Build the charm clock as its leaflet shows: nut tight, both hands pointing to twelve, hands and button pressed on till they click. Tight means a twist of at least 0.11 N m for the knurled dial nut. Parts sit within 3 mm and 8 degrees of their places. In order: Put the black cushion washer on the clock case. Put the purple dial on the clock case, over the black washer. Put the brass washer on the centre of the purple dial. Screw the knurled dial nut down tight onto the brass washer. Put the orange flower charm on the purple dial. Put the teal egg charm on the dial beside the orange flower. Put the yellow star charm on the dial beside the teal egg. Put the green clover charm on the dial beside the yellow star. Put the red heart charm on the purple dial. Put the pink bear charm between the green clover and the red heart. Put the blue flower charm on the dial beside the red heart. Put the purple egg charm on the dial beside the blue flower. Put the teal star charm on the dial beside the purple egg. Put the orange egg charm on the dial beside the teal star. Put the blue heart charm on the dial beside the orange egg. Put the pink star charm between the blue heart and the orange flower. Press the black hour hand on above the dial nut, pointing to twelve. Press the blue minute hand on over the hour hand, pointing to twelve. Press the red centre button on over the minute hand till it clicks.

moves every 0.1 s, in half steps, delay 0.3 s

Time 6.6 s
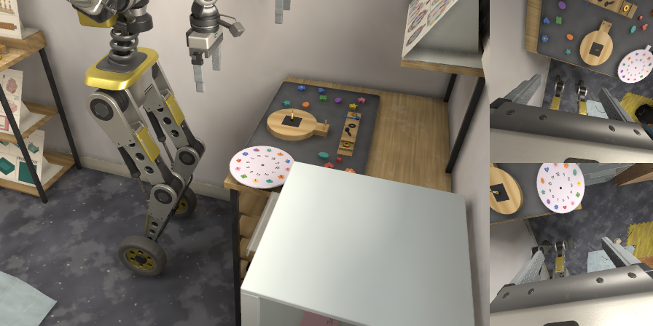C538 R481621493500600500473500404110e418544466 L532610572500600500473500404110e497537633

hold
B500500498
B501500493
B502500486
B503500478
B503500471
R498500499 L500500497 B504500464
B505500458
B506500452
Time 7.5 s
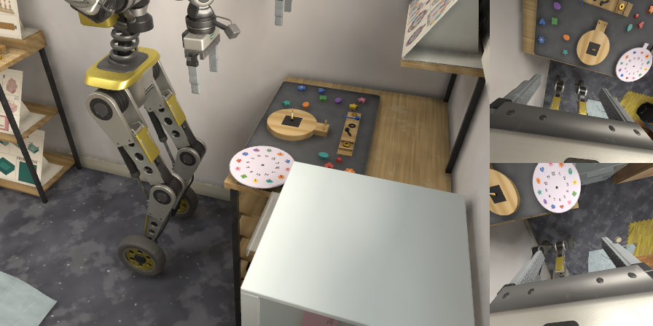C538 R478621490500600500469500405110e414544465 L533610567500600500469500405110e500537629

B506499446
B507499440
R498500499 B507500435
B508500431
L500500500 B509499427
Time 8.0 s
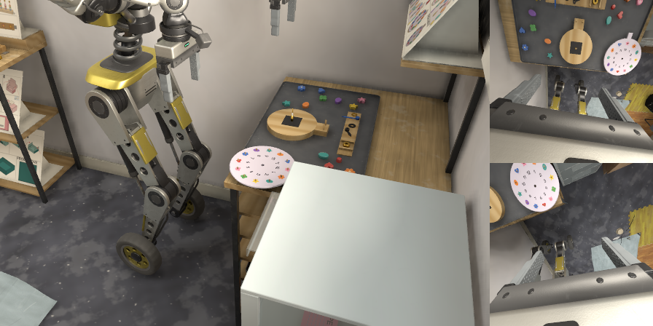C538 R464621479500600500454500411110e396544466 L531610546500600500454500411110e508537613

B509499424
B509499421
B509500418
R499500502 B510500416
B510499415
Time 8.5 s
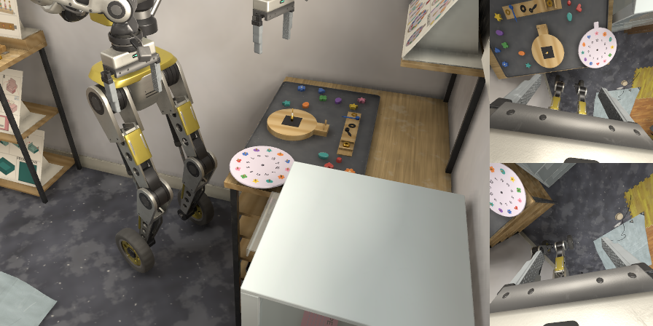C538 R441621468500600500435500424110e369544472 L522610518500600500434500424110e516537585

B510499415
R498500499 B510499415
B510499416
L500500500 B510499418
B509499420
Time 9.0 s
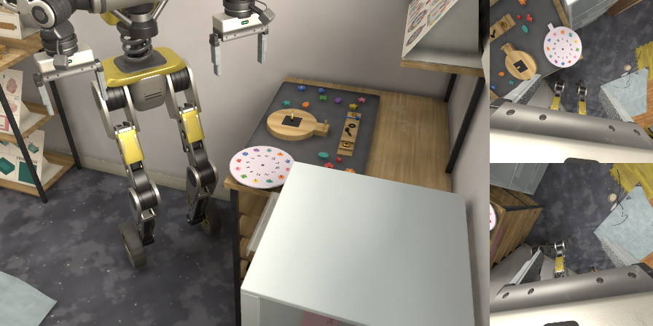C538 R408622463500600500415500448110e341544488 L500610485500600500414500448110e515537550

B509500422
B508500425
B508499429
B508499434
R500500500 B507500438
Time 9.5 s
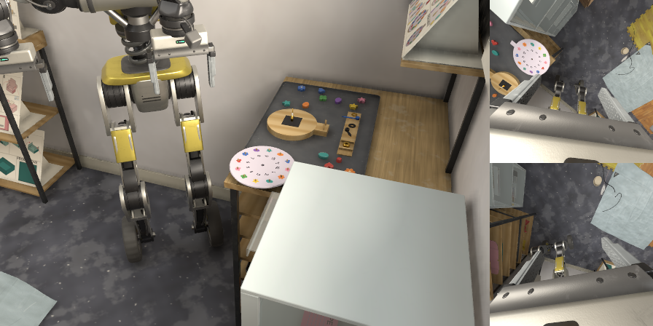C538 R372622468500600500402500479110e319544512 L467610459500600500402500480110e504537518

B507500443
B506500449
B505500456
R501500498 L502500501 B504500462
B504500468
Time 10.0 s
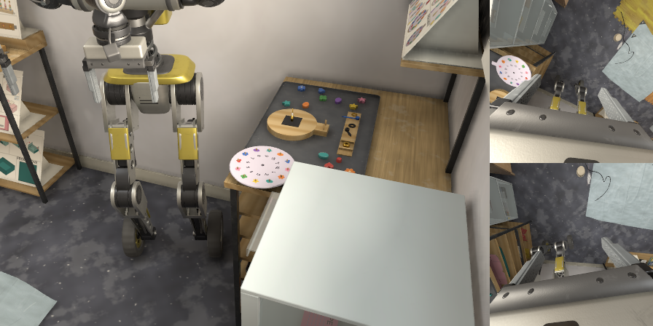C538 R349621480500600500400500504110e308544535 L438610448500600500400500504110e489537496

B503500475
L501500498 B502500482
R501500498 B501500490
B503500496
B512500500
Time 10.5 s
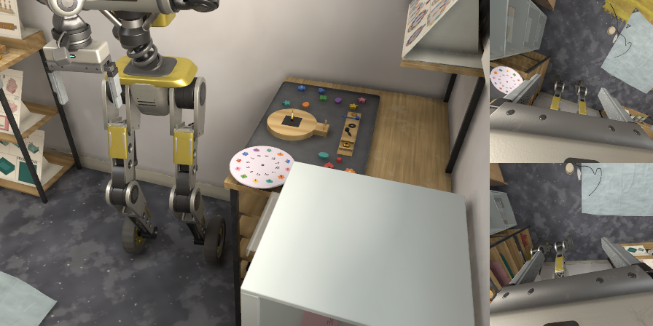C538 R338621488500600500402500517110e305544548 L422610445500600500402500518110e479537485

B527500500
B542500500
B551500500
B552500500
B547500500
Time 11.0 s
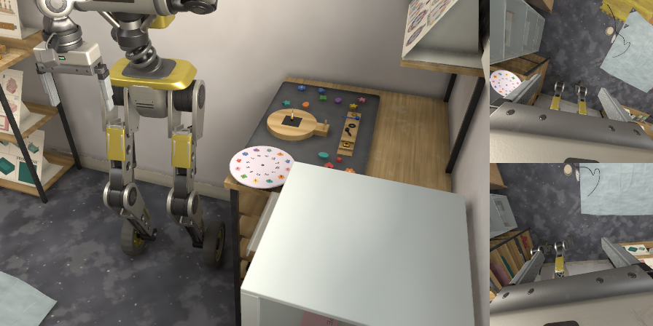C538 R336621487500600500402500519110e304544545 L419610442500600500402500519110e476537479

B535500500
B518500500
B504500503
L503496507 B499500511
B500500521
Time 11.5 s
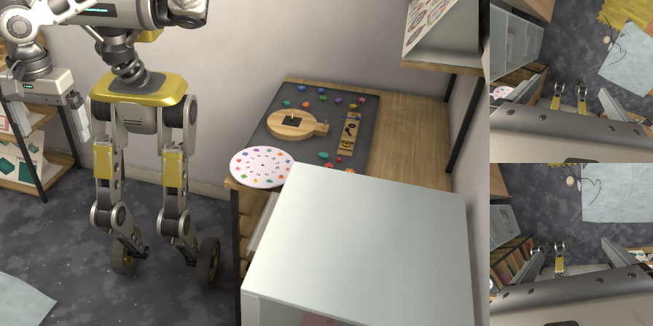C538 R330622459500600501402500519110e299544520 L414610414500600500402500519110e471537455

B502500532
L502502497 B503500543
R503500500 B503500552
B503500560
B504500567
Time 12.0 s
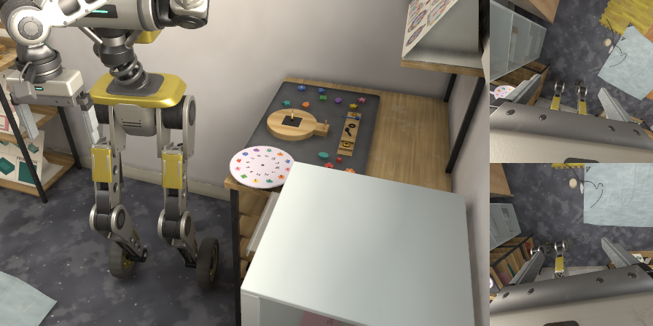C538 R335622453500600500401500513110e300544512 L421610413500600500401500514110e476537456

B505500572
L502500501 B505500576
B504500579
B504500580
B505501580
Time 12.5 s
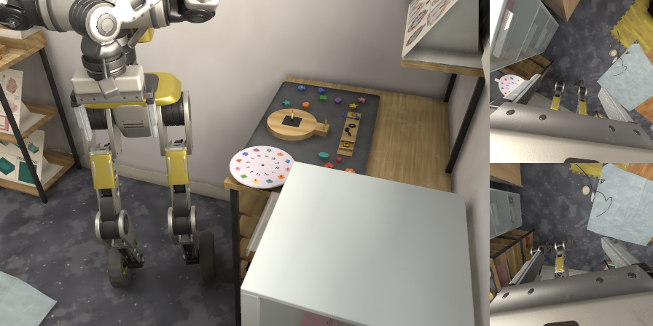C538 R356622435500600500400500490110e308543483 L449610415500600500400500491110e493537470

B505501578
L501500498 B504500574
B503500568
B503500562
B503500554
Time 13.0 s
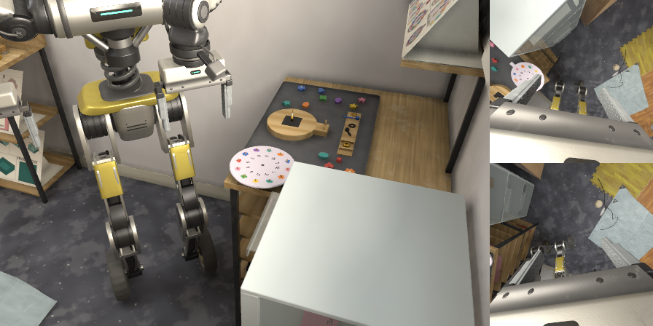C538 R385622420500600500407500464110e328543451 L480610426500600500407500464110e509537493

B503500546
L498500499 B503500536
B502500525
R497500500 L498500499 B501500514
L497500498
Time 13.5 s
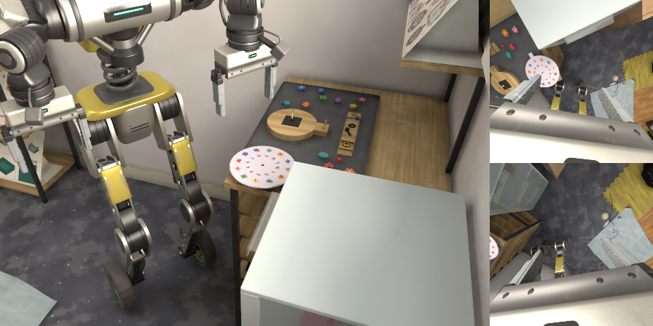C538 R415622413500600500418500442110e349543432 L505610443500600500418500442110e516537512

hold
hold
hold
hold
L511502513500498500500e516506512
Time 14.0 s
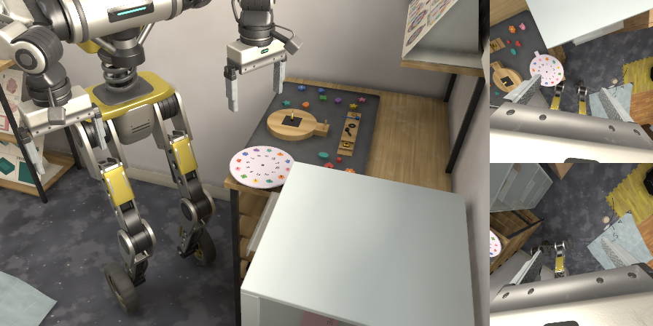C538 R420621413500600500421500438110e354544428 L509610447500600500421500438110e516537516

L524506528500494500500e534514527
L544512549500484500500e554524549
L561518566500476500500e564532569
L571520579500470500500e566540583
L575520584500464500500e557540588
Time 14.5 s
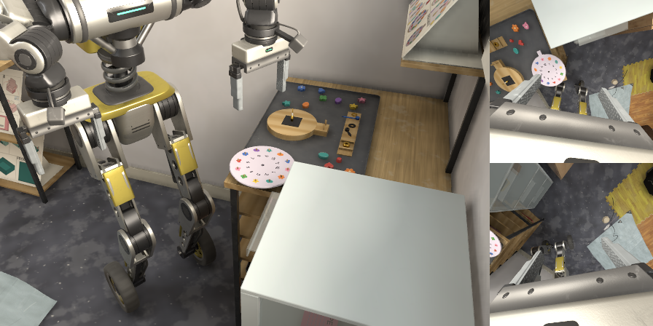C538 R420621413500600500421500438110e354544428 L512611450500600500423500436110e520539519

L577520585500460500500e549542590
L577520585502460501500e540544591
L577522585502460501500e531548589
L577522585501460498500e521544587
L572520582501466498500e516548581
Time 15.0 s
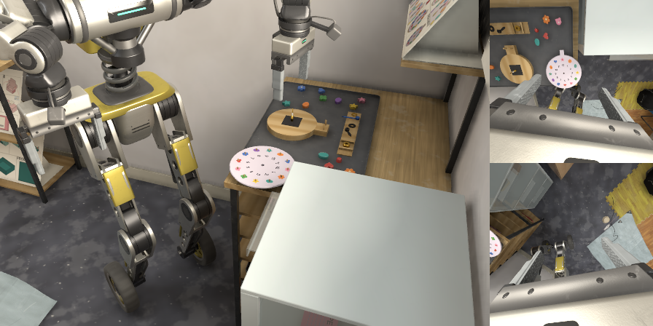C538 R420621413500600500421500438110e354544428 L532616472500600499448499415110e535549541

L566516573500474500500
L551514556502482501500
L533508536503490500500
L515504516501496498500
hold
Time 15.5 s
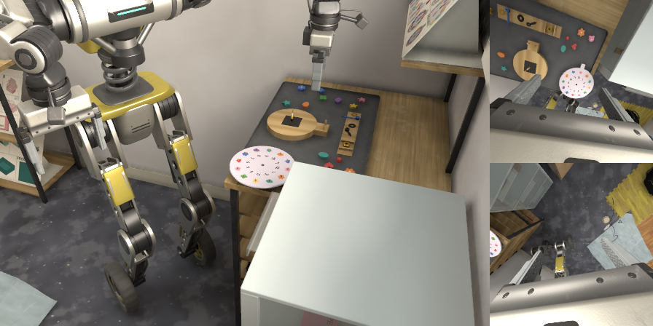C538 R420621413500600500421500438110e354544428 L551621493500600499476499403110e541561564

hold
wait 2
L505514506500500500460
L515530516500498500460
L528554533500494500460e503538527
L539572545500492500464e500544537
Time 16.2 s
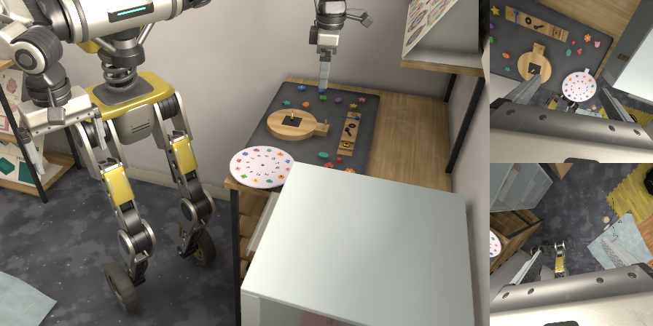C538 R420622413500600500421500438110e354544428 L554622497500600500479500402110e541563568

L548582557500490500500e497542538
L553582560500488500500e496544536
L556582565500486500500
L558580567500484500500
L558576567498484499500
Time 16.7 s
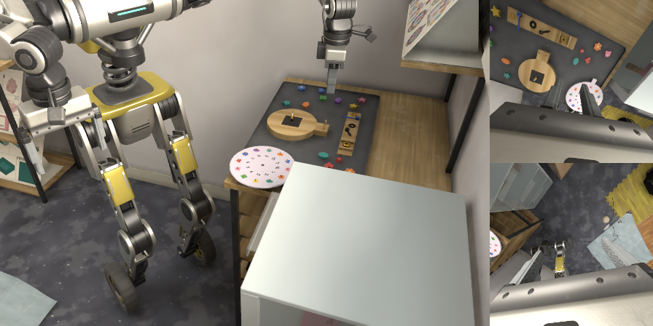C538 R420622413500600500421500438110e354544428 L560635505500600500483500401035e541572575

L557576568498486499500
L558578569501486498500
L558578567501486498500
L553576560500488500500
L547572554500490500500
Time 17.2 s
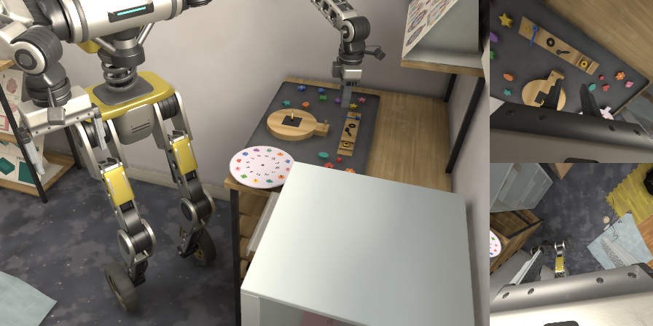C538 R420621413500600500421500438110e354544428 L577659524499600500498500400035e539580581

L531558535
L516542519500496497500
L505522506
hold
hold
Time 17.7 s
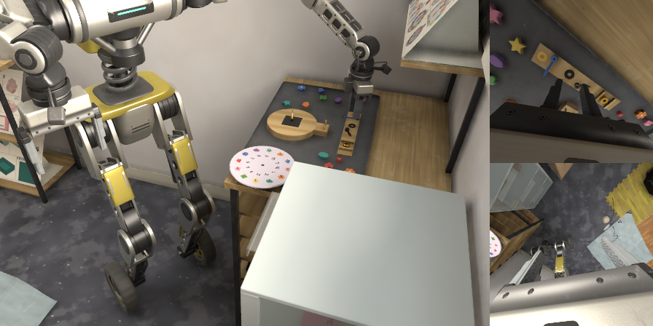C538 R420621413500600500421500438110e354544428 L589677539499600500508500400035e541586577

hold
hold
L500514500
L500530500
L500538500
L499534502
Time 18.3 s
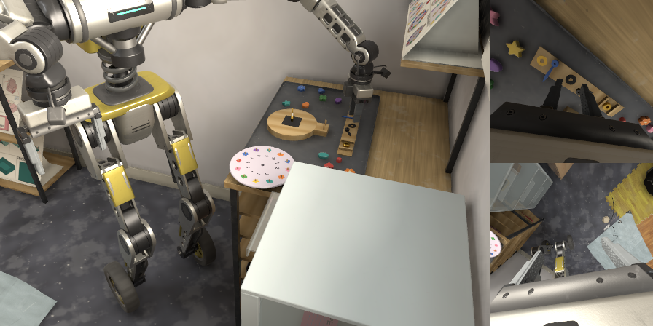C538 R420621413500600500421500438110e354544428 L590681540500600500509500400035e541587576

L500522500
hold
hold
L501502498500500500494
hold
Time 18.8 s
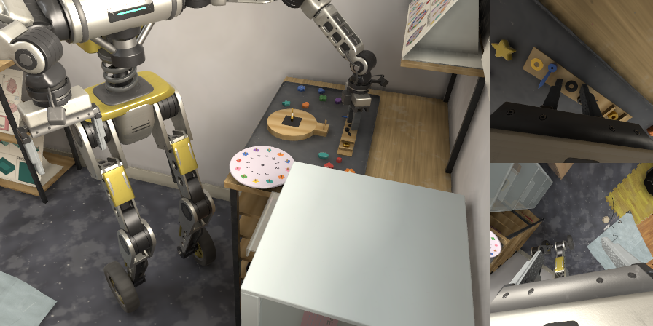C538 R420621413500600500421500438110e354543428 L590689540500600500509500400035e542590572

L500504500
L500504500500500500489
hold
hold
hold
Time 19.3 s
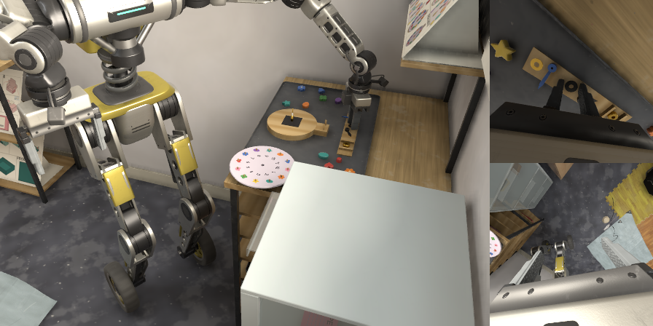C538 R420622413500600500421500438110e354544428 L590689540500600500509500400028e542590572

L500484500
L498464499500502500490
L494448501
L483446500
L456442500
L427440502
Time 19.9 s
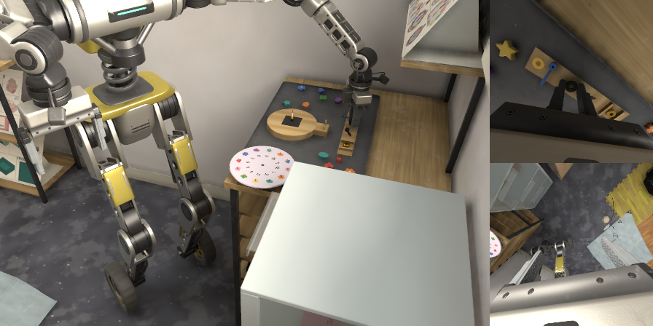C538 R420622413500600500421500438110e354544428 L590685540500600500508500400023e542589574

L403450504
L390464505
L386478504
L384488503
L389498503
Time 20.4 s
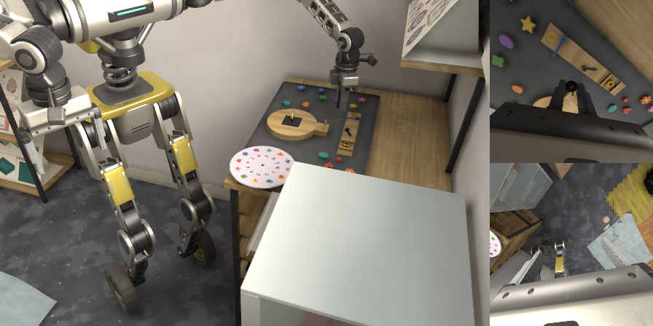C538 R420621413500600500421500438110e354544428 L579671541501600500508500400023e534584591

L399508503
L429516503
L462520502
L484514501
hold
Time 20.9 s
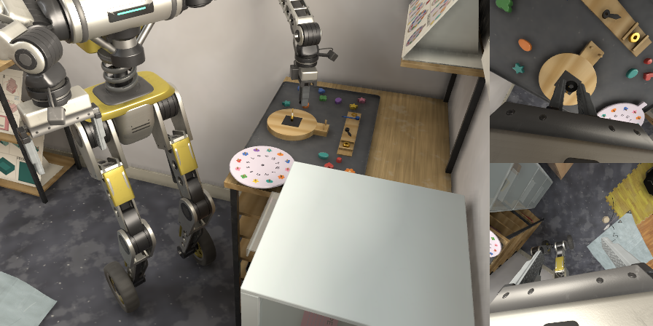C538 R420621413500600500421500438110e354544428 L546667541501600500508500400023e524585605

hold
hold
L503510500
L503520500
L501530498
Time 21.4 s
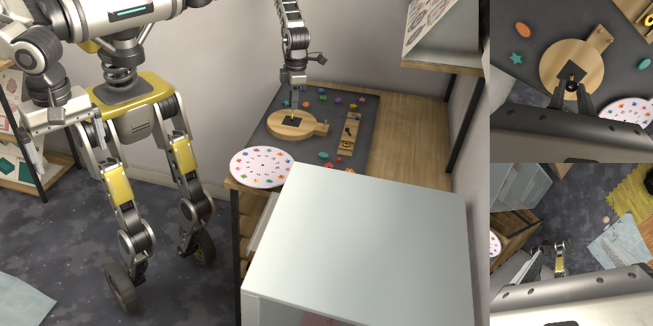C538 R420621413500600500421500438110e354543428 L541670542500600500508500400023e524585605

L500536500
L500540500
L502538501
L500532500
L500524500
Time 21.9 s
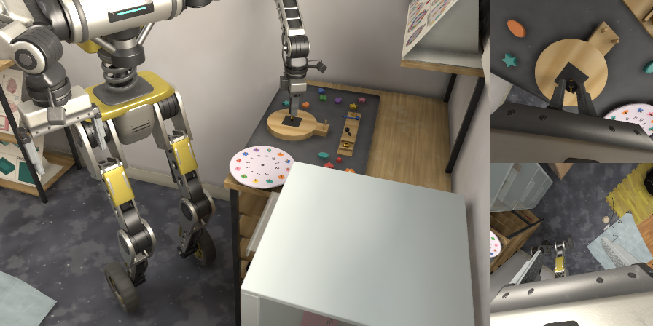C538 R420621413500600500421500438110e354544428 L541676541500600500508500400023e527585602

L500514500
hold
hold
L500500500500500500510
L500500500500500500507
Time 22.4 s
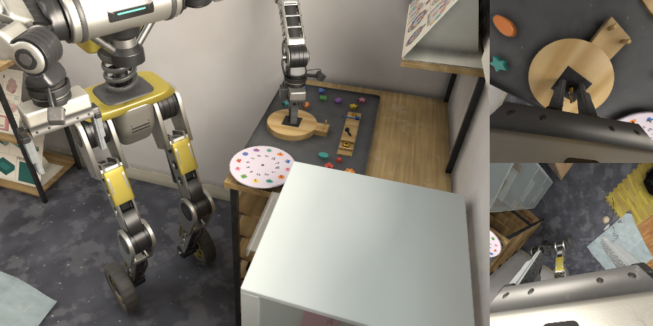C538 R420621413500600500421500438110e354544428 L541684541500600500508500400023e530585598

hold
hold
hold
hold
L500480500
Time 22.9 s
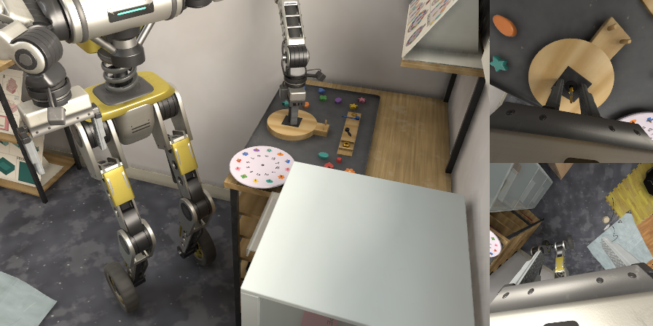C538 R420621413500600500421500438110e354544428 L541684541500600500508500400030e530586598

L500458500
L500448500
L500448500
L500450500
L498452496502500501509
L491460481
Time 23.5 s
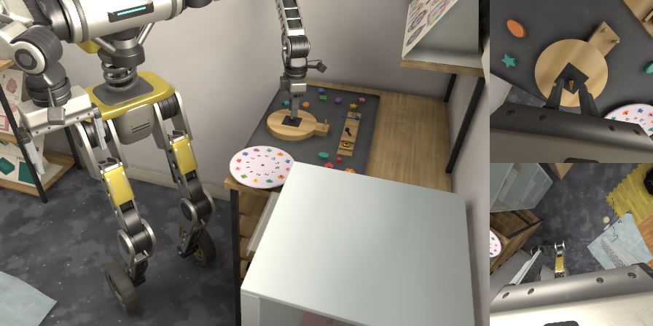C538 R420621413500600500421500438110e354544428 L541676541500600500508500400030e527585602

L483472458504504501500
L470482429510508500500
L459488403514512501500
L451494393516516502500
L453500392517516500500
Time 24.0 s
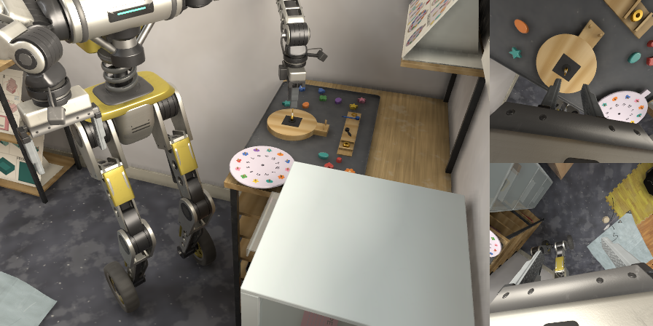C538 R420621413500600500421500438110e354544428 L539665535500600502506502400039e526585603

L453502392520518500500
L453504392521520498500e525498326
L451508390520520497500
L453512392520520497500
L451518393520518497500
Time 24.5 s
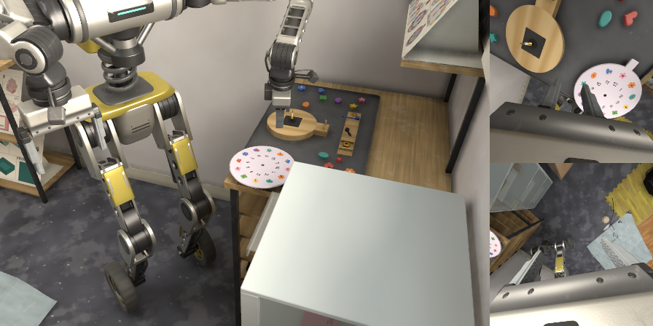C538 R420621413500600500421500438110e354543428 L527664507501598519491519402039e544585566

L453524394518516496500
L455532398514516495500
L460540412510514497500
L473542441507510497500
L488538469504506498500
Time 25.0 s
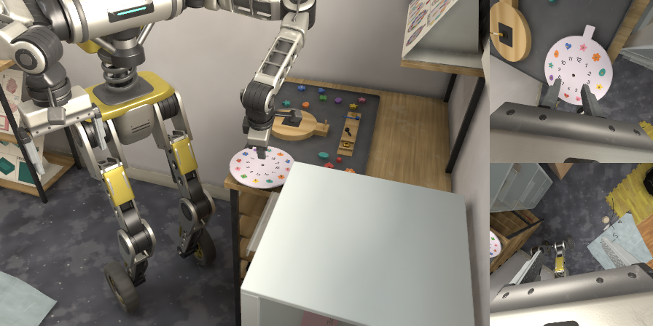C538 R420621413500600500421500438110e354543428 L514668478509593536477538410039e538589522

L497524488
hold
hold
hold
L502508501
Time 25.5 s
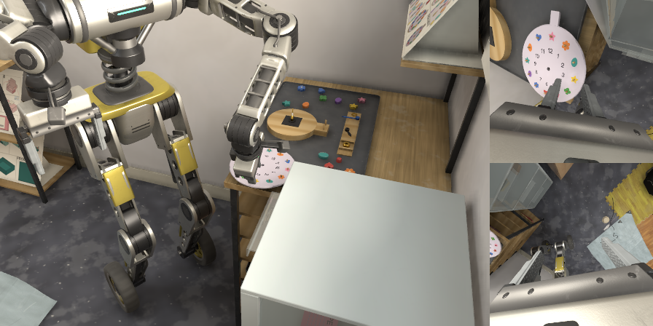C538 R420621413500600500421500438110e354544428 L509677467513590541472543414039e525597505

L503518500
L501530498
L500536500
L500532500
L500522500
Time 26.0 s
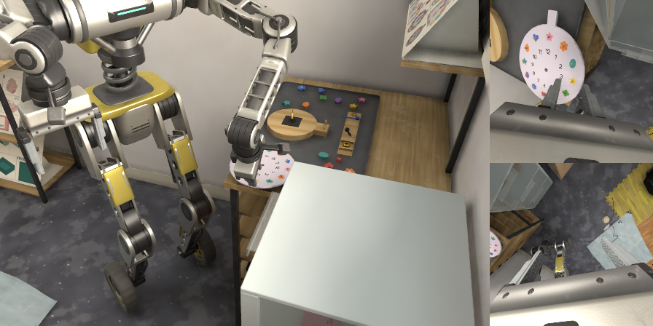C538 R420621413500600500421500438110e354544428 L509679467513591540472542414039e525598505

L500510500
hold
hold
L500500500500498500494
hold
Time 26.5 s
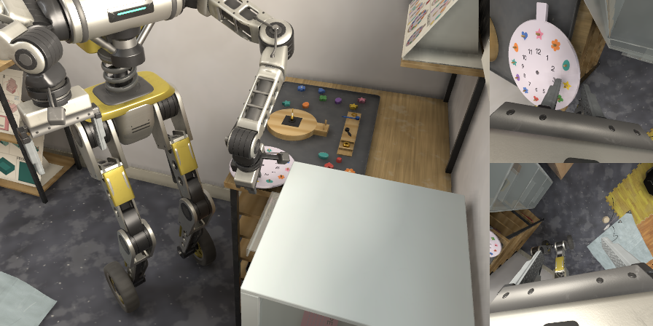C538 R420621413500600500421500438110e354544428 L509685466513591540472542414039e523602504

L500502500
L500502500500500500486
hold
hold
hold
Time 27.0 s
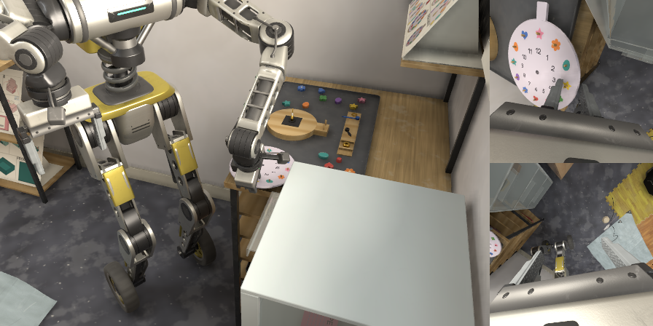C538 R420621413500600500421500438110e354544428 L509686466513591540473542414026e523602505

hold
L500500500500500500490
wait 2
L500486500
L500472500
L500464500
L500462500
L502462504
L506462509
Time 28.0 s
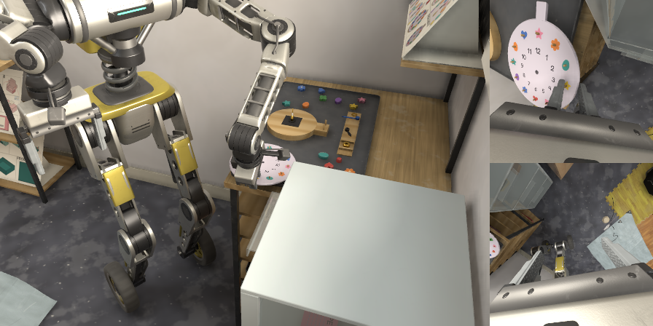C538 R420621413500600500421500438110e354544428 L509682466513591540473542413026e524600505

L512460528
L520458547
L529464563502502501500
L534470572
L535476577503502500500
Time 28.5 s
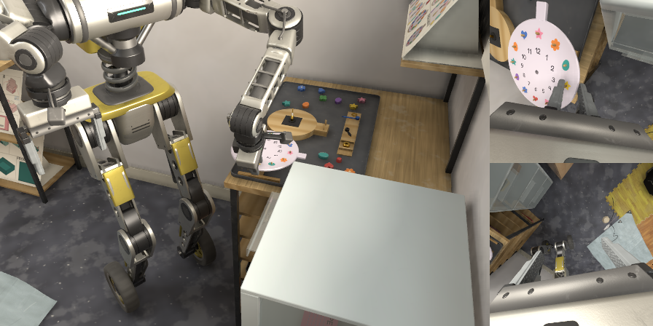C538 R420622413500600500421500438110e354544428 L511673469513591540473542413026e529594509

L535482577e532476565
L535488577
L535492577
L535494577503502500500
L534496579
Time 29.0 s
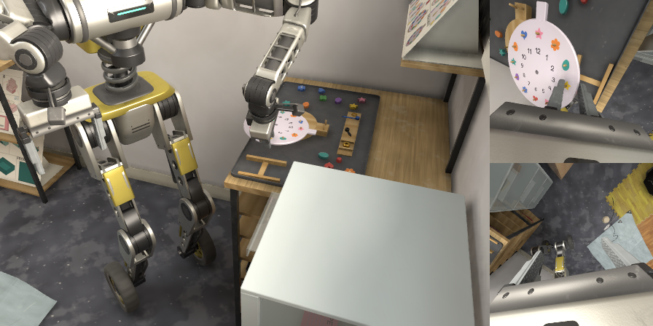C538 R420621413500600500421500438110e354544428 L520666490513591539471541414026e540587527

L537498579
L535502577
L531508570
L527512559503502500500
L517514537
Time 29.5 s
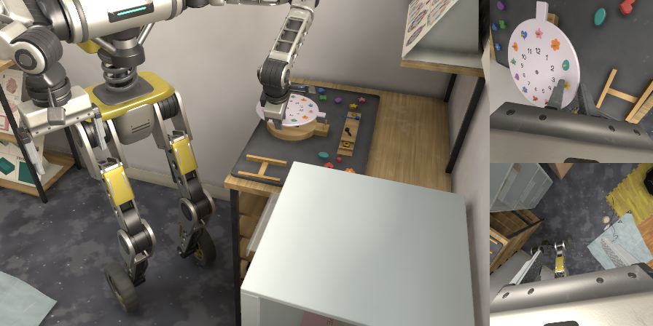C538 R420621413500600500421500438110e354544428 L530665511514591539470541414026e545584549

L509516519
L503510507
hold
L500498500
hold
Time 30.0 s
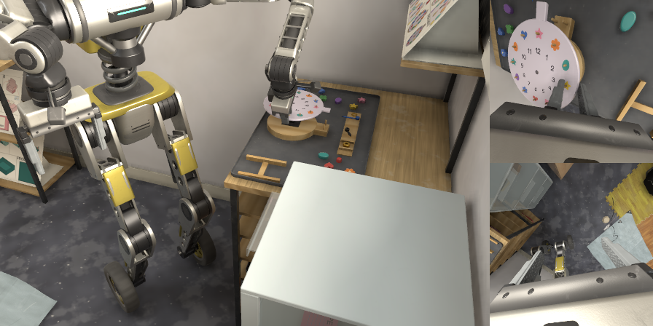C538 R420621413500600500421500438110e354544428 L535669522514591540469542415026e544585562

hold
L500504500
L501512498
L501520498504500498500
L498526499
L500530500e502506484
L500530500e502504484
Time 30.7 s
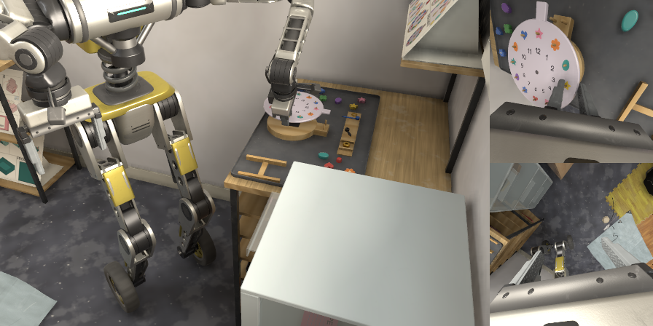C538 R420621413500600500421500438110e354544428 L535671522514591540470542415026e544586562

L500522500
L499516502
hold
hold
L501498498
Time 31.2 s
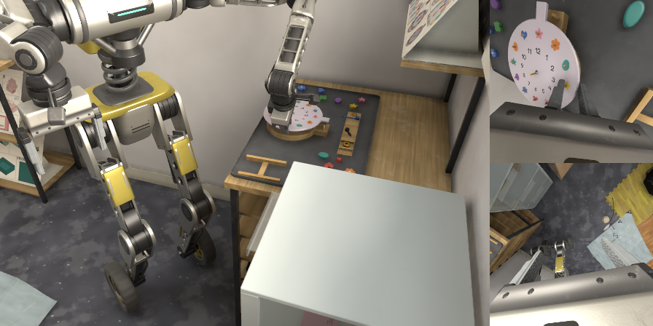C538 R420622413500600500421500438110e354544428 L535678522514590541470543415026e545588557

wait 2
L500504500
L500508500501500498500
L500512500500500497500
L500514500
L499514502
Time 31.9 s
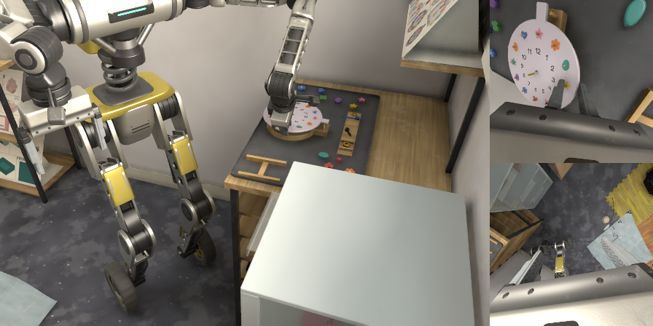C538 R420621413500600500421500438110e354544428 L535679522514590541470543415026e545589557

L499514502
hold
hold
hold
L500498500
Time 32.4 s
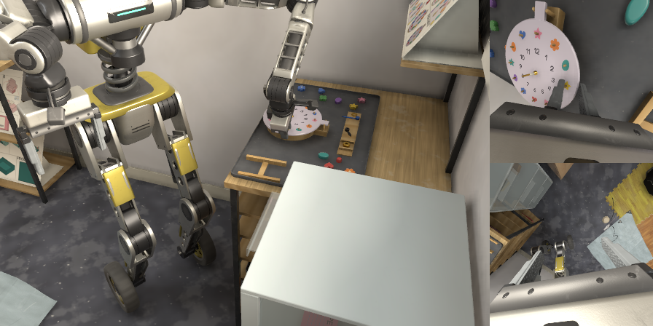C538 R420622413500600500421500438110e354544428 L535682522516589542471545415026e544591555

L500500500500500500510
hold
hold
hold
hold
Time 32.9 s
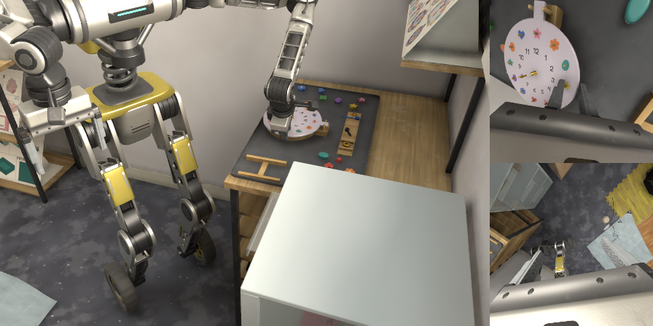C538 R420622413500600500421500438110e354544428 L535683522515591539470542414028e544591556

hold
L500476500
L503452502500498500500
L519452511497488500500
L538468525495476504494
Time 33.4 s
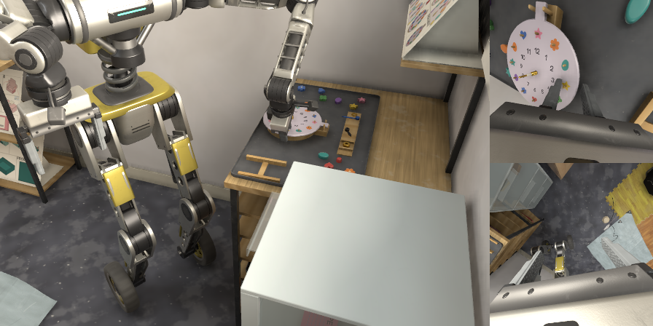C538 R420621413500600500421500438110e354544428 L535683522515591540470542415036e544591556

L567482541490456503500
L587490553483438503500
L597496558478424499500
L596498555478416496500
L594502554479414492500
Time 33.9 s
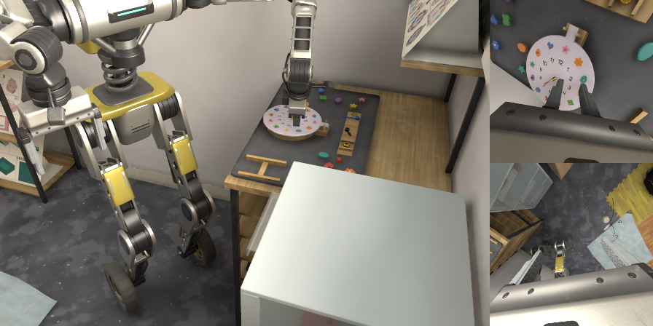C538 R420622413500600500421500438110e354544428 L545673529504593537492537407030e543586569

L596506552478414489500
L600508553481414486500
L603512555485416484500
L603518555489426482500e505500494
L596524552492438484500
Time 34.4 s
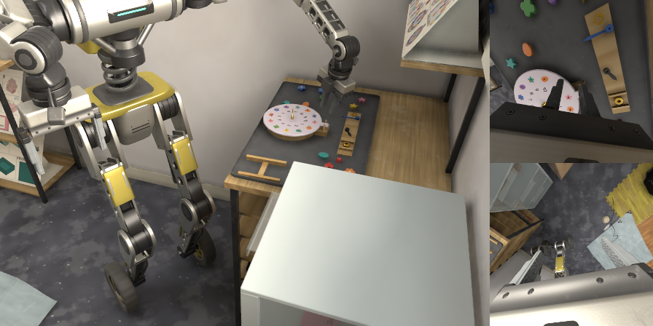C538 R420621413500600500421500438110e353544428 L571674544490599512563516424030e537586586

L570526536494458488500
L539528521499476492500
L517518507501490496500
hold
hold
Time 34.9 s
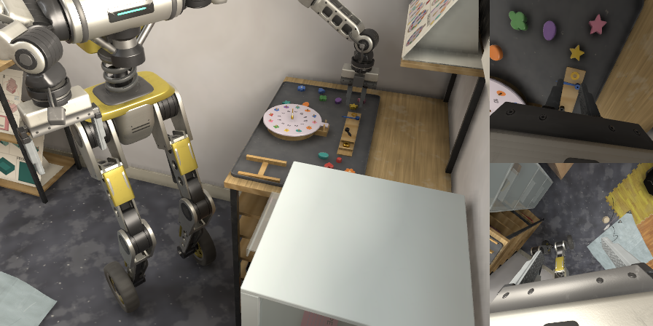C538 R420621413500600500421500438110e354544428 L593679556498600500595502468030e538587584

hold
hold
hold
L500516500
L500532500
L498538499
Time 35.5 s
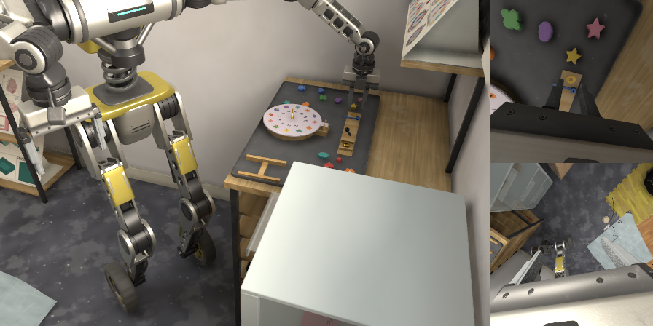C538 R420621413500600500421500438110e354544428 L595681557500600500596500473030e539588582

L498534499
L500520500
hold
L500502500
L500502500500500500494
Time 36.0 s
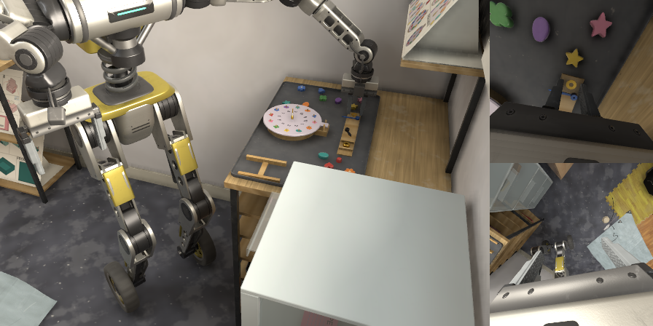C538 R420621413500600500421500438110e354544428 L595688557500600500596500473030e540592578

hold
hold
hold
L500504500500500500489
hold
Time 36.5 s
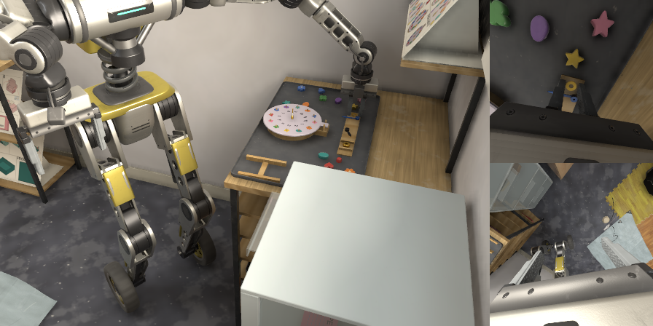C538 R420622413500600500421500438110e354544428 L595689557500600500596500473024e540592578

hold
hold
L499484502
L499462502500500500490
L491446499
L477440494
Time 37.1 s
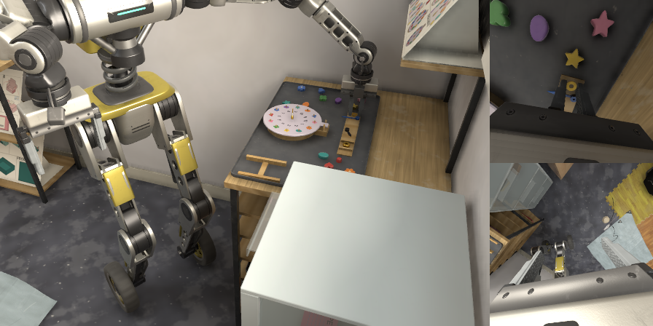C538 R420622413500600500421500438110e354544428 L595689557500600500596500472019e540592578

L447438484
L416440476
L393452470
L383466467
L377480465
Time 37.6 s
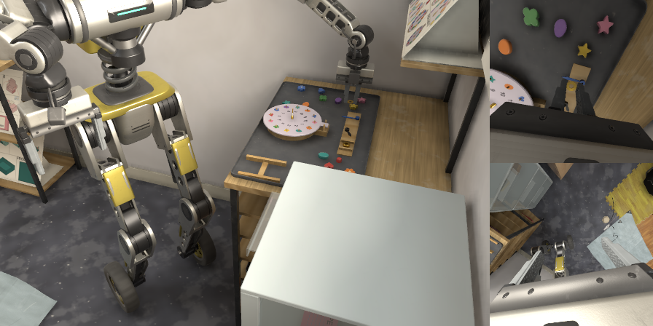C538 R420621413500600500421500438110e354544428 L587674555501600500596499472019e536586589

L377490465
L379500466e479504522
L389508469e487504511
L420516477e498504499
L453522486
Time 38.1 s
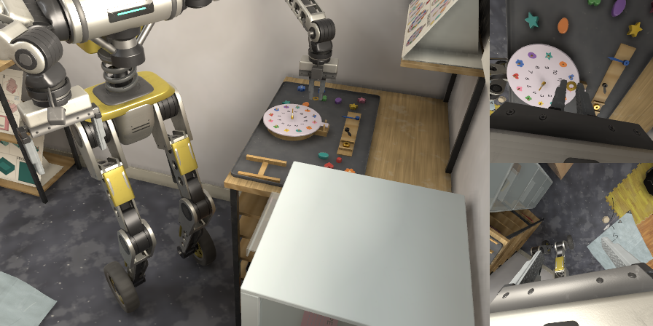C538 R420621413500600500421500438110e354544428 L556666545501600500596499472019e525584604

L479518495
hold
hold
hold
L502508501
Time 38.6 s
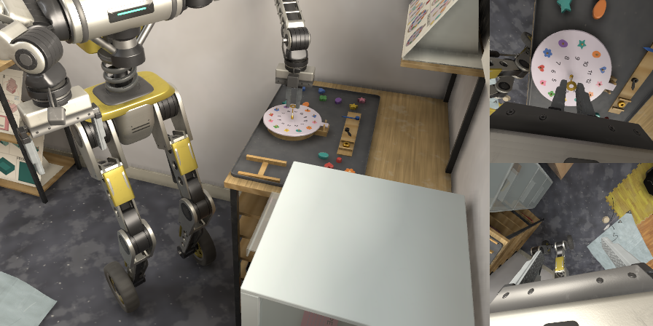C538 R420622413500600500421500438110e354544428 L541670541500600500596500473019e525585605

L502516501
L502524501
L502530501
L500534500
L498534499
L500528500
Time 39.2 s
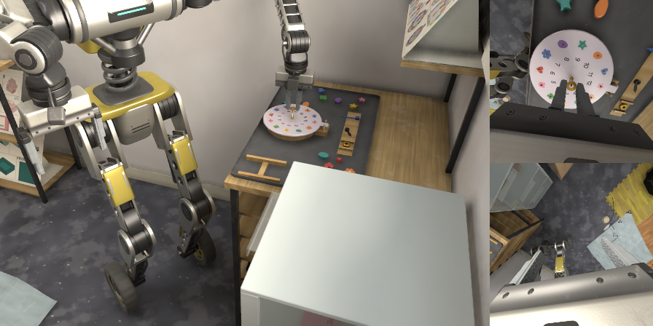C538 R420621413500600500421500438110e354544428 L541673541500600500596500473019e526585603

L500520500
hold
L500502500
hold
hold
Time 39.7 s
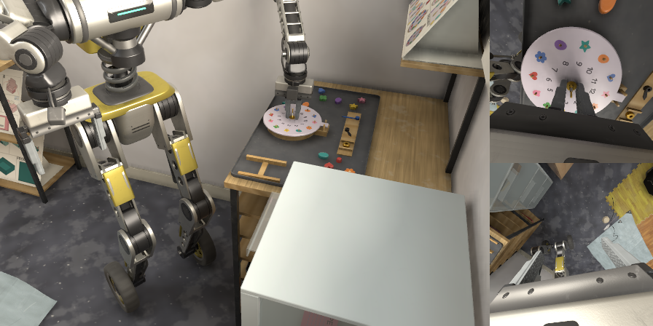C538 R420621413500600500421500438110e354544428 L541681541500600500596500473019e529585600

L500500500500500500510
L500500500500500500507
hold
hold
hold
hold
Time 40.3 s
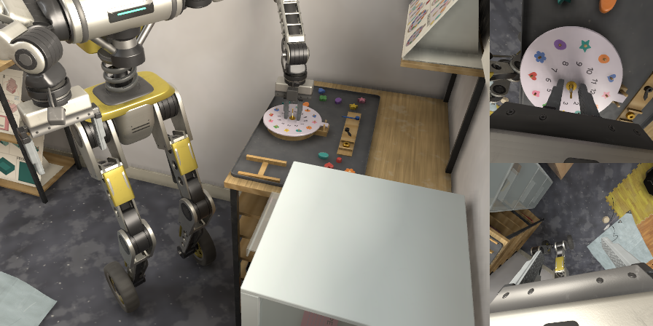C538 R420621413500600500421500438110e354544428 L541681541500600500596500473029e529585599

hold
hold
L500478500
L500456500
L500446500
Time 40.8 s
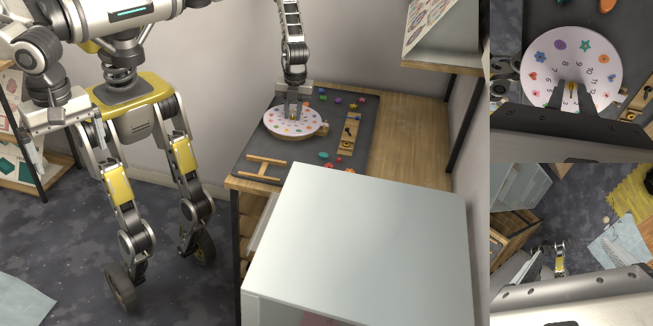C538 R420621413500600500421500438110e354544428 L541681541500600500596500473026e529585599

L501450498500498500506
L511462491500484500500
L525474483500466500500
L536486474502442501500
L543492467500424500500
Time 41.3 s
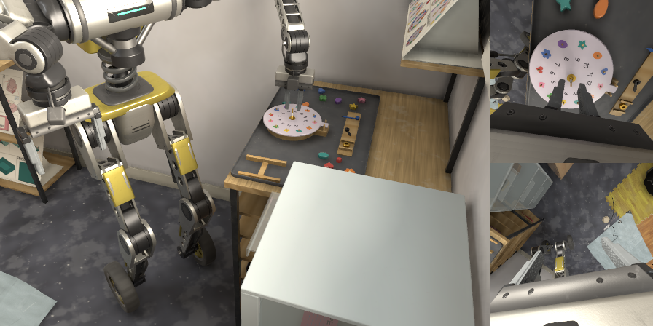C538 R420621413500600500421500438110e354544428 L541672541500600500596500473026e525584604

L543496467500416500500
L541498471500414500500
L537500473500414500500
L536502474500412500500
L533504475500412500500
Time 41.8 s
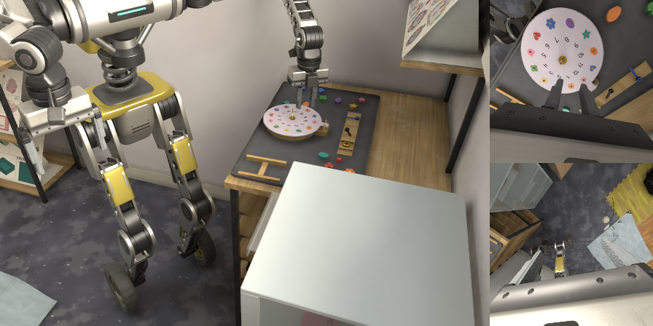C538 R420622413500600500421500438110e354544428 L551667535500600500596500528032e530585598

L533504475500414500500e519496467
L533504475501414498500e520494465
L535506476501412498500e519498467
L533506475498412499500e516500467
L533506475498414499500
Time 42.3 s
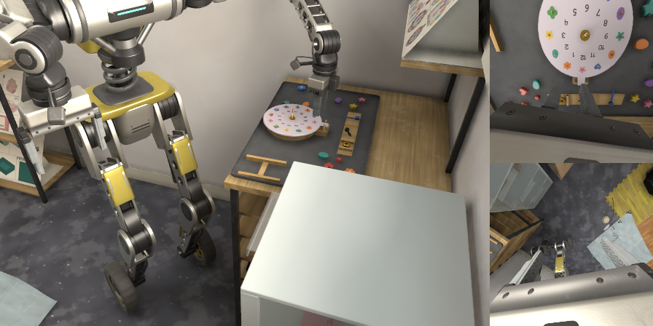C538 R420621413500600500421500438110e354543428 L560668528499600500546500589032e536585589

L535510476500414500500
L535514476500412500500
L536516474500412500500
L534520473500414500500
L534530473501418498500
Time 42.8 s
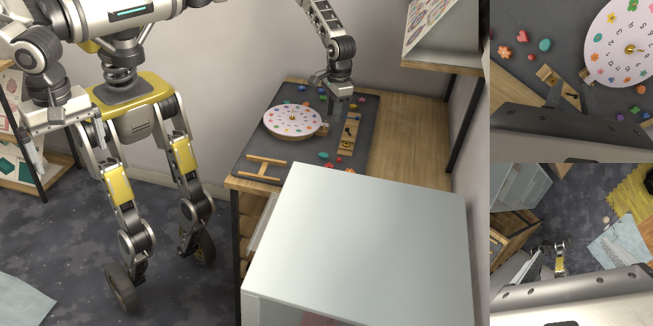C538 R420621413500600500421500438110e354543428 L569670521500600500467500594032e540585580

L532536476501424498500
L522534484500442500500e507510460
L510528493500462500500
L504516498498482499500
hold
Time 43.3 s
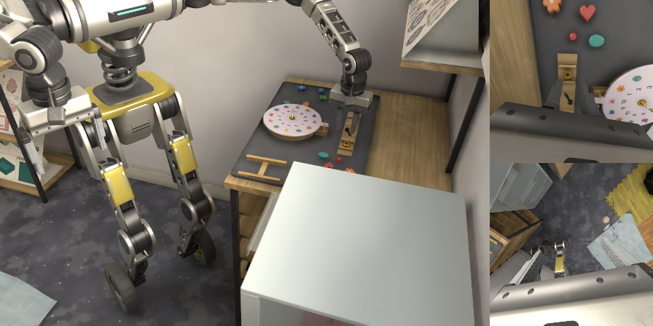C538 R420622413500600500421500438110e354543428 L579677514500600500410500544032e543588567

L499500502500500500500
hold
L500502500
L500516500
L498530499
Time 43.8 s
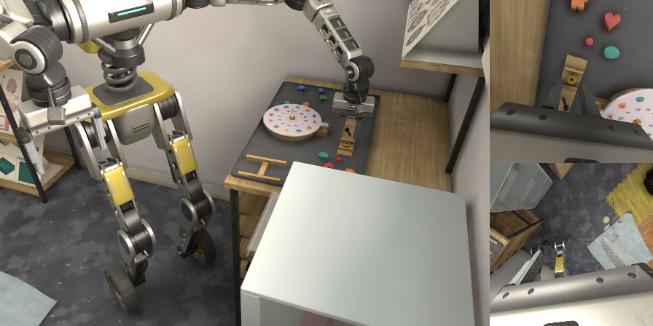C538 R420621413500600500421500438110e354544428 L580680513500600500404500528032e544589564

L498536499
L500532500
L501520498
hold
L500500500
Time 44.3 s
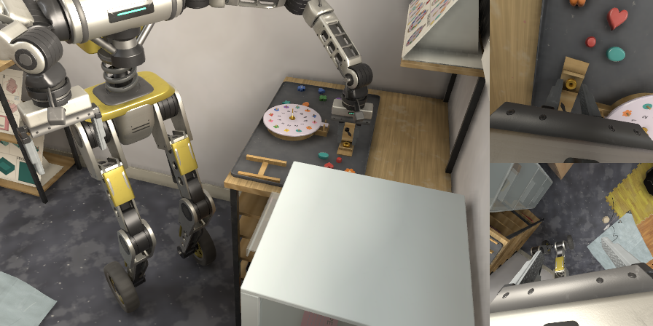C538 R420621413500600500421500438110e354544428 L580687513500600500404500528032e544592562

L499500502500500500494
hold
hold
hold
L500500500500500500485
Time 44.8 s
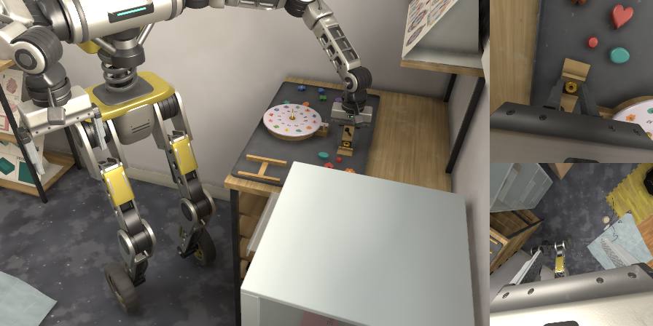C538 R420621413500600500421500438110e354544428 L580688513500600500404500528026e544593561

hold
hold
hold
L500480500
L500460500
L498448503500498500500
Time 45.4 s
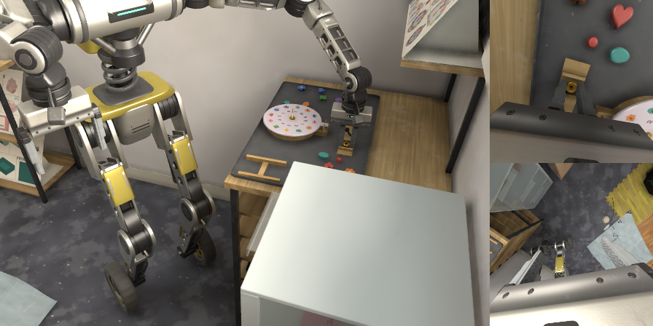C538 R420621413500600500421500438110e354544428 L580688513500600500404500528020e544593561

L487448508500496500500
L464444526500492500500
L441442544500490500500
L423450558500486500500
L414464564502484501500
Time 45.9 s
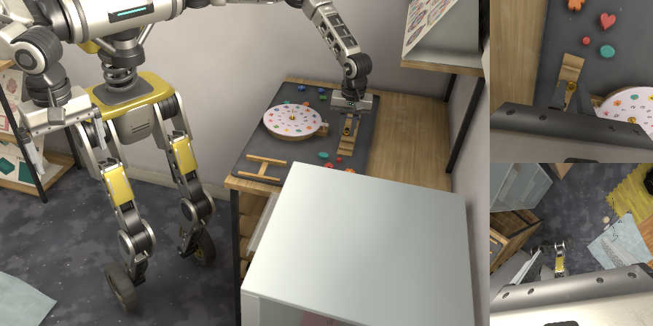C538 R420622413500600500421500438110e354544428 L578677514500600500403500526020e543588566

L409480567500484503500
L409490567500486503500
L413498565500488503500
L422506560502490501500
L445516542502492501500
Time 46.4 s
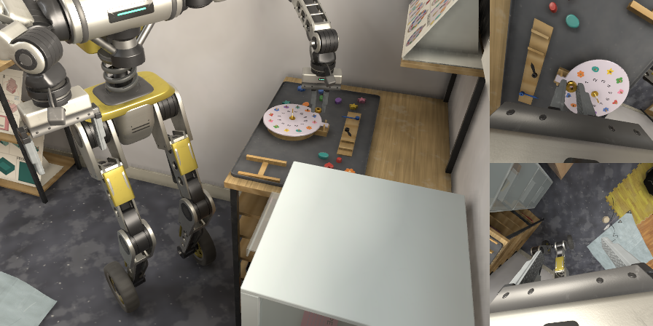C538 R420622413500600500421500438110e354544428 L556667530501600500401501513020e535585591

L469520522
L489514509
L496504502
hold
hold
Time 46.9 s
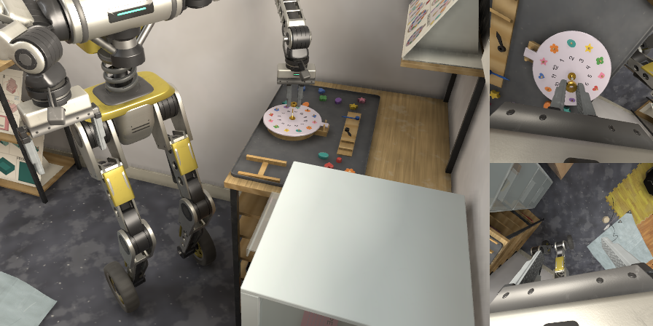C538 R420621413500600500421500438110e354544428 L541670541500600500400500506020e525584605

L501510498
L501522498
L500534500
L500538500
L500534500
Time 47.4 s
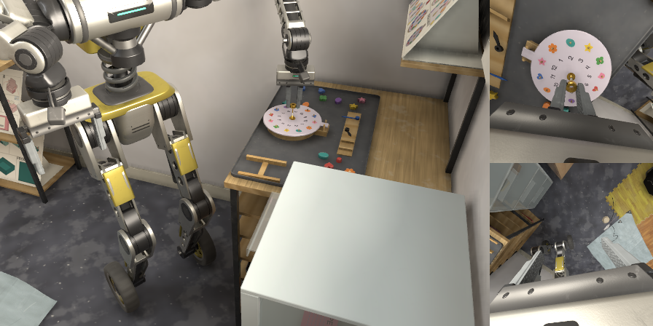C538 R420621413500600500421500438110e354544428 L541670541500600500400500506020e525584604

L500526500
L502514501
L500504500
hold
hold
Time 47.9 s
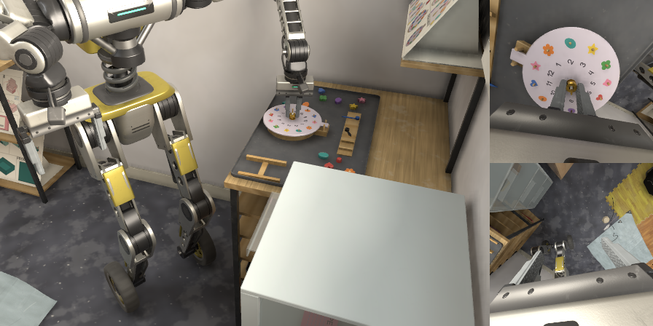C538 R420621413500600500421500438110e354544428 L541679541500600500400500506020e528585600

L500502500500542500500
L500502500500586500500
L500502500500606500500
L500502500500608500500
L501502498500606500500
L501502498500606500500
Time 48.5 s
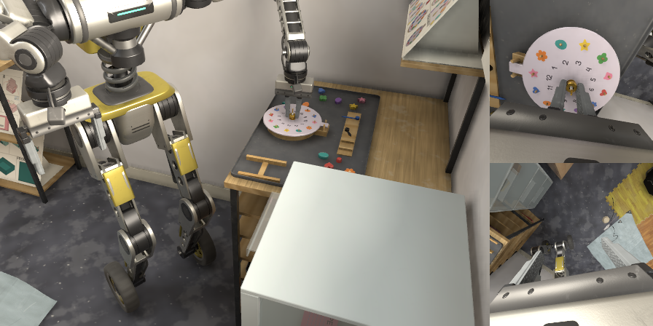C538 R420622413500600500421500438110e354544428 L541679541500600500406500535020e528585600

L501502498499608502500
L501502498499608502500
L501502498500608500500
L501502498498608499500
L501502498498606499500
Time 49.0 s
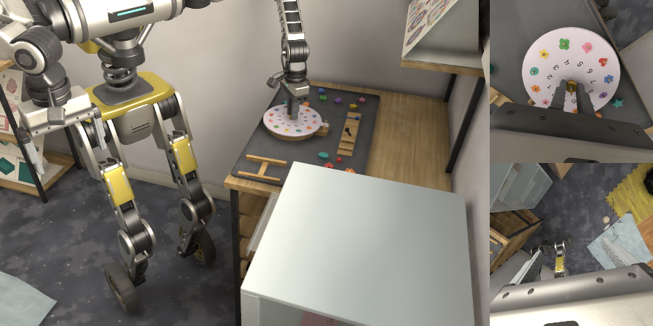C538 R420621413500600500421500438110e354544428 L541680541500600500477500597020e529585600

L501502498500606500500
Re501500498 L501502498500608500500e498506503
L501502498500608500500
L501502498499614502500
L501502498499610502500
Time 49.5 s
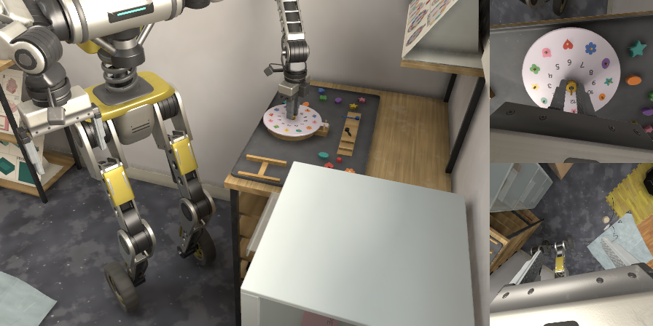C538 R420621413500600500421500438110e354544428 L541680541500600500560500580020e529584600

L501502498500606500500
L501502498498608499500
L501502498499608502500
L501502498500606500500
L501502498500606500500
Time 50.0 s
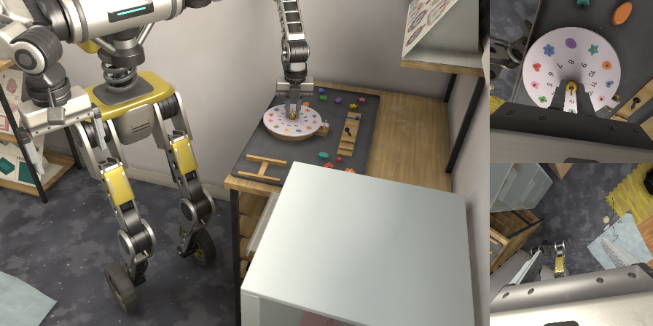C538 R420622413500600500421500438110e354544428 L541680541500600501599500484020e528585600

L501502498500606500500
L500502500499606502500
L500502500499606502500
L500502500500606500500
L500502500500606500500
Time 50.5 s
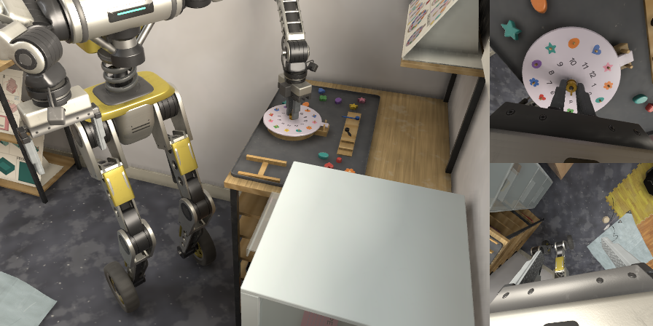C538 R420621413500600500421500438110e354544428 L541680541500600500542500409020e529585600

L500502500500606500500
L500502500500606500500
L500502500500606500500
L500502500500600500500
L500502500500564500500
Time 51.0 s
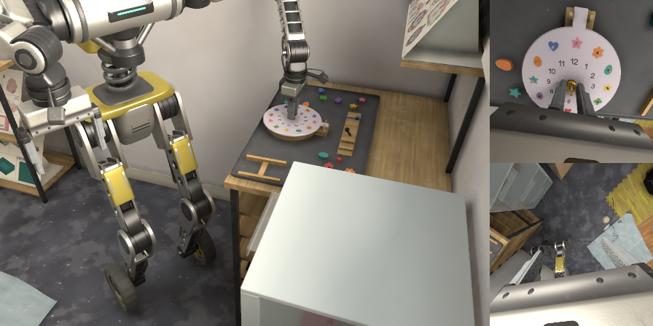C538 R420621413500600500421500438110e354544428 L541680541500600500448500415020e529584600

hold
hold
hold
L500502500500488500510
L500502500500472500508
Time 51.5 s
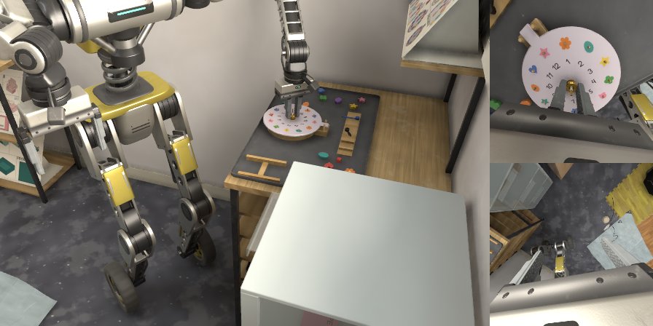C538 R420621413500600500421500438110e354544428 L541680541500600500406500466020e529584600

L501500498500440500500
L501500498500412500500
L500500500500398500500
L499500502500394500500
L500500500500394500500
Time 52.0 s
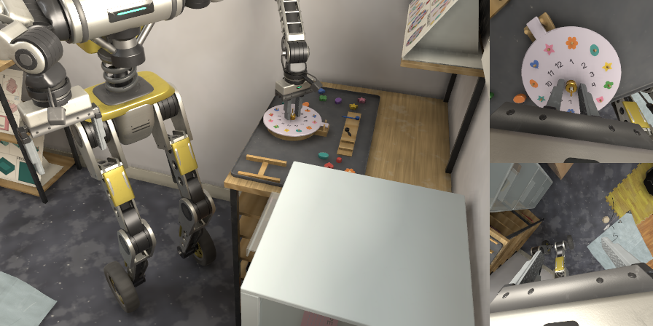C538 R420621413500600500421500438110e354544428 L541680541500600500416500445028e529584599

L500500500500396500500
L500500500500396500500
L500500500498396499500
L500500500498396499500
L500500500500394500500
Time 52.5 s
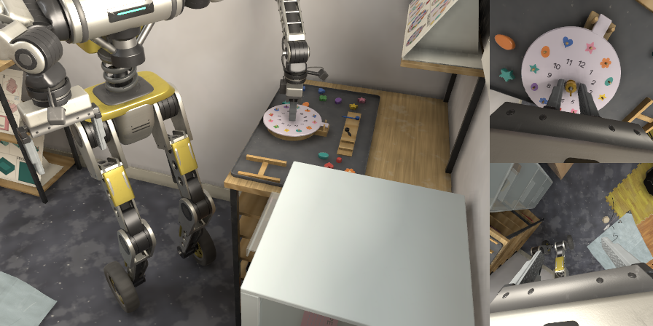C538 R420621413500600500421500438110e354544428 L541680541500600500497500400028e529584599

L500500500500394500500
L500500500500396500500
L500498500500396500500
L500500500500394500500
L500500500500394500500
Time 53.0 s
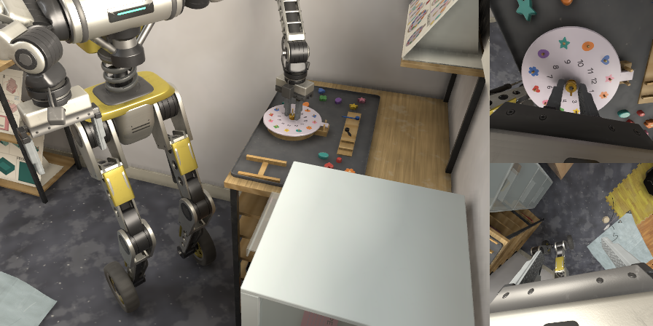C538 R420621413500600500421500438110e354544428 L541680541500600500575500434028e529584599

L500500500500396500500
L500500500500396500500
L500500500500396500500
L500500500500396500500
L500500500500394500500
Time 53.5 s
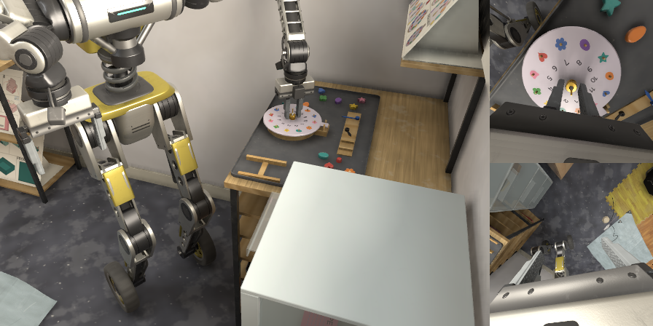C538 R420621413500600500421500438110e354544428 L541680541500600500597500524028e529584599

L500500500500394500500
L500500500500396500500
L500500500500396500500e497504500
L500500500500396500500
L500500500500396500500
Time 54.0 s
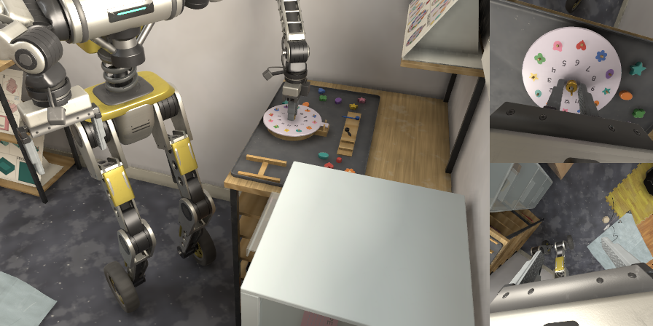C538 R420621413500600500421500438110e354544428 L541680541500600500525500597028e529584599

L500500500502394501500
L500500500500394500500
L500500500500404500483
L500500500500444500500
L501500498500494500500
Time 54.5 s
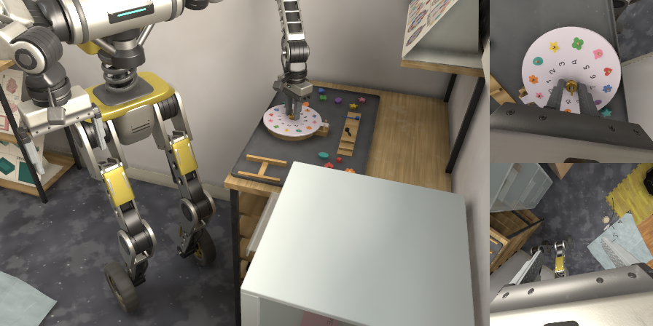C538 R420621413500600500421500438110e353544428 L541680541500600500434500575028e529584599

L501500498500548500500
L501500498500588500500
L501500498500604500500
L501500498500606500500
L500500500500606500500
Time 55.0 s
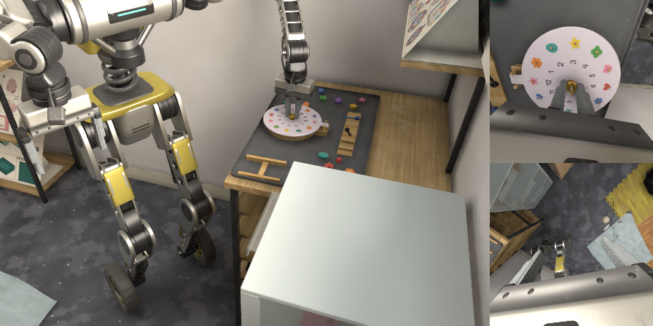C538 R420621413500600500421500438110e353544428 L541680541500600500415500553020e529584599

L500500500500606500500
L500500500500606500500
L500500500500606500500
L500500500500606500500
L500500500500606500500
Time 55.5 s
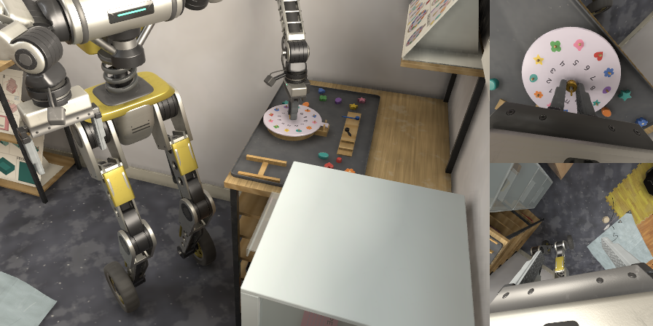C538 R420621413500600500421500438110e353544428 L541680541500600500487500599020e529584599

L500500500500606500500
L500500500500606500500e498500499
L500500500500606500500
L500500500500606500500
Re498500499 L500500500500606500500e498506503
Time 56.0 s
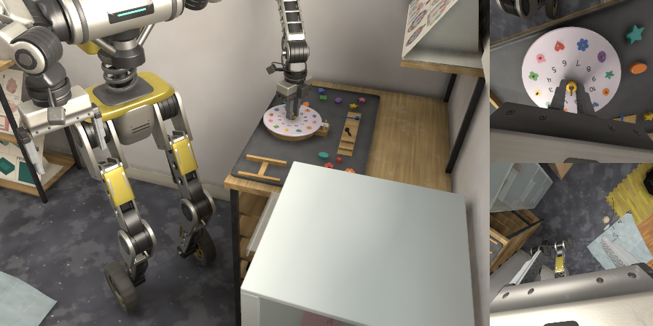C538 R420621413500600500421500438110e353544428 L541680541500600500581500558020e529584599

L500500500500604500500
L500500500500612500500
L500500500500610500500
L500500500500606500500
L501500498500606500500
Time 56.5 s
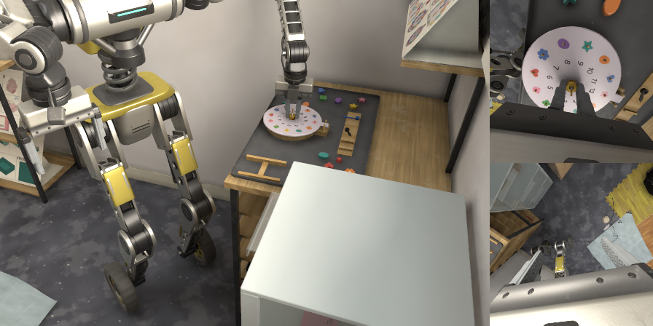C538 R420621413500600500421500438110e353544428 L541680541500600500594500467020e529584600

L501500498500606500500
L501500498500606500500
L501500498500606500500
L501500498500606500500
L501500498500606500500
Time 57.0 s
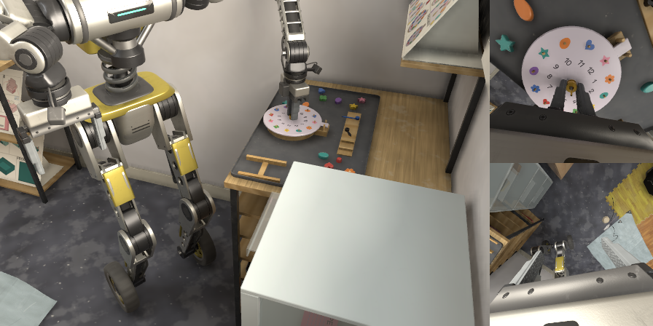C538 R420621413500600500421500438110e353544428 L541680541500600500523500403020e529584599

L501500498500606500500
L501500498500606500500
L501500498500600500500
L501500498500562500500
L501500498500522500500
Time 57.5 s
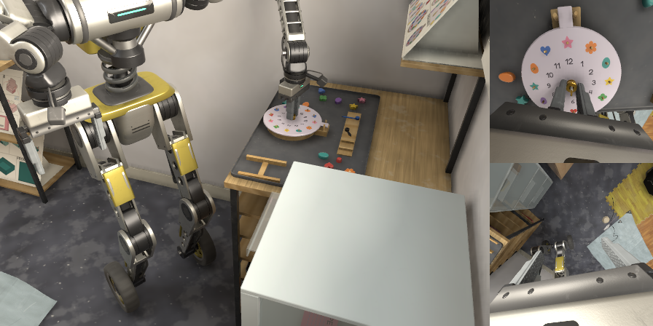C538 R420621413500600500421500438110e353544428 L541680541500600500432500427020e529584599

hold
hold
L501500498498488499510
L501500498498472499508
L500500500500440500500
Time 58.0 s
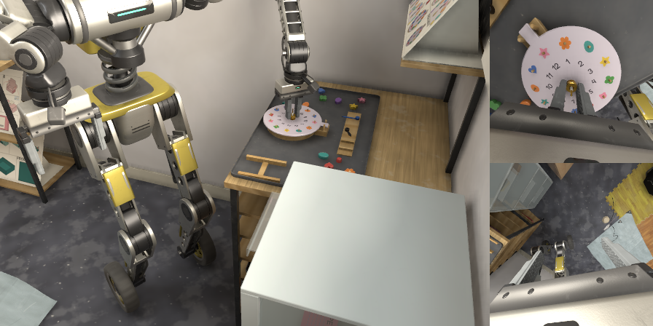C538 R420621413500600500421500438110e353544428 L541680541500600500406500466020e529584599

L499500502502410501500
L499500502500398500500
L500500500500396500500
L500500500500396500500
L500500500500394500500
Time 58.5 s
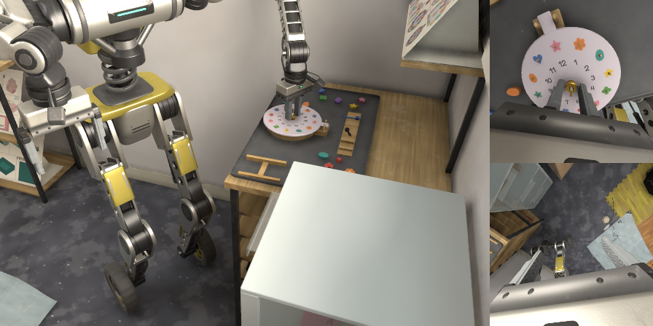C538 R420621413500600500421500438110e353544428 L541680541500600500428500431028e529584599

L500500500500394500500
L500500500500396500500
L500500500500396500500
L500500500500396500500
L500500500500394500500
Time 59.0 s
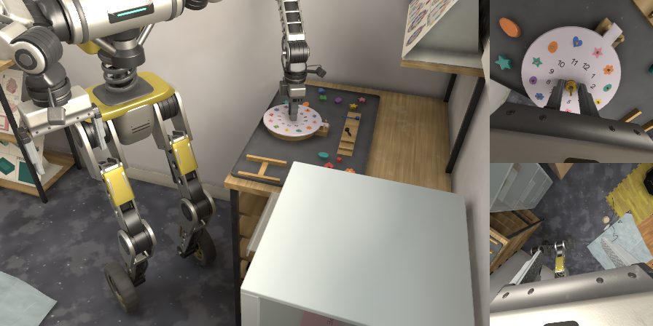C538 R420621413500600500421500438110e353544428 L541680541500600500516500401028e529584599

L500500500500394500500
L500500500500396500500
L500500500500396500500
L500500500500396500500
L500500500500394500500
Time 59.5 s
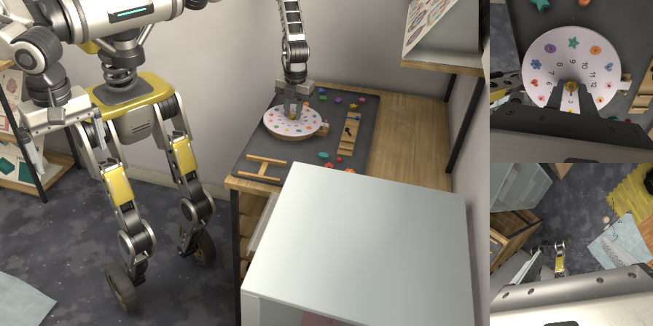C538 R420621413500600500421500438110e353544428 L541680541500600500591500458028e529584599

L500500500500394500500
L500500500501396498500
L500500500501396498500
L500500500500396500500
L500500500500396500500
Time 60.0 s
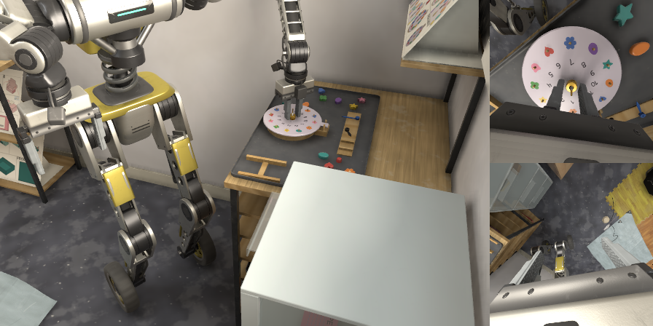C538 R420621413500600500421500438110e353544428 L541680541500600500586500551028e529583599

L500500500500394500500
L500500500500394500500
L500500500500396500500
L500500500500396500500
L500500500500396500500
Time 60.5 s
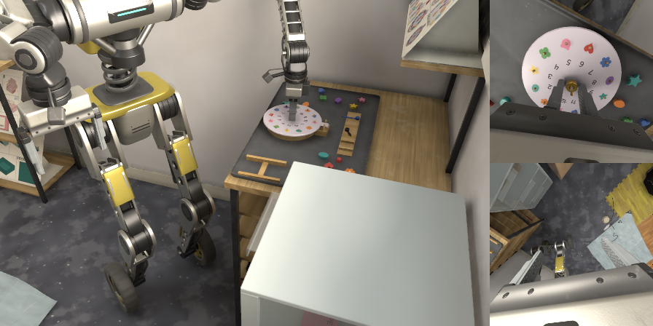C538 R420621413500600500421500438110e353544428 L541680541500600500506500600028e529583599

L500500500500394500500
L500500500500402500483
L500500500500444500500
L500500500500496500500
L500500500500548500500
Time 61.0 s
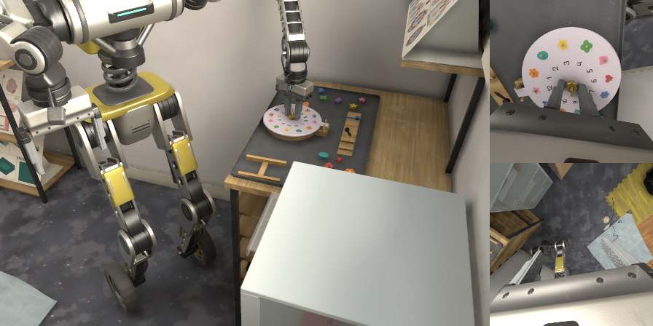C538 R420621413500600500421500438110e353544428 L541680541500600500421500561028e529583599

L500500500500586500500
Re500500500 L500500500500602500500e498506503
L500500500500606500500
L500500500500610500500
L500500500500608500500
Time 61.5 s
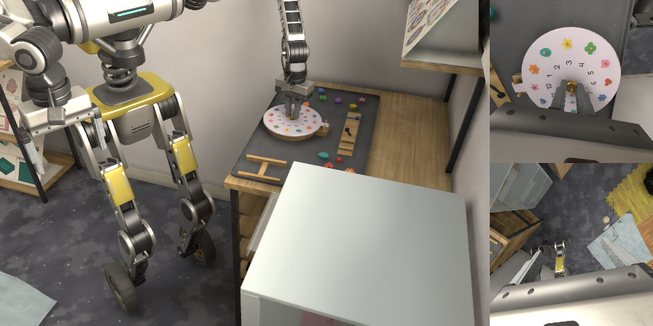C538 R420621413500600500421500438110e353544428 L541680541500600500427500568019e529583599

L501500498500606500500
L501500498500606500500
L501500498500606500500
L501500498500606500500
L501500498500606500500
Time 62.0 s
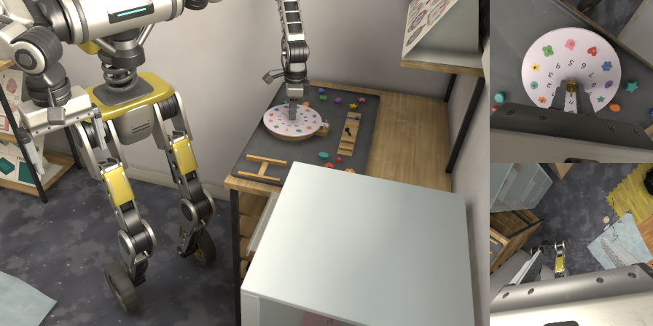C538 R420621413500600500421500438110e353544428 L541680541500600500506500600019e529584599

L501500498500606500500
L501500498500606500500
L501500498500606500500
L501500498500606500500
L501500498499606502500
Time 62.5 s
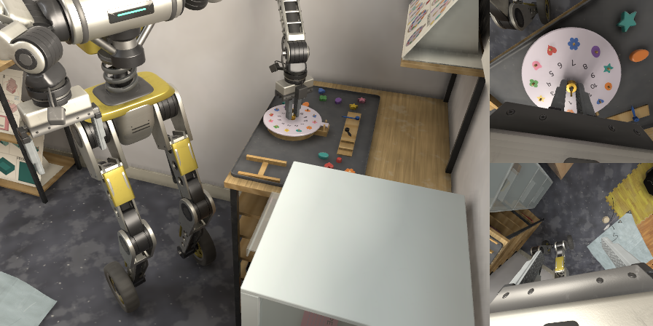C538 R420621413500600500421500438110e353544428 L541680541500600500591500542019e529584599

L501500498499606502500
L501500498500606500500
L501500498500606500500
L500500500500606500500
L500500500500606500500
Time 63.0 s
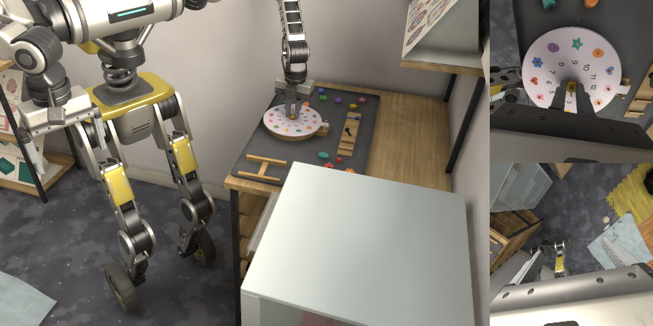C538 R420621413500600500421500438110e353544428 L541680541500600500585500448019e529584599

L500500500500606500500
L500500500500606500500
L500500500499606502500
L500500500499606502500
L500500500500606500500
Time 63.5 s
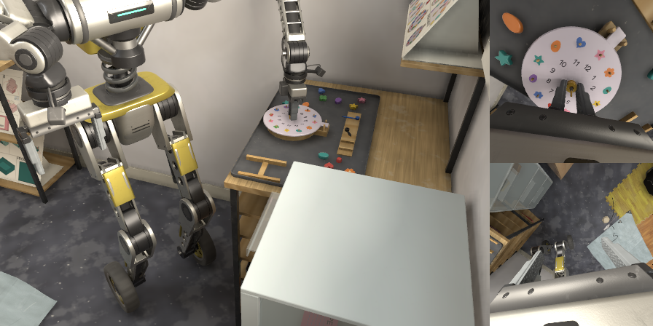C538 R420621413500600500421500438110e353544428 L541680541500600500504500400019e529583599

L500500500500606500500
L500500500500598500500
L500500500500562500500
hold
L500500500500504500500
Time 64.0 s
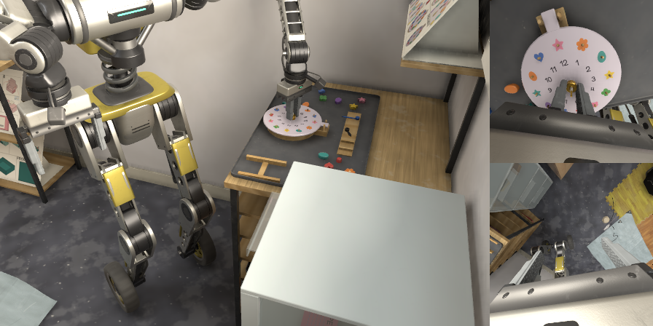C538 R420621413500600500421500438110e353544428 L541680541500600500419500442019e530583599

hold
hold
L500500500500488500510
L500500500500472500500
L500500500500440500500
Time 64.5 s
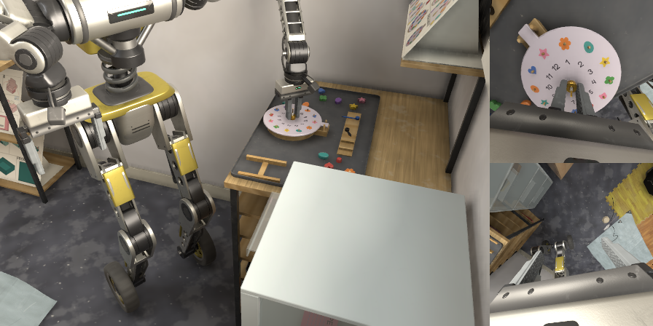C538 R420621413500600500421500438110e353544428 L541680541500600500406500466019e530583599

L500500500500412500500
L500500500500398500500
L500500500500394500500
L500500500500394500500
L500500500500396500500
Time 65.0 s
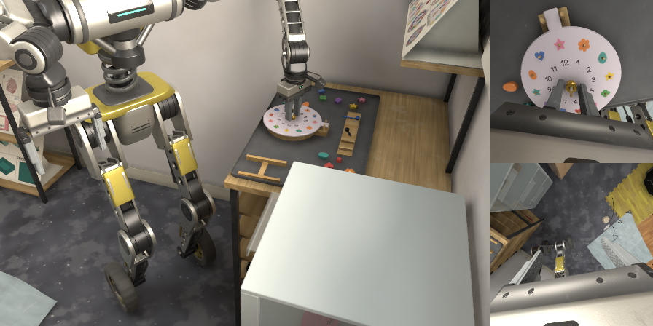C538 R420621413500600500421500438110e353544428 L541680541500600500434500425029e530583599

L500500500500396500500
L500500500500396500500
L500500500500394500500
L500500500500394500500
L500500500500396500500
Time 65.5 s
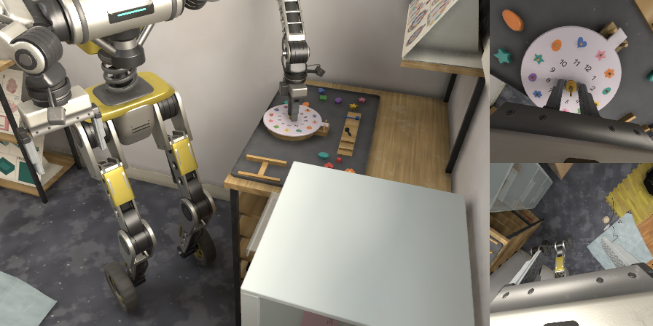C538 R420621413500600500421500438110e353544428 L541680541500600500526500403029e530583599

L500500500500396500500
L500500500500396500500
L500500500500396500500
L500500500500394500500
L500500500500394500500
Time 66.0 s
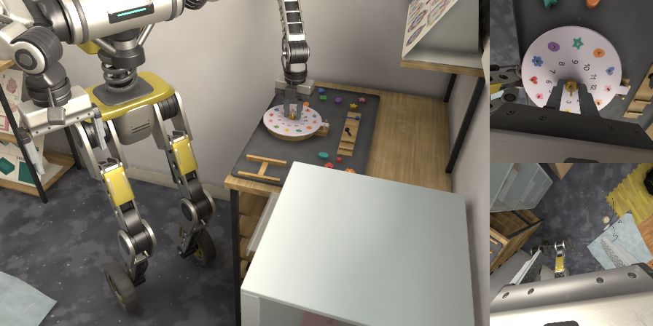C538 R420621413500600500421500438110e353544428 L541680541500600500594500467029e530583599

L500500500500396500500
L500500500500396500500
L500500500500396500500
L500500500500394500500
L500500500500394500500
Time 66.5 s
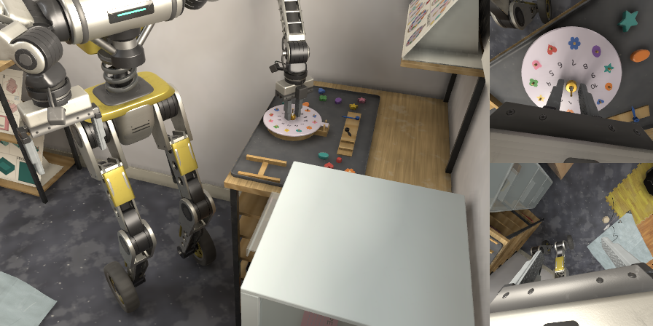C538 R420621413500600500421500438110e353544428 L541680541500600500586500551029e530583599

L500500500500396500500
L500500500502396501500
L500500500502396501500
L500500500500396500500
L500500500500394500500
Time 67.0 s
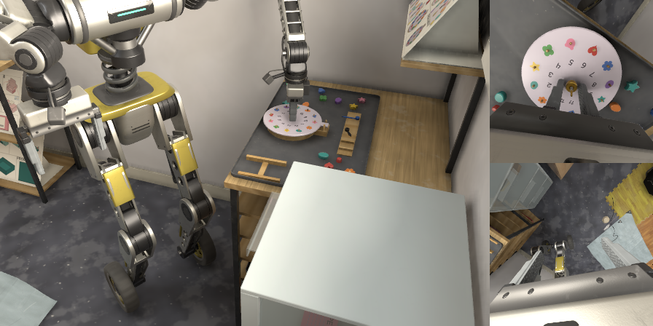C538 R420621413500600500421500438110e353544428 L541680541500600500497500600029e530583599

L500500500500394500500
L500500500500404500482
L500500500500444500500
L500500500500488500500
hold
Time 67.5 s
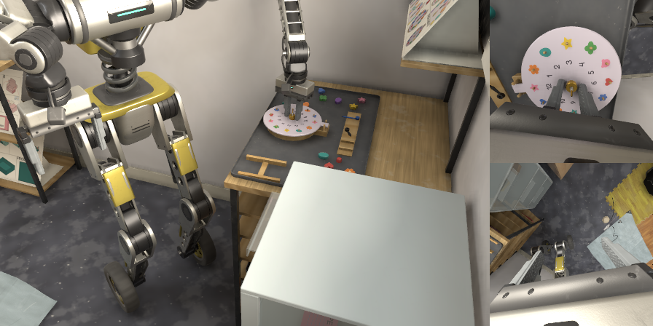C538 R420621413500600500421500438110e353544428 L541680541500600500416500554026e530583598

hold
L500500500500544500500
L500500500500588500500
L500500500500606500500
L500500500500606500500
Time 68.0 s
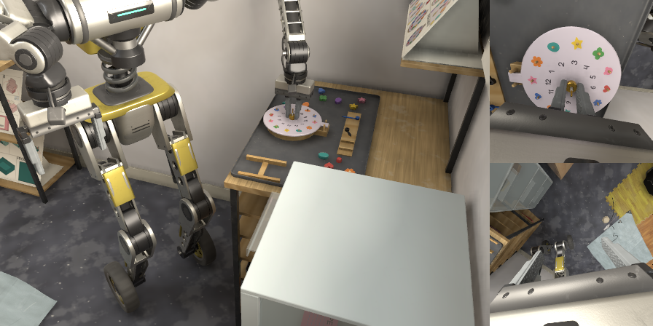C538 R420621413500600500421500438110e353544428 L541680541500600500411500545019e530583598

L500500500500606500500
L500500500500606500500
L500500500500606500500
L500500500500606500500
L500500500500606500500
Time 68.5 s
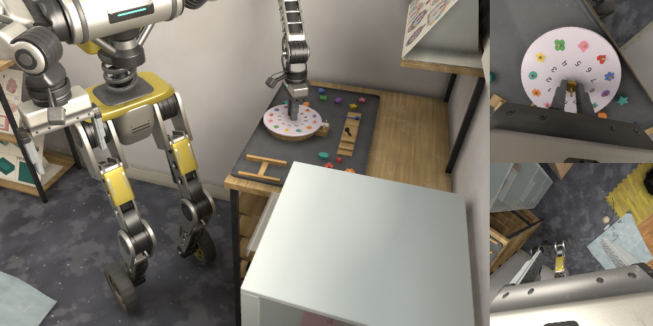C538 R420621413500600500421500438110e353544428 L541680541500600500487500599019e530583598

L500500500500606500500
L500500500499606502500
L500500500499606502500
L500500500500604500500
L500500500500604500500
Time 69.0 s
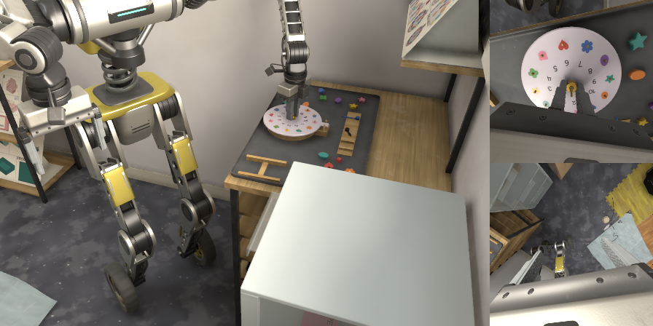C538 R420621413500600500421500438110e353544428 L541681541500600500575500566019e530583598

L500500500500606500500
L500500500500606500500
L500500500499606502500
L500500500499606502500
L500500500500606500500
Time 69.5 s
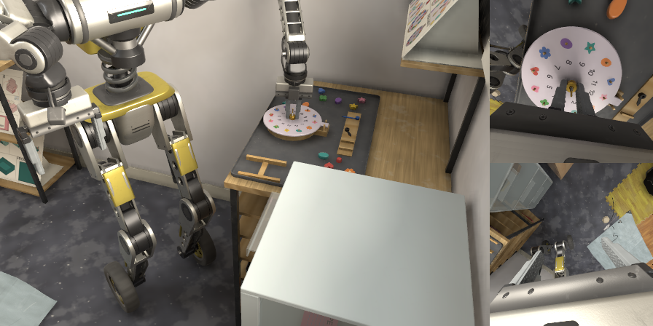C538 R420621413500600500421500438110e353544428 L541681541500600500597500475019e530583598

L500500500500606500500
L500500500500606500500
L500500500500606500500
L500500500500606500500
L500500500500606500500
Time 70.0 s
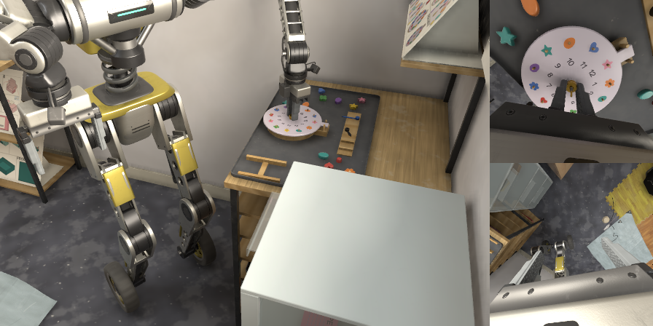C538 R420621413500600500421500438110e353544428 L541681541500600500533500406019e530582598

L500500500500606500500
L500500500500606500500
L500500500500606500500
L500500500500600500500
L500500500500562500500
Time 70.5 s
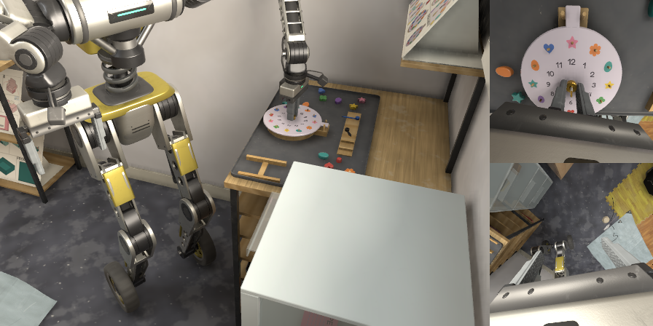C538 R420621413500600500421500438110e353544428 L541681541500600500440500420019e530582598

L500500500500522500500
L500500500500504500500
hold
hold
L500500500500488500510
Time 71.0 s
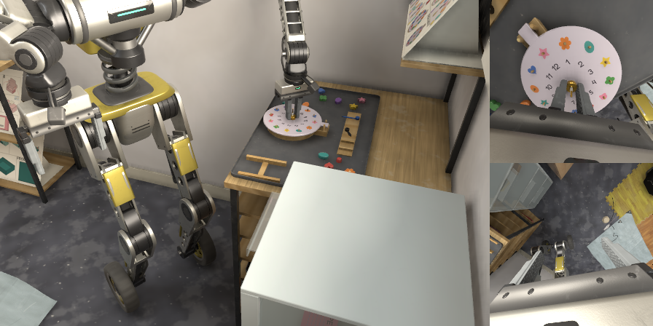C538 R420621413500600500421500438110e353544428 L541681541500600500406500466019e530582598

L500500500500470500500
L500500500500440500500
L500500500500412500500
L500500500500398500500
L500500500500396500500
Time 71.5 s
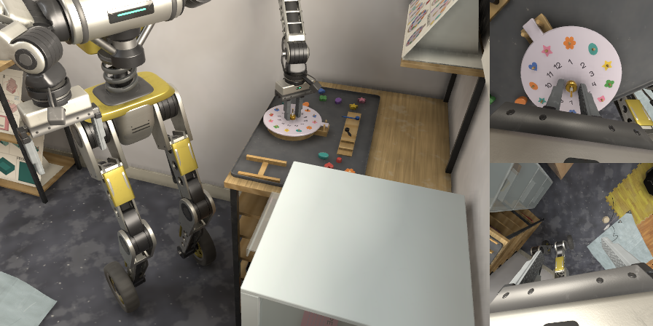C538 R420621413500600500421500438110e353544428 L541681541500600500410500457029e530582598

L500500500500396500500
L500500500500396500500
L500500500500396500500
L501500498500396500500
L501500498500394500500
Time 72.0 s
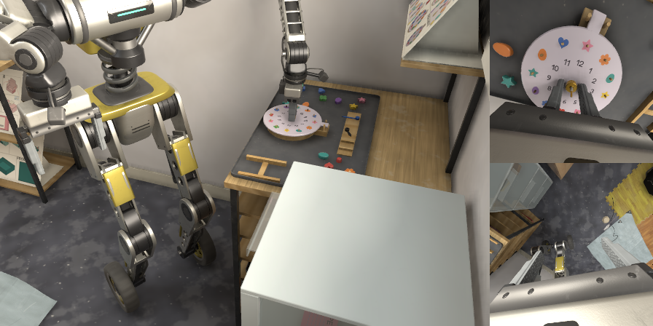C538 R420621413500600500421500438110e353544428 L541681541500600500487500401029e530582598

L500500500500394500500
L500500500500396500500
L500500500500396500500
L500500500500396500500
L500500500500396500500
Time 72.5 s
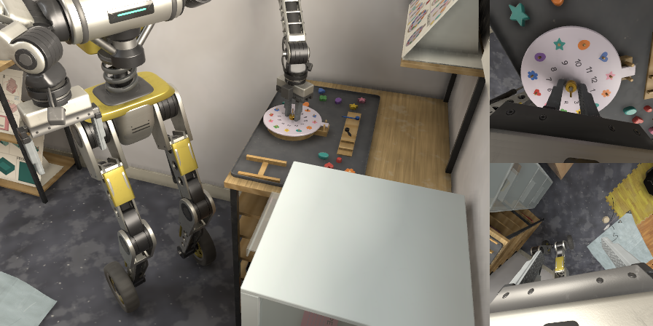C538 R420621413500600500421500438110e353544428 L541681541500600500575500433029e530583598

L500500500500394500500
L500500500501394498500
L500500500501396498500
L498500499500396500500
L500500500500396500500
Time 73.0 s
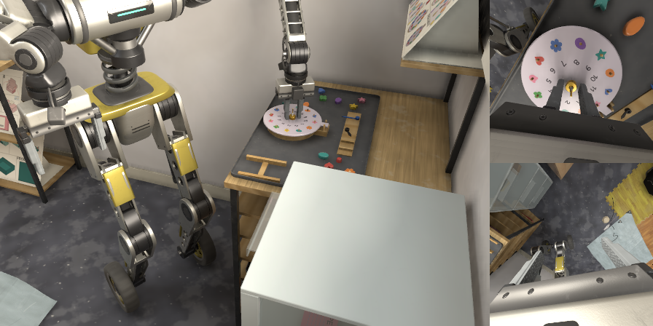C538 R420621413500600500421500438110e353544428 L541681541499600500599501514029e530582598

L500500503500396500500
L499500502500396500500
L500500500500394500500
L500500500500394500500
L500500500500404500482
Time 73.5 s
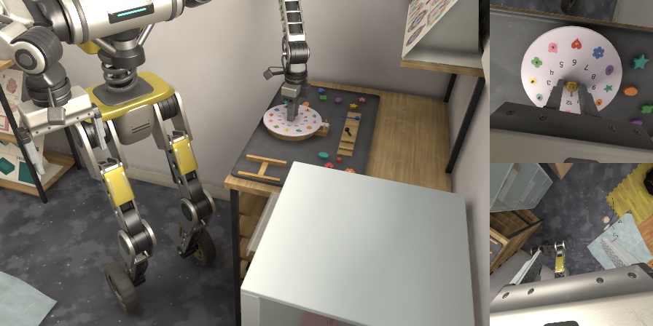C538 R420621413500600500421500438110e353544428 L541681541500600500544500590029e530582598

L500500500500446500500
L500500500500488500500
hold
hold
L500500500500546500500
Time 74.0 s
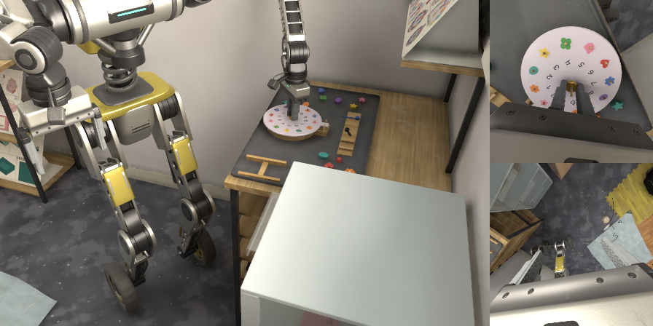C538 R420621413500600500421500438110e353544428 L541681541500600500464500593019e530582598

L500500500500590500500
L500500500500608500500
L500500500500608500500
L500500500500608500500
L500500500500608500500
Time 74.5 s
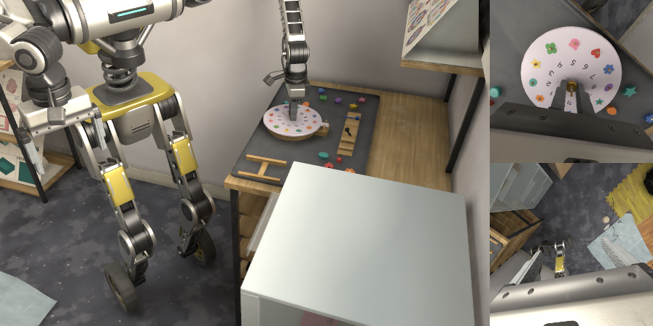C538 R420621413500600500421500438110e353544428 L541681541500600500507500600019e530582598

L500500500500608500500
L500500500500608500500
L500500500500610500500
L500500500500610500500
L500500500500608500500
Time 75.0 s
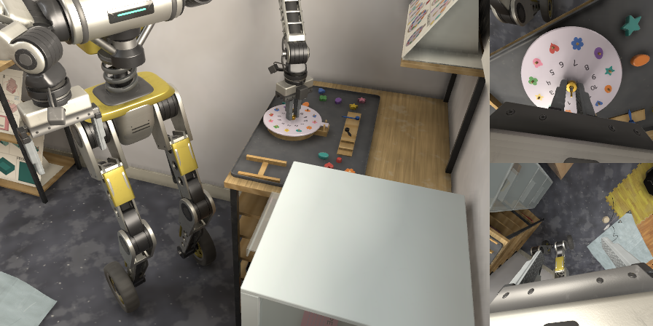C538 R420621413500600500421500438110e353544428 L541681541500600500588500548019e530582598

L500500500500604500500
L500500500500582500500
L500500500500556500500
L500500500500544500500
L500500500500542500500
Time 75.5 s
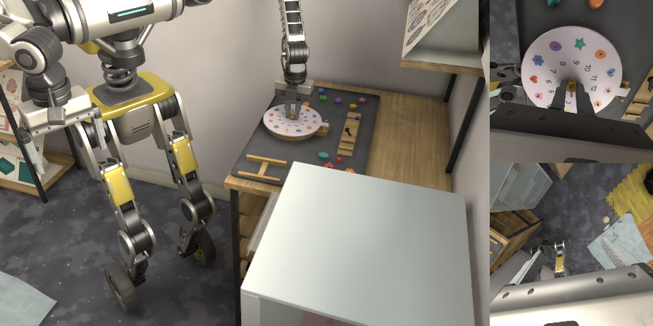C538 R420621413500600500421500438110e353544428 L541681541500600500589500454019e530582598

L500500500500542500500
L500500500500542500500
L500500500500540500500
L500500500500540500500
L500500500500542500500
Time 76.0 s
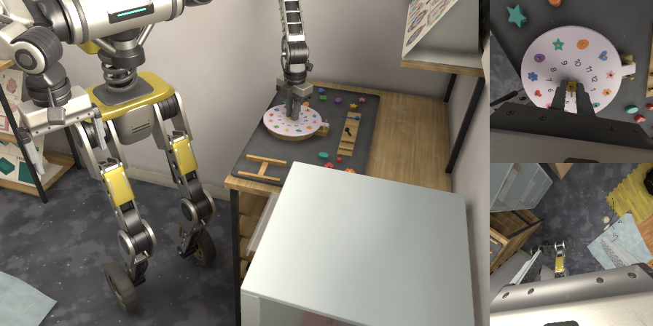C538 R420621413500600500421500438110e353544428 L541681541500600500562500422019e530582598

L500500500500542500500
L500500500500542500500
L500500500500542500500
L501500498500542500500
L501500498500540500500
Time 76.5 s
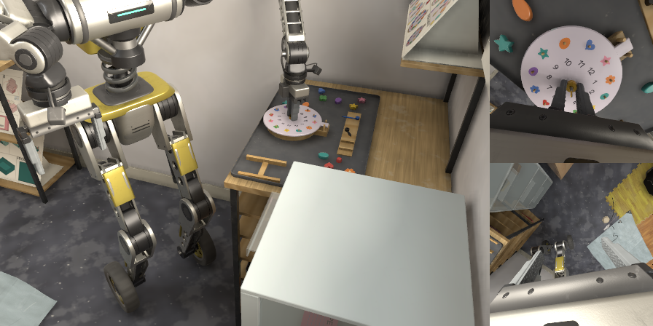C538 R420621413500600500421500438110e353544428 L541681541500600500529500404019e530582598

L500500500500532500500
L500500500500490500500
hold
hold
hold
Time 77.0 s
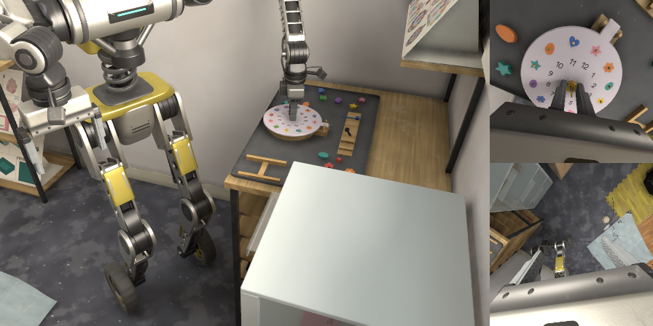C538 R420621413500600500421500438110e353544428 L541681541500600500499500400019e530582598

hold
L500500500500508500500
L500500500500516500500
L500500500500514500500
hold
hold
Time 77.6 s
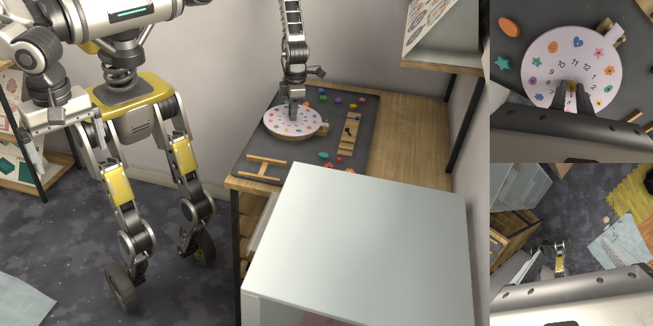C538 R420621413500600500421500438110e353544428 L541681541500600500506500400019e530582598

L500500500500502500510
L500500500500502500509
hold
hold
hold
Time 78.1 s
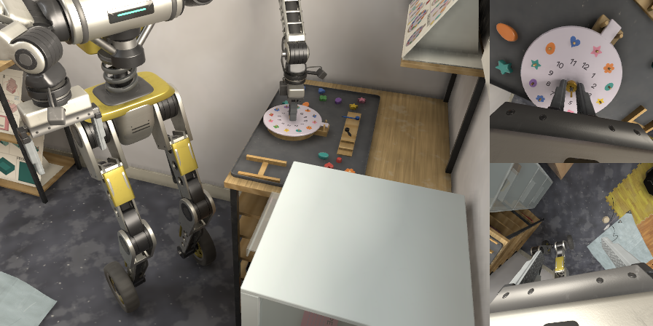C538 R420621413500600500421500438110e353544428 L541681541500600500500500400020e530582598

hold
L500480500
L500458500
L500448500
L501452496500500500510
L508460481
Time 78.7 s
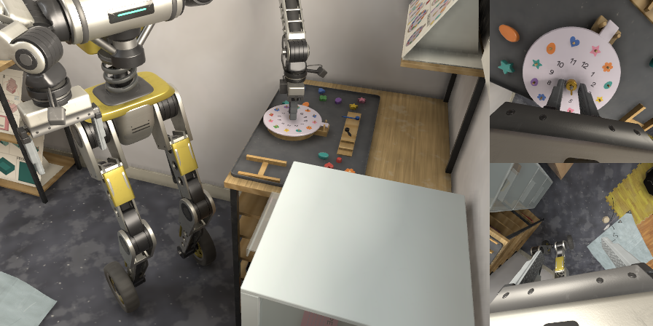C538 R420621413500600500421500438110e353544428 L541678541500600500499500400028e530581598

L524470460500502500500
L540482431500504500500
L554490406500506500500
L559498395500506500500
L560502393500506500500
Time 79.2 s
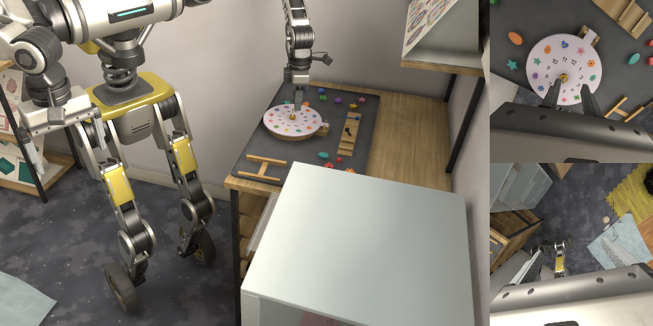C538 R420621413500600500421500438110e353544428 L543668537501600500499500400038e529577599

L561508391500506500500
L561512391500508500500
L560520393501508498500
L559526395500508497500
L556538402500506497500
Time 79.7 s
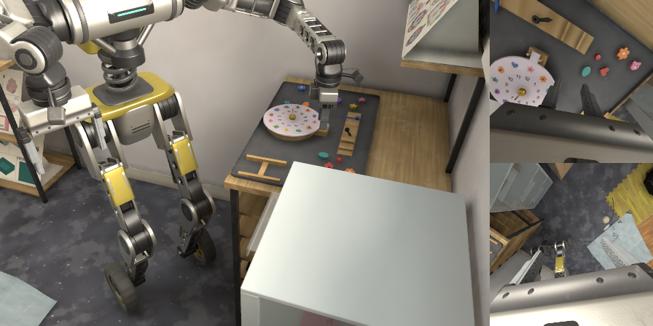C538 R420621413500600500421500438110e353544428 L559667510499600500493500400038e536607578

L551548416500504497500
L535550444500504497500
L520542472
L510526493
L503510500
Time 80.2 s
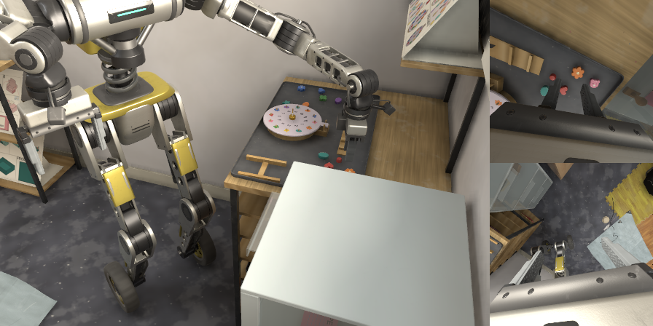C538 R420622413500600500421500438110e353544428 L574677482498600500487500401038e537615545

L502502501500500497500
hold
L502504501
L502516501
L502528501
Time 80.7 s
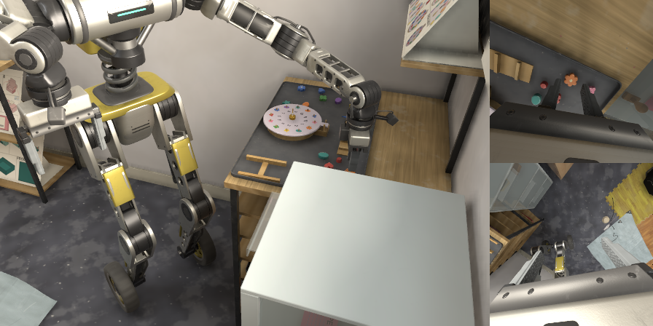C538 R420621413500600500421500438110e353544428 L576681480500600500486500401038e535616539

L502536501
L500534500
L498520499
L500506500
hold
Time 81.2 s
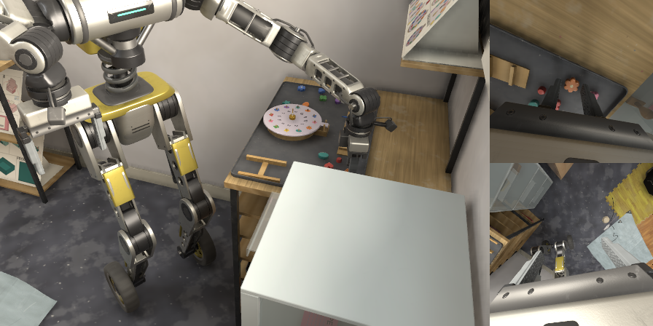C538 R420621413500600500421500438110e353544428 L576687480500600500486500401038e534618537

L500500500500498500494
L500500500
L500502500
hold
hold
L500500500500502500491
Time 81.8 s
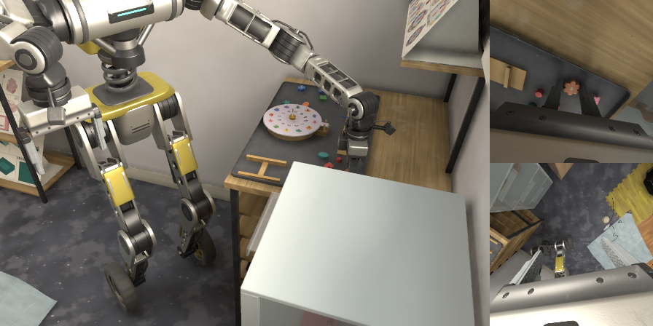C538 R420621413500600500421500438110e353544428 L576689480500600500487500401032e534618536

hold
L500500500500500500492
hold
hold
L500478500
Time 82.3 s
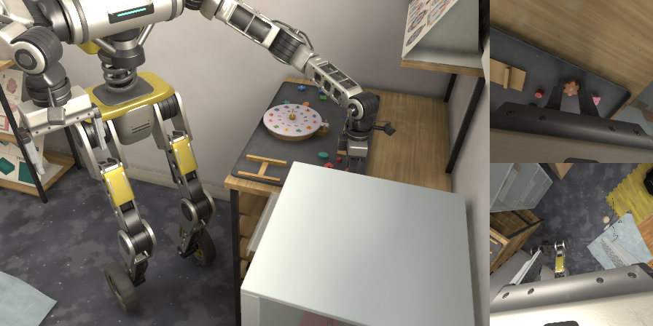C538 R420621413500600500421500438110e353544428 L576689480500600500486500401028e534619536

L499458502
L495450511
L488454523500502500500
L477458552500506500500
L462462579500510500500
L453470599499514502500
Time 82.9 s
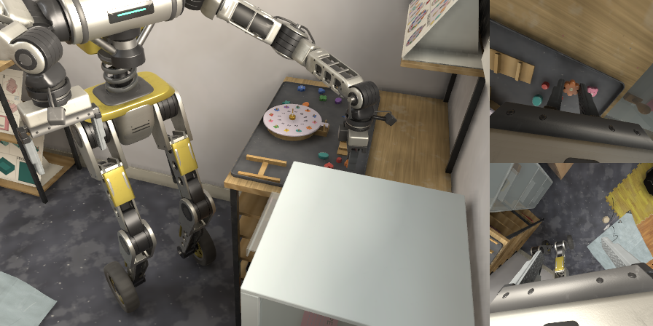C538 R420622413500600500421500438110e353544428 L576682481500600500486500401027e536617540

L449480604500514503500
L448490606500514503500
L448498606500514503500
L452504601502512501500
L456510592502510501500
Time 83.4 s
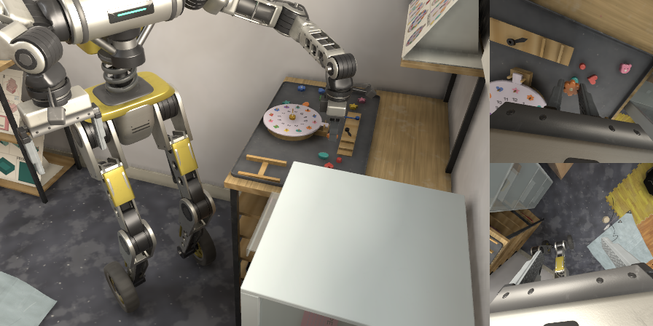C538 R420621413500600500421500438110e353544428 L564673504501600500476500403027e538612568

L469518564500506503500
L484520535
L494514515500502500500
hold
hold
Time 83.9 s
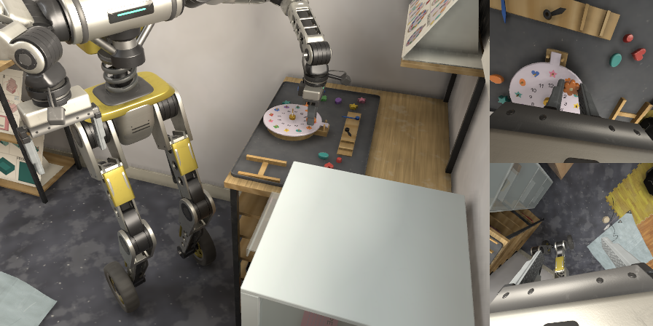C538 R420621413500600500421500438110e353544428 L554675527500600500468500405027e534596591

hold
L501510498500502500500
L500520497
L498524499502502501500
L500520500
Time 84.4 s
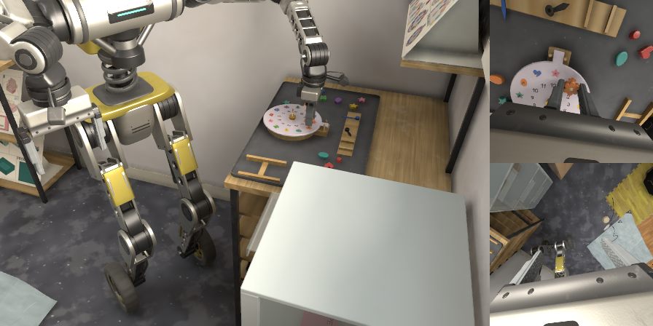C538 R420621413500600500421500438110e353544428 L553676528501600500467500406027e533594592

L502512501
hold
hold
L498500499500500500510
L498500499499500502505
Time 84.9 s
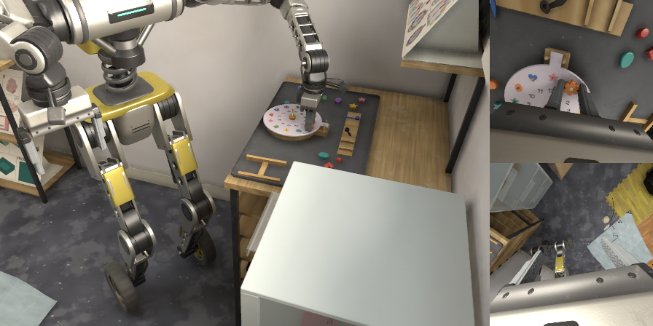C538 R420621413500600500421500438110e353544428 L553681528500600501465501406027e533598591

hold
hold
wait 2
L500482500
L502466497
L506466482
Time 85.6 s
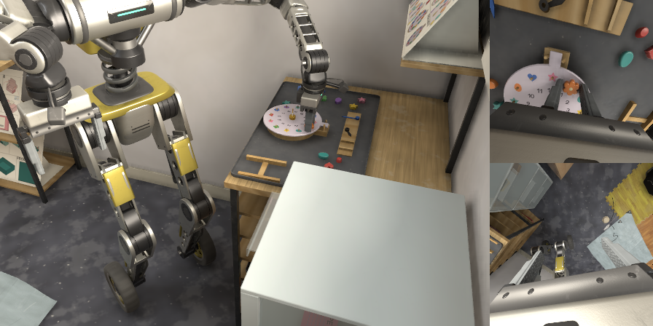C538 R420621413500600500421500438110e353544428 L553681527499600500465500406032e533598591

L510478463
L519492432
L526502410
L526514403
L523524410500500497500
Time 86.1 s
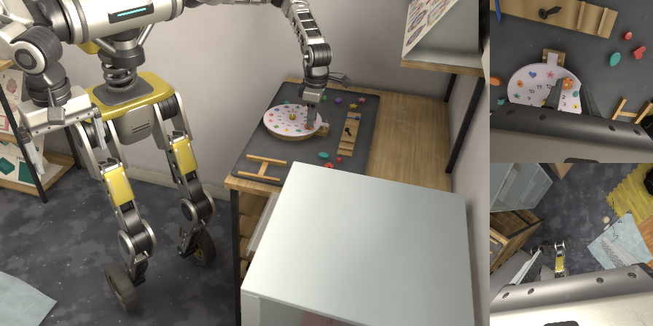C538 R420621413500600500421500438110e353544428 L554675524500600500465500406032e534598589

L516528440500500497500
L510528470
L504518491
hold
L500500500
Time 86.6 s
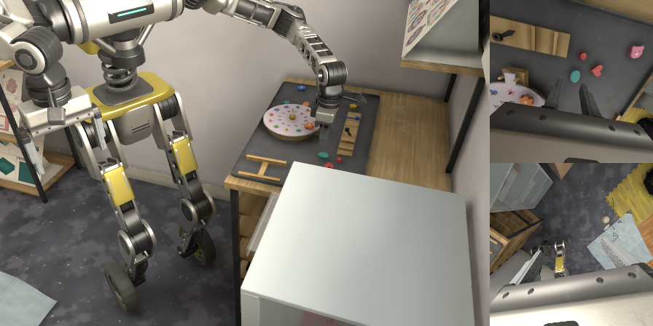C538 R420622413500600500421500438110e353544428 L560679501500600500465500406032e536614569

hold
L500502500
L500516500
L500530500500498500500
L499536502
L500534500
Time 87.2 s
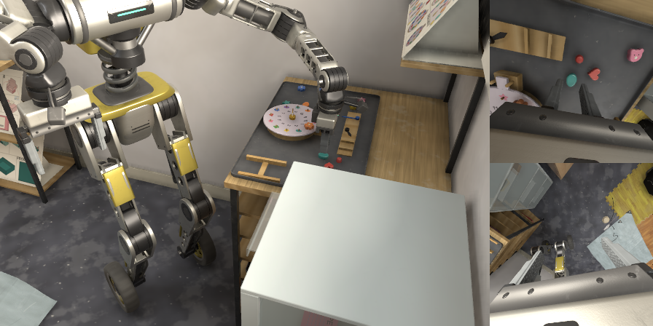C538 R420621413500600500421500438110e353544428 L561681500500600500465500406032e536615567

L500522500
hold
hold
L500500500500500500494
hold
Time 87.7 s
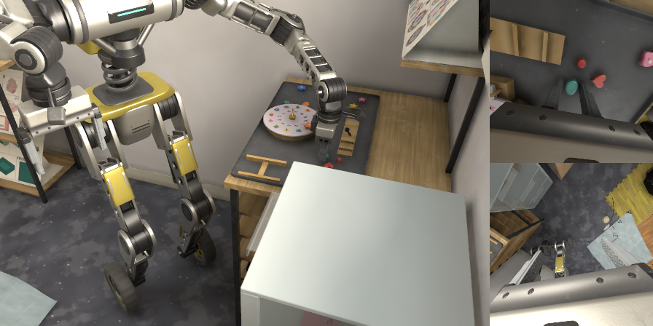C538 R420621413500600500421500438110e353544428 L561689500500600500466500406032e535618566

hold
hold
L500500500500500500490
hold
hold
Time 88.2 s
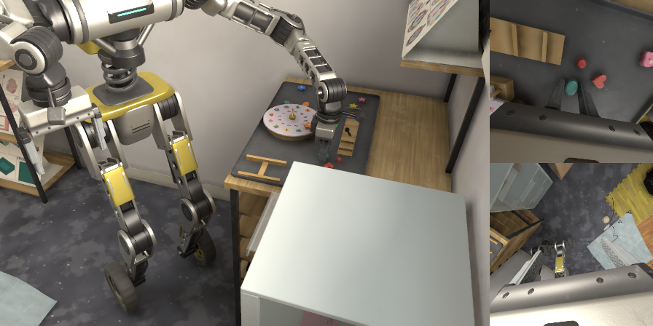C538 R420621413500600500421500438110e353544428 L561689500500600500466500406026e535618566

hold
L500480500500500500492
L500460500500496500500
L499458502500482500500
L496468505500466500500
L493474510500444500500
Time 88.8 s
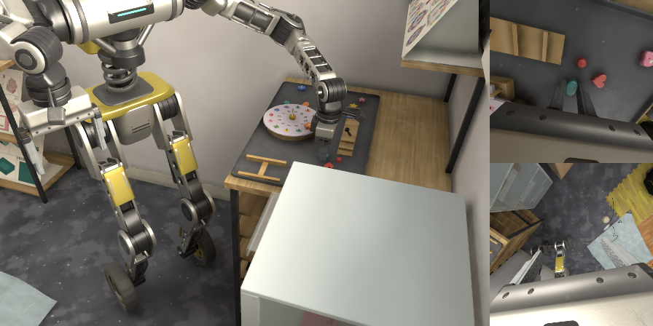C538 R420622413500600500421500438110e353544428 L561688500500600500466500406022e535618566

L488474516500424500500
L485478521499416502500
L486484522499414502500
L485488521500412500500e492502524
L485490521502410501500
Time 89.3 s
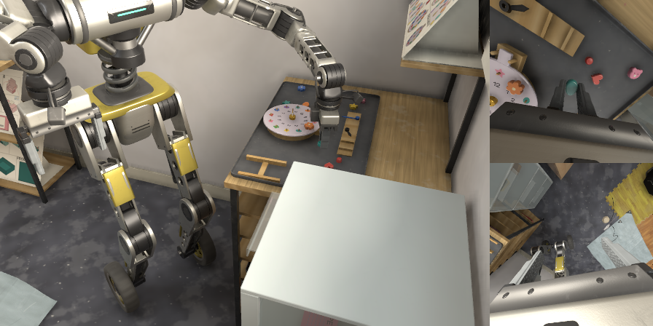C538 R420622413500600500421500438110e353544428 L560679502501600500498500400022e536615570

L485492521502412501500
L485494521500412500500
L485496521500412500500
L486496519500412500500
L488496521500412500500
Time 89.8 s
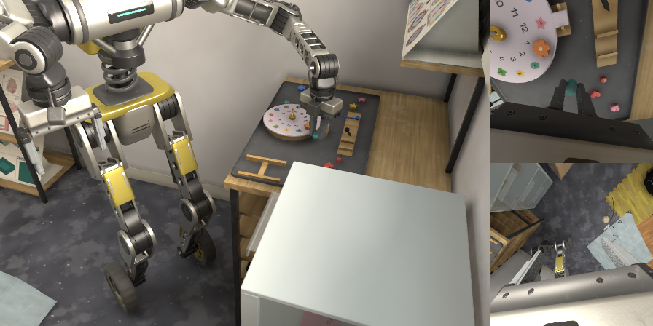C538 R420622413500600500421500438110e353544428 L556675507500600500572500430022e534614577

L486498522500412500500
L484498523500412500500
L484498523500412500500
L485498524500412500500
L482500524500412500500
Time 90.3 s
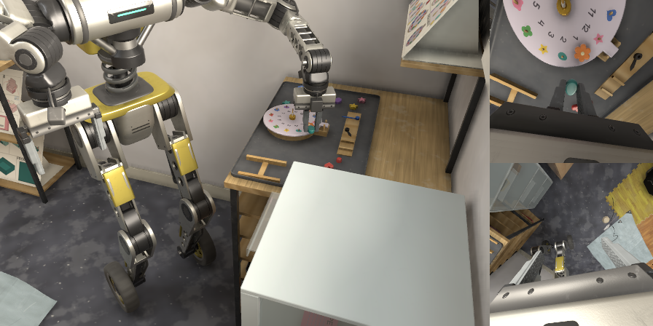C538 R420621413500600500421500438110e353544428 L552674513500600500600500504022e533611583

L480502528500416500500
L480506528502424501500e491484526
L485510521500444500500
L491514513500466500500
L496510505500484500500
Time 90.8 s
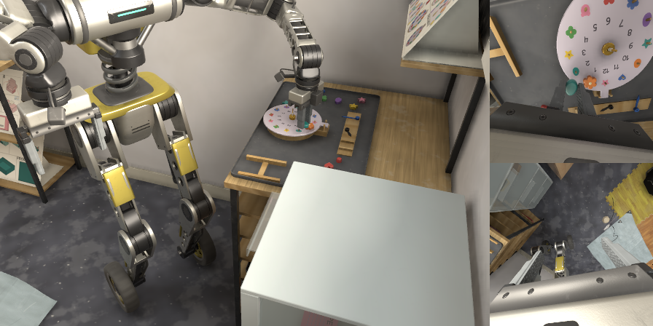C538 R420622413500600500421500438110e353544428 L547674520501600500560500580022e531607590

hold
hold
hold
L499508502500502500500
L499518502500504500500
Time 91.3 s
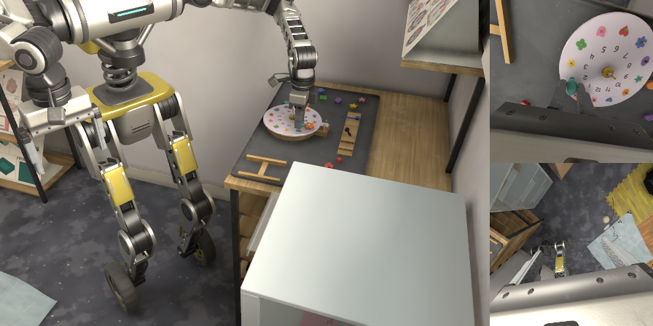C538 R420622413500600500421500438110e353544428 L544676523500600500534500594022e530606592

L500522503
L502520501
L500512500
hold
L500500500
hold
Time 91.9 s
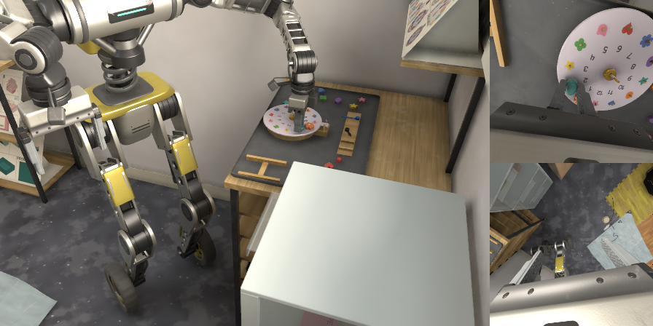C538 R420621413500600500421500438110e353544428 L544680524500600500535500593022e529607592

L500500500500500500510
L500500500500500500505
hold
hold
hold
hold
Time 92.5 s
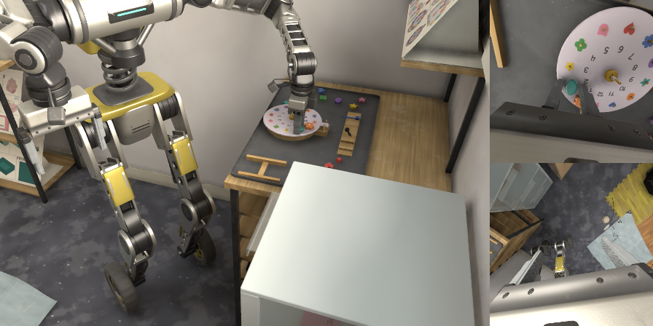C538 R420621413500600500421500438110e353544428 L544681524500600500535500593028e529608592

hold
L500482500
L503466502
L515464511
L530474527499500502511
L555482550
L577488568500498500500
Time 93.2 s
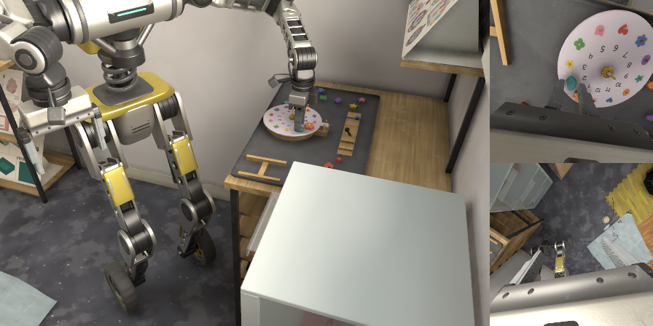C538 R420621413500600500421500438110e353544428 L544677524500600500535500593027e530605593

L589492575
L592496577
L593500580500498500500
L593504580
L591508579
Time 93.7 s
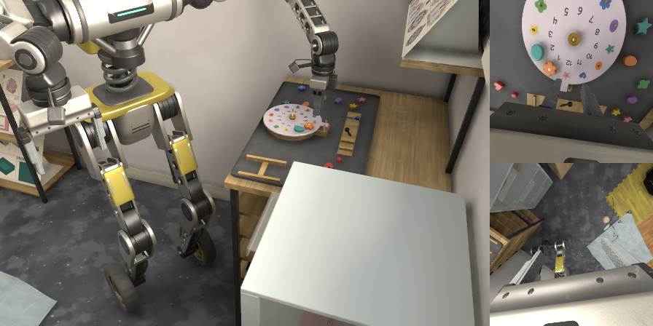C538 R420622413500600500421500438110e353544428 L563672540500600500535500594038e531586596

L590514577
L586520575501498498500
L577530568
L553534546
L528532523
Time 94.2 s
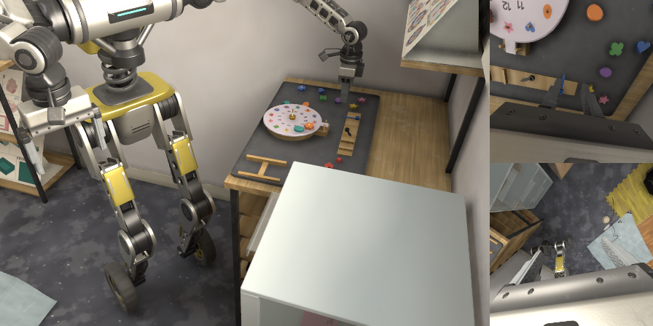C538 R420621413500600500421500438110e353544428 L587674561500600499534501594038e531588596

L511520508
hold
hold
hold
L498514499500502500500
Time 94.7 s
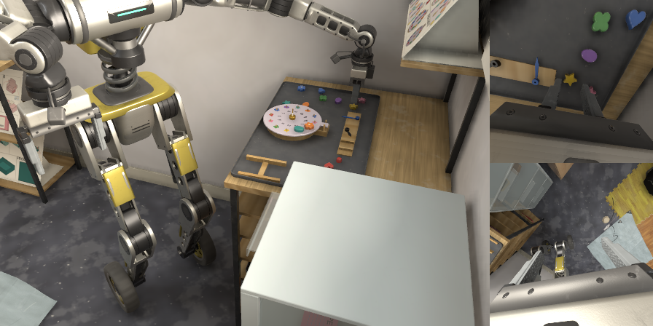C538 R420621413500600500421500438110e353544428 L597681570500600500533500594038e531604591

L498530499
L498538499500502500500
L498534499
L500520497
hold
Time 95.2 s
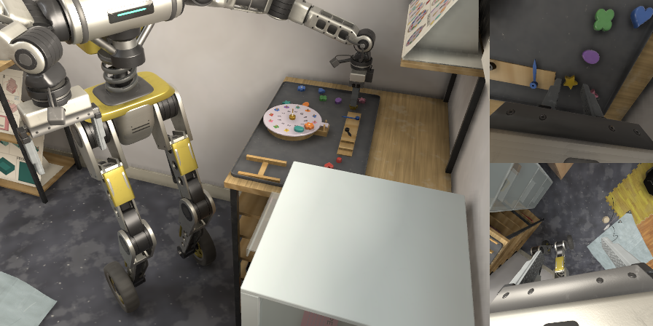C538 R420621413500600500421500438110e353544428 L597685570500600500534500594038e531606589

hold
L500500500500500500495
hold
L502502501
hold
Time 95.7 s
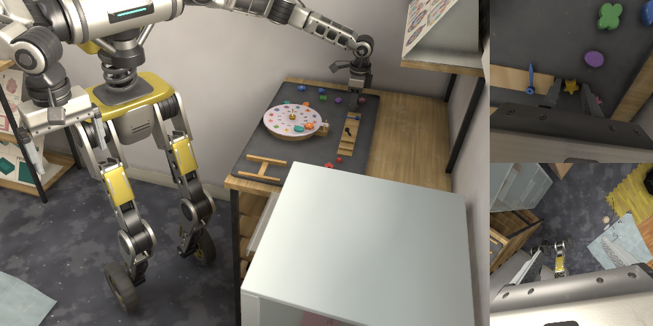C538 R420621413500600500421500438110e353544428 L597689570500600500534500594038e531609588

hold
hold
L500500500500500500490
hold
hold
hold
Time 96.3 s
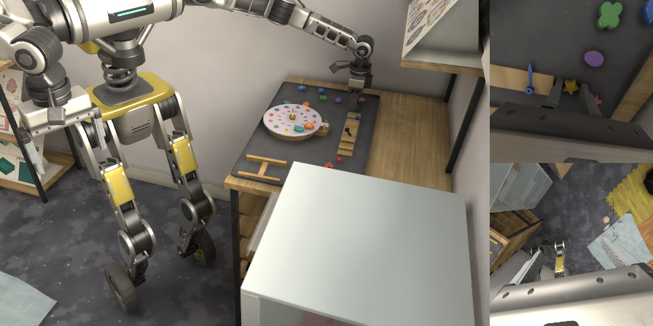C538 R420621413500600500421500438110e353544428 L597689570500600500534500594033e531609587

hold
L500500500500500500492
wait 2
L498480499
L497458498
L487448493500502500500
L472450480500504500500
L443454459500508500500
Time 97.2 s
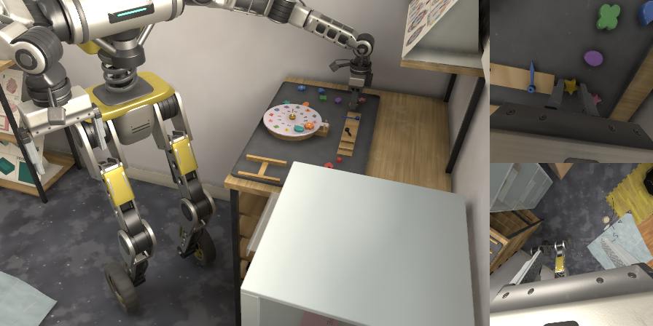C538 R420621413500600500421500438110e353544428 L597686570500600500534500594027e531608588

L415460436499512502500
L396472425500514503500
L390482423500516503500
L390488423499516502500
L392492424499516502500
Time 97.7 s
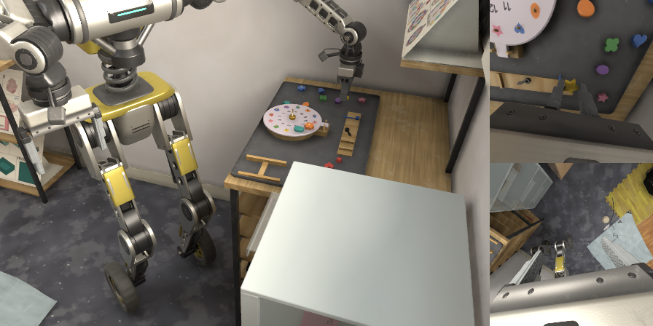C538 R420621413500600500421500438110e353544428 L583674559501600501541499591027e531587596

L393496423499518502500
L393502423499518502500
L398508426499514502500e484628525
L409512434499510502500e474658516
L434516447498508499500
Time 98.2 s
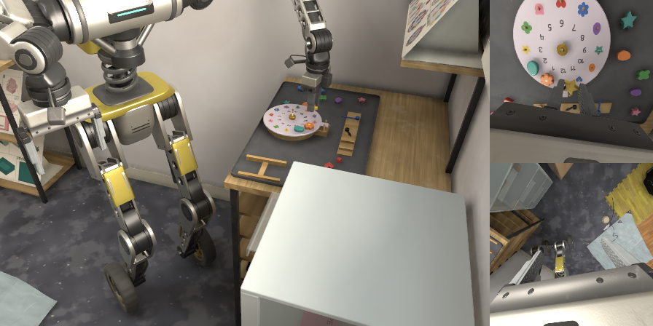C538 R420622413500600500421500438110e353544428 L557672540500600501554499584027e533575594

L459522468
L482516484
hold
hold
hold
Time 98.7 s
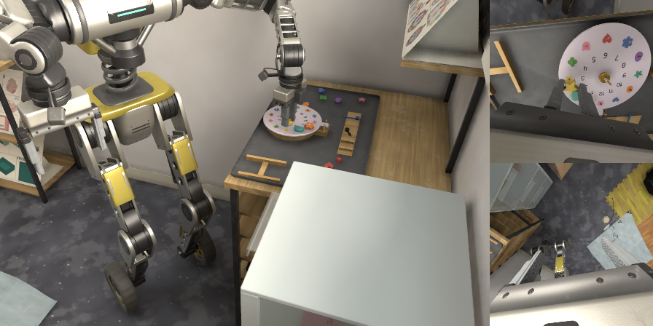C538 R420621413500600500421500438110e353544428 L536676525500600500561500579027e528605595

L499510502
L499518502500498500500
L499522502
L500522500
L500514500
hold
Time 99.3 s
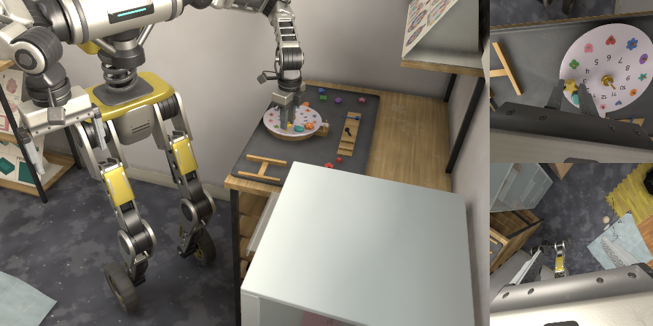C538 R420621413500600500421500438110e353544428 L535678525500600500560500580027e527608595

hold
L500502500500500500510
L500502500500500500505
hold
hold
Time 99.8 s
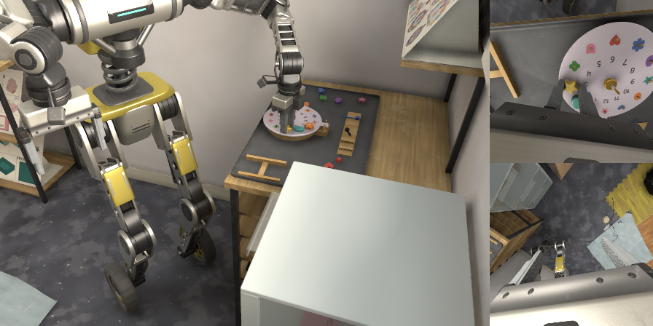C538 R420621413500600500421500438110e353544428 L535681525500600500560500580027e527609595

hold
L500498500
hold
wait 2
L500482500
L502464504
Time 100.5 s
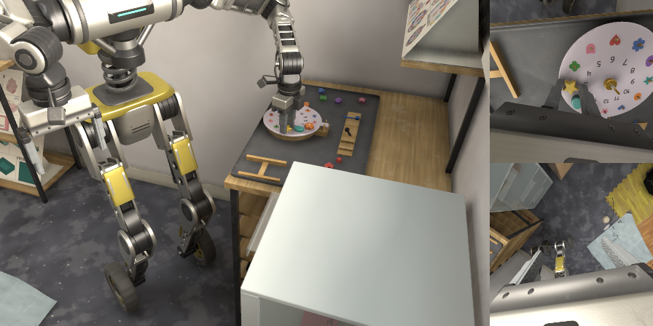C538 R420621413500600500421500438110e353544428 L535681525500600500560500580032e527609595

L509456514500502500500
L516458526500504500508
L523468534499504502500
L525480538500506503500e525352479
L526486539502506501500e516364467
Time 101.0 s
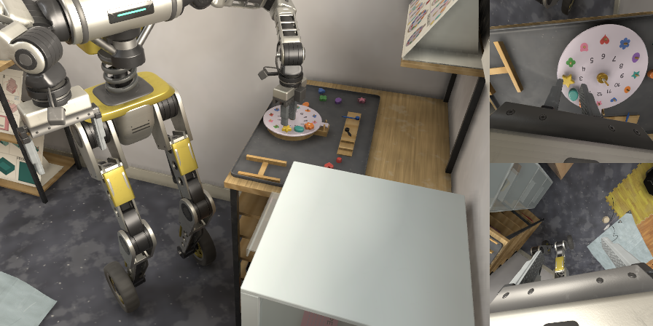C538 R420622413500600500421500438110e353544428 L536675526500600500560500580032e528603596

L528486543500504500500e500392476
L536486556500506500500
L551488579500510500500
L563492600500514500500
L569500609500518500500
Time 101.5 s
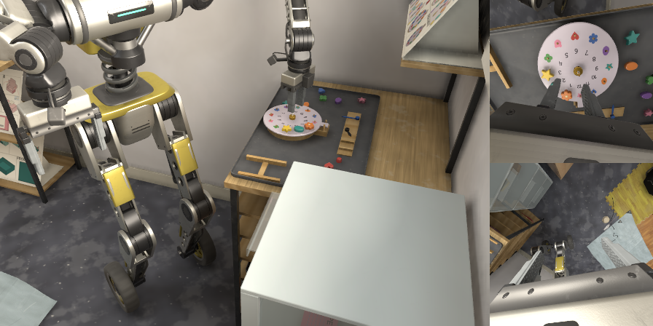C538 R420622413500600500421500438110e353544428 L543669538500600500565500576040e533569592

L569508609500518500500
L569516606500518500500
L565528604500516500500
L560542595500514500500
L548550577501512498500
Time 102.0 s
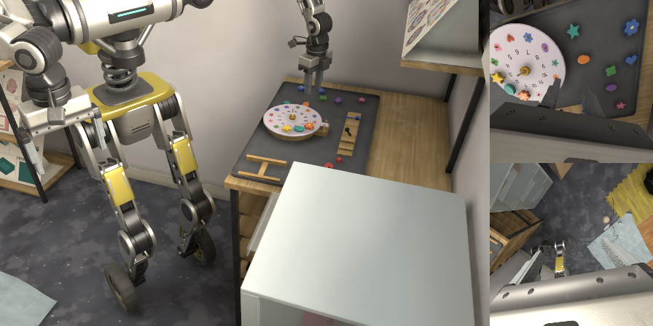C538 R420621413500600500421500438110e353544428 L561668565500600500574500567040e527557594

L529550548501510498500
L514540522
L504520505
hold
hold
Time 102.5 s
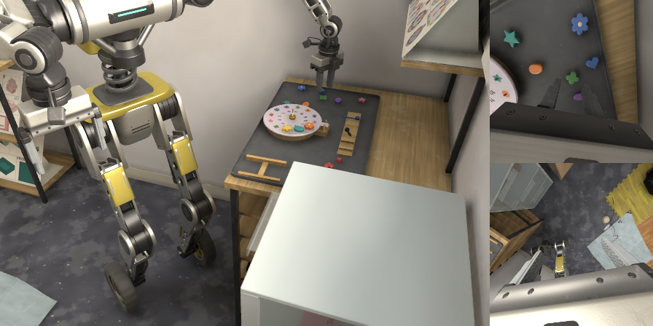C538 R420621413500600500421500438110e353544428 L573679584500600499581501559040e528569598

hold
L500516500
L498530499500502500500
L498538499
L500532500
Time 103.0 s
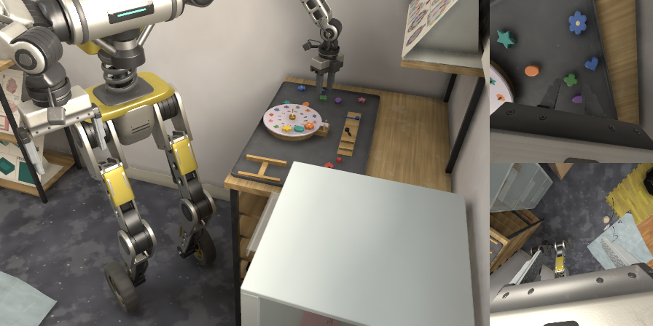C538 R420621413500600500421500438110e353544428 L573681585500600500581500559040e528571598

L500520500
hold
L500500500
L498500499500500500495
hold
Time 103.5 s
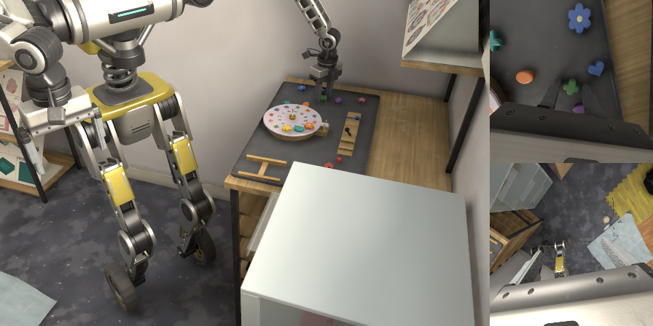C538 R420621413500600500421500438110e353544428 L573689585500600500582500558040e530577598

L500502500
L500502500500500500490
hold
L500500500
hold
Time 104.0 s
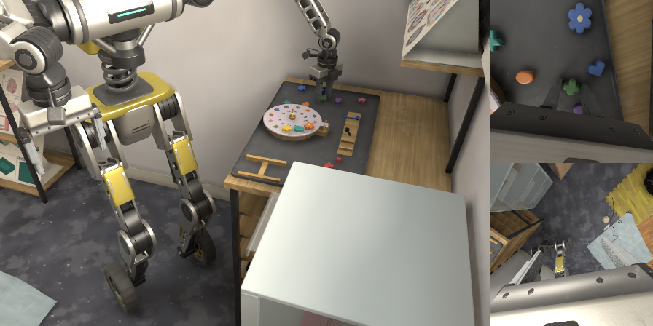C538 R420621413500600500421500438110e353544428 L573689585500600500581500558030e530577598

L500500500500500500492
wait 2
L500480500
L498458499
L495442494500496500500
L484440481500492500500
L464438454500484500500
L441440428502476501500
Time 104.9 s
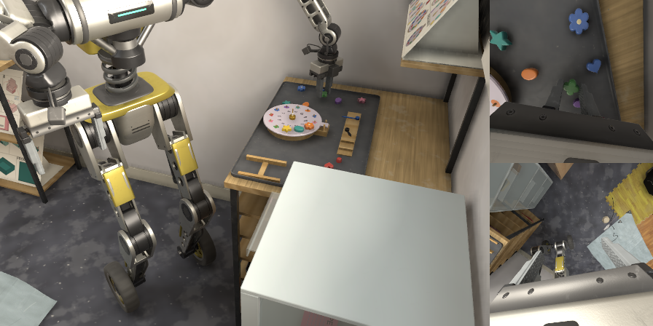C538 R420621413500600500421500438110e353544428 L573685585500600500582500558030e529574598

L424452410502472501500
L419468404499468502500
L416482402499464502500e509468464
L415490399499464502500
L415500399499464502500
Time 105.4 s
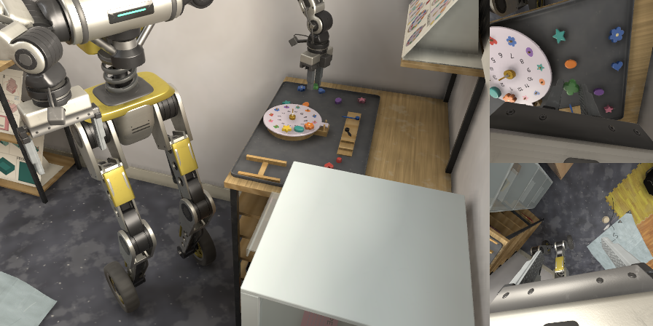C538 R420621413500600500421500438110e353544428 L561669570501600501571499571030e526556594

L417508403499466502500
L431516421500474500500
L450520439500482500500
L459522448497486500500e519582511
L464524457497488500500e514580508
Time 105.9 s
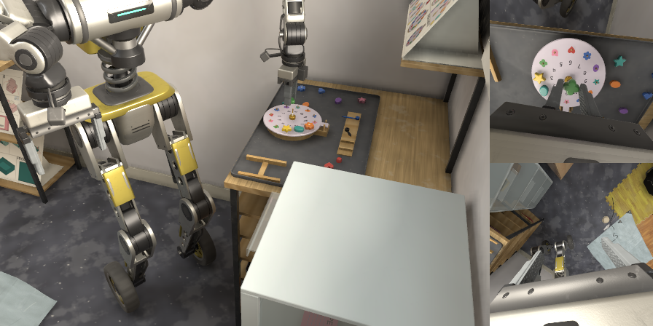C538 R420622413500600500421500438110e353544428 L538667544500600501546500589030e531554586

L478532472500490500500e515560493
L487530483500494500500e514532481
L494518491e509510484
Le503500492
hold
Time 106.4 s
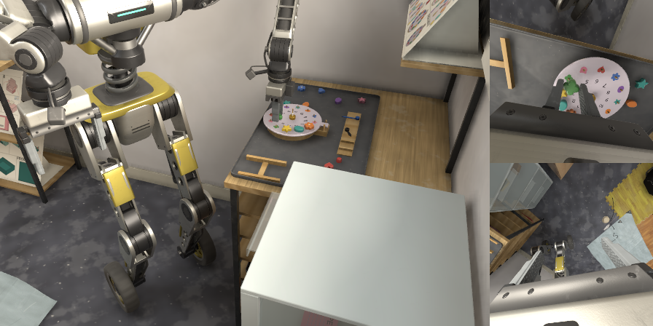C538 R420622413500600500421500438110e353544428 L528674531500600500534500594030e536574587

hold
L500508500500502500500
L500518500
L500522500500502500500
L500520500
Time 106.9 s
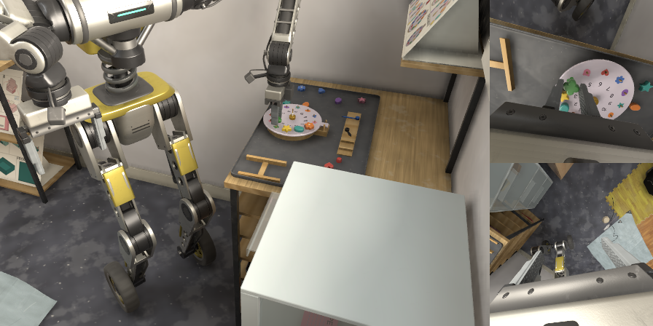C538 R420621413500600500421500438110e353544428 L527676530500600500533500594030e538575584

L500512500
hold
hold
L500500500500500500510
L500500500500500500505
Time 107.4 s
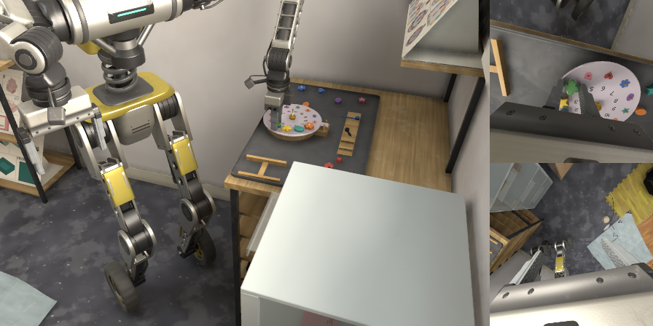C538 R420621413500600500421500438110e353544428 L527681530500600500534500594030e540575580

hold
L500500500
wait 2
L500484500
L500464500
L500446500e468532575
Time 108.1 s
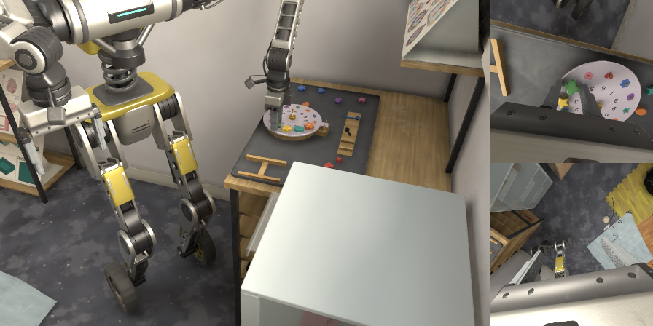C538 R420621413500600500421500438110e353544428 L527681530500600500534500594035e540575580

L500436500e450582600
L498426499e443604589
L499412502e452584556
L500406503
L500426503
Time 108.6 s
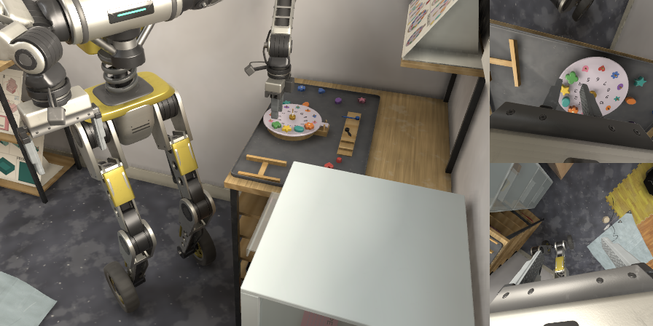C538 R420622413500600500421500438110e353544428 L527668530500600500534500594035e533583594

L502454501
L502478501
hold
hold
hold
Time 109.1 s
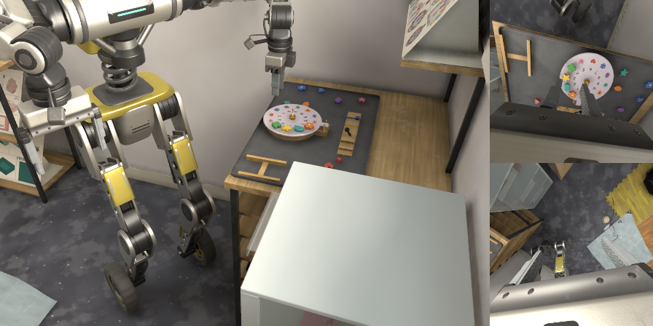C538 R420622413500600500421500438110e353544428 L528650530500600500534500594035e525596602

hold
L500502500499502502500
L501506498
L504508495498504503500e500506497
L506510492496506505500e499514494
L507514490496506505500e500514497
L505518489495508506500e500514493
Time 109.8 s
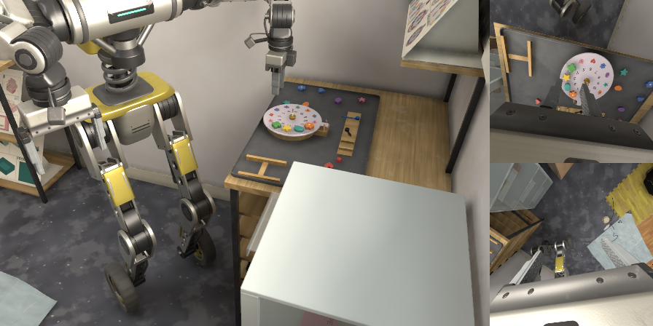C538 R420621413500600500421500438110e353544428 L527650530499600500535501594035e525596602

L508520486494512508500e500518493
L507522483493514510500e501522488
L507526480493514510500e502524487
L508528476493516510500e503528485
L507530473491520509500
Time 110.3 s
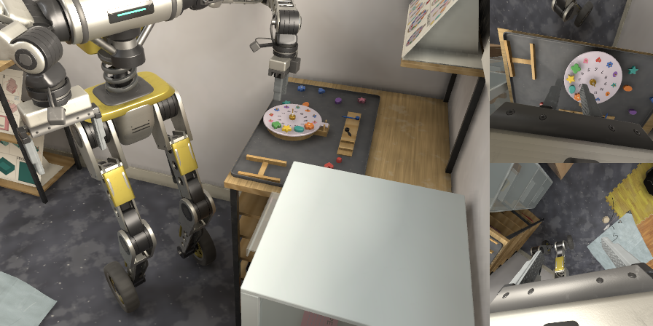C538 R420622413500600500421500438110e353544428 L529654527493600496542506591035e525600601

L507534470489522509500
L506536467489524509500e508524476
L505536462490528507500e512522469
L505534459489530505500e514522463
L506536457489530505500e514520463
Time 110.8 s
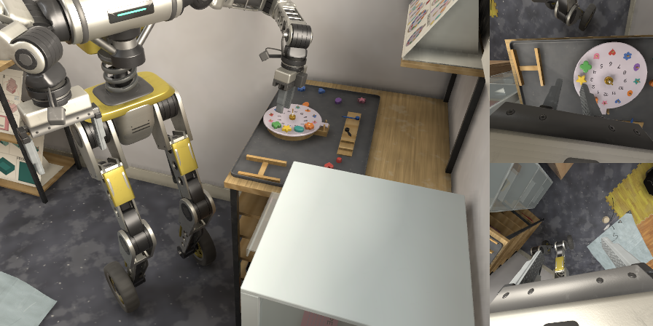C538 R420621413500600500421500438110e353544428 L531661521484598492554516583035e527607596

L506536457489532505500e517514460
L507534456489534502500e517510456
L510532455490534497500e518506454
L513530458491536496500e520502452
L517526460492536494500e521498451
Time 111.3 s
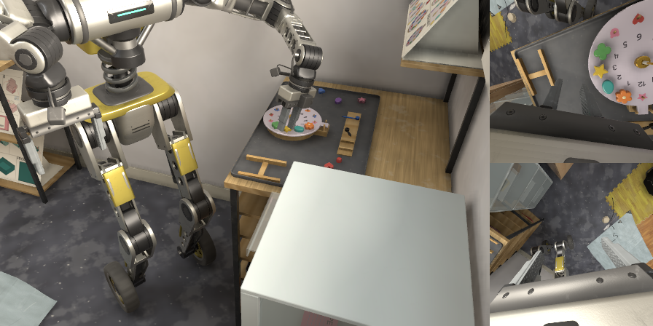C538 R420621413500600500421500438110e353544428 L533672510474596488574528561035e530613586

L521522464494536491500e520492452
L526520464495534489500e520488452
L532516469497534488500e518482454
L537512473497532488500e517480456
L541508478498532486500e517476460
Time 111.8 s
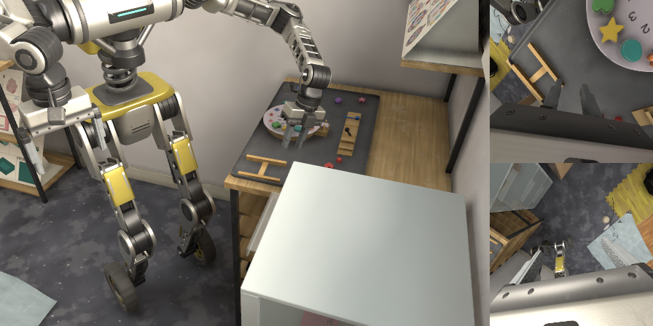C538 R420621413500600500421500438110e353544428 L537680498474596490591528530035e536613573

L541504481501530486500e514476463
L545498483502526484500e513474465
L545496486502524484500e511474468
L547494490502522487500e509474474
L543492492502518487500e508476476
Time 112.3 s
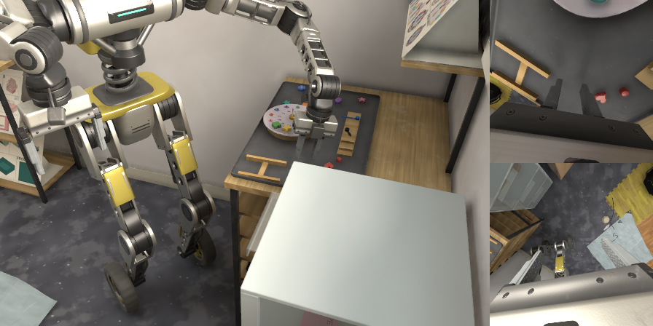C538 R420622413500600500421500438110e353544428 L547683492483598495599517501035e540607562

L539490494502514487500e506478482
L532490496503512490500e504482488
L526492499503510492500e504484488
L518494499502508494500
L511496498
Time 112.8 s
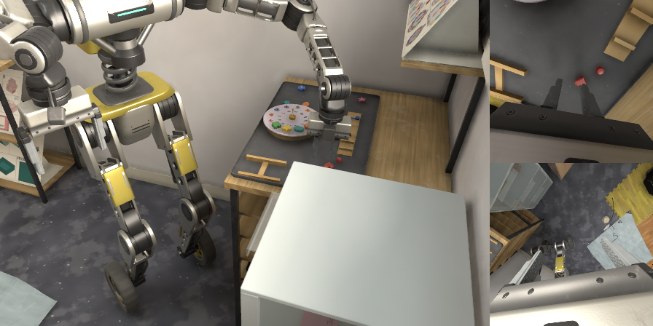C538 R420621413500600500421500438110e353544428 L559681489496600499598504482035e543601555

hold
hold
hold
L500508500
L500518500
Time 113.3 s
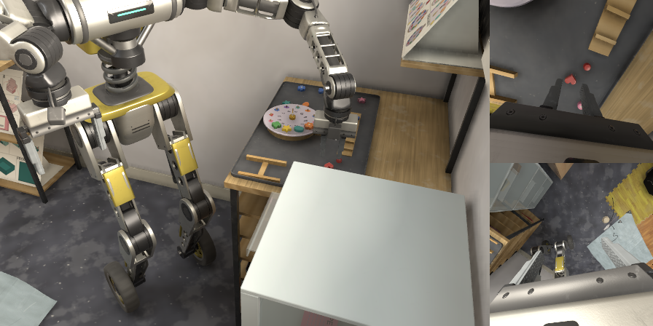C538 R420621413500600500421500438110e353544428 L563680488500600500597500477035e543599553

L499532502
L499540502
L499534502500498500500
L500522500
L500512500
hold
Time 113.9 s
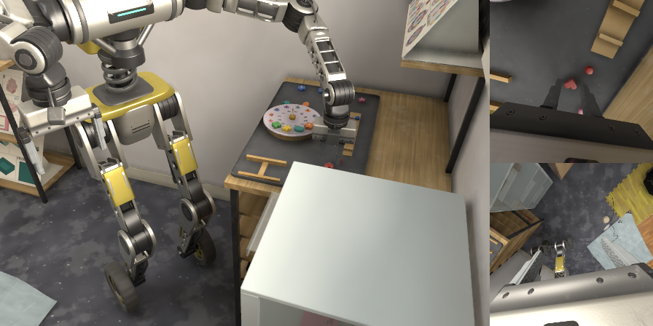C538 R420621413500600500421500438110e353544428 L563685489500600500597500477035e543601551

hold
L500500500500500500495
hold
hold
hold
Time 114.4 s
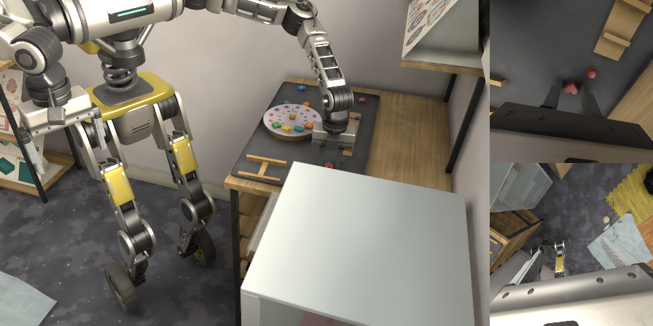C538 R420621413500600500421500438110e353544428 L563689489500600500597500478035e542603550

L500500500500500500491
hold
L500502500500500500493
hold
L500500500500500500492
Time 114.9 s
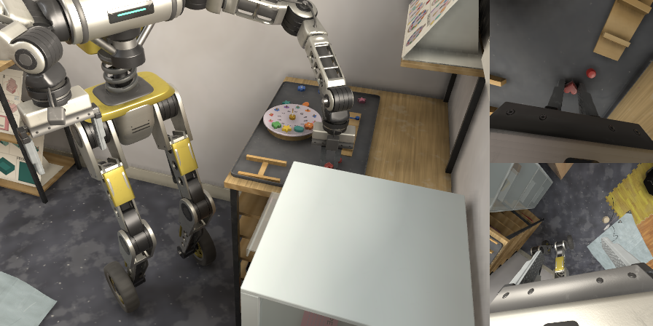C538 R420621413500600500421500438110e353544428 L563689489500600500597500478025e542603550

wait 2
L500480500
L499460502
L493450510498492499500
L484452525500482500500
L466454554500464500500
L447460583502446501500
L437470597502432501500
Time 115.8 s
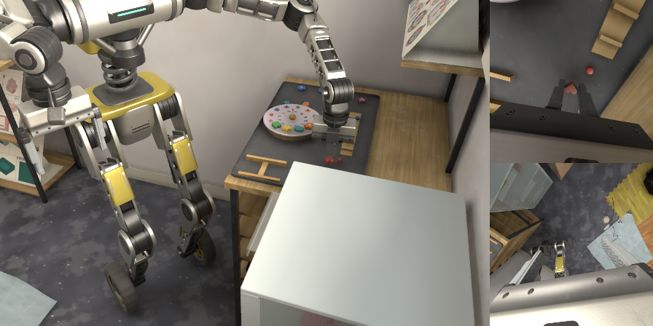C538 R420622413500600500421500438110e353544428 L562682489500600500598500480025e543600554

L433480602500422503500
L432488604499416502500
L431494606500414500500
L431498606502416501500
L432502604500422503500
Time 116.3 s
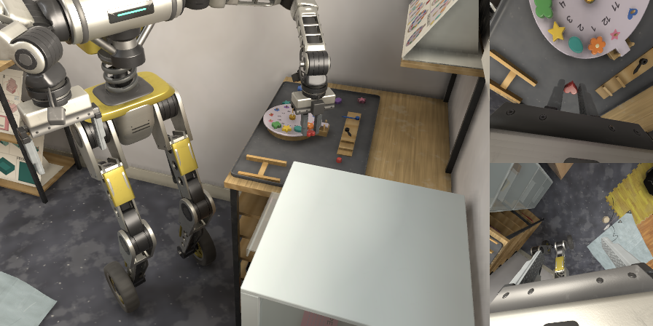C538 R420622413500600500421500438110e353544428 L548673510500600500595500531026e540592578

L436506599500432503500
L441512591502444501500e450464562
L459518564500464500500e462480542
L477522535500480500500e484492515
L491516516
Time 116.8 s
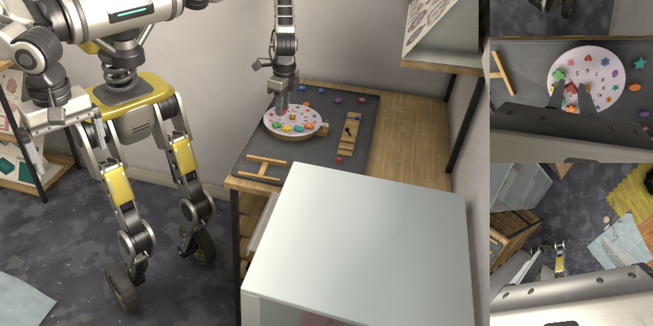C538 R420621413500600500421500438110e353544428 L530672538500600500550500586025e527582601

hold
hold
L500500500
hold
L500508500
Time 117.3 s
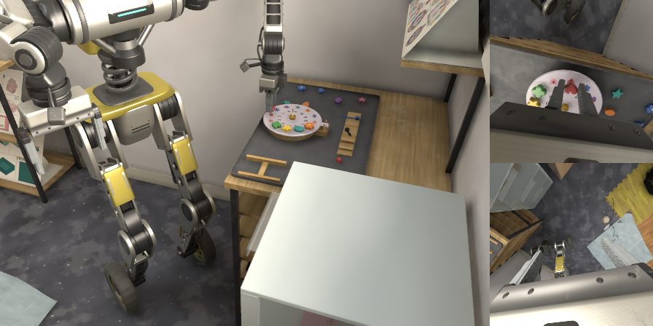C538 R420621413500600500421500438110e353544428 L524676548500600500534500594025e523579606

L500518500500502500500
L500522500
L500520500
L500512500
hold
hold
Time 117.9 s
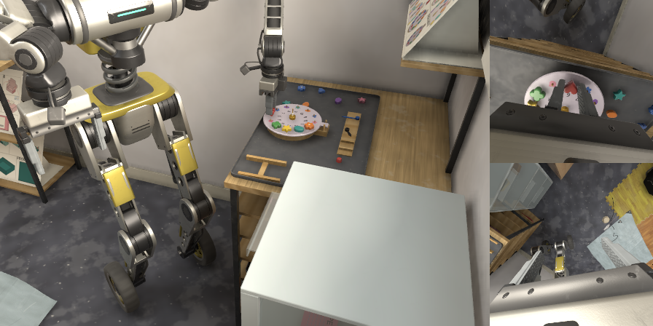C538 R420621413500600500421500438110e353544428 L524679547500600500534500594025e524580605

L500500500
L500500500500500500510
L500500500500500500505
hold
hold
hold
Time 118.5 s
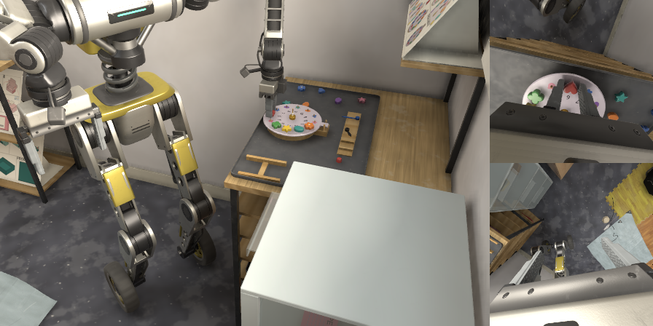C538 R420621413500600500421500438110e353544428 L524681547500600500534500594035e525581604

hold
L500484500
L502468497
L511466481500502500500
L524474460500506500507
L542482429500512500500
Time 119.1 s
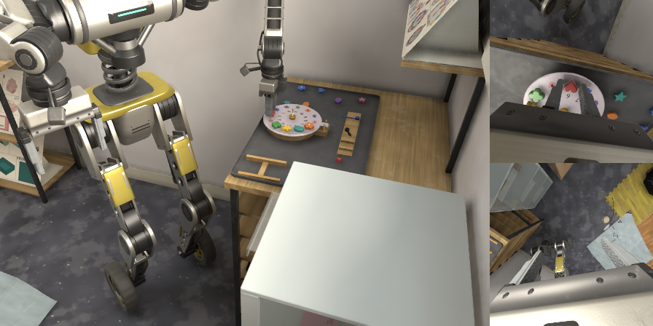C538 R420622413500600500421500438110e353544428 L524679547500600500534500594030e524581605

L555488404500518500500
L561492391500524500500
L564494388500526500500
L565498387500528500500e547528401
L565502387500528500500
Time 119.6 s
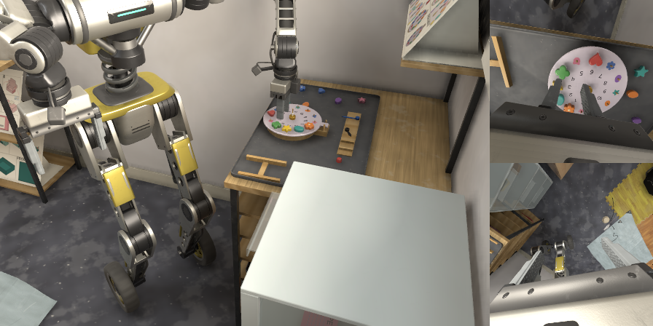C538 R420621413500600500421500438110e353544428 L532673533500600500542500591037e530585598

L567504388498530499500
L565506389498530499500
L565508389498528499500
L564514391500526497500
L561520396500522497500
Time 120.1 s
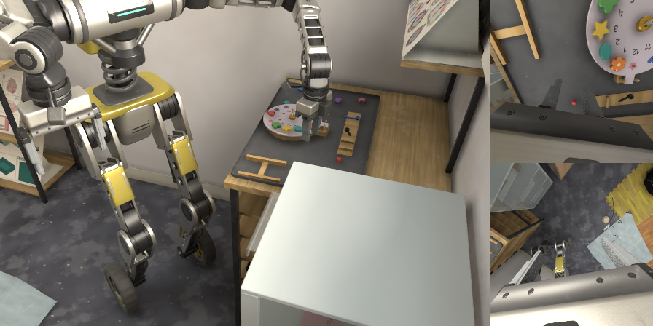C538 R420622413500600500421500438110e353544428 L550673503499600500564500577037e542594571

L556524405498518499500
L542530429498514499500
L526532457500508497500
L515522483500504497500
L507510497
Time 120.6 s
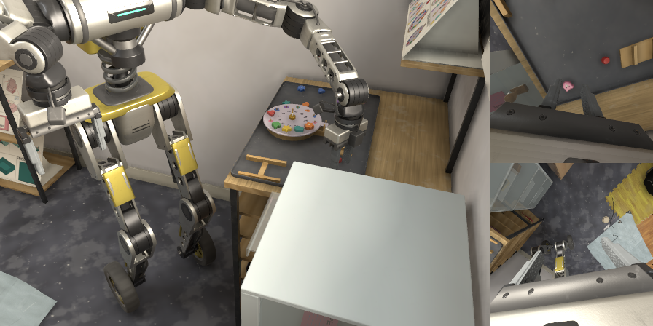C538 R420621413500600500421500438110e353544428 L567676475499600500580501560037e541600539

hold
hold
hold
hold
L500516503500498500500
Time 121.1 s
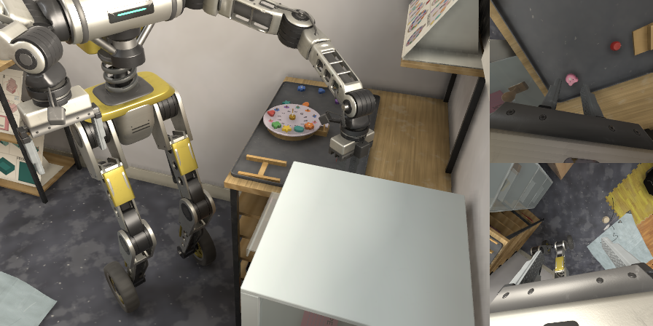C538 R420621413500600500421500438110e353544428 L570681469500600500582500557037e538603530

L500530503500496500500
L499538502
L498534499
L500520500
hold
hold
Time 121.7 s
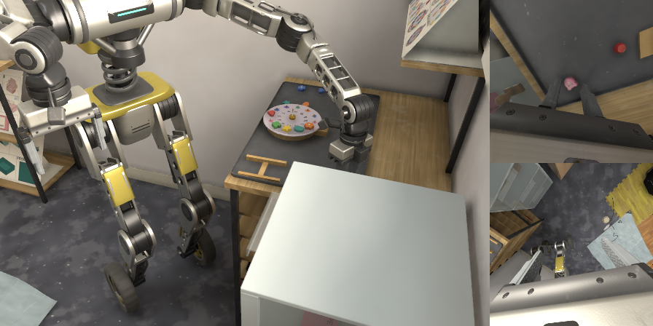C538 R420621413500600500421500438110e353544428 L570686469500600500581500558037e537606528

L500500500500500500494
hold
L500502500
hold
hold
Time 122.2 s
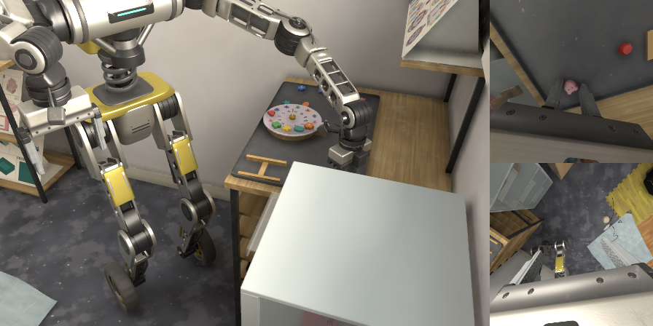C538 R420621413500600500421500438110e353544428 L570689469500600500581500558031e536607527

L500500500500500500490
hold
hold
hold
L500480500500500500493
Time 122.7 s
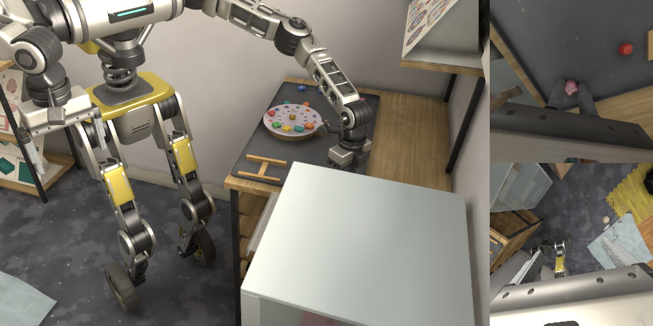C538 R420621413500600500421500438110e353544428 L570689469500600500581500558026e536608527

L499458502
L493450513
L483454527502502501500
L466462550502506501500
L454466570500508500500
L444472588500510500500e520468606
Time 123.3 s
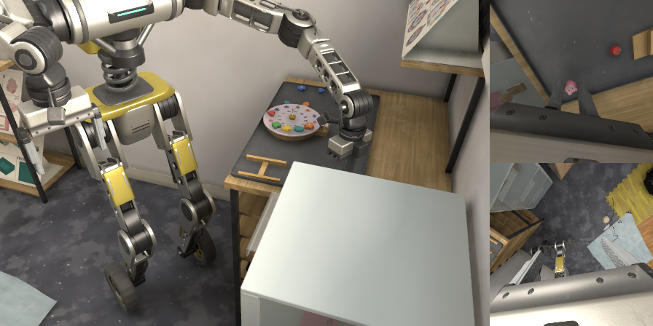C538 R420622413500600500421500438110e353544428 L569682470500600500581500558026e538604532

L438478596500512503500
L432486601500512503500
L430490603502514501500
L432494604502516501500
L433498602502514501500
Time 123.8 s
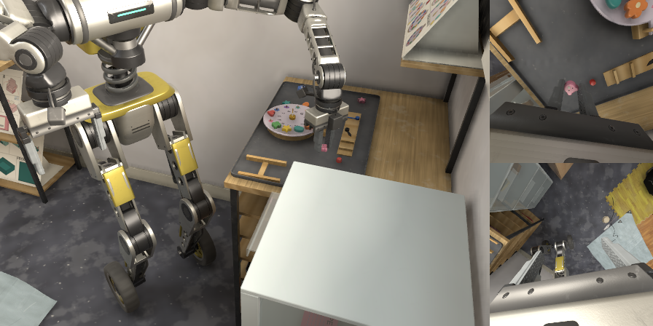C538 R420622413500600500421500438110e353544428 L557673489501600500586499552026e544596557

L433502602500514503500
L433502602500514503500
L433506600502512501500
L436512595502510501500
L453516572
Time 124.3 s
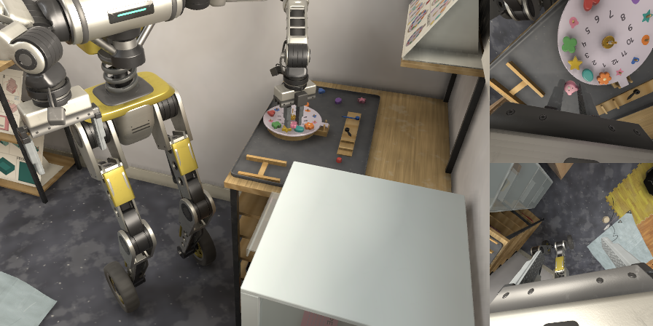C538 R420622413500600500421500438110e353544428 L537672519500600500592500539026e538590584

L471520543500504500500
L486518519
hold
hold
L503508500
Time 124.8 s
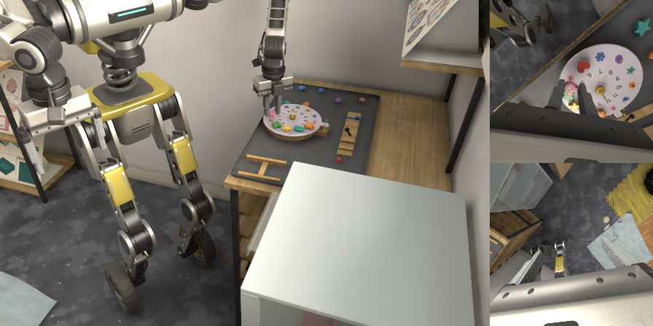C538 R420621413500600500421500438110e353544428 L524676538500600500595500532026e529584600

L502518501500502500500
L502522501
L502520501500502500500
L500512500
hold
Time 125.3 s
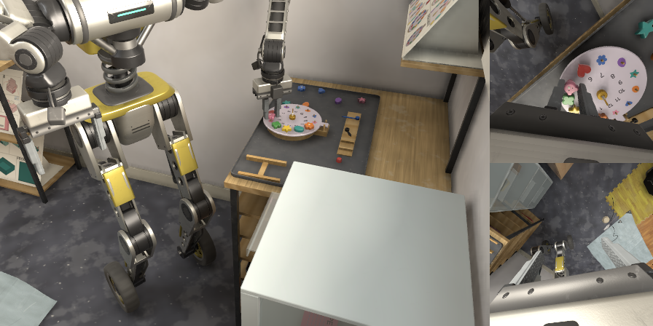C538 R420621413500600500421500438110e353544428 L524679538500600500595500532026e529584599

hold
L500500500
L500500500500500500510
L500500500500500500505
hold
hold
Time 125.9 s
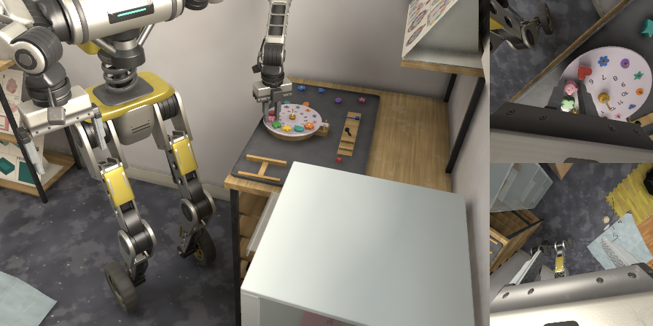C538 R420621413500600500421500438110e353544428 L524681538500600500595500531026e530585598

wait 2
L500482500
L502466504
L510464517500502500500
L519472538500506500507
L532482568500510500500e447470553
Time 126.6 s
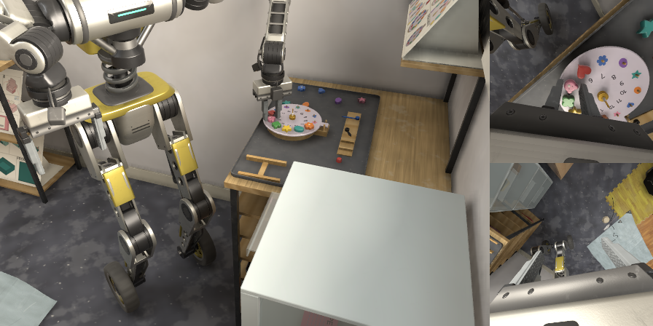C538 R420622413500600500421500438110e353544428 L524679539500600500595500531031e529585599

L546488593500516500500
L554494606499520502500
L555498612502524501500
L556500610500526500500e453468528
L553504610500526500500e459480522
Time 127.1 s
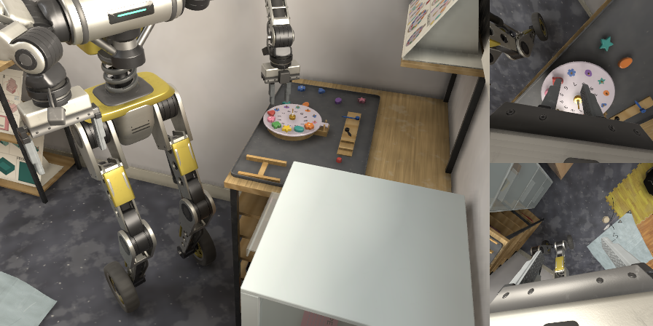C538 R420621413500600500421500438110e353545428 L532672555500600500598500522038e518577610

L553510610500526500500e472490514
L553514610500524500500e484500508
L553520605501522498500e498508503
L546528593501518498500e507520500
L535530565500514500500
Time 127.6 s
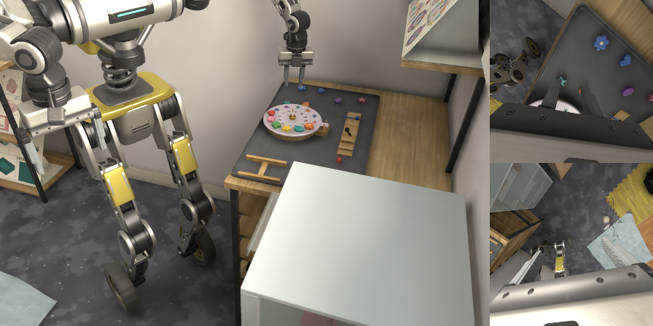C538 R420622413500600500421500438110e353544428 L547674585499600500600501500038e506570617

L520528537500508500500
L508518516
hold
hold
L498500499
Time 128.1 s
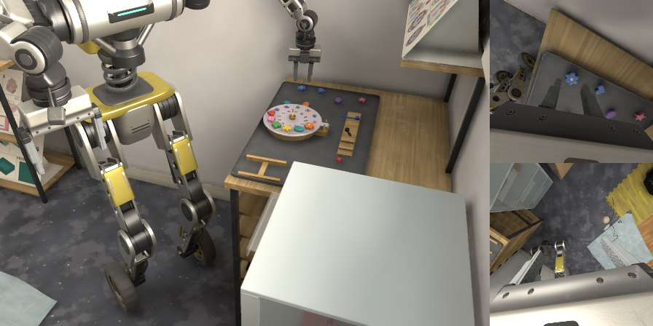C538 R420621413500600500421500438110e353544428 L556680603499600499599501488038e507574617

hold
hold
L500516500
L500530500
L500536500
L500534500
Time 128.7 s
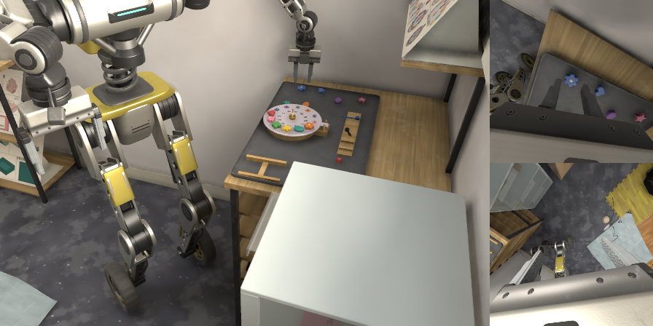C538 R420622413500600500421500438110e353544428 L556681603500600500599500488038e508574617

L500520500
L500506500
L500500500
L500500500500500500494
hold
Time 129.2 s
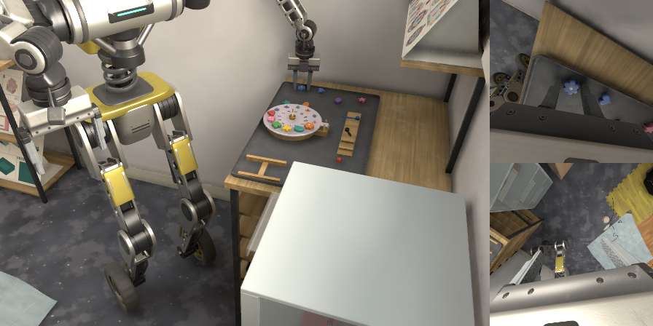C538 R420621413500600500421500438110e353544428 L556689603500600500599500488038e513577615

L500502500500500500491
hold
L500502500500500500492
hold
hold
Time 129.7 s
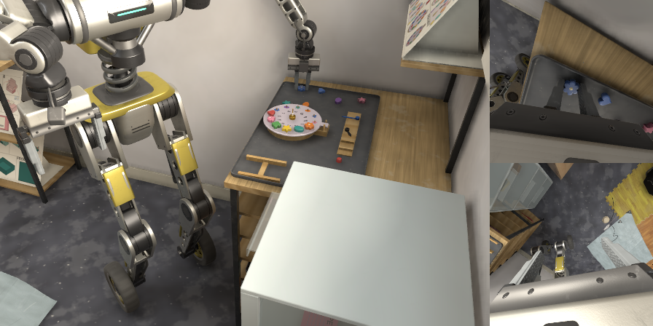C538 R420621413500600500421500438110e353544428 L556689604500600500599500488028e513577615

L500482500
L500460497
L493450490500498500500
L485450477500494500500e469476515
L472454447500490500500e471478513
L457460419500486500500
L447470402500482500500
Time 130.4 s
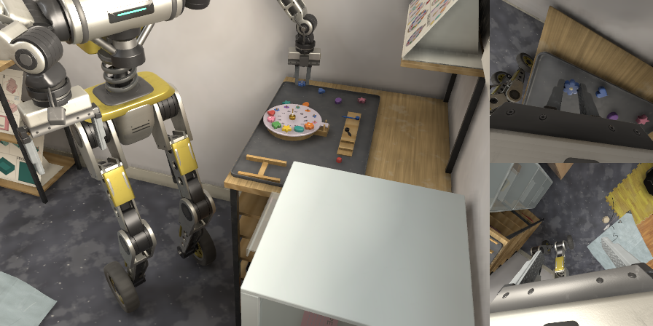C538 R420621413500600500421500438110e353544428 L556683603500600500599500488027e509574617

L441480398502480501500
L440490395499478502500e516508492
L443496395499478502500
L445502398500482500500
L450510409500486500500
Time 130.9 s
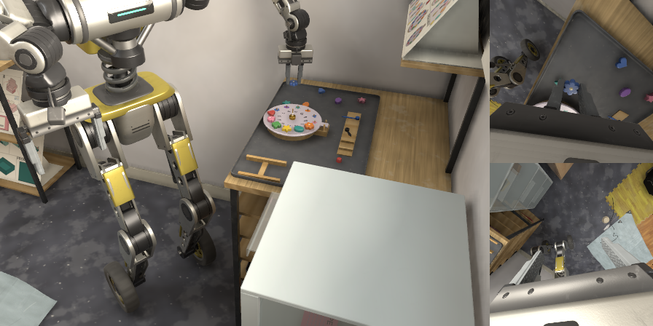C538 R420621413500600500421500438110e353544428 L546673584500600500600500500027e506568617

L463518436499490502500
L479522465499494502500
L491516486
hold
hold
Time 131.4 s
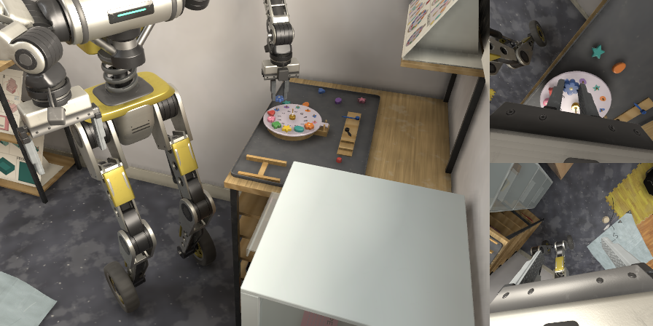C538 R420622413500600500421500438110e353544428 L531674557500600500599500516027e516574612

hold
L503508500
L503518500
L500522500
L500520500
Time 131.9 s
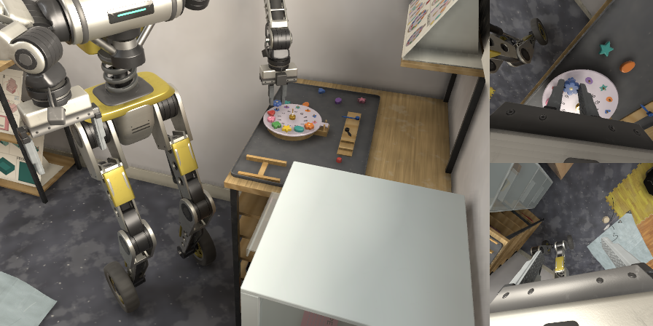C538 R420621413500600500421500438110e353544428 L530676555500600500598500517027e518576610

L500512500
hold
hold
hold
L500500500500500500510
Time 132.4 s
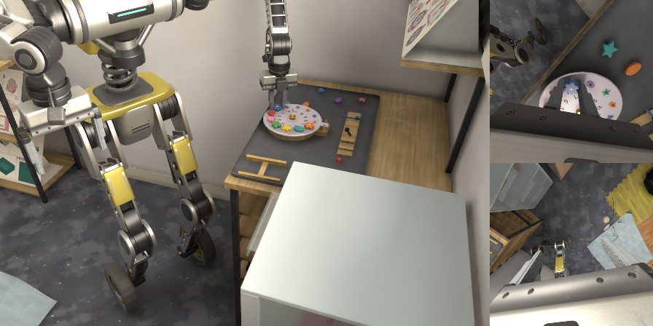C538 R420621413500600500421500438110e353544428 L530680555500600500598500517027e520577608

L500500500500500500505
hold
hold
hold
hold
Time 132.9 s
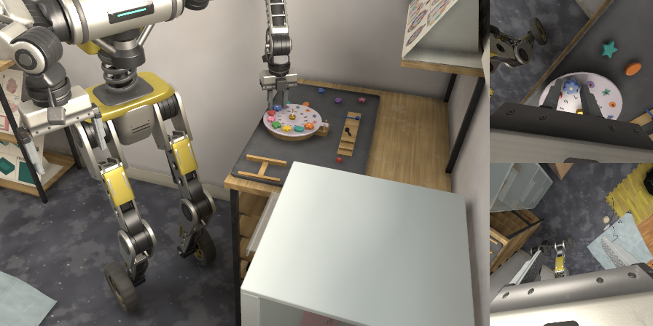C538 R420621413500600500421500438110e353544428 L530680555500600500598500517035e520577608

hold
L500484500
L503468502
L519464508500504500500
L540472517500510500500
L572480530500522500500e483498513
L600488543500532500500
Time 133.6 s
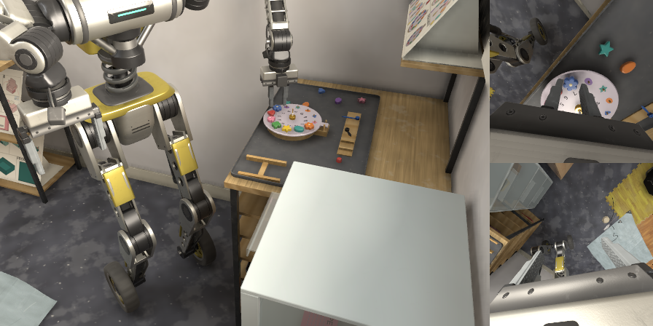C538 R420621413500600500421500438110e353544428 L530677555500600500599500517032e519576610

L614494551500540500500
L617500550500546500500
L617506550500548500500
L616514552501546498500
L612522549500542497500
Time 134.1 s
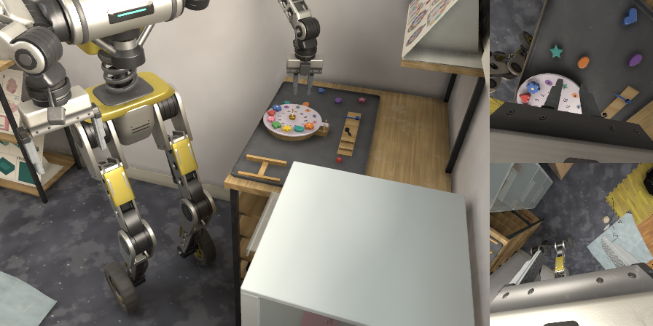C538 R420621413500600500421500438110e353545428 L554672566499600500600501491032e516575612

L602530544501536498500
L571534532501526498500
L540532519501514498500
L516520509501506498500
hold
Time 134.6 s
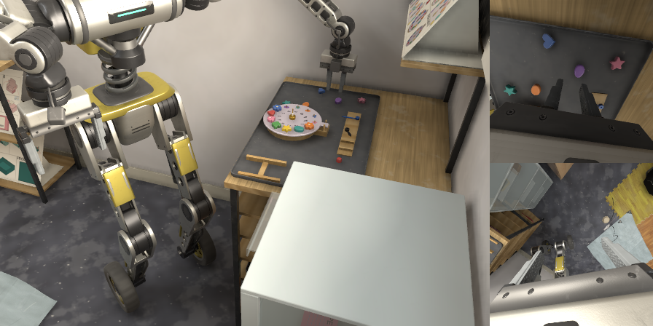C538 R420621413500600500421500438110e353545428 L580676578500600500590500457032e526582603

hold
hold
L502516501500498500500
L500530500500496500500
L498538499
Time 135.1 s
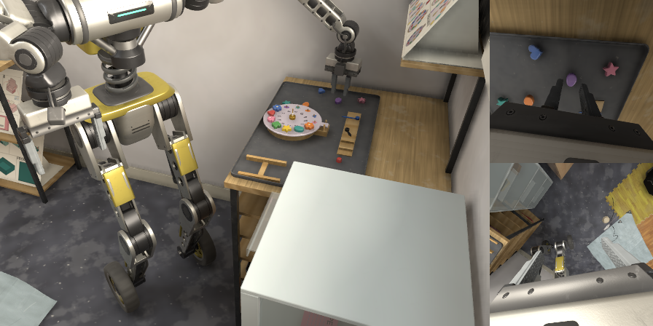C538 R420621413500600500421500438110e353545428 L586681580500600500587500451032e529585599

L500534500
L500520500
hold
L500500500
L500500500500500500494
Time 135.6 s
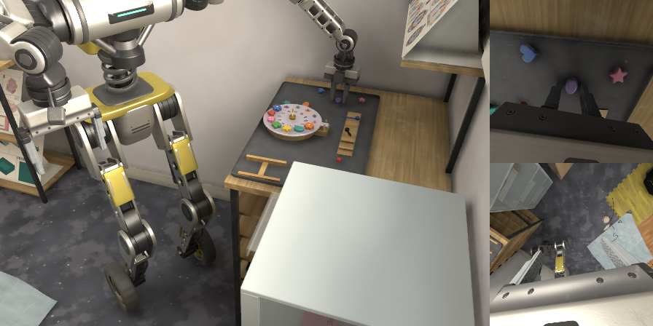C538 R420621413500600500421500438110e353544428 L586689580500600500588500453032e532588596

L500502500
hold
hold
L500500500500500500490
hold
hold
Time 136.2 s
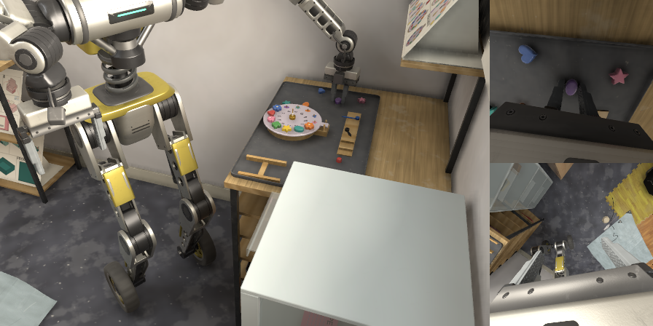C538 R420621413500600500421500438110e353544428 L586689580500600500588500453026e532588595

hold
L500480500500500500492
L498460499500498500500
L491450496500488500500
L475452490500472500500
L452456478500450500500
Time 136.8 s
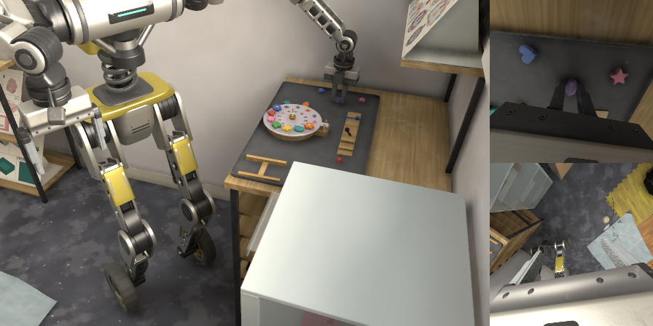C538 R420621413500600500421500438110e353545428 L585689580500600500588500453022e531587596

L431462470500430500500e459472547
L420472467499418502500
L423482466499414502500
L425490470500412503500
L426494469500412500500
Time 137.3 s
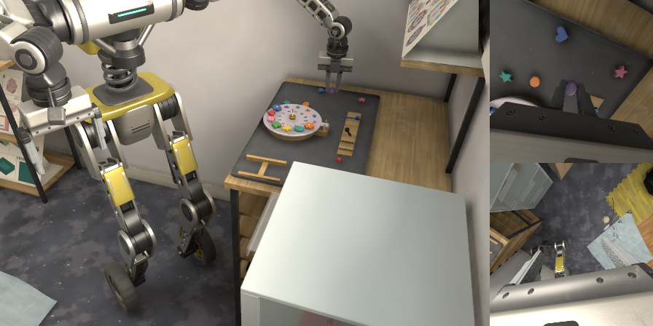C538 R420621413500600500421500438110e353544428 L576675576501600501599499486022e524580605

L425496468500412500500e482490514
L421498465499414502500e483494513
L418504463499418502500e490496507
L419510466500426500500
L439516475500448500500
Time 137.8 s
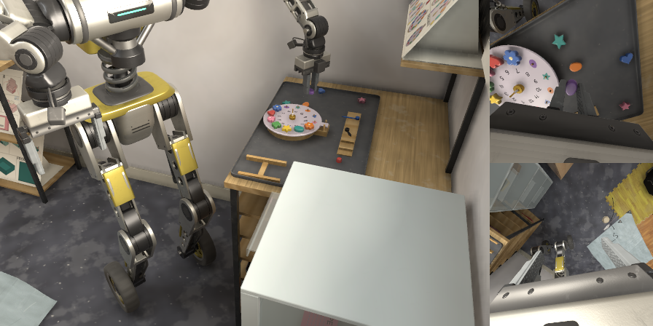C538 R420621413500600500421500438110e353544428 L556672567500600501579499561022e517575611

L463520486500472500500
L485516494499488502500
hold
hold
hold
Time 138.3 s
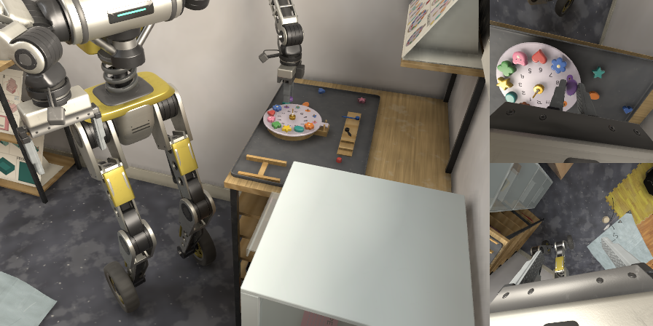C538 R420621413500600500421500438110e353544428 L538675559500600500536500593022e516575611

L501508498500498500500
L501518498500496500500
L500522500
L500520500
L500512500
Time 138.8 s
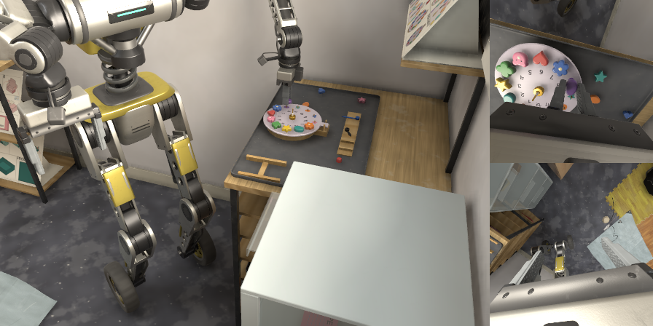C538 R420621413500600500421500438110e353544428 L538677559500600500533500594022e517575611

L500504500
hold
hold
L500500500500498500510
L500500500500498500505
hold
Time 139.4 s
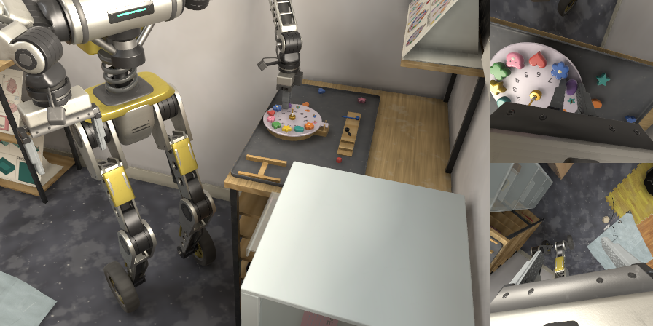C538 R420621413500600500421500438110e353544428 L538681559500600500532500595022e519577609

hold
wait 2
L500484500
L500468503500502500500
L503470520500506500500
L503484540500510500511
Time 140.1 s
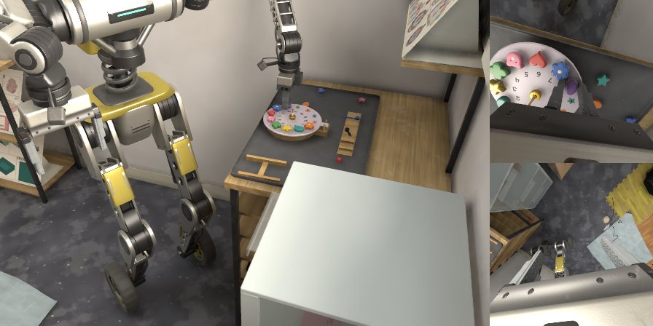C538 R420621413500600500421500438110e353544428 L538681559500600500531500595027e519577609

L507504565500518500500e468482521
L510518579500524500500
L508526560500520500500
L503528534500512500500
L500518510
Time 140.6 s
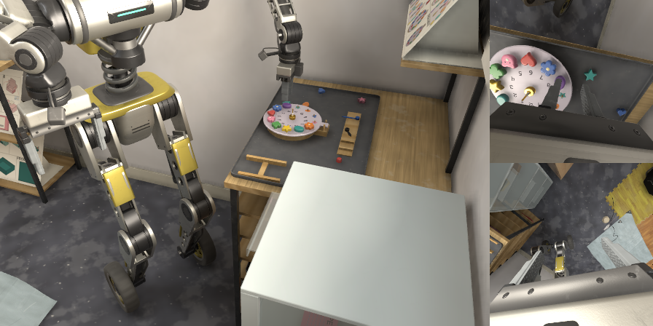C538 R420621413500600500421500438110e353544428 L538675565500600500537500593038e513572614

L500506503
hold
hold
L498516499
L498532499
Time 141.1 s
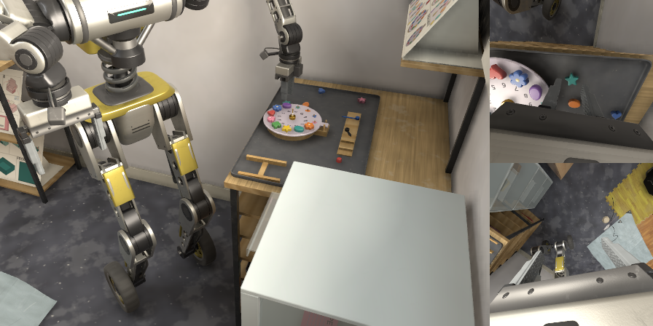C538 R420621413500600500421500438110e353544428 L540681576500600499548501588038e512571614

L500538500
L500532500
L500520500
hold
hold
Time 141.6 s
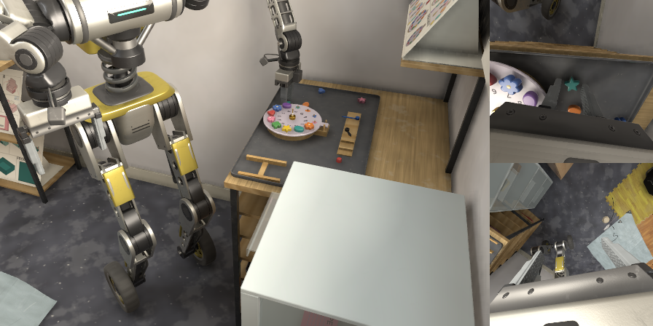C538 R420621413500600500421500438110e353544428 L539687576500600500548501588038e515574612

L500500500501498498495
hold
L500500500500500500500
hold
L500500500500500500490
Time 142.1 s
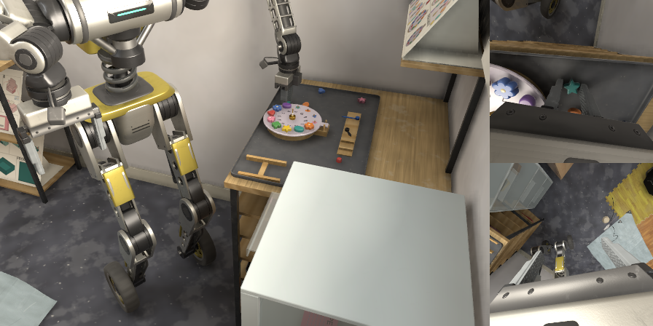C538 R420621413500600500421500438110e353544428 L539689576500600500548500588033e517575611

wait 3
L500500500500500500492
hold
hold
L500480500
L501460498500498500500
L504446488500488500500
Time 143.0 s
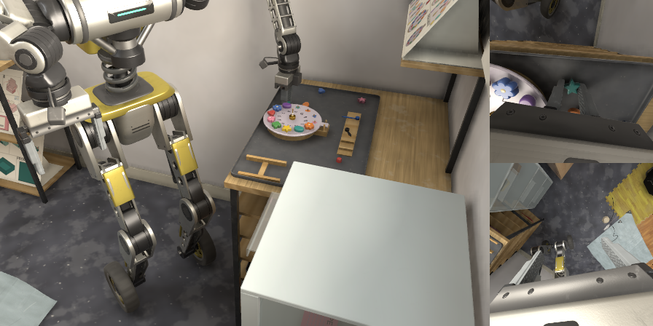C538 R420621413500600500421500438110e353544428 L539689576500600500547500588027e517575611

L511446471499474502500e477496515
L526454440500450503500
L537468415502434501500
L532490425500448500500
L520508452500472500500
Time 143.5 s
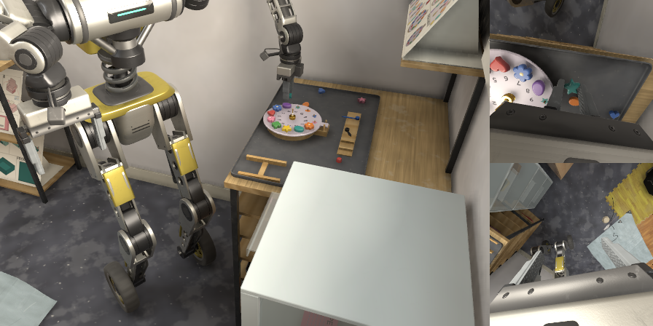C538 R420622413500600500421500438110e353544428 L541679573500600500539500592027e512572614

L508508479
hold
L500500500498500499500
hold
hold
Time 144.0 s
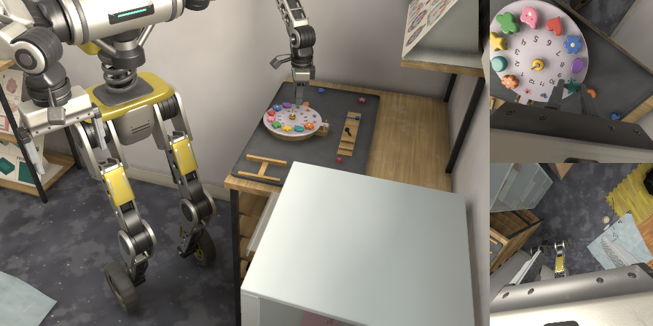C538 R420621413500600500421500438110e353545428 L547676558499600500503500600027e520578609

L502510501
L502520501500498500500
L500522500
L500520500
L500512500
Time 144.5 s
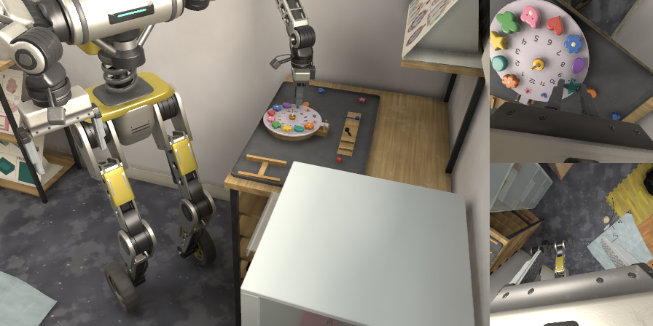C538 R420621413500600500421500438110e353545428 L547676558500600500503500600027e520578609

hold
L499500502
hold
L500500500500500500510
L500500500502500501505
hold
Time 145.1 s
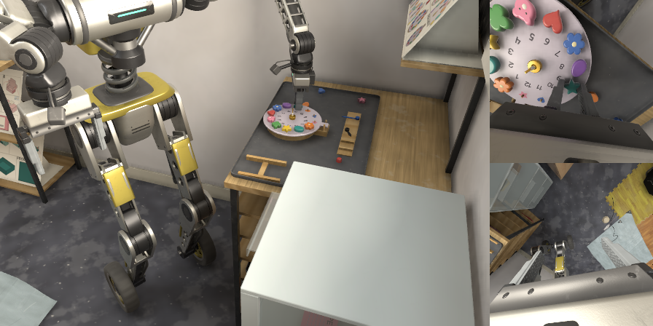C538 R420621413500600500421500438110e353545428 L547681558500600500502500600027e522579607

hold
hold
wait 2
L500484500
L502468501498498499500
L506470509500486497500
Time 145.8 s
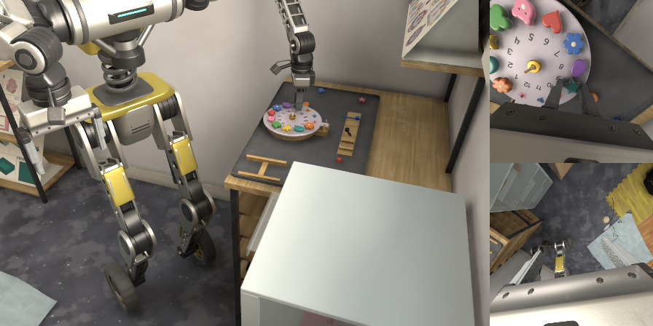C538 R420621413500600500421500438110e353545428 L547681558499600500502500600032e522579607

L512482521500472500500
L519494531500450500500
L523500536500432500500
L522504538500422500500e487502511
L522508538500420500500
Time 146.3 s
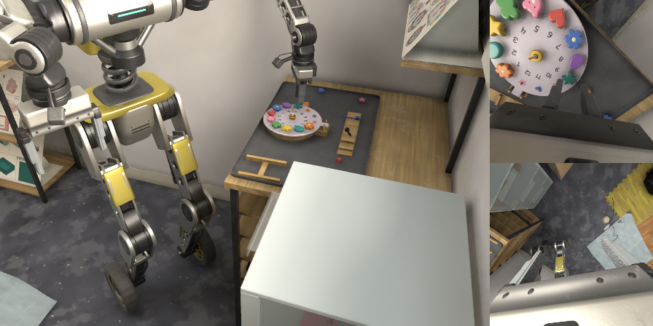C538 R420622413500600500421500438110e353545428 L548675560500600500492500600032e519577610

L521516535500424500500
L520520534502432501500
L514522522500450500500
L506522512500468500500
L504514505500484500500
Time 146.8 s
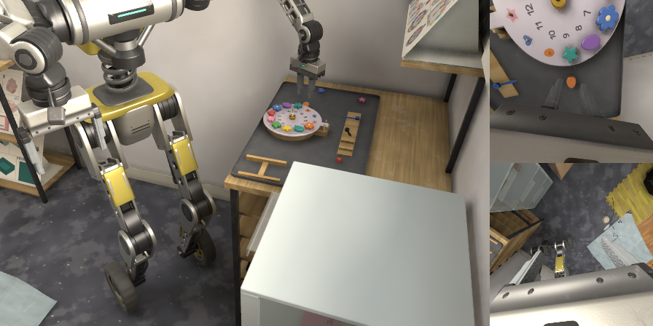C538 R420621413500600500421500438110e353545428 L554677570500600500430500572032e516576612

L502504501
hold
hold
L498514499500498500500
L500530497500494500500
L500536497
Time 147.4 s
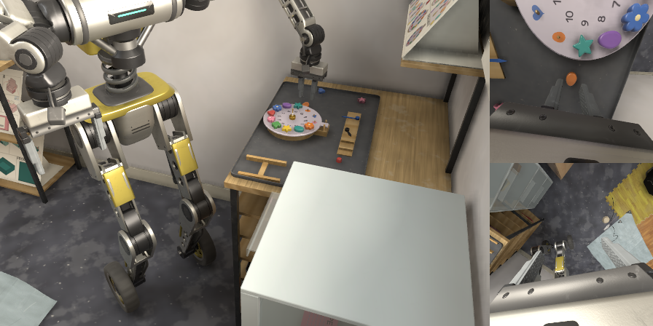C538 R420621413500600500421500438110e353545428 L556681573500600500413500550032e518577610

L501534498
L500520500
hold
L500500500
L500500500500500500494
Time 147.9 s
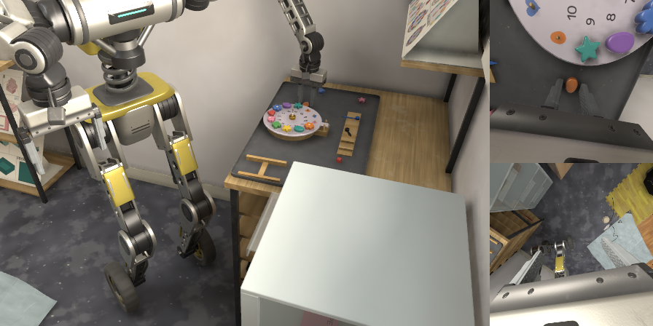C538 R420621413500600500421500438110e353545428 L556688573500600500412500547032e522580607

hold
L500502500
hold
hold
L500500500500500500490
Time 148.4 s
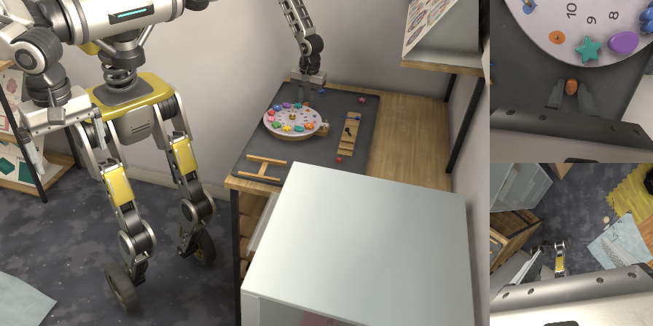C538 R420621413500600500421500438110e353545428 L556689573500600500412500548026e522580607

hold
hold
hold
L500480500500500500492
L500460500500502500500
L500454497500514500500
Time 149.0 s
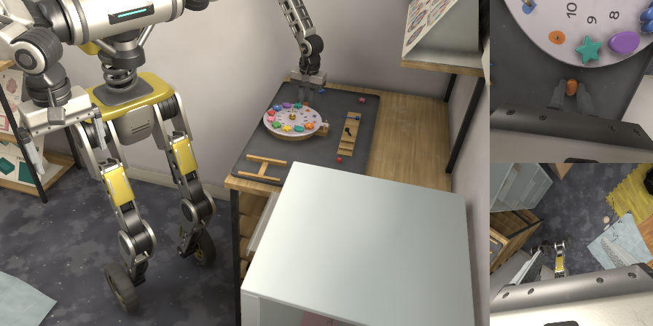C538 R420621413500600500421500438110e353545428 L556689573500600500412500548022e522580607

L499460492500532500500e480492518
L499466482500554500500e486498512
L498468472500572500500e494502505
L497474466500580500500
L498480462500584500500
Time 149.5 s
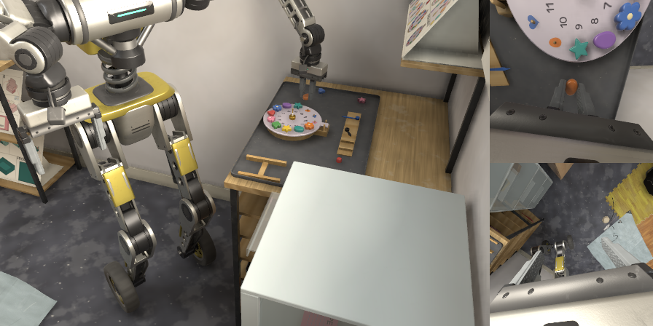C538 R420621413500600500421500438110e353545428 L556680572500600500418500557022e518577610

L497488460500584500500
L496494458500584500500
L497498456500580500500
L498502454500572500500
L497510466500552500500
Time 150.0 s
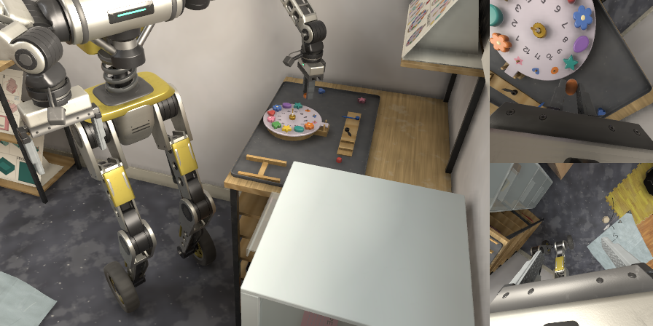C538 R420621413500600500421500438110e353544428 L555674562500600500485500599022e519578610

L498516479500530500500
L500512490500512500500
L500504497
hold
L500500500500500500500
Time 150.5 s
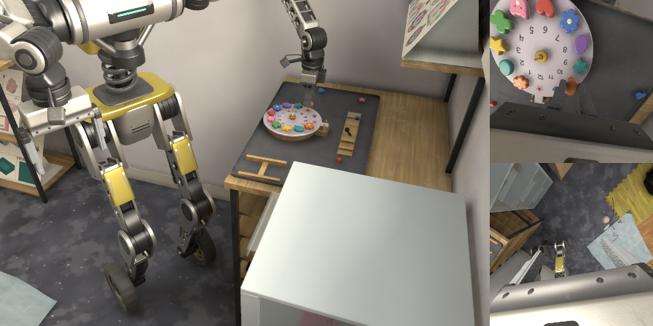C538 R420621413500600500421500438110e353544428 L555676553500600500533500594022e524580605

hold
L500508500500502500500
L500518500
L500522500
L500520500
L500512500
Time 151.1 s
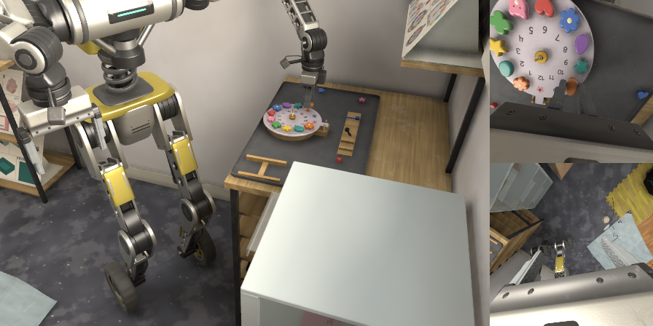C538 R420621413500600500421500438110e353544428 L555677553500600500534500594022e525581604

hold
hold
hold
L500500500500502500510
L500500500500502500505
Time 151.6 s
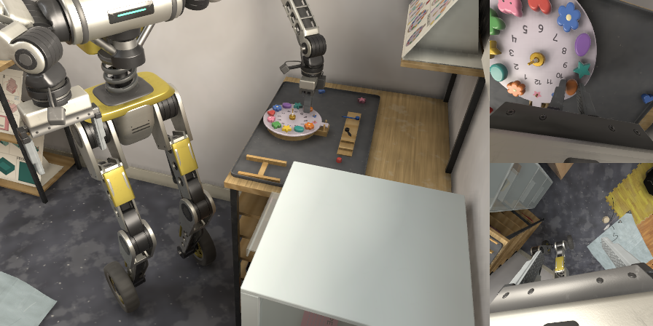C538 R420621413500600500421500438110e353544428 L555681553500600500534500594022e526582603

L500500500500500500500
hold
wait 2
L500482500
L502466504500502500500
L506464519500512500500
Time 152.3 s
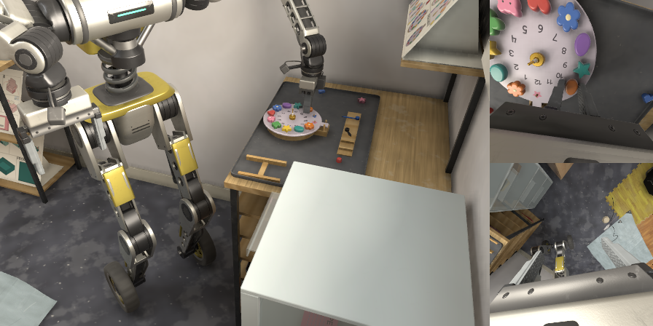C538 R420621413500600500421500438110e353544428 L555681553500600500535500594027e526582603

L515474538500526500508
L527484564500550500500e473488527
L538490584499572502500e471492526
L539498590499584502500
L535502587500590500500
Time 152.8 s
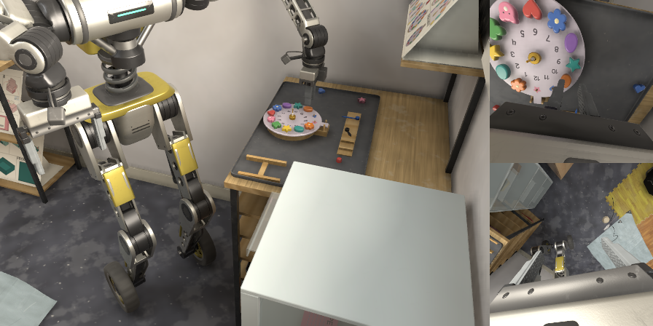C538 R420622413500600500421500438110e353544428 L556675556500600500541500591027e522579606

L535504585500592500500
L536510583500590500500
L537520586500586500500e499510502
L536526583500578500500e505516496
L527530562501558498500e510516493
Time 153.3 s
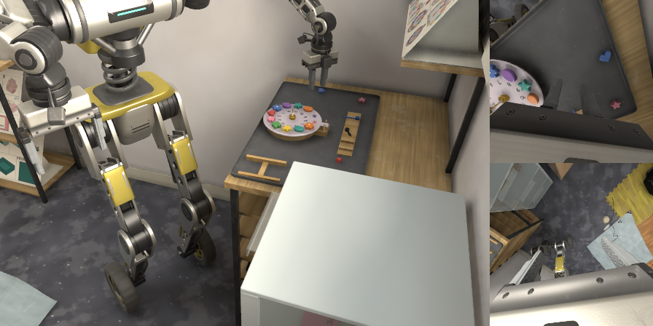C538 R420622413500600500421500438110e353544428 L566673580500600500593500536035e517576611

L516528536501534498500
L508518513501516498500
hold
hold
L500500500500500500500
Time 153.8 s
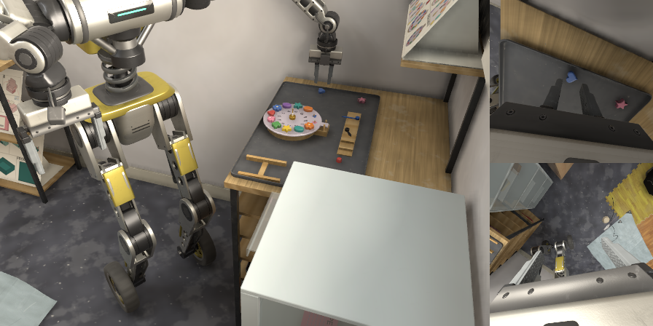C538 R420621413500600500421500438110e353544428 L574680598500600500597500478035e519580610

L500500500
hold
L500502500
L498516499
L500530497500498500500
L501536498
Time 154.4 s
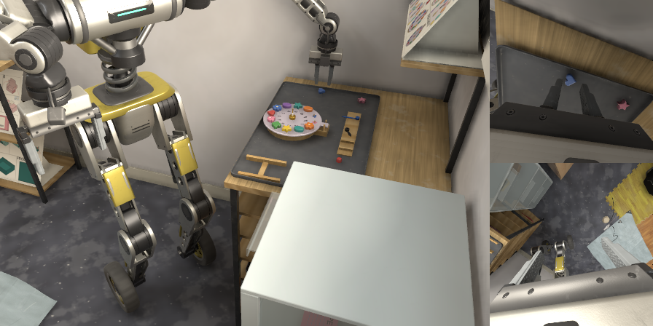C538 R420621413500600500421500438110e353544428 L574681598500600500597500475035e519580610

L500532500
L500520500
hold
hold
L500500500500500500494
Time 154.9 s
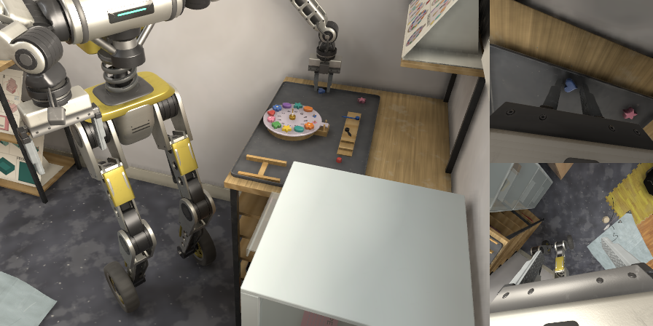C538 R420621413500600500421500438110e353544428 L574688598500600500597500476035e523582606

hold
L500502500
hold
hold
L500500500500500500490
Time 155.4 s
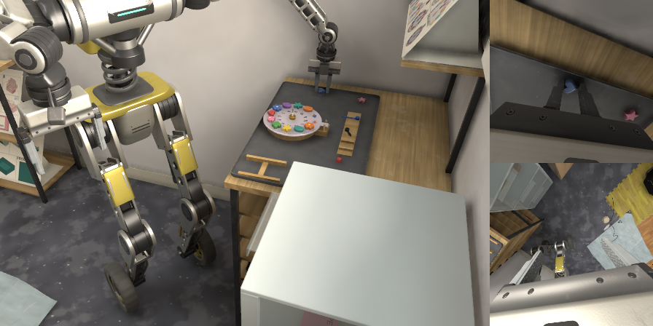C538 R420621413500600500421500438110e353544428 L574689598500600500597500476029e523583606

hold
hold
hold
L500480500500500500492
L500460497500496500500
L496450492500480500500
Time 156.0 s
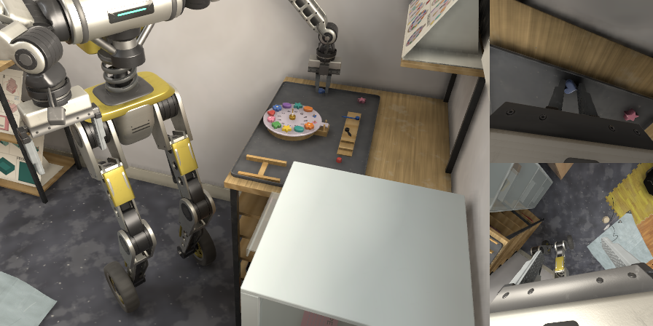C538 R420621413500600500421500438110e353544428 L574689598500600501597500476024e524583606

L494454481500462500500
L490462463499438502500
L486468445499418502500e489492509
L483476441500410500500
L484482444500406500500
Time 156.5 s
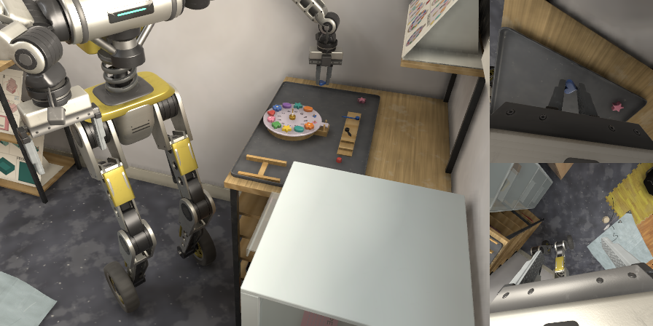C538 R420621413500600500421500438110e353544428 L573679595500600500600500496024e519579610

L483488448500404500500
L484492447500406500500
L486494448500406500500
L485494449500406500500e505506496
L485496452500406500500e505508496
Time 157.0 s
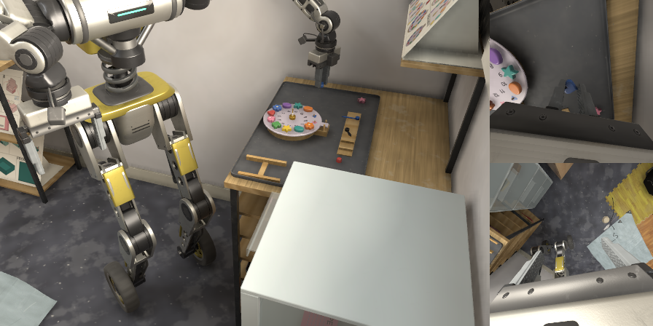C538 R420621413500600500421500438110e353544428 L569673580500600500569500572024e518577611

L486498451500406500500e513508489
L486498448500404500500e514506488
L484500447500404500500e514508488
L484500447500406500500
L483502441499406502500
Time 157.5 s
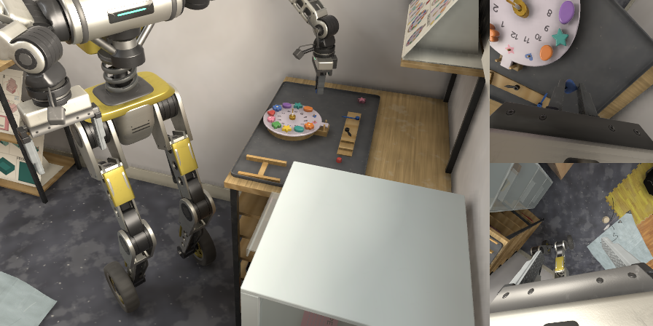C538 R420621413500600500421500438110e353544428 L565672566500600500490500599024e520578609

L481506437499408502500
L481510437500414500500
L485516449500438500500
L490520466500462500500
L496516485500480500500
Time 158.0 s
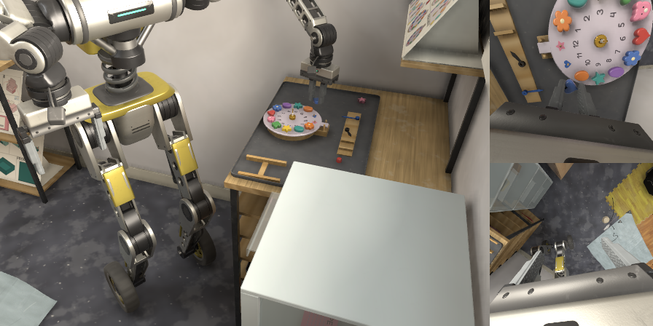C538 R420621413500600500421500438110e353544428 L561673552500600500422500563024e525581604

hold
hold
hold
L500508500
L501516498
L501522498
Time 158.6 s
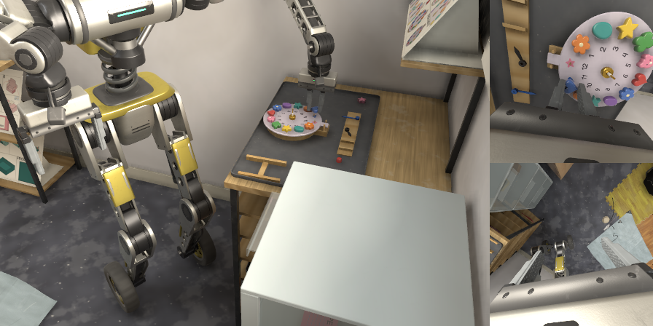C538 R420621413500600500421500438110e353544428 L559676545500600500406500534024e529584599

L500520500
L500512500
L500504500
hold
hold
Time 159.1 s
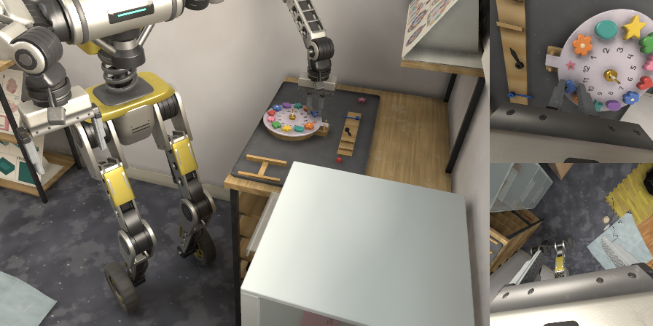C538 R420621413500600500421500438110e353544428 L559680544500600500406500534024e530585597

L500500500500500500510
L500500500500500500505
hold
hold
hold
hold
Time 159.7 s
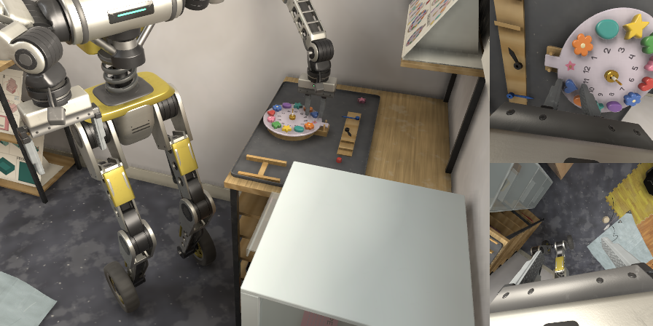C538 R420621413500600500421500438110e353544428 L559681544500600500406500534034e531585597

hold
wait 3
L500482500
L503466502
L516464512501504498500
L532474523503510500509
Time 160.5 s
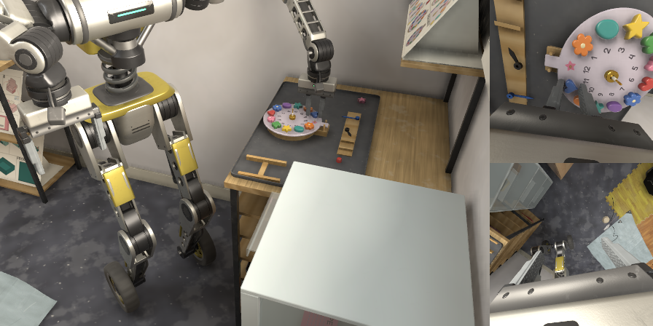C538 R420621413500600500421500438110e353544428 L559681544500600500406500534029e531585597

L559482545504522498500
L583488563505534496500
L596494572508542496500
L600500573508546496500
L600506573507548493500
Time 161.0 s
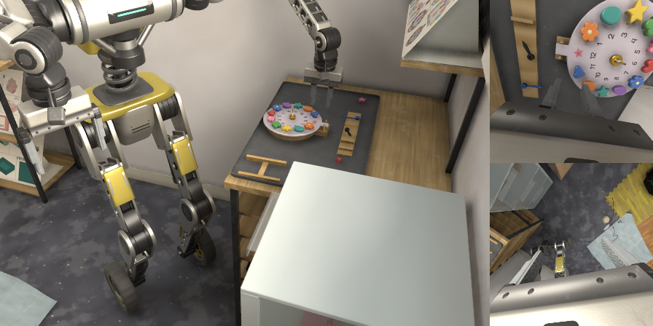C538 R420622413500600500421500438110e353544428 L566673550501600502409500542038e528583600

L599514574507548493500
L596522569506544492500
L585530559505536494500
L558532542504524495500e524528456
L532532523504514495500e515516466
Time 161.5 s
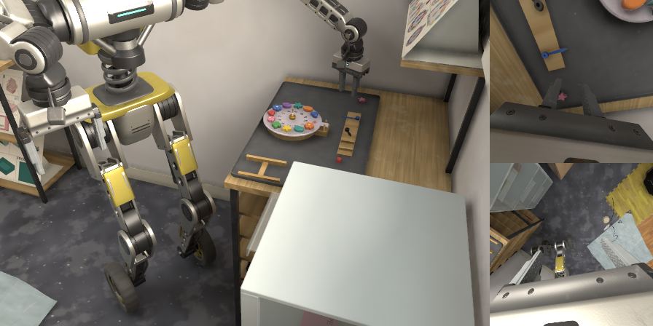C538 R420621413500600500421500438110e353544428 L592674570507600506434500575038e532586596

L516518509
L505508504501502498500
hold
hold
L501514498500502500500
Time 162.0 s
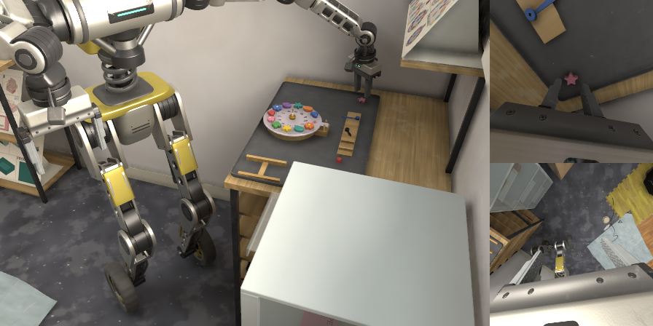C538 R420621413500600500421500438110e353544428 L606681579512599507450500587038e537592586

L502530497
L502538497
L503534500
L502520501
hold
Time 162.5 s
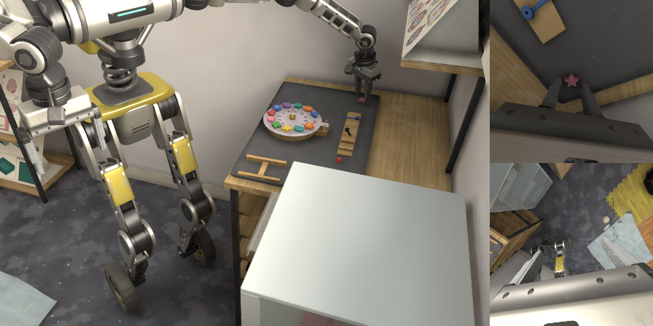C538 R420621413500600500421500438110e353544428 L606683579512599507451500587038e537594584

hold
L500500500500500500494
hold
L500502500
hold
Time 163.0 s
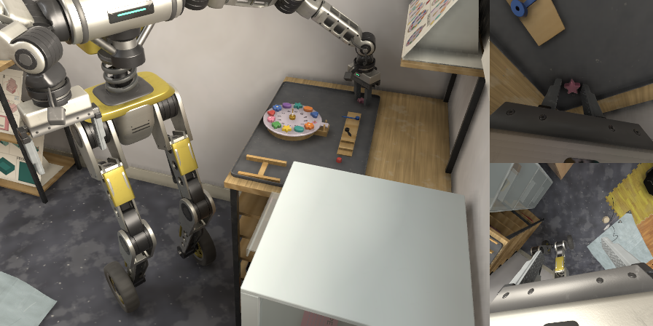C538 R420621413500600500421500438110e353544428 L606689579512599507451500587038e538597581

hold
L500500500500500500491
hold
L500500500500500500493
hold
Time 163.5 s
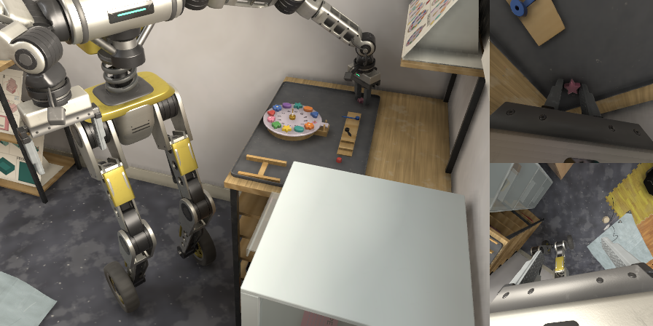C538 R420621413500600500421500438110e353544428 L606689579512599507451500587032e538598581

hold
L500480500
L498460499
L492450494500496500500
L480452483500492500500
L457456461500482500500
L435462440499474502500
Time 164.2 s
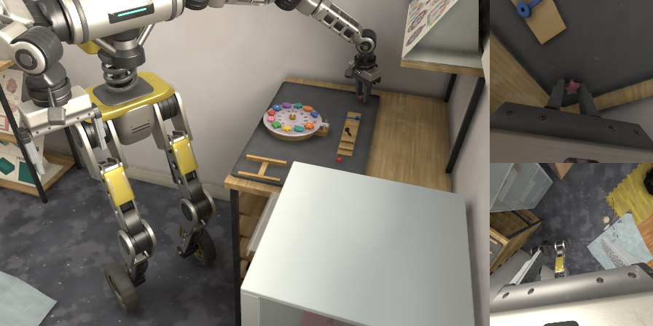C538 R420621413500600500421500438110e353544428 L606685579512599507451500587027e537595584

L420470427499466502500
L416478422499460502500
L413486419499458502500
L412494421500458503500
L412500421502458501500
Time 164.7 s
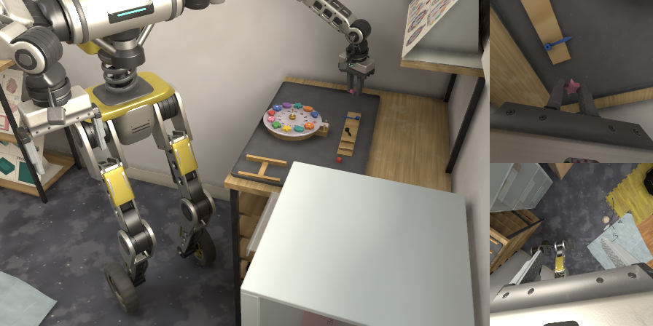C538 R420621413500600500421500438110e353544428 L596674570511599509438500579027e532586595

L413502419500460500500
L418508423499466502500
L426514432499474502500
L448520452499482502500
L470522473500490500500
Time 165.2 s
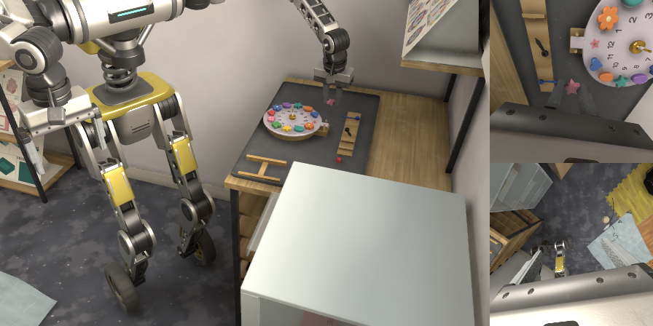C538 R420621413500600500421500438110e353544428 L570672546507599513412501547027e532586594

L488514489
hold
L500500500499500502500
hold
hold
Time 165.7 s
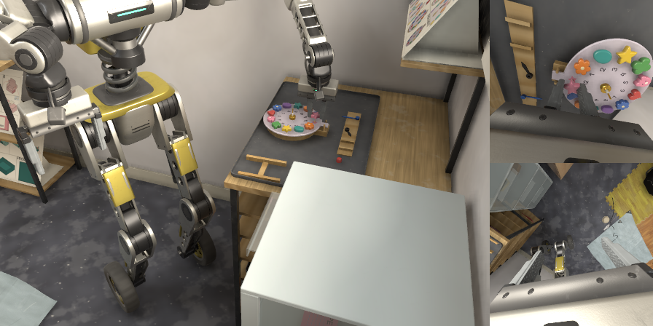C538 R420621413500600500421500438110e353544428 L558676535505599513406500534027e536589589

L500510503
L500518503
L499522502
L500522500
hold
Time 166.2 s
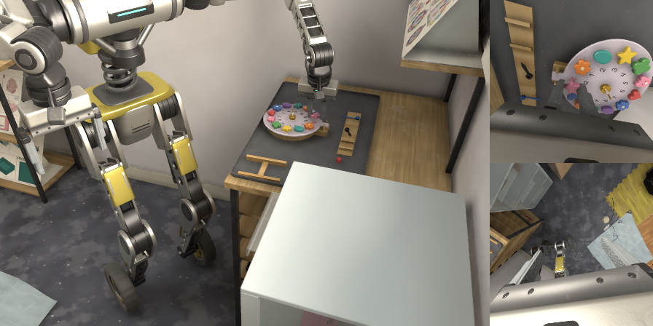C538 R420621413500600500421500438110e353544428 L558676535505599513406500534027e536589589

L500504500
L500500500
L500500500500502500500
hold
hold
L500500500500500500510
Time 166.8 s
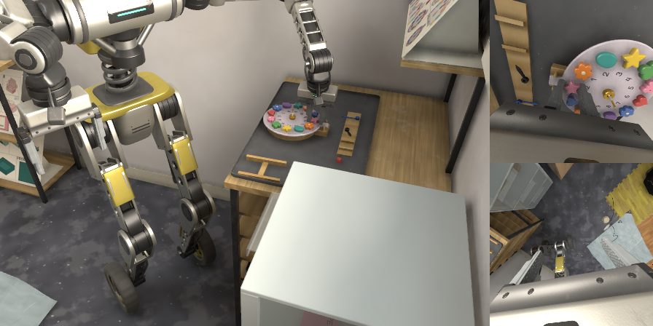C538 R420621413500600500421500438110e353544428 L558681535505599513406500534027e536591587

L500500500500500500505
hold
hold
hold
hold
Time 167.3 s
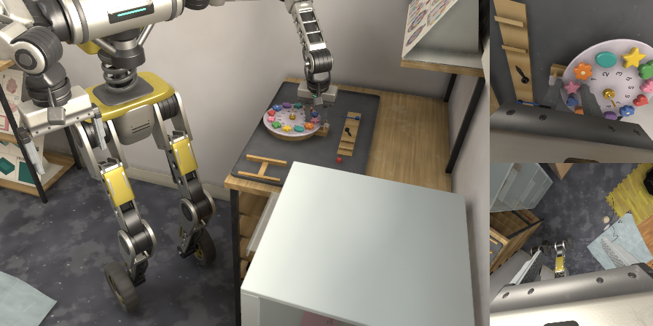C538 R420621413500600500421500438110e353544428 L558681535505599513406500535032e536591587

L500482500
L503466500500502500500
L510468500500516500500
L521480498499534502492
L534490497496558502500
L541496498496576502500
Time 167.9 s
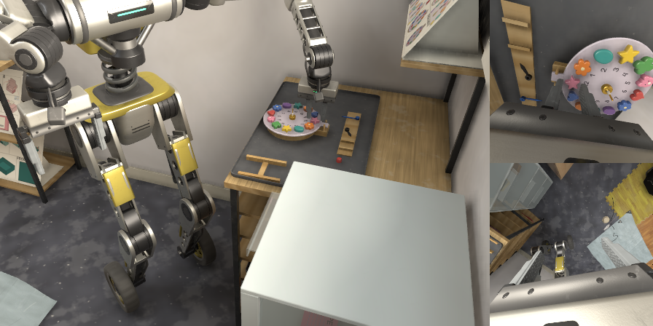C538 R420621413500600500421500438110e353544428 L559676535505599513407500536032e536589589

L538498498498586503500
L537500497496590505500
L534502497496590505500
L531502498498590506500
L531502498499590504500e508500489
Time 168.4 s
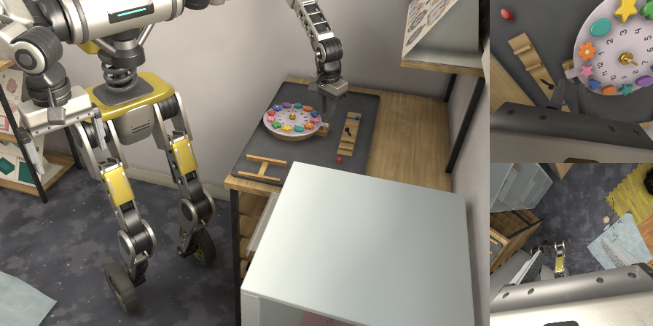C538 R420621413500600500421500438110e353544428 L568674534508600506446500584024e535589590

L531504498499590504500e509498484
L534506497501592506500
L533510499502592504500
L533514499502588504500
L532516501502580504500
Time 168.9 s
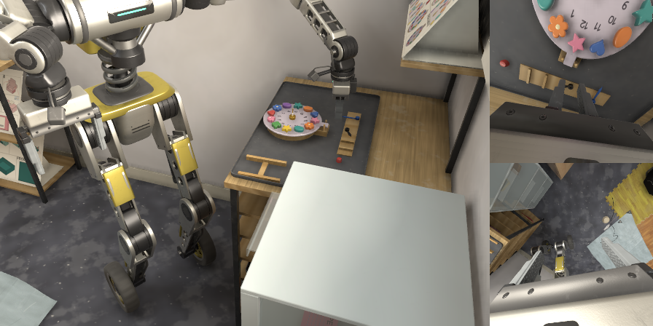C538 R420621413500600500421500438110e353544428 L577675534504600499526500597024e536589588

L524518500503562502500
L514518501503540500500
L504512501500520500500
L500504500500506500500
hold
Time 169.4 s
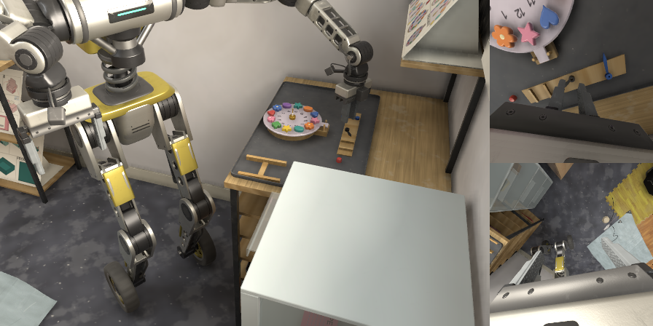C538 R420622413500600500421500438110e353544428 L584679534500600500582500558024e539592581

L500500500
L500504500
L500516500
L500528500500502500500
L500536500
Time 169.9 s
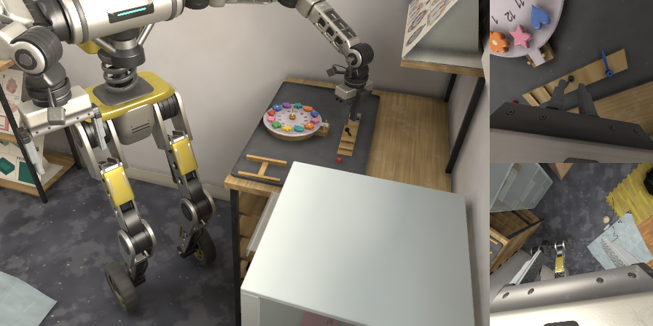C538 R420621413500600500421500438110e353544428 L585680534500600500585500553024e539593580

L498534499
L500520500
L500506500
hold
L500500500500500500494
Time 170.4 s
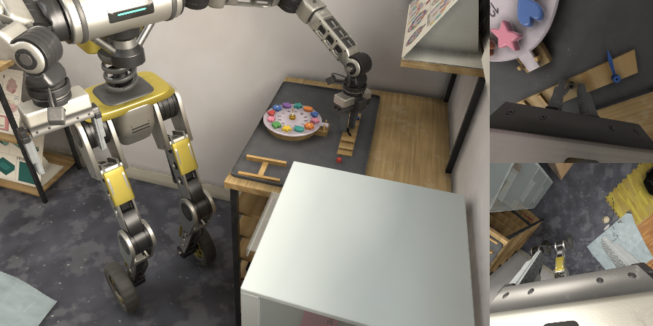C538 R420621413500600500421500438110e353544428 L585687534500600500585500552024e540595577

hold
L500502500
hold
hold
L500500500500500500482
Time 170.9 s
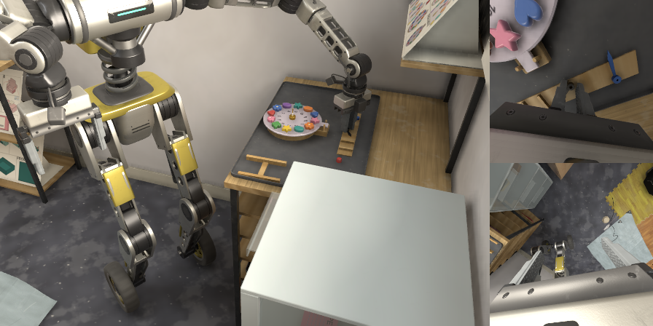C538 R420621413500600500421500438110e353544428 L585688534500600500585500553018e540596577

hold
hold
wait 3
L500480500
L500458500500498500500
L496448502500492500500
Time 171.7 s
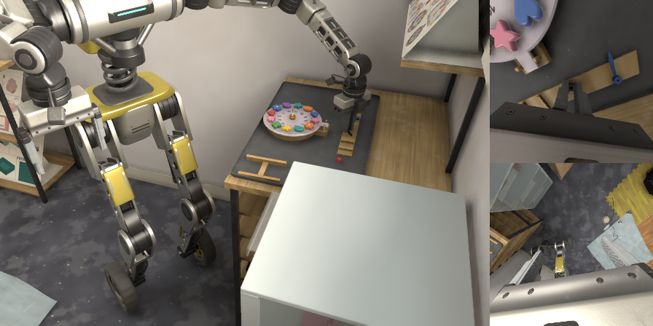C538 R420621413500600500421500438110e353544428 L585688534500600500585500552012e540596577

L488448503500484500500
L464444506500468500500
L439438510500450500500
L417444516502434501500
L403458518500426503500
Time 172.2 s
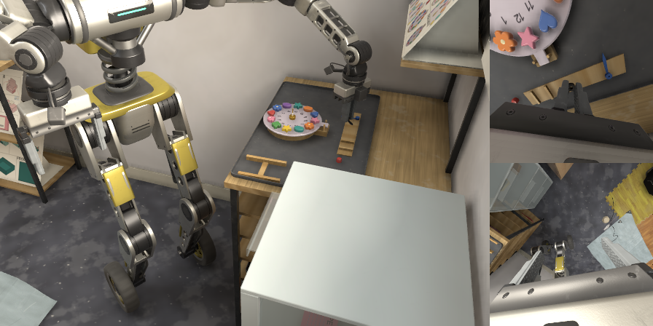C538 R420622413500600500421500438110e353544428 L583677534501600500580500560012e539592582

L395474518499424502500
L393486519499426502500
L397496519500436503500e469486542
L408506517500450503500e475492531
L436514510500468503500e487496515
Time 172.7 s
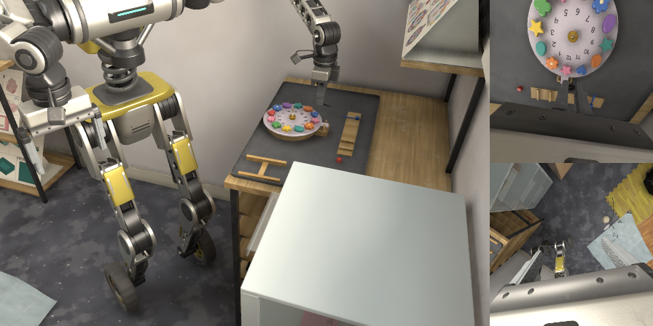C538 R420622413500600500421500438110e353544428 L559665538501600500530500596012e530584598

L465518504499484502500e496500505
L486514502500494500500
L497506500500498500500
hold
L500500500
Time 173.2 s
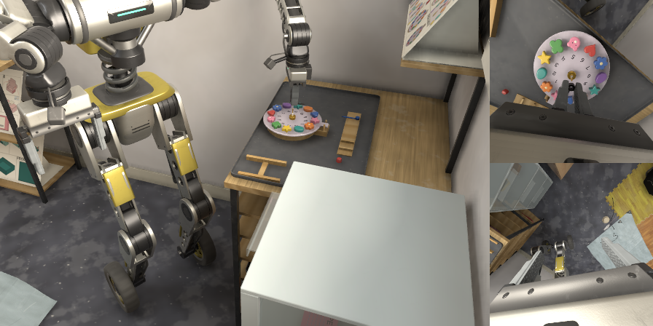C538 R420621413500600500421500438110e353544428 L541667541500600500497500600012e525581604

hold
L500506500500506500500
L500512500500510500500
L500516500500510500500
L500518500500506500500
L500518500
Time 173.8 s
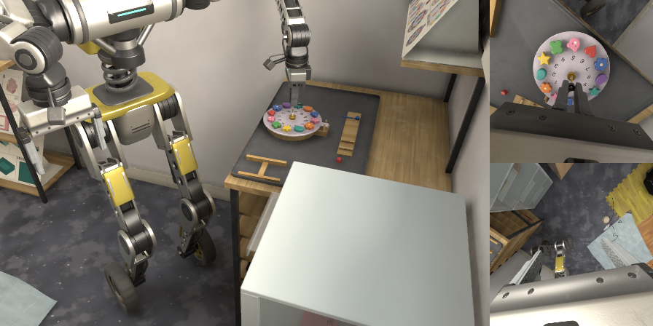C538 R420621413500600500421500438110e353544428 L541668541500600500498500600012e525582604

L500516500
L500516500
L500516500
L500516503
L500514500
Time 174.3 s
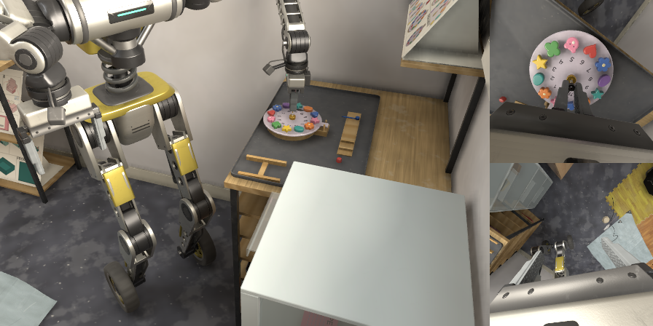C538 R420621413500600500421500438110e353544428 L541673541500600500503500600012e526583603

L500508500
hold
hold
L500502500
L500506500
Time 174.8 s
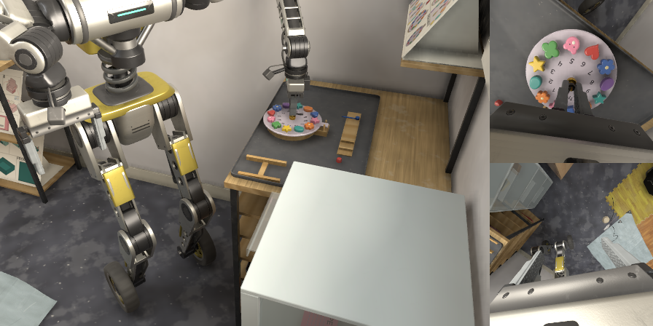C538 R420621413500600500421500438110e353544428 L541677541500600500503500600012e528583601

L500510500
L500510500
L500510500
L500512500
L500516500
L500518500
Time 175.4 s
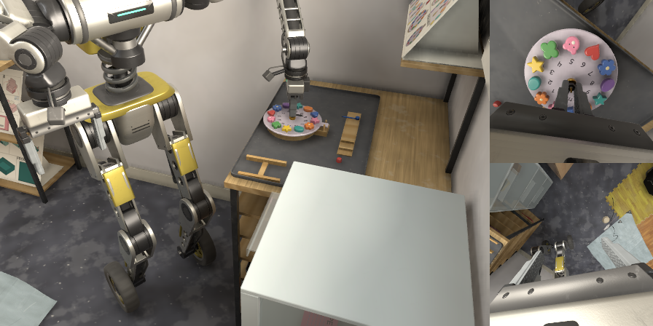C538 R420621413500600500421500438110e353544428 L541677541500600500503500600012e528584601

hold
hold
L500508500
L500502500500500500510
L500500500
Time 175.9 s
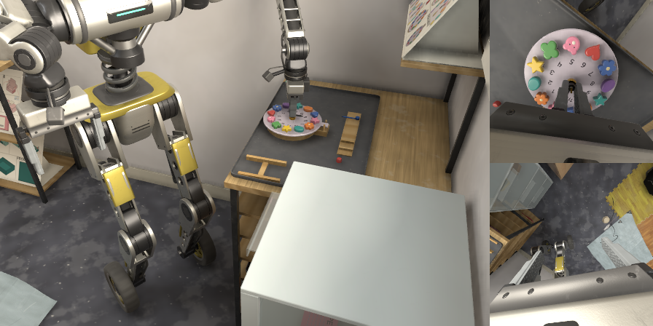C538 R420622413500600500421500438110e353544428 L541678541500600500503500600012e528584600

hold
L500498500
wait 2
L500484500
L500470500
L500464500
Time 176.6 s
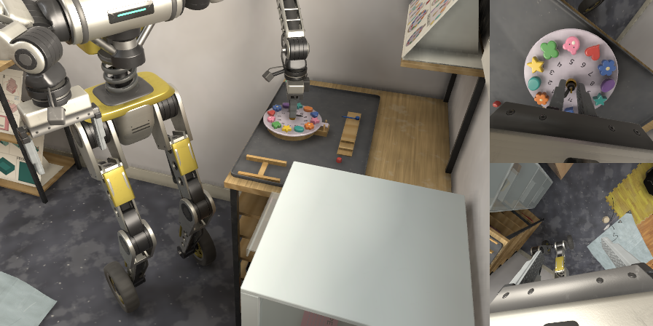C538 R420621413500600500421500438110e353544428 L541678541500600500503500600022e528584601

L503466500
L519468504502504501500
L540474507500508500500
L573484511500514500500
L604492516500520500500
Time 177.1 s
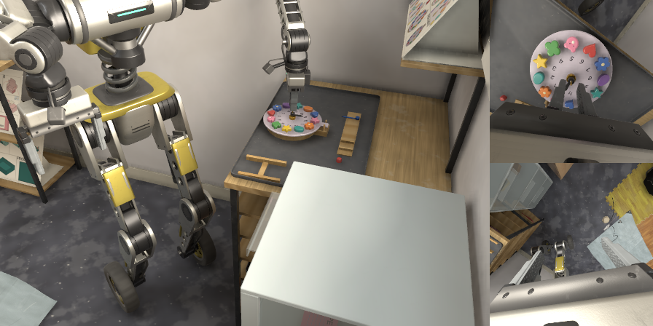C538 R420621413500600500421500438110e353544428 L541671541500600500503500600022e526582603

L619500520500526500500
L622506519500530500500
L621514521500530500500
L619524520500530500500
L610538518501528498500
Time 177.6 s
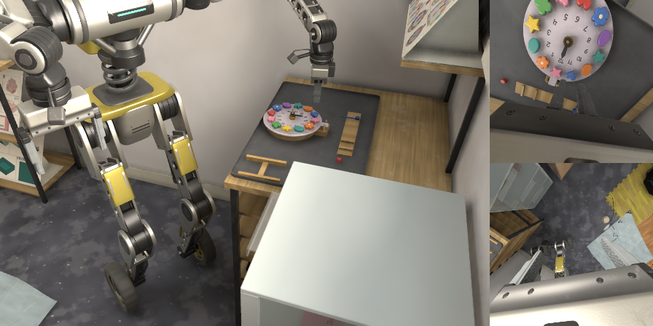C538 R420621413500600500421500438110e353544428 L563667545500600500518500598022e528583601

L595550515501524498500e536530427
L563550511500516497500
L534540505500508497500
L510526503
hold
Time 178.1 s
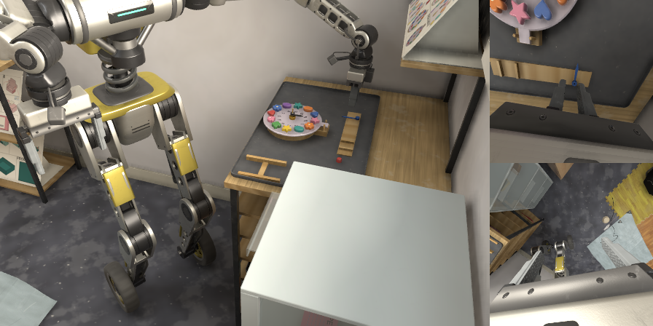C538 R420621413500600500421500438110e353544428 L592675550499600500542501591022e537590585

hold
L500500503501500498500
hold
hold
L498516499
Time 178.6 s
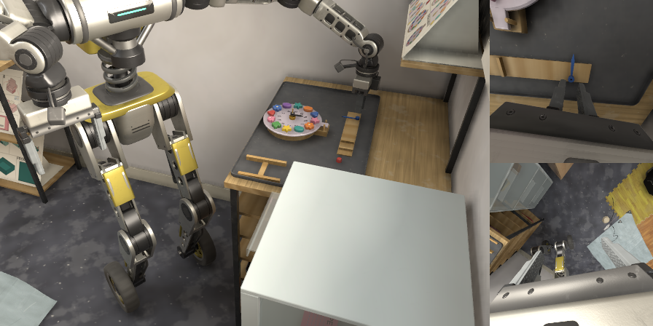C538 R420621413500600500421500438110e353544428 L596680551500600500545500589022e539593580

L497530498
L498538496
L498534499
L500520500
L500508500
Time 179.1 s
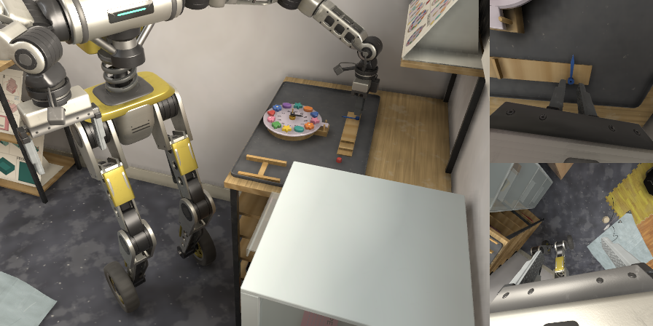C538 R420621413500600500421500438110e353544428 L596683551500600500545500589022e539594579

hold
L500500500500500500496
L500500500
L500500500500500500482
hold
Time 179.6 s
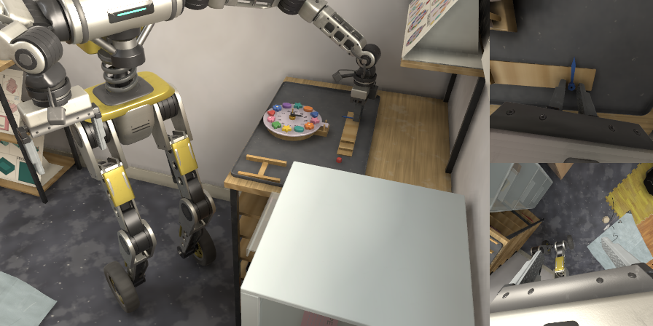C538 R420621413500600500421500438110e353544428 L596688550500600500545500589022e540597577

hold
hold
L500480500
L500460500500502500500
L496450499500516500500
L488450499500534500500
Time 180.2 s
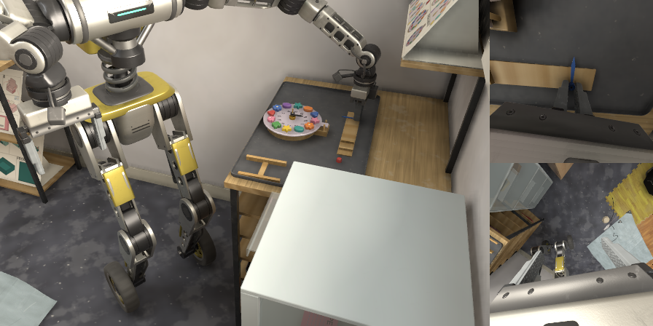C538 R420621413500600500421500438110e353544428 L596688550500600500545500589013e540597577

L475450497500558500500
L460450493499576502500
L451458492499584502500
L449468492502586501500
L451476492502588501500
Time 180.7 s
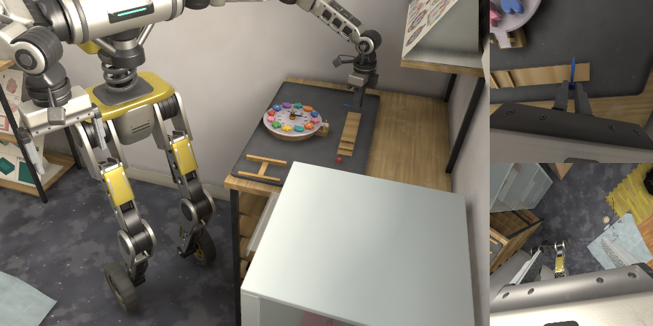C538 R420622413500600500421500438110e353544428 L593676550501600500566499575013e538590585

L451480492499588502500
L451486492499588502500
L451488492500588500500
L451490492500588500500
L450492494502588501500
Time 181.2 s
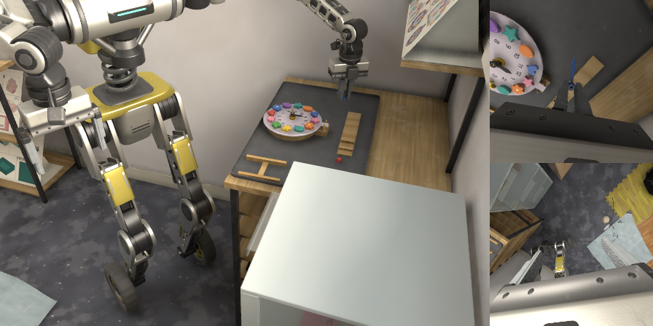C538 R420622413500600500421500438110e353544428 L582668548500600500599500512013e532585595

L449492492500588503500
L450494491499588502500e487496518
L449496492500588500500e487498518
L447496491500588500500e488498516
L444498492500588500500e492496511
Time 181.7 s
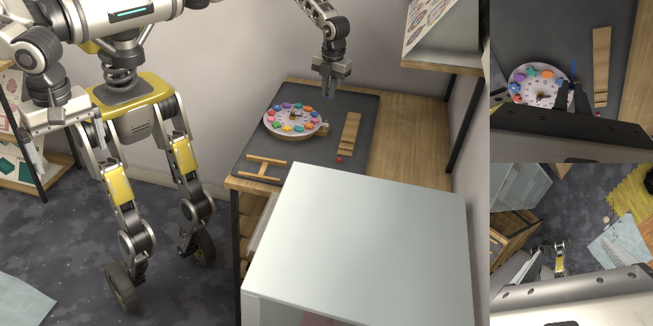C538 R420621413500600500421500438110e353544428 L567664546500600500571500430013e528582600

L440502491502588501500e492496511
L435504490500584500500
L437508489499576502500
L450516491500556503500
L469520495502534501500
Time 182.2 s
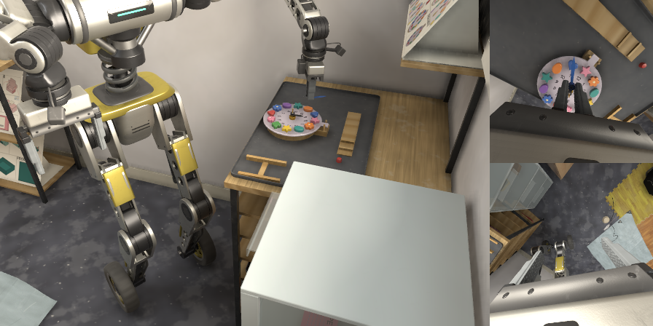C538 R420621413500600500421500438110e353544428 L552664543501600500496500400013e525582604

L484514498500516500500
hold
hold
hold
L503508500
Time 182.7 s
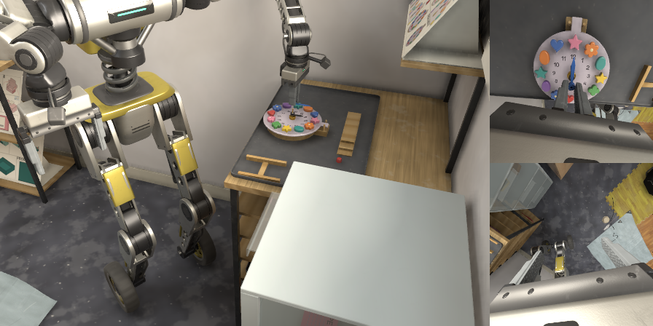C538 R420622413500600500421500438110e353544428 L541667541500600500453500412013e525581604

L503514500
L502518501
L500518500
L500516500
L500510500
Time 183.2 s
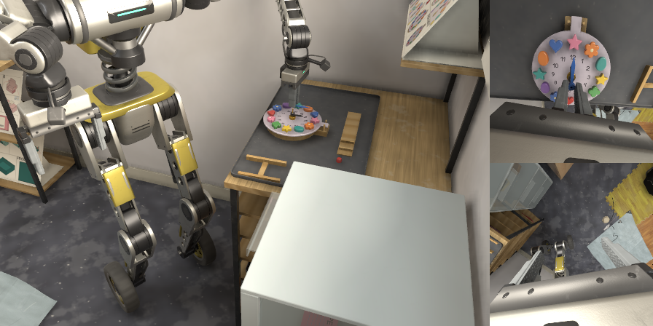C538 R420621413500600500421500438110e353544428 L541669541500600500453500412013e525582604

L500506500
L500506500
hold
hold
hold
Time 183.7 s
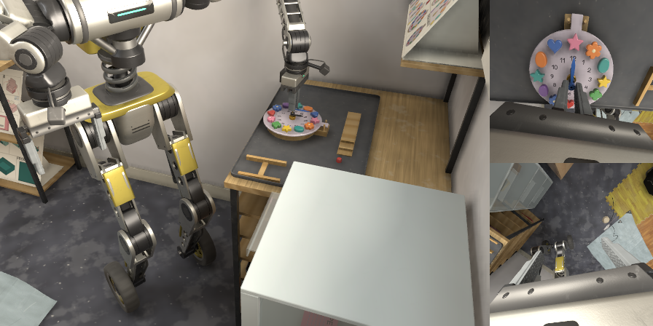C538 R420621413500600500421500438110e353544428 L541672541500600500453500412013e526582603

L500504500
L500508500
L500512500
L500512500
L500510500
L500508500
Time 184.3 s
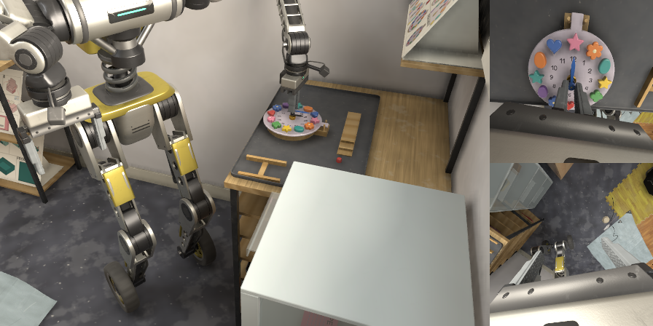C538 R420621413500600500421500438110e353544428 L541674541500600500453500412013e527582602

L500510500
L500514500
L500516500
L502516501
hold
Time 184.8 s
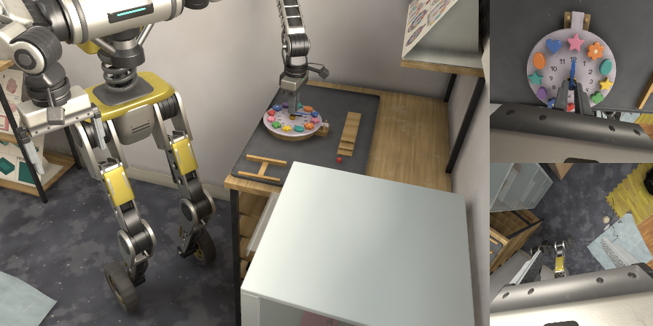C538 R420621413500600500421500438110e353544428 L541675541500600500453500412013e527583601

hold
L502510501
L502502501500500500510
hold
L500500500
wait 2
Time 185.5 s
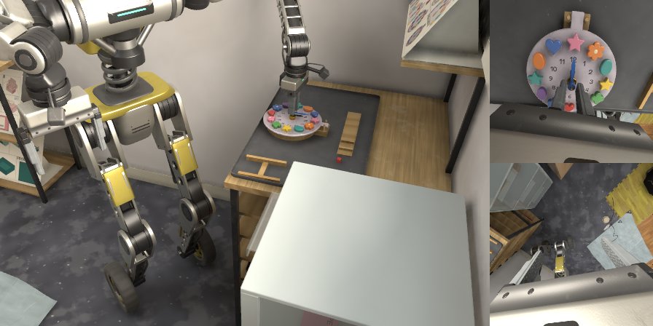C538 R420622413500600500421500438110e353544428 L541675541500600500453500412018e527583601

hold
L500478500
L502458497
L511458481
L525472462500500500503
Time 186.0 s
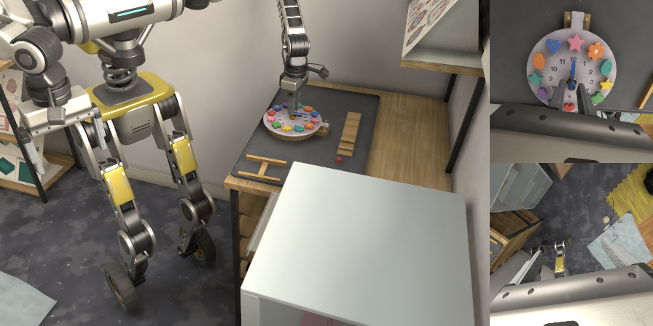C538 R420621413500600500421500438110e353544428 L541675541500600500453500412023e527583601

L543484434
L557492411
L564500398500498500500
L564510398e550530398
L566518399500496500500e541522396
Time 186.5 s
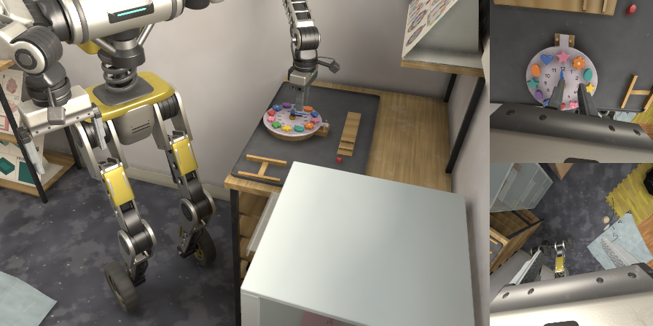C538 R420621413500600500421500438110e353544428 L548667531500600500453500412026e530584598

L564524401
L557540411
L550552425500498497500
L531552453
L516542477
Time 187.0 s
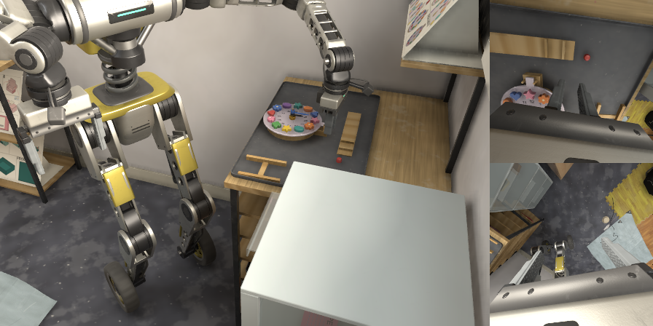C538 R420621413500600500421500438110e353544428 L565671504499600500455500411026e542592571

L506526495
hold
L500502503
hold
hold
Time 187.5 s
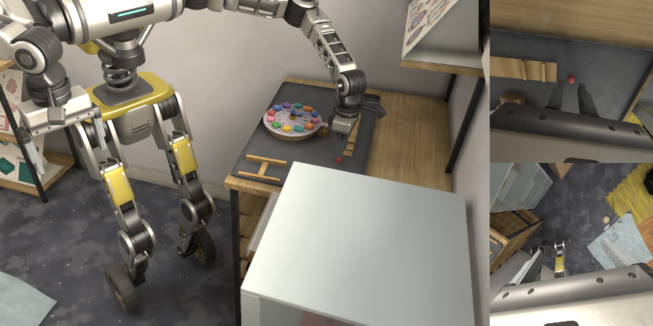C538 R420621413500600500421500438110e353544428 L571681495500600500456500410026e543599555

hold
L500516500
L498530499
L498538499
L500534500
L500522500
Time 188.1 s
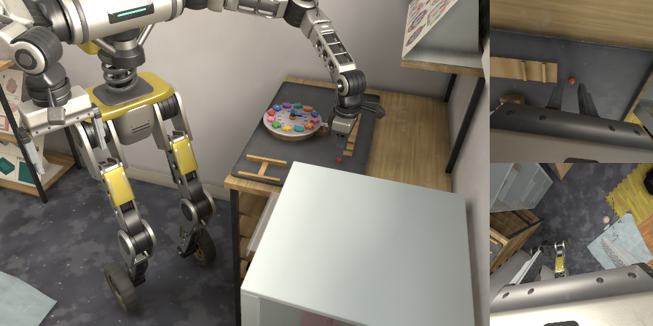C538 R420621413500600500421500438110e353544428 L571682495500600500456500410026e543599555

hold
hold
L500498500500500500494
L500500500
hold
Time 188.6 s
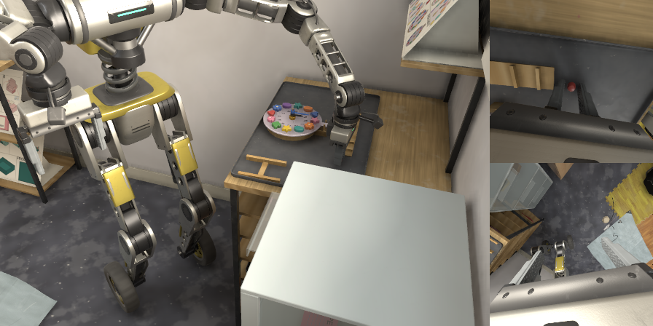C538 R420621413500600500421500438110e353544428 L571689495500600500456500410026e542602553

hold
L500500500500500500480
hold
hold
hold
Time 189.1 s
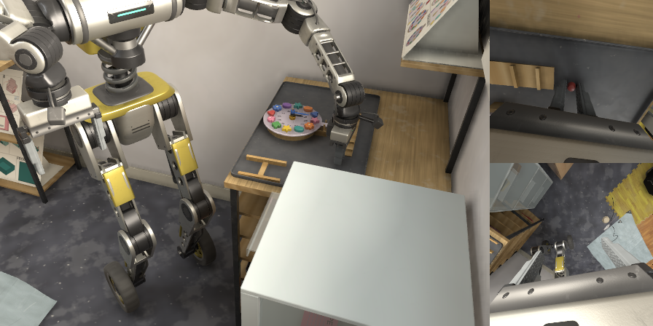C538 R420621413500600500421500438110e353544428 L571689495500600500456500410020e542602553

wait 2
L500480500
L500460500
L498444506500496500500
L489438515500492500500
L473430540500486500500
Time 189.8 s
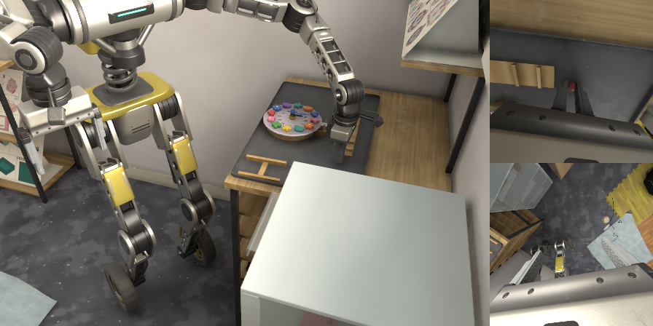C538 R420622413500600500421500438110e353544428 L571686495500600500456500410015e543602554

L458428568500478503500
L444438591500472503500
L434456601502470501500
L430474607502468501500
L430484610500468503500
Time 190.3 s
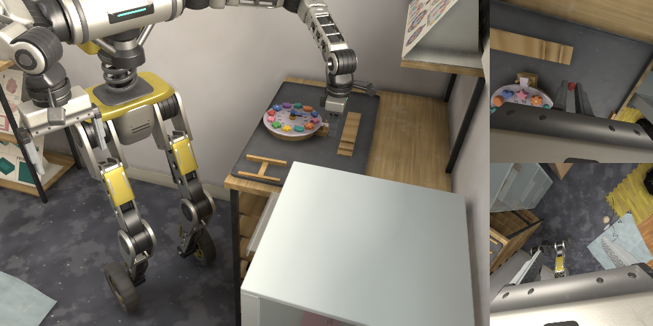C538 R420622413500600500421500438110e353544428 L566670503501600500466500406015e543593568

L433496607499472502500
L437506597500478500500
L454516570502484501500
L473520540
L490516517
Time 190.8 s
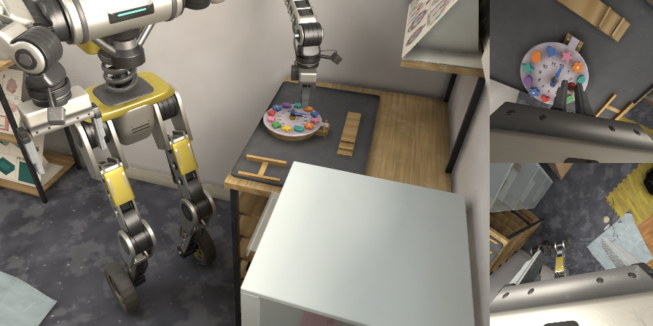C538 R420621413500600500421500438110e353544428 L546663533501600499495499400015e531584597

L496506505500498500500
hold
L500500500500500500500
hold
L500502500
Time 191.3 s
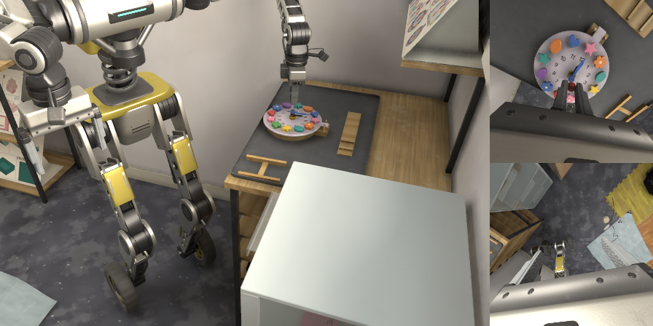C538 R420621413500600500421500438110e353544428 L541667541500600500501500400015e525581604

L500508500
L501516498
L503522500
L502522501
L499516502
L500510500
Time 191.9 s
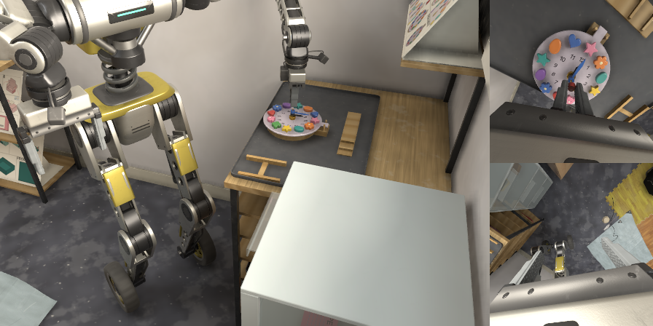C538 R420621413500600500421500438110e353544428 L541668541500600500501500400015e525581604

L501506498
L500506500
hold
hold
hold
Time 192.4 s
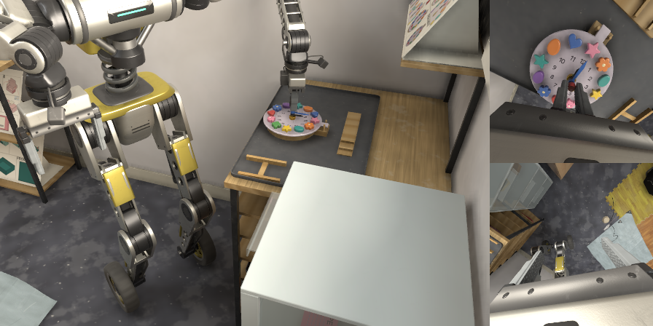C538 R420621413500600500421500438110e353544428 L541672541500600500501500400015e526582602

L500502500
hold
L500504500
L500506500
L500506500
L500508500
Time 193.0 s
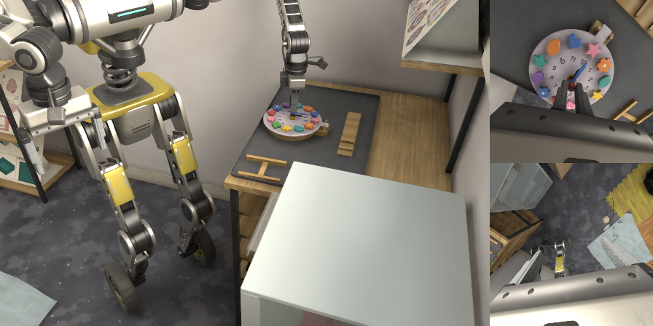C538 R420621413500600500421500438110e353544428 L541673541500600500501500400015e527582602

L500510500
L500510500
hold
hold
L500506500
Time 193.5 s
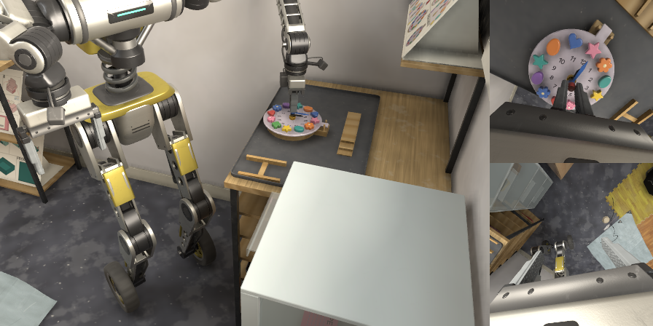C538 R420621413500600500421500438110e353544428 L541673541500600500501500400015e527582602

L500500500500500500510
hold
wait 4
L500488500
L502472501500500500540
L503450500500500500540e486496519
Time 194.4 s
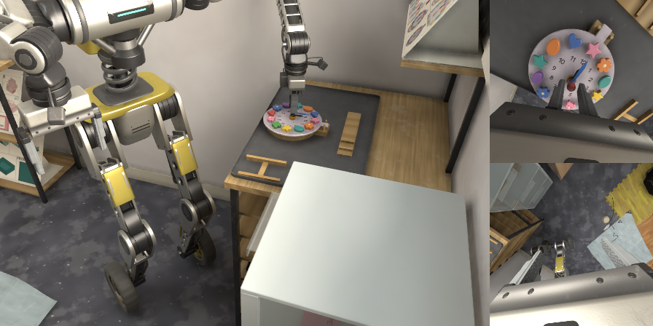C538 R420621413500600500421500438110e353544428 L541673541500600500501500400025e527582602

L503434500499500502540
L506426499499500502536
L507430500
L507446500
L506464499
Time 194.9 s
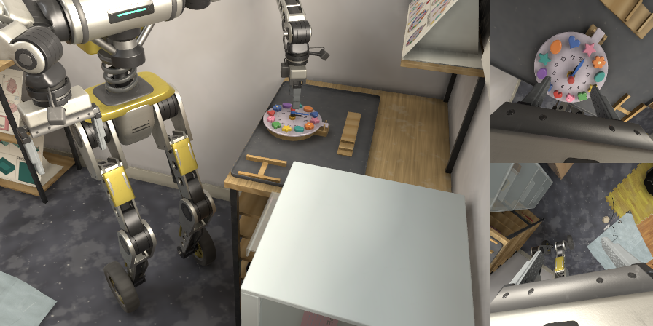C538 R420621413500600500421500438110e353544428 L542666541500600500501500400076e523581606

L503482500
hold
hold
hold
hold
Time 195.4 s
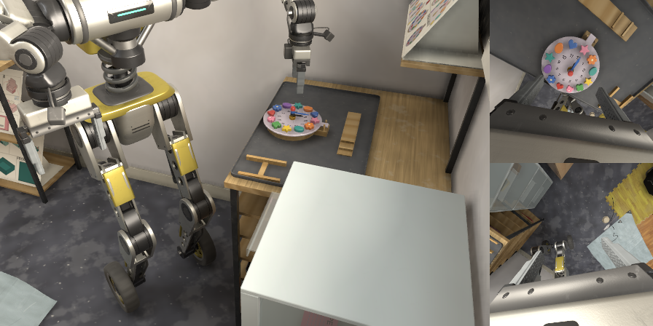C538 R420621413500600500421500438110e353544428 L543651541500600500501500400100e521580608

hold
hold
hold
hold
hold
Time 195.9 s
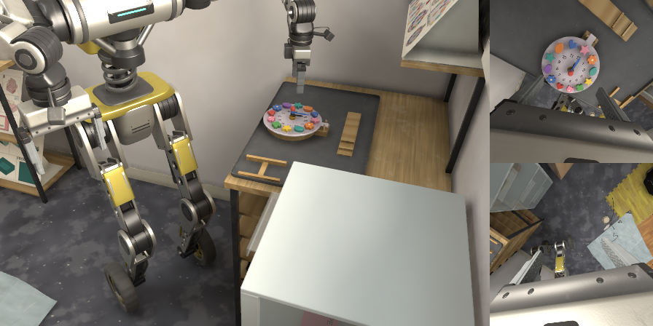C538 R420621413500600500421500438110e353544428 L543651541500600500501500400100e521580608

hold
hold
hold
hold
hold
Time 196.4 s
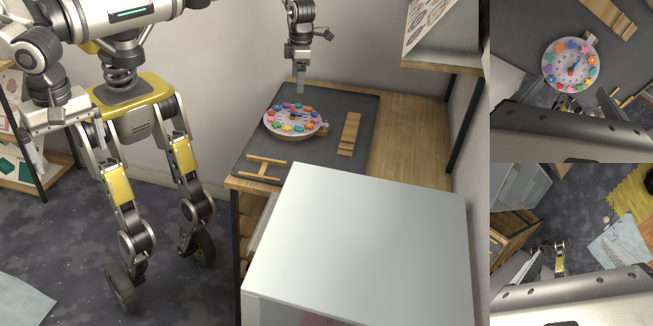C538 R420621413500600500421500438110e353544428 L543651541500600500501500400100e521580608

done
